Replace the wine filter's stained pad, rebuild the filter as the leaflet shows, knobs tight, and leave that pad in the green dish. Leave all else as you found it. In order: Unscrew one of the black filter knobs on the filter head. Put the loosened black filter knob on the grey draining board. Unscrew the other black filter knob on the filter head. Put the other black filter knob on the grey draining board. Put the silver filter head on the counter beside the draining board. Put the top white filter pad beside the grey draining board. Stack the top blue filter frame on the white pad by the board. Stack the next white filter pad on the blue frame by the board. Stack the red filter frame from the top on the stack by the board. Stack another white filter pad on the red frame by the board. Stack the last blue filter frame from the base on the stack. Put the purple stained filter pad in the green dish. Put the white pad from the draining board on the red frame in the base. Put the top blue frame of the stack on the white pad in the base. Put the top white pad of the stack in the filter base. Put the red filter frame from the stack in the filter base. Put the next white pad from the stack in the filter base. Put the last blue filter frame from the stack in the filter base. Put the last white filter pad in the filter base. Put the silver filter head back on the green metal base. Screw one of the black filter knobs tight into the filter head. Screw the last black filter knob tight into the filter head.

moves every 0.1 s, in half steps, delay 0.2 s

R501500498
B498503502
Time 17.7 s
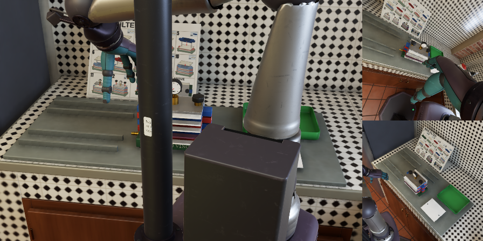C528 R468596465500600500543500590096t515488623i521606624m504606625r487607622l472604602e539527406

B494510507
B489521514
B483532521
R496500499 B477541527
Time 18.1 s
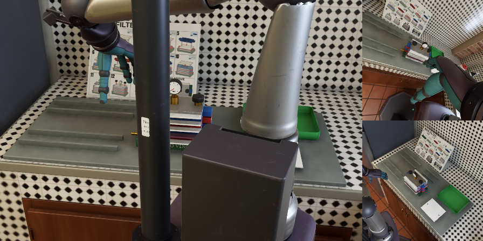C528 R463596464500600500541500591096t515488623i521606624m504606625r487607622l472604602e534527406

B472548532
B469553536
B467556539
B466558540
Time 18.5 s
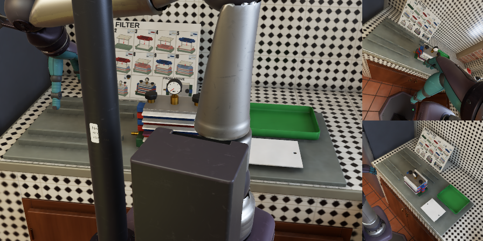C528 R434596455500600500532500595096t515488623i521606624m504606625r487607622l472604602e511527404

B467558539
B469555537
B471550534
B474544530
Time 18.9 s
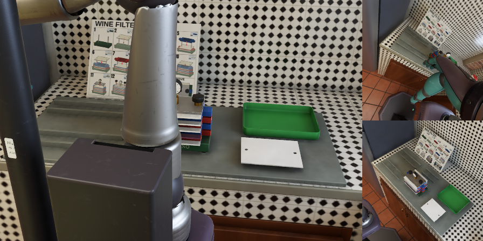C528 R399596441500600500521500598096t515488623i521606624m504606625r487607622l472604602e482527398

B479536525
B485527519
B491517512
hold
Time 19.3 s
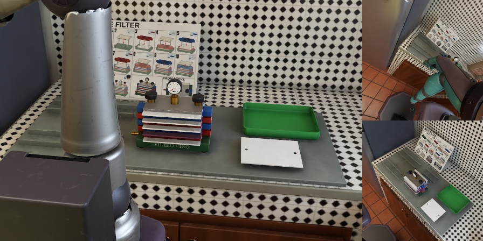C528 R378596428500600500514500599096t515488623i521606624m504606625r487607622l472604602e464527392

hold
hold
hold
hold
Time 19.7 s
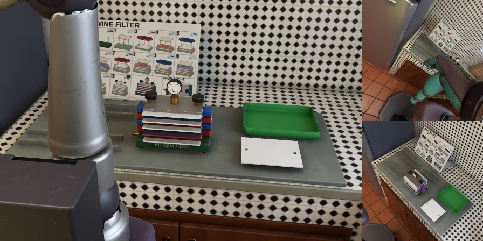C528 R377596427500600500513500599096t515488623i521606624m504606625r487607622l472604602e462527392

hold
hold
hold
hold
Ri499500500m500491500r500498500
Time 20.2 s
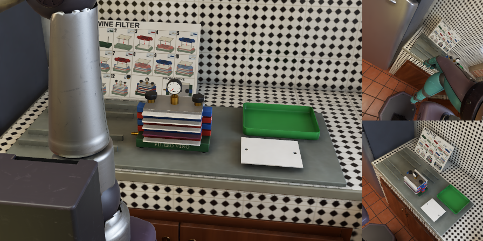C528 R376596427500600500513500599096t515488623i521606624m504606625r487607622l472604602e462527392

Ri497500500m500470494r500475500l501490505
Ri495500500m501447474r501445484l504460505
Ri495500500m502448453r502440459l507438484
Rm502469456r503460446l506447457
Rm501490474r501486461l503474455
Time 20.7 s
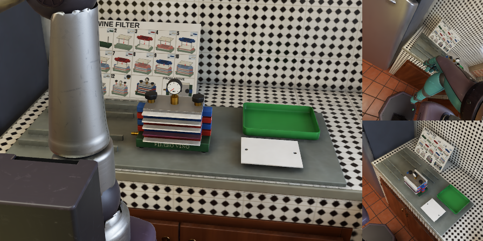C528 R376596427500600500513500599081t515488623i517605624m505563611r488566615l474579610e462527392

Rr501499483l500497472
Rr500500495l500500493
Rm500500499l501500498
R504500501t500504501i500492501r500500499l501500498
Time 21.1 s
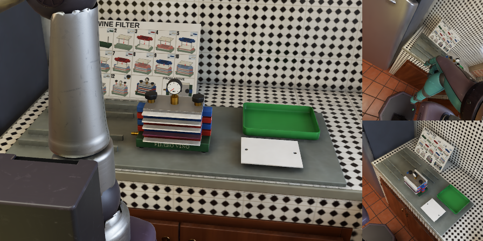C528 R376596427500600500513500599072t515488623i515605624m506544575r490540568l478538563e462527392

R518502510t500512502i500483502
R537504524t500511501i500484501
R563508544t500513500i500487500
R585510560t500510500i500488500
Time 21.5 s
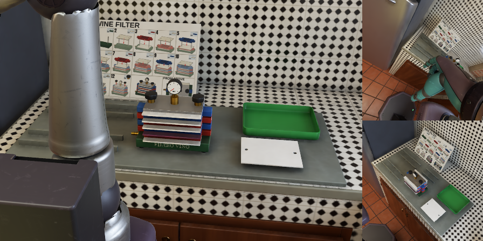C528 R378597429500600500513500599055t515497625i515591625m506544574r490540566l479539560e464527391

R603514571t500512500i500487500
R611516577t500513500i500489500
R614516580t500511500i500495500
R614516580t500504500i500499500
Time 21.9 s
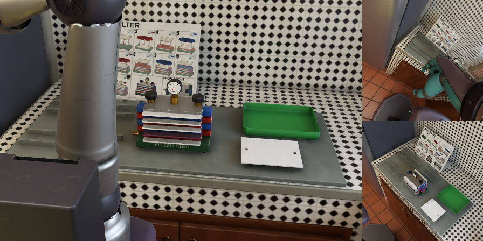C528 R394599440500600500513500599034t515511625i515576625m506544574r490540566l479539560e474528382

R603516573t500501500i500495500m500500499r500500499l500500499e542514470
R572512549t500501500i500499500m501500500r500501500e529508488
R537506524t500504500m500500501r500501500e516504500
Rt500505499i500496499m500500501r499500500
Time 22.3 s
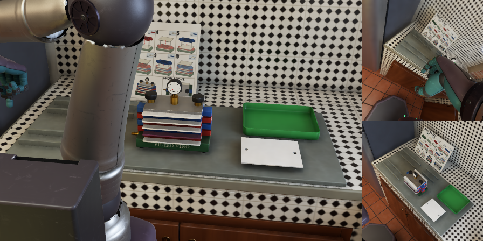C528 R409601451500600500513500599028t515516625i515573625m506544574r490540566l479539560e480530376

Rt500503500i500501500r500499500
Ri500501500
hold
hold
hold
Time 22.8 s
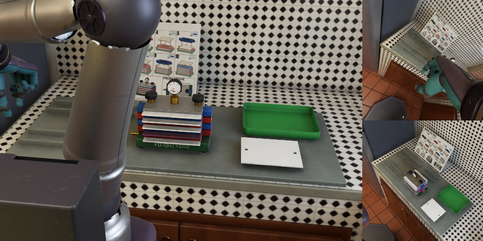C528 R412602453500600500513500599024t515520624i515573625m506544575r490540566l479539559e482531376

hold
Re503500508
hold
hold
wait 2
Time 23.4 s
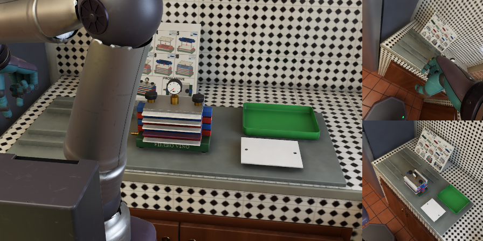C528 R412602453500600500513500599024t515520625i515574625m506544575r490540566l479539559e483531376

R514500515e491500492
R527500534e488500487
R548498560e485500487
R563498581e484498494
R576498595e479496503
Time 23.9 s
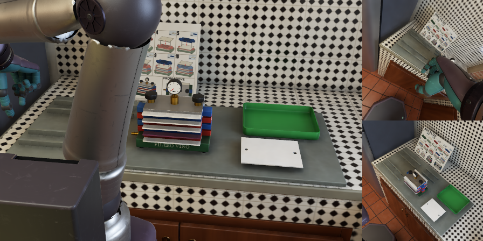C528 R413602455500600500513500599024t515520625i515574625m506544575r490540566l479539559e482531376

R584500602e472494511
R588502603e469492518
R591504600
R595506595
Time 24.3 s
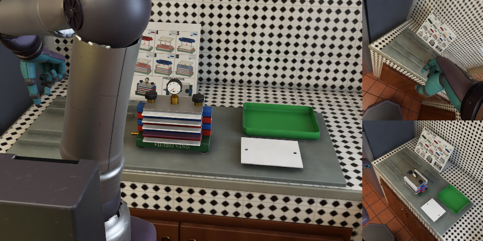C528 R425602470500600499513501599024t515520625i515574625m506544575r490540566l479539559e479530375

R602508590
R605512586
R608514580
R613516574501502498500
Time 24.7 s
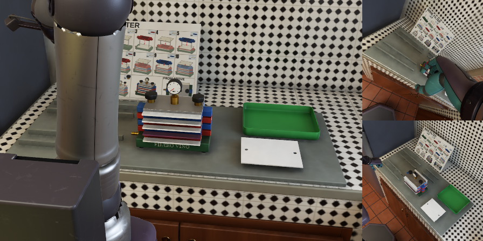C528 R443603489500600499513501599024t515520625i515574625m506544575r490540566l479539559e470528382

R616518568
R619518564
R619520561
R622522558
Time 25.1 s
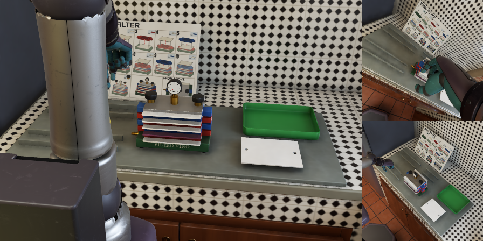C528 R461606501500600499514501599024t515520625i515574625m506544575r490540566l479539559e462527392

R620522557
R622522555
R620522557
R622522555
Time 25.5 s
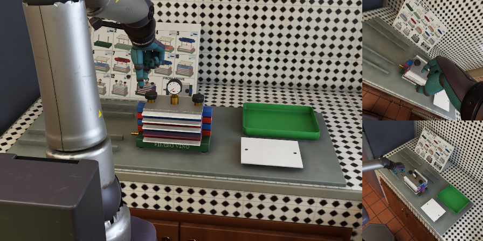C528 R479610510500600499514501599024t515520625i515574625m506544575r490540566l479539559e456527403

R620522557
R620522554e534538604
R617526554
R605538546
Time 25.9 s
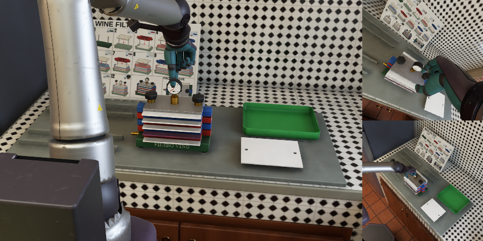C528 R502614522500600499514501599024t515520625i515574625m506544575r490540566l479539559e458533426

R588552539
R557558523
R531550511
R509532502
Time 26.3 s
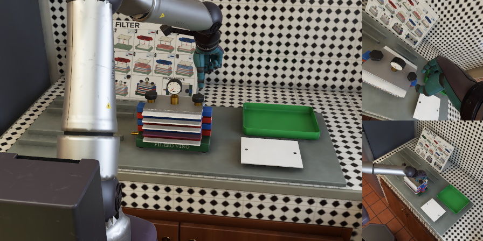C528 R518620529500600499513501599024t515520625i515574625m506544575r490540566l479539559e464539437

hold
hold
R500500497
hold
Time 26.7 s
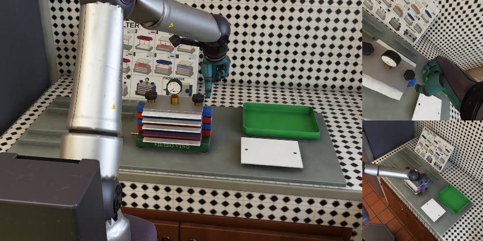C528 R522626531500600499514500599024t515520625i515574625m506544575r490540566l479539559e468542441

hold
hold
hold
R498498496
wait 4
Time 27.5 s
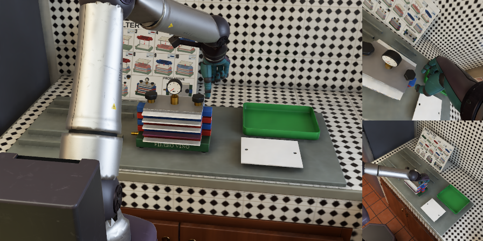C528 R521627531501600500514500599024t515520625i515574625m506544575r490540566l479539559e468541441

R498508499502500501500
R497518500
R497526500500500503500
R497528497
R486520483
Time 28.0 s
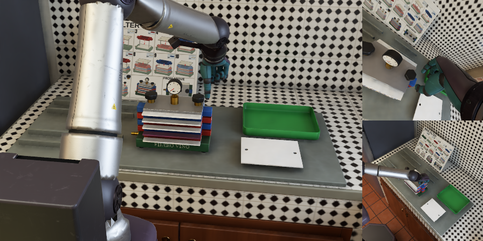C528 R521628531500600500514500599024t515520625i515574625m506544575r490540566l479539559e468542441

R468512467
R443502459
R429498463
R427500484i501495500
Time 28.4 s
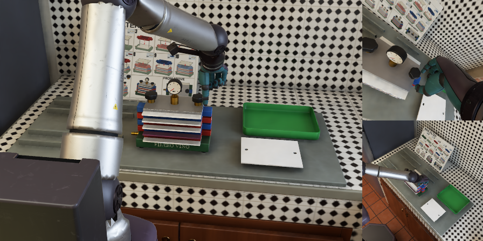C528 R519632529499600500514500599024t515520625i515574625m506544575r490540566l479539559e468541440

R433500513i503484500
R471500549i505474500e487524539
R521500576500498500500i503478499e507546572
R560502581i501496500
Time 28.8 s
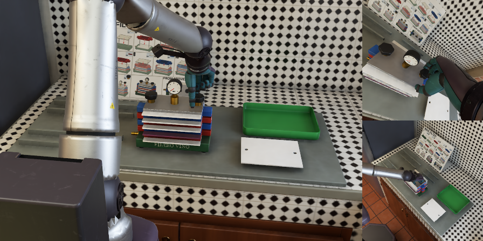C528 R507632527499600500514500599026t515520625i514579626m506544575r490540566l479539559e463538436

R575502557i499504501
R571498516
R560500486t491513499i499504500
R531500445t483520499
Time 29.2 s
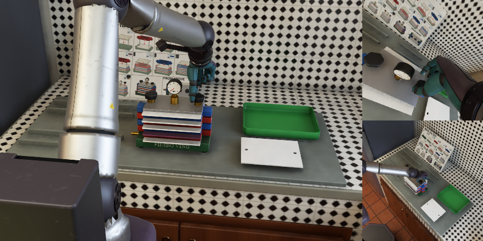C528 R514632538498600499513501599036t527506625i516571626m506544575r490540566l479539559e467546447

R494498418t483526499
R444498418t493516498
R423494436t500501500
R426498476t502495501
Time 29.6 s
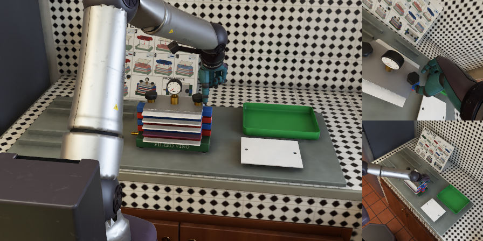C528 R519632530499600500514500599020t513524624i515573625m506544575r490540566l479539559e467540439

R436500510i503484500
R476498546i504475500
R524498576i503481498e507546572
R560500581t500499500i500496499
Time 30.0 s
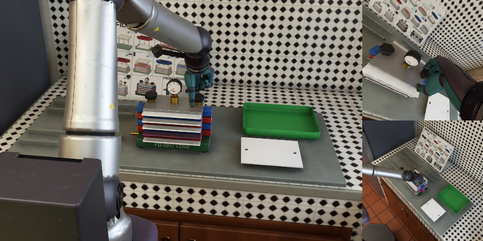C528 R507632527499600500514500599025t515521624i515578626m506544575r490540566l479539559e463538436

R575502560i499503500
R569500518i499506501
R561500484t494513500
R531500445t488520500
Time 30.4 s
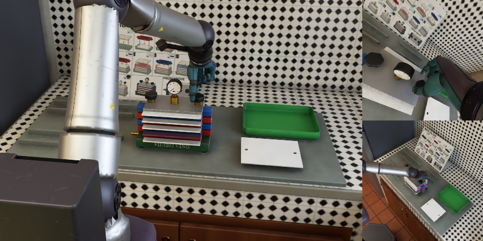C528 R514631538498600499513501599037t527506625i515571625m506544575r490540566l479539559e467546447

R494500418t487526499
R444500418t490518497
R423496436t496502499
R427496474t499495501
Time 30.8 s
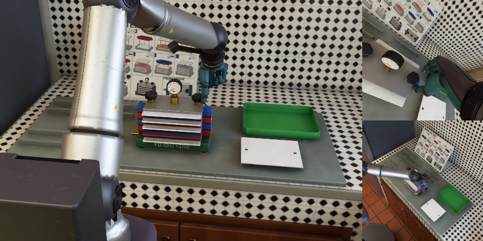C528 R519632530499600500514500599020t517524624i515573625m506544575r490540566l479539559e467540439

R438498510i503484500
R476498546i504475500e486522541
R523498578t501498500i503480498
R558502582i501496500
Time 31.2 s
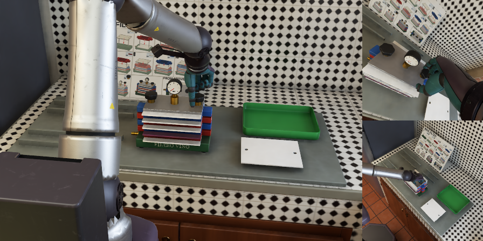C528 R509632527499600501514499599028t514522624i514585626m506544575r490540566l479539559e464538435

R574502558i499503501
R571500516i498506501
R561500484t491514499
R531500445t486520500
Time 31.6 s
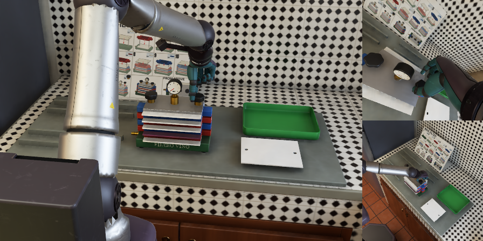C528 R514631538498600499513501599036t527506624i516571626m506544575r490540566l479539559e467546447

R494500418t482526499
R446500419
R423494436t498501500
R429496475t502495501i501498500
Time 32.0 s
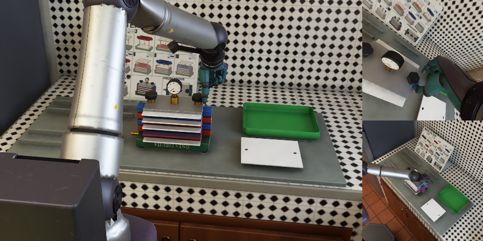C528 R519632530499600500514500599020t514524624i515574625m506544575r490540566l479539559e467540439

R437498509i503484500
R478498547i505475500e487524539
R521498576t501498500i503480498
R558502582i500496499
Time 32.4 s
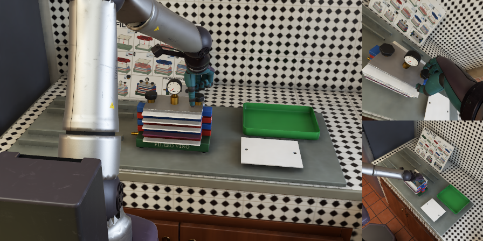C528 R507631527499600500514500599025t515521624i515578626m506544575r490540566l479539559e463538436

R574502558i499503500
R572498517t498503500i498506501
R561500484t491513500i499504501
R533500444t486519500
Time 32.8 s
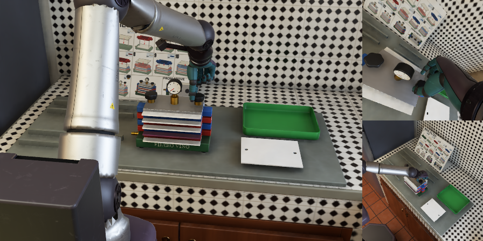C528 R513631538499600499513501599033t524508625i516569625m506544575r490540566l479539559e466545445

R497500415t482526499
R447500417t491519497
R423496436t498502500
R429496475t501495501
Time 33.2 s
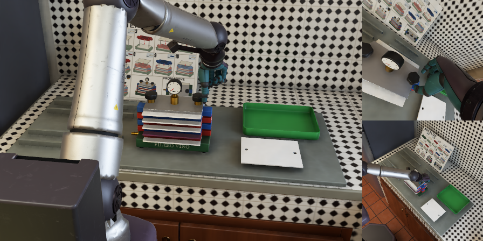C528 R519632530499600500514500599020t515524624i515573626m506544575r490540566l479539559e468540438

R436498510i503484499e469500502
R475498547t502496500i505476500
R521498576t501498500i503479498
R560500581i501495500
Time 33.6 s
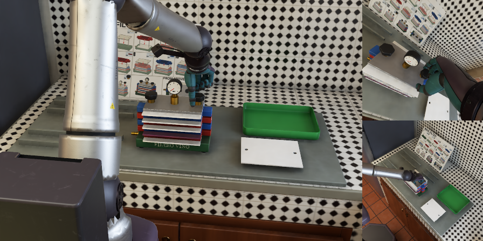C528 R508631527499600500514500599025t514522624i514579626m506544575r490540566l479539559e463538436

R577502558i499502500
R572500517i499506501
R561500484t491513499
R531500445t486519500
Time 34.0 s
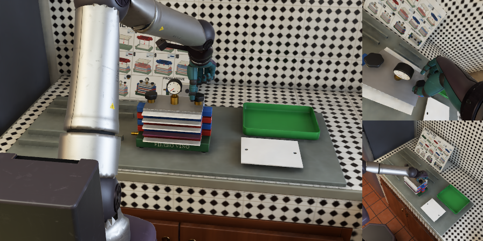C528 R514631538498600499513501599036t527506625i516570625m506544575r490540566l479539559e467546446

R494500418t482526499
R446500419t492517498
R423496439t498501500
R432496496t501495501i500498500e462490489
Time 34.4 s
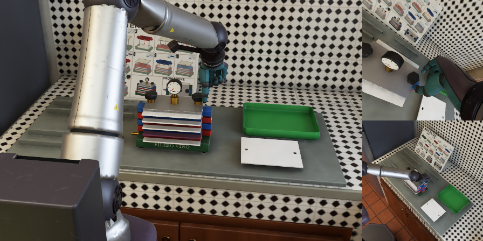C528 R519632530499600500514500599020t514524624i515573625m506544575r490540566l479539559e468540438

R439498543i503485500
R464498548i504477499
Rt501498500i502489499
R499500510t501499500i500499500
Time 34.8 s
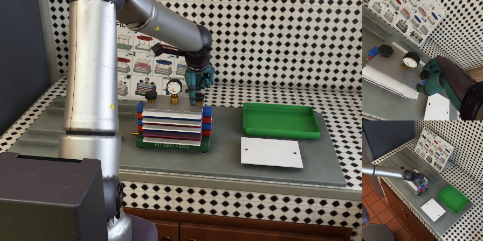C528 R508631530499600500514500599024t514521624i515576626m506544575r490540566l479539559e462540438

Ri499503501
hold
Ri499502500
Ri500501500
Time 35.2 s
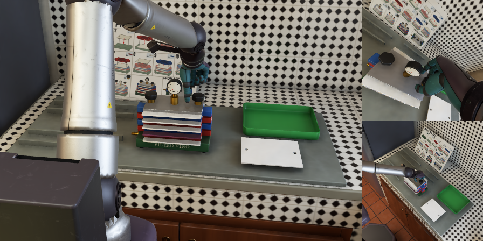C528 R507631533499600500513500599023t515520624i515573625m506544575r490540566l479539559e462540440

hold
hold
R503498497
hold
hold
R501500498
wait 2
R517498514
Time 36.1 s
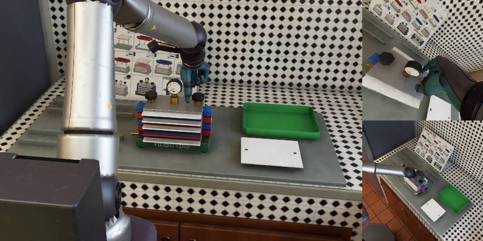C528 R507631533499600500513500599023t515520624i515573626m506544575r490540566l479539559e462540440

R533498529
R557498538
R572500533
R573498510
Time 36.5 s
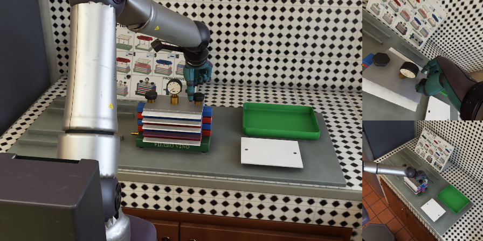C528 R510631536499600500513500599025t516519625i515573626m506544575r490540566l479539559e463542442

R563500483t493511500
R533498444t486517500
R495498417t484524500
R449500419t488519497
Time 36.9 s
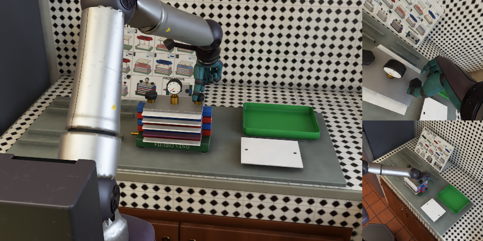C528 R518631537499600499514501599040t528503625i515573626m506544575r490540566l479539559e468545446

R425496437t495502499
R429498475t499496500
R436500510t502494501i503485499e467500501
R475498547t502496501i504476500
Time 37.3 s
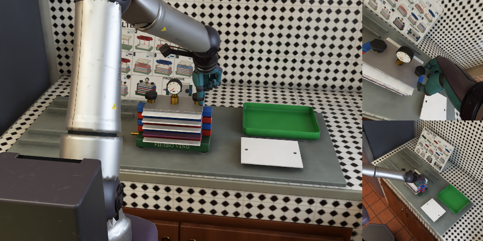C528 R512631526500600501515499599030t513524624i512594625m506544575r490540566l479539559e465537434

R521498576i503479498
R560500581i501495500
R575502557i499502501
R572500517i498506501
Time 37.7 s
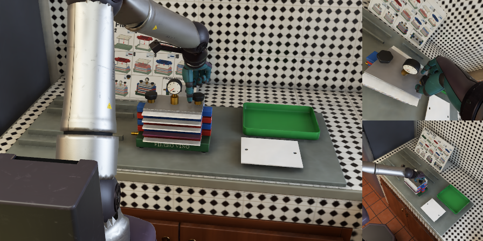C528 R510631534500600500513500599021t515520624i516568624m506544575r490540566l479539559e463540439

R560500486t491514499i499504500
R532500454t486520500
R492500432t486526499
R447500436t494514498
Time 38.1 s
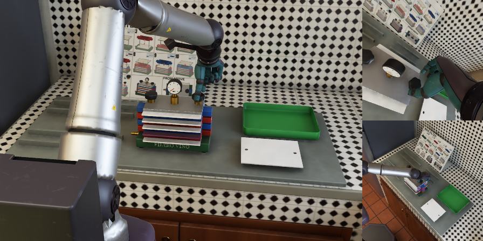C528 R520631536499600500514501599030t518513625i515573625m506544575r490540566l479539559e469545445

R426494454t499501499
R432496484t501495500
R444500507t502494501i502491500
R481500528i502487500e486514525
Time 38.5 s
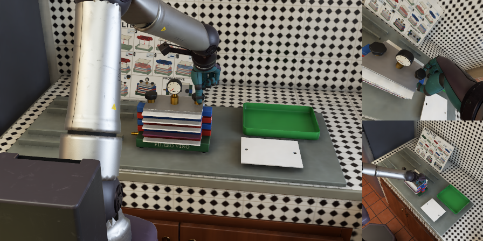C528 R511631528499600501514499599025t514524623i513584625m506544575r490540566l479539559e465539436

R520498547
R554500547i500499500
R572500530i500502500
R568498504
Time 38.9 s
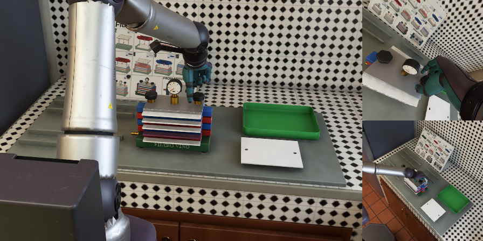C528 R510631534499600500513500599023t515520624i515571625m506544575r490540566l479539559e463540439

R558498484t494508500
R523500467t494513499
R481500449
R445496450t499501500
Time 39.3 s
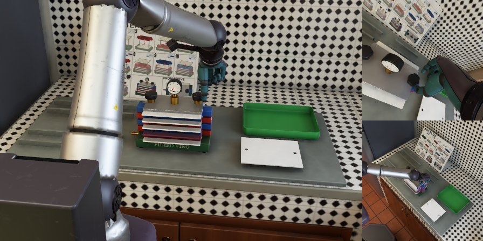C528 R521631534499600500514500599024t515520625i515574626m506544575r490540566l479539559e470543443

R428496464
R433498489
R448504508t501499500i501492499
R486502528i501490499
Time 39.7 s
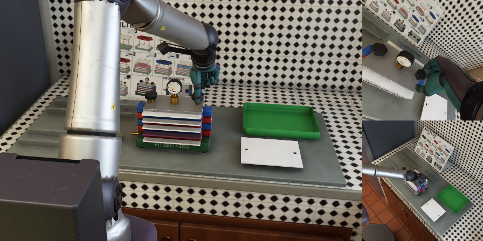C528 R511630528499600501513499599027t514521624i515581626m506544575r490540566l479539559e465538436

R522500548i500496500e503530548
R553500546i499500500
R569500530
R567498505i500501500
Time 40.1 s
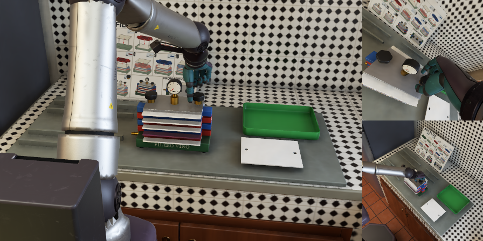C528 R511631535499600500513500599023t516520624i515572625m506544575r490540566l479539559e465542442

R559498487t494507499
R520500467t495512499
R481500449
R447496449t500501500
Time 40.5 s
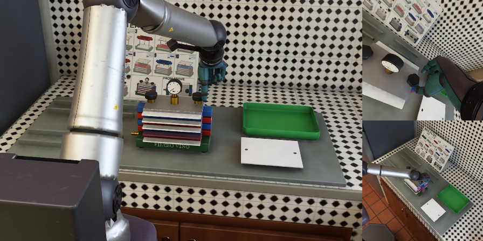C528 R521631534499600500514500599024t515519624i515573625m506544575r490540566l479539559e469544443

R429496465
R435500502
R451504526
R498502527i501491499
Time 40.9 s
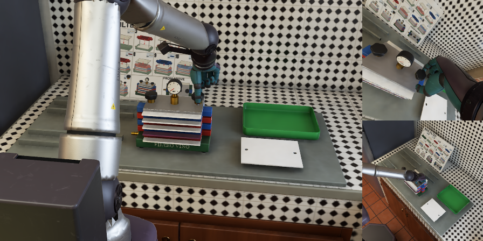C528 R511630529499600501513499599026t514521624i515580626m506544575r490540566l479539559e465539437

R538500514i500498500
R545500500
hold
hold
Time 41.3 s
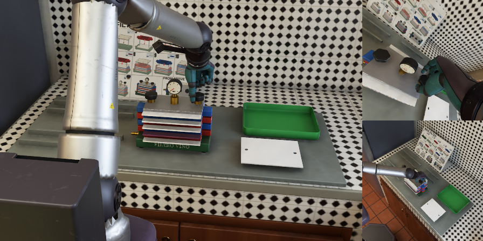C528 R512631532500600500513500599023t515521624i515573625m506544575r490540566l479539559e465540439

hold
hold
hold
Rt501504500i500495500
hold
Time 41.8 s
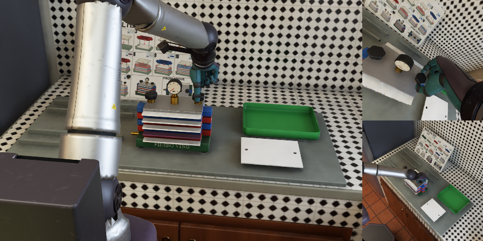C528 R514631532499600500513500599023t515521624i515573625m506544575r490540566l479539559e467541440

Ri500495500
Rt500499500i500499500
Rt501507499i501491498m500500498r500501499
Rt501516496i502484495m500500497r500500497l500500498
R501498498t502522494i503479493m500500497l501500497
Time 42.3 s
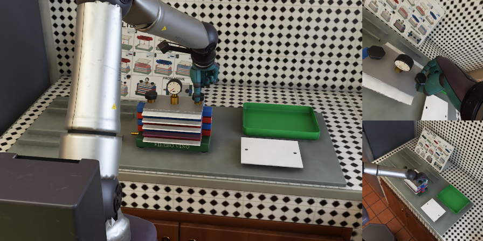C528 R514631532499600500513500599020t515522624i515570626m506544575r490540566l479539559e467541440

R500496497m500500497r500500497
R500494497m500500497r500500497l501501497
R500492497i502480494m500500497r500500497
R501492498m500500497r500500497l500500498
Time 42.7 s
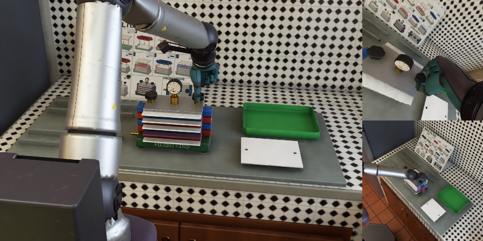C528 R514631532499600500513500599017t515524624i516568625m506544571r490540563l479539556e467541440

R501492498m500500497r500500497l500500498
R501492498
R500492497m500500497r500501498l500501498
R500484497
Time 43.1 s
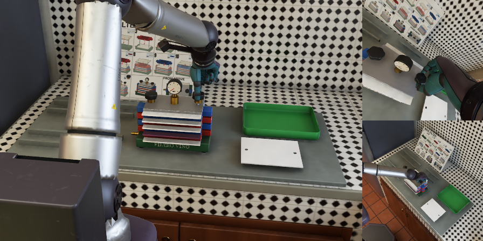C528 R514630532499600500513500599017t515524624i515568625m506544567r490540559l479539554e467541440

R500480497e490498499
R500480497m500501498r499501499l500501499
hold
hold
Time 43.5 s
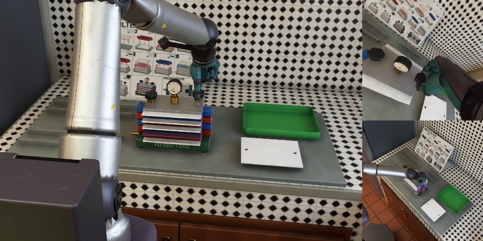C528 R514628532499600500513500599017t515524624i515568625m506544564r490541558l479540552e465540439

Rr500501499l500501499
hold
hold
R519498493
R540496487
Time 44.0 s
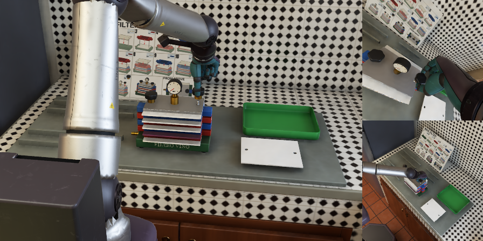C528 R514627532499600500513500599017t515524624i515568625m506545563r490542556l478542551e465540439

R571496476
R591498471
R603520467
R596546469
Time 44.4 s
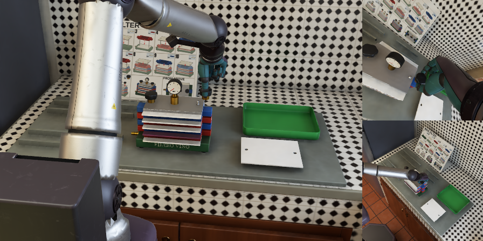C528 R523626529499600500513500599017t515524624i515568625m506545563r490542556l478542551e470541440

R566582478
R537606487e545536534
R514622493e540540537
R504626495
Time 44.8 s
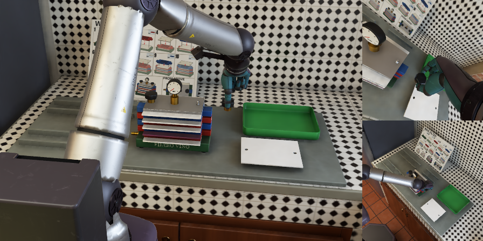C528 R536635526499600500513500599017t515524624i515568625m506545563r490542556l478542551e478544442

R501618496
R501604496
R501580496
R500554497
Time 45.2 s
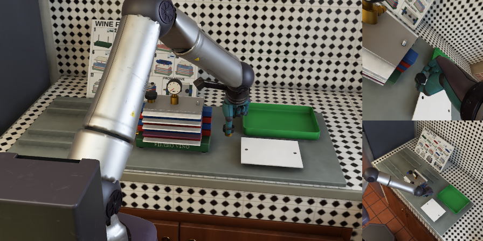C528 R537658525499600500513500599017t515524624i515568625m506545563r490542556l478542551e487552449

R498528499
hold
hold
hold
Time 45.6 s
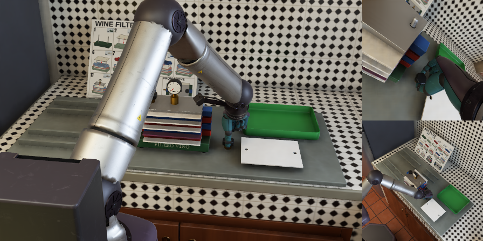C528 R537666525499600500513500599017t515524624i515568625m506545563r490542556l478542551e491555450

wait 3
R497500497
hold
hold
R498498499
hold
hold
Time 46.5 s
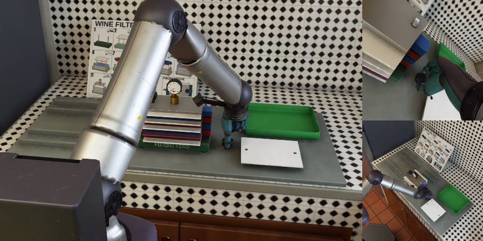C528 R537666525499600500513500599017t515525624i515568625m506545563r490542556l478542551e491555450

Rt501516496i502485496r500501500
Rt500505499i500495499
R500500497t500499500i500501500r500499500
Rt500497500i500503500r500499500
R500498497t500497500
R500496497
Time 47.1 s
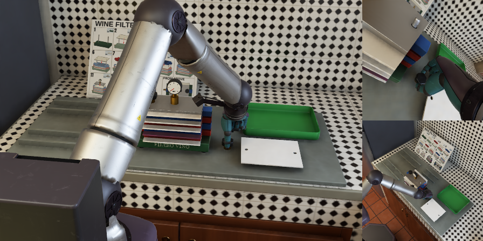C528 R537666525499600500513500599020t515523624i515570625m506545563r490542556l478542551e491555450

R500490497
R500482497i500501500m500499502r500500502l500499501
R500470497m500499506r500500504l500498504
R498456499i500501500m500498507r500499503l501497504
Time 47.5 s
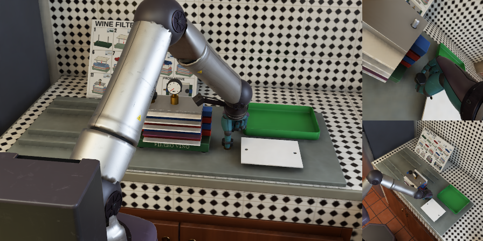C528 R537665525499600500513500599022t515521624i515572625m506545563r490542556l478542551e490555450

R498446499500500497500i500501500m500499507r500499506l501499505
R496436499500500494500m500500505
R493418499499500492500m500501504r500500504l500500503e451468484
R491394498499500492500r500500502e440462477
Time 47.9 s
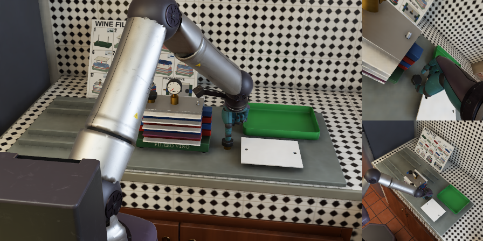C528 R537657525501600500513500599022t515521624i515573625m506543572r490540563l479540556e486551448

R489374501499500489500r500500502l500500502
R487366500498500487500
R483364501498500487500
R472368502498500487500r500500501l501500501
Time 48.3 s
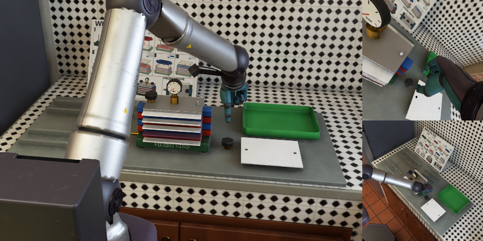C528 R535637525507600500513499599023t515521624i515573625m506544574r490540565l478540559e476544443

R445386508497500485500
R416408515497500485500
R388442519497500485500e411482471
R373470522497500485500
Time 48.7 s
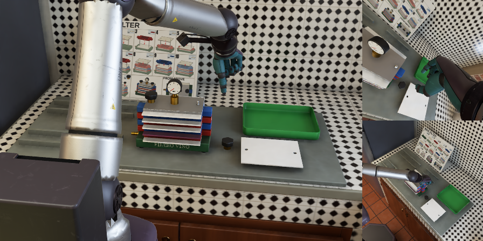C528 R528617527515599498513500599023t515521624i515573625m506544574r490540566l479540559e465538436

R366490524496500486500
R363496524498500487500
R364498525498500487500
R363500524498500487500
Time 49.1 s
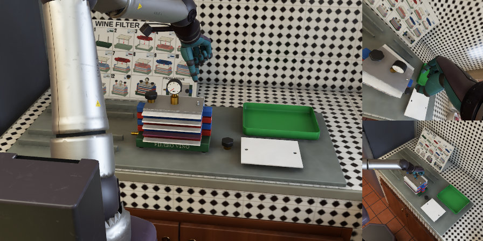C528 R506614531523597497513500599023t515521624i515573625m506544574r490540566l479540559e450537432

R366502524499500486500e403526496
R368508524499500486500
R389534518499500489500
R417560513
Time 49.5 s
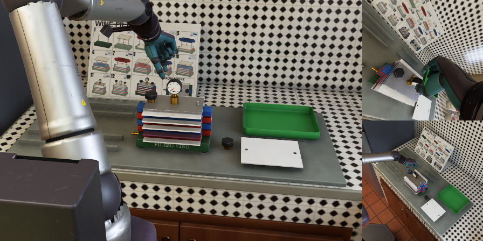C528 R483614536531595496514500599023t515521624i515573625m506544574r490540566l479540559e434540431

R452570506
R477562502
R491538498
hold
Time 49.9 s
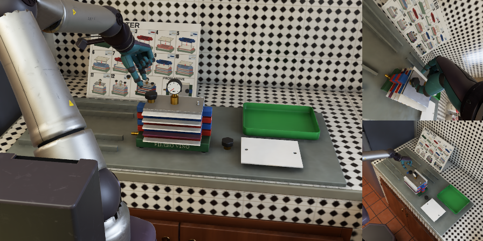C528 R472624538534594495514500599023t515521624i515573625m506544574r490540566l479540559e426546434

hold
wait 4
R504498498
hold
hold
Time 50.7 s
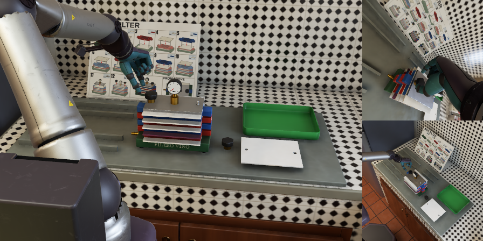C528 R471627538534594496514500599023t515521624i515573625m506544574r490540566l479540559e425546434

R503498497
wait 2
R504508495
R504518495
R504528495
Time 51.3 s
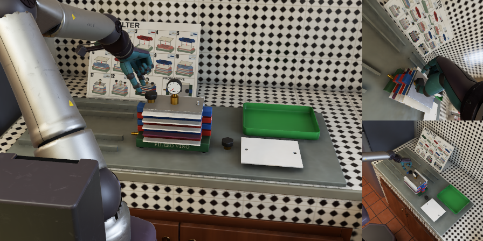C528 R472627538534594496513500599023t515521624i515573625m506544574r490540566l479540559e425546434

R506528500
R518522513
R536510529
R558504537
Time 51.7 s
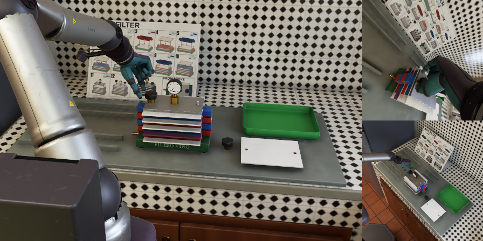C528 R473631538534594495513500599023t515521624i515573625m506544574r490540566l479540559e426547436

R572500533
R573500510
R567504484t492511500
R538506443t486517500
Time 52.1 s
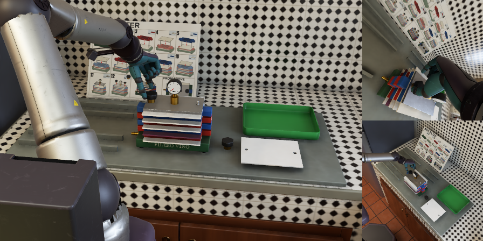C528 R479631543533594495514501599037t529506624i515573625m506544574r490540566l479540559e431549442

R500506418t484524500
R447500417t493513499e458472426
R423496436t499501500e445488439
R429496475t501496500
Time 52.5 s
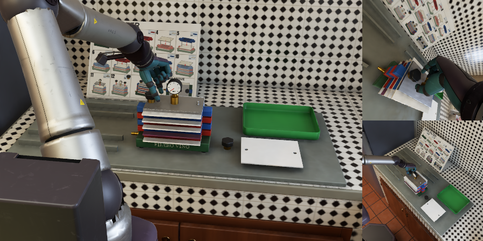C528 R482632533533594495514500599019t513525624i515575625m506544574r490540566l479540559e432543435

R438498510i503485500
R478498547497498500500t501497500i504475500
R524498576i503479498
R563500581i501494499
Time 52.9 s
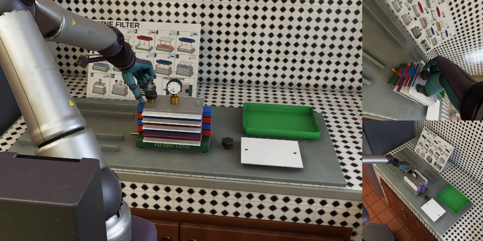C528 R472632533534594496513500599023t514521624i515575625m506544574r490540566l479540560e425545432

R577500558i499503500
R572498517i499506501
R564502484t492513500
R533504447t489522500
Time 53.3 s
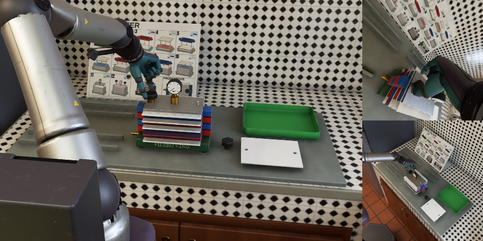C528 R480631543533594494514502599040t525502624i515572625m506544574r490540566l479540560e431549443

R486502419t493524499
R441498415t499507499
R423496436t501498500e445488439
R430498477
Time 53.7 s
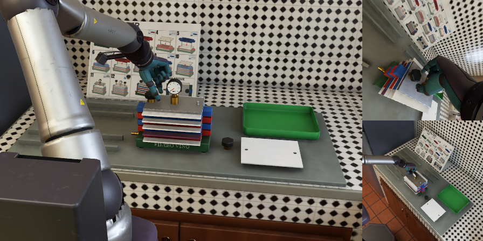C528 R484632535533594495514501599019t513525624i515573625m506544574r490540566l479540560e433545438

R440500511i503483500
R479498545i504475500
R524500576t500499500i502480499
R563500581i500496499
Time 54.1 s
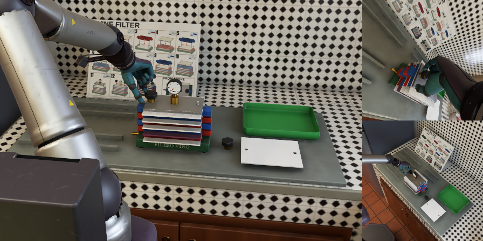C528 R472632533534594495513500599023t515521624i515574625m506544574r490540566l479540560e425545432

R578500560i499503500
R572498517i499506501
R564502484t493513500
R533504447t491522500
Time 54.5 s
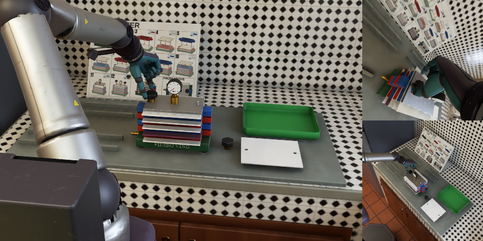C528 R479631543533594494514501599037t525505624i515570625m506544574r490540566l479540560e430549441

R487502420t492524499
R440498416t497507499
R423494436t499499500
R430498477t502495500e450506470
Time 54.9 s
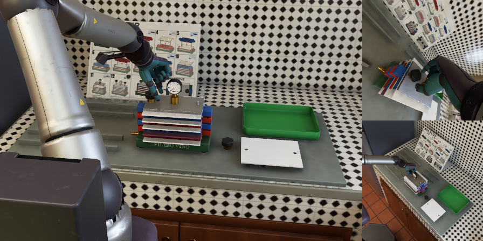C528 R484632535533594495514501599019t514524624i515573626m506544574r490540566l479540560e433545438

R441500510i503486499e460518500
R479498545t501498500i504477499e487528539
R524498576i503481498e516536570
R563500581i501496500
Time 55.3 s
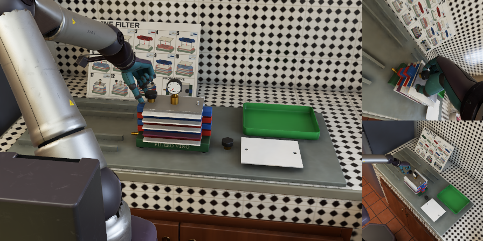C528 R472631533534594495513500599024t515521624i515575625m506544574r490540566l479540560e425545432

R578502560i499503501
R572498517i499505501
R563502486t492513500
R533504447t490521500
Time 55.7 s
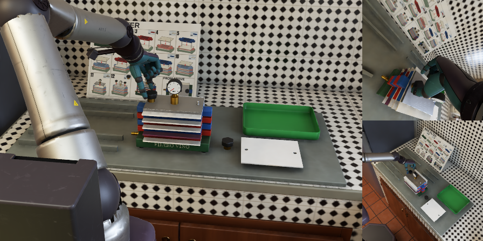C528 R479631543533594494514501599037t525506624i516571625m506544574r490540566l479540560e429549441

R487504420t491525499i500501500
R443498416t498507499
R424496435t499499500
R432498475t501495501
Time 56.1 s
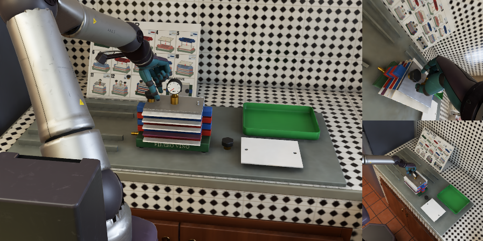C528 R483632535533594495514501599019t514524624i515573625m506544574r490540566l479540560e433545438

R441498510i503483500
R479498545i504474500
R524498576i502478498e512538571
R561500582i501494499
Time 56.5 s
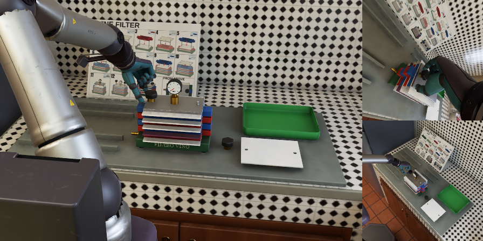C528 R472631533534594495513500599024t515520625i515575626m506544574r490540566l479540560e425545432

R578502560i499503501
R571498519t499503499i499507501
R563502486t492514499
R530504447t490523499
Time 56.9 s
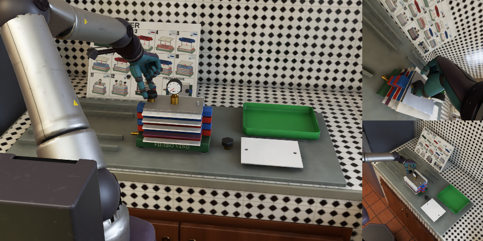C528 R480631543533594494514502599041t525502624i515571625m506544574r490540566l479540560e431549443

R484502420t494524498
R443498413t499507499
R424496435t500498500
R432498475t501495501
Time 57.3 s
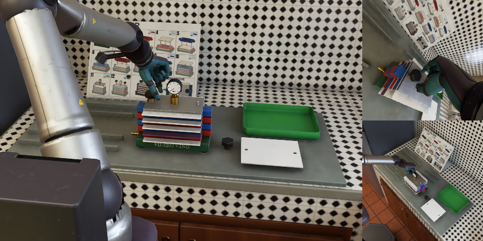C528 R483632535533594495514501599019t514525623i515574625m506544574r490540566l479540560e433545438

R440500511t501496501i503483500
R481498547i504475500
R525500578i503480498
R563500581i501495499
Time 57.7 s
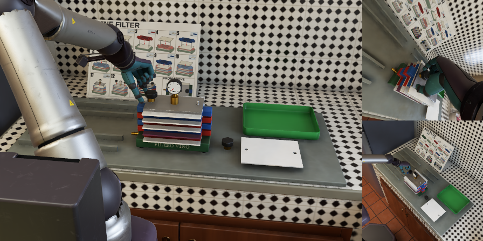C528 R472631532534594495513500599026t514521624i514579626m506544574r490540566l479540560e425544431

R578500554i499503500
R568498495i499506501e536492513
R560502452t492513499e527474478
R543504447t492520500e515472468
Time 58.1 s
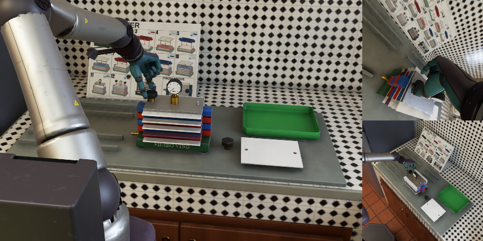C528 R480631542533594494514502599038t524504625i515571625m506544574r490540566l479540560e431548442

R517502465t496513499
Rt499502500
Rt500498500
hold
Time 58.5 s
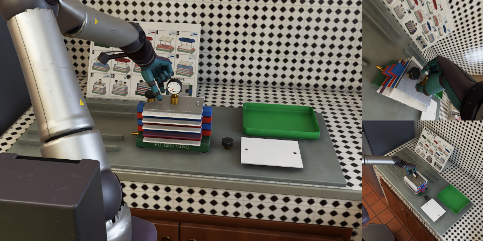C528 R486631536533594495514500599020t515523624i515573625m506544574r490540566l479540560e434545438

hold
R487498481t500499500
R468496464
R443496456
R431496461
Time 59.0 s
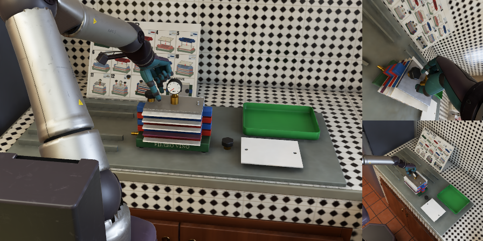C528 R485631535533594495513500599023t515521624i515573625m506544574r490540566l479540560e433544437

R428498485
R437500512i503484500
R479498545i504475500
R525500578i502480498
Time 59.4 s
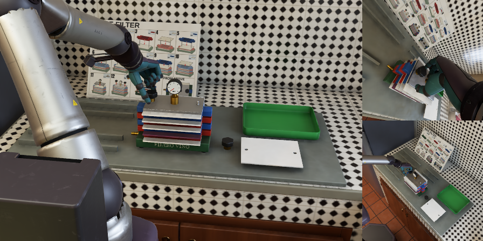C528 R475631531533594495514500599032t515520624i513590625m506544574r490540566l479540560e425544431

R564500582i500497500
R578502560i499504500
R572498517i499506501
R564502484t492513499
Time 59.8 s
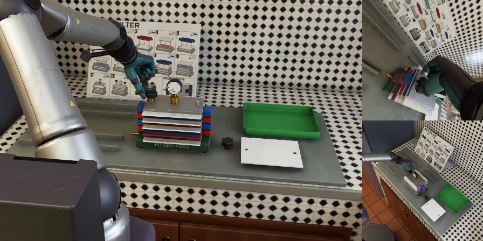C528 R477631542533594494514501599029t519512625i516568625m506544574r490540566l479540560e430549441

R533504447t490521500i500502500e504472464
R487502420t491525499i500501500
R441498415t498508499
R424496435t499499500
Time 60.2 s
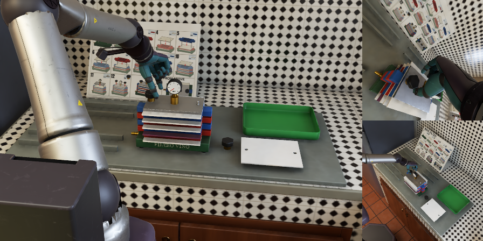C528 R486631539533594494514501599024t516519624i515573625m506544574r490540566l479540560e432545438

R432498475t501495501
R441498510t501496501i503483500
R479498537i504474500
R523500562i503479498
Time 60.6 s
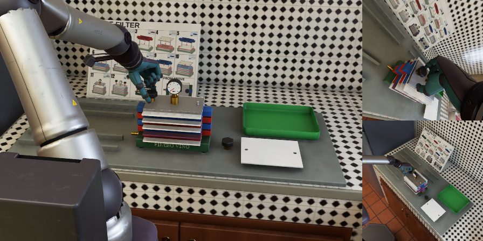C528 R475631531533594496514500599031t514521624i513591625m506544574r490540566l479540560e425544431

R560500562i501495500
R575500541i499503501
R569498509i498506501
R556500487i499504500
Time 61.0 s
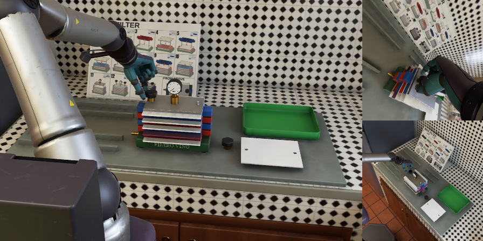C528 R477631540533594494513501599025t517516625i516568625m506544574r490540566l479540560e429547439

R520500467t497512499
R481498449t499507499i500501500
R447496449t500501499
R431496464t500499500e449500461
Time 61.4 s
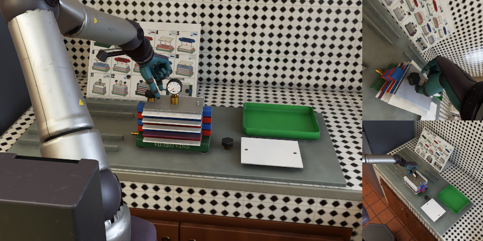C528 R485631538533594495514501599023t515521624i515573625m506544574r490540566l479540560e433545437

R435500489
R447502507i502492500
R486502528i502490499
R525498548
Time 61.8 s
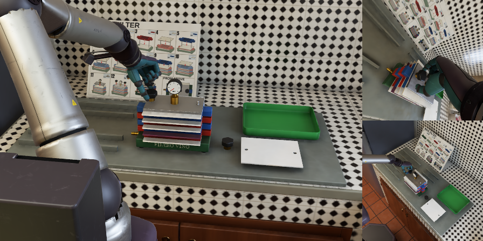C528 R474631533534594496513500599026t514521624i514579626m506544574r490540566l479540560e425545433

R559500545i500499500
R572500530i499501500
R567498505
R556500487i500501500
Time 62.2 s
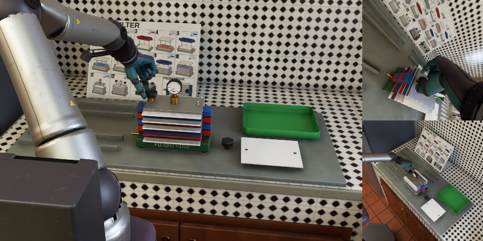C528 R477631540533594495513501599028t516515625i516572625m506544574r490540566l479540560e429548440

R518500468t501510499
R479498448t501504500
R447496449t501501500
R431498464t500499500
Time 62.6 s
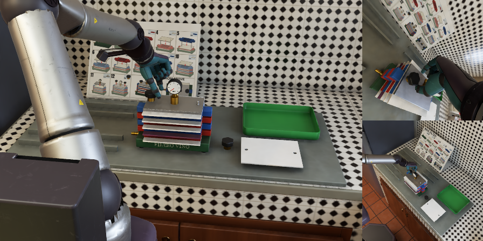C528 R485631538533594495513501599023t515521624i515573625m506544574r490540566l479540560e432545437

R435500489i500499500
R449504506t500499500i501491500
R488502529i501490499
R523498547
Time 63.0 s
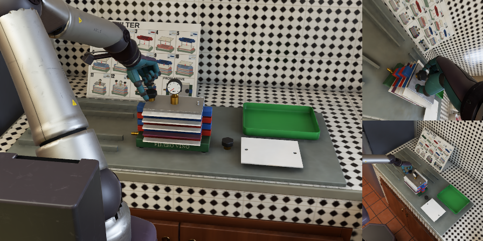C528 R475630533533594496513500599027t515521624i514581626m506544574r490540566l479540560e427544433

R556498546i499500500e529518549
R571498527i500502500
R565498492
R552500468i500501500
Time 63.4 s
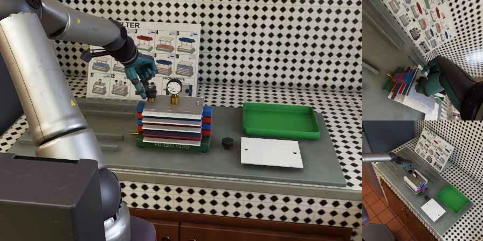C528 R477631540533594495513501599027t517516625i515572625m506544574r490540566l479540560e429548439

R506502468t499509499
R466500481t500503500
R457498495t500501500
R473500501t500499500
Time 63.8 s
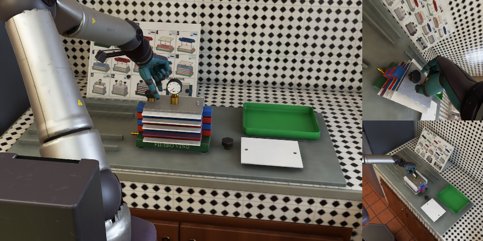C528 R484631536533594495513501599023t515521624i515574625m506544574r490540566l479540560e431545437

hold
hold
R503498497
hold
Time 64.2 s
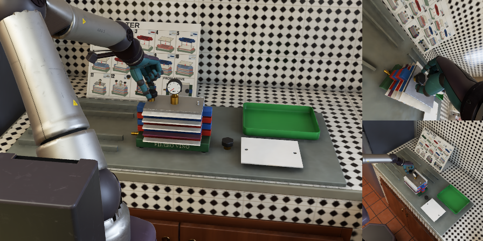C528 R479631537533594495513500599023t515520624i515574625m506544574r490540566l479540560e429546437

Rt500504500i500496500
hold
Rt500504500i500496500
Rt500504500i500496500
hold
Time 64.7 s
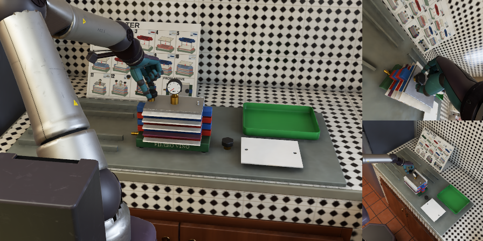C528 R479631537533594495513500599019t515523624i515571625m506544574r490540566l479540560e429546437

Rt501511497i501488497m500500498r500500497l500500498
R503498497t502519495i503481494m500500497
R503496497t502520494i503480494m500500497r500500497l500500497
R503494497t502521494i503480494m500500497r500500497
R503492497m500500497r500500497l501500498
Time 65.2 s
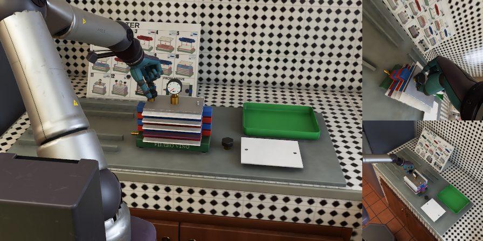C528 R479631537533594495513500599016t515525624i516569625m506544571r490540563l479540557e429546437

R501492498m500500497r500500497l501501498
Rm500500497r500500497l501501498
R501494498
R503492497m500500497r500501497l500500498
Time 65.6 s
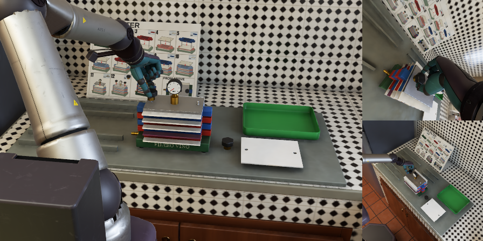C528 R479630537534594495513500599016t515525624i516569625m507544568r490540560l479540555e429546436

R503488497
R501480496m500500497l499500498
R500480497
R501484498m500501498r499501499l500501499
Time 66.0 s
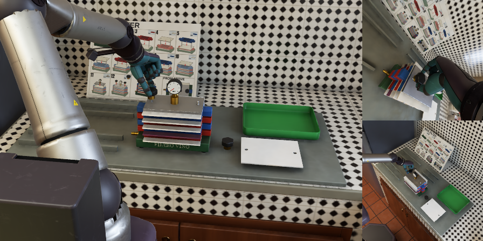C528 R479629537534594495513501599016t515525624i516569625m507544565r491541558l479540553e429545436

hold
hold
Rr500501499l500501499
hold
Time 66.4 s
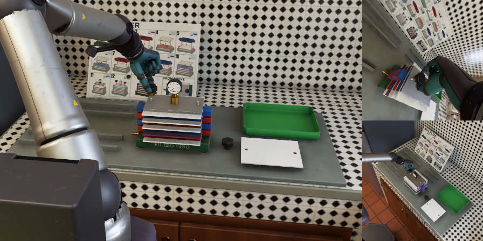C528 R479627537534594495513500599017t515525624i516569625m507545563r490542556l478542551e429545435

R498498499
R488498511
R472496529
R449496553
R430496575
R418508585
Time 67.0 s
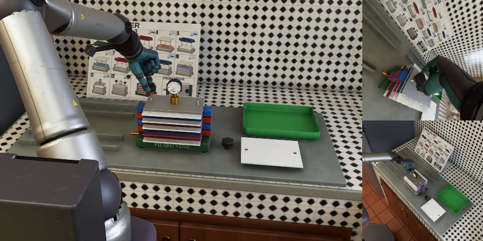C528 R476626540533594495513500599017t515525624i516569625m507545563r490543556l478542551e427547438

R420528584501500498500
R439566561e463574555
R464600535e468570546
R485624514e473564540
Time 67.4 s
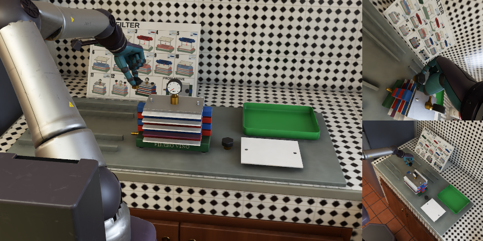C528 R464628552534594495513501599017t515525624i516569625m507545563r490543556l478542551e423555445

R496632502e480562535
R500626497
R500614497
R500588497
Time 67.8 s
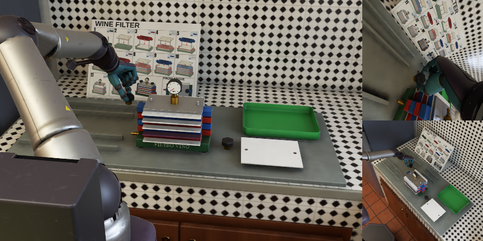C528 R459650557534594495514500599017t515525624i516569625m507545563r490543556l478542551e417569453

R500562497
R500532497
R503512497
hold
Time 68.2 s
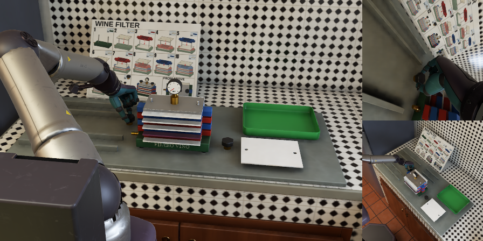C528 R459665557534594495513500599017t515525624i516569625m507545563r490543556l478542551e416575457

hold
R501498498
hold
Rt501511498i501490498
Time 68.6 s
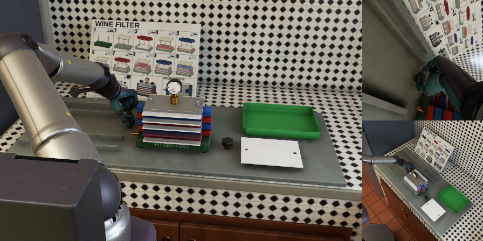C528 R459666557534594495513500599017t515525624i516569625m507545563r490543556l478542551e416575457

Rt500499500i500499500
Rt500498500i500502500
Rt500496500i500504500
Rt500490500i500510500m500499503r500499502l500499501
R501498496t500490500i500510500m500499507r500497503l501497503
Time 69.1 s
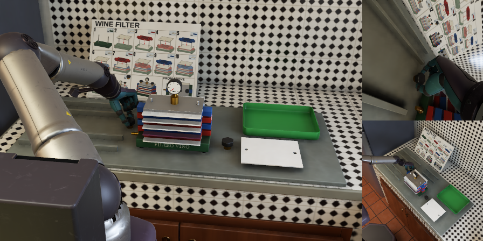C528 R459665557534594495513500599021t515522624i515571625m507545563r490543556l478542551e416575457

R501494496t500493500i500506500m500499508r500498506l500498504
R501486496m500499507r500499504l501498506
R501474498m500500505r500500503
R501462498r500500502l501500504
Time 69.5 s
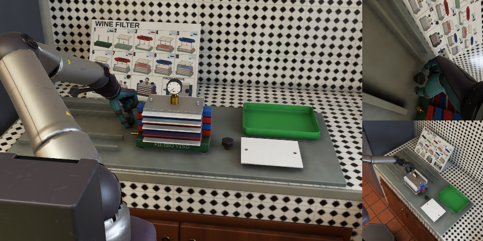C528 R459665557534594495513500599033t515513624i515580625m507543570r490540560l478540554e416575457

R503450497r500500502l500500502
R504442495500500503500r500500502l500500502
R507426492501500508500m500500501r500500502
R508402491502500513500r500500502
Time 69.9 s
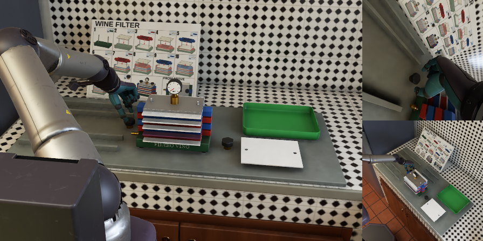C528 R459658557534594495513500599034t515513624i515580625m507543574r490540564l478539559e417571454

R509380489503500515500r500500502
R510364488503500518500
R520362483501500520500e548428462
R532366475503500521500
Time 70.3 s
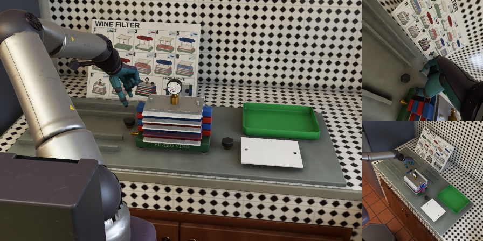C528 R460643556528596497513500599034t515513624i515580625m507543574r490540566l478539560e421562451

R557384462503500521500
R581410446502500523500
R602438435502500523500
R614460427501500520500
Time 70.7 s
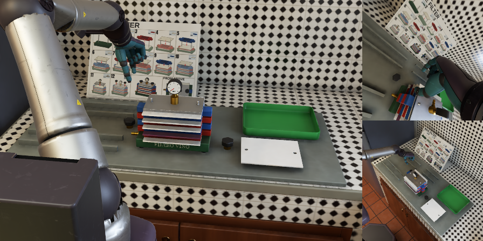C528 R467620551514599498513500599034t515513624i515580625m507543574r490540566l478539560e434546441

R617476426503500518500
R616486431503500515500
R604496444502500513500
R582504463e539494497
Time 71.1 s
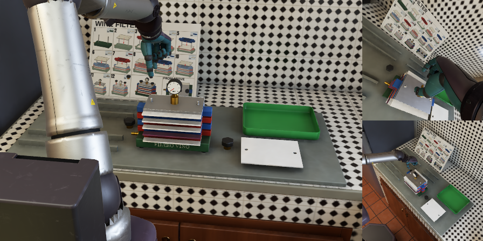C528 R483615540504600499513500599034t515513624i515580625m507543574r490540566l478539560e445539435

R554506481e522502506
R526504491
hold
hold
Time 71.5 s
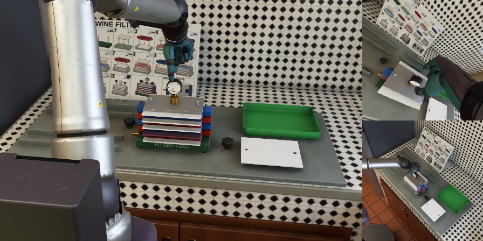C528 R496615534500600500513500599034t515513624i515580625m507543574r490540566l478539560e454537433

hold
R501500498
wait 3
R500500497
hold
hold
R501518498t500505500i499495500
R503536497
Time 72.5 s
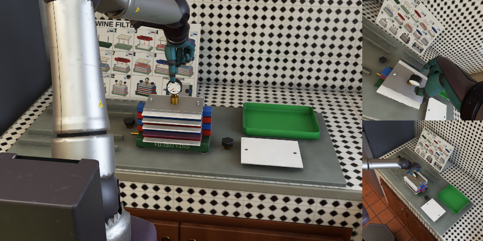C528 R497615534500600500513500599034t515513624i515580625m507543574r490540566l478539560e454537433

R503548497t500505500i500495500
R501542496t500504500i500495500
R500528497t500504500
Rt500504500i500497500
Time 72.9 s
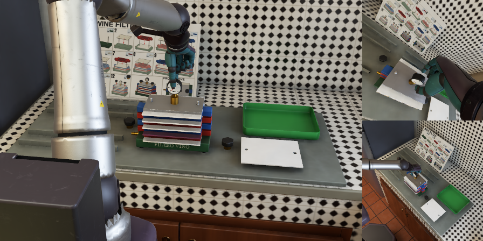C528 R497622534500600500513500599026t515518624i515574625m507543574r490540566l478539560e455538435

Rt500501500
Rt501509498i502490498m500500498r500500498l500500499
Rt500503500i500496500m500500499r500500499
Rt501511498i501489498m500500498r500500498l501500498
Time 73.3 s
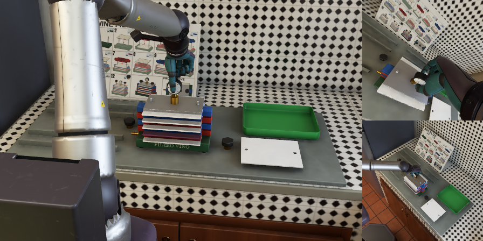C528 R497624534500600500513500599021t515521624i515571625m507543574r490540566l478539560e456538435

Rt500501501i499500501m500500501r500500501l501500501
Rt500502501i500498501
Rt499500501i499504501l500500501
Rt500503500
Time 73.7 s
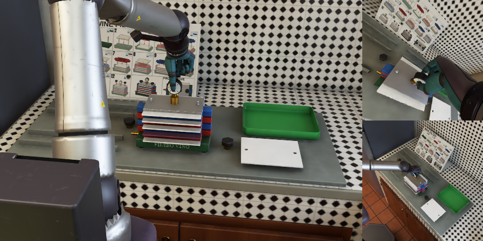C528 R497624534500600500513500599011t515528624i515565625m507543574r490540566l479539560e456538436

Rt500505500
hold
Rt500501500i500501500
Rt500508498i501491498m500500499r500500499l500500499
Rt501517494i503481494m500500497r500500497l500500497
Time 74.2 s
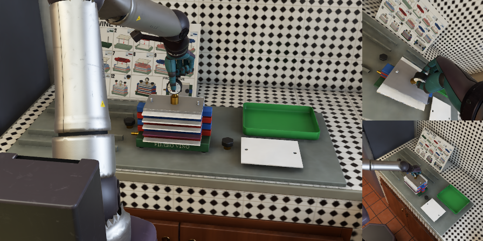C528 R497624534500600500513500599009t515531625i515567625m507543574r490540566l479539560e456538435

Rt502524490i504476491l501500497
Rm500500497r500500497
Rt502523491i503479492m500500497r500500497l501501497
Rm500500497
Rm500500497r500500497
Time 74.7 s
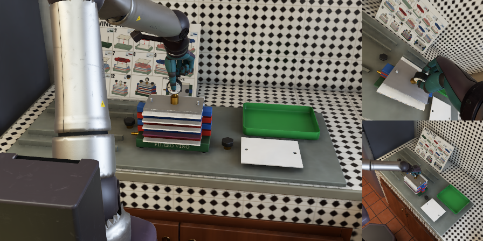C528 R497624534500600500513500599005t515534624i516563624m507544571r490540563l479539557e456538436

Rt503523491m500500497r500500497l500500498
hold
R501496496m500500497r500501498l500500498
hold
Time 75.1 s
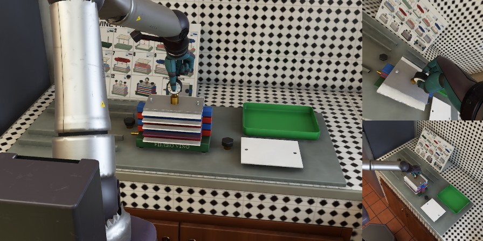C528 R497624534500600500513500599005t515534624i515563624m507544567r490540559l479540553e456538435

hold
Ri504478492m500501498r499501499l500501499
hold
hold
R501480498r500501499l500501499
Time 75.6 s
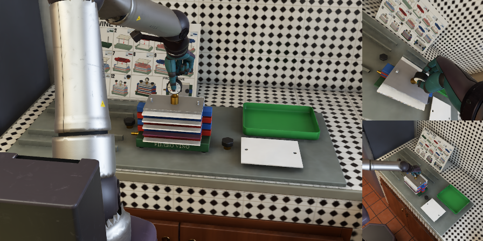C528 R497624534500600500513500599005t515534624i515563625m507544564r490541557l479540552e456538435

R501466498
R501454498
R501454496
R501462496
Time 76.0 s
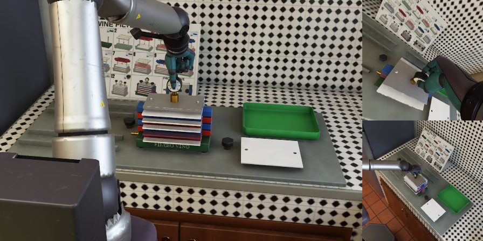C528 R497620534500600500513500599005t516534624i516563625m507545563r490542556l478542551e455537434

hold
hold
hold
hold
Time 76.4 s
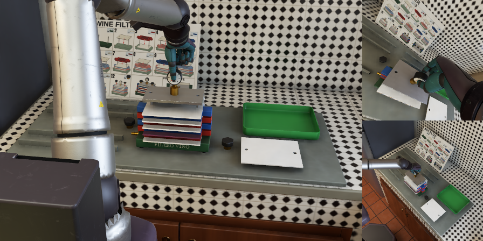C528 R497616534500600500513500599005t516534624i516563625m507545563r490542556l478542551e455537433

R503494518
R507494543
R511494579
R516494604
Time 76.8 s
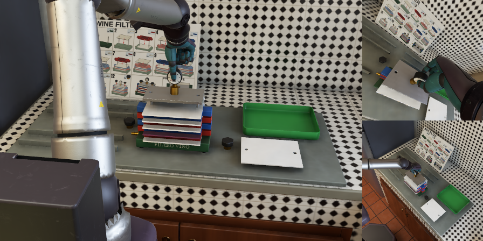C528 R497616535500600500513500599005t516534624i516563625m507545563r490542556l478542551e455537433

R519492622e516580607
R521490632502502501500e525594612
R520494633
R518500629
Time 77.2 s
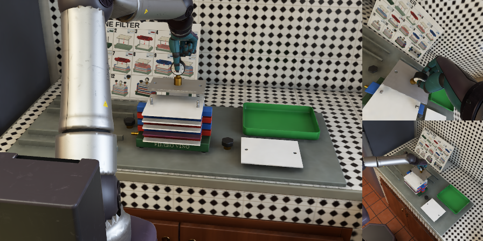C528 R500616553500600500513500599005t516534624i516563625m507545563r490542556l478542551e457546447

R515534605
R511572576
R506608545
R503622524503502500500
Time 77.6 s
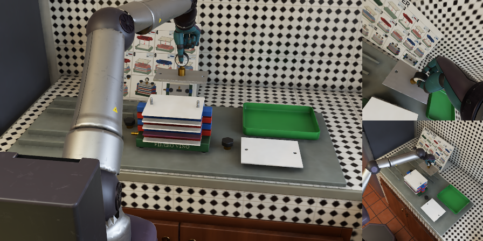C528 R503621576500600499514501599005t516534624i516563625m507545563r490542556l478542551e466568467

R501622511
R502614504
R500588500
R501560498500500500500
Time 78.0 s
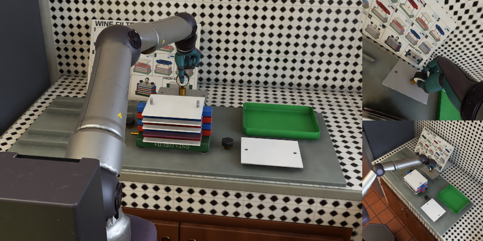C528 R503640579500600500515500599005t516534624i516563625m507545563r490542556l478542551e467575471

R500530497
hold
hold
hold
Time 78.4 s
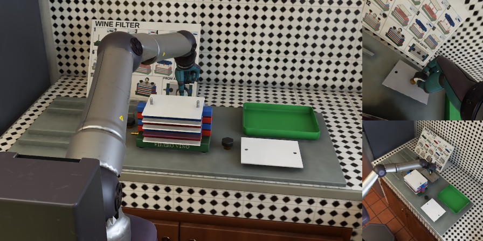C528 R503651580500600500515500599005t516534624i516563625m507545563r490542556l478542551e467579473

hold
Rt502518493i502482493r500501500
R500498497t501507498i501493498
Rt500499500i500501500r500499500
R501498496t500497500i501503500r500499500
Rt500496500i500505500
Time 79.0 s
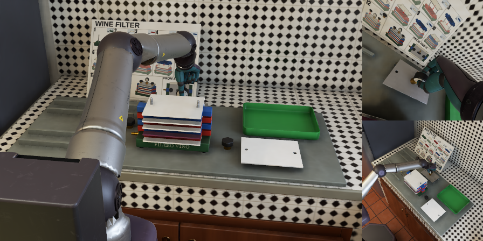C528 R503651580500600500515500599007t515532624i516563625m507545563r490543556l478542551e467580473

R501496496t500485500i500514500m500499505r500499502l500499501
R501492496t500487500i499512500m500499506r500499506l500498505
R501482496i500507500m499500506r500500505l500498504
R501468496t500497500i500501500m499500506r500499504l501499506
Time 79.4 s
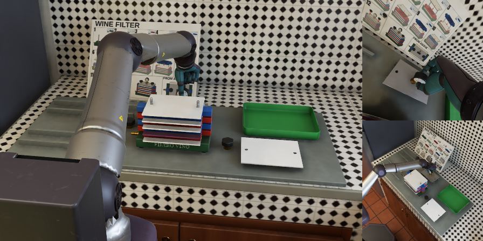C528 R503650579500600500515500599024t515521624i516575625m507544567r490541558l478541552e467579473

R500456497m499500505r500500502e494494498
R500448497r500500502l501500504
R500442494m500500502r500500502l500500502
R499428480r500500502
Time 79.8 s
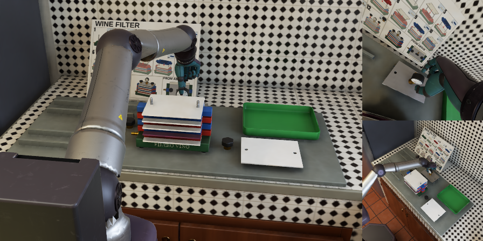C528 R503644579500600500515500599028t515518624i516576625m506544573r490541563l479539558e467577472

R498416469r500500502l500500501
R497422463r500500502
R498440469
R500466479
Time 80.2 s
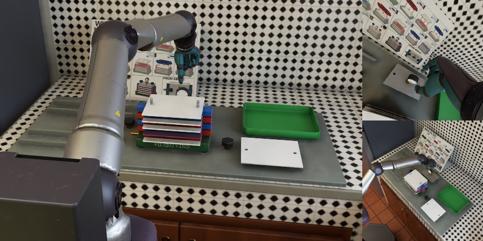C528 R503631576500600500515500599028t515518624i516576625m506544574r490541565l479539560e465570468

R499484489
hold
hold
hold
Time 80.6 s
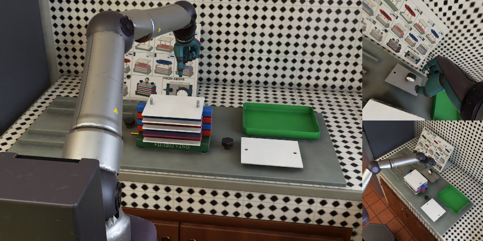C528 R502627573500600500515500599028t515518624i516576625m506544574r490541566l479539560e464566466

Ri499500500
Rt500494501i499509500m500501505r500500501
Rt499476500i501526496m499512524r499501515l501498505
Rt499460493i503538491m498546540r496523541l499506529
Rt500455482i506541484m498577530r494563546l494540545
Rt500468482i503527487m499575509r497586523l488578526
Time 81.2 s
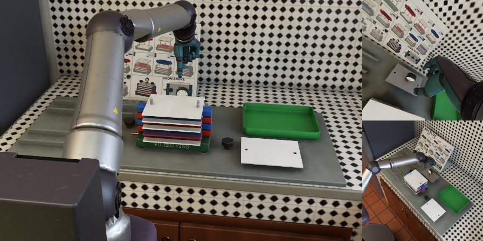C528 R502627573500600500515500599066t514496625i516600622m505555599r489542583l480537568e464566466

Rt500483487i503516489r499563502l491580495
Ri502507495r503529492l494547481
Rt501498497r502512493l502514488
Rl501505494
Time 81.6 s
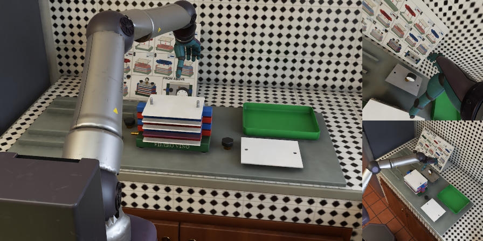C528 R502627573500600500515500599096t514465607i520628608m504628609r486622610l468616593e464566466

Re511500499
Re524494494
Re536488489
R503498497e540488487
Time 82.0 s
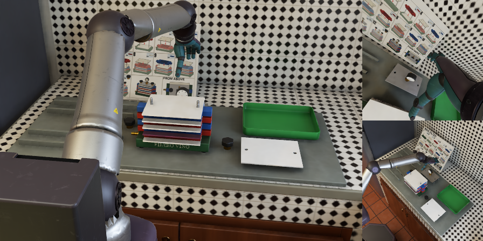C528 R502628573500600500515500599096t516464606i521630607m504630608r488630604l469625584e465566465

Re542490488
Re542492488
Re542494488
Re540496490
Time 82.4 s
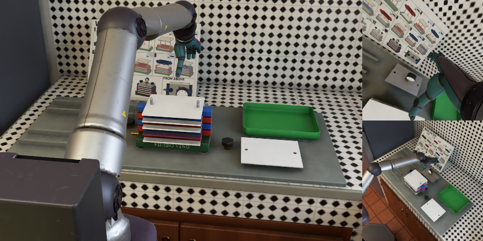C528 R502628573500600500515500599096t516464606i521630607m504630608r488630604l469625583e470564463

R499496489503500500500t500507507i500489509m500490509r500490509l503491510e534484482
R496492470510500498500t500512510i500488510m500489510r500488510l503490511e520458462
R493488444518500497500i500488510m500489510r500488509l502489511e507428434
R488484413527500497500t500508506i500488508m500488508r500488508l501489509
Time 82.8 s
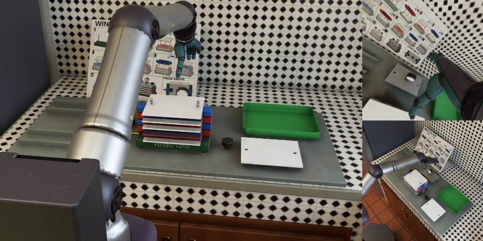C528 R502627572500600501515499599096t515469611i521622613m504623615r488623611l471618591e478560459

R487486396534500498500t500505504i500487508m500487508r500488507l500489508
R487494396539500494500t500504502i500487507m500487506r500489506l500490507
R489502400542500494500t500504502i500486505m500487503r500489503l500491506
R489508400542500494500t500505502i500487502m500488501r500490502l500492504
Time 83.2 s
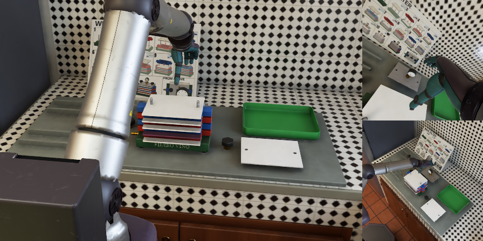C528 R500625558502598520515480597096t515478618i521608623m504608624r488609620l472605601e479544442

R488506395541500493500t500508504i500489500m500488500r500486501l500493504e589476394
R486504385542500494500t500508504i500490500m500488500r500487500e585486399
R481504381545498494500t500511504i500488500m500488500r500489500l500499501e571494408
R480506380546498495500t500510502i500487500m500488500r500489500l501494502e560500425
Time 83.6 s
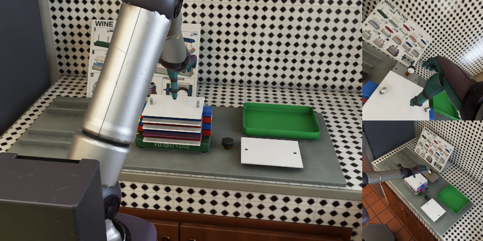C528 R499626541507590543514456589092t515486622i521592625m504593625r488593622l472597606e492538424

R480508380546498495500t500509501i500489500m500488500r500488500l501491503e550506443
R480508382546498495500t500512500i500488500m500488500r500488500l501489502
R481510388546498495500t500513500i500488500m500488500r500488500l500489500
R485516405546496495500t500513500i500489500m500488500r500488500
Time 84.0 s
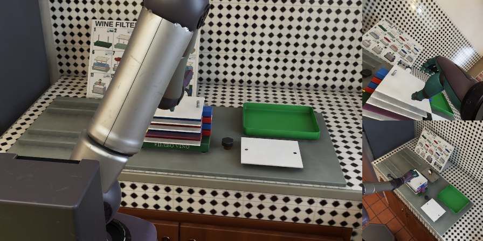C528 R496626524510577563511436576068t515497624i521579625m504580625r488581622l473587610e499538414

R489524430546498495500t500512500i500494500m500495500r500495500l499491499
R496544462546498495500t500512500i500497500m500496500r500495500l499490500
R498562487542498497500t500512500l500495500
R500568506534500498500t500512500l500495500e598644582
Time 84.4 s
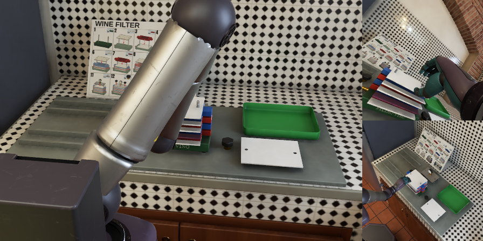C528 R494629509512553584507415553039t515514624i521567626m504568625r488570622l472574609e514548416

R501558514524500497500t500502500i500498500m500498500e574624558
R501536511515500497500t500507499i500495499m500497499e545580531
Rt500503500i500498500m500499500e521540513
Rt500511498i500496499m500498499
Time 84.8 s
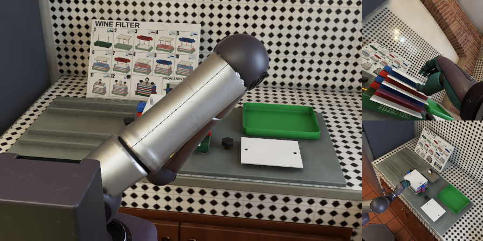C528 R494637511513538591506408538027t515523624i521565625m504566625r488567622l472570609e528570427

Rt500502500i500503500m500502500
hold
hold
hold
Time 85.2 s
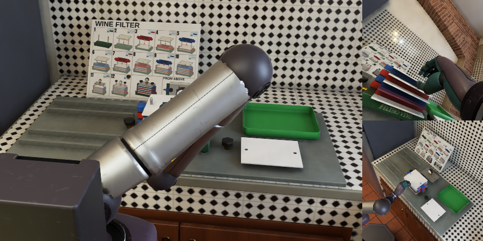C528 R494638511512537592505407537021t515529624i521565625m504566625r488567622l472569609e529571427

R498498499
R497500500
hold
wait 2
Rt499496500i500498500m500499500
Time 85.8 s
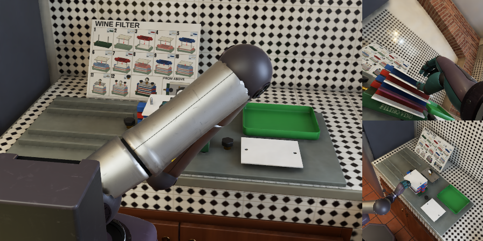C528 R494638512512537592505407537024t515528624i521566625m504567625r488567622l472569609e529571427

Ri501494499m500494499
Ri500492498m500493498
Ri500492497m500493497
Ri499492497m500493497
Ri500493498m500494498
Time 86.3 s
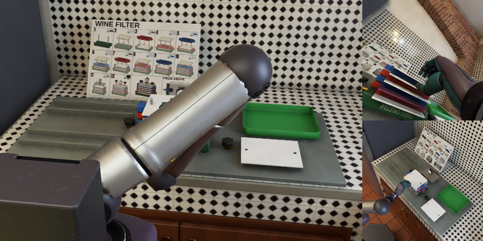C528 R494638512512537592505407537021t515524624i522560624m504561624r488567622l472569609e529571427

Ri500494498m500494498
Ri500494498m500494498
Ri499494498m501494498
Ri499495498m501494498
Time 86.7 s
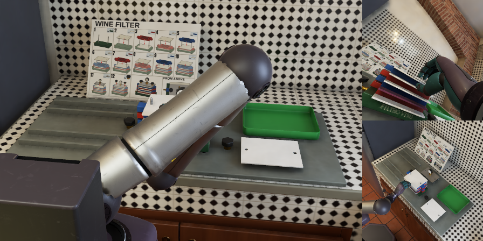C528 R494638512512537592505407537013t515524624i521551621m504553621r488567622l472569609e529571427

Ri499495498
hold
hold
R501498508
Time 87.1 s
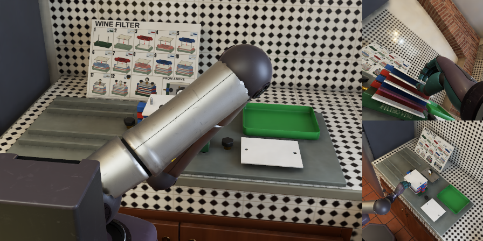C528 R494638512512537592505407537007t514524624i520545618m505547618r488567622l472569609e529571427

R501498520
R504496530
R504496532
R503496527
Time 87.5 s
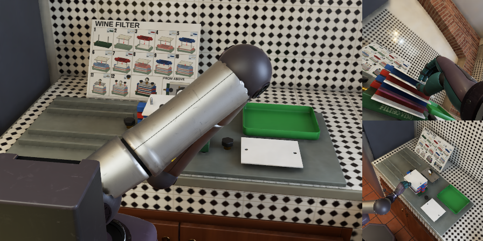C528 R494638513512537592505407537006t514524624i520544618m505547618r488567622l472569609e529572428

R500496521
R501498511
hold
hold
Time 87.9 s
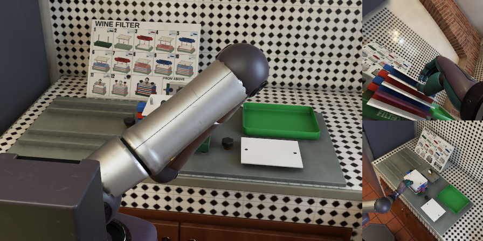C528 R495638519512537592505407537006t514524624i520544618m505547618r488567622l472569609e528572430

hold
Rt501508501
Rt501509500
Rt501512499
Rt502517496i500499500
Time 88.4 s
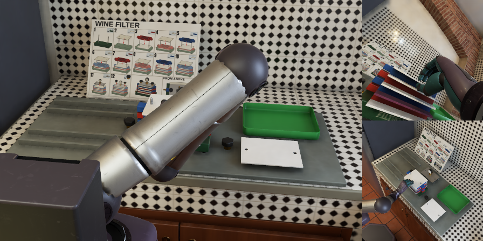C528 R495638519512537592505407537003t515527625i520544618m505547618r488567622l472569609e528572430

Rt502520494
Rt502520493i500496499
Rt501520492i500494497m500499499
Rm500497499
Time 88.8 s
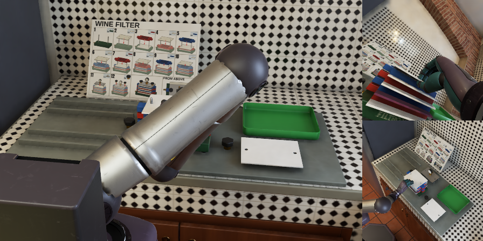C528 R495638519512537592505407537000t515533624i520546619m505547619r488567622l472569609e528572430

Ri500495498m500496498
hold
Rm500498499
hold
Rm500497498
Rm500495497
R500496500504498498500i499496498
R498494499515496497500m500493496
R500492497524496497500
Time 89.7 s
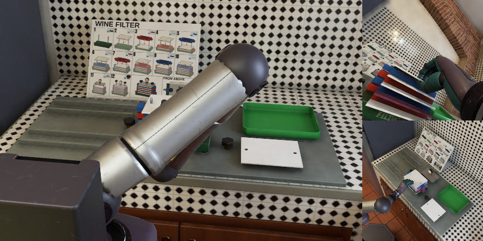C528 R495638519512537592505407537000t515533624i522546620m505547619r488567622l472569609e528572430

R498492496531496498500
R498486496528496498500
R500474497524496497500
R498462499515498497500
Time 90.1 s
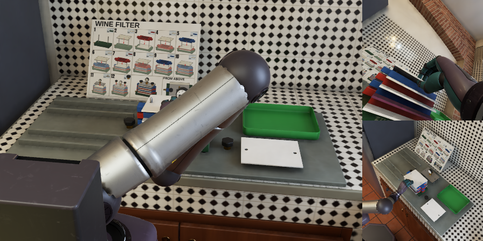C528 R495637519511527596503404527000t515533624i522546620m505547619r488567622l472569609e529577432

R498458499e499482486
R497466497m500498498
R500480497503500500500
Rm500497497
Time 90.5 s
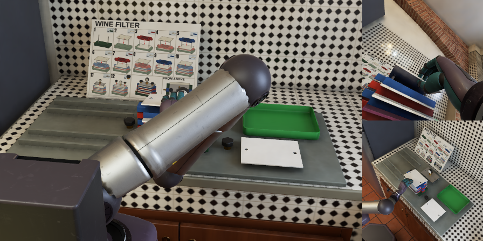C528 R495630519510517598502401516000t516534624i522547620m505547619r488567622l472569609e530577431

Rm500495496
Rm500493496
hold
R496498499
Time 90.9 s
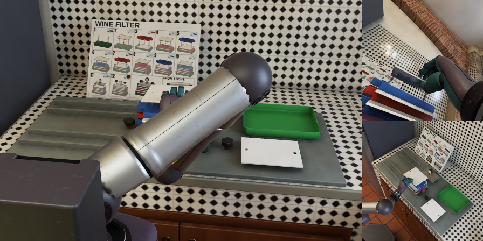C528 R495629519510516598502401516000t515534623i522547620m505548618r488567622l472569609e530576431

R479494500
R458488503499500502500
R424482503
R398480502496500502500
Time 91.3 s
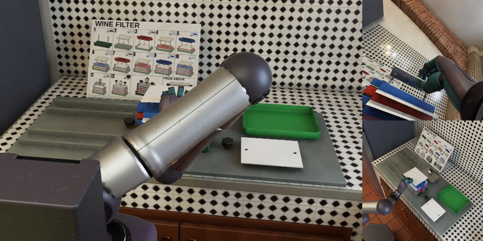C528 R493629519510516598502401516000t516534623i522547620m507548619r488567622l472569609e529576432

R378484495496500502500
R367492488493500502500
R363496482e455534580
R362498479496498502500e449542583
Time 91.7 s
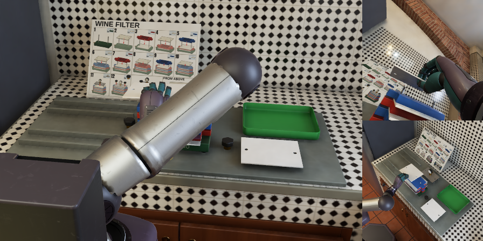C528 R476626519509518598503402518000t516534623i522547620m507548619r488567622l472569609e524577441

R365500479496498502500
R367504480495500503500
R374524481495500503500e419568591
R387550484495500503500e434608583
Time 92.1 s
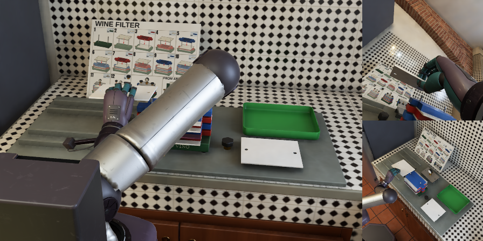C528 R453626516509521597504402521000t516534623i522547620m507548619r488567622l472569609e514584456

R416584491495498503500e462652559
R444610494495500503500e488678535
R467626498496500502500e508686507
R477630499496498502500e509682484
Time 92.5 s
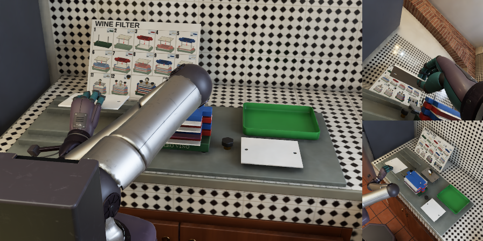C528 R436633515508524597506403524000t516534623i522547620m507548619r488567622l472569609e506599466

R484618500496498502500e515660468
R486602498e511640459
R491572498e509602463
R497548497e506568471
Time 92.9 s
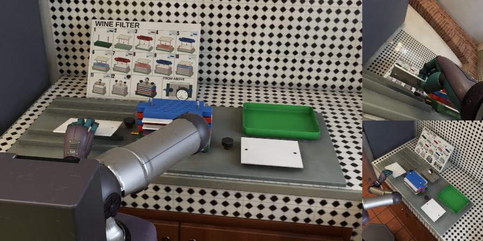C528 R430657515508528596507404527000t516534623i522547620m507548619r488567622l472569609e507635464

R501526498
R501512498i499496498m499495497
hold
R501500498499500502500i499497499
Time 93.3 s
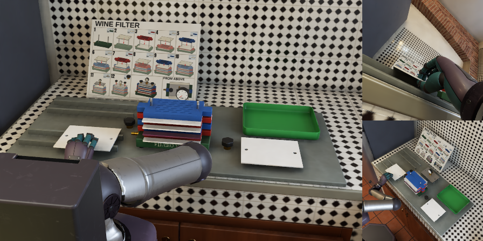C528 R430665515508528596507404527000t515533624i522546620m507548619r488567622l472569609e508644460

hold
hold
Rt500510497i500498499m499497499e505506494
R501498498497500500500t500499500i500500499m500499500e508512488
R500498497t500498500i501502500m501502500r500502500l500502500e508512488
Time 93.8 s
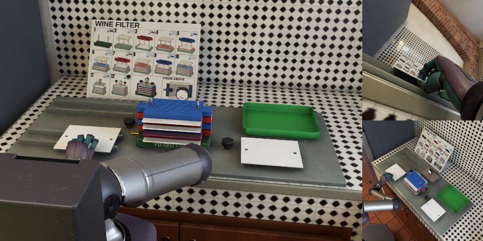C528 R430666515508528596508404528000t516534624i522547620m507549619r488567622l472569609e508644460

R500498494497500500500t500496500i501504501m501504501r500505500l500505500
R499498486497500500500t500495500i502510503m501510503
R498496475494500500500t500494500i500515504m500511504r500500499l501500500
R499492462494500500500t499493501i499514504m499511505r500496500l500496500
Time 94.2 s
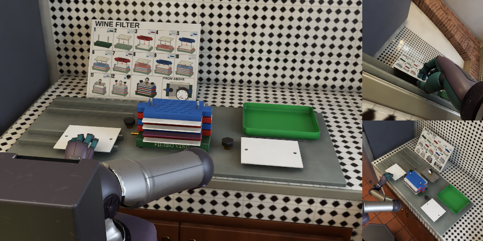C528 R430665515508530595508405529003t516532624i523549620m508550619r488569622l472571609e509646459

R498488456493500499500t499493501m497508503
R499490467t499493501i498504501m498505502
R500492482497500500500t500499500m497503501
Rt500502500i499501500
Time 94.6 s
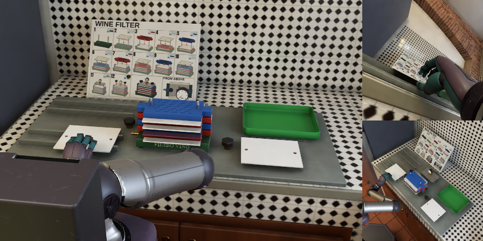C528 R429664509508534594508406533024t515525624i522565625m506564624r488567622l472570609e509646458

hold
Rt500502500
hold
R503488497497500500500t500488500i500513500m500513500r500511500l500512500e511506491
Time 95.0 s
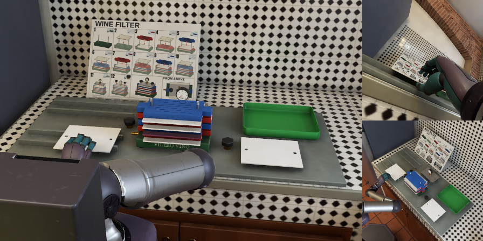C528 R429664508508534594508406534025t515526624i521566625m504566625r488567622l472569609e510646458

R505470494492500501500t500476500i500525500m500523500r500520500l501520500e519504484
R512442492482500503500t500466500i500534500m500531501r500532500l499529495e531488482
R519410490472500502500t500466496i500536495m500535497r500532497l500529489e538468483
R525388490463500503500t501479495i500524494m500525496r500525496l500520489e543454484
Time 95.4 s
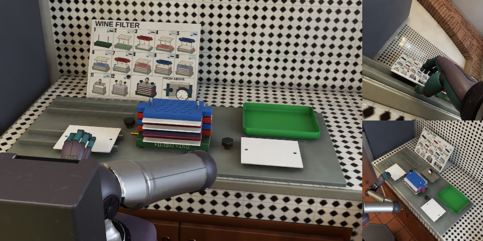C528 R429661507507537592508407537056t515511625i521583626m504582626r488581622l472585610e511646457

R533376489461500503500t500487494m500516495r500516495e544448483
R545384494458500503500l500504497e549452474
R562402501458500503500t500496498e559456459
R582430513455498503500t498498499r500501500e569464435
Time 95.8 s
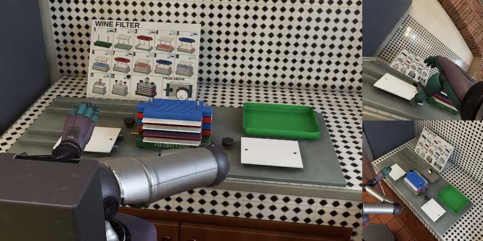C528 R435642506507559581510419558096t515482619i521613620m504613621r488613618l473607600e520638453

R599454523456498505500t498500500l499503497e580472413
R613470532456500505500t501500500e581476403
R622480537456500505500t501500500e568476403
R626484538456500505500l500502498e559474408
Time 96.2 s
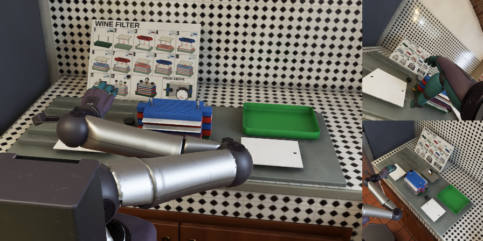C528 R448633508506576565511435575096t513481619i521613620m504614621r488614618l472609599e529633445

R628486539456500505500e548472420
R622486539456500505500e535468441
R608490540456500505500e518460470
R597494550458500503500e508460494
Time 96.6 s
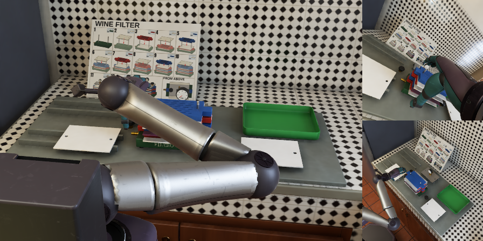C528 R472631515504592540513460591096t515481619i521613620m504614621r488614618l473608600e540627427

R594498566462500504500e497466516
R591504579463500503500l499503498e489466531
R579510586465500504500e478466553
R558514574469500502500l499504497e475472553
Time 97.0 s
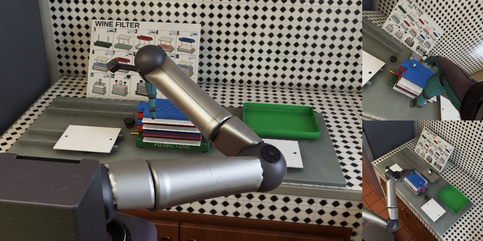C528 R487631523502598520513480597096t515481619i521613620m504614621r488614618l473608600e541622426

R535524551480500501500l500501499e481488537
R516518527e490500518
R508516509l500501499
Rl499503498
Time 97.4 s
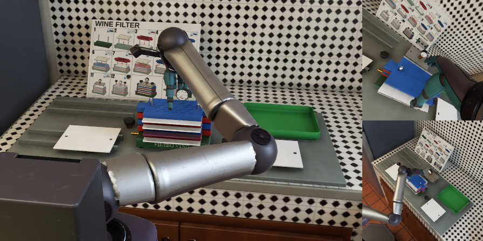C528 R496634534500600503513497599096t515481619i521613620m504614621r488614618l472610599e538618434

hold
hold
R497498497
hold
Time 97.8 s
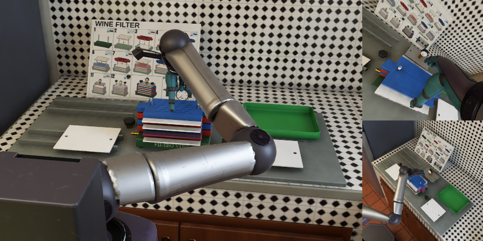C528 R497636535500600503513497599096t515481619i521613620m504614621r488614618l472612597e537618435

Rl500499500
hold
R498496499
hold
Rl500500501
hold
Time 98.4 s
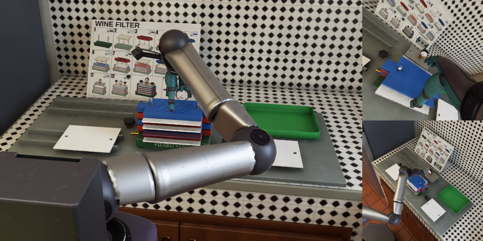C528 R497635535500600503513497599096t515481619i521613620m504614621r488614618l472611597e537618435

hold
R498516496
R498532496
R498544496l500501499
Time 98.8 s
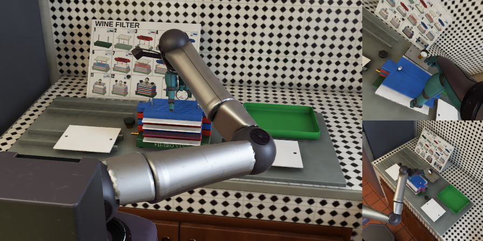C528 R497635535500600503513497599096t515481619i521613620m504614621r488614618l472611598e537618435

R498540496
R498528496
hold
R498502499
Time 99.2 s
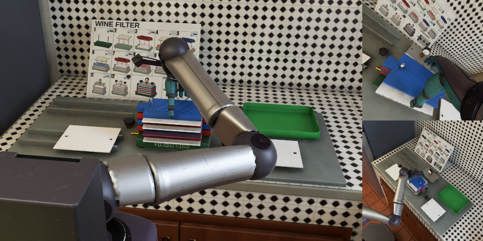C528 R497642535500600503513497599096t515481619i521613620m504614621r488614618l472610599e538622433

hold
hold
hold
Rt500505503i500493504m500494504r500494503l500492505
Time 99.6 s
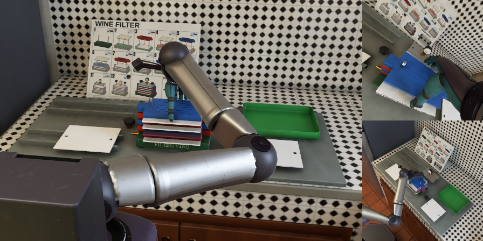C528 R497643535500600503513497599096t515481619i521613620m504614621r488614618l472609599e538622433

Rt500512505i500487505m500488504r500488504l500487508
Ri500486505m500488504r500488503
Rt500510503i500488502m500488501r500490502l500496502
Rt500496499i500497501m500494501r500493500
Rt500506501i500494502m500499500
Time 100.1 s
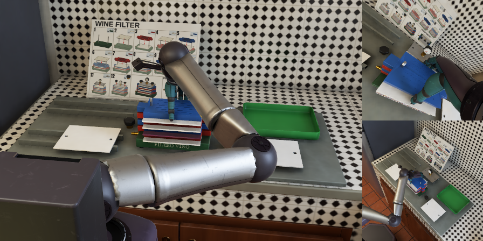C528 R497643535500600503513497599096t515488623i521602625m504603625r488602621l472597606e538622433

Rt501518503i499490503m500498501r500498500
Rt501529504i499486502m500497500r500497501
Rt500526503m500495500r500496501
Rt500530505i500478501m500488500l500494502
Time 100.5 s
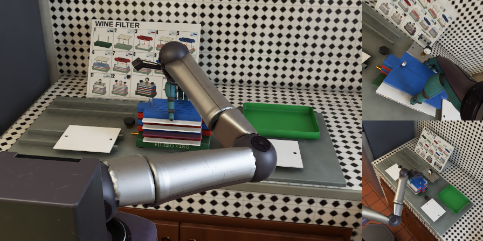C528 R497643535500600503513497599096t515489623i521601625m504601626r488600621l472597606e538622433

hold
hold
R500486497t500531505i500482501m500491500l500499501e498498506
R500470497e499492504
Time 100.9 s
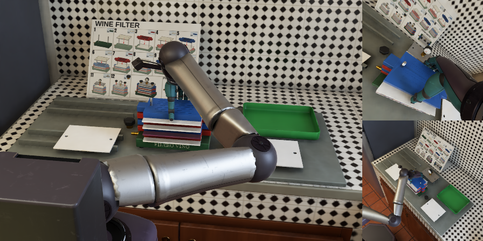C528 R497643535500600502513498599096t515487623i521599625m504599625r488600621l472593608e538622433

R500448497e496478510
R498432499e496466510
R498434499
R498446499
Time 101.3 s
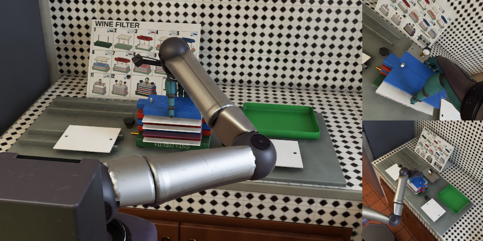C528 R497638535500600503513497599096t515487623i521599625m504599625r488599621l472592608e538619435

R500468497
hold
hold
hold
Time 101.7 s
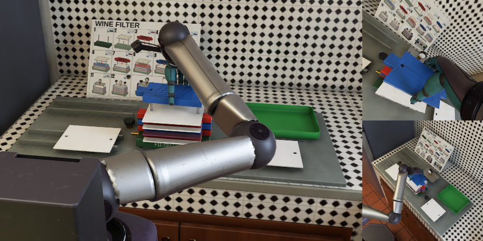C528 R497630535500600503513497599096t515487623i521599625m504599625r488599621l472592608e537615436

hold
hold
Rt498531505r500497501
hold
R500498497
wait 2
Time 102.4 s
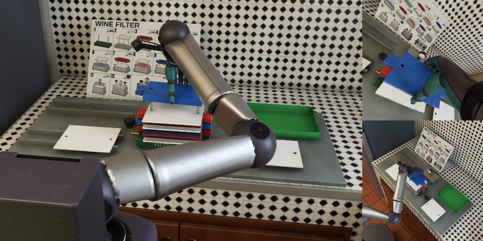C528 R497630535500600503513497599096t514487623i521599625m504600625r488600622l472592608e537614436

R481496497
R459496496498500499500
R423496494t501531505i499482502r501497500e480492535
R399494492
R379494490
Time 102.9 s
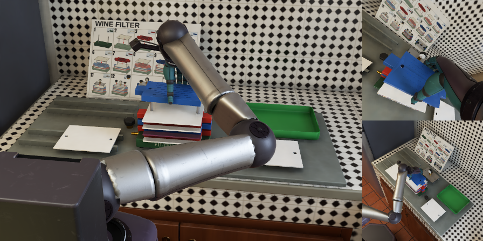C528 R493630535500600502513498599096t514487623i521599625m504600625r488600622l472592608e536613438

R372492489498500499500e457478558
R367494488e447476565
R367494488e442480567
R367494488498500499500e433474569
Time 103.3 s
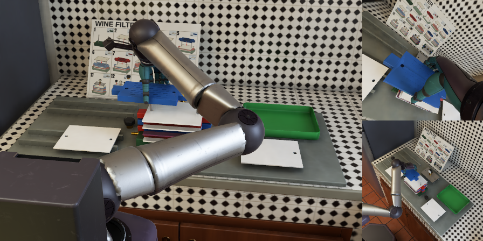C528 R476629534501600502513498599096t515488623i521599625m504600625r488600621l472592608e531611445

R369496490498498499500e428476568
R372512489e427484563
R380532492498498499500e429498558
R405564494e442520545
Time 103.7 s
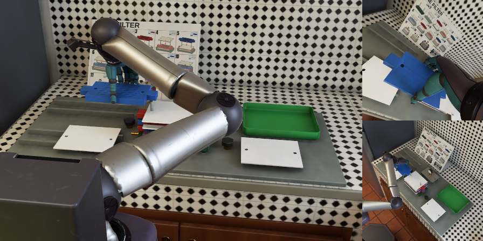C528 R451629532502600501513499599096t515488623i521599625m504600625r488600621l472592608e518606459

R430592498498500499500e458540533
R456614499e475554520
R469620499
R480610499
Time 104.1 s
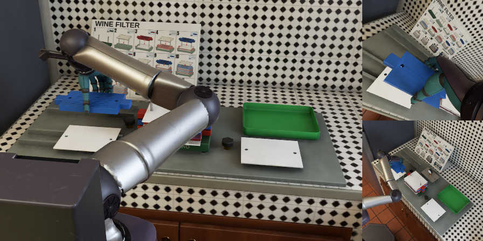C528 R435640532503600500512500599096t515488623i521599625m504600625r488600621l472592608e509611465

R486592498500498500500e492546503
R491566498t500530505i500481502r500496501e493538502
R497544497e498530499
R500522497
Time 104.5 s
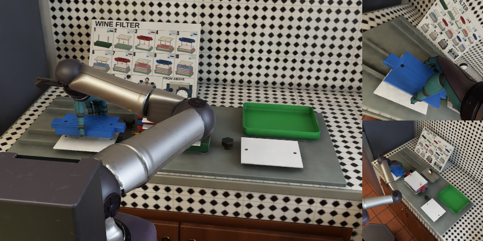C528 R431659532503600499512500599096t515488623i521599625m504600625r488600621l472592608e508619466

hold
hold
hold
hold
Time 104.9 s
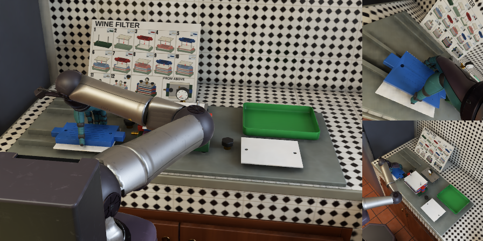C528 R431663532503600499512500599096t515488623i521599625m504600625r488600622l472592608e508621466

hold
hold
R504498498501500498500
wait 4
Rt500515503i500490501m500495500r500499500
R500498497499500502500t499500500i500500501m500500501r500500501
Rt500498499i500502500m500502500r500502500l500502499
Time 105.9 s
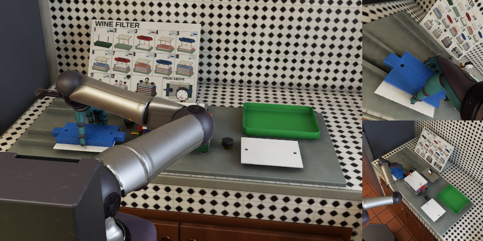C528 R431663532503600500512500599096t515487623i521599625m504600625r488600622l472592608e508621466

R500494497500500500500t500496498i500504500m500504500r500504500l500504498
R500488497t500492495i500510497m500512496r500512496l499513494
R501478498t500490494i500515494m500512496r500512496l499520488
R501464498t500497497i500509495
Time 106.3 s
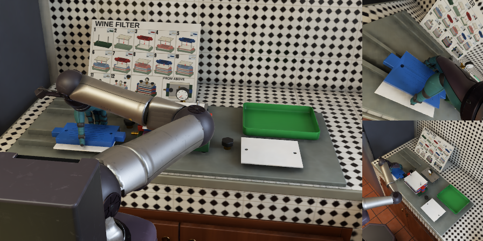C528 R431663532503600499512501599096t515485622i521602625m504602625r488602622l473592608e508621466

R501454498t502501500
R500462497t500503502i500499500
Rt498502502
Rt500500501
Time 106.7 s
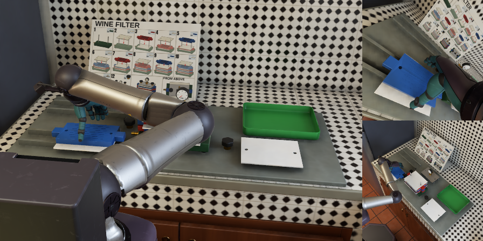C528 R431657532503600499512500599096t516480618i521614619m504614621r488614618l472608599e508617466

hold
Rt501500500
hold
R502494489504500501500t499514505i500488506m500488504r500488504l500487508
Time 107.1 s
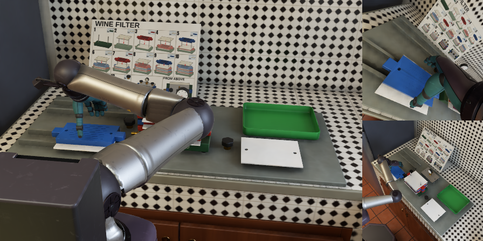C528 R431656532503600499512500599096t516480619i521613620m504614621r488614618l472609599e508616466

R505484473511500499500e518502489
R507470446521500497500i500487504m500488503r500489503e526500483
R510456418532500496500t500506501i500489501m500489501r500488501l500489504
R516446402539500497500i500488500m500488500r500488500l500488502
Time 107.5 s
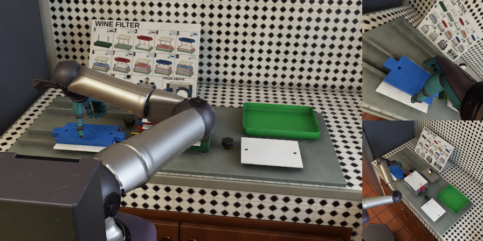C528 R432654529504600505512495599095t515492624i521602626m504602625r488602622l473595607e510617465

R525444395544500495500t500503500i500489500m500488500r500488500l500487501e552476461
R541450403544500495500t500505500i500488500m500488500r500489500l500492499e553482454
R557460419546500495500t500513500i500489500m500488500r500488500l499491499e564492441
R575472441546500495500t500512500i500489500m500488500r500488500l500489500e578494422
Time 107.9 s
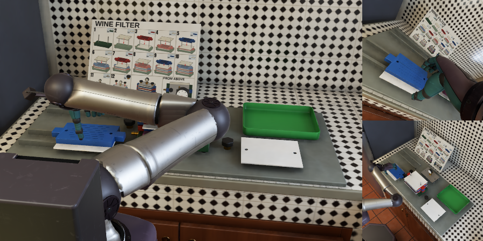C528 R434646515506596526511474596078t515496624i521589626m504590625r488590622l473581609e516614460

R592486461546500495500t500512500i500488500m500488500r500488500l500494500e589506400
R606494475546500495500t500511500i500488500m500488500r500488500l500495500
R617498484546500495500t500512500i500494500m500490500r500495500
R622502487546500495500t500511500i500494500m500495500r500495500
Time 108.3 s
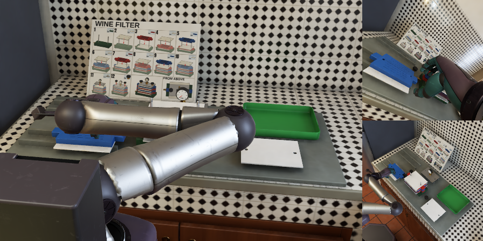C528 R447641507509585551510448585049t515510624i521574626m504575625r488575622l473571609e529613448

R627502488546500495500t500511500m500497500r500497500
R620504490546498495500t500502500i500496500e553560310
R606506494546498495500t501508498i500494498m500496499e532576329
R598510506545500497500t500503499i500498499m500499499
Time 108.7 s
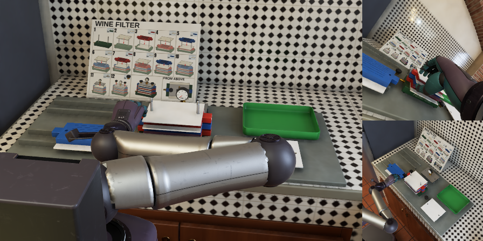C528 R471640506511566575508425565028t515524625i521566626m504567625r488568622l472569609e546617413

R599516520541500496500t501510498i500496499m500498499
R593518527535500496500t500499501i500502501m500501501
R573520529527498497500t500505499i500498500m500499500
R545514521518498497500t499497502i500504501m500502501e491538471
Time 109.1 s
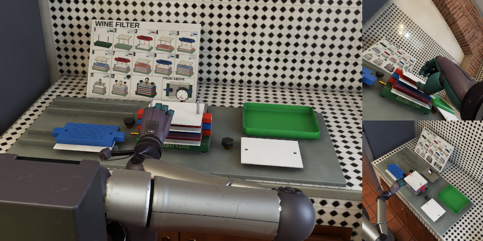C528 R488642509512545588506411545019t516530623i521563625m504565625r488567622l472569609e547629392

R524508512t499498501
R507502504
Rt500499500
hold
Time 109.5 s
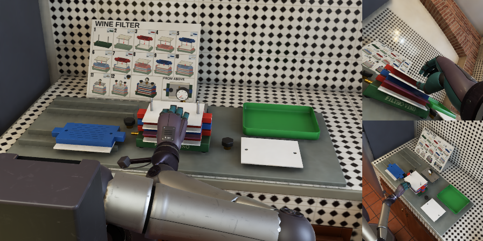C528 R494644511512538592505408538024t515528625i521566626m504567625r488567622l472569609e546633388

hold
hold
hold
R496498499
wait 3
Rt500496500i500496500m500495500
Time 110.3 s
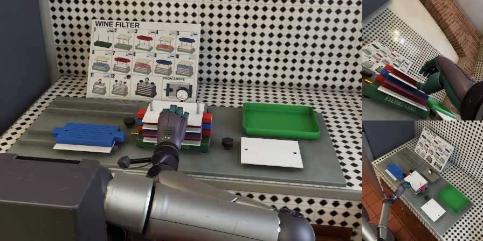C528 R494644512512538592505408538024t515527624i521566626m504567626r488567622l472569609e546633388

Ri500491498m500492497
Rm500492497
Ri500492497m500492496
Ri500492497m500493497
Ri500492497m500494498
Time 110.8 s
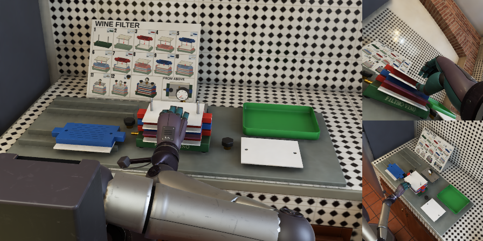C528 R494644512512538592505408538020t515524624i521558624m504559623r488567622l472569609e546633388

Ri499493497m500494498
Ri499494497m500494498
Ri499494498m501494498
Ri500495498
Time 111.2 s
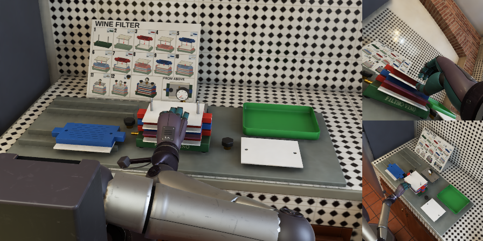C528 R494644512512538592505408538012t515524624i521549620m504551620r488567622l472569609e546633388

hold
hold
R501500511
R502500523
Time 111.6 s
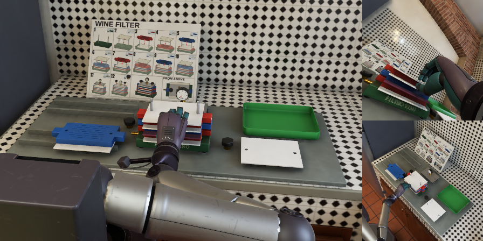C528 R494644512512538592505408538006t515524624i520544618m505546618r488567622l472569609e546633388

R502500534503500500500
R501500535
R502498531
R500498524
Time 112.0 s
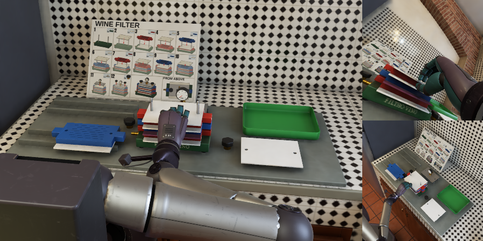C528 R494644516512537592505407537006t515524624i520543618m505546618r488567622l472569609e546634392

hold
R500498506
R500498500
hold
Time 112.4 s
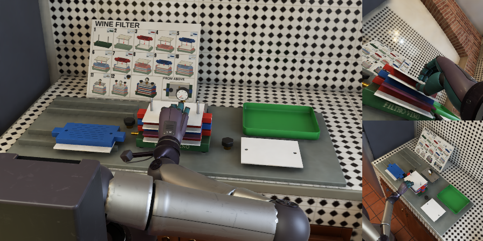C528 R495644520512537592505407537006t515524624i520543618m505546618r488567622l472569609e546634395

hold
Rt499505501
Rt501513498
Rt501514498
Rt502517496
Rt502517495i499498500
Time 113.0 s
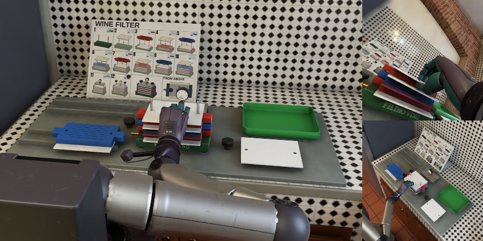C528 R495644520512537592505407537002t514528625i520544618m505546618r488567622l472569609e546634395

Rt502518494i499496499
Rm500499498
Rt502517494i500493497m500498498
Ri500493496m500497497
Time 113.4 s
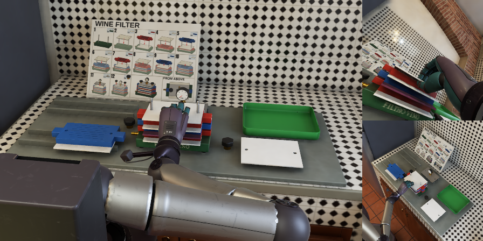C528 R495644519512537592505407537000t515533624i520546619m505547619r488567622l472569609e546634395

Ri500494497m500496497
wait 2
R498496499513498498500m500499500e492530493
R500492497527496497500m500498501
R501492496535496496500i500495498
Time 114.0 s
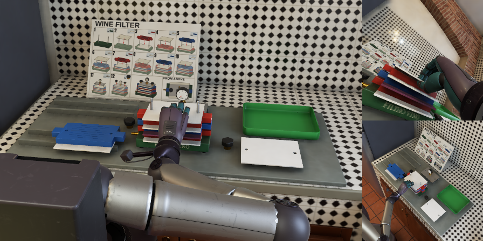C528 R495643520512537592505407536000t515533624i520545619m505547618r488567622l472569609e546635395

R500486497534496498500m500497500
R497462497524496497500m500496498
R498436499m500495497e503490500
R498428499507498498500
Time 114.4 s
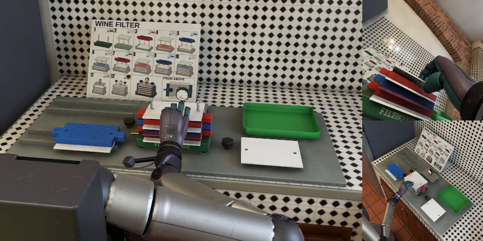C528 R495641519511520597503402520000t515533624i519546620m505547620r488567622l472569609e544642394

R498438499
R497462497
R497480497i500495498m499499498
Ri500496498
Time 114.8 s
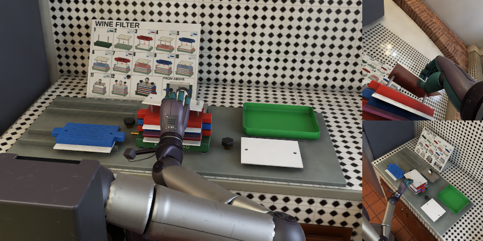C528 R495630519510516598502401516000t515533624i519546620m506547619r488567622l472569609e545639394

Rm499499498
Rm499497497
Rm499495496
R489496501m500494496
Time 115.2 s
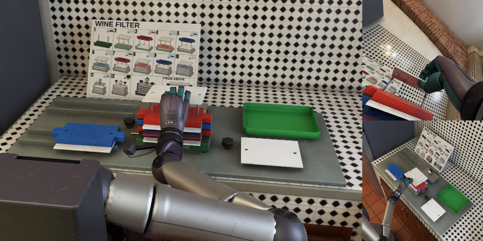C528 R495629519510515598502401515000t514533624i519547621m506548619r488567622l472569609e545638394

R472492502
R444486504499500502500
R415482503
R391482498496498502500e482522582
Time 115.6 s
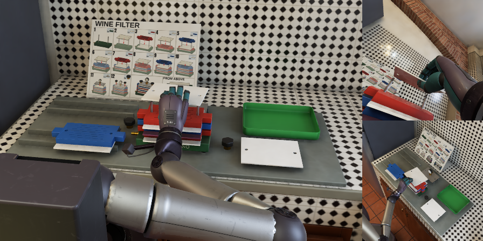C528 R493628519510515598502401515000t514533624i519547620m506548618r488567622l472569609e545638395

R377488492496498502500e474532591
R370492485495498503500e465538599
R368496481495498503500e460518616
R368498481493498502500e453498631
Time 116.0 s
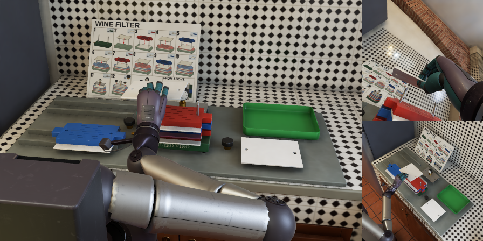C528 R474626520509518598503402518000t514533624i519546620m507548618r488567622l472569609e541643412

R368498481494498500500e444476644
R371506481494498500500e428484641
R374520481496498502500e416498631
R390546484495498503500e416510607
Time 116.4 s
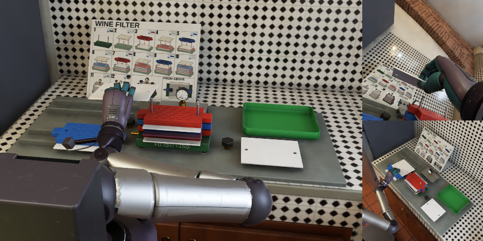C528 R452626517507521597504402521000t514533624i519546620m507548618r488567622l472569609e532642435

R414576489495498503500e427510582
R440602496495498503500e443516554
R462618499495498503500e454514537
R473616501496498502500e462514528
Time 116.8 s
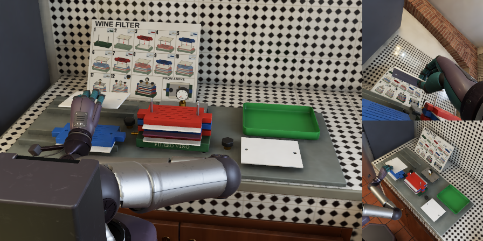C528 R434635515506525597505403524000t514533624i519546620m507548618r488567622l472569609e519644451

R482604500496498502500e468512522
R487582500e476508519
R496556499
R498532499
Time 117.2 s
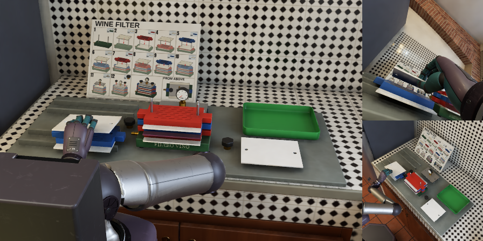C528 R430652515504527596506404526000t514533624i519546620m507548618r488567622l472569609e514646454

R501514498m499498500
R500504497498500499500m499497500
Rm499496500
hold
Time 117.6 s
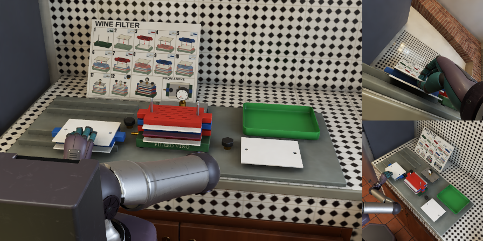C528 R429660515504527596506404527000t514533624i519546620m506548618r488567622l472569609e512647456

Rm499495499
R501500498t502513496i500497498m499496498
Rt501504499i500499499m500499499
R501500498499500502500t500499500i500501500m501501499r500501500l500501500
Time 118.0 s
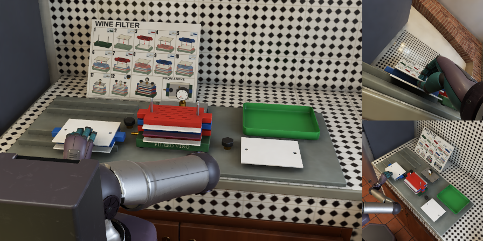C528 R429660515504528596506404528000t514533624i519546620m505548620r488567622l472569609e512647456

R501498498497500500500t500497500i500503501m501503500r500504500l500504500
R501498496496500502500t500495500i500505501m501505501r500506500l500506500
R502498489494500500500t501494500i500514503m500510503r500503500l500503500
R501498480t501497500i500516504m500511504r500498500l500498500
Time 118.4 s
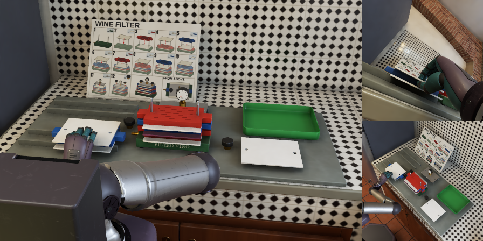C528 R429660515504529596506404529004t514531624i519548620m506550620r488570622l472571609e512647455

R499498467494500500500m500511504r500495500l500495500e500490506
R499498462494500500500t500498501i501508503m499507503e499490507
R498498469494500500500m499504501
R500498482i501502501
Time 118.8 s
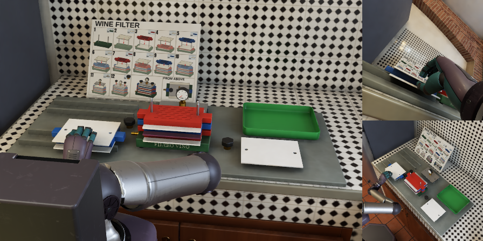C528 R429660512504532595506405532021t515527624i519563624m506563624r488568622l472570609e512646456

Rt500501500i501501500m499501500
hold
hold
hold
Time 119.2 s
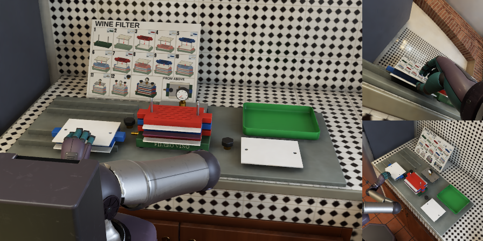C528 R429660509504534594507406534024t515527625i521566625m504566625r488567622l472569609e512645456

hold
hold
R503500497
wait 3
R505480494494500500500t500494500i500506500m500506500r500506500l500506500
R511460494486500501500t500482500i500518500m500516500r500512500l500517500
R522430490475500502500t500471500i500529500m500523501r500528500l500526498
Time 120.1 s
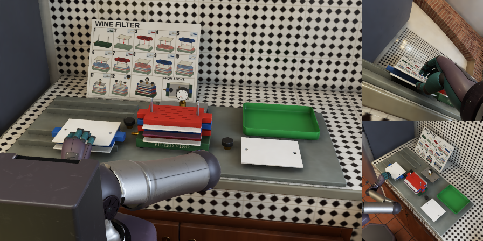C528 R429660509504534594507406534026t515526625i521567625m504567625r488568622l472570609e513645456

R532410488467500501500t501467498i500535498m500536499r500528501l500524495
R549402489462500501500t501472495i500530494m500532496r500529497l500524489e562444461
R563410494459502502500r500518496e570444450
R575430504458502503500t500489495m500510496r500514495l500513492e576448434
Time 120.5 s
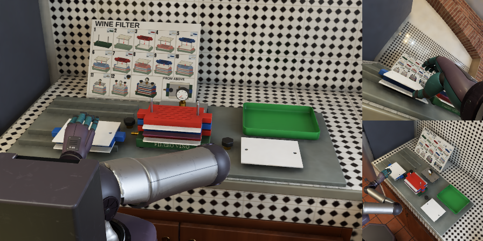C528 R434647507504550586508414550096t515492623i521605624m504604625r488600622l472598606e520637453

R582452513458500503500e576450421
R595470521458500503500e578450404
R606480528456500502500e575448395
R616484531455502503500t500499500e565444395
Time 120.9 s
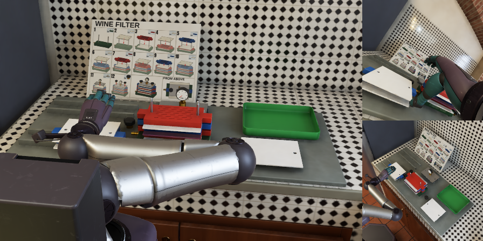C528 R447639509504570571509429570096t515481619i521613620m504613621r488614618l472610598e533628440

R617486533455502503500e554442401
R614486533456502505500e539438415
R612486533458502503500e528440434
R602488535458502503500
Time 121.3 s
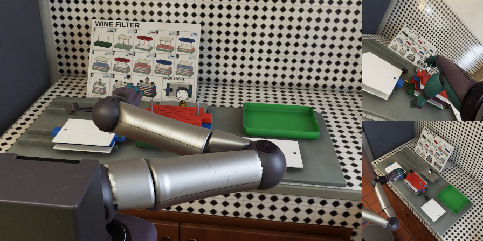C528 R467637514503587550511450586096t515480619i521613620m504614621r488614617l472611598e543619423

R592492540458502503500
R588496557459500504500e494456510
R586502572459500504500e486470535
R577508582461500503500e477476557
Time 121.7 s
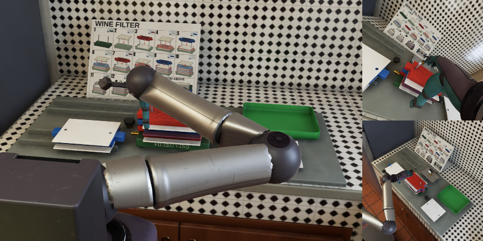C528 R482636519502595530512470595096t515480619i521613620m504614621r488614617l472611598e545611418

R564512579463502503500e471476567
R541518559475502502500e474488557
R525522535
R509516513496500499500
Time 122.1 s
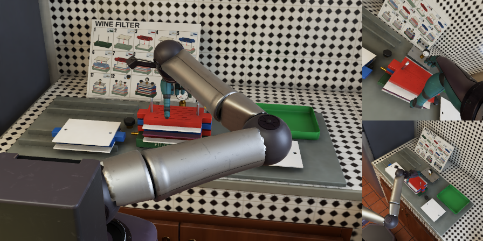C528 R496638533500600505513495599096t515480619i521613620m504614621r488614617l472611598e540605428

R503508503
hold
hold
hold
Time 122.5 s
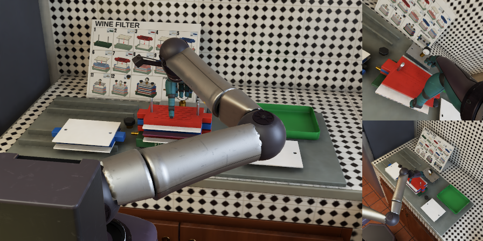C528 R497641535500600503513497599096t515480619i521613620m504614621r488614617l472611598e540606430

R498516499
R498534499
R498544499
R498540499
R497526497
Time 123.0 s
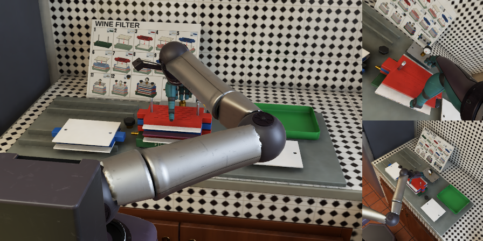C528 R497644535500600503513497599096t515480619i521613620m504614621r488614617l472611598e540607430

hold
hold
hold
Rt500505503i500496503m500495503r500494503l500491506
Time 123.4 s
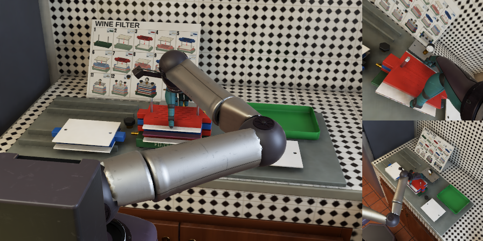C528 R497649535500600503513497599096t515480619i521613620m504614621r488614617l472611598e540609429

Rt500511505i500490505m500489504r500488504l500486508
Rt500511505i500489505m500488504
Rt500510503i500488503m500489502r500491502l500493504
Rt500496498i500492501m500488500r500493501l500499501
Rt500503501i500495501m500499500r500494500
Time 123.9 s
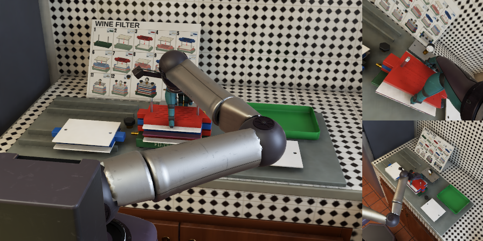C528 R497649535500600503513497599096t515488623i521603625m504602625r488602621l472597606e540609429

Rt500515503i500493502m500499500r500496500
R500498497t500529505i500491503m500499501
Rt500530505i500489503m500495501r500497501
Rt500530505i500482502m500487500r500495501l500497501
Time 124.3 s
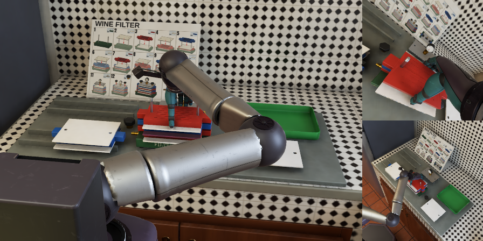C528 R497649535500600503513497599096t516489623i521601625m504601625r488600621l472597606e540609429

Rt500530505i500479501l500495502
Rm500488500r500495501
Ri500484501m500490500
R500492497
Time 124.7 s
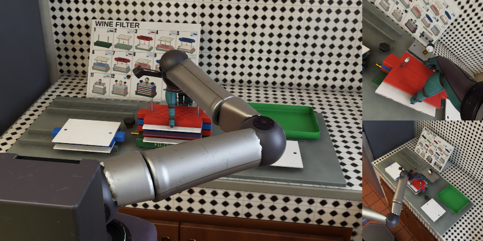C528 R497648535500600503513497599096t515486623i521599625m504599625r488599622l472593608e540609430

R500480497e500498500
R500462497e497486503
R498440499e496478505
R498428499
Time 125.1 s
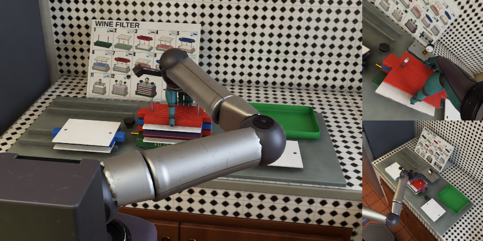C528 R497647535500600502513498599096t515487623i521599625m504599625r488600622l472592608e540609430

R498422499
R498430499
R498442499
R498462499
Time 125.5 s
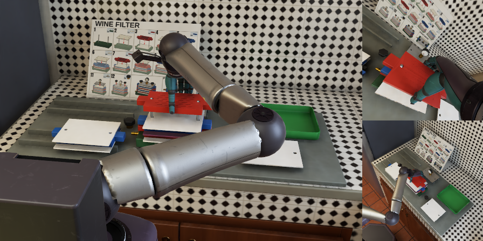C528 R497636535500600503513497599096t515487623i521599625m504599625r488600622l472592608e539604430

hold
hold
R500494497
hold
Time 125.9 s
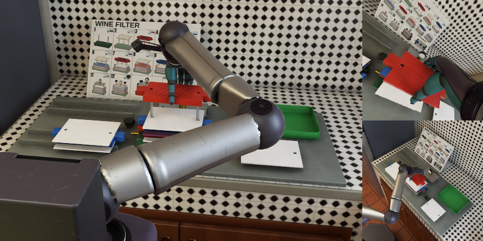C528 R497630535500600503513497599096t516487623i521600625m504600625r488600622l472592608e539600430

hold
R477496496
R454496495e490496518
R417496492e478488534
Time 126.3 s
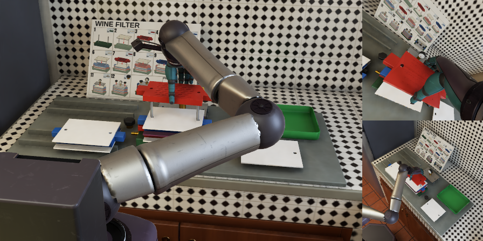C528 R497630535500600503513497599096t516487623i521600625m504600625r488600622l472592608e538599430

R392496491498500499500e468484549
R372494489e459478560
R363494490e450474567
R360494490498500499500e443472569
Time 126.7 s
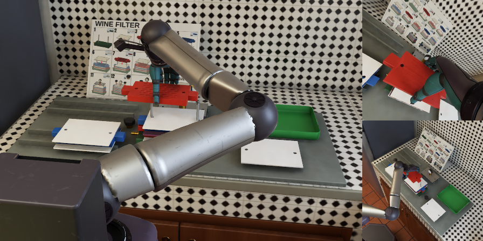C528 R481629534501600502513498599096t516487623i521600625m504600625r488600622l472592608e534597437

R359494489e434472573
R359494489e426472573
R362502489498500499500e423476571
R372524492e426494568
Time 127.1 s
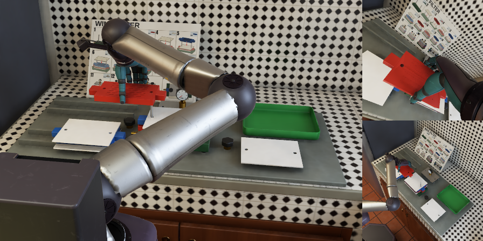C528 R457629533501600502513498599096t516487623i521600625m504600625r488600622l472592608e524592449

R386552494t498532505i499483502m500489500r501497500
R413588496498498499500
R440610499
R463612500t499532505r500495501e477552530
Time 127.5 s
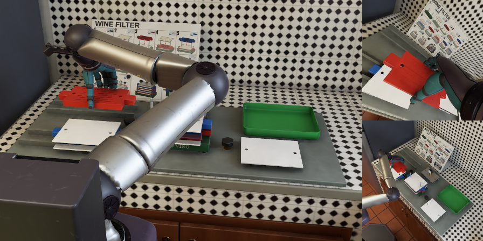C528 R438634532502600501513499599096t515487623i521600625m504600625r488600622l472592608e514591458

R477600499499500502500e486554522
R489574498
R494548498
R500524497
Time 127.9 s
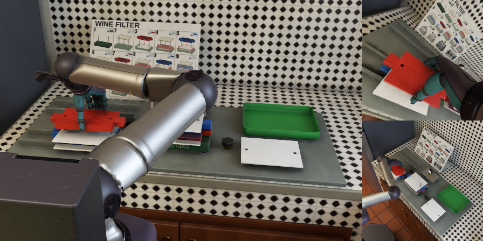C528 R431654533502600500513500599096t515488623i520600625m504600625r488600622l472592608e509601465

hold
hold
hold
Rt499523505i500487502m500491501r501497501
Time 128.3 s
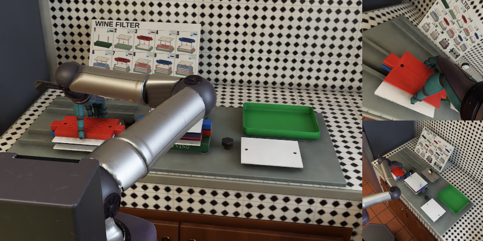C528 R431658532502600500513500599096t515488623i520600625m504600625r488600622l472592608e509602465

Rt500508502i500496501m500497500r500499500
Rt500499500i500501500m500501500r500501500l500501500
R501494498t500497499i500503500m500503500r500503500l500503499
R501488498t500495498m500505500r500505500l500505498
R501478498t498488493i500515494m500514496r500513496l500513493
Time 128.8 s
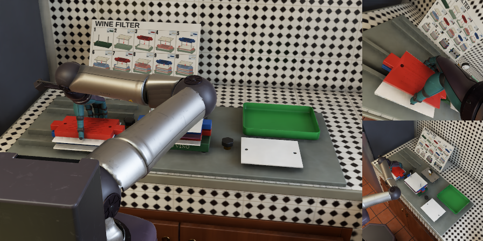C528 R431658532502600500513500599096t515485622i520602624m504601625r488601622l472594608e509602465

R500464497t500492495i500511495m500511496l500517490
R500454497t500499498
R501462496
Rt500503502i501500500l500502498
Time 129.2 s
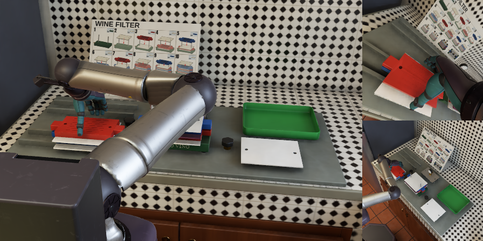C528 R431654533502600500513500599096t514476617i520613620m504613622r488613618l472607601e509601465

Rt500501500
R501498498t500501500
Rt500501500
R501498498
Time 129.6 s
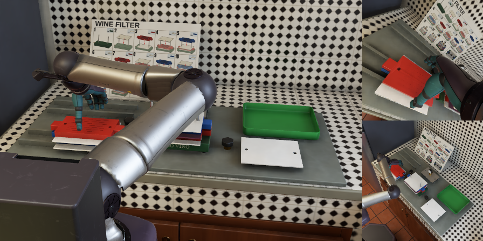C528 R431650532502600500513500599096t515481619i521614620m504614621r488614618l472611597e509598464

hold
R501498496501500498500t500504503i500494504m500494504r500493504l500494505
R503496479507500498500t500511505i500488506m500488504r500487504l500489507e511502494
R505492457515500497500t500512505i500486505m500488503r500487503e522496484
R509488426527500497500t500513503i500486503m500488501r500488501l500489506e538492472
R514486404535500496500t500509501i500489500m500487500r500488500l500489505e541484464
R528486392542500497500i500489499m500487500r500488500l500488503e551482454
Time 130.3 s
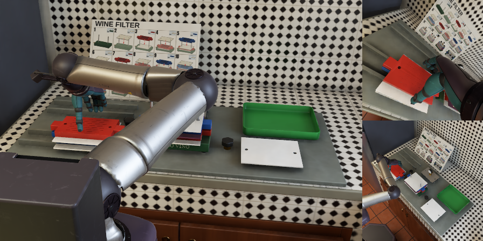C528 R431650530503600503513497599096t515489623i521603625m504604625r488603622l473600604e510598463

R542486393545500497500t500501500i500489500m500488501r500488500l500488502e556484448
R557488412546500495500t500509500i500487500m500488500r500488500l500489500e560490443
R569492435545500494500t500512500i500487500m500488500r500488500e561494439
R583498459545500494500i500488500m500488500r500488500l500493499e568502427
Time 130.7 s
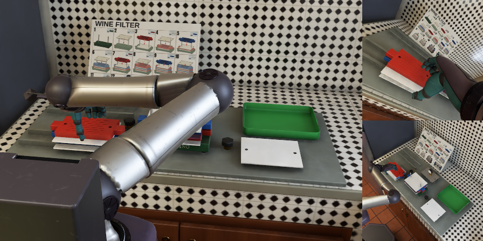C528 R436647512505595530512470595074t515498624i521587625m504587625r488587622l473583611e521594453

R599500472545500494500t500510500i500488500m500488500r500488500l500490500e574510411
R611502482546500495500t500511500i500490500m500489500r500490500l500495500e583518392
R617502487546500495500t500511500i500495500m500495500r500495500l500495500e581524379
R620502490546500495500t500511500i500497500m500496500r500497500e574528368
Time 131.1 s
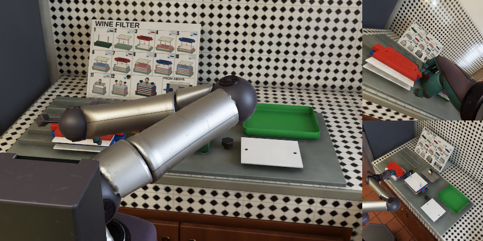C528 R451646506509584554511445583045t515512625i521571625m504572625r488572622l473572609e533596439

R618504489546500495500t500501500m500499500e561536368
R607504492548498494500t501505499i500496499m500497499e551544377
R595508497548498494500t500505500i500499500m500499500
R593512512544498495500t501508499i500497500m500498500
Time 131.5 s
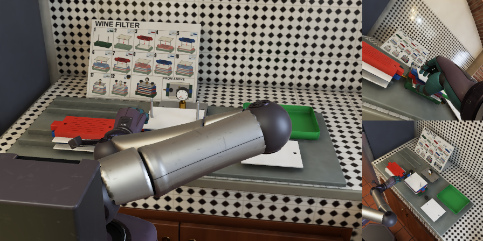C528 R472646506511566574509425565031t515521625i521566625m504567625r488567622l473570609e544601417

R594518523538500496500t501514497i499495499m500497499
R581518528531500495500t500501500i500501500m500501500
R559516527524500497500
R531510516515498497500
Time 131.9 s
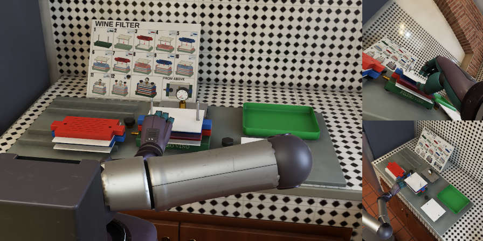C528 R488648508512545588506411545016t516532623i521562625m504564625r488567622l473569609e547609405

hold
R503500500503500500500i500501500
hold
R498498499
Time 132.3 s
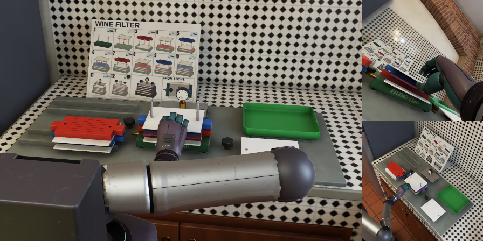C528 R494649512512537592505407537024t515527624i521566625m504567625r488567622l473569609e548611405

hold
hold
hold
R497498500
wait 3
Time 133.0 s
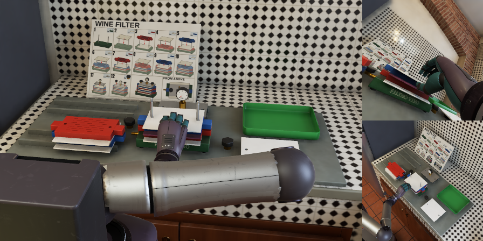C528 R494649512512537592505407537024t515527624i521566625m504567625r488567622l473569609e548611405

Rt499496500i500496500m500496501
Ri500492498m500492497
Ri500492498m500492497
Rt500499500i500492497m500492496
Ri500492497m500493497
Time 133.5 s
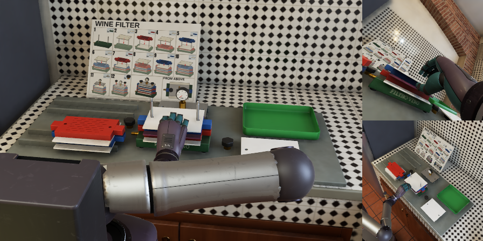C528 R494649512512537592505407537023t515525624i521563625m504563625r488567622l473569609e548611405

Ri500493498m500494498
Ri500494498m500494498
Ri499494498m500494498
Ri499494498m501494498
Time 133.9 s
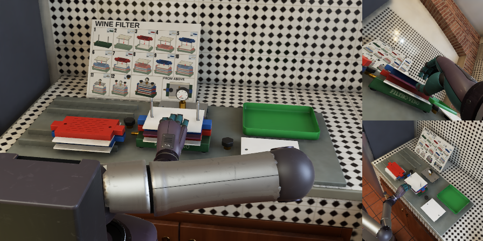C528 R494649512512537592505407537014t515524624i521552621m504553620r488567622l473569609e548611405

Ri499494498
Ri500496498
hold
hold
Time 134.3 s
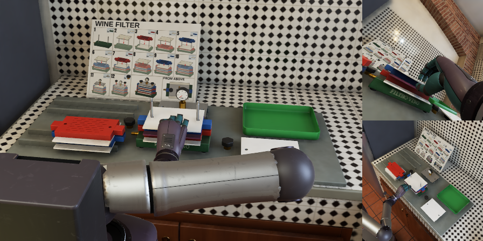C528 R494649512512537592505407537007t515524624i520545619m505546618r488567622l473569609e548611405

R501498508
R501498520
R504498530
R504498532e497506519
R505498528e497506516
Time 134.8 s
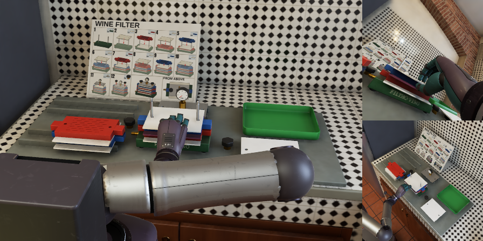C528 R494649514512537592505407537006t515524624i520543618m505546618r488567622l473569609e547611407

R502498523e498508511
R500498513e499504507
Re499502504
hold
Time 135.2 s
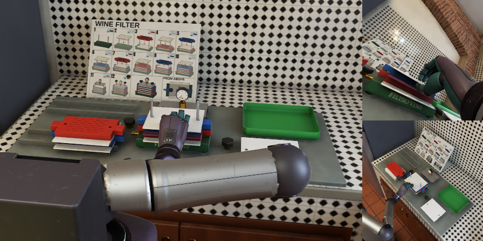C528 R495649519512537592505407537006t515524624i520543618m505546618r488567622l473569609e547612409

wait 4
R500500497
hold
hold
Rt500501500
Rt500506501
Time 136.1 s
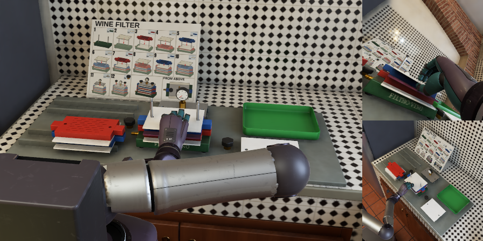C528 R495649519512537592505407537006t515524624i520543618m505546618r488567622l473569609e547612409

Rt501513499
Rt501514498
Rt502518495
Rt503520493i499498500
Rt502520492i499496499
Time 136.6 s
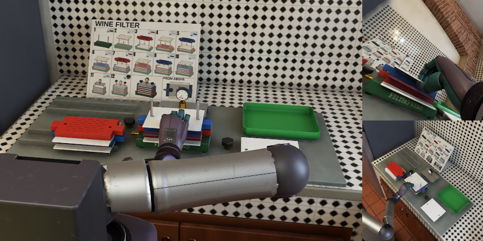C528 R495649519512537592505407537000t515532624i521545618m505546618r488567622l473569609e547612409

Rt502520492m500499499
Rt501520492m500497498
Ri500496498m500496497
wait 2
R500496497513498498500
R500494497524496497500
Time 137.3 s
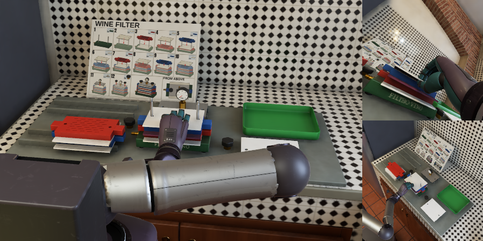C528 R495649519512537592505407537000t515533624i519546619m505548619r488567622l473569609e547612409

R501492496532496496500
R498488496532496496500
R500470497524496497500
R500446497517496499500
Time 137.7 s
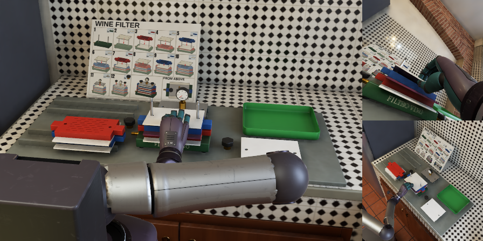C528 R495648519511525596503403525000t515534623i519547620m505548618r488567622l473569609e547616410

R500422497e505464485
R498414496
R500424497
R497442497
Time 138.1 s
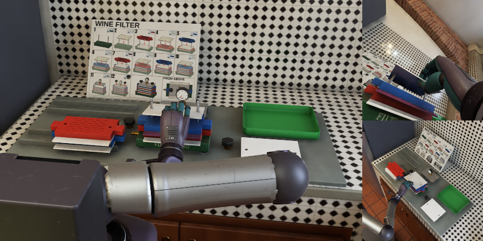C528 R495638519509516598502401516000t515534623i519548620m505549619r488567622l473569609e547616409

R498466499
hold
hold
hold
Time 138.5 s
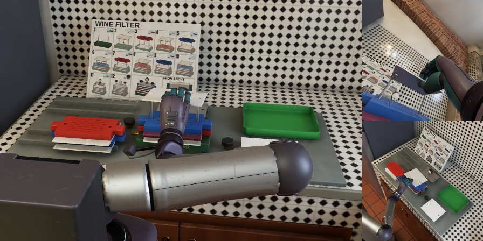C528 R495629519509516598502401516000t514535623i519549620m505549619r488567622l473569609e547609407

hold
R482490500
R462482501
R431472504498500499500e492504543
R407470504496498499500e486510559
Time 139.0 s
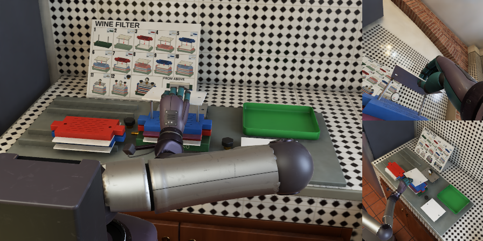C528 R494628519509516598502401516000t514535623i519549620m505549619r488567622l473569609e547609407

R386476497
R376484491494498500500
R371492484494498500500
R371496481e453536610
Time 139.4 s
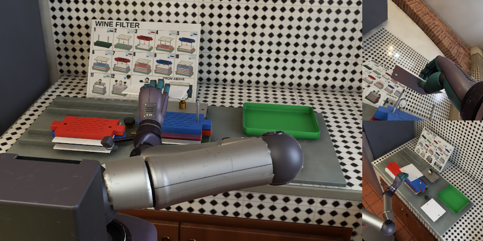C528 R476624519509518598501402518000t514535623i519549620m505549619r488567622l473569609e544611420

R369498480496498499500e443546612
R371500481496498499500
R373508482493498499500
R377520483494498500500
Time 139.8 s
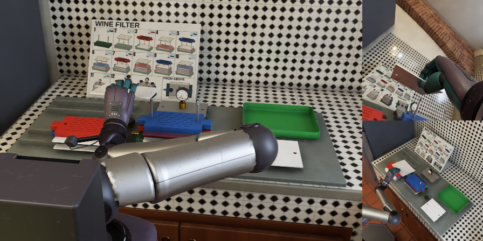C528 R454624517508521597501402521000t514535623i519549620m505549619r488567622l473569609e535618439

R393548487494498500500
R414576492494498500500e424566566
R440602496494498500500e442572540
R462612499496496499500e457568519
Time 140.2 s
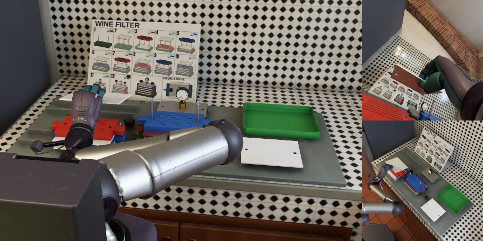C528 R435631515507525597501403525000t514535623i519549620m505549619r488567622l473569609e520626456

R474606499496496499500
R484590500
R491566498
R497544497
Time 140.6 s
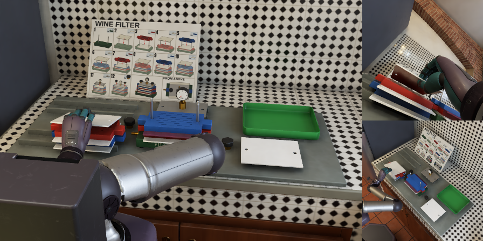C528 R429649515505527596500404527000t514535623i519548620m505548619r488567622l473569609e514637458

R500524497m499497499
R501510498497500500500m500495499
hold
hold
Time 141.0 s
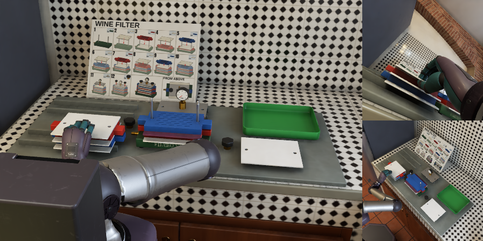C528 R428655515505527596500404527000t514534623i519548620m505549619r488567622l473569609e513639459

hold
Ri500495498
hold
hold
R501498498
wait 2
R501498498t501510497i500498499m500497499
Rt500501500i500500501m500499500
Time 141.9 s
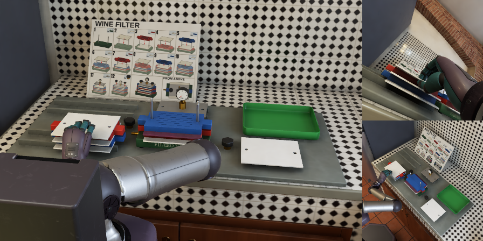C528 R429655515505528596500404529000t515534623i519547620m506549620r488567622l473569609e513639458

R501496498499500502500t500498500i500502500m500502500r500502500l500502500
R501496496497500500500t500496499i500505500m500505500r500505500l500505500
R499496489494500500500t500495500i500510502m500509502
R500496479t501495500i500515504m500511503r500501500l500501500
R499496467494500500500t501497501i501512504m499511504r500496500l500496500e502508494
R500498460494500500500i501509503m499508503l500495500e507522485
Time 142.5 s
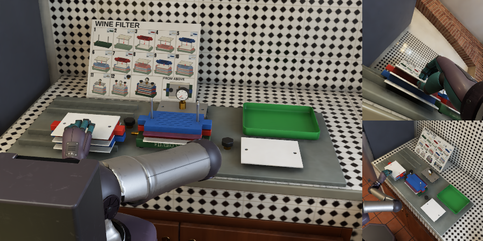C528 R429655515505530595500405530008t514530623i519552620m506553620r488571622l473573609e513639458

R499498467494500500500m499505502e506526484
Ri501502501
hold
Ri501501500m499501500
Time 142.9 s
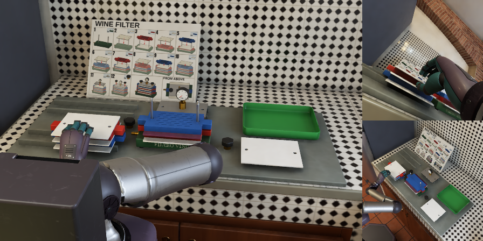C528 R428654509505534594501406534024t515527624i520565625m505565625r488567622l472569609e514642456

hold
hold
R511486494494502500500t500488500i500513500m500512500r500511500l500512500
R522470490486502501500t500476500i500524500m500520501r500524500l499521500
R549450489477502502500t500466500i500533500m500528501r500528501l500526496
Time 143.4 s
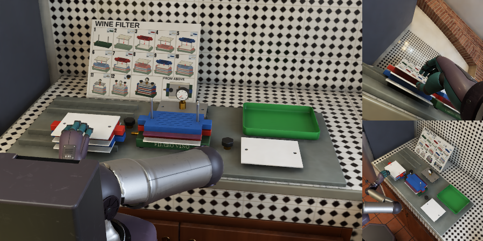C528 R428654508505535594501406535029t515525624i521568625m504569625r488569622l472571610e514642456

R570440492470502504500t500466496i500536495m500534498r500530498l499528489
R576448497465502504500t500479495i500524494m500525497l501518490
R572462502459502504500t500486494m500518495r500516496l500514492e573448431
R575476512456502505500r500510496e570450423
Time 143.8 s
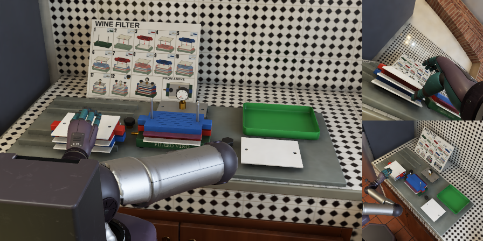C528 R437647507506547588502412547096t515489623i521606623m504602625r488601622l472599605e521637452

R585482521456502505500t501496498e570446410
R597484526456502505500l499504497e567432402
R604484526456504505500r500501500e561426399
R606484528456504505500t501500500l499504497
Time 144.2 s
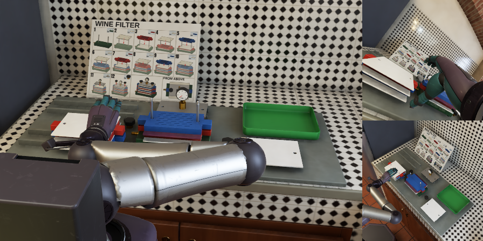C528 R450644510505567574505426567096t516480619i521613620m504614621r487614617l473608600e534627439

R606486531456502505500
R603488531456502505500t499500500e526412422
R597488531456502505500e511416441
R589490535456504505500e503422463
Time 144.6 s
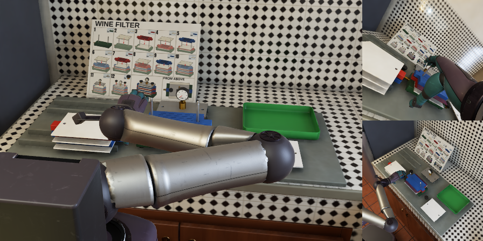C528 R468643514505584554508446584096t517480619i521613620m504614621r487614618l472609599e543614422

R582492542458504506500e495428485
R581498557458504506500e485442514
R580502572458502506500e480460538
R571506580459502504500e475474560
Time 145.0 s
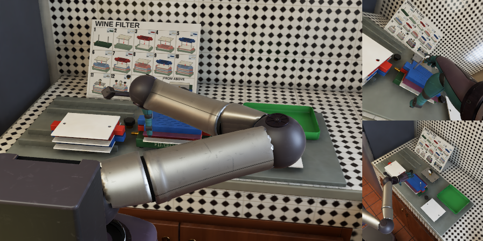C528 R484642520503595530511469595096t516481619i521613620m504614621r487614618l472610599e544600415

R556510575462502504500e471486570
R535516554473502503500e477498557
R521520531e487510536
R508518512
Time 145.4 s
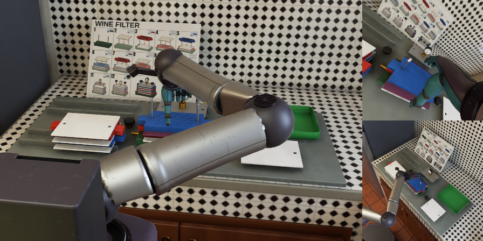C528 R496644533500600505513495599096t515481619i521613620m504614621r487614618l472610599e539594426

R503510503498500499500
hold
hold
hold
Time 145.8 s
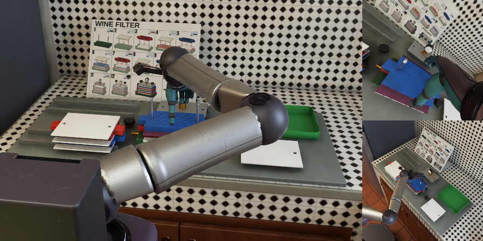C528 R497646535500600502513498599096t515481619i521613620m504614621r487614618l472610599e539595428

hold
hold
R497498497
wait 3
R498514499
R498532499
R498542499
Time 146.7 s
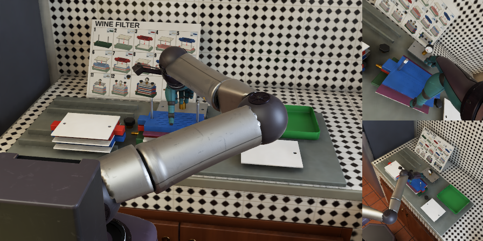C528 R497646535500600502513498599096t515481619i521613620m504614621r487614618l472610599e539595428

R498540499
R500526497
hold
hold
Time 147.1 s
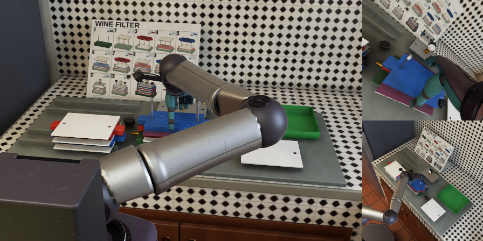C528 R497653535500600502513498599096t515481619i521613620m504614621r487614618l472610599e539598428

hold
Rt500505503i500495503m500494503r500493504l500492505
Rt500512505i500489505m500488504r500487504l500486508
Ri500489505m500488504r500487503
Rt500510503i500489503m500489502r500489501
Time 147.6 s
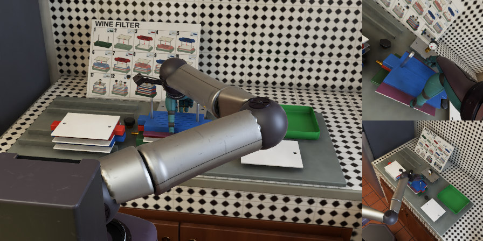C528 R497654535500600502513498599096t515481619i521612620m504613622r488613618l472608600e539598428

Rt500496498i500491501m500489500l500499501
R498500499t500501500i500495501m500499500r500499500l500503499
Rt499514503i500494502m500499501r500498500
Rt500527505i500491503m500499501r500496501
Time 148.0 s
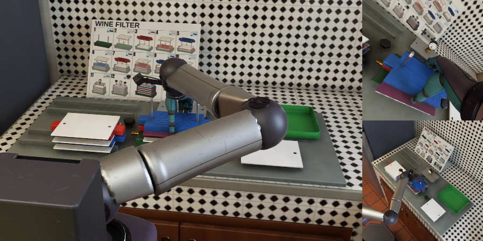C528 R497654535500600502513498599096t516487622i521600625m504600625r488600621l473593608e539598428

Rt500527503i499488502m500496500
Rt500527504i499481501m500488499l500498501
Rt500529505i499479501l500495502
Ri500480501
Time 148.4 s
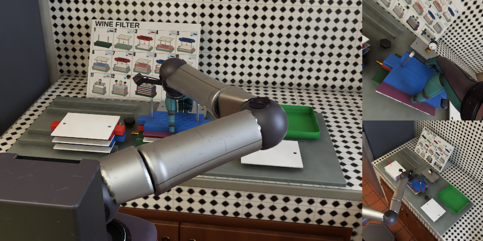C528 R497654535500600503513497599096t515490623i521601625m504601626r487600621l473596607e539598428

R498490499i500483501m501490500
R500476497m501491500
R498452499e498484496
R500426497e495474496
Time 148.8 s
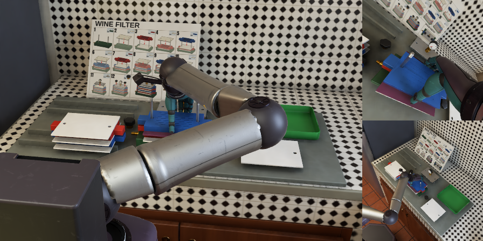C528 R497653535500600502513498599096t515487623i521599625m504599625r487599622l473591608e539598428

R498408499e493464496
R500402497e491458495
R498410499e490462499
R498426499
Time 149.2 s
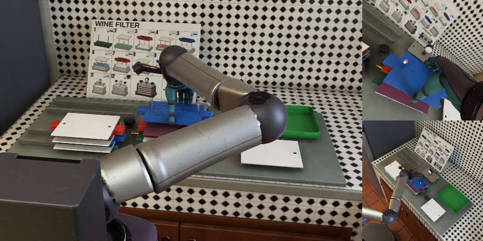C528 R497642535500600502513498599096t516487623i521599625m504599625r487599622l473591608e538592427

R498448499
hold
hold
hold
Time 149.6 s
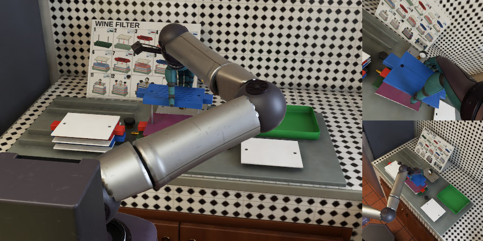C528 R497631535500600502513497599096t516487623i521599624m504599625r487599622l473591608e537588427

hold
R480496496
R457496495
R422496493
R397496493498500499500
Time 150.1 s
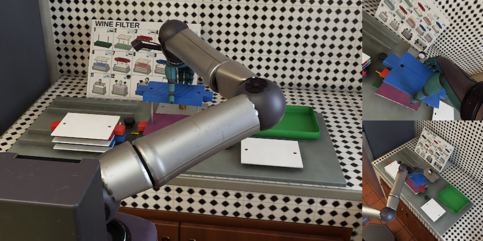C528 R496629535500600502513498599096t516487623i521599624m504599625r487599622l473591608e536587428

R377494492e459476554
R370494491e450474560
R366494490498500499500e445476564
R366494490e438474565
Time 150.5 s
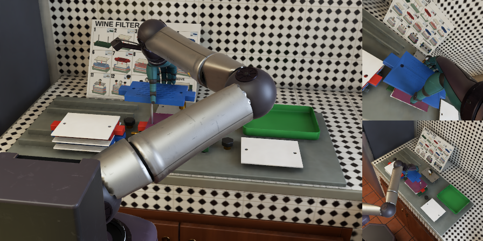C528 R479629534501600502513498599096t516487623i521599624m504599625r487599622l473591608e530583436

R366494490498500499500e433478569
R366496490498500499500e427480569
R370510491498498499500e424488569
R377530492498498499500e424498566
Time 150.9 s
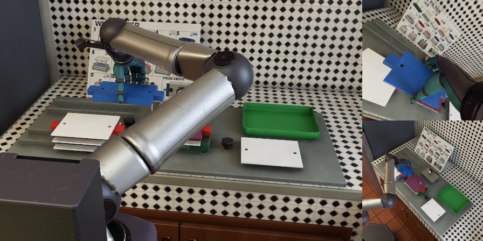C528 R456629533502600501513499599096t516487623i521599624m504599625r487599622l473591608e519579447

R400564496e436518561
R425588498498500499500e450534555
R453598499
R472588499
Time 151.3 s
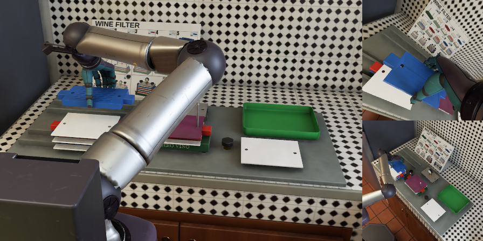C528 R436635532503600500512500599096t516487623i521599624m504599625r487599622l473591608e508580458

R486566498
R494544498500498500500
R498522499
Rt499530505m499490501r501497500
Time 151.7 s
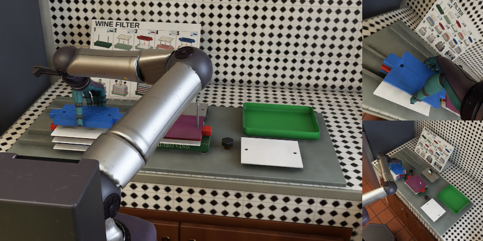C528 R431650533503600499513501599096t516487623i521599624m504599625r487599622l473591608e505585462

R503500497
hold
hold
hold
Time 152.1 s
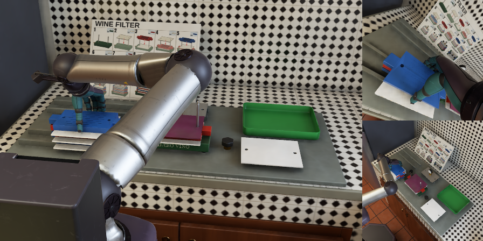C528 R431652533503600499512501599096t516487623i521599624m503599625r488600621l473591608e505586462

hold
Rm500490500r500496501
R504498498
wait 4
Rt499515503i500491501m500495500r500498500
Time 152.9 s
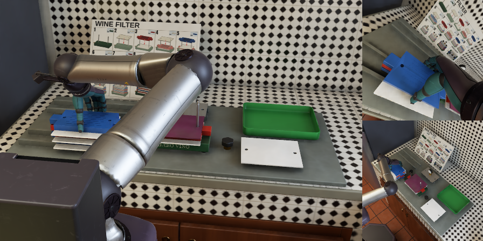C528 R431652533503600499512501599096t516487623i521599624m503599625r488600622l473591608e506586462

Rt501500500i500499500m500499500r500499500
Rt500498499i500502500m500502500r500502500l500502499
R500494497t500496498i500504500m500505500r500505500l500504498
R500488497t499492495i500513497m500513497r500513497l500513494
R500478497t497490494i500514495m500513496r500513496l500518490
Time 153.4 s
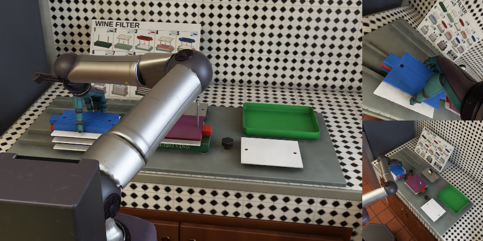C528 R431652533503600499512501599096t516485622i521601624m503601625r487602622l473593608e506586462

R501464498t499497498i500509496
R503454497t502501500i500502498m501503498e500486494
R503462497t502504502l499504497
Rt501502501
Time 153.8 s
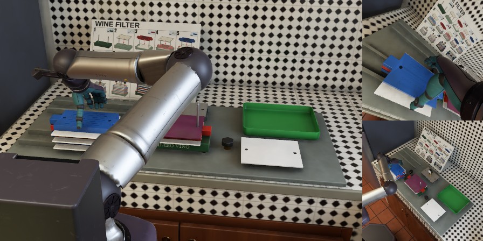C528 R431648533503600499512501599096t514477617i521614620m503614622r487614618l473608599e506585462

Rt501500500
Rt500500499
Rt499500500
hold
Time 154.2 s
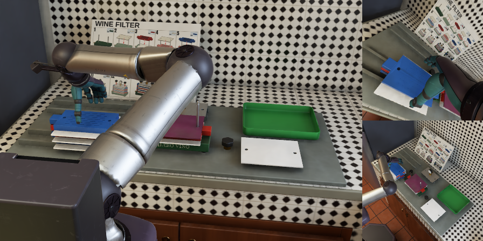C528 R431645533503600499512501599096t517480619i521613620m504613621r487614618l472610598e506583461

R502496489503500500500t499510505i500489505m500489504r500487504l500486508
R503496469511500499500t499512505
R506492441521500497500t500511505i500489505m500489504r500489503
R511490411532502496500t500508502i500492502m500491501r500489501l500490504e534468461
R521492394539500497500t500507501i500486501m500487501r500488500l500487502e540468450
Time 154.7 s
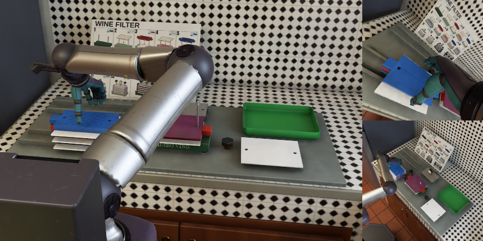C528 R431644530503600502512497599096t515489623i521604624m504604625r487603621l473595607e508581459

R539496388544500495500t500511500i500488500m500488500r500488500l500487501e548472444
R554502401545500497500i500490499m500488500r500488500l500490499e550480443
R565506424546500495500t500506499i500490500m500488500r500488500l499491499e549494450
R576512449546500495500t500505499i500489500m500488500r500488500l500490500e552508452
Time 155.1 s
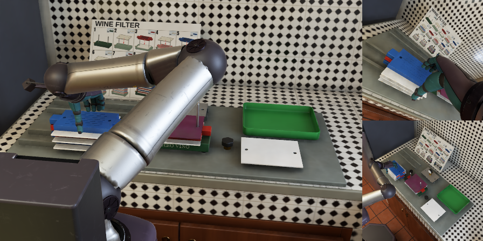C528 R434643516506597522512477597079t515497625i521591626m504592626r487591622l473581610e513577452

R591516468546500495500t500509500i500488500m500488500r500488500l500494500e559522448
R603520478546500495500t500511500i500488500m500488500r500488500l500496500e569532438
R614522485546500495500t500510500i500488500m500489500r500495500e574544429
R617524487546500495500t500510500i500495500m500494500r500495500e575552422
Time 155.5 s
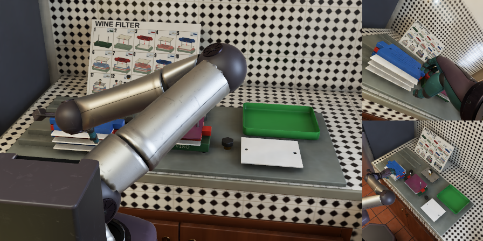C528 R449645507509586551511448585052t515509625i521576625m504576626r487575622l473570609e525579440

R618526489546500495500t500511500i500496500m500496500r500497500e572558417
R611526491548498494500t500501500e562562422
R599524493548498494500t500506499i500495499m500497499
R592524503546498495500t500506500i500499500m499500500
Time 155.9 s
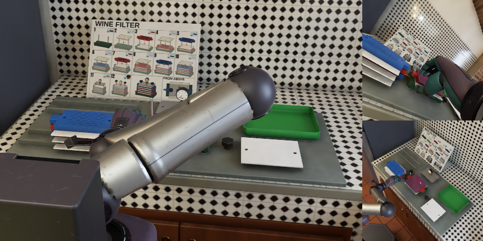C528 R467648506511571569510430571034t515520625i521568626m504568626r487569622l472569609e534585430

R593526517542498497500t500509498i500497499m500499499
R588526526535500496500t501514497i500494499m500497499
R571522527528500495500t500501500i500501500m500501500
R545516521518500497500
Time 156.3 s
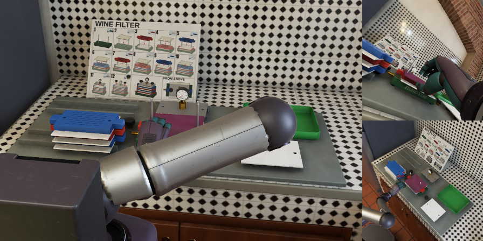C528 R486652508512547587507412547022t515528624i521565625m504566625r488567622l472569609e543597419

R521508513511500499500
hold
hold
hold
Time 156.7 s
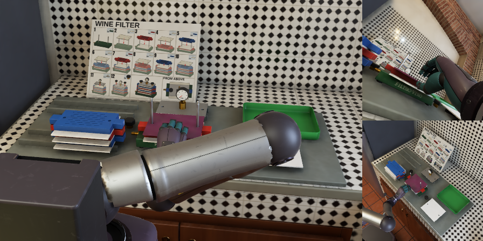C528 R494655511513538592505407537023t515528624i521566625m504567625r488567622l472569609e543601419

hold
hold
hold
R496498499
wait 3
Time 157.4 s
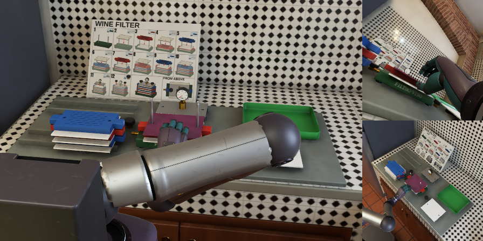C528 R494655512513537592505407537024t515528624i521566625m504567625r488567622l472569609e543602419

R500498497
hold
Rt499496500i500496500m500496501
Ri501492498m500492497
Ri501492498m500492497
Ri500492497m500492496
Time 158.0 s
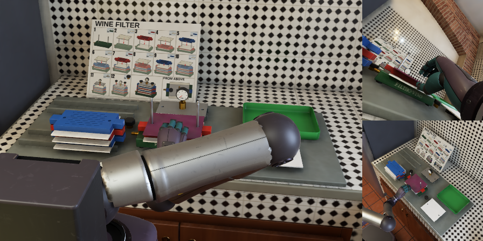C528 R494655512513537592505407537023t515525624i521563625m504563625r488567622l472569609e543602419

Ri499492497m500493497
Ri499493498m500494498
Ri500494498m501494498
Ri500494498m501494498
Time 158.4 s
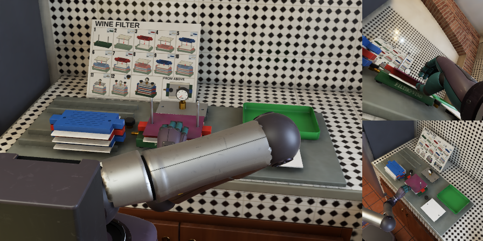C528 R494655512513537592505407537014t514524624i521552621m504554621r488567622l472569609e543602419

Ri500494497m500494498
Ri499494497
Rm500498499
hold
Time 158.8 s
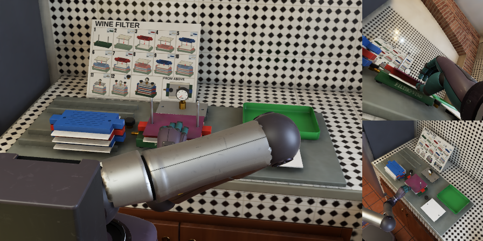C528 R494655512513537592505407537007t514524624i521545618m504547619r488567622l472569609e543602419

Ri500499500
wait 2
R499498510
R503500521e498504509
R502500531e498506511
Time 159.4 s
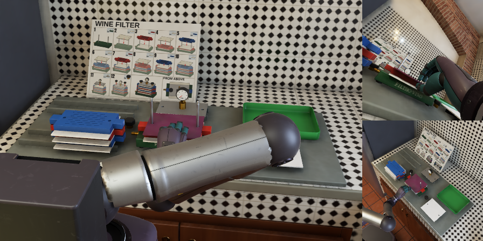C528 R494654512513537592505407537006t514524624i520543618m505546618r488567622l472569609e543602419

R505500534
R504498530
R502496523
R500498513
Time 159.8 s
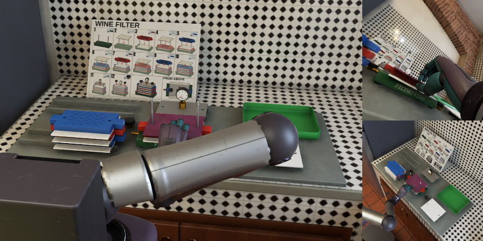C528 R495655518513537592506407537006t514524624i520543618m505546618r488567622l472569609e543602421

hold
hold
hold
Rt501508500
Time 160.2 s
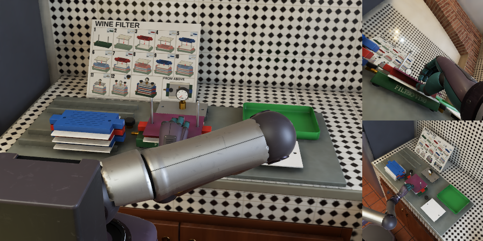C528 R495655519513537592505407537006t514524624i520543618m505546618r488567622l472569609e542602422

Rt501511499
Rt502513498
Rt502516496
Rt502518495
Rt502519494i500497499
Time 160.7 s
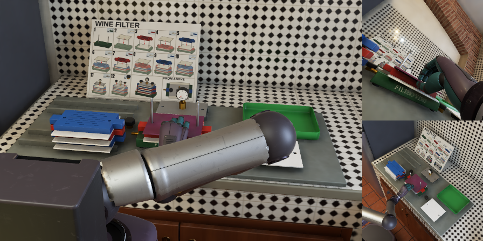C528 R495655519513537592505407537000t515530624i520544618m505546618r488567622l472569609e542602422

Rt502519493i500495498
Ri499494496m500498499
Ri499493496m500496499
hold
hold
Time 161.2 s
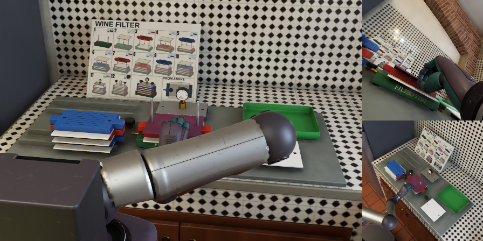C528 R495655519513537592505407537000t515533624i520546619m505548619r488567622l472569609e542602422

R500496497513498498500m500498498
R500492497527496497500
R500490494535494496500m501497497
R498482496535494496500i499494497m501496497
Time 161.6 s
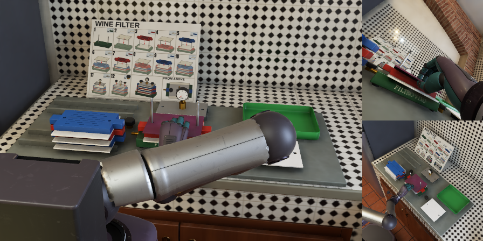C528 R495654519513536592505407536000t515533624i522545619m504547619r488567622l472569609e542603423

R498454496524496497500m501495497
R497422497514498499500m500494496e503462484
R498396499e501430474
R498392499503500500500e500426466
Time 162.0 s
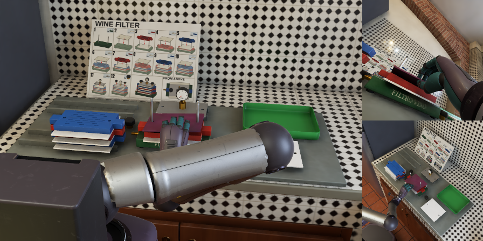C528 R495649519510517598502402517000t516533624i524546619m506548618r488567622l472569609e543606423

R498408499
R498432499
R498460499m499498500
Rm499497499
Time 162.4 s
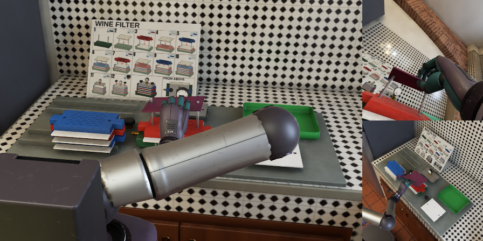C528 R495634519511516598502401516000t516533624i524545619m507548618r488567622l472569609e543597419

Rm498495498
hold
Rm499494497
Rm500493496
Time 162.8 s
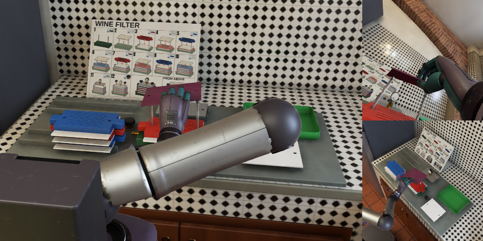C528 R495629519510516598502401516000t516533624i524545619m506548619r488567622l472569609e542593417

R508498497
R528496498
R558494497
R589494498
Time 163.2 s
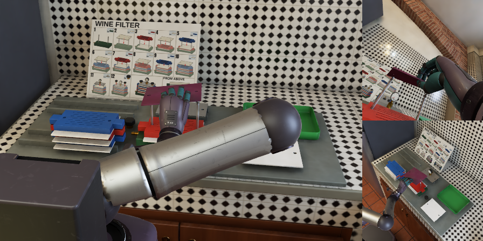C528 R495629519510516598502401516000t516533624i524545619m507548619r488567622l472569609e542593416

R610494498
R625492499e506474441
R631494502
R634496505
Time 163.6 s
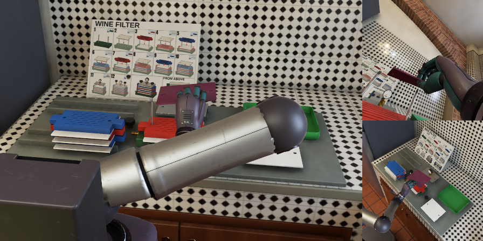C528 R510628519510516598502401515000t516533624i524545619m507548619r488567622l472569609e543588408

R631502513497502500500
R628506526490502502500
R622514539482506506500e496492505
R616518553474508509500e494490516
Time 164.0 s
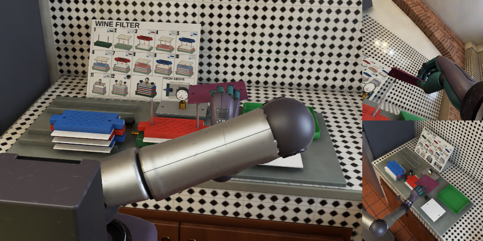C528 R530628520510516598502401516000t516533624i524545619m507548619r488567622l472569609e543586404

R609524563468510512500e492490528
R606526570465510512500e490492539
R602530575464510511500
R601530576464510511500
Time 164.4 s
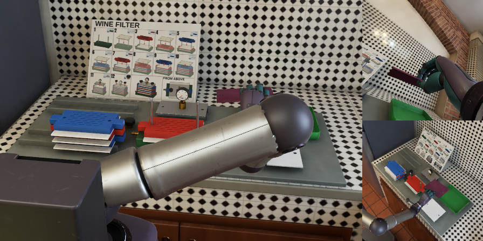C528 R554632530513532594508405531000t516533624i524545619m507548619r488567622l472569609e542585407

R598530574467510511500
R594530571467510511500
R580526561471508509500
R562518548478506507500
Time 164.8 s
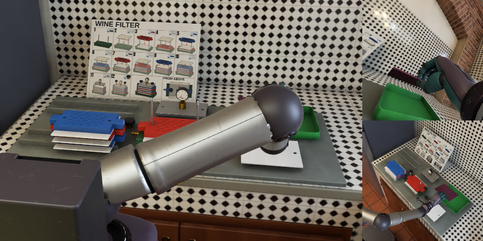C528 R571639542514551585516414549000t516533624i524545619m507548619r488567622l472569609e540586418

R536510531486504504500
R517504514
hold
R497498500500502500500
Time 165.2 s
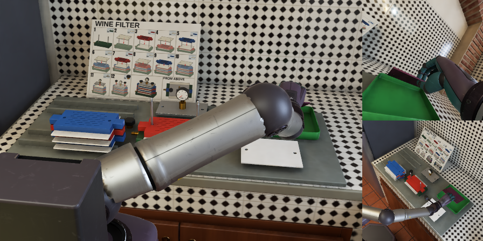C528 R582643550514562578521422558000t516533624i524545619m507548619r488567622l472569609e538589425

hold
hold
hold
hold
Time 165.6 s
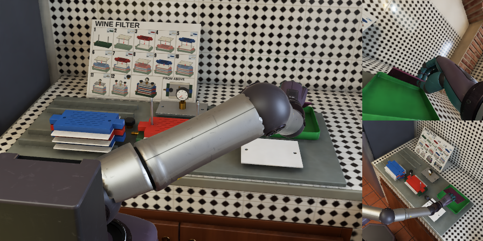C528 R582643550515562577522422559000t516533624i524545619m507548619r488567622l472569609e538589425

hold
R497498497
hold
R497498497
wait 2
R497512500497498500500
R497528500493498499500
R497552500486498501500
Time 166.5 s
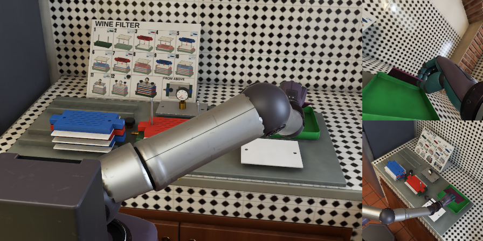C528 R582643551514562577522422559000t516533624i524545619m507548619r488567622l472569609e538589425

R499564502483498501500
R499568502484498500500
R497562500489498501500e503534515
R498550499493500499500
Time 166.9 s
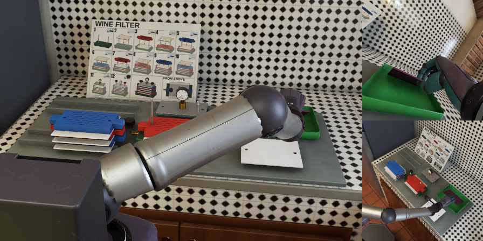C528 R582654551513569572521428566000t516532624i524545619m507548619r488567622l472569609e538592428

R497538497494500500500m499495497
R498522499t501516495i498497499m499496498
hold
hold
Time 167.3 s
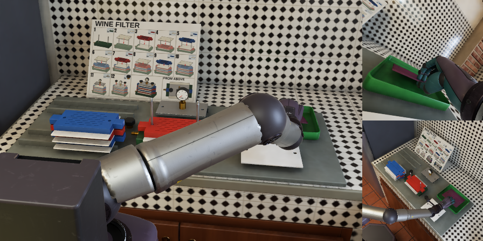C528 R582661551513571569521430568001t515530624i523544619m507547619r488567622l472569609e538597430

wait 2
Rt501509498i499498499m499498499
R498498499497500500500t500499500i500499500m500499500
R497496497t500498500i501502500m501502500r500502500l500502500
R498494496497500500500t500496500i502505501m501505501r500505500l500505500
R496488489494500500500t500497500i503511503m501510503
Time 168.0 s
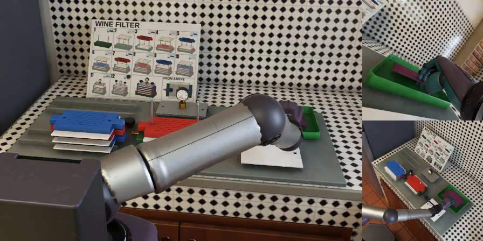C528 R582662551512572569522430569003t515527625i523544619m507547618r488567622l472569609e538597430

R496480483494500500500i501515505m500512505r500501500l500501500
R494462474490500502500t500500499i499514505m498512505r500496500l500496500
R496450468487500502500i497510503m498509503
R497456473t500502500i498506502m497506502
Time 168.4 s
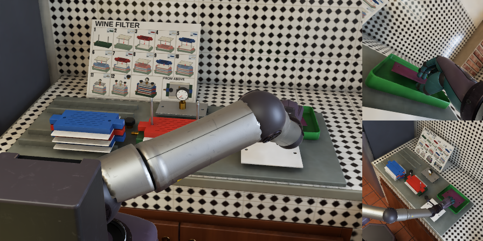C528 R582661550512573567522432570016t515524625i526554622m508556621r487572622l472574609e538594429

Rt500502500i497504500
Ri498502500
hold
hold
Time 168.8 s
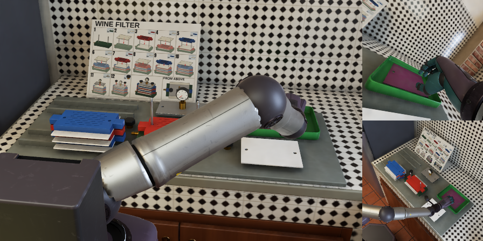C528 R582654545511577563522436574024t515526624i522565625m505566625r488567622l472569609e536585426

hold
R484486488503498500500m500501500
R470476477506498500500
R453460457511498496500
R442450439514498496500
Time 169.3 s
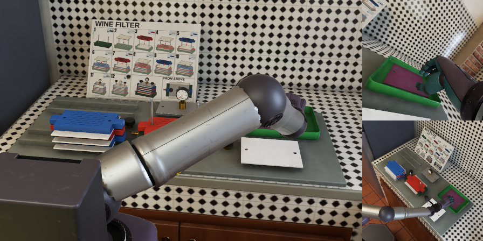C528 R580653545511577563522436574025t515527624i521566625m504566625r488567622l472569609e536584425

R440456414518496494500e501448422
R448468395521496494500e504456413
R461486379522496493500e508472409
R471496372521496494500e509484410
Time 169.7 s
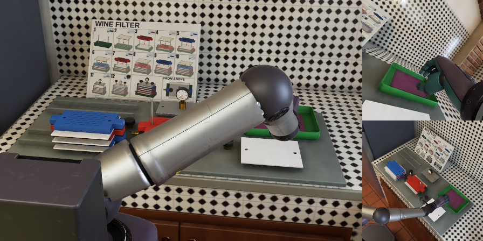C528 R572646534512571570519429568025t515527624i521566625m504567625r488567622l472569609e537575412

R476504368521494494500e509494410
R479506368521494494500e509500410
R479506368521494494500e506506413
R481508370521494494500e505512415
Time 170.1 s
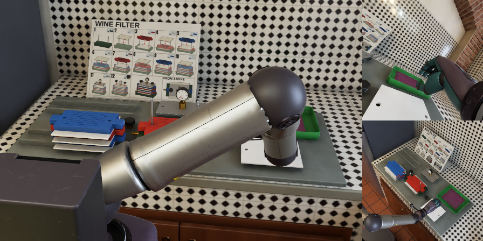C528 R567645513513561578515421559025t515527624i521566625m504567625r488567622l472569609e538572397

R481522375524494494500e511532420
R484540391525494493500e522558432
R488566434525494493500
R496586480521494494500
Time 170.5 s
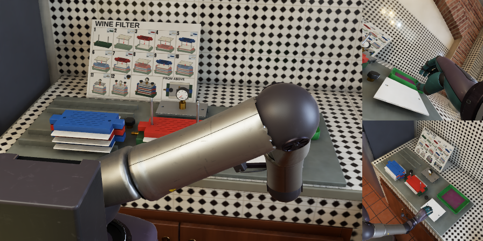C528 R564647492514550586510413549025t515527624i521566625m504567625r487567622l472569609e539576383

R498582511517496496500
R499564520511496496500
R500536513
hold
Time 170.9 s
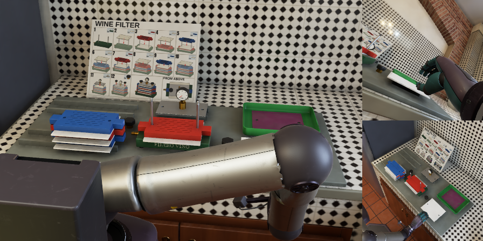C528 R564659488513539591506408538025t515527624i521566625m504567625r487567622l472569609e546593384

hold
hold
hold
hold
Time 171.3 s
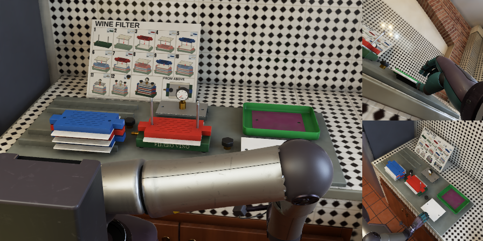C528 R564662490513537592505407537025t515527624i521566625m504567625r487567622l472569609e546596385

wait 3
Rt499497500i501496500m499495500
Ri500492497m500492497
Ri500492497m500492497
Rt500499500i499492497m500492496
Ri500494499m500494498
Ri500495499m500494498
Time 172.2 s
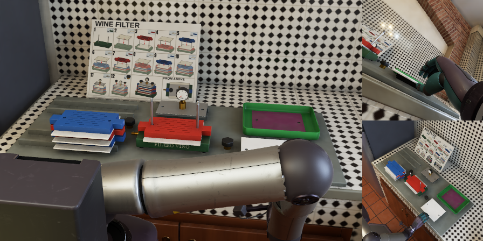C528 R564662490513537592505407537020t514524624i521558622m504559623r487567622l472569609e546596385

Ri500494498m501494498
Ri499494498m501494498
Ri499494498m500494498
Ri499495498
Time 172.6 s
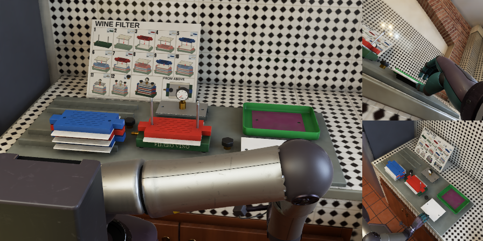C528 R564662490513537592505407537012t514524624i521551621m505551620r487567622l472569609e546596385

Ri500495498m500498499
hold
hold
R501504511
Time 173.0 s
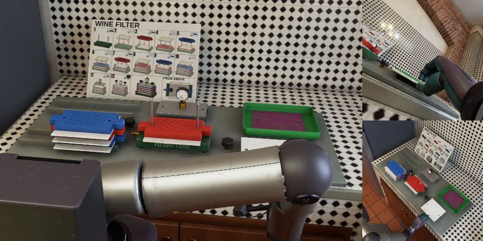C528 R564662490512537592505407537007t515524624i520544618m505546618r487567622l472569609e546596385

R503508524
R504510532
R504508535
R502502531
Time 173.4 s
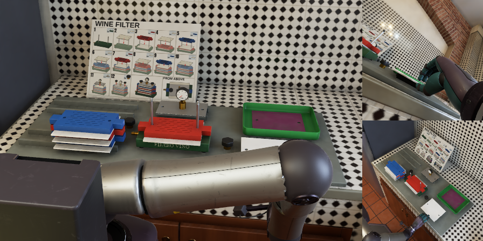C528 R564663492512537592505407537006t515524624i521543618m505546618r487567622l472569609e547597387

R501500527e502512513
R500498518
hold
hold
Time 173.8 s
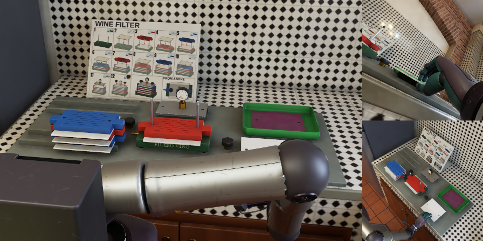C528 R565664497512537592505407537006t515524624i521543618m505546618r487567622l472569609e547600390

hold
Rt501508500
Rt501511499
Rt501513498
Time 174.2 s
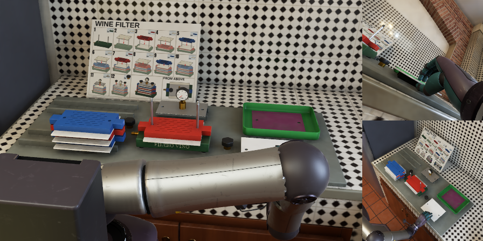C528 R565664498512537592505407537005t515525624i521543618m505546618r487567622l472569609e547600390

Rt501515497
Rt501516495i499497499
Rt501518494i499495498
Ri499493497m500498500
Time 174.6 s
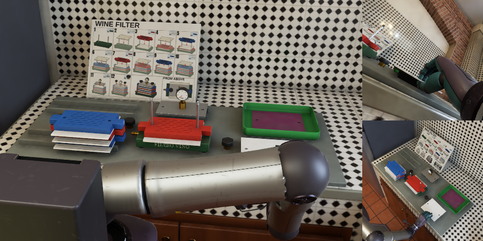C528 R565664498512537592505407537000t515532624i521546619m505547618r487567622l472569609e547600390

Rt501517494i500492496m500496499
Rm500495498
hold
hold
R497492497511500499500
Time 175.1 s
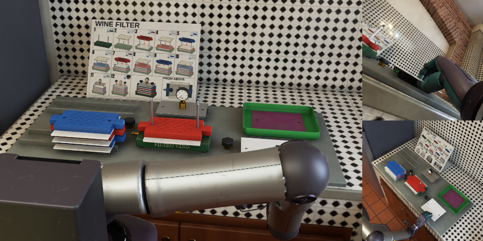C528 R565664498513537592505407537000t516532624i523545620m504547619r487567622l472569609e547600390

R497484495521500497500
R498468496524500497500
R497452497518500497500
R496446499
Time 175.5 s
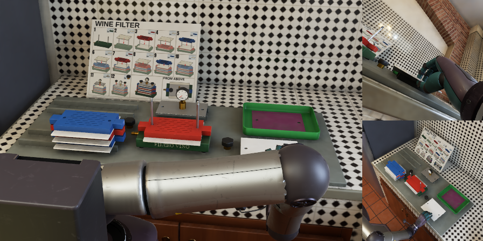C528 R565663498513532594505405532000t516532624i523545620m504547619r487567622l472569609e548602390

R497450497
R498466499503500500500
hold
hold
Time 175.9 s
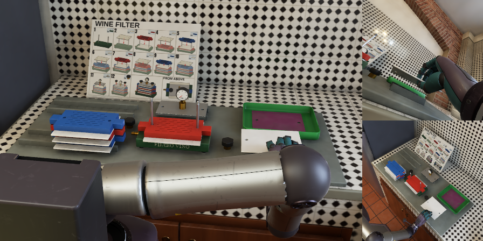C528 R565654498513525596504403525000t516532624i523545619m504547619r487567622l472569609e547599389

hold
hold
R494480500
R492458501e494472489
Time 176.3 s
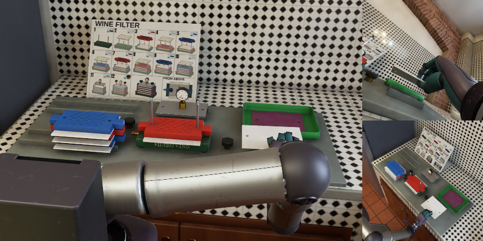C528 R565653498513524596504403524000t516532624i523545619m504547619r487567622l472569609e547599388

R489426501e487448481
R483404501503500500500
R468388507
R449390514
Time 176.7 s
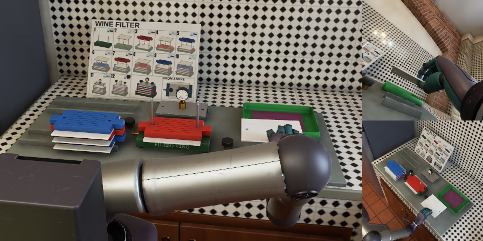C528 R564645498513524596504403524000t516532624i523545619m504547619r487567622l472569609e546595387

R422412523502500501500
R399440529e483460507
R382470533504500501500
R375488535
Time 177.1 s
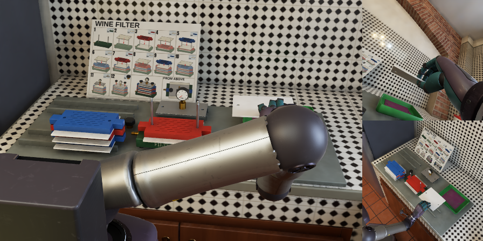C528 R553627501513523596504403523000t516532624i523545619m504547619r487567622l472569609e541579385

R374498536
R372498538503498500500
R374500536e510526556
R372500535503500503500
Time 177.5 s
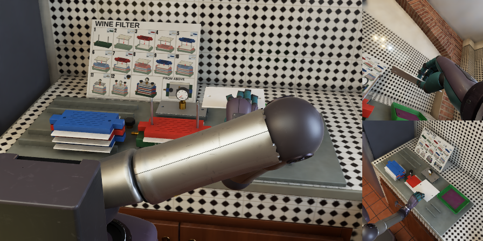C528 R532626508513521597505402521000t516532624i523545619m504547619r487567622l472569609e542580392

R372500535
R374500536
R381506534
R392512531503498500500e498550585
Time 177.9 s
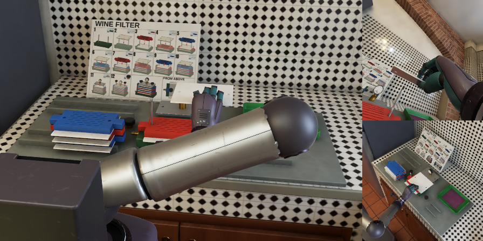C528 R513626514513520597506402520000t516532624i523545619m504547619r487567622l472569609e543584400

R422522520
R454530510
R479524503
R493512499500500500500
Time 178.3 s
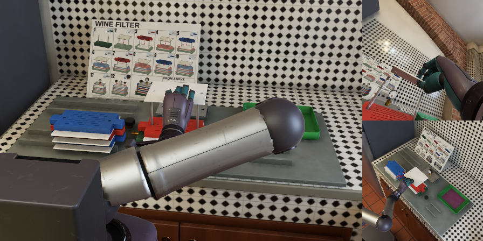C528 R496629519512519597506402519000t516532624i523545619m504547619r487567622l472569609e543593416

hold
R498500499
hold
hold
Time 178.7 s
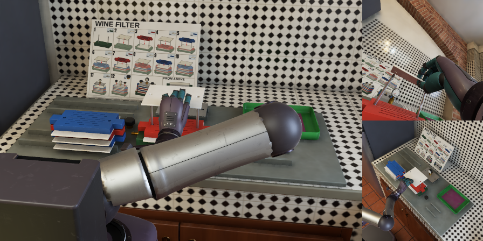C528 R495631519512520597506402519000t516532624i523545619m504547619r487567622l472569609e543595417

R500504497
R498510496503502500500
R498516496
R500520497
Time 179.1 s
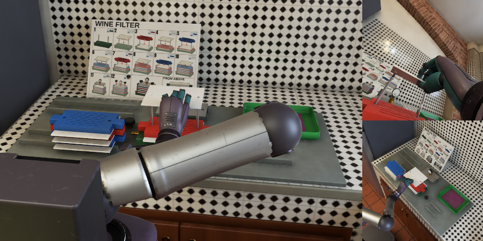C528 R495632519513519597506402519000t516532624i523545619m504547619r487567622l472569609e543596418

R500520497
R500518497
R498518499
R498516499
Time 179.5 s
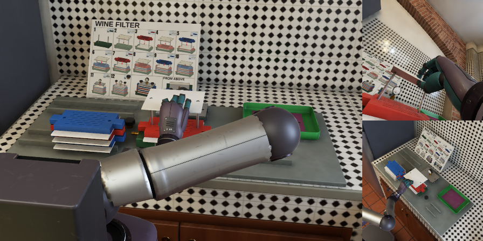C528 R495635519513518597506402518000t516532624i523545619m504547619r487567622l472569609e543598419

R498512499
hold
hold
hold
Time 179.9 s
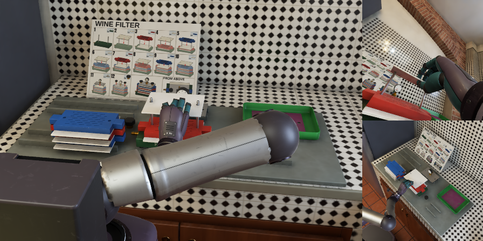C528 R495638519513518597506402518000t516532624i523545619m504547619r487567622l472569609e543601420

R500514497
R500532497
R500550497
R498558499
R497562497e501554511
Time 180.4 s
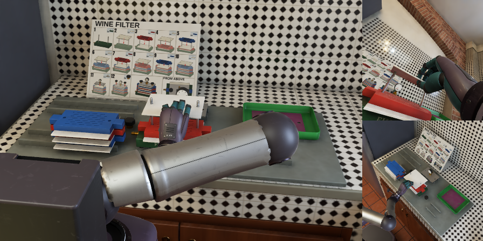C528 R495640519513518597506402518000t516532624i523545619m504547619r487567622l472569609e543602421

R500562497
R498552496
R498540499
R498522499
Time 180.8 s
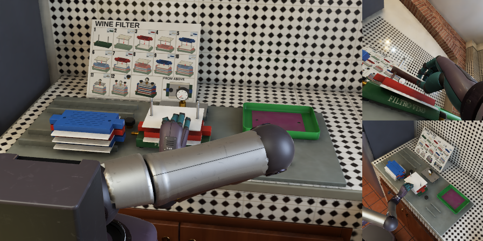C528 R495652519513518597506402518000t516532624i523545619m504547619r487567622l472569609e543613424

R498510499
hold
hold
R498500499497500500500t500514496i497495497m500499499
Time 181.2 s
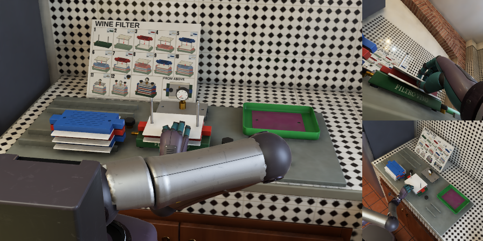C528 R495656519513518597506402518000t516532624i523545619m504547619r487567622l472569609e542615425

Rt500505499i499498499m500500499
R500498497497500500500t500499500i501501500m500501500r500501500l500501500
R500498494497500500500t500497500i502503500m500503500r500504500l500504500
R498498487497500500500t500495500i502504500m500505501r500506500l500506500
R496498480494500500500t499494500i502513504m499513504r500504500l500504500
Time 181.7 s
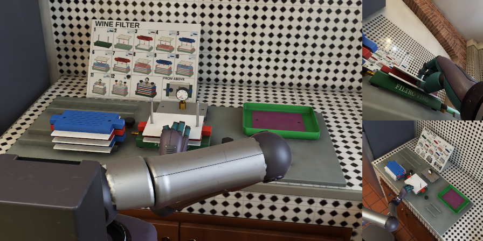C528 R495656519513520597506402519000t516531624i524546620m504548619r487567622l472569609e542615424

R495498469494500500500t499496500i499515505m500514505r500499500l500499500
R496498462493500502500i497513504m500512504r500495500l500495500
R496498468i497508502
R497496482497500500500t500501500i497504501m500503501
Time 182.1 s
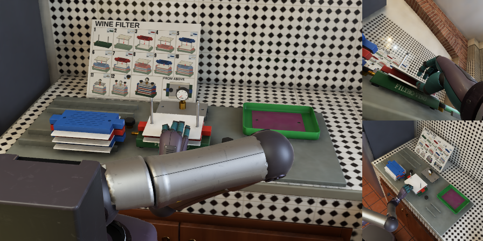C528 R495656516513522597506403522016t515527624i526558623m503559623r487572622l472574609e543613423

hold
Rm500501501
Ri499501500
hold
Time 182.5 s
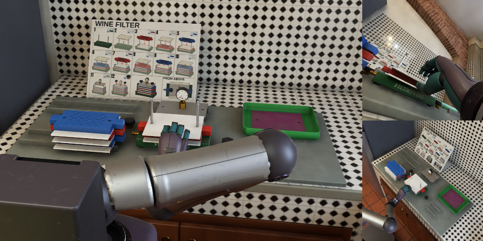C528 R494656513513525596507403524024t515527624i521566625m504566625r487567622l472570609e544611421

R495492496497500500500t500488500i500513500m500512500r500511500l501512500
R487478494490500502500t500476500i500524500m500523500r500524500l501520500
R471456491479500503500t500466500i500533500m500533500r500528501l500528496
R451436487470500504500t500465496i500535495m500536496r500531497l499529489
R432430486462498504500t501478495i500524494l500520489
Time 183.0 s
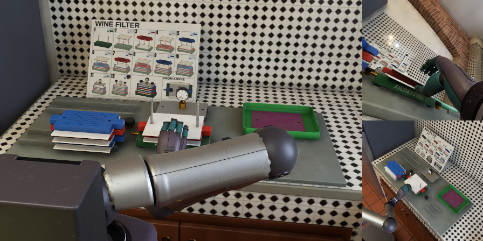C528 R493654512513528595508404527056t515512625i521583626m504582626r487583622l472586610e544610420

R424440490456498505500t500486494m500514496r500516496e478404504
R420456497454498505500t500494497r500509497l500506496
R416470502454498505500l499504497
R408480505454498505500
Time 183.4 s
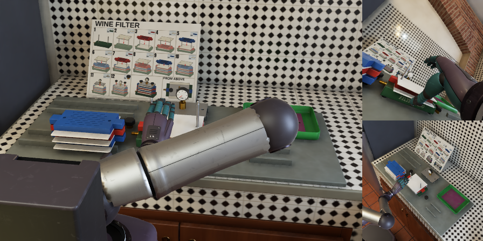C528 R481644511511552585510414551096t515481619i521613620m504613622r487612619l473608600e540591420

R401484507454498505500e443432559
R396486508454498505500l499503498e437436564
R394486509454500505500e432440563
R396486510454500505500e429444560
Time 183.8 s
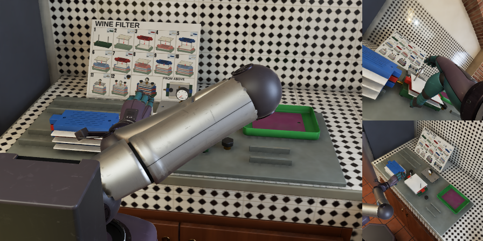C528 R465642512508573568512432572096t515481619i521613620m504613622r487614617l472609599e532578430

R399488510454500505500l500500499e430450553
R406488517454498505500e434460549
R414492523454498505500e441472547
R423494540452498506500l500501500e446490551
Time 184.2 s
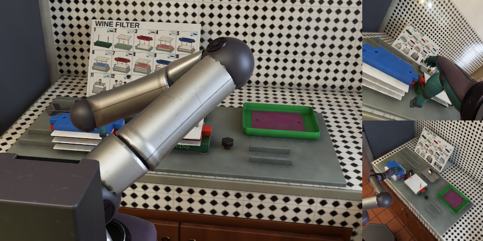C528 R448640514506589546513454588096t515480619i521613620m504613622r487614617l472611597e520570440

R429500560454500508500l501499501e445506561
R440506578454500508500l500500501e445522566
R454510587457500507500e450534567
R470514574465498504500e459538557
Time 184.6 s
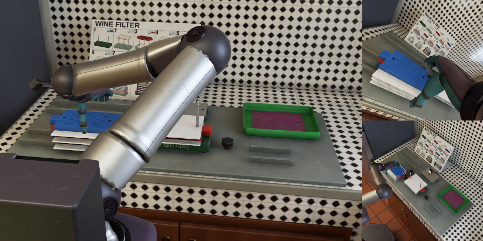C528 R435641522503598520514480597096t515480619i521613620m504613622r487614617l472610598e510570450

R482520551477498502500
R492520525
R498514509497500500500
hold
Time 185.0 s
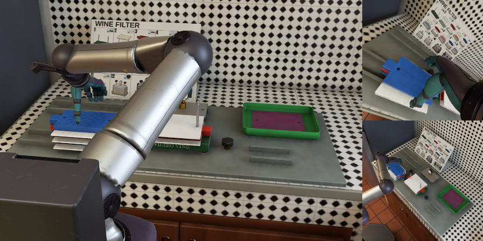C528 R431644532501600503513497599096t515480619i521613620m504613622r487614617l471611598e504575458

hold
hold
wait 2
R503498497
hold
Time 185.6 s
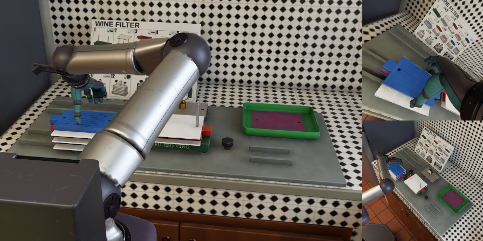C528 R431645532501600503513497599096t515480619i521613620m504613622r487614617l471611598e504576458

R503496497
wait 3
R503516497
R503534497
R501544498499500502500
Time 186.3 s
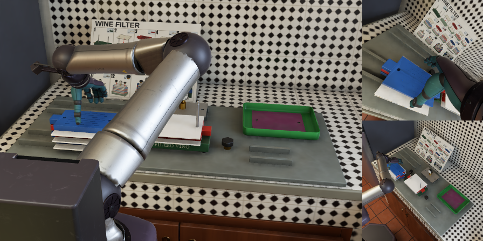C528 R431645532501600503513497599096t515480619i521613620m504613622r487614617l471611598e504576458

R501540498
R501526498
hold
hold
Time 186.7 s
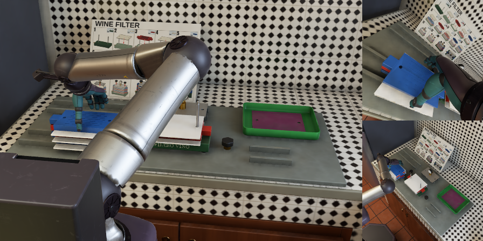C528 R431652532500600502514498599096t515480619i521613620m504613622r487614617l471611598e504578460

hold
hold
Rt500512505i500489505m500488504r500489504l501491506
Ri500488505
Rt500512504i500489504m500489503r500490503l501488507
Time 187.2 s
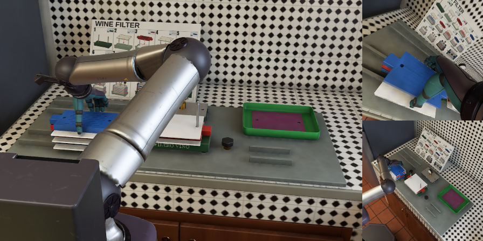C528 R431653532500600502513498599096t515481619i521613620m504613622r487614617l471611598e504579460

Rt500496498i500492501m500489500r500492501l500491505
Rt500501500i500493502m500498501r500492501l500495503
Rt500512502i500491502m500498500
Rt500527504i500490502m500499500r500498500
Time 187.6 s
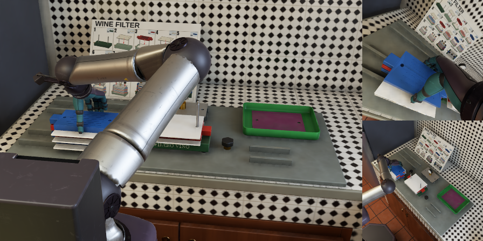C528 R431653532500600502514498599096t515486622i521600625m504599625r487600621l472598606e504579460

Rt500528504i500489502m500497500r500497500
Rt500526504i500486502m500494501r500495501l499500500
Rt499524503i499484502
Rl500501500
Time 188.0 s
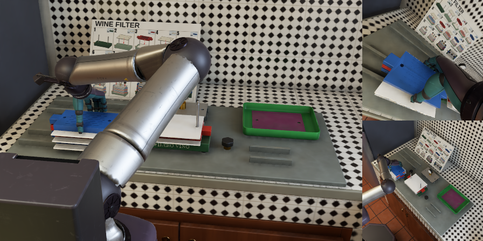C528 R431653532500600502513498599096t516490623i521601625m504601625r487601621l473595607e504579460

hold
R500490497
R501476498
R501462498
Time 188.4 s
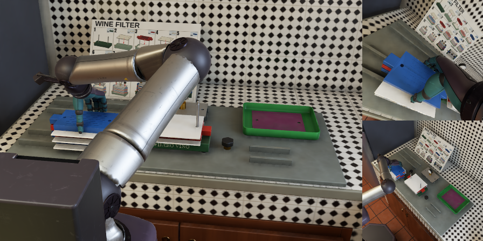C528 R431652532500600502513498599096t516490623i521600625m503600626r487600622l472596607e504579460

R501454498
R500460497e501488493
R500474497e503496497
hold
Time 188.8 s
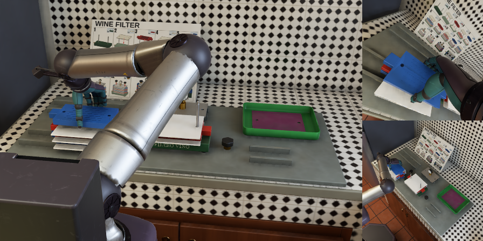C528 R431646532500600502514498599096t516490623i520600625m503601626r487600622l472596607e504576458

hold
hold
R505478497t498525503i500485502r501495501
R513456498
R530428499
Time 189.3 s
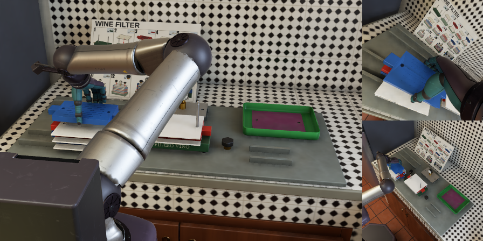C528 R431645532500600502513498599096t516490623i520600625m503601626r487600622l472596607e505575458

R551414499
R581420501e547478448
R607438502498498499500e561492442
R626466504
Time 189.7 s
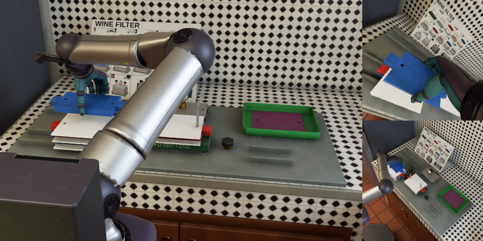C528 R435636532500600502513498599096t515490623i521600625m504601626r487600622l472596607e507571454

R634484505
R635496503
R635498503
R636500501e560528443
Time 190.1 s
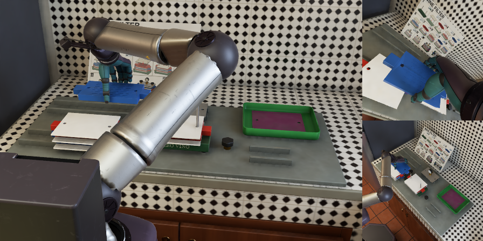C528 R454628533501600502513498599096t515490623i521600625m504601626r487600622l472596607e518571443

R635500503e554532446
R631502502
R619504503
R595506500
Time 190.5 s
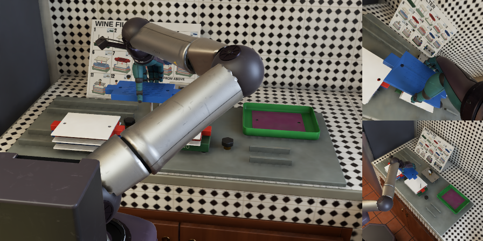C528 R480629534501600502512498599096t515490623i521600625m504601626r487600622l472596607e530576431

R568508501500500497500
R535506499
hold
R501498498500500500500
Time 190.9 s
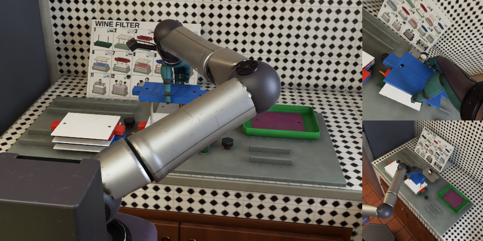C528 R495630535501600501512498599096t515490623i521600625m504601626r487600622l472596607e534579426

hold
hold
hold
hold
hold
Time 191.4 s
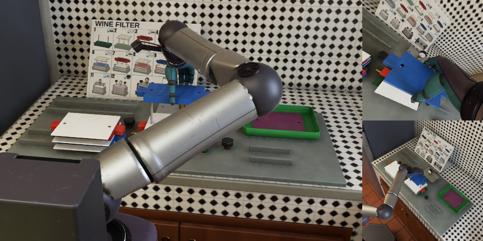C528 R497630535501600501512499599096t515490623i521600625m504601626r487600622l472596607e534580426

R497496497
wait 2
R497500497
R497506497
R497510497
R500512497
R500512497
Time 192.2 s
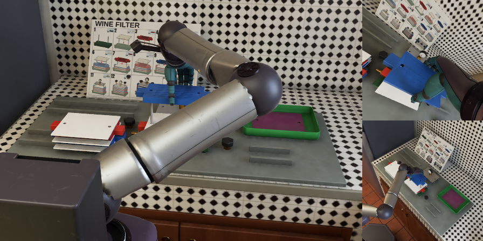C528 R497631535501600501512499599096t515490623i521600625m504601626r487600622l472596607e534580426

R500512497t500525503i500486502m501494500
R500512497
R498512499
R498512499
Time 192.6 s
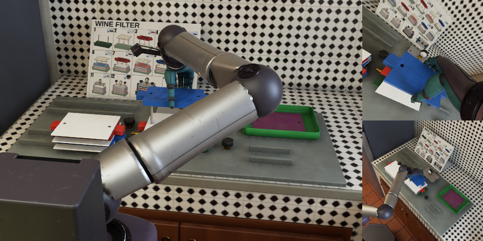C528 R497633535501600501512499599096t515490623i521600625m504601626r487601622l472596607e534580426

R497512497
R497510497
R498506496
hold
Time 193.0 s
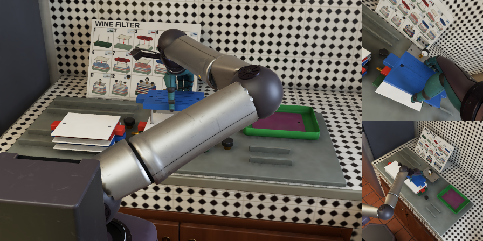C528 R497636535501600501512499599096t515490623i521601625m504601625r488601622l472596607e535581426

hold
R498498499
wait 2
R498508499
R498522499
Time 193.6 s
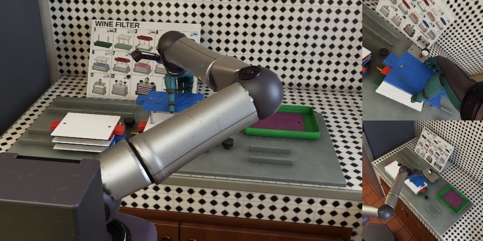C528 R497637535501600501512499599096t515490623i521601625m504601625r488601622l472596607e535582426

R500540497
R500552497t501525503m500493500e508526507
R500558497e509532508
R500560497
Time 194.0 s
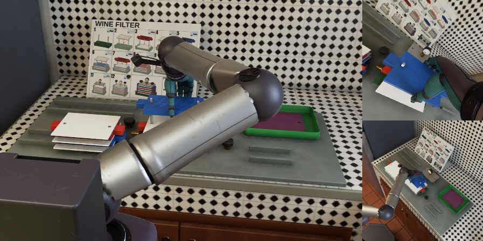C528 R497641535501600501512499599096t515490623i521601625m504601625r488601622l472596607e535583427

R500552497
R498542499
R498526499
hold
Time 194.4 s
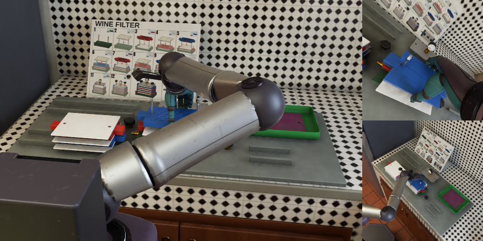C528 R497652535501600501512499599096t516490623i521601625m504601625r488601622l472596607e537588428

hold
Rt499525503
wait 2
R500498497t499516503i500490502m500496500r500496501
R500498497500502500500t500504501i500498501m500499500r500499500
Rt500499500i500502500m500502500r500502500l500501499
R500496497t500497500i500503500m500504500r500504500l500503499
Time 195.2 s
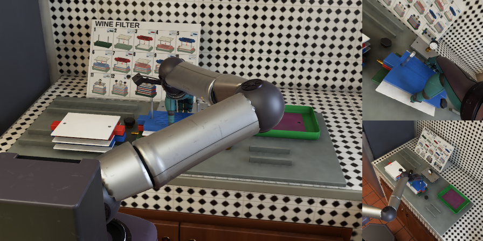C528 R497654535501600501513499599096t516489623i521601625m504601625r487601622l472596607e537589429

R498488499t500495499i500506499m500507500r500507499l500507497
R498478499t499488494i500513494m500512495r500512496l500514492
R498464499t499491495i500509495m500509496r500509496
R500454497t499495497i500507496r500506497
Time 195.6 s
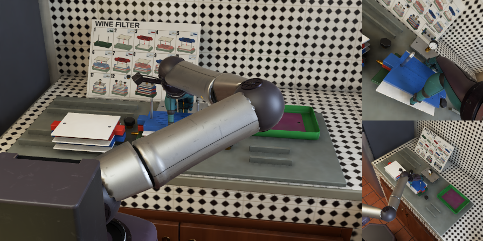C528 R497653535501600501513499599096t516483621i521609623m504609624r487608620l472603603e536588428

R500462497t500502500
Rt502503501
Rl500501499
Rt499501500
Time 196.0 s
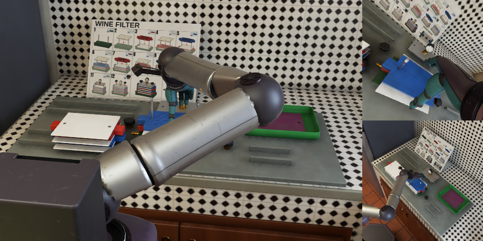C528 R497647535501600501513499599096t516480619i521612622m504614621r487614618l472610598e536585428

hold
Rl499502498
R495496488504500498500t499511505i500483503m500488504r500488504l499487508
R488496471511500499500e512498471
R479492445521500497500t500510505i500485503m500489504r500489503l500489506e520492443
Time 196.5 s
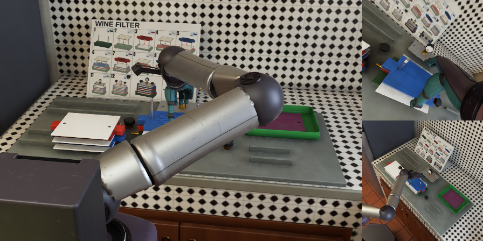C528 R497647535501600501513499599096t515481619i521612622m504614621r487614618l473609599e536585428

R467492416531500495500t500507502i500491500m500490501r500489501l501489504e528492419
R451492397539498494500t500507501i500486500m500488500r500487500l500489503e530500410
R434496387542498494500t500512500i500488500m500489500r500487500l500487501e531520418
R419498398544498495500i500487500m500488500r500488500l499492499e529546448
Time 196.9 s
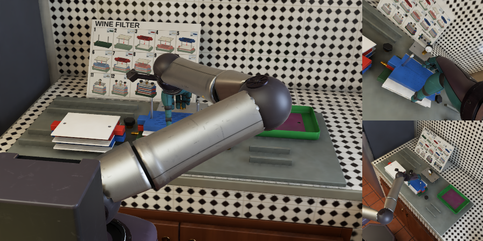C528 R493645526504599514513486598088t515492624i521592625m504598625r487598621l473590609e540584416

R415502418545500497500i500488500m500488500r500488500e524568484
R408506441545500497500t500505499i500488500m500488500r500488500l500492499e516584527
R399510455546500495500t500510500i500489500m500488500r500488500l500495500e502592571
R385512464546498495500t500512500i500495500m500488500r500488500l500494500e485598609
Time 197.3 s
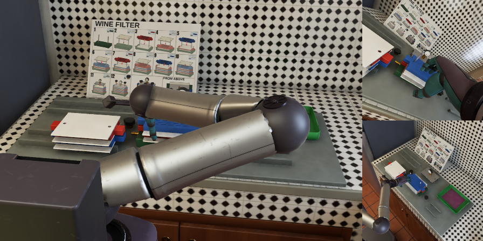C528 R481645510507592539512460591060t515504624i521575625m504583625r487582621l472578609e544593410

R378514466546500495500t500511500i500496500m500489500r500495500l500495500e462600642
R374516468546500495500t500511500i500499500m500495500r500495500
R373518467546500495500t500512500m500496500r500497500
R380518470548500494500t500503500i500498500e386590663
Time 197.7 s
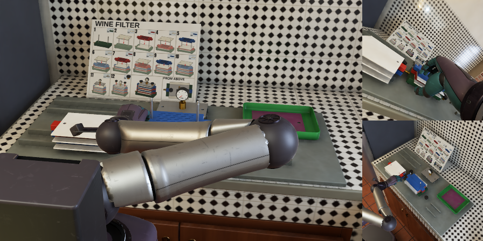C528 R462647505509578562510437577037t515516625i521567625m504569625r487570621l472571609e539610431

R395518475548500494500t501508498i500495499m500496499e384590635
R404520491545500494500t500504500i500499500m500499500e392604597
R406524514542500494500t501511498i500497499m500498499e402624561
R413526530534500495500t500501500i500501500m500501500e421628530
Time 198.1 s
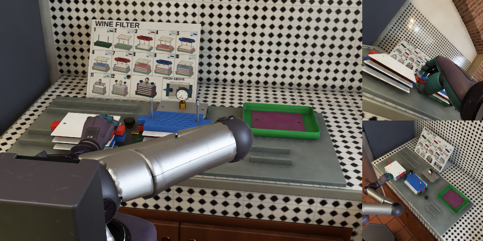C528 R442649501511557581508418557024t515525624i521564625m504565625r487567621l473569609e521625455

R435524536528500495500t500499500i500503500e445608505
R460516528518500497500e470570495
R484508515511500499500e487536494
hold
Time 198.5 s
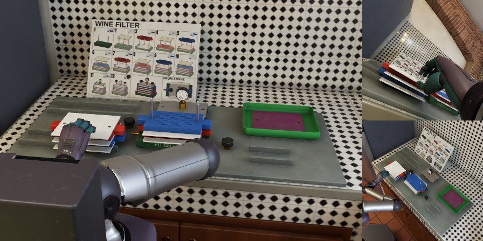C528 R430652506512542590505409541021t515529624i521564625m504566625r487567621l473569609e511641459

R500500500
hold
hold
hold
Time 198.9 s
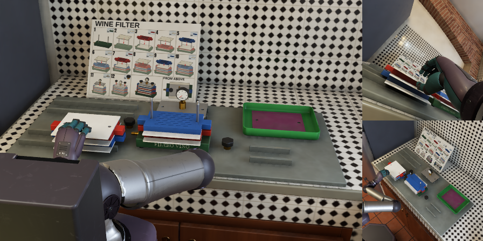C528 R427653508512537592505407537024t515528624i521567625m504566625r487567621l473569609e509646458

hold
R504498498
hold
hold
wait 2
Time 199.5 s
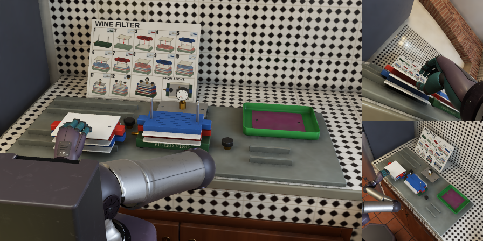C528 R428653508512537592505407537024t515528624i521567625m504566625r487567621l473569609e510645458

Rt499496500i501496500m500494499
Ri501492498m500493498
Ri501492498m500493498
Ri500492497m500493497
Ri499493498m500493497
Ri499494498m500494497
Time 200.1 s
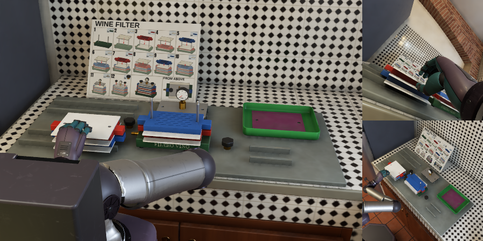C528 R428653508512537592505407537020t514524624i522559623m504559623r487567621l473569609e510645458

Ri499494499m501494498
Ri500494498m501494498
Ri500494498m500495498
Ri499494497
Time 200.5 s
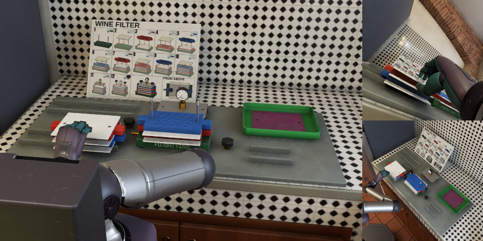C528 R428653508512537592505407537013t514524624i521552621m504552620r487567621l473569609e510645458

Ri499495498m500498499
hold
hold
R502500510e506512490
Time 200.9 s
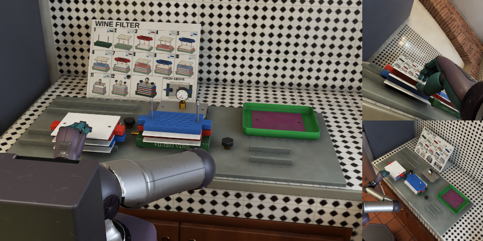C528 R428653508512537592505407537007t514524624i520544618m504547618r487567621l473569609e510645458

R504500522e506514487
R507500532
R505500534
R504500530
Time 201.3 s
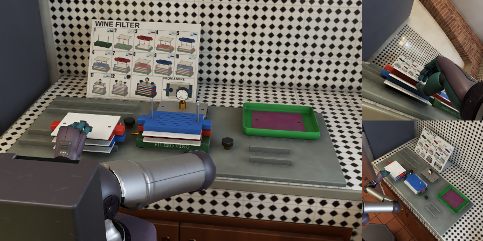C528 R428653511512537592505407537006t514524624i520543618m505546618r487567621l473569609e511647457

R503498524
R504498514
hold
hold
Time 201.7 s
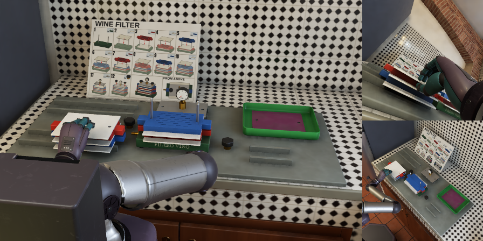C528 R429653516512537592505407537006t514524624i520543618m505546618r487567621l473569609e511646457

hold
Rt501507501
Rt501509500
Rt502512499
Rt502516496
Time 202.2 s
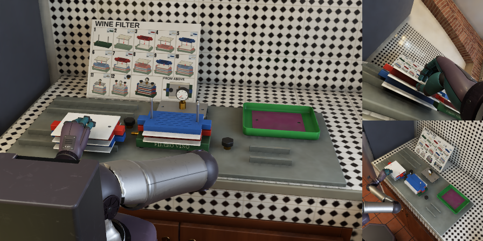C528 R429653516512537592505407537004t514526624i520543618m505546618r487567621l473569609e511646457

Rt502519494i500497499
Rt502520492i500495497
Rt502520492i500493496
Rt501520492m500497500
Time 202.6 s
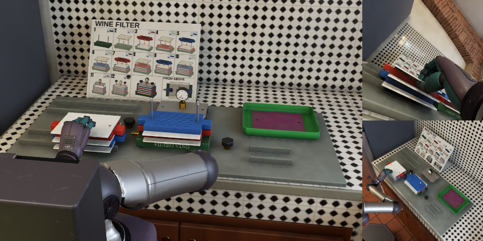C528 R429653516512537592505407537000t515532624i520546619m505547618r487567621l473569609e511646457

Rt500519493m500495499
hold
hold
Rm501498498
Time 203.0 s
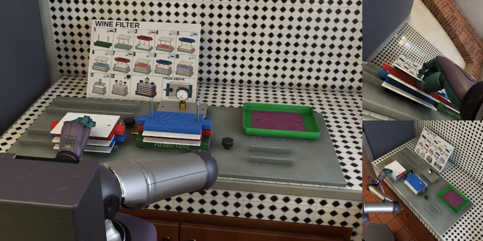C528 R429653516512537592505407537000t516533624i523546619m504548619r487567621l473569609e511646457

hold
hold
R500494497510500498500i498495498m500498498
R500488494521500497500
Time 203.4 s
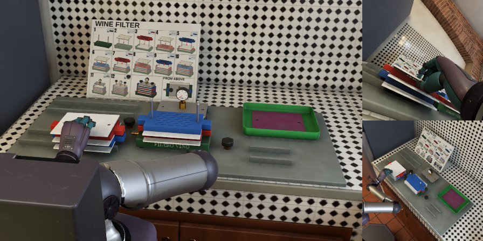C528 R429653516512537592505407537000t516533624i524546619m505548619r487567621l473569609e511646457

R500478494524500497500i498495497e496502502
R501472496520502499500e498510496
R503468497e502508494
R501468498506500500500e504498498
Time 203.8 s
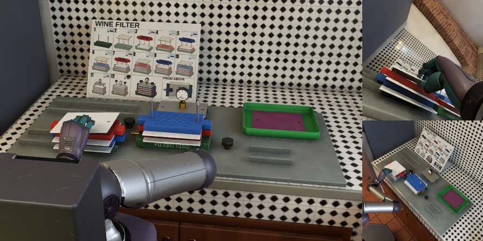C528 R429650516513526596504404526000t515534624i524546619m505549619r487567621l473569609e511646457

R501474498
hold
hold
hold
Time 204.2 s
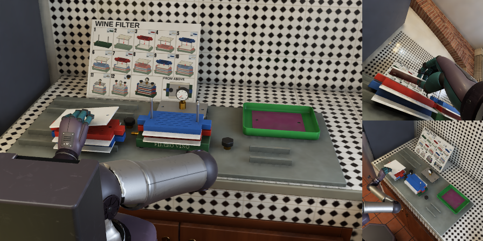C528 R429646516513524596504403524000t515534623i524546619m505550619r487567621l473569609e511646457

hold
R503482497
R508462497502500501500
R520432499503502503500
R535414499505502504500e533462489
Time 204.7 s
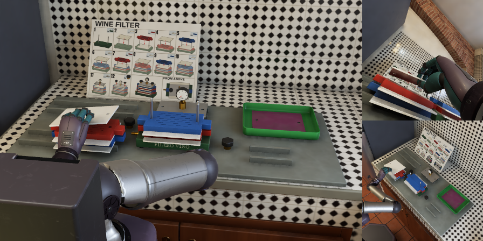C528 R429643516513524596504403524000t515534623i524546619m505550619r487567621l473569609e512644457

R558410500506502505500e557458470
R585424500506500505500e577454445
R608450501506500505500e592454421
R621474501506500505500e598456402
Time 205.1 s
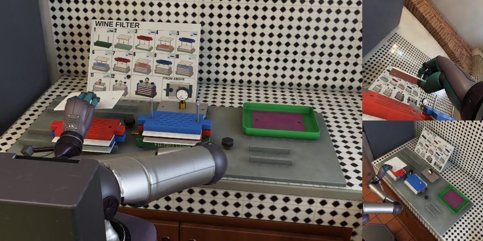C528 R438630517513522597506403521000t515534623i524546619m505550619r487567621l473569609e520638453

R625492502506502505500e590466393
R628498502506502505500e583464386
R628500502506502505500e573460386
R628500502506500505500e561462384
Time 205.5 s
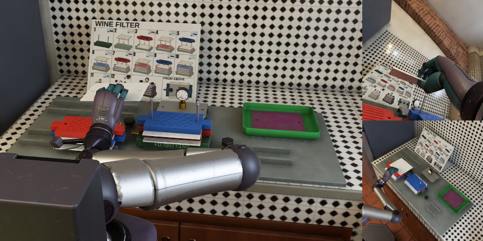C528 R456626517513519597509402518000t515534623i524546619m505550619r487567621l473569609e532632441

R628500502506500505500e549460389
R626502504505502504500e540466392
R619508503505502504500
R607514502505502504500
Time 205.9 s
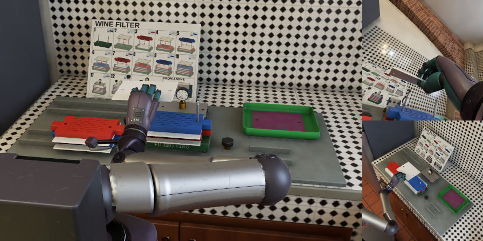C528 R477626518513516598512402515000t515534623i524546619m505550619r487567621l473569609e543626421

R574524500
R543528500
R517524499
hold
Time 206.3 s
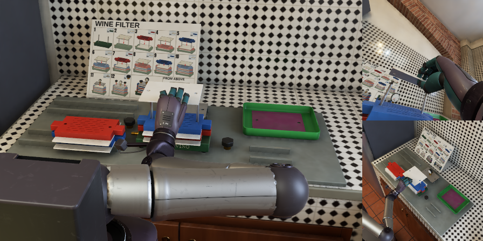C528 R494629518513514598514402513000t515534623i524546619m505550619r487567621l473569609e547622407

hold
hold
hold
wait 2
R496498499
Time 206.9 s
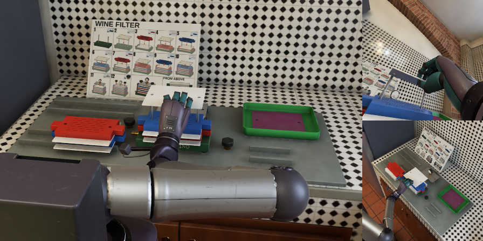C528 R496632519513515598514402513000t515534623i524546619m505550619r487567621l473569609e547623406

hold
hold
R497498497
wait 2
R500508497
R500516497
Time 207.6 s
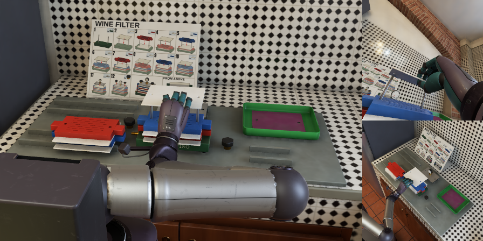C528 R495632519513515598514402513000t515534623i524546619m505550619r487567621l473569609e547623406

R500522497503500500500
R500524497e497524500
R500524497
R500522497
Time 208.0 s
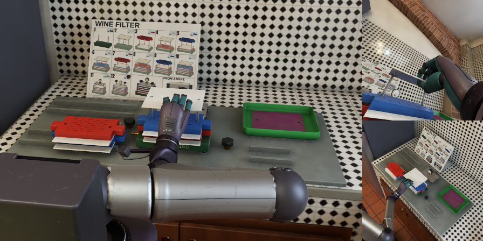C528 R495634519513514598514402512000t515534623i524546619m505550619r487567621l473569609e547625407

R498514499
hold
R497502497
Rm500497498
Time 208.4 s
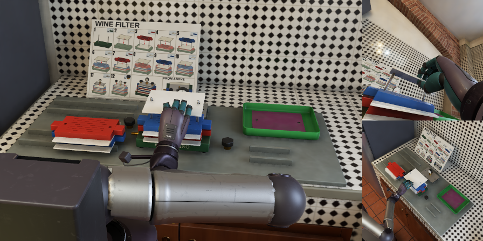C528 R496638518513513598514402511000t515534623i524546619m505550619r487567621l473569609e546627407

hold
hold
R498514499
R498532499499500502500t500518493
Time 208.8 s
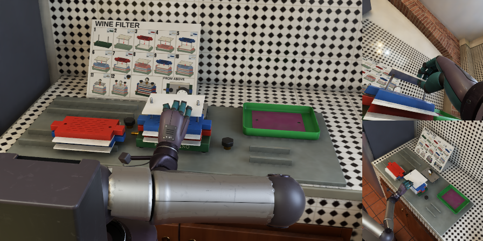C528 R495638518513513598514402511000t515534623i524546619m505550619r487567621l473569609e546628407

R498550499
R498558499500500503500
R497552497
R497540497
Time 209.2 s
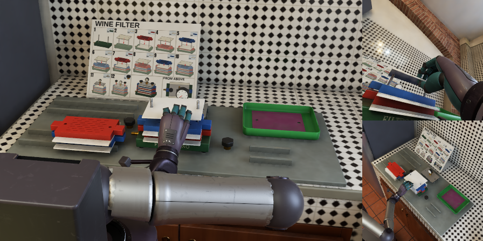C528 R495644519513514598515402512000t515534623i524546619m505551619r487567621l473569609e545631408

R497524497e497516500
Re500508497
R500502497
hold
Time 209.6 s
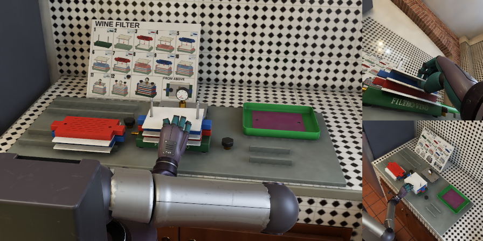C528 R495651518513514598516402512000t515535623i524546619m505551619r487567621l473569609e544635409

hold
Rt500509497i499497499m500498499
R500496497497498500500t500501500i500499500m500499500
Rt500498500i501502500m500502500r500502500l500502500
R500494494t500496500i501504500m500505500r500505500l500505500
R496496489497500500500t500496499i502505500m500506500r500504500l500504500
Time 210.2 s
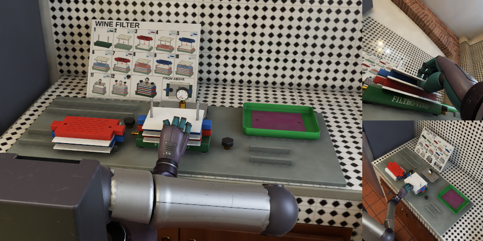C528 R495651518513515598516402512001t515533624i525547620m505551620r487567621l473569609e545634408

R496496480494500500500t500497500i501505501m500505501r500499500l500499500
R495498469493500502500t500498500i500507503m500506503r500496500l500496500
R496498462492498501500i500506503
R496498468i498508503m499506503
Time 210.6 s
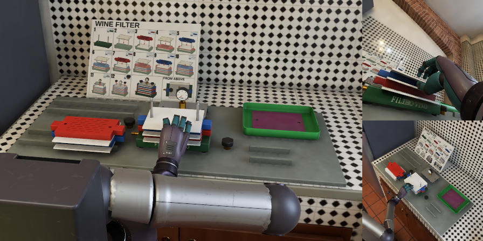C528 R495650517512517598516402515011t515529623i527552620m505557620r487570621l472572609e545632406

Rt500499501i497508503m499505503
Ri496507502m499505502
Ri497505502m500503502
Rm500502501
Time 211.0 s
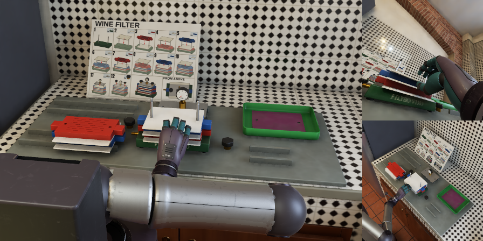C528 R494650512511520597516403518020t515528624i524562625m504564624r487567621l472569609e546630403

Ri499502500
R491496495497500500500t500489500i499512500m500512500r500511500l500511500
R478490492492500501500t500477500i499524500m500519500r500521500l499523499e501496498
R457484489483500501500t500467500i499533500m500527501r500531500l499529496e500494506
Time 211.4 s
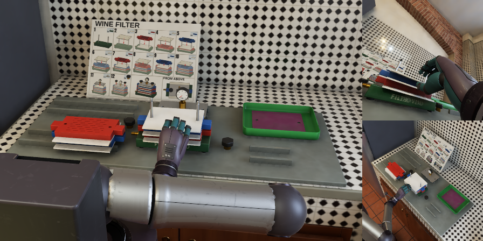C528 R494650512511520597516403518027t515526624i522568626m504568625r487569622l472571609e546630403

R431478488475498502500t500465496i500534495m500534497r500536496l499527491e496492523
R420478492467498501500t501475494i500525493r500525496l501519490e497484537
R425482496462496501500t500485494m500519495r500516496e497470543
R431484501458496503500r500506498l501507495e497462550
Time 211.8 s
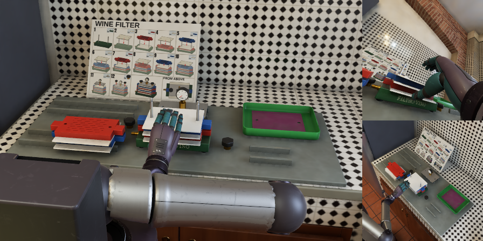C528 R485648510511533594517406531096t515487622i521608622m504605624r487608619l471605602e546629406

R428486504456496502500t500497499e492460564
R421486506455496503500e483462581
R413486506455496500500e470464599
R410486507455496500500e461464606
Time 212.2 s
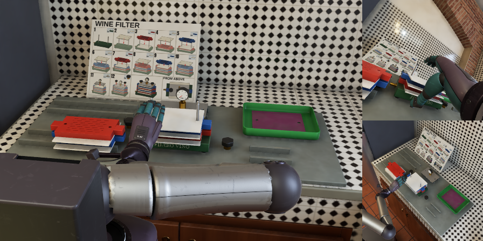C528 R473646511508555583518417553096t515481619i521613620m504613621r487614617l472611597e545623416

R408488508455496500500e451462611
R410488509455496503500e444466608
R410488509455496503500e439468604
R417488510455496503500
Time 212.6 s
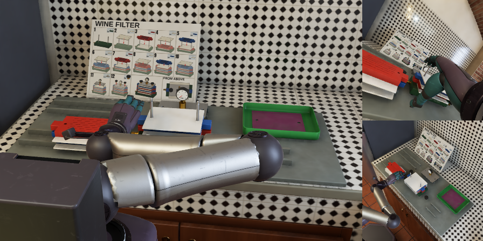C528 R458645512506575566517434574096t515481619i521613620m504613621r487614617l472611597e538616435

R424492514455496500500
R431494522455496500500
R430498535455496503500e433484572
R436500550455496503500e435494566
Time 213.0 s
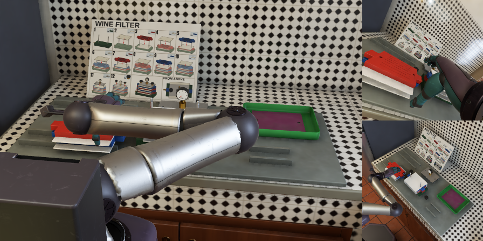C528 R444645514504590544516456589096t515481619i521613620m504613621r487614617l472611597e527611449

R444506565455496503500e435496560
R457510574458496503500e436494553
R468512573459498502500e441498547
R479514561468498504500
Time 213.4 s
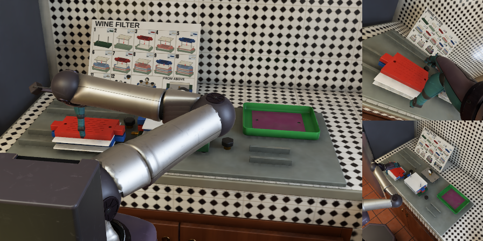C528 R434646524502598518514482597096t515481619i521613620m504613621r487614617l472611597e516609460

R487520542480498501500
R494522522492498501500
hold
hold
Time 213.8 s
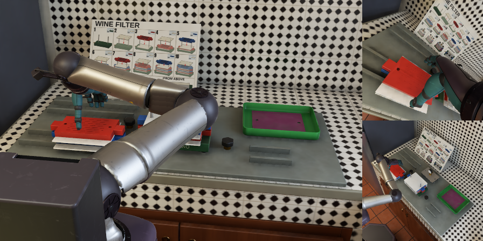C528 R431649532501600503513497599096t515481619i521613620m504613621r487614617l472611597e510610465

R501500498
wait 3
R501498498
R504498498
hold
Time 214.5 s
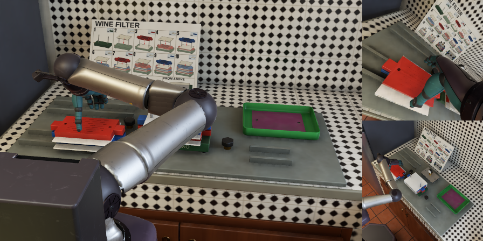C528 R431650532501600503513497599096t515481619i521613620m504613621r487614617l472611597e509610465

hold
hold
hold
R500514497
R498532499
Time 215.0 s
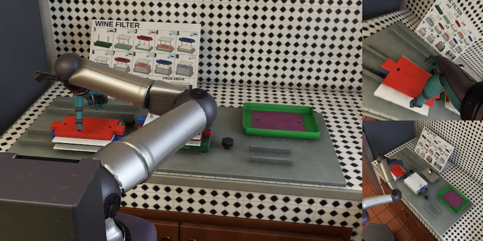C528 R431650532501600503513497599096t515481619i521613620m504613621r487614617l472611597e510610465

R498544499
R501540498e502524501
R501526498
hold
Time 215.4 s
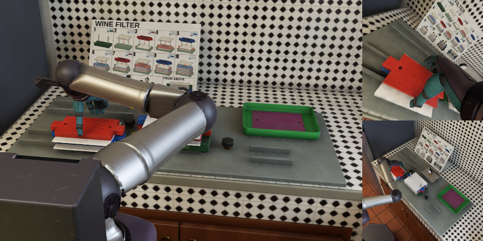C528 R431656533501600503513497599096t515481619i521613620m504613621r487614617l472611597e510613465

hold
hold
Rt500504502i500495503m500495503r500494503l500494504
Rt500512505i500489506m500489504r500488504l500490507
Rm500488504r500488504l500490507
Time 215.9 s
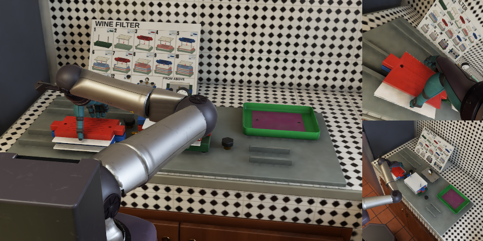C528 R431658533501600503513497599096t515481619i521613620m504613621r487614617l472611597e510614465

Rt500510503i500488503m500489502r500490502l500491505
Rt500495497i500493501m500488500r500494501l500493504
Rt500505501i500497501m500498500r500497500l500499501
R501500496t500519503i500496501m500500501
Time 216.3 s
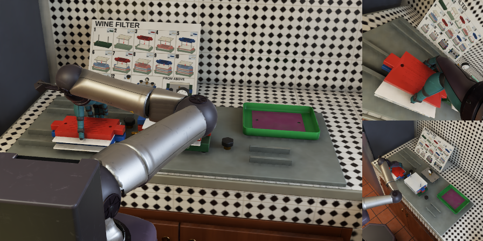C528 R431658533501600503513497599096t515489623i521605625m504602625r487602622l472601604e510614465

Rt500531505i500494502m500501501
Rt500527504m500497501r500496501
Ri500488503m500493500l500501500
hold
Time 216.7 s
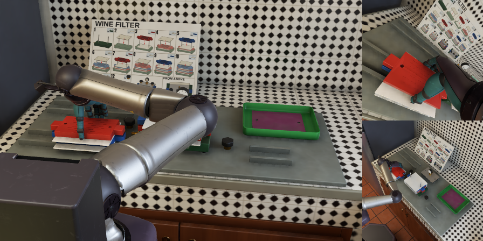C528 R431658532501600503513497599096t516491623i521604625m504601626r487601621l472598606e510614465

hold
R501484498
R501470498
R501456498
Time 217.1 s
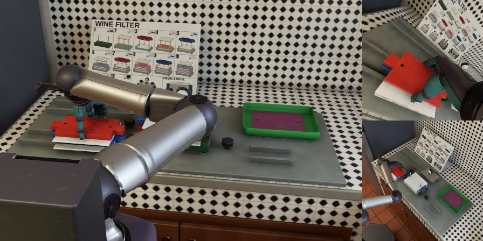C528 R431658532501600503513497599096t516491623i521604625m504601626r487601622l472599605e510614465

R500456497
R500466497
Re495498503
hold
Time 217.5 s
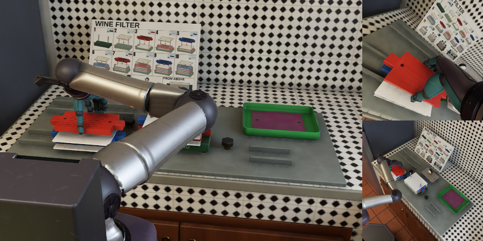C528 R431653533501600503513497599096t516491623i521604625m504601625r487601622l472599605e510611465

hold
hold
R504478498t498523503r501494501l500499500
R508458497
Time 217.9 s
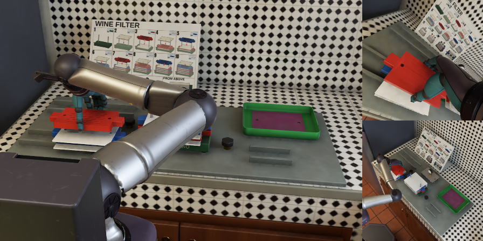C528 R431651533501600503513497599096t516491623i521604625m504601625r487601622l472599605e509611465

R515428497
R524410497e508462491
R545400500
R567406499
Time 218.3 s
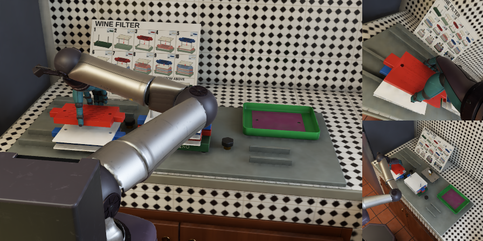C528 R432643533501600503513497599096t515490623i521604625m504601625r488601622l472598605e510606464

R594430502
R612456502e566500446
R623482501e571518440
R626494501e566522438
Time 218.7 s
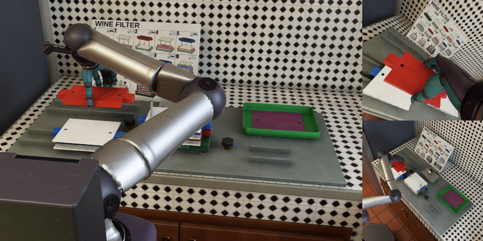C528 R444629533501600503513497599096t515490623i521604625m504601625r488601622l472598605e518601458

R628498502e563522436
R626498501500498500500e558524436
R628498502e553522435
R626500501e545524441
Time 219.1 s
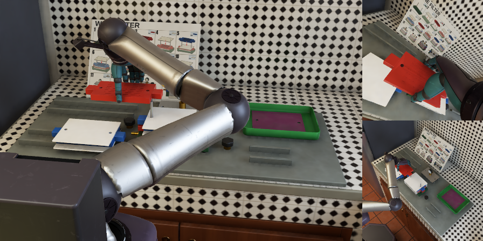C528 R463628533500600503513497599096t515490623i521604625m504601625r488601622l472598605e527604450

R621502501
R608506501
R587508501
R561508500
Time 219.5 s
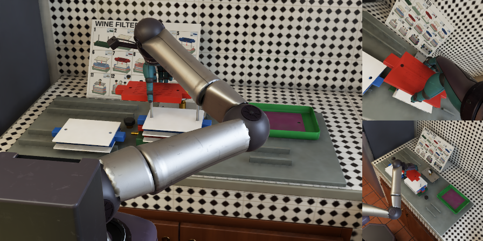C528 R487628534500600503512497599096t515490623i521604625m504601625r488601622l472598605e536609437

R534504498
hold
R501498498
hold
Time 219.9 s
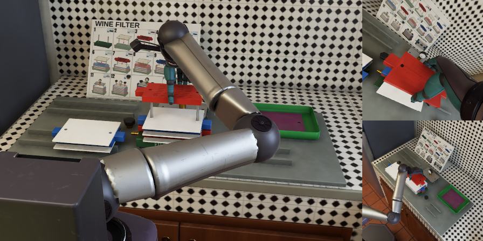C528 R497630534500600503512497599096t515490623i521604625m504601625r488601622l472598605e538610433

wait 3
R497498497
hold
hold
R497500497
R497504497t499524503i499489503m501493500r500494501
R498508499
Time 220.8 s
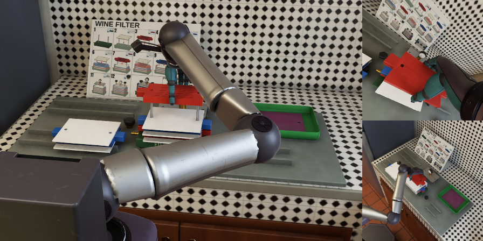C528 R497630534500600503512497599096t515490623i521604625m504601625r488601622l472598605e538610433

R500510497
R500512497e501518498
R500512497e501518498
R498512499
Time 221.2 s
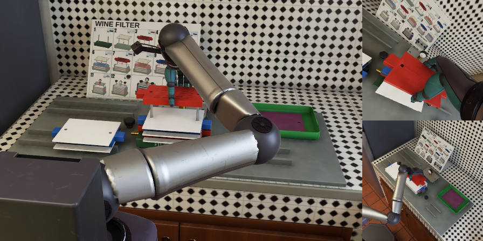C528 R497632534500600503512497599096t515490623i521604625m504601625r487601622l472598605e539611433

R498510499
R497512497500502500500
R500512497
R500510497
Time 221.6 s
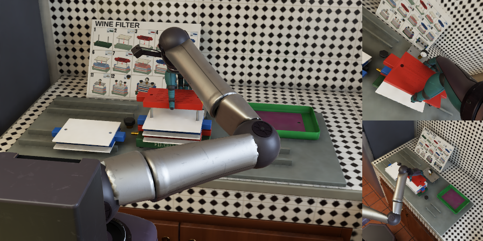C528 R497634534500600503512497599096t515490623i521604625m504601625r487601622l472598605e539613433

R500506497
hold
hold
hold
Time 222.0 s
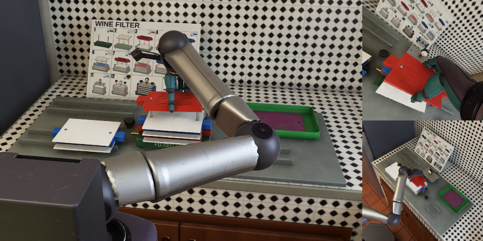C528 R497636534500600503513497599096t515490623i521604625m504601625r487601622l472598605e539614433

R501498498500500503500
R501494498502500510500
R503492497504500514500
R504492498
R501494498
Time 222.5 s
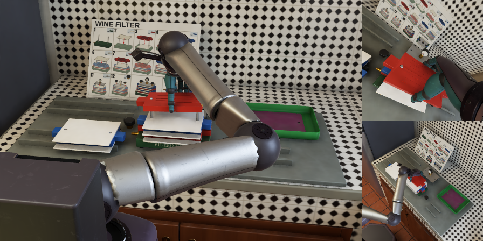C528 R497636534498600503513497599096t515490623i521603625m504601625r487601622l472598605e539615432

R498496499
hold
R497496497i500490503r500493501
hold
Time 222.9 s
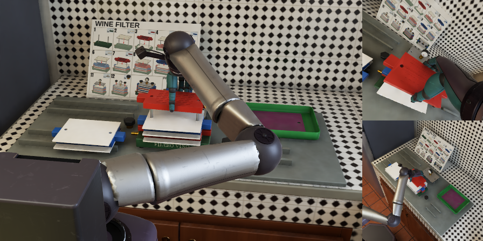C528 R497635534494600504513496599096t515490623i521604625m504601625r487601622l472598605e539616431

R498496496
hold
R500498497
hold
R498502499
R498506499
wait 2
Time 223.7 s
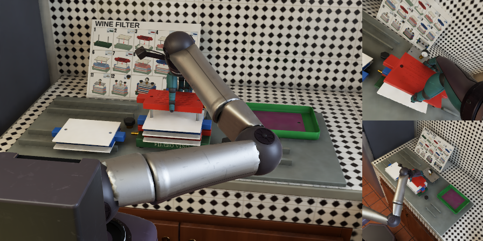C528 R497636534494600504513496599096t515490623i521604625m504601625r487601622l472598605e539616431

hold
R500512497
R500528497
R500546497e500530497
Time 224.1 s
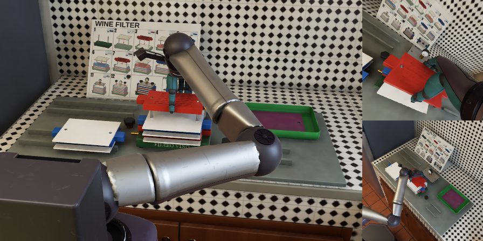C528 R497637534494600504513496599096t515490623i521604625m504601625r487601622l472598605e539616431

R498552499e501538493
R498548499
R498536499
R500522497
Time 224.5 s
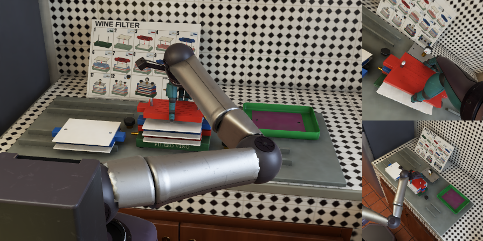C528 R497645534494600504513497599096t515490623i521604625m504601625r487601622l472598605e540622430

hold
hold
hold
R498500499499500502500t500512502i500495501m500496500r500496501
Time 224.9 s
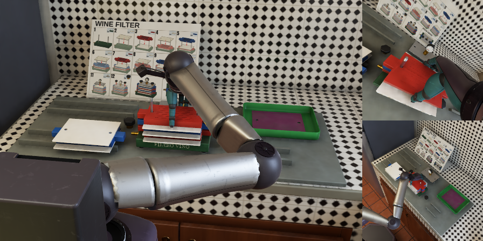C528 R497648534495600505513496599096t515490623i521604625m504601625r487601622l472598605e540623429

Rt501500500i500501500m500499500r500500501
R498498499t500498500i500502499m500502500r500502500l500502499
R500496497t500496499i500505498m500504500r500504500l500505498
R498488496t500493498i500511495m500511497r500511496l500513492
R498478496t500489494i500510493m500511496r500511496l500513492
R498464499t499492495i500511493l500508495
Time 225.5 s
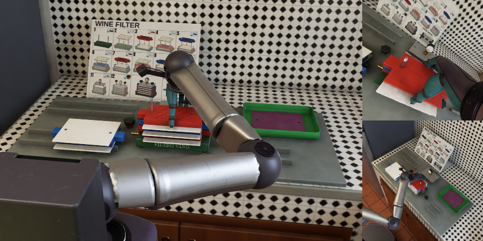C528 R497648534494600504513497599096t516486622i521605624m504604625r487604622l472602604e540623430

R498454499t499497498i500502498l499503498
R498462499t501502500
hold
Rt500502501
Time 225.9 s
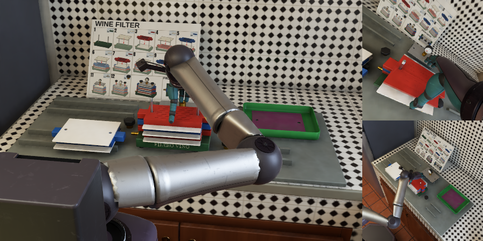C528 R497642534494600504513497599096t515478618i521615619m504614621r487614618l472611597e540619430

hold
hold
hold
R491496479507500498500t500512505i500488506m500487504r500488504l501486508e507516482
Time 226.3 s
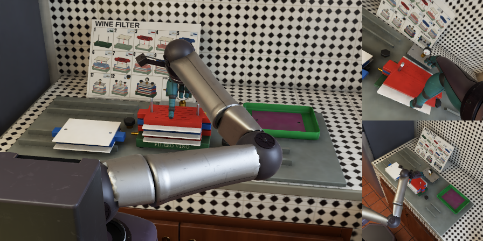C528 R497641534494600504513497599096t515480619i521613620m504614621r487614618l471611598e540618431

R484494457515500497500t500513505
R470492424526500494500t500512504i500487504m500488503r500489503
R457492402535500493500t500507502i500489501m500489501r500488501l500497502e528540416
R440498390541502493500i500488500m500488500r500488500e523552412
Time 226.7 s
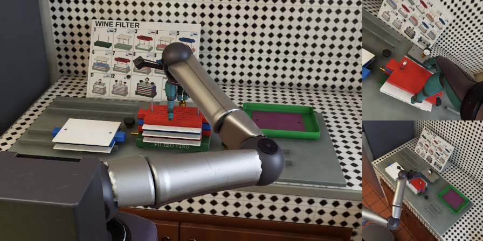C528 R495640529495599511513489599095t515492624i521602625m504602625r487602622l472598605e542621425

R424504392541502493500i500489500m500488500r500488500e513560430
R416510411543502493500t500502500i500488500m500488500r500489500l500491503e501564453
R411518431543500493500t500510500i500488500m500488500r500488500l500490503e491568477
R403524450543500493500t500510500i500489500m500488500r500488500l500491502e478580507
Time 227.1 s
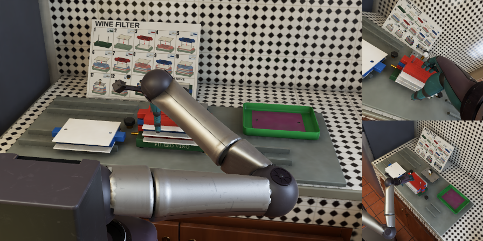C528 R486640514500595532513468594079t515495625i521589626m504589625r487590622l472597606e545628414

R391532458543500493500t500510500i500488500m500488500r500488500l500486501e464586535
R381536463546502492500t500509499i500488500m500488500r500488500l500487500e458570561
R376538466546502492500t500509500i500494500m500495500r500495500l500488500e457528592
R374538465546502492500t500510500i500494500m500495500r500494500e451488627
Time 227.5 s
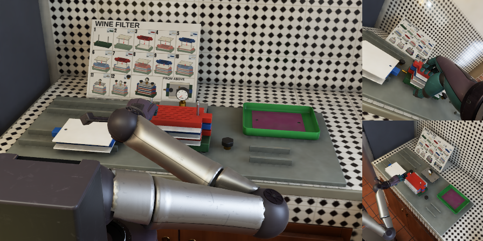C528 R467645506505582558512442581050t515508625i521572626m504572625r487573622l472578609e540644416

R377536468546502492500t500512500m500497500l500495500e433472654
R389534473548502491500t500512500l500495500e415482654
R402532484546502492500t500502500i500498500e403502633
R407536504543500493500t500507498i500496499m500497499e397524607
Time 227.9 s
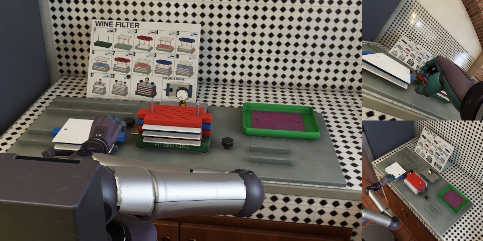C528 R448650502509566575510425565033t515519625i521567626m504568625r487567622l472572609e534643432

R410538525538500493500t500504499i500499499m500499499e395526591
R425534535529500494500t501512498i500496499m500498499e411520569
R447524534522502496500t500501500i500501500m500500501
R473514522t500506499i500497500m500498500
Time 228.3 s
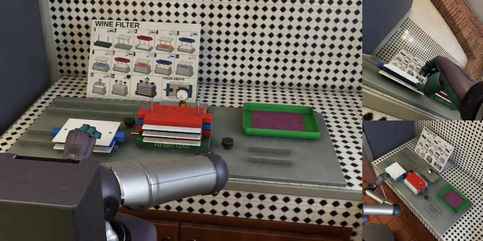C528 R431657505512543590506410542022t515527624i521564625m504565624r487567622l472569609e513645456

Rt499497501i500504501m500501501
hold
hold
Ri500501500m500501500
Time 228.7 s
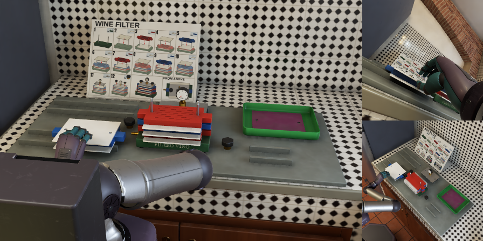C528 R427658508513538592505407538022t515529624i521565625m504565625r487567622l472569609e508647459

hold
hold
R504498498
hold
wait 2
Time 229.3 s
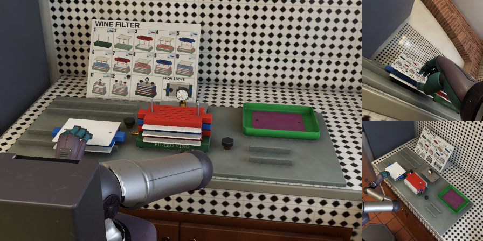C528 R428658508513538592505408538024t515527624i521566625m504566625r487567622l472569609e508647458

hold
Rt500496500i501496500m500495500
Ri501491498m500492497
Rm500492497
Ri500492497m500492496
Ri499492497m500493497
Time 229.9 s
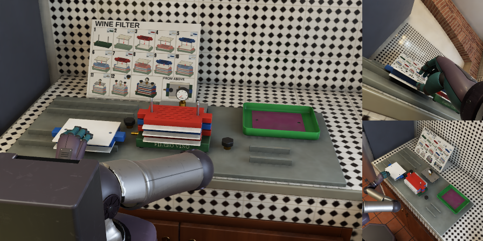C528 R428658508513538592505408538023t515525624i522563625m504562625r487567622l472569609e509646458

Ri499492497m500494498
Ri499493497m501494498
Ri499494497m501494498
Ri499494498m500495498
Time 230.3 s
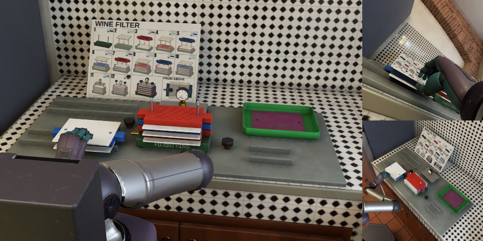C528 R428658508513538592505408538013t515524624i521551621m504552620r487567622l472569609e509646458

Ri500495498
Ri500497499
hold
hold
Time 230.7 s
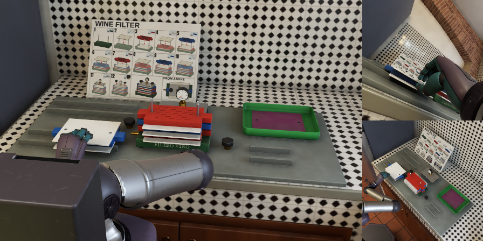C528 R428658508513538592505408538007t515524624i520544618m504547618r487567622l472569609e509646458

R504500511
R503500524
R507502535e508506491
R505502536e509508489
R505500531e508508491
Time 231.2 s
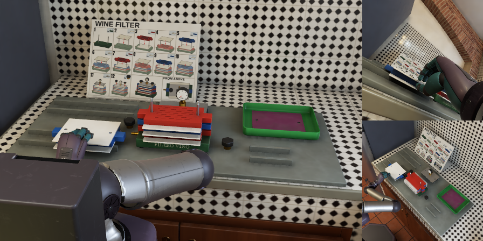C528 R428658511513538592505408538006t515524624i520543618m504547618r487567622l472569609e509646458

R503498524
R504498514
hold
hold
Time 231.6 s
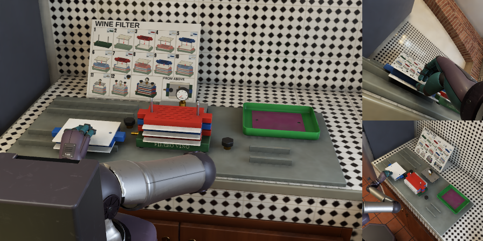C528 R429659516513538592505408538006t515524624i520543618m504547618r487567622l472569609e510647457

hold
Rt501508500
Rt500510500
Rt501512499
Rt501515497
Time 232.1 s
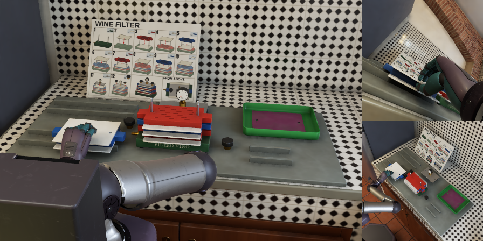C528 R429659517513538592505408538005t515525624i520543618m504547618r487567622l472569609e510647457

Rt501515496i500497499
Ri500495498
Ri500493496m501497499
Rm501496498
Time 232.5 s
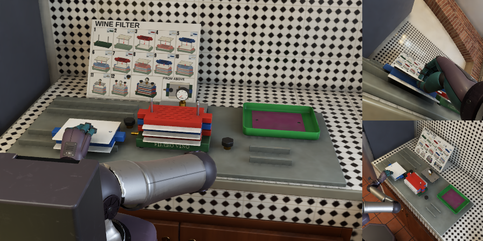C528 R429659517513538592505408538000t515532624i520546619m504548619r487567622l472569609e510647457

Rm501495497
hold
hold
hold
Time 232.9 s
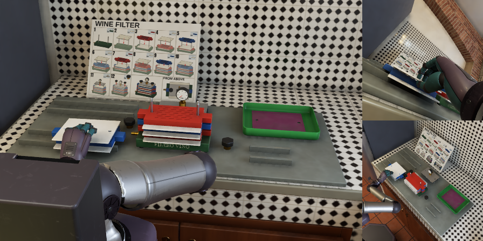C528 R429659517513538592506407538000t516531625i524545619m505546618r487567622l472569609e510647457

hold
R500500497
hold
R500500497501500498500
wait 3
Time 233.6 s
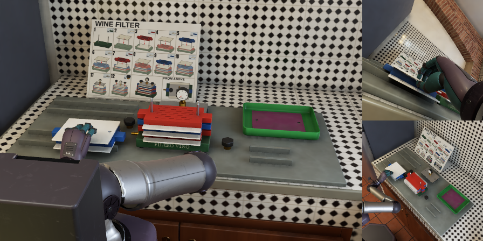C528 R429659517513538592505407537000t516531625i524545619m506546618r487567622l472569609e510647457

R500494497511500499500
R500488494520500499500
R500478494524500497500e496502502
R501472496518500497500m499500500e501506496
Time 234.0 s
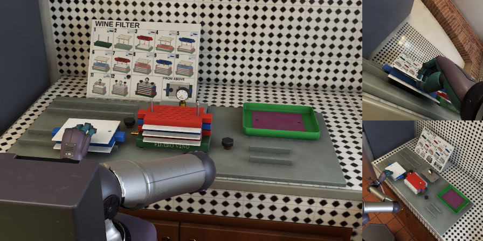C528 R429658517513534593505406534000t516531625i524545619m506546618r487567622l472569609e510647457

R500468497511500499500i497495497e503502497
R501468498506500500500e504496498
R500476497m500497498
Rt501513496m500496497
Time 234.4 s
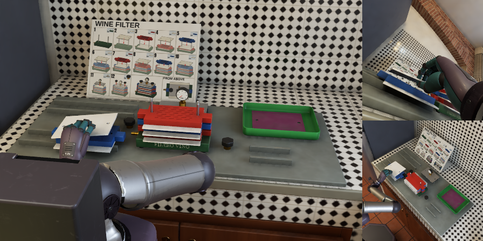C528 R429653516514525596504403524000t515532624i524544618m505548619r487567622l472569609e510647457

Rm500494496
hold
R501498498
hold
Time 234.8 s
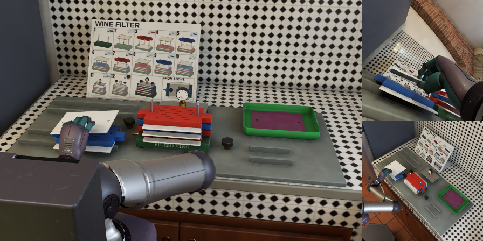C528 R429651516514524596504403524000t516532624i524544619m505547618r487567622l472569609e510646457

hold
R504480498
R507456498
R513422498502500501500
R521400497502500504500e530458496
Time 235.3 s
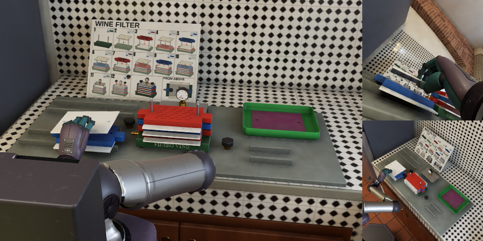C528 R429650516514524596504403524000t516531624i524544619m505547618r487567622l472569609e510645458

R541390498e547450482
R564396500502500504500e565446464
R594422502503500503500e587446436
R615452502505500504500e601448410
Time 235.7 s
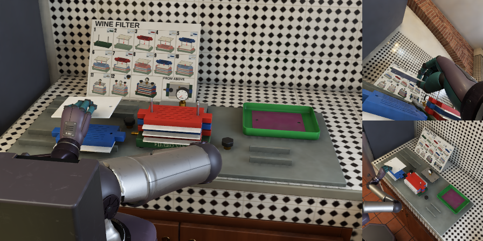C528 R433634517513524596505403524000t516531624i524544619m505547618r487567622l472569609e517637455

R631478502e602454388
R633492502502500504500e596456377
R636498501502500504500e584458369
R635500503502500504500e571456369
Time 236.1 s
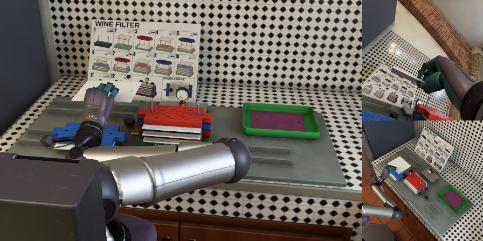C528 R450626517513523596507403522000t516531624i524544619m505547618r487567622l472569609e530630444

R635500503502500504500e560454369
R633502502e545458375
R628506502500500503500
R615512502500502503500
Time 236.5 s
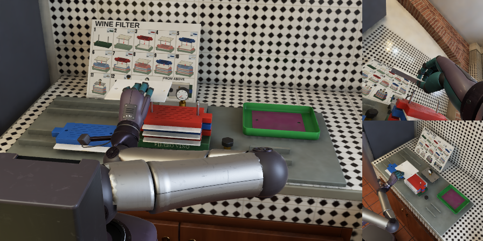C528 R476626518512522597509403521000t516531624i524544619m505547618r487567622l472569609e545621416

R584522501
R548530499
R520524499
R507514498
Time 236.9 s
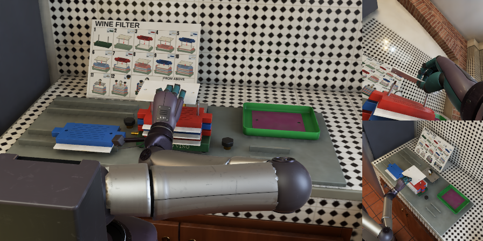C528 R494629519512522597511403521000t516531624i524544619m505547618r487567622l472569609e548618404

hold
hold
hold
hold
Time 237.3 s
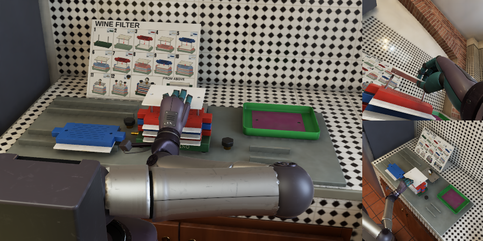C528 R496631519513522597511403521000t516531624i524544619m505547618r487567622l472569609e548619403

hold
R496498499
hold
hold
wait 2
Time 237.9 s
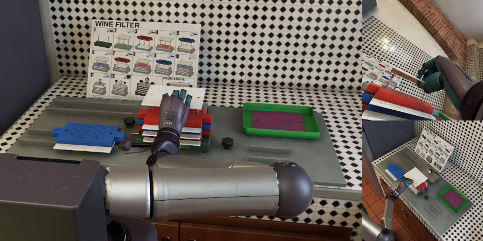C528 R495631519513523597511403521000t516531624i524544619m505547618r487567622l472569609e548619404

R498506499501498498500
R500514500
R500522500
R498524499
R500524497e497522500
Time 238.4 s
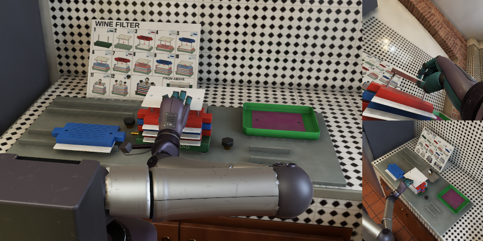C528 R495633519512522597510403521000t516531624i524544619m505547618r487567622l472569609e548620404

R500522497
R500514497
hold
hold
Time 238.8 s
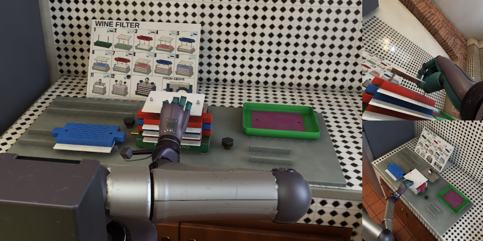C528 R495637519512522597510403521000t516531624i524544619m505547618r487567622l472569609e547623404

R498500499
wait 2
R497514497
R497530497
R497540497
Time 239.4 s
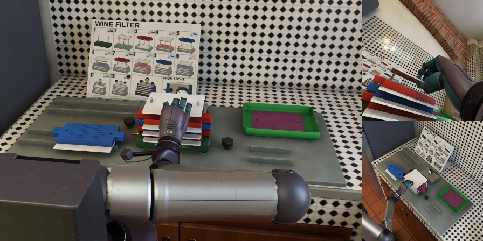C528 R495638519512522597510403521000t516531624i524544619m505547618r487567622l472569609e547623404

R498536499
R498524499
hold
R497502497
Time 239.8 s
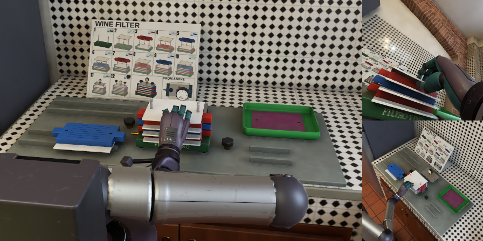C528 R495644519512522597510403521000t516531624i524544619m505547618r487567622l472569609e547626405

hold
hold
Rt500507498i498497498m500499500
R500498497498500499500t501500500i500499500m500499500
R500498497497500500500t500498500i501502500m500502500r500502500l500502500
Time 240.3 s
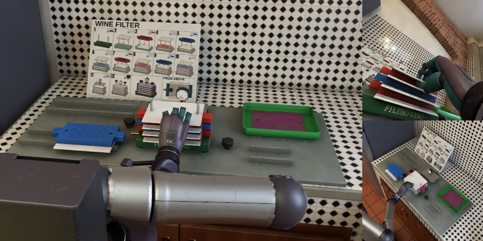C528 R495645519512522597510403521000t516531624i524544619m505547618r487567622l472569609e547627405

R500498494t500496500i502504500m500505500r500505500l500505500
R496498489497500500500t499495500i503510502m500510502r500505500l500505500
R496498480494500500500i501515505m500514505r500501500l500501500
R495498469493500499500t499499500i499514506m499512506r500496500l500496500
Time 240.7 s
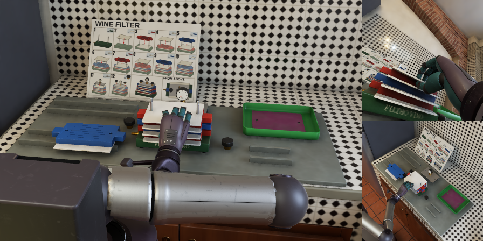C528 R495645519512523597510403522005t516528625i525547619m505550618r487570622l472572609e547626405

R496500462492498501500i496511504m499509504e506488463
R496498468i497506502m499505502l501497500e504490471
R497498482t500501500i497504501m500503501
Rm500502501
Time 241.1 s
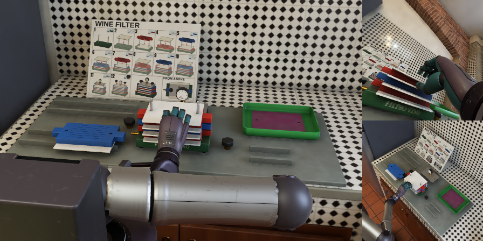C528 R495645514511527596510404526022t515526625i524563625m504564624r487567622l472569609e547624401

Ri498501500
hold
hold
R482492493494500500500t500489500i500512500m500511500r500511500l500511500
R462486489486500501500t500477500i500523500m500520500r500523500l499523499
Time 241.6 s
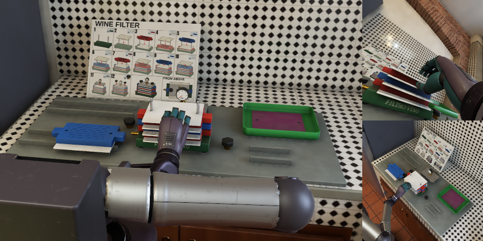C528 R494645513511528595510404527024t515527625i521566625m504566625r487567622l473569609e548623399

R435480486477500502500t500467500i500533500m500529501r501527501l498529495
R418478487469500502500t500466496i500533496m500535497r501532497l499531488
R414480492463498503500t500475494i500525494m500525497r501519497l500521489e492464562
R418482497458498503500t500486494m500518495r500516496l501512493e489454570
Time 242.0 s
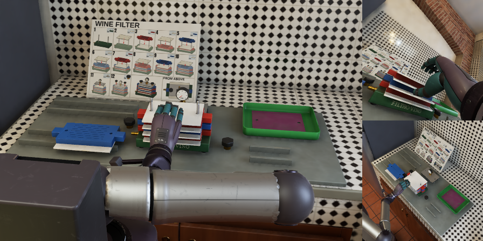C528 R486642511511538592512408537088t515495625i521599625m504596626r488596623l471599605e548620404

R415484503455498503500t501494496r499510497
R405486505453498502500t503496498
R396486508452498503500t501498499e455448622
R393488508452498503500t499500500e447454623
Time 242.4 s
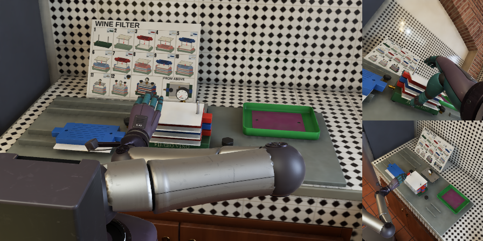C528 R472641511509560579513420559096t516481619i521613620m504614621r487613618l472611598e545612418

R393488508452498503500t501500500e435458621
R396488510452498503500t499500500e432460613
R404492513452496503500
R415498519454496505500
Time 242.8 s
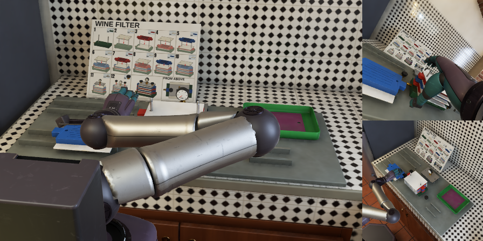C528 R454639512506580560514440579096t517481619i521613620m504614621r487614618l472611598e535604439

R423508531455498503500e435480576
R427520545454498505500e430498575
R439536561454498505500e434512567
R451548572454498505500e438522560
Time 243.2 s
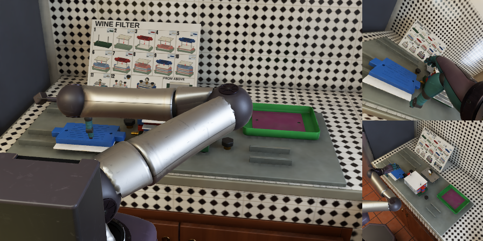C528 R441640516504592539513461591096t516480619i521613620m504614621r487614618l472611598e526600449

R466552573456498505500
R476552567461498503500
R485546548472498502500
R492540530
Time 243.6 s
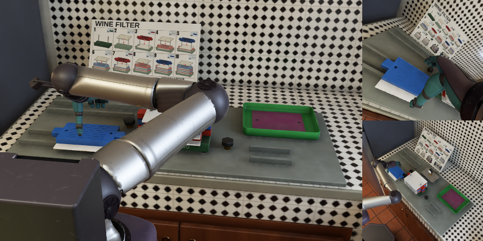C528 R432650528501600509513491599096t516480619i521613620m504614621r487614618l472611598e513604462

R497526513
R500512503499500502500
hold
hold
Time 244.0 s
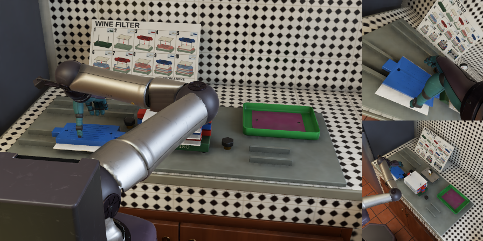C528 R431656532501600502512498599096t516480619i521613620m504614621r487614618l472611598e510606464

R501498498
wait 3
R504498498
hold
hold
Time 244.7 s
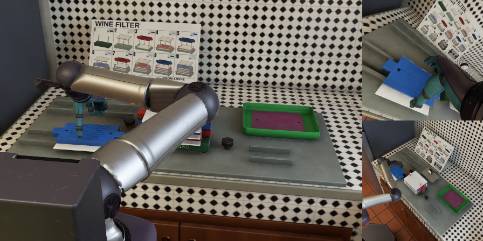C528 R431656532500600502512498599096t516480619i521613620m504614621r487614618l472611598e510606464

hold
hold
R500516497e497516503
R500534497e502522501
R498544499e496528505
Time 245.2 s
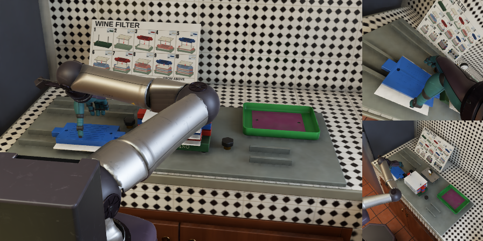C528 R431656532500600502512498599096t516480619i521613620m504614621r487614618l472611598e511606464

R498542499e502524501
R501526498
hold
hold
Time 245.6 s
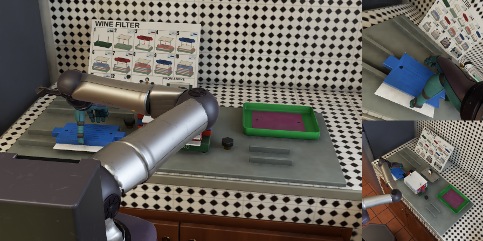C528 R431663532500600502512498599096t516480619i521613620m504614621r487614618l472611598e511610465

hold
hold
Rt499511505i500489505m500488504r500487504l500486508
Ri500488505
Rt500511504i500488504m500488503
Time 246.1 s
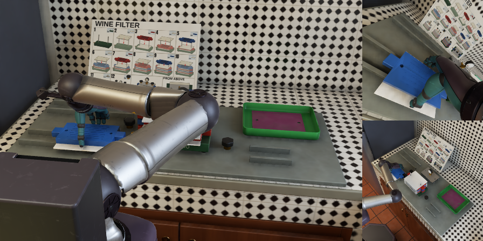C528 R431664532500600502512498599096t515482620i521611621m504612622r487612618l472608600e511611464

R500498497503500500500t500496498i500492501m500491501r500493501l500497502
Rt500502501i500495502m500498501r500493500l500499501
Rt500514503i500492502m500498501
R501498498500500500500t500528505i500490502m500498500
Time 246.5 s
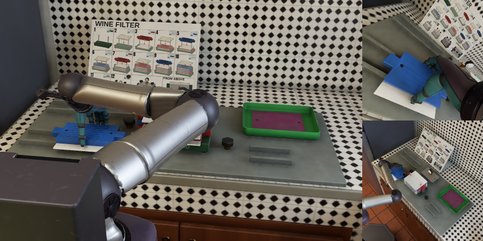C528 R431664532500600503512497599096t515486622i521600625m504600625r487600622l472598606e511611464

Rt501530504i500488502m500494500r501496501
Rt500528504i500487502m500493500
Rt500526504i500485503r501494501
Rm500492501
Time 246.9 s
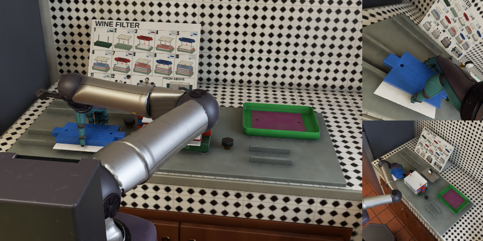C528 R431663532500600503512497599096t515490623i521601625m504601625r487600621l472597606e511611464

hold
R500492497
R500478497
R500464497
R500454497
R503460497
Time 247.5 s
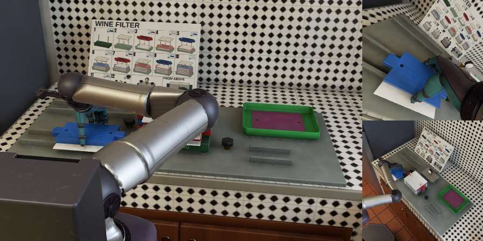C528 R431662532500600503512497599096t515489623i521601625m504600626r487600621l472597606e511609464

R501472498
Rt499526504i499486502e500500500
hold
hold
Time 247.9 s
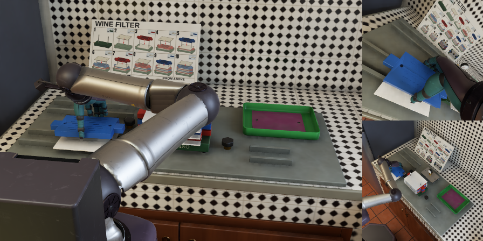C528 R431656532500600503512497599096t515489623i521601625m504600626r487600621l472597606e511606464

hold
R504478498
R507456498
R511422499e504466493
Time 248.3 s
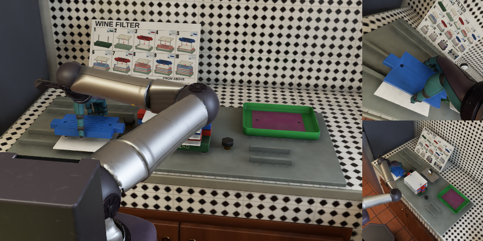C528 R431656532500600503512497599096t515489623i521600625m504600626r487600621l472597606e511606464

R517398499e502458491
R531384498e513454482
R549386498
R579408500
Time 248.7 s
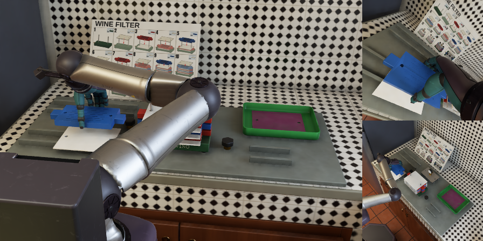C528 R433646532500600503512497599096t515489623i521600625m504600626r487600621l472597606e511602463

R604436502t498526503i500487502m501493500r500494501e559486448
R624466504499500502500e568506440
R632484503e569516435
R635496503e567520431
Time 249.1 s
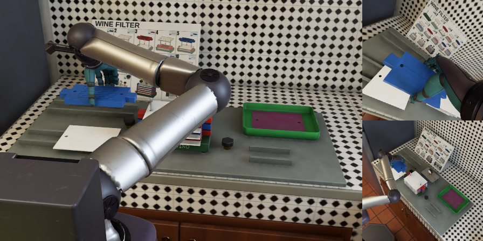C528 R444630533500600503512497599096t515489623i521600625m504600626r487600621l472597606e517595457

R635498503e562522432
R635498503e555528436
R632498503
R628502502
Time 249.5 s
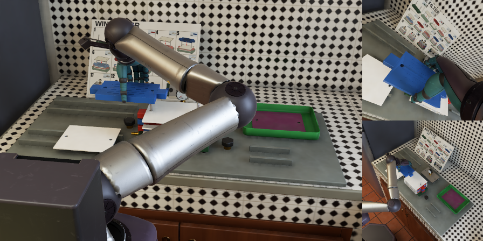C528 R469628534500600502512498599096t515489623i521600625m504600626r487600621l472597606e531599442

R616504503
R592508500e524522463
R567508499
R537506500
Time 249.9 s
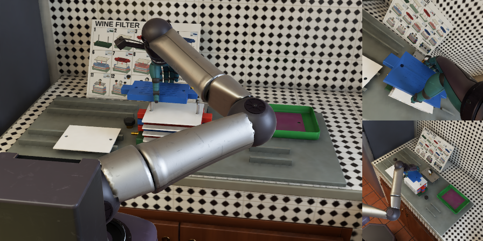C528 R491629534499600502512498599096t515489623i521600625m504600626r487600621l472597606e538603433

hold
hold
hold
hold
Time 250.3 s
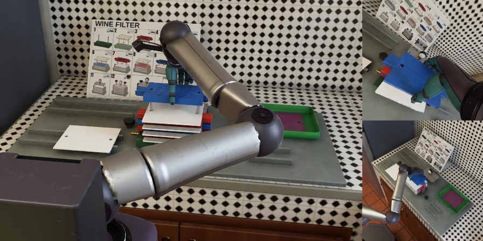C528 R497630535499600502512498599096t515489623i521600625m504600626r487600621l472597606e539605431

hold
R497498497
R495498496
hold
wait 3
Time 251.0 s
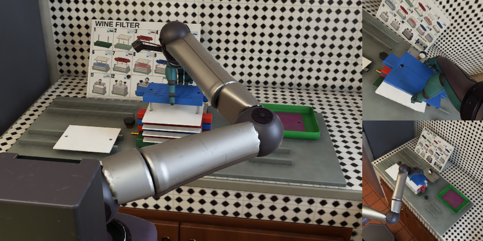C528 R497630534500600502512498599096t515489623i521600625m504600626r487600621l472597606e539605432

R498502499
R498506499500502497500
R498510499t500525503i500488502m499492500
R498510499
R500512497501500498500
R500512497
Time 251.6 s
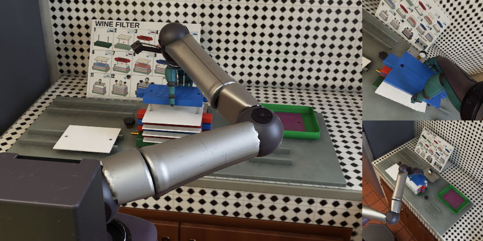C528 R497631535501600502513498599096t515489623i521600625m504600625r487600621l472597606e539605432

R500512497
R498512499
R498512499
R498512499
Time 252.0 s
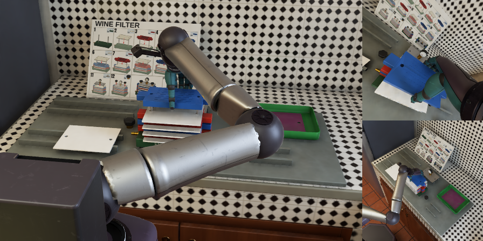C528 R497634535501600503513497599096t515490623i521601625m504600625r487600621l472597606e539606431

R498508496
hold
hold
hold
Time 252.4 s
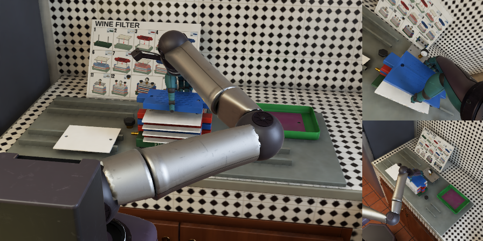C528 R497636535501600503513497599096t515490623i521601625m504600625r487600621l472597606e539607431

R498498499
Rt498525504m501492501r501493501
R498502499
R498514499
R500528497
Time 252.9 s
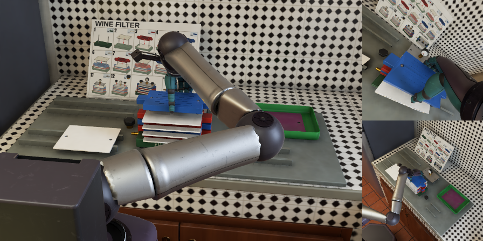C528 R497637535501600503513497599096t515489623i521601625m504600625r487600621l472597606e539607431

R500532497e503524497
R500528497
R498516499
hold
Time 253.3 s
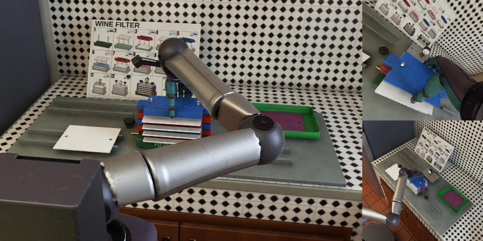C528 R497642535501600503513497599096t515489623i521601625m504600626r487600621l472597606e540610431

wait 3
Rt499517503i500493501m500495500r500496501
R498498499500500500500t500504501i500498500m500499500r500499500
Rt500498500i500502500m500502500r500501500l500501499
R500496497t500497499i500503500m500504500r500504500l500503498
R500488497t500496499i500507499m500507499r500505499l500507496
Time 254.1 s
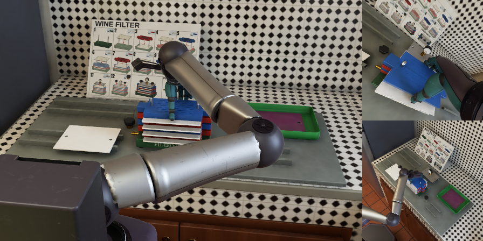C528 R497643535501600502513498599096t515488623i521601624m504601625r487601621l472597606e540611431

R500478497t500489494i500513494m500511496r500513496l499516491
R498464499t500492496i500509495m500509496l499515491
R498454499t500496497i500505497r500507497
R498462499t501502500l500504497
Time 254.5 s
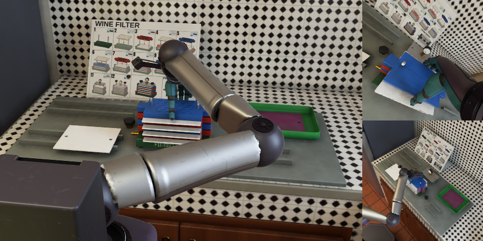C528 R497641535501600502513497599096t515480620i521611622m504610623r487610619l472604602e539609431

hold
Rt500502501
Ri500499500
hold
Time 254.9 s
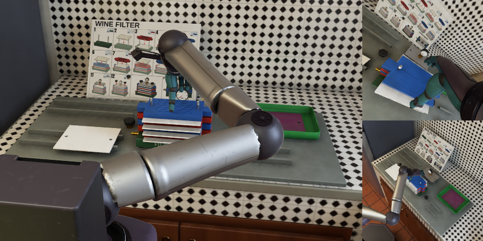C528 R497636535501600502513497599096t516480619i521614620m504614622r487614617l472611598e539606431

hold
R491496477507500498500t500512505i500490505m500488503r500489504l500490506
R482494453515500497500m500487503e521512457
R470492421527500497500t500511504i500490504m500489503l500491506e533522428
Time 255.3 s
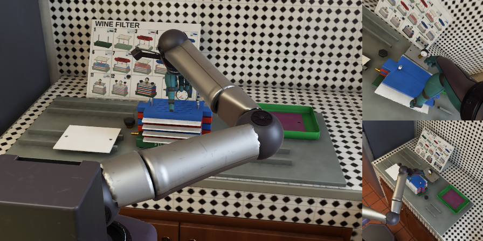C528 R497635534501600503513497599096t515482620i521611621m504612622r487612618l472609599e539606431

R456492398535500496500t500507502i500491502m500491502r500490501l500494503e537532411
R438498388541500496500i500487501m500486501r500486501e531540416
R423508391541500496500i500486500r500487500l500496502
R416518411544498495500t500503500i500488500m500488500r500487500l500500501
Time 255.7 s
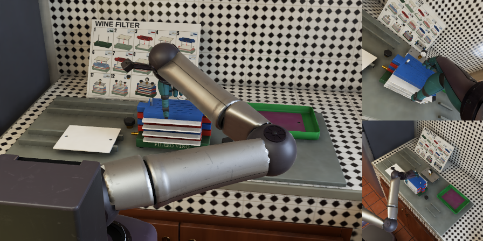C528 R490634520504598522513478597087t515494624i521597625m504596626r487597621l472598605e545611417

R411528431544498495500t500509500i500489500m500488500r500488500
R400538451545498494500t500511500i500487500m500488500r500488500l501497501e492574528
R389544460546498495500t500511500i500488500m500488500r500488500l501489503e475586563
R378548463546498495500t500510500i500488500m500487500r500488500l500488503e456594594
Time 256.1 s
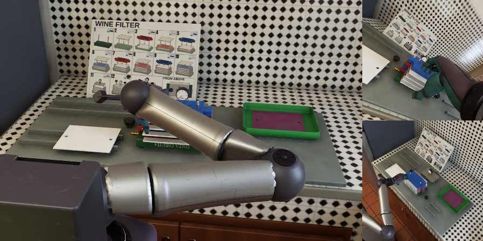C528 R476638508507589546511454588063t515503625i521581626m504580626r487581622l472596607e546620413

R375550464546500495500t500510500i500493500m500494500r500490500l499487501e443590612
R374550465546500495500t500510500i500495500m500494500r500495500e421586625
R376550466546498495500t500510500i500496500r500497500l500497498e407582623
R388548474546498495500t500511500r500499500l500494499e402562616
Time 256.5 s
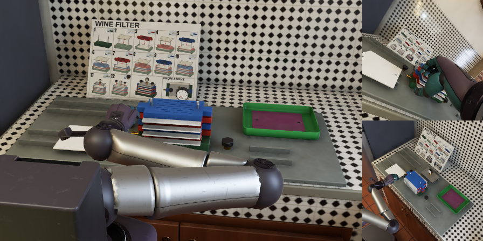C528 R456646503509573568509432572040t515514625i521569625m504569626r487568621l473578610e537635431

R401548483546498495500t500502499m500498499l500491500e401544605
R411552505544500495500t500508498i500495499m500497499e403540591
R415558525539498494500t500503500i500499500m500499500e404530581
R433554535532500496500t501510499i500496499m500498500e418524561
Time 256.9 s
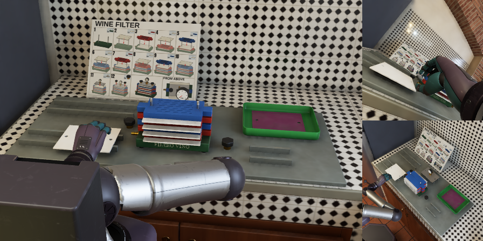C528 R438654502511552585507415552028t515522624i521566625m504566625r487567621l472571610e521645449

R453540533524498497500t501515497i500494498m500497499
R477522520t500501500i500502500m500502500
R491508508506500500500t499496501
Rt499492502
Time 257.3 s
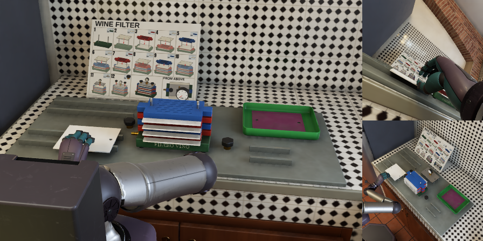C528 R428662508511538592504407538012t516535622i521561624m504563624r487567621l472569610e510648458

hold
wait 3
R504498498
hold
R504500498
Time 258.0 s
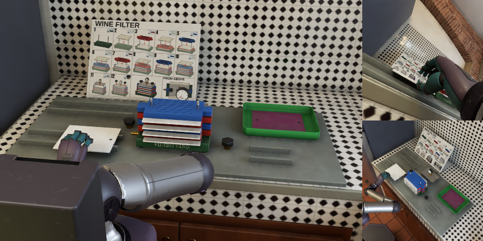C528 R428662508511537592505407537024t515528624i521566625m504567625r487567621l472569610e509648458

hold
hold
R501498498
hold
Rt500496500i500496500m500496501
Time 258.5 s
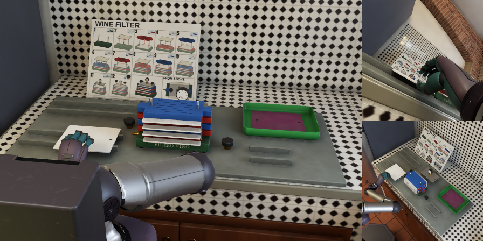C528 R428662508511537592505407537024t515528624i521566625m504567625r487567621l472569610e509648458

Ri500492497m500492497
Ri500492498m500492497
Ri500492497m500492496
Ri500494498m500493497
Ri500493498m500494498
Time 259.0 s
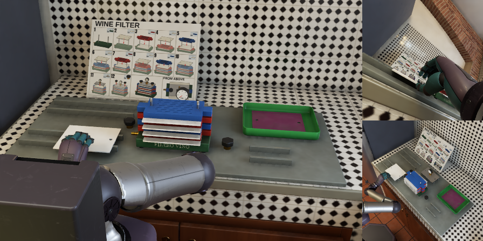C528 R428662508511537592505407537019t515524624i521557623m504558622r487567621l472569610e510648458

Ri500494498m500494498
Ri500495498m500494498
Ri499494498m500494498
Ri499495498
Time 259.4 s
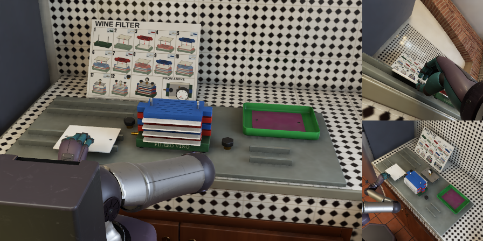C528 R428662508511537592505407537011t515524624i521550620m504550620r487567621l472569610e510648458

Ri499495498
hold
hold
R502504510
R503510521
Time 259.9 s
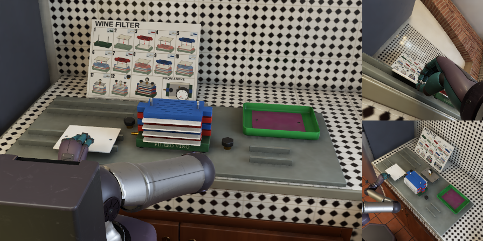C528 R428662508511537592505407537006t515524624i520544618m504546618r487567621l472569610e510648458

R505512531
R505510531
R505504528
R505500525
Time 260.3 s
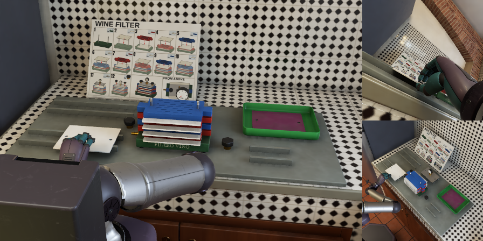C528 R429664512512537592504407537006t515524624i520543618m504546618r487567621l472569610e510647458

hold
R502498507
hold
hold
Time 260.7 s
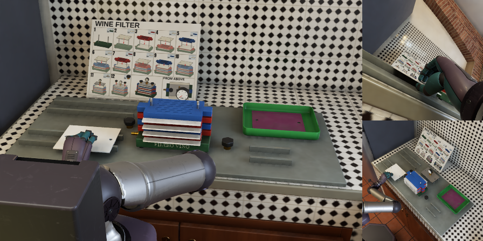C528 R429664516511537592504407537006t515524624i520543618m504546618r487567621l472569610e510647458

hold
Rt499504502
Rt501512499
Rt501514498
Rt503518495
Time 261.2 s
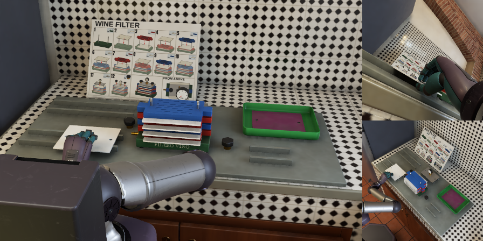C528 R429664516511537592505407537003t514527625i520543618m504546618r487567621l472569610e510647458

Rt503520493i500498500
R501498498500502500500t502520493i500496499
Rt502520492m501498498
Rt501520492m501496497
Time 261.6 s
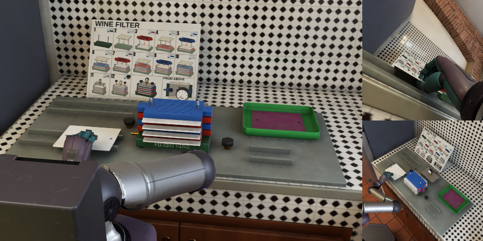C528 R429664516512537592505407537000t515533624i520546619m504548619r487567621l472569610e510647458

Rm501494496
hold
hold
R500494497511500499500
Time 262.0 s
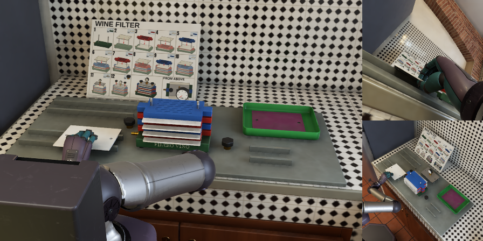C528 R429664516512537592505407537000t515533624i520546620m506548619r487567621l472569610e510647458

R500488494521500497500m499497499e495504503
R500480494524500497500i500496498m499496498e497508500
R500472494520500499500m499495498e501510496
R501468496e504504495
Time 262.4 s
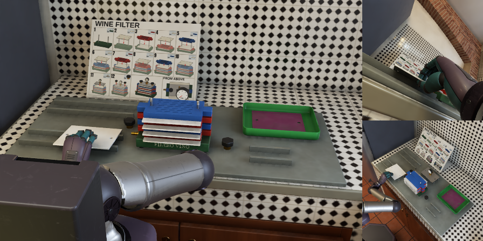C528 R429662516512529595504404529000t515534624i521547620m505548619r487567621l472569610e509647458

R501468498506500500500i499494497e507494498
R501476498m500494497
hold
hold
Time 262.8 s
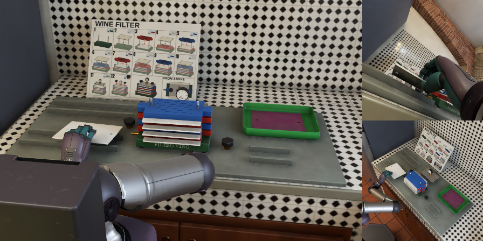C528 R429657516513525596503403524000t515534623i520548620m504547619r487567621l472569610e510647458

hold
hold
R503478497501498498500e511504491
R507454498504498498500e520498486
R513420498504498498500e531488482
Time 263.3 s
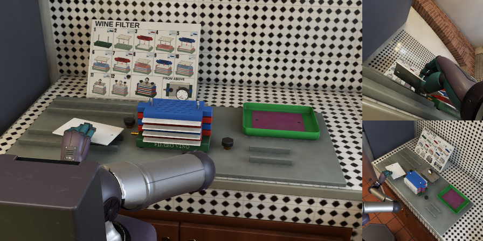C528 R429657516513524596503403524000t515534623i520548620m503546619r487567622l472569610e510647458

R517394499505498497500e533464489
R530378499507496495500e546444484
R545378500507496495500e562428474
R577402500510494495500e585424444
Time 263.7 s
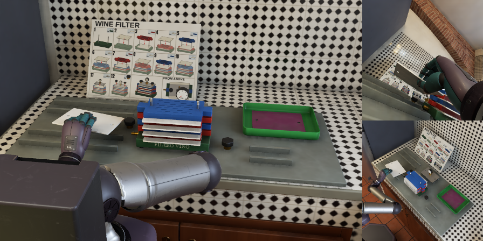C528 R431643516512522597501403522000t515534623i520548620m503546619r487567622l472569610e516643455

R605430501510494495500e601422413
R628464502510494495500e608428384
R638484503507496495500e598432371
R639498504507496495500e583436368
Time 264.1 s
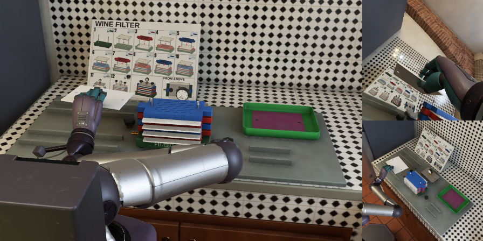C528 R441628516510518598498402518000t515534623i520548620m503546619r487567622l472569610e526633448

R641502505507496495500e566440369
R641502505507496495500e553438374
R641502505507496495500e540446384
R634506505507496495500e528454397
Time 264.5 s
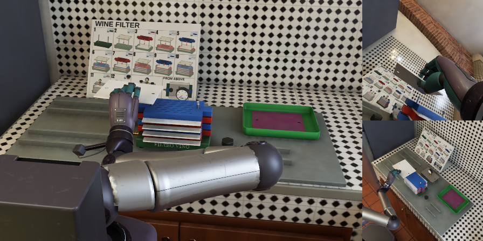C528 R468626518507513599495401513000t515534623i520548620m503546619r487567622l472569610e544619420

R621510504e517464419
R588524502503498497500e508486451
R552530500e504508474
R523526498e505514491
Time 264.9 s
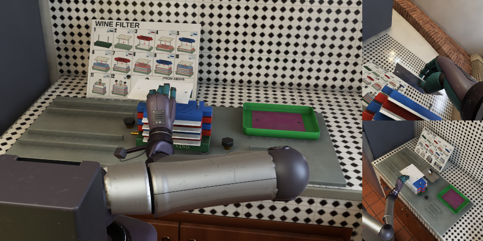C528 R490628519505510599492401510000t515534623i520548620m503546619r487567622l472569610e547612406

Re499508502
R501504498
hold
hold
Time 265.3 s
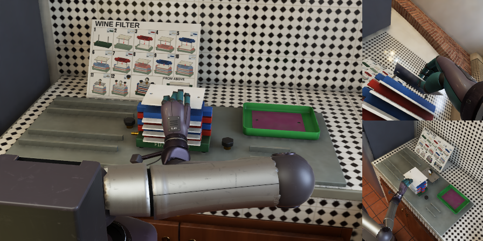C528 R495632519505509599491401510000t515534623i520548620m503546619r487567622l472569610e548614405

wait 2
R497498497
hold
R494498498
hold
R497498497
hold
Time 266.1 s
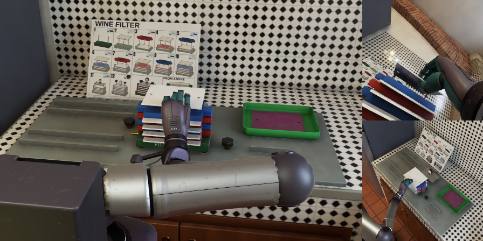C528 R495632519505509599491401510000t515534623i520548620m503546619r487567622l472569610e548614405

hold
R500506500501500498500
R500516500501498496500
R500522500
R498524499
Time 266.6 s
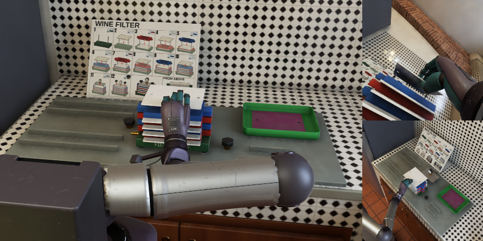C528 R495633519505509599491401509000t515534623i520548620m503546619r487567622l472569610e548614405

R498524499
R500522497
R500514497
hold
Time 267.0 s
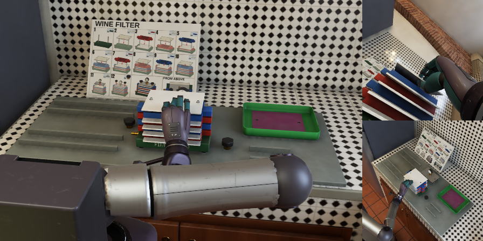C528 R495637519504509600489401509000t515534623i520548620m503546619r487567622l472569610e547616406

hold
R498500499
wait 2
R498504499494500500500
R498510499490500499500
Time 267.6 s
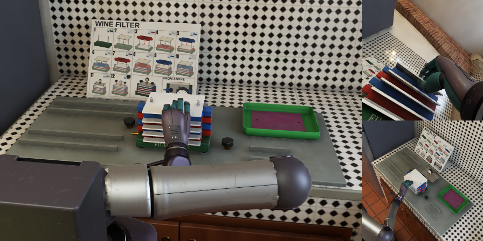C528 R495638519504509600489401509000t515534623i520548620m503546619r487567622l472569610e547617406

R498508499490500499500
hold
hold
hold
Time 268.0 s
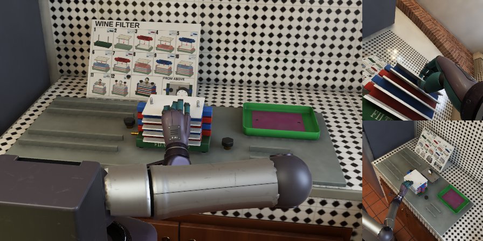C528 R495640519504513599489402514000t515534623i520548620m503546619r487567622l472569610e547615406

Rt501515495i500495498m500500499
R498498499497502500500t500505499i500498500m500500499
R498498496t500499500i500501500m500501500r500501500l500501500
R497496495t500497500i500503500m499503501r500503500l500504500
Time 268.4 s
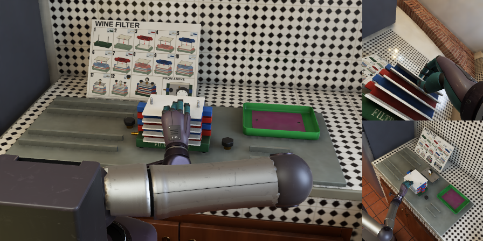C528 R495640519505514599489402515000t515533624i520548621m503547619r487568622l472569610e547615406

R498496487497500500500t500496499i500505500m499505501r500505500l500506500e503496484
R499496480494500500500t500494500i500513503m498512503r500503500l500503500
R498498469493500499500i500513504m500512504r501498500l500498500
R497498461493500499500t500497501i500511504m500512505r501495500l500495500
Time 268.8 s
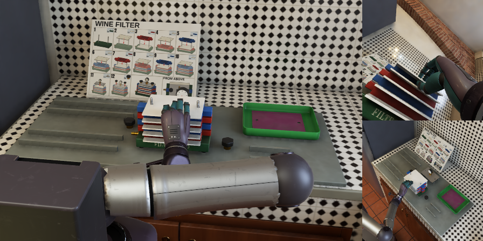C528 R495639518505516599490402517009t515529623i520554621m502552620r486572622l472574610e548614404

R496498468m501509504r501495500
R497498482497500500500t500501500i501503501m501506502
Rt500501500
hold
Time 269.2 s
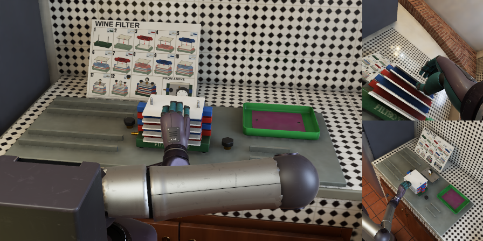C528 R495639513505520598490403520024t515526624i521565625m503565625r488567622l472569610e548611400

Ri500501500m501501500
hold
R498490499497500500500t500490500i500510500m501510500r500510500l500510500
R498476499490502502500i500510500
R500456503482504503500t500492500
R500436506472504505500
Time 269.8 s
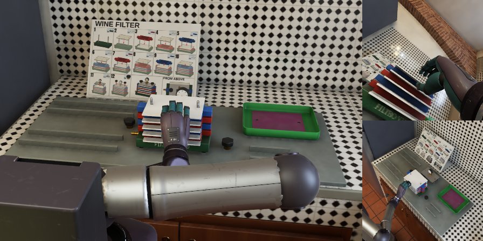C528 R495639513505521598490403521033t515523624i521571625m504571625r488572622l472574610e548609399

R500424518464504505500e476370482
R501422533458504506500e460350492
R500434545455506506500e447348507
R502454549455506506500
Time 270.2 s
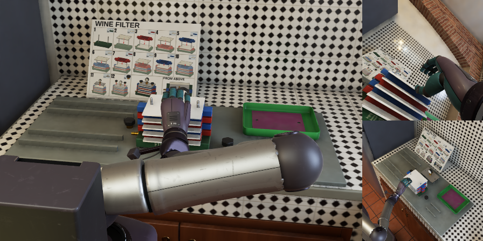C528 R495629515507537593493408538044t515517624i521576625m504576625r488577622l472579610e545590397

R502472552455506506500
R504486559457506507500
R508494570457506507500
R509502582457506507500
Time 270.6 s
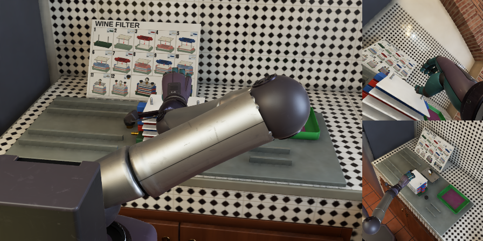C528 R496623523508561579498421561044t515517624i521576625m504576625r488577622l472579610e533567401

R511504589455506506500
R511506591455506506500
R510504586458506506500
R508502573465506504500
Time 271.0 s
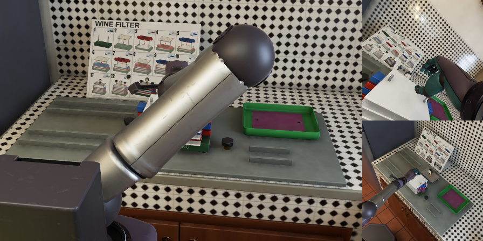C528 R497625535507577563503437577044t515517624i521576625m504576625r488577622l472579610e522556410

R509502560470506504500
R508502555473506503500
R508502552476504503500
R506498551477504502500
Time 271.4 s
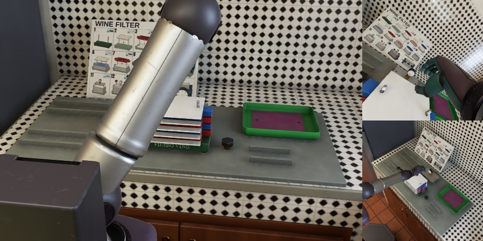C528 R499627549505591542508458590044t515517624i521576625m504576625r488577622l472579610e497544428

R506498548479502503500
R510500553476504503500
R512506566468504504500
R513510577462506504500
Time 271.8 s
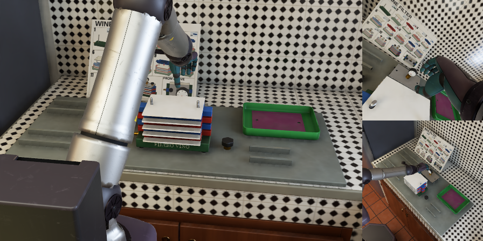C528 R500627557503596529510471595044t515517624i521576625m504576625r488577622l472579610e478545441

R511516576459506504500
R509528569463506503500
R510550564
R509564560
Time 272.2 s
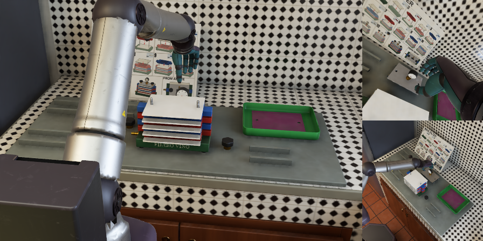C528 R502629568500599510513490599044t515517624i521576625m504576625r488577622l472579610e471556455

R508564546
R506546529500500500500
R502524513
R503508503
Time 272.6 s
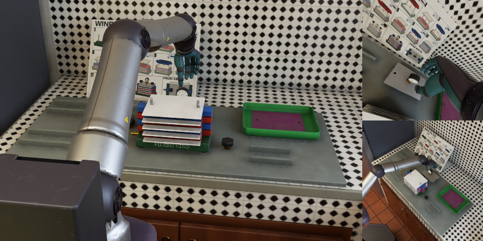C528 R503639578500600500515500599044t515517624i521576625m504576625r488577622l472579610e472573468

hold
hold
hold
hold
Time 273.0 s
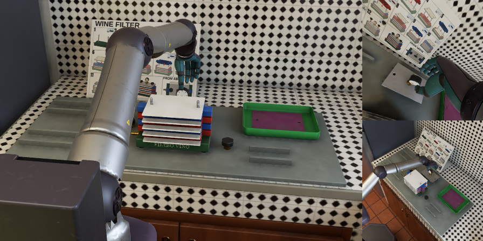C528 R503642580500600500515500599044t515517624i521576625m504576625r488577622l472579610e473576470

R503498497
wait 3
R500518497t500504500i500496500m500497500r500496500l500498500
R501536496i500498500m499500500r500495500l500495500
R501550496t501512498i500494499m500498500
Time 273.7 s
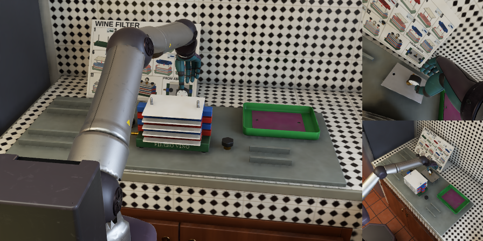C528 R504642580500600500515500599044t515517624i521576625m504576625r488577622l472579610e473576470

R501546496t500503500i500498500
R500530497t501511498i500493499m500496500
Rt499499500i499500500m500499500
Rt500509498i500495499m500497499
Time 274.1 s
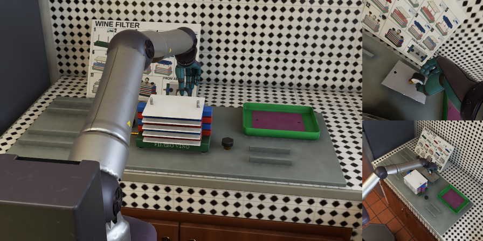C528 R504649580500600499515501599032t516526623i521571625m504574625r488572622l472575610e474578471

Rt499493501i500503500m500499500
Ri500502501
hold
Rt500502501i500497501m500496501r500495500l501496500
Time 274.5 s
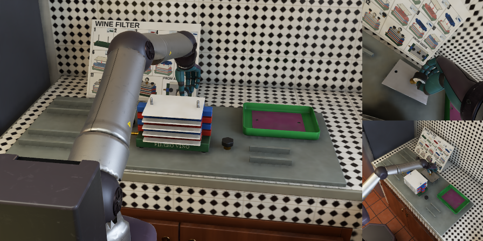C528 R504651580500600500515500599028t515528623i521569625m504571625r488572622l472574610e474579471

Rt500504501i500495500
Ri500494499m500495500r500495500l500496500
Rt500505500i500494500m500494500r500495500l500495500
Rt500506500i500495500m500494500r500495500l500495500
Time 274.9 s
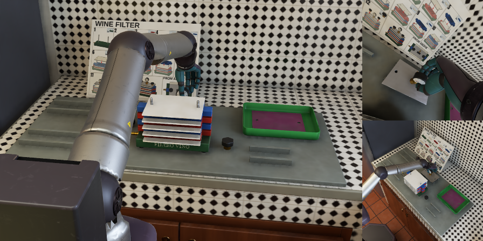C528 R503651580500600500515500599027t515526625i521567626m504568626r488568622l473571610e474579471

Ri500496500m500495500r500495500l500494500
Rt500505500i500499500m500494500r500495500l500494500
Rt500506498i500496499m500498499r500494500l500493500
Rt501515495i500491498m500496498
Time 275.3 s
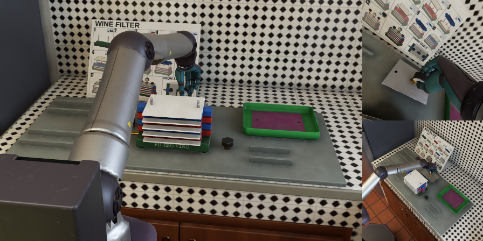C528 R504651580500600500515500599018t515530625i521563626m504563626r488562622l472565610e474579471

Rt502524490i499486495m500494496
Rt503525490i499486495m500492496
Ri499485495m500491497r500498500l500498500
Rt503524491
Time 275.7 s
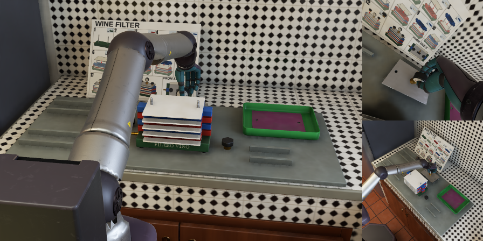C528 R503651580500600500514500599015t515533624i521562626m504562626r488556622l472558610e474579471

Rm501491497r500499500
R500496497
R500482497
R500468497
R501454498
R501450496
R501460496
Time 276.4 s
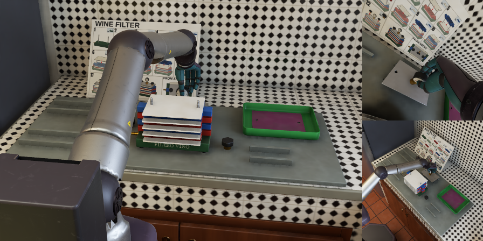C528 R503648580500600500515500599015t515533624i521562626m504562626r488555622l472557610e473577470

hold
hold
hold
hold
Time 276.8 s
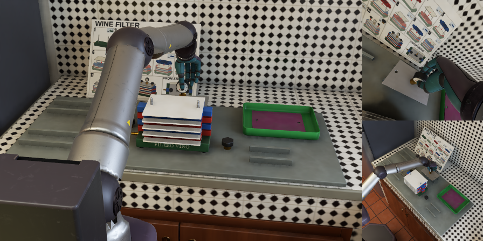C528 R503643580500600500515500599015t515533624i521562626m504562626r488555622l472557610e473576470

R501478496
R501458493
R499426489
R499402483
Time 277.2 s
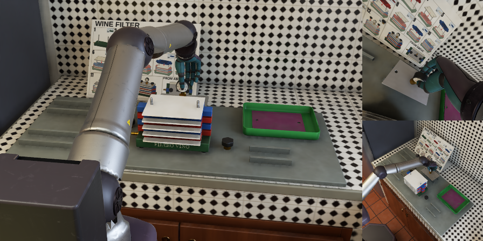C528 R504641580500600500514500599015t515533624i521562626m504562626r488555622l472557610e473575469

R497384482500498500500
R497378476
R495396454
R492422424500498500500
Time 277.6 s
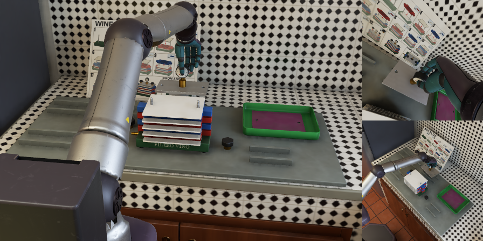C528 R503627578500600500514500599015t515533624i521562626m504562626r488555622l472557610e473570467

R487452396
R483476379e465398406
R482492374500498500500e466408402
R482500374
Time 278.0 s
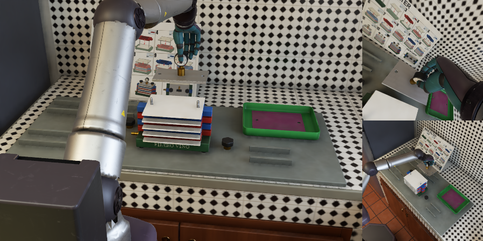C528 R502614565500600500513500599015t515533624i521562626m504562626r488555622l472557610e470557457

R486502379
R485504389
R489506411
R491506437499498502500
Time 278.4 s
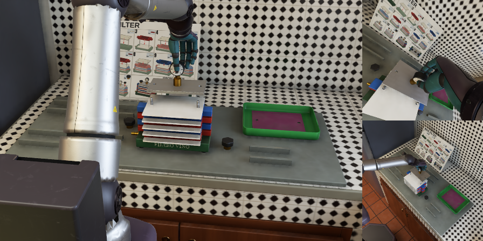C528 R498615542500600501513499599015t515533624i521562626m504562626r488555622l472557610e465539436

R496504465
R499500483
hold
Rt501523491i500484494m500491496
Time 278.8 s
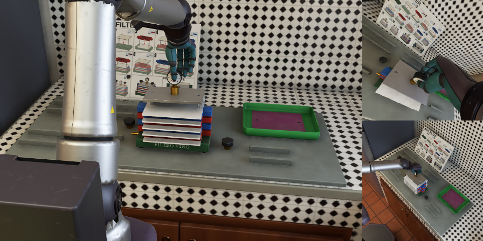C528 R497617535500600500512500599015t515533624i521562626m504562626r488555622l472557610e464536429

hold
hold
R501496498
R501502498
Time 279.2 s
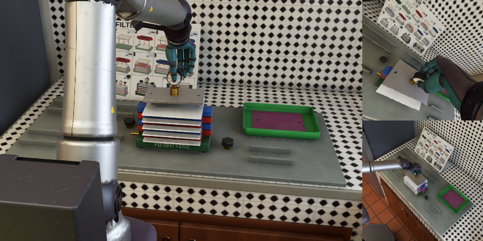C528 R497617534500600500512500599015t515533624i522562626m504562626r488555622l472557610e464536429

R503506497
R501510496
R501510496
R500510497
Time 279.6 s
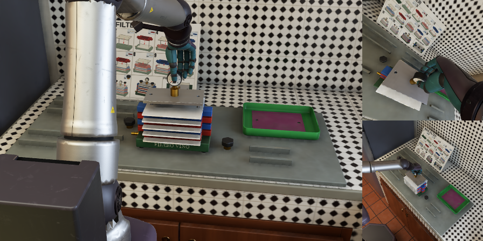C528 R497618534500600500512500599015t515533624i522562626m504562626r488555622l472557610e464536430

R500510497
R500512497
R498514499
R498494499t503524491
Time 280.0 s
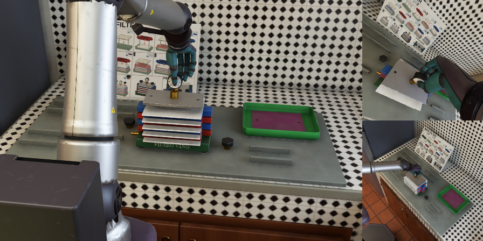C528 R497620534500600500512500599014t514532624i522561626m504562626r488555622l472557610e465537430

hold
hold
hold
hold
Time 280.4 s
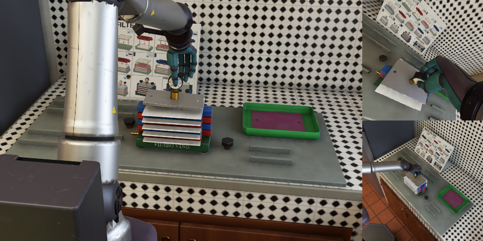C528 R498620534499600500512500599015t514532624i522561626m504562626r488555622l472557610e465537430

hold
R497486497
R497476497
hold
hold
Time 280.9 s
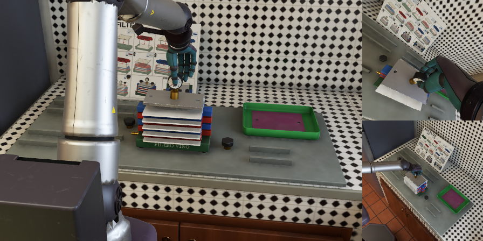C528 R497619534499600500512500599015t515532624i522561626m504562626r488555622l472557610e465536430

R503492497
hold
hold
hold
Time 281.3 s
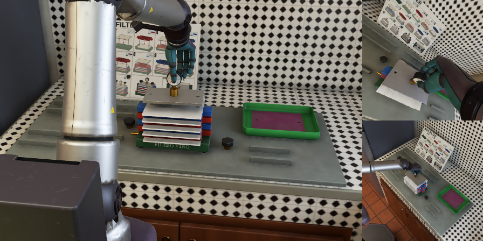C528 R497617534500600500512500599015t515532624i522561626m504562626r488555622l472557610e464536429

R501498498
R501502498501502498500t504524491i498485494m501490495
R503506497501504498500
R503510497500506500500
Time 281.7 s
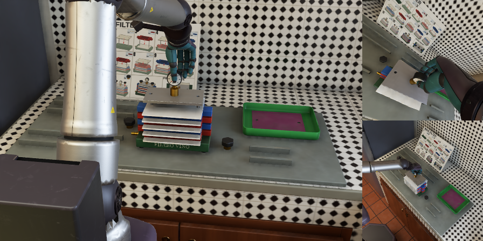C528 R497617534500600500512500599015t515532624i522561626m504562626r488555622l472557610e464536430

R503510497
R501510498
R500496497500500500500
hold
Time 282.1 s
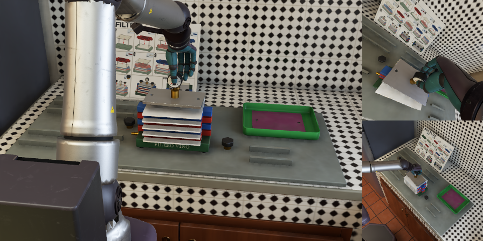C528 R497619534500600500514500599014t516532624i520561625m505561625r488555622l472557610e464537430

hold
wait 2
Rt501524491m500492497
hold
R501490498
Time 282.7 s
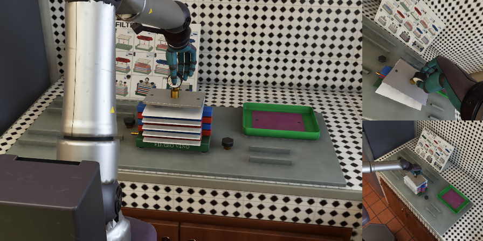C528 R497619534500600500514500599014t516532624i520562625m504561625r488555622l472557610e464537430

R501484498
R501482498
hold
hold
R501494496
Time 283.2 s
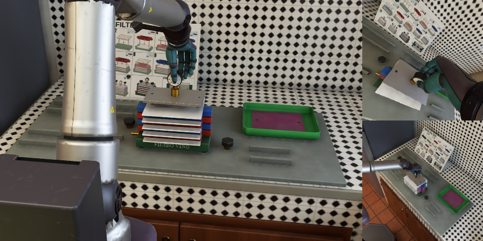C528 R497617535500600500514500599015t515532624i520562625m504562625r488555622l472557610e464536430

hold
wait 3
R500500497500498500500
R498504496500494500500
R500508494500492500500
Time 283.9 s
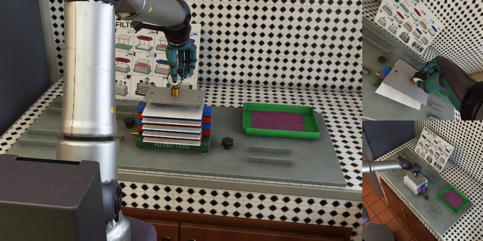C528 R497617534500600500514500599015t515532624i520562625m504562625r488555622l472557610e464536429

R500510494
R501510496500496500500
R500510497
R501514498
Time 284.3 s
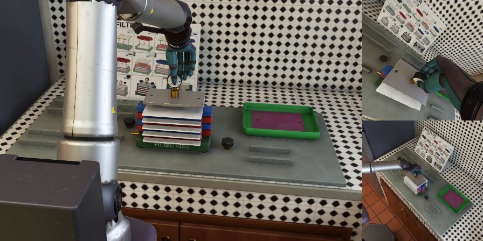C528 R497619534500600500511500599015t515532624i520562625m504562625r488555622l472557610e465536430

R501496498
R505492497
hold
R501490496
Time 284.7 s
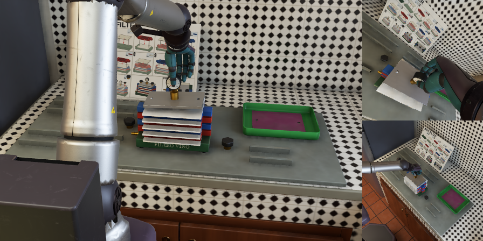C528 R497620534500600500510500600015t515532624i520562625m504562625r488555622l472557610e465537430

hold
hold
hold
R501486496
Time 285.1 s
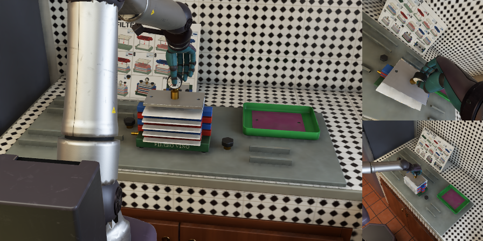C528 R497619534500600500510500599015t515532624i520562625m504562625r488555622l472557610e465537430

R501480496
R503478497
R501486498t501523491m500491496
hold
hold
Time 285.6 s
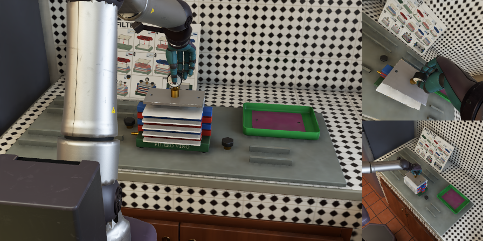C528 R497617534500600500510500600015t515532624i520562625m504562625r488555622l472557610e465536429

hold
hold
R500498497
R500502497
R500506497
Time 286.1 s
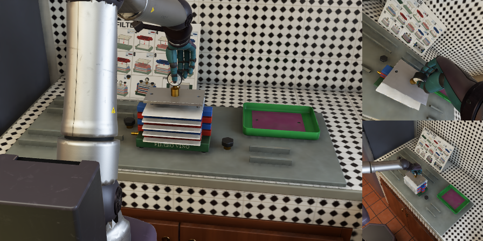C528 R497617534500600500510500600015t515532624i520562625m504562625r488555622l472557610e465536429

R498510499
R501510498
R501510498
R501510498
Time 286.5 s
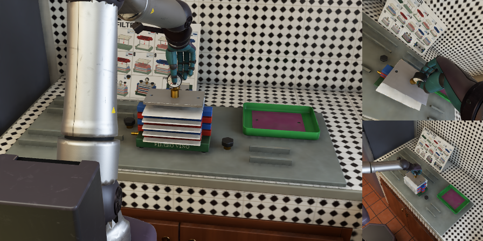C528 R497619534500600500510500599014t515532624i520562625m504562625r488555622l472557610e465537430

R500510497
R500510497
R501510496
R501510496
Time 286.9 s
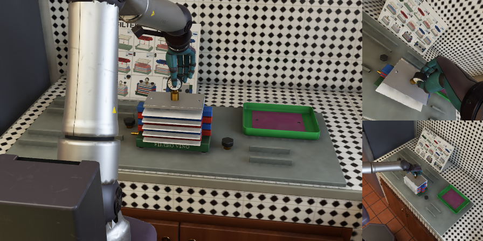C528 R497621534500600500510500599015t515532624i520562625m504562625r488555622l472557610e466537431

hold
hold
hold
hold
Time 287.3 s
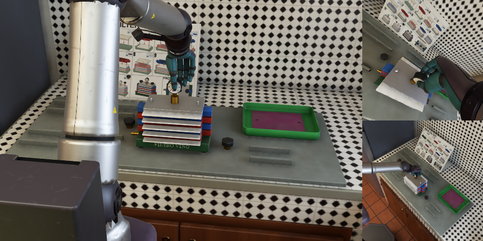C528 R497624534500600500510500600015t515532624i520562625m504562625r488555622l472557610e466537431

R501498498t500512496i500492497m500495498
Rt499500500i500499500m500499500
Rt500498500i500502500m500502500r500502500l500502500
Rt500497500i500504500m500505500r500505500l500505500
Rt500491499i500511499m500510499r500517500l500514500
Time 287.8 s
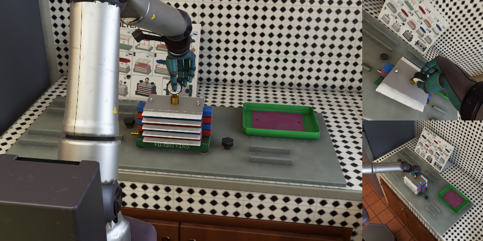C528 R497624534500600500510500599017t515530625i520562626m504562626r488555622l472557610e466537431

R500498497t500485500i500514500m500513500r500515500l500519500
R500492497t500489500i501510500l500515500
R500484497t500495500m500505500r500508500l500509499
R500472497r500505500
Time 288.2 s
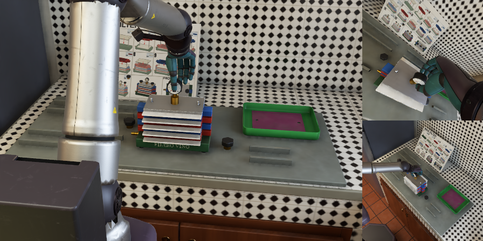C528 R497623534500600500510500600043t515518624i520576625m504575625r488571622l472575610e466537431

R500464497
R501452496
R501446496
R501458496
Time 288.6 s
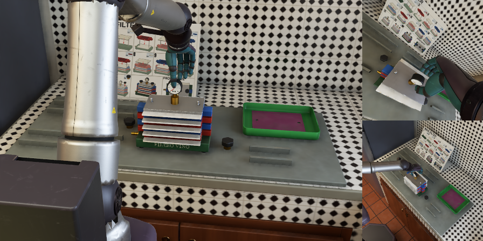C528 R497618534500600500510500599044t515517624i521576625m504576625r488576622l472579609e465536430

R500476497
hold
hold
hold
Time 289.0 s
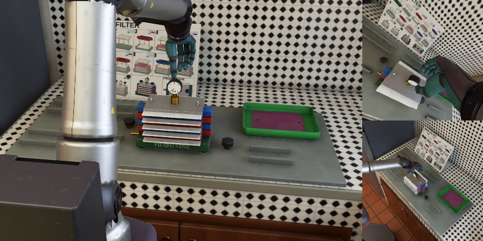C528 R497613534500600500510500599044t515517624i521576625m504576625r488576622l472579609e465536428

hold
Ri499501500m500499500
Rt500493502i498509502m501491497r500494498l501498500
Rt500483501i497519501m501475480r500480487l503484497
Rt501475499i496522499m502469459r502464465l506468484
Rt501477498i496520497m502478459r502472455l506463462
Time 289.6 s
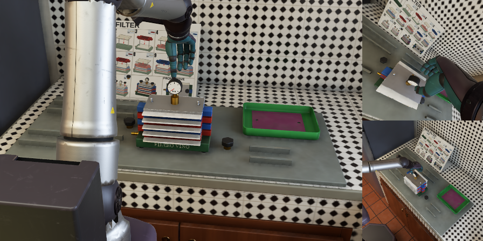C528 R497613534500600500510500599050t515511626i519586627m504565620r487569618l473574609e465536428

Rm501492470r502485459l503477457
Rm500498489l501493468
Rm500500495l501500489
Rm500500498l501500498
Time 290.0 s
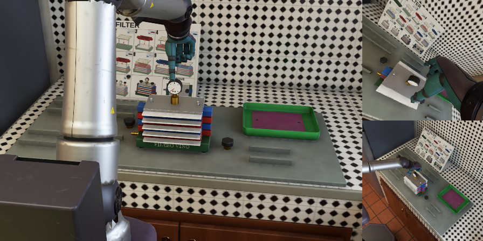C528 R497613534500600500510500599071t515489623i516605624m506543578r490540571l478538568e465536428

Rr500501499l501500498
R492502501501500498500t500517502i500489502
R476504506500500497500
R453506520500500494500t499514501i499485501l500500499
R430506538499502489500t499509500i499489500
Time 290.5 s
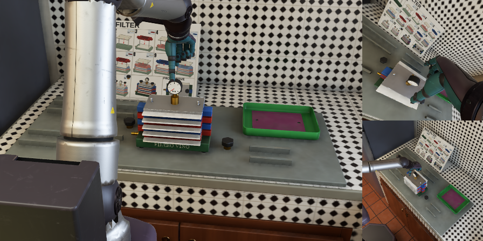C528 R497613534500600500510500599068t516491624i515603624m506543575r490540566l479539561e464536428

R410508552499502483500t500509499i500490499
R400508561499502483500t500510500i500490500
R393508566499502483500t500503500i500497500m500500499
R394514567499502480500t500502500i500496500
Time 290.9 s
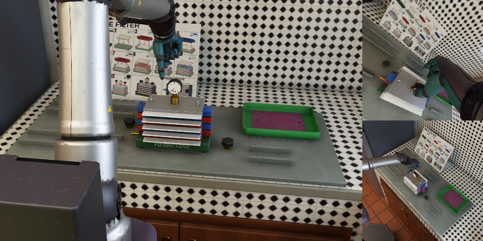C528 R485614541507600499511500599039t515510625i515585625m506543575r490540566l479539560e456538433

R400532561499502480500t500501500i500496500
R410556552498502477500t501507499i501491499m500500498r500500498l500500498
R432584539499502480500t500501500i500498500m501500500r500499500l500500499e419562551
R453604523499502480500i500501500m500500501r500500501l501500500e424562545
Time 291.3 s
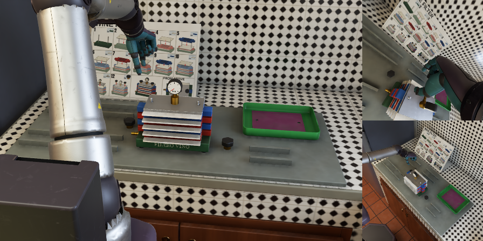C528 R467618552518598497512500599033t515514625i515579625m506543574r490540566l479539560e444546442

R474618512500502482500t500498500r500500501l500500501
R486624504500500482500
R493622499499500486500
R497616497499500492500
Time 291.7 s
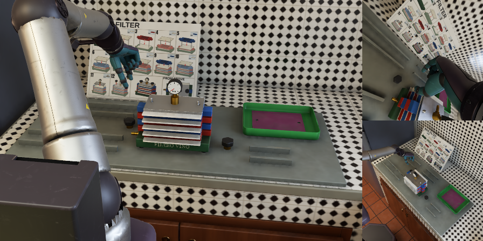C528 R460633557528596496513500599031t515515625i515578625m506543574r490540566l479539559e434553448

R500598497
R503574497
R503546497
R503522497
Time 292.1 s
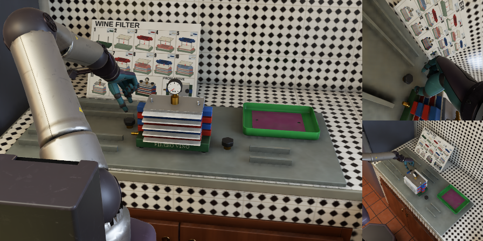C528 R459655557534594495513500599031t515515624i515578625m506543574r490540566l478539560e426565455

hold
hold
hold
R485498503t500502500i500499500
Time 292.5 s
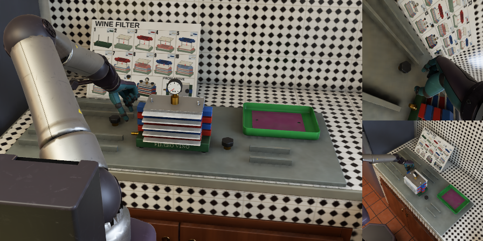C528 R459659557534594496513500599031t515515624i515578625m506543574r490540566l478539560e426566456

R468498509t500501500
R447500515
R437502517
R439512516
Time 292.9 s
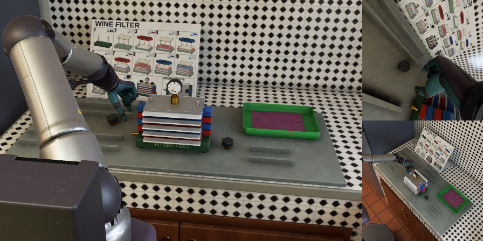C528 R456659558534594496513500599030t515516624i515578625m506543574r490540566l478539560e424568456

R449520514
R467530508
R485532503
R496524499
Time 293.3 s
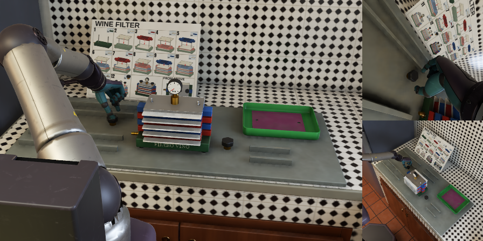C528 R446662561534594496513500599030t515516624i515578625m506543574r490540566l478539560e419573457

R501512498
hold
hold
hold
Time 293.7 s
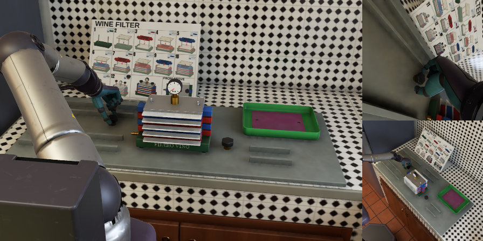C528 R444666562534594496513500599030t515516624i515578625m506543574r490540566l478539560e419575458

Rt500505500i500495500
hold
Ri500495500
Rt500504500i500495500
Rt500504500
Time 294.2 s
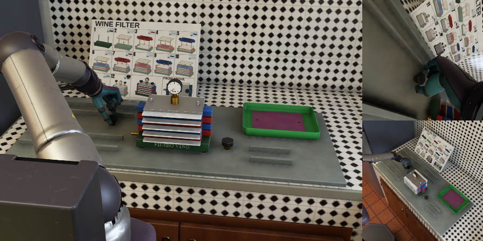C528 R444666562534594496513500599024t515520624i515574625m506543574r490540566l478539560e419575458

Ri500495500
Rt500504500i500495500
Rt500502500i500498500
Rt500507498i501493498m500500498r500500498l501500499
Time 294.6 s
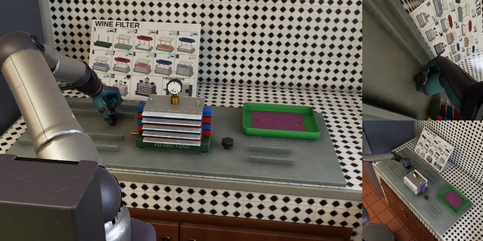C528 R444666562534594496513500599019t516523625i515570626m506543574r490540566l478539560e419575458

Rt500513497i501488497m500500497r500500497l501500497
Rt501514496i502486496
Rt501515497m500500497r500500497l501500497
Ri501486497m500500497r500500497l501501497
Rt501514497i501486497m500500497
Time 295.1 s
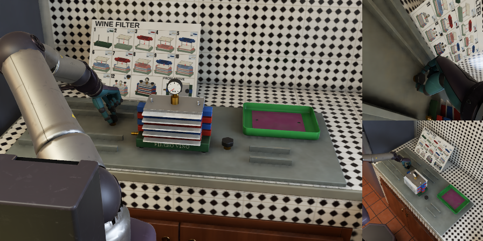C528 R444666562534594496513500599017t515524624i516569625m506543572r490540563l479539557e419575458

R503490497m500500497r500500497l500500498
R503474497i502486496m500500497l500500498
R503460497m500500497r500501497l500500498
R500454497
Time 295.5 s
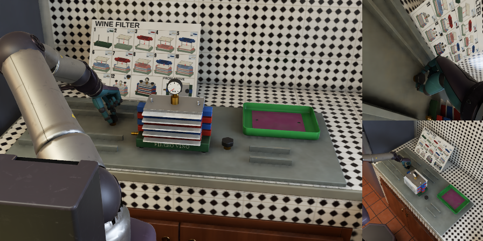C528 R445665562534594496513500599017t515525624i515569625m506543568r490540560l479540554e419575457

R500462497m500500497r500501498l500501498
hold
hold
Rm500501499r499501499l500501499
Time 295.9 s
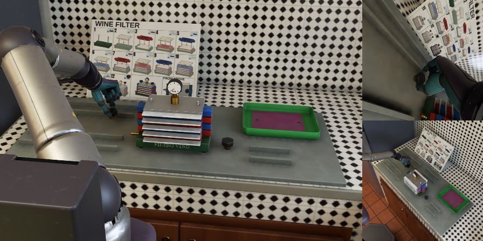C528 R444659562534594496513500599017t515524624i515569625m506543564r490541557l479540552e420571456

hold
hold
R503478497500496500500m500501500r500502499
R503458497500492500500
R503424497500486500500
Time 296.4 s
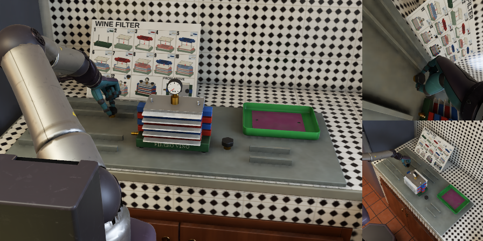C528 R444658562534594496513500599017t515524624i515569625m506544563r490542556l478541551e420571456

R502402494500480500500
R502382494502476501500
R508376491502472501500
R528386477502470501500
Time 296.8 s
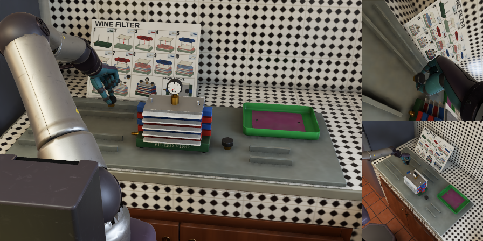C528 R444646562535594499505500600017t515524624i515569625m506545563r490543556l478541551e424564453

R552406458500468500500
R578440435500468500500
R594470422499470502500
R602492416500472503500
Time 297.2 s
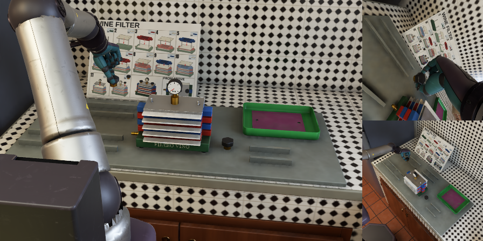C528 R451627556534594506484499599017t515524624i515569625m506545563r490543556l478541551e439547443

R602500416500474503500
R598502421502474501500
R590502430500476500500
R574504451500484500500
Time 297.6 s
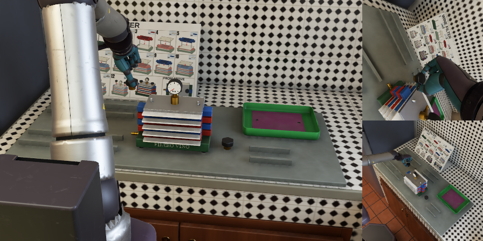C528 R468626543531594512469499595017t515524624i515569625m506545563r490543556l478541551e457538432

R556508469
R533506486
hold
hold
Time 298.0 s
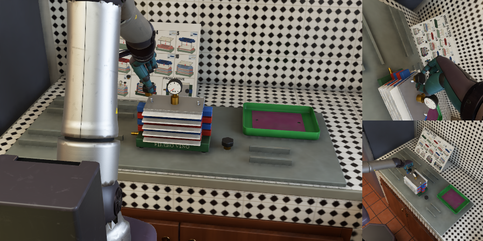C528 R479627536531594514462499593017t515524624i515569625m506545563r490543556l478541551e467536428

hold
R501504498
R501510498498500499500
R501516498
R501516498
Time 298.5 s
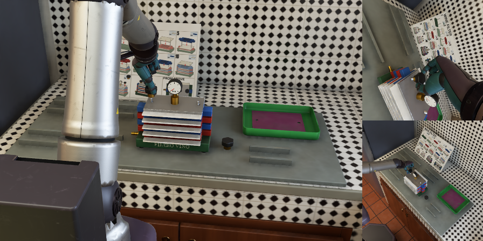C528 R479628536531594514462499593017t515524624i515569625m506545563r490543556l478541551e467536428

R501514498
R501512498
R501510498501514498500
R501506498501528498500
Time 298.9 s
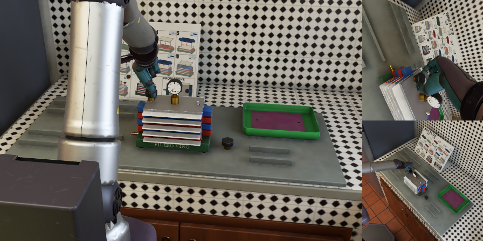C528 R479631536531594513462500593017t515524624i515569625m506545563r490543556l478541551e467536429

R500504500500540500500
R503504500500544500500
R503504500500544500500
R503502500500544500500e402524518
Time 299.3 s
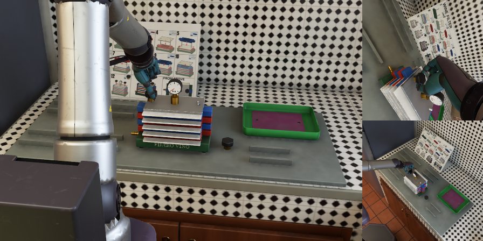C528 R479631537533594507480499598018t514524624i515568625m506545563r490543556l478541551e456537431

R503502500500546500500
R503498500498544499500t504514497i502487497
R504496498500532497500
R504494498
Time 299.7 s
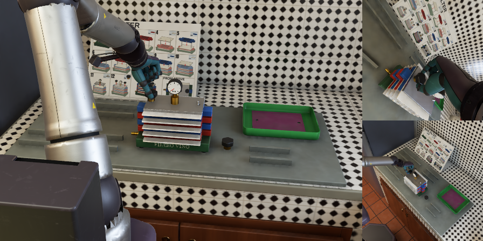C528 R479631537534594499505500600018t514524624i515568625m506545563r490543556l478541551e441541434

hold
R503494497
hold
hold
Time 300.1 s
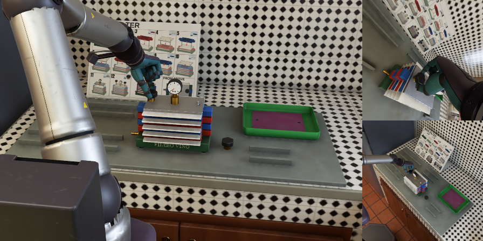C528 R479631537534594496513500599018t516524624i516568625m506545563r490543556l478541551e437543435

R511496475t500507499i500493499
R522496456499502502500t499500500i500499500
R535496459t499497500i500501500
R541498480t500493500i501498499
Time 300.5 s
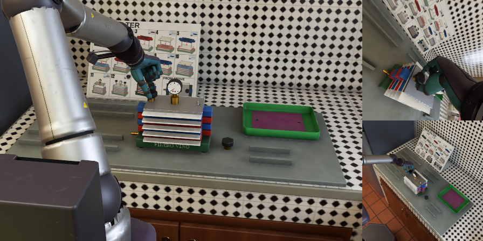C528 R480631535534594496513499599017t516528624i515575626m506545563r490543556l478541551e437542433

R520500525i501495499
R495502564t500497500m500499503r500499502l500499501
R465502578m500499507r500496504l501498505
R445500564i499501500m500498507r500499505l500499504
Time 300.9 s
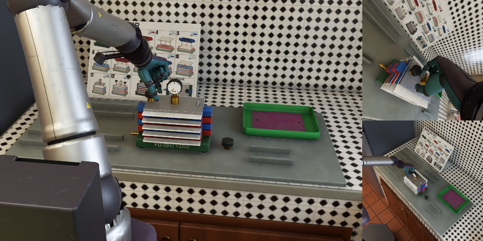C528 R484630536534594495514500599023t516521624i516572625m506545563r490543556l478541551e440543436

R438498531m500500506r500499503l500499503
R438496502t509513500r500500502l500500502
R461494456t512523500r500500502
R498496416t509524499m500500501r500500502l501500502
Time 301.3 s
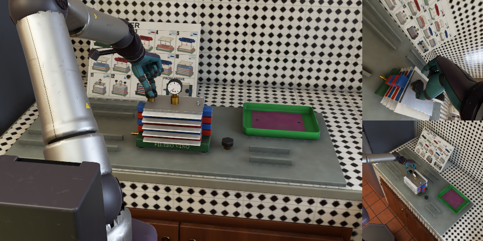C528 R478631543534594494514501599042t507501624i515573625m506543571r490541560l478540555e437547440

R537498402t502507500m500500501r500500502
R558498418t498498501m500500502r500500502l500500502
R566500457t497495501r500500502l500500502
R570502489t498496500i499486499r500500502
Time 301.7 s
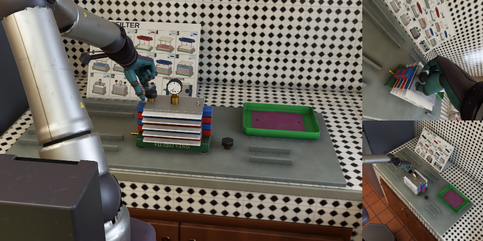C528 R476630532534594497512499599026t517524624i517586626m506544573r490541563l479539557e436540430

R542502537i499475500
R499500581i501482498
R463502595i500497500r500499501
R445502576i500503500l501500501
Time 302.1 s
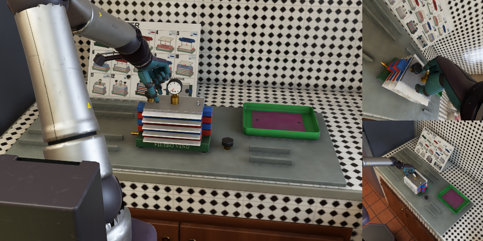C528 R485630533534594495514500599022t515520624i516572625m506544574r490541565l478539559e440540431

R440498536i499505501m500500501
R442496500t508513500i499503500
R461494456t512521500
R498496416t509522499i500501500
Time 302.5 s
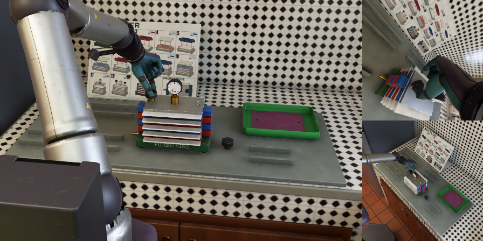C528 R478631543534594494514501599040t507503624i515572625m506544574r490540566l479539559e437546440

R537498402t502507499
R559496419t498498500
R566500457t497495501
R569502491i498486499
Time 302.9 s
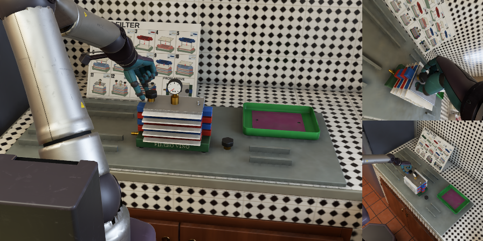C528 R476630531534594497512499599026t517524624i517586626m506544574r490540566l479539560e437540430

R542502537i498475499
R500500579i500481498
R464502593i500496500
R445502576i500503501
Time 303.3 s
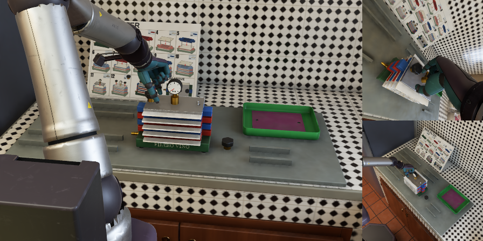C528 R484630535534594495514500599022t515520624i515570624m506544574r490540566l479539560e441542435

R440498536i500505501
R441496501t509513500
R463494457t513523500i500502500
R498498416t509523499
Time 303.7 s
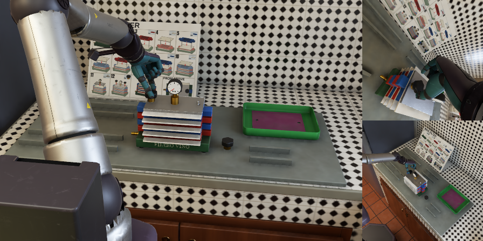C528 R477631543534594494514501599041t507502624i515572625m506544574r490540566l479539560e438546440

R538498404t502506499
R559496419t498498500
R566500457t497495501
R570502489i498486500
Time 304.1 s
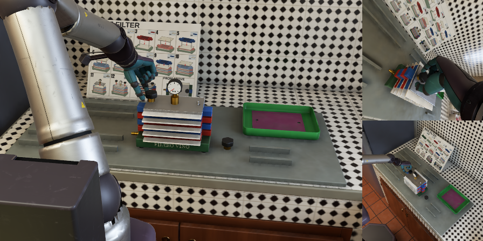C528 R476631532534594497512499599026t517524624i518586626m506544574r490540566l479539560e437540430

R542502537i498476499
R502498581i500482499
R463500595i499496500e474548570
R445502576i499503501
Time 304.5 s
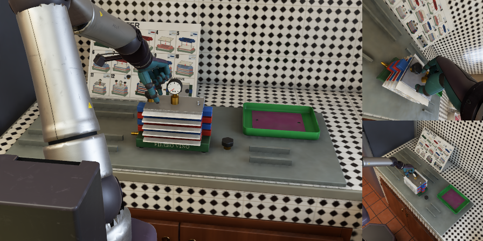C528 R484631535534594495514500599022t515520625i516570625m506544574r490540566l479539560e441542435

R440498536
R441496501t509513500i500503500
R461494456t512522500
R498498416t509524499
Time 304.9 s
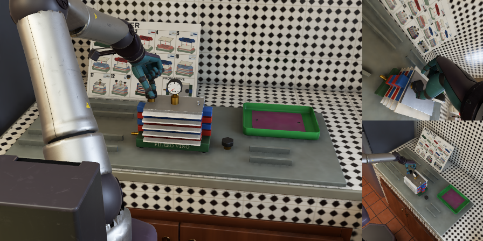C528 R476631543534594495513501599039t510504624i515573626m506544574r490540566l479539560e436546440

R537498402t502507499
R559496419t499498500
R566500457
R569502491t498496501i498485499
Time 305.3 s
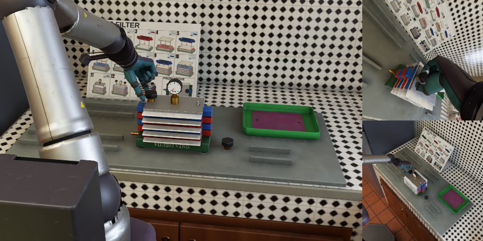C528 R476631531534594497512499599026t517524624i517586626m506544574r490540566l479539560e436540430

R542502537i498475499
R499498581t499499500i500482498
R464500593i500497500
R445502576i500503501
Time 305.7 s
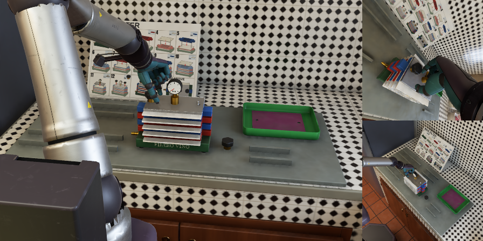C528 R484631535534594495514500599022t515520625i515570625m506544574r490540566l479539560e440542435

R440500536i500505501
R441496501t509513500
R463494457t513522501
R498498416t510524499
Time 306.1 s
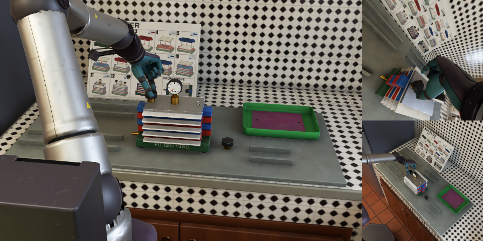C528 R478632543534594494514501599042t507502624i515572626m506544574r490540566l479539560e437546441

R538498404t502507500
R559496419t498498500
R566500457
R570502489i498486499
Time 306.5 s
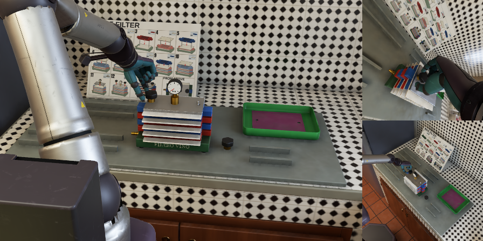C528 R475631532534594496513499599022t518525624i516581626m506544574r490540566l479539560e435542432

R541502535t499498500i498476499
R500498579i500482498
R463500595i500496500
R444502574i500503501
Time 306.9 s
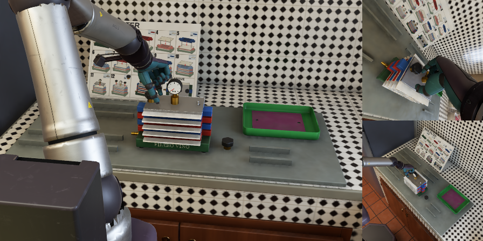C528 R484631535534594495514500599022t515520624i515570625m506544574r490540566l479539560e441541435

R437498514
R434496469t509513500
R452494458t512520500
Rt506513499i500501500
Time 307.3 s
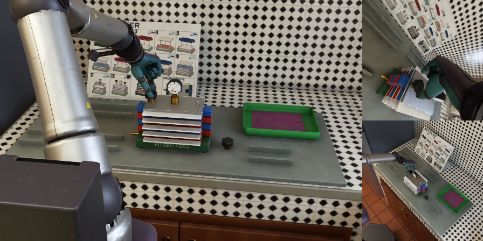C528 R475631541534594495513501599031t512512625i515573626m506544574r490540566l479539560e436545438

Rt501502500
Rt498498501
hold
Rt498498500
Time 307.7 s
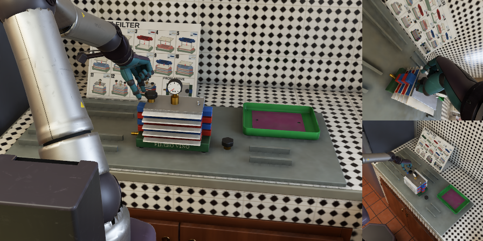C528 R472631538534594495514500599021t517522624i515574626m506544574r490540566l479539560e434544435

R507500485
R516500466
R535500451
R553498442
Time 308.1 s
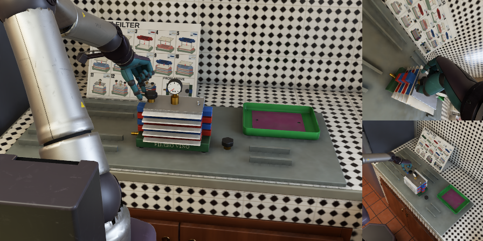C528 R473632536534594495514500599023t515520624i515574626m506544574r490540566l479539560e434543433

R563500454
R575502475i498492499
R563504512i496481499
R526502559i499475499e500534561
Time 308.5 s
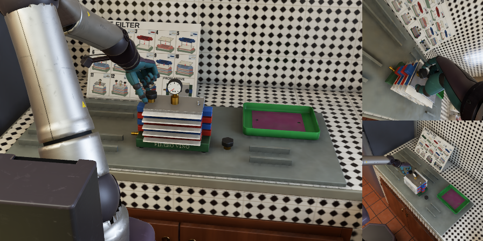C528 R480631530534594496512500599032t515520624i516592626m506544574r490540566l479539560e440539429

R480500591i500489499
R450502589i500499500
R440500557i500504500
R438496520t506508500i500505501
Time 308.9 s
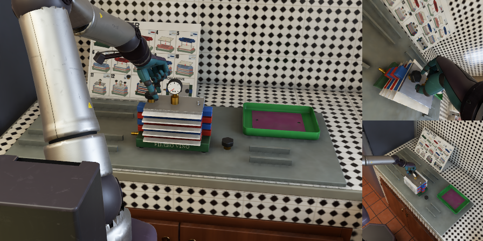C528 R482632541534594494514501599028t510513624i515569625m506544574r490540566l479539560e439545439

R449494480t512517500
R478494434t512524500
R521498405t505515499
R551498407t500501500
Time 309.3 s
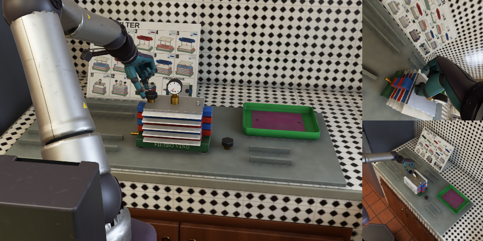C528 R473632540534594495513501599023t517520624i515574626m506544574r490540566l479539560e434545437

R564498439t497496501
R570502474i499491499
R558502513t498497500i497479499
R520500560i499476498
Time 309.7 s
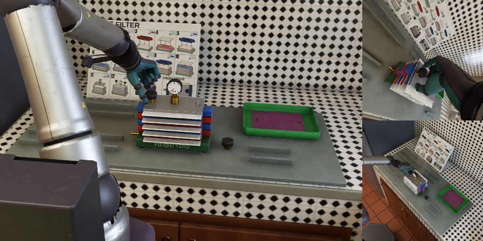C528 R481631530534594496513500599031t516521625i516591626m506544574r490540566l479539560e439539430

R480500591i500490499
R453502589i500501500
R442502555i500504501
R438498520t505509500i500504501
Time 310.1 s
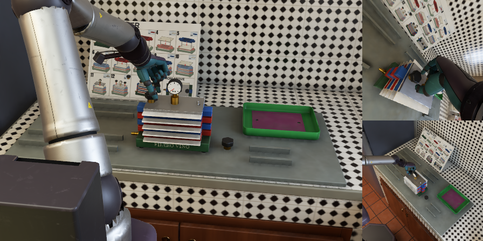C528 R482632541534594494514501599030t510512624i515569625m506544574r490540566l479539560e439545439

R450494481t511518500
R480496435t511524500i500501500
R521498405t506516499
R550498406t500502500
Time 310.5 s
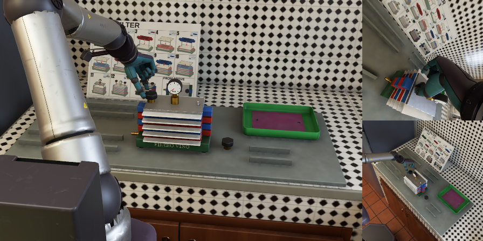C528 R473632542534594495513501599026t515517624i515573626m506544574r490540566l479539560e435546439

R564498439t498496501
R570502474i499491499
R560502513i496480499
R528500559t499498500i497474499
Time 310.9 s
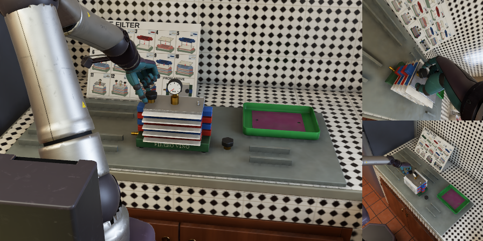C528 R480632530534594497512499599032t516522625i517593625m506544574r490540566l479539560e439539430

R482498588500492500500i500488499
R451500587500476500500i501500500
R441500541500462500500i500504501
R435498483502454501500t505508500i500505501
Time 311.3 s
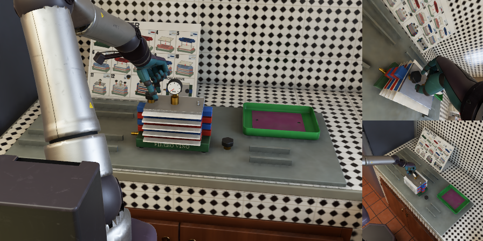C528 R482632541534594496509501600029t511512625i515569625m506544574r490540566l479539560e442544439

R458496453503450503500t510516500
R498496453502450501500t514519500e590462454
R537498469503460500500t508515498e590478472
R539496486502474501500t501502500
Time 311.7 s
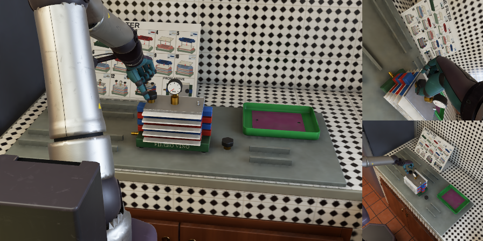C528 R474632538534594506481501598023t516520625i515573626m506544574r490540566l479539560e452538433

Rt497497500
Rt494495501
R503498497500500500500t496497500
hold
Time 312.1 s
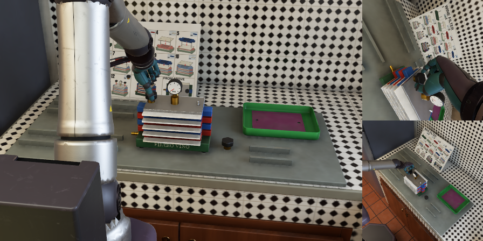C528 R479632536532594510470500595022t517522624i515574626m506544574r490540566l479539560e460537431

Rt500499500
R501500496500498500500
R501500496500490500500
R501500496500480500500
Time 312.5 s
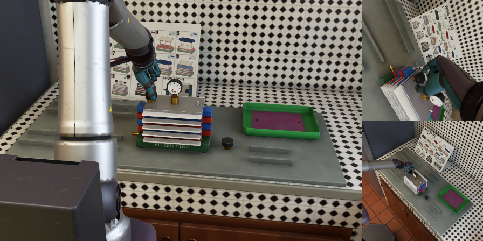C528 R479632536533594510470500595024t515520624i515574626m506544574r490540566l479539560e460537431

R504500495500468500500t500501500
R504498495500462500500
R504496495502464501500
R503496497502470501500
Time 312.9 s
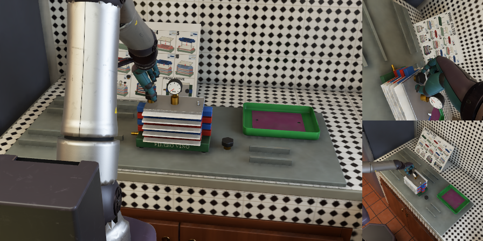C528 R479632536531594514456501590024t515520624i515574626m506544574r490540566l479539560e468537430

R500498497502480501500
R501498498
hold
hold
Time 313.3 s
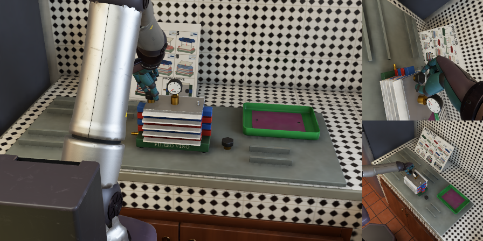C528 R479632536529594519444500583023t515520624i515574626m506544574r490540566l479539560e475538429

hold
Rt500505500i500494500
hold
Rt500505500i500494500
Rt500501500i500499500
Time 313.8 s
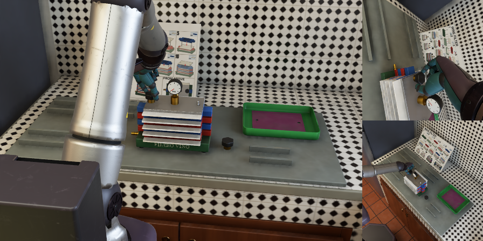C528 R479632536528594519443500582019t515523624i515571626m506544574r490540566l479539560e476538429

Rt501510498i501488497m500500499r500501499l500500499
Rt502520494i503478493m500500497r500500497l500500497
Rt503528490i505470489
Ri504471489m500500497r500500497
Rt502527491i503471489m500500497r500500497l501500498
Rm500500497r500500497l501501498
Rm500500497r500500497l501501498
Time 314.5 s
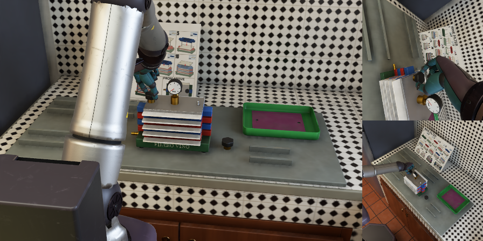C528 R479632536528594520444500583015t516526624i519569626m506544571r490540563l479539557e476538429

Rm500500497r500500497l500500498
R498500496500506500500
R498500496498518499500m500500497r500501497l500500498
R497502497498530499500
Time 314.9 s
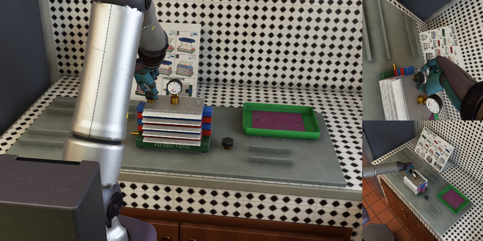C528 R479632536528594520444500583016t516526624i519569626m506544567r491540559l479540554e476537429

R497502497498536499500t503527491m500500497l500501498
R497500497500538500500
R498500499499538502500t507528490m500501498r499501499l500501499
R500500497499540502500
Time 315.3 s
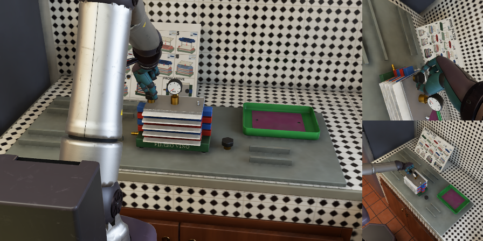C528 R479632536531594515458500591015t513526624i520568625m506544564r491541557l479541552e466537430

R500500497498540499500
R500500497498536499500t510529490r500502499
R500500497498526499500
R500500497498520499500
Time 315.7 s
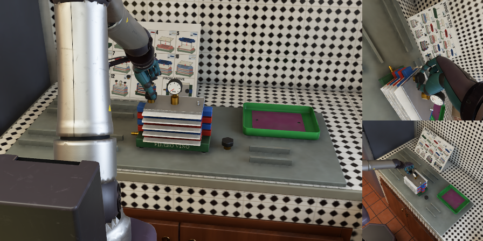C528 R479632536533594508477499597016t513526624i520568625m506545563r490542556l478541551e457537431

R500500497498516499500
R498500496498514499500t510529490
R498500496500514500500
R500500497500518500500
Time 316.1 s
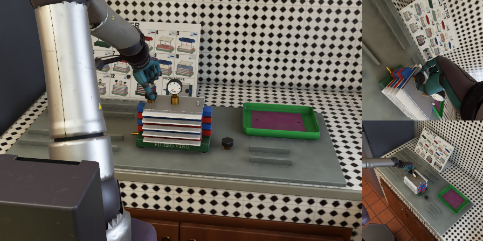C528 R479632537534594504490500599016t513525624i520568625m506545563r490543556l478541551e449539432

R500500497497526500500t511529489
R498500499497534500500
R498500499498538499500
R498500499500536500500
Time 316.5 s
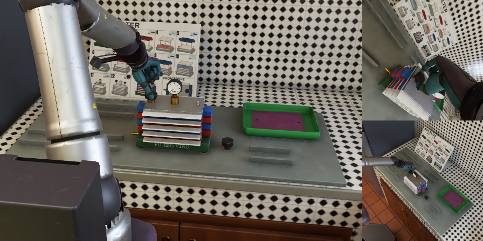C528 R479632537534594500502500600016t515525624i520568625m506545563r490543556l478541551e441541434

R498500499500528500500t511529489
R498500499500520500500
R498500499500516500500
R500500497500514500500
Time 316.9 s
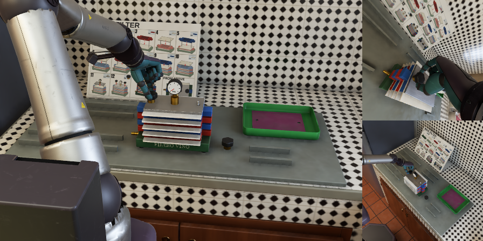C528 R479632537533594494519500598016t515525624i520568625m506545563r490543556l478541551e434545436

R498500499500514500500t512530489
R497500497499514502500
R498500499499514502500
R497500497500514500500
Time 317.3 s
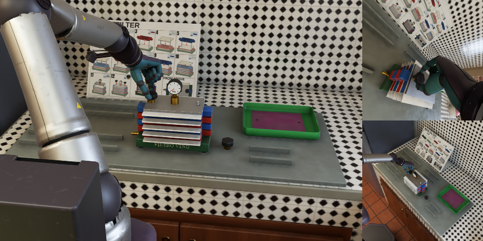C528 R479632537533594491528499596016t516525624i520568625m506545563r490543556l478541551e430547437

R497500497500514500500
R497500497500516500500t513530488
R498500499500516500500
R498500499500514500500
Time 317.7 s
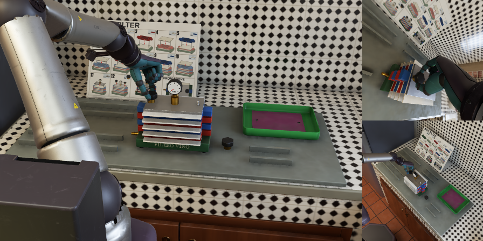C528 R479632537532594489535499594016t516525624i521568625m506545563r490543556l478541551e427549438

R498500499500514500500e477520512
R498502499499514502500
R497502500499514502500
R498500499500514500500
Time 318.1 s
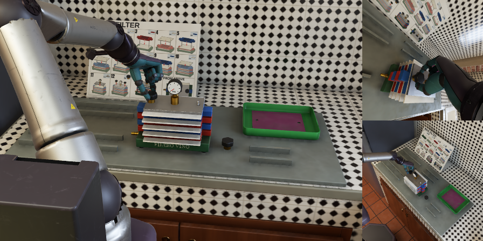C528 R479632537532594486542500591016t517525624i521568625m506545563r490543556l478541551e424552440

R497500497500516500500
R501498498500498500500
hold
hold
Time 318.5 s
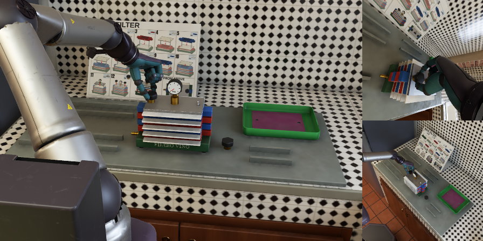C528 R479632537530594483548500588016t517525624i521568625m506545563r490543556l478541551e422554441

hold
Rt509529489
Rt507523493i498477492
R500500497t503508498i499492498
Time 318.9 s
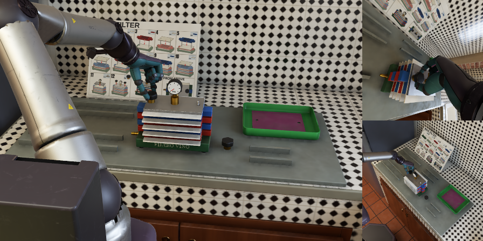C528 R480632537531594484544500590016t519525624i521568625m506545563r490543556l478541551e423553441

Rt500499500i501501500
Rt501497500i502503500
R501498496t501495500i501505500
R501498496t499488499i498511500m500499505r500498504l500500503
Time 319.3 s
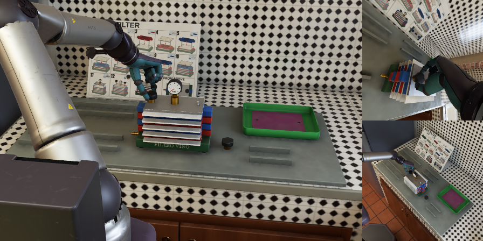C528 R479632537531594484545500590019t518523624i520570626m506545563r490543556l478541551e423553441

R501496496t498491500i497510500m500499506r500499503l500499503
R502490494t497495500i496504500m500500506r500498507l501498506
R501482496t498500500m500500506r500499504
R503470497i498498500m500500506l500500503
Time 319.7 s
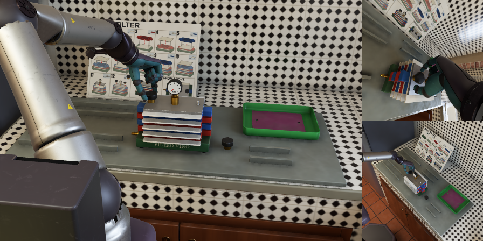C528 R479632536531594484545500589032t518514624i519579626m506544566r490542558l478541553e423553440

R503456497t499501500r500500502l500500502
R511446496500498503500r500500502l500500502
R522442493502496504500
R550438488503492508500r500500502
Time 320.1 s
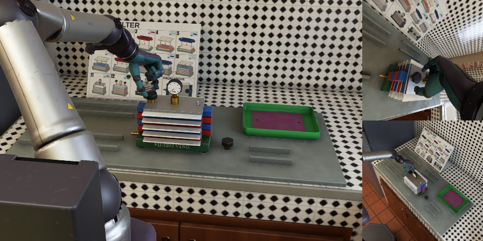C528 R479627536531594484545500589032t516514624i516578626m506544574r490541563l478540558e425550438

R581436483504490511500
R610448476505488515500
R628466471504486517500
R638484469505484515500
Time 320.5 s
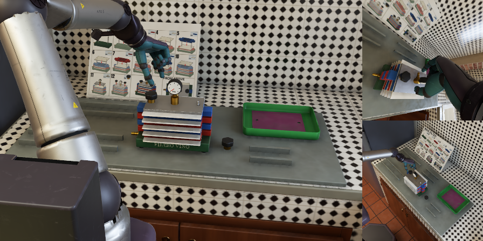C528 R488616535527595487541501591032t515514624i515578626m506544574r490541565l479539559e436543435

R638494469505486515500
R640498470507486514500
R638506469505486515500
R631526471507484517500e602506514
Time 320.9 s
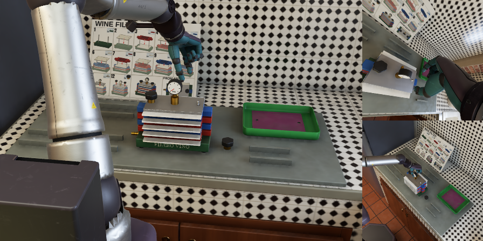C528 R510614530519598491533502594032t515515624i515578626m506544574r490541565l479539559e454538433

R616556473507484517500
R585590481507484517500
R556614487507486517500
R529630491505486515500
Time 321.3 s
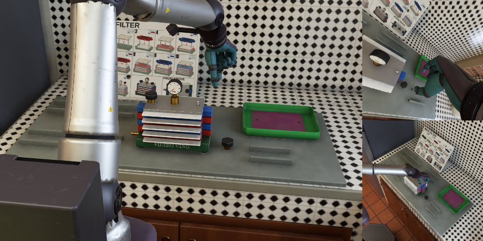C528 R531620526510599496524502597032t515515624i515578626m506544574r490541565l479540559e471540436

R517634493507488514500
R507632495505490510500
R504624495
R500600497
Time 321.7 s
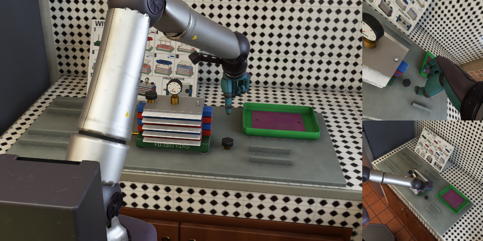C528 R536639525502600499517501599032t515515624i515578626m506544574r490541565l479540559e482545440

R500572497
R500538497e515518513
hold
R498502499500500500500
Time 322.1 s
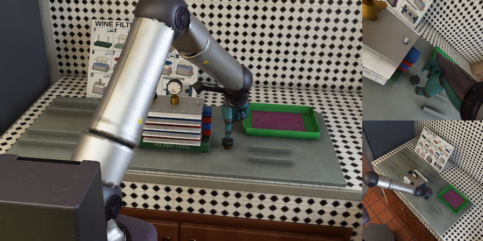C528 R537658525500600500514500599032t515515624i515578626m506544574r490541565l479540559e493552443

R498500499
hold
hold
hold
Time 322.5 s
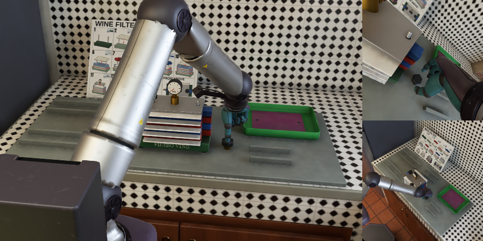C528 R537659525500600500514500599032t515515624i515578626m506544574r490541565l479540559e493552444

hold
R497498497
hold
hold
R498498499
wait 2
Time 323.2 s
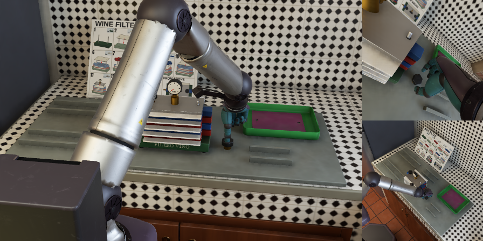C528 R537659525500600500514500599032t515515624i515578626m506544574r490541565l479540559e492552444

R500512500t500504500i500496500
R500524500500498500500t500508499i500492499m500500498r500500498l500500498
R500532500t500501500i499500500m500499500r500500501l500499500
R501530498m500500501
R500518497
R500510497i500502500
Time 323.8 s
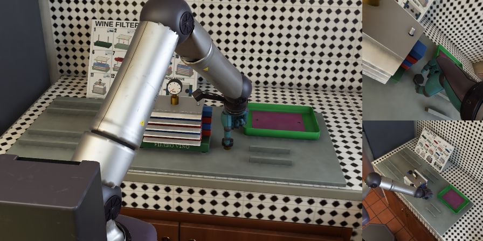C528 R537663525500600500514500599025t515519624i515575625m506543573r490541565l478539559e495554445

hold
hold
hold
Rt500505500i500495500
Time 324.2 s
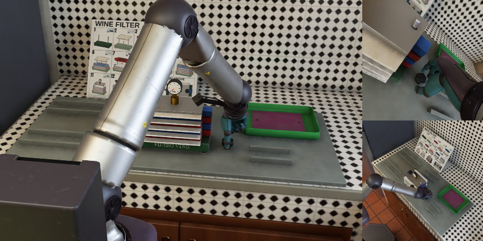C528 R537665525500600500513500599030t515516624i515578625m506544575r490541566l478539559e496555445

hold
Rt500505500i500495500
Rt500504500i500494500
Rt500504500i500494500
Ri500494500
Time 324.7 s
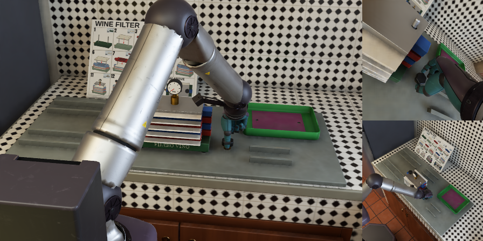C528 R537665525500600500513500599022t515521624i515573626m506544575r490541566l478539559e496555445

Rt500501500i500499500
Rt500504499i501494499m500500499r500500499
Rt500510498i501489497m500500497r500500497l501501498
Rt501514497i502485496l501501497
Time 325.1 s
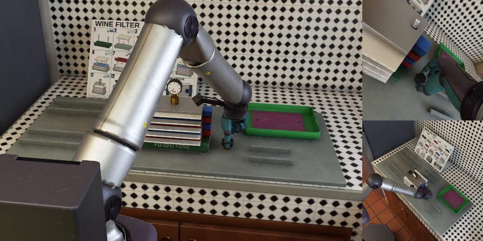C528 R537665525500600500513500599019t515523624i515570626m506544575r490541566l478539559e496555445

Rm500500497r500500497
Rt501515496i502486496m500500497r500500497l501500498
Rm500500497l500500498
Rt501515497m500500497r500500497l500500498
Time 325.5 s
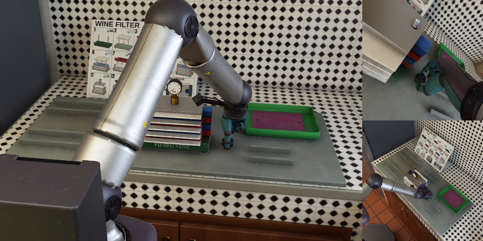C528 R537665525500600500513500599017t515524624i515568625m506544571r490541562l479539556e496555445

R498488499m500500497r500500497l500500498
R498474499
R498460499m500500497r500501497l500501498
R500456497
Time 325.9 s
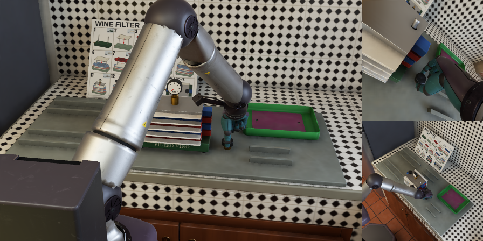C528 R537664525500600500513500599017t515524624i515568625m507544567r491541559l479539554e495554445

R500464497m500500497l500501498
R500478497t502515496r499501498l500501499
R498490499
Rm500501499r499501499l500501499
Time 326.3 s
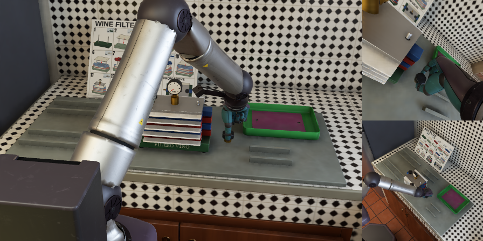C528 R537658525500600500513500599017t515524624i515568625m507544564r490542557l478541552e492552444

hold
hold
R500478497500494500500
R500454497500488500500
R501418498500478500500
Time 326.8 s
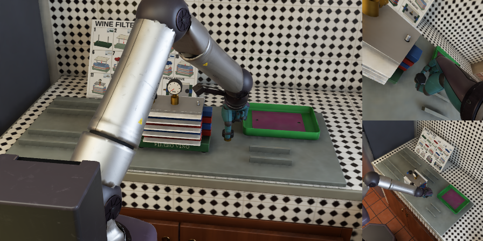C528 R537658525500600500513500599017t516524624i515568625m507545563r490542556l478542551e492551444

R500392497502470501500
R498374499500462503500
R489372501500460503500
R461392511499458502500e486486488
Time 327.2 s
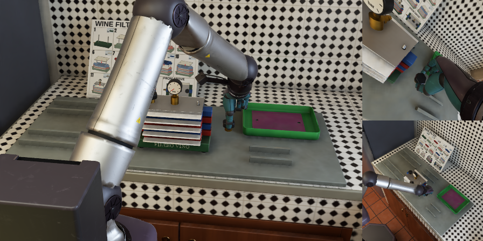C528 R537644525500600500500500600017t516524624i515568625m507545563r490542556l478542551e491547439

R429420521499456502500e480492499
R403456530499458502500
R396482532499464502500
R411500523500476503500
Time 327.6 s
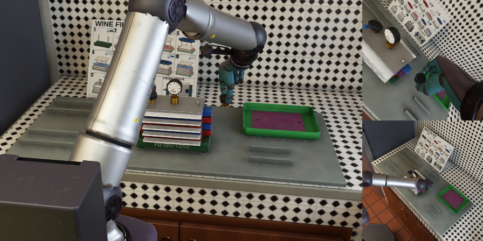C528 R530627528499600500475500597017t516524624i515568625m507545563r490542556l478542551e488545437

R433508513
R461508506
hold
hold
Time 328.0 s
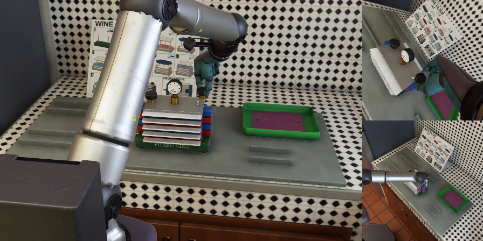C528 R516626532498600499462500593017t516524624i515568625m507545563r490542556l478542551e486545438

hold
hold
R500504497501500496500
R497510497501500493500
R497514497501500493500
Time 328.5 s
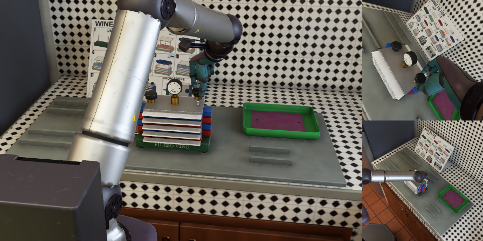C528 R514627532498600499462500593017t516524624i515568625m507545563r490542556l478542551e485545438

R498514499
R500514497
R500514497500502500500
R500508497500514500500
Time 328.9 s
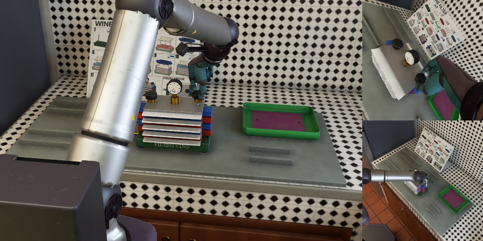C528 R514630532501600500462501593017t516524624i515568625m507545563r490542556l478542551e484545438

R500502497500528500500
R500502497500538500500
R501502498500544500500
R501502498500544500500
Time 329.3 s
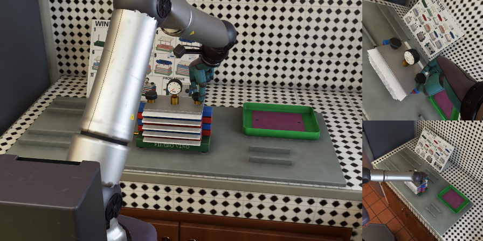C528 R514631532501600499474501597017t515524624i515568625m507545563r490542556l478542551e482543438

R501500498500546500500
R500500497500544500500
R500498497501542498500
R500494497501530498500
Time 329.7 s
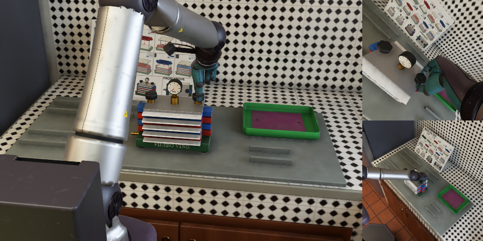C528 R514631532500600499500501600018t515524624i515568625m507545563r490542556l478542551e475541437

R500492497
hold
hold
hold
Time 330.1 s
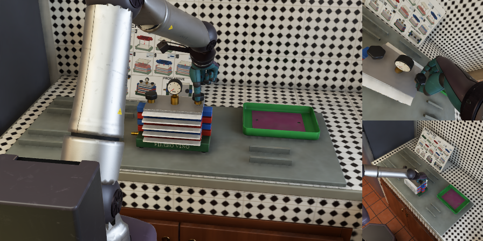C528 R514631532501600499513501599018t515524624i515568625m507545563r490542556l478542551e471541437

R512494474t502511498i501490498
R524494454502500501500t500504499i500496499
R538494456t499498500i500500499
R544496477t498492501i500497499
R520500523i501495499
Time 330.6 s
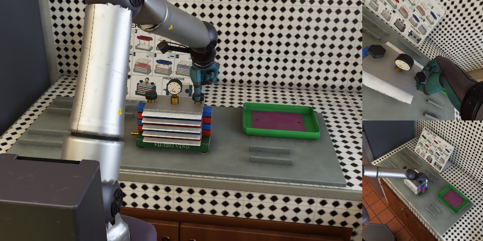C528 R516630529501600500513500599017t516529623i514577626m507545563r490542556l478542551e473539433

R493502566i501500500m500500501e495532554
R463504579t500498500m500499505r500498503l500499501
R442500567i500502500m500498507r500498506l501498505
R436498532t503502500m500499507l500498504
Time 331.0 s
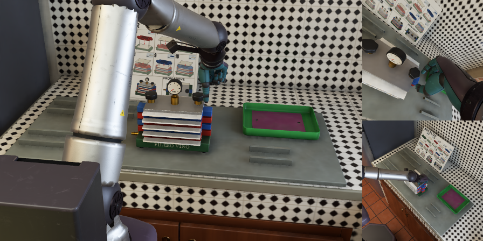C528 R520630531500600500513500599022t514521624i515572625m507545563r490542556l478542551e474541437

R438498499t511511500r500500504
R457498455t518517501m500500502r500500502l500500502
R486498419502502501500t519523500r500500502
R531500406t508513499m500500501r500500502
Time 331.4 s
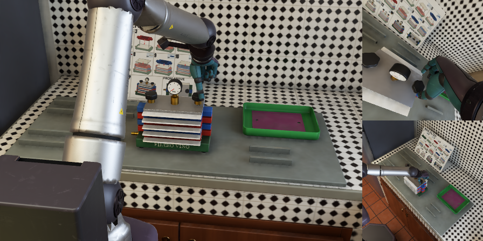C528 R511630537500600499513501599038t507506624i515573625m507543571r490540562l478540555e469542439

R558498418t499501500m500500502r500500502l501499502
R565498458t496496501r500500502l501499502
R569500491i499487500l501500502
R542500537i499476500
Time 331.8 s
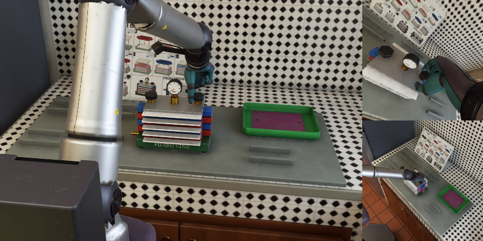C528 R512630526500600501512500599028t518524624i518590626m507543573r490540564l478539557e472538431

R501500578i500479498
R464500593t499499500i499496499
R442502577i499503500m500500501l500500501
R437500536i500506501e463506518
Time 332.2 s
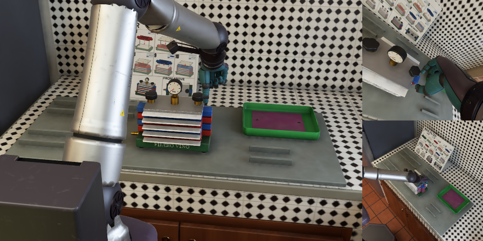C528 R519630532500600500513500599020t516521624i516568625m507543573r490540565l479539559e474543439

R439500500t509512500
R460498455t517519501
R488498419t517524500
R531498406t507513499
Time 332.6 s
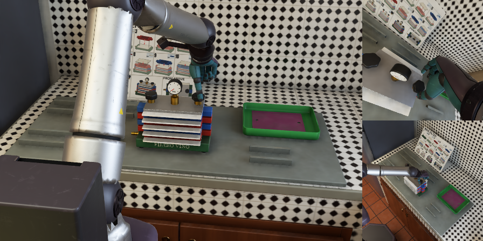C528 R512630538500600499513501599040t503503623i515573625m507543574r490540566l479539559e470543441

R557498419t499500500
R565498458t496495501i499498500
R569502491i497487499
R546502535i496477499
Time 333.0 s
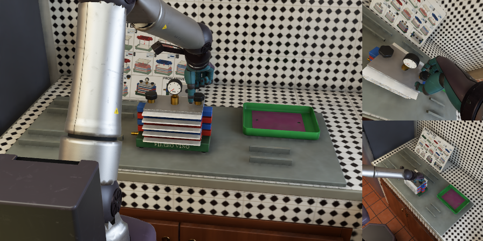C528 R512630526500600500512500599027t518524624i519589626m507543574r490540566l479539560e471538431

R504500578i500478498
R464498593i500495500r500500501
R442502577i500502501
R437500536i500505501
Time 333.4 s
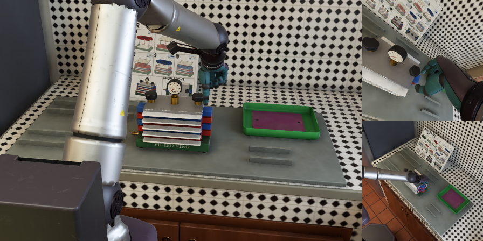C528 R519630532500600500514500599021t515520625i515568624m507543574r490540566l479539560e474543439

R441500501t509511500i500504500
R459498456t516519501e477474462
R490498420t516524500e490462438
R533498404t506512499e510466440
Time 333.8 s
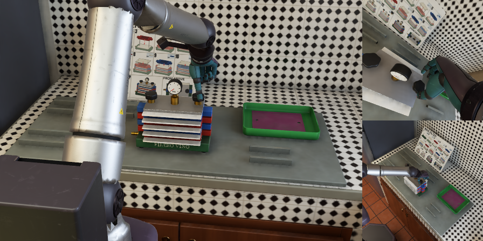C528 R510630537500600499513501599036t509507624i515573625m507543574r490540566l479539560e469542439

R558496418t499500500e524478457
R565500458t497495501
R569502491t496495500i497486499
R542502537t498497500i497476499
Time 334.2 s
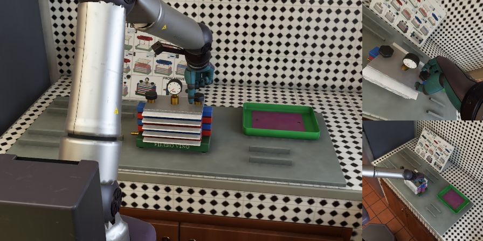C528 R512630526500600500512500599028t518524624i518590626m507543574r490540566l479539560e471538432

R501500578i501479499
R464500593i501496500
R442502577i500503500
R439498534t501502500i500506501
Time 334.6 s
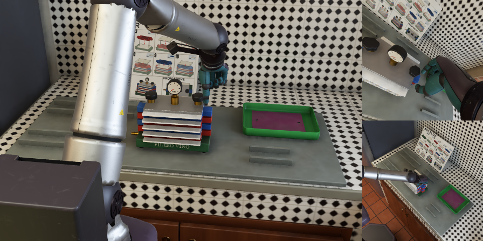C528 R520630530500600500514500599022t515520624i515570625m507543574r490540566l479539560e474541437

R441500501t509512500
R460498458t516519501
R490498420t515524500
R531498406t506512499
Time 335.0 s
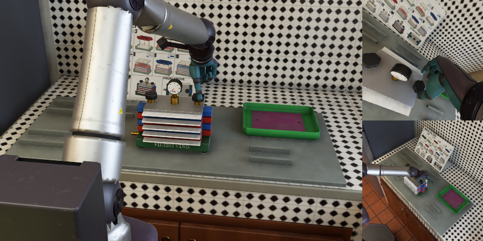C528 R510630537500600499513501599036t509507624i515574626m507543574r490540566l479539560e469542440

R558496418t499500500
R564500457t496495500
R569502491t496495501i497487499
R544502535i496476499e510528546
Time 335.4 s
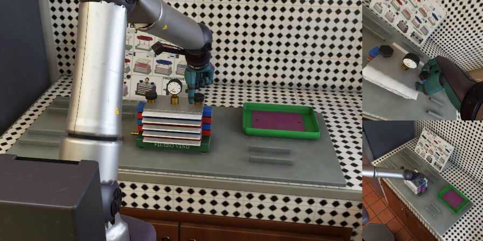C528 R512630526500600500512500599027t518524624i519589626m507543574r490540566l479539560e472538431

R501500578i499478498
R464500593i500496499
R442500577i500503500
R440498536
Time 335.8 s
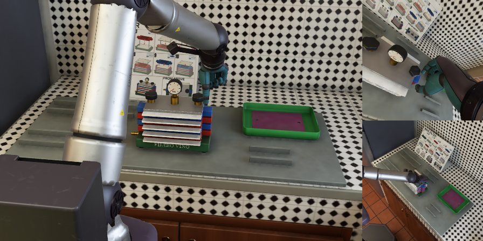C528 R519630532500600500514500599021t515520625i515568625m507543574r490540566l479539560e473543440

R439500503t509512500
R460498458t516519500
R490498420t515524499
R533498404t506512499
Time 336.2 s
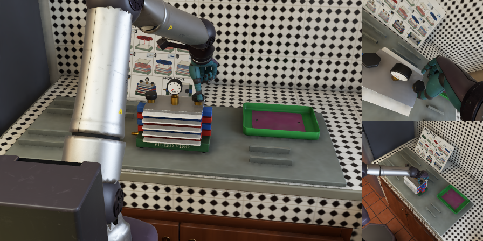C528 R510631538500600499513501599036t509507625i515573625m507543574r490540566l479539560e469542440

R556498417t499500500
R566500457t497495501i500498500
R569502491i499487500
R545502536t498497501i497476500
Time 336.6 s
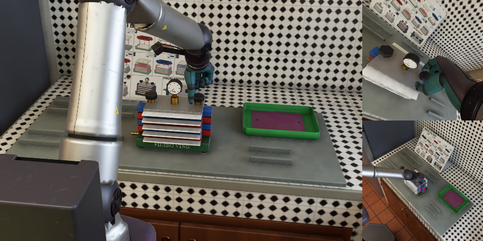C528 R512630526500600500512500599027t518524624i518589626m507543574r490540566l479539560e471538431

R501500578t499499500i500479498e496538568
R464500593i499495499
R442502574i500503500
R436498513
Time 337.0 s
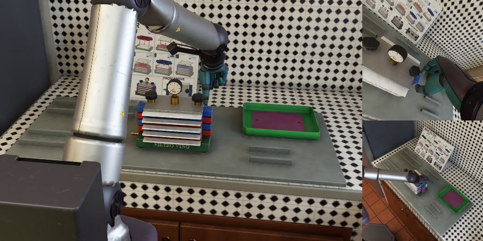C528 R519631532500600500514500599021t515520624i515568625m507543574r490540566l479539560e473543440

R432500468t509511500
R447498457t515517501i500502500
Rt509514499
Rt501503500
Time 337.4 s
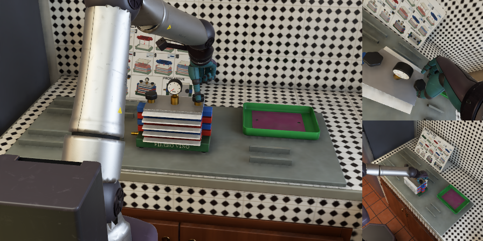C528 R509631535500600500513500599027t513516624i515573625m507543574r490540566l479539560e468540437

Rt498498500
hold
hold
hold
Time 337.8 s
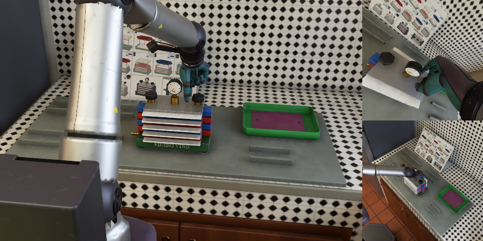C528 R507631533500600500514500599022t516522624i515574625m507543574r490540566l479539560e467540436

hold
hold
R503498497
hold
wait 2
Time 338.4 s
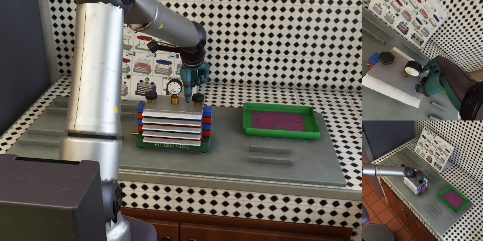C528 R507631532500600500514500599023t515520624i515574625m507543574r490540566l479539560e468540436

R508502478
R521506457
R543506444
R558502445502498501500
R570502465500500500500i499495500
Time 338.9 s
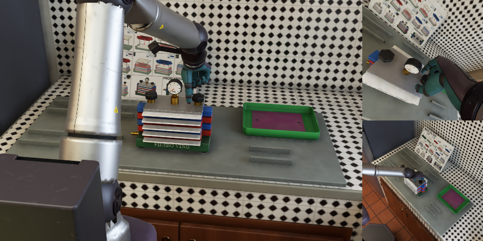C528 R509631530500600500514500599023t515520624i515574625m507543574r490540566l479539560e468539434

R572504491i498488499
R548504536i497477499
R503502576i499477498
R461498594i499495499
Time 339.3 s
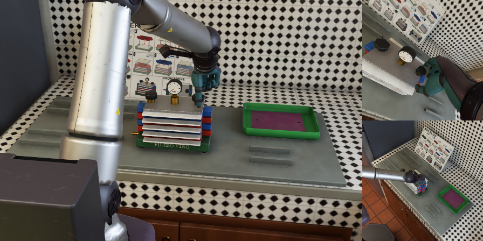C528 R519632525500600500513500599027t515520624i515580626m507543574r490540566l479539560e474539434

R442500577i499502500
R437498536i500505501e463508518
R439500503t509512500i500504501
R460498458t515520501
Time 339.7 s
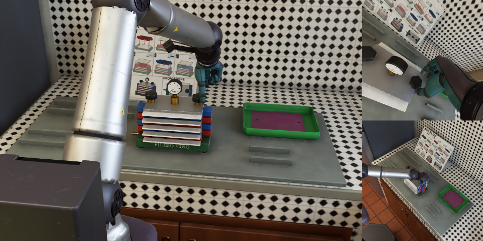C528 R516632537500600499513501599032t507510624i515569624m507543574r490540566l479539560e473544441

R491500418t514525500
R534498403t505510499
R558498418t499500500
R565500458t497495501
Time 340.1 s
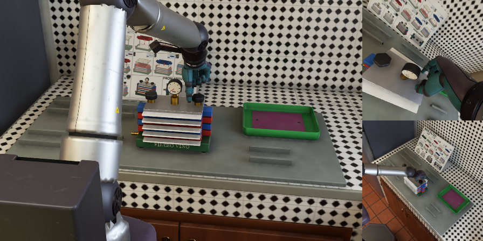C528 R509632531500600500513500599019t518524624i515573625m507543574r490540566l479539560e469539434

R569502491t497495501i498487499
R545500536i497476499
R503500576i500478499
R464500593i499494500
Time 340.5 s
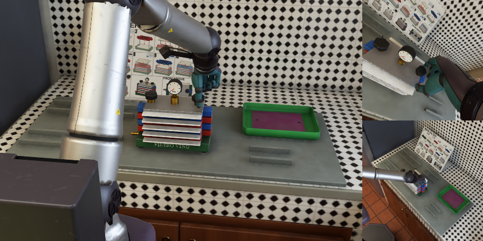C528 R517632525500600500512500599029t516521624i515588626m507543574r490540566l479539560e473538433

R442502577i500502501
R437498536i500505501
R439500503t509512500i500504500e466492494
R460498458t515520501
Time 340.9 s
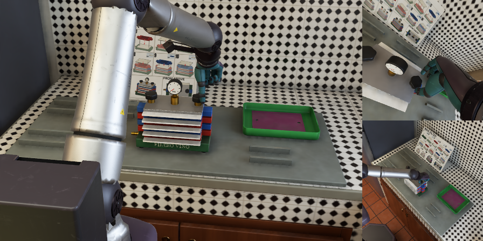C528 R515632538500600499513501599035t504507624i515570626m507543574r490540566l479539560e472544442

R491500418503498500500t513525500
R534498403500484500500t504510499
R558496421500468500500t499499500
R570498481500456500500t497495500
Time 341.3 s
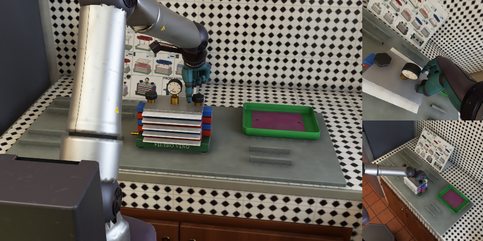C528 R509632531500600500512500599019t518524624i515573625m507543574r490540566l479539560e470539434

R571500527500454500500i499487499
R535502539500454500500i497481499
R484502528500456500500t499499500i499481498
R459498514500468500500i499494499
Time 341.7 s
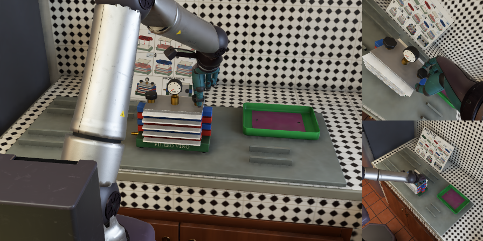C528 R518632529500600500487500599026t516521624i516580626m507543574r490540566l479539560e482543437

R468498504i500498500
hold
hold
Ri501499500
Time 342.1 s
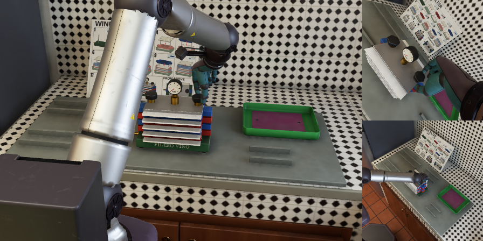C528 R514632532500600500471500596022t515520624i514572625m507543574r490540566l479539560e483544438

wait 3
R498500499
Ri499500500
Ri500501500
hold
Ri500501500
hold
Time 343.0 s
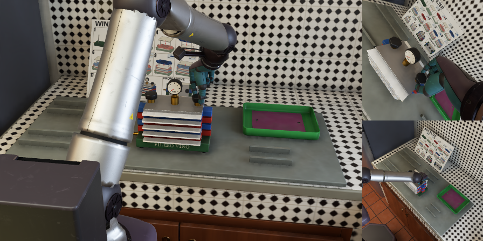C528 R514632532500600500470500595023t515520624i515573625m507543574r490540566l479539560e483544438

hold
R500498497500490500500
R500498497500480500500
R501498498500470500500
R501498498502464501500
R501498498502460501500e524522518
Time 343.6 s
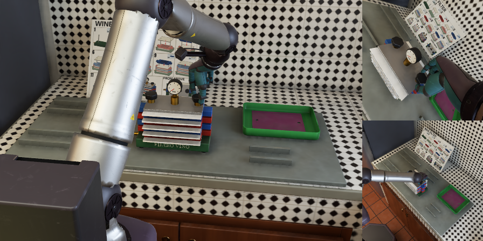C528 R514632532500600500464500593023t515520624i515573625m507543574r490540566l479539560e484545439

R501498498500460500500
R501498498500460500500
R500498497500460500500
R500498497500464500500
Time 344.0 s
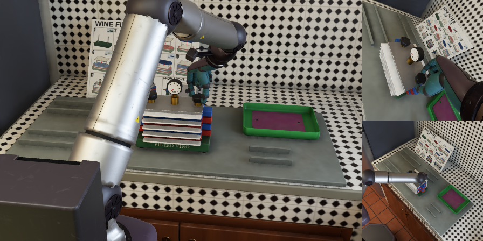C528 R514632532500600500441500581023t515520624i515573625m507543574r490540566l479539560e489549442

R500498497500472500500
R501500498500484500500
hold
hold
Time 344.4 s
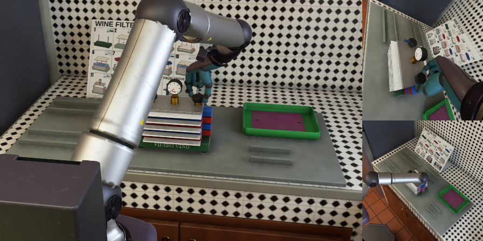C528 R514632532500600500428500569023t515520624i515573625m507543574r490540566l479539560e492552444

R498498499
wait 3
Rt500505500i500495500
hold
Ri500495500
Rt500501500i500499500
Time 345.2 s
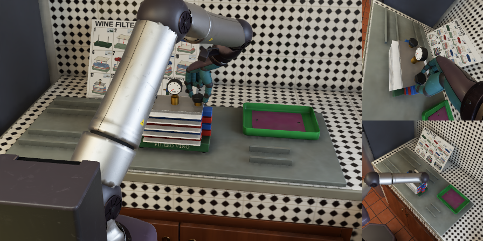C528 R514632532500600500427500569022t515521624i515572625m507543574r490540566l479539560e493553445

Rt501510498i502489498m500500499r500500498l500500499
Rt502521494i503479493m500500497r500500497l500500497
Rt502528491i504472490l501500497
Rm500500497r500500497
Rt502528491i504473490m500500497r500500497l501501498
Rm500500497l501500498
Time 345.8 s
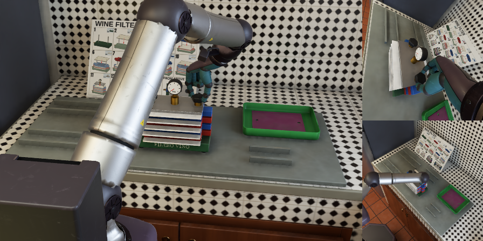C528 R514632532500600500427500569016t515525624i515568625m507543571r490540563l479539557e493553445

Rm500500497r500500497l500500498
Rm500500497l500500498
R500498497500506500500
R500498497500518500500m500500497r500501497l500501498
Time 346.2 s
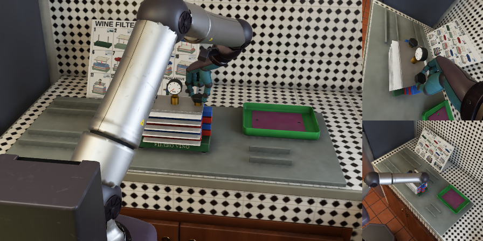C528 R514632532500600500427500569016t515525624i515568625m507543567r490540560l479540554e492553445

R500498497500530500500
R500498497500536500500
R500498497500538500500t505528491m500501498r500501498l500501498
R501498498502538501500
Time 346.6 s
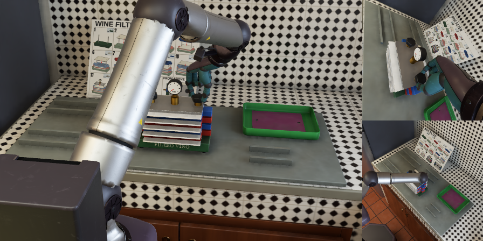C528 R514632532500600500437500578016t512525624i516568625m507543565r490541557l478541552e490550443

R501498498501534498500
R501498498501526498500t507528490m500501499r500502499
R501498498501520498500
R500498497500516500500
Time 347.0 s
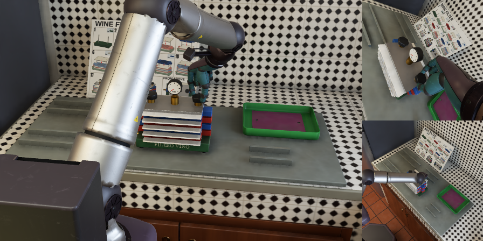C528 R514632532500600500454500589016t512525624i516568625m507545563r490542556l478541551e486547440

R500498497500514500500
R500498497500514500500t507527491
R500498497500514500500
R501498498500514500500
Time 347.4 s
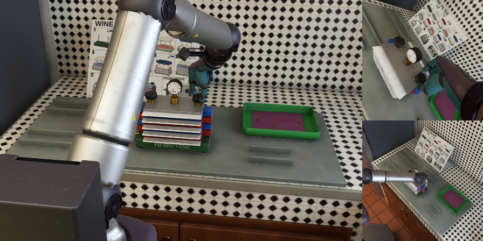C528 R514632532500600500462500592016t513525624i516568625m507545562r490543555l478541551e485545439

R500498497500512500500
R500498497500512500500t508528491
R500498497500514500500
R500498497500514500500
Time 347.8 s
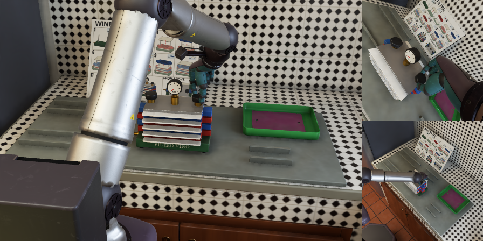C528 R514632532500600500468500595016t513525624i516568625m507545562r490543555l478541551e483544439

R500498497501518498500
R500498497501526498500t509528490
R500498497500530500500
R500498497500526500500
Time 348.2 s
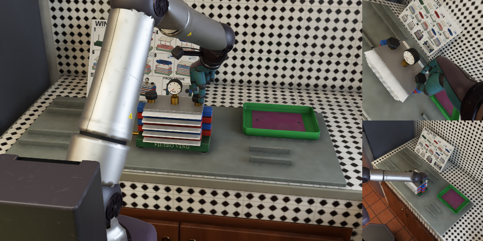C528 R514632532500600500478500598016t513525624i516568625m507545562r490543555l478541551e481543438

R500498497500520500500
R500498497500514500500
R500498497500514500500
R500498497500514500500
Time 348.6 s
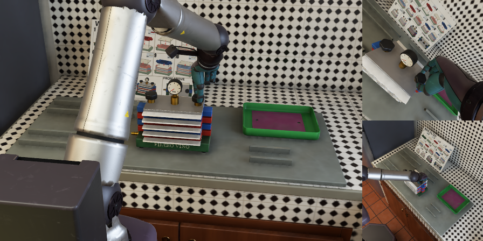C528 R514632532500600500490500599016t513525624i516568625m507545562r490543555l478541551e478542437

R500498497500514500500t510528491i503474491
R500498497500514500500
R500498497500514500500
R500498497501514498500
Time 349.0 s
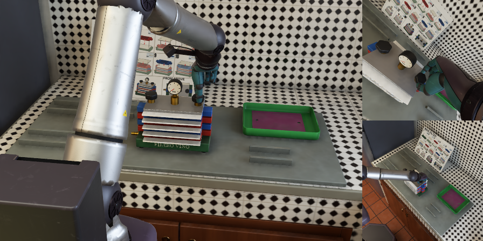C528 R514632532500600500498500600016t514525624i515568625m507545562r490543555l478541551e476542437

R500498497501514498500
R500498497500514500500
R500498497500518500500
R500498497500526500500
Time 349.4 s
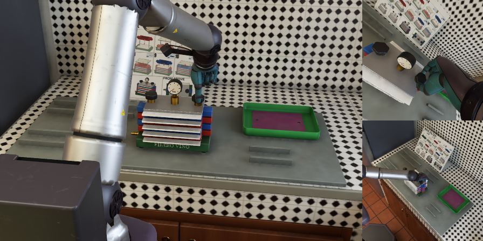C528 R514632532500600500505500600016t514525624i515568625m507545562r490543555l478541551e474541437

R500498497500534500500
R500500497500540500500
R500500497500536500500
R500500497500528500500
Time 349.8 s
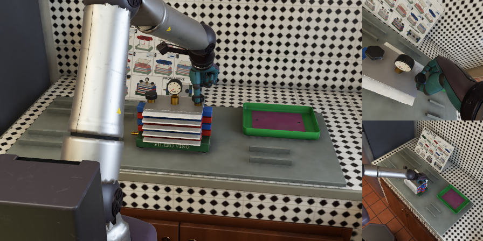C528 R514632532500600500519500598016t514525624i515568625m507545562r490543555l478541551e471541437

R500498497500498500500
hold
hold
hold
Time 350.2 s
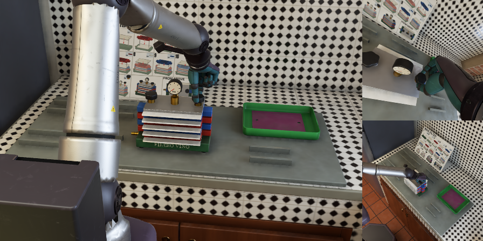C528 R514632532500600500529500596016t514526624i515568625m507545562r490543555l478541551e465541438

hold
Rt508524492i504477492
Rt503510498i501490498
Rt500499500i500501500
Rt500497500i500503500
Rt501495500i500504500
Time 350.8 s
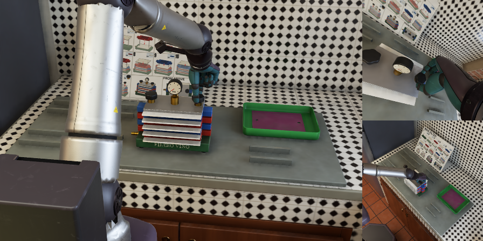C528 R514632532500600500526500597018t514525624i515570625m507545562r490543555l478541551e467541438

R501496498t501487500i500512500m500499504r500498504l500499503
R501490498t500489500m500498507
R501482498t500493500i500506500m500499508r500498507l501498506
R501470498t500499500m500499507l501499503
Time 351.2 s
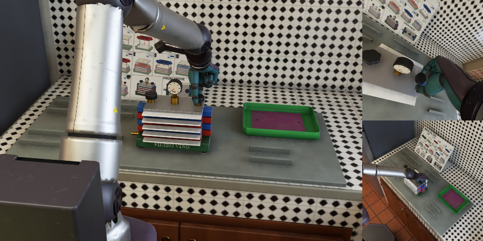C528 R514632532499600500527500596033t515514624i515580626m507544566r490541558l478541553e467541438

R500456497m499500505l500500502
R501446496r500500502l500500502
R499438492r500500502
R492428469m500500501
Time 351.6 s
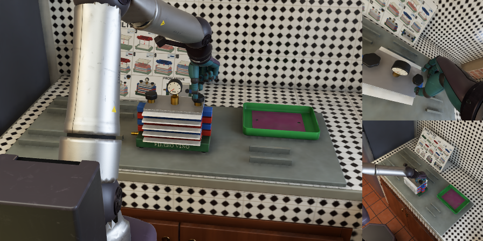C528 R514625532500600500527500596034t515513624i515581626m506543573r490541563l478540556e466539436

R482418442r500500502l500500502
R472420410
R466430389
R461440379l501500501
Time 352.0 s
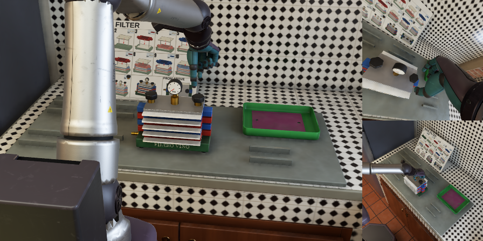C528 R511613524500600500527500596034t515513624i515581626m506543574r490541566l478539559e463534425

R461444377
R463446381
R465450388
R474460408
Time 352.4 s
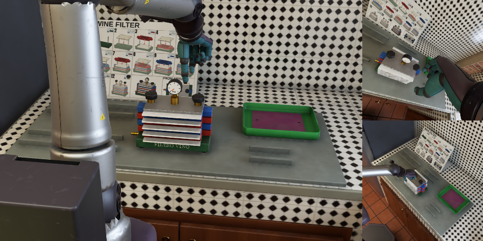C528 R505604507500600501527499596034t515513624i515581626m506543574r490541566l479539560e461529407

R479472432
R489484461
hold
hold
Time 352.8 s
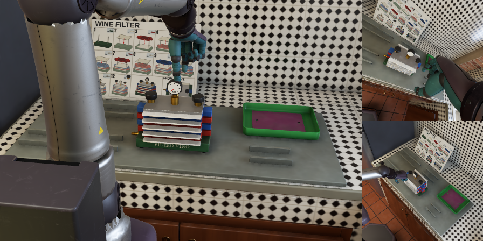C528 R501597491500600501527500596034t515513624i515581626m506543574r490541566l479539560e462528384

hold
hold
hold
hold
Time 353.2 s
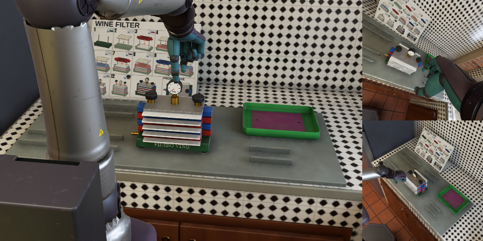C528 R500597491500600500527500596034t515513624i515581626m506543574r490541566l479539560e462528384

hold
hold
hold
hold
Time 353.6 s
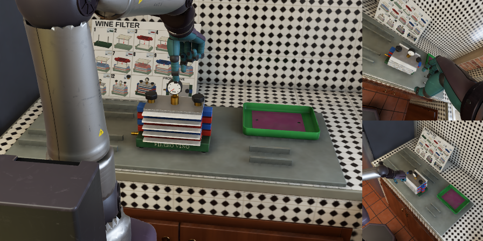C528 R500597491500600500527500596034t515513624i515581626m506543574r490541566l479539560e462528384

hold
hold
hold
hold
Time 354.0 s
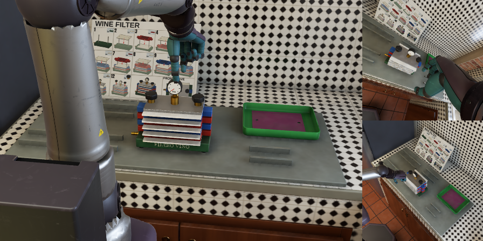C528 R500597491500600500527500596034t515513624i515581626m506543574r490541566l479539560e462528384

done
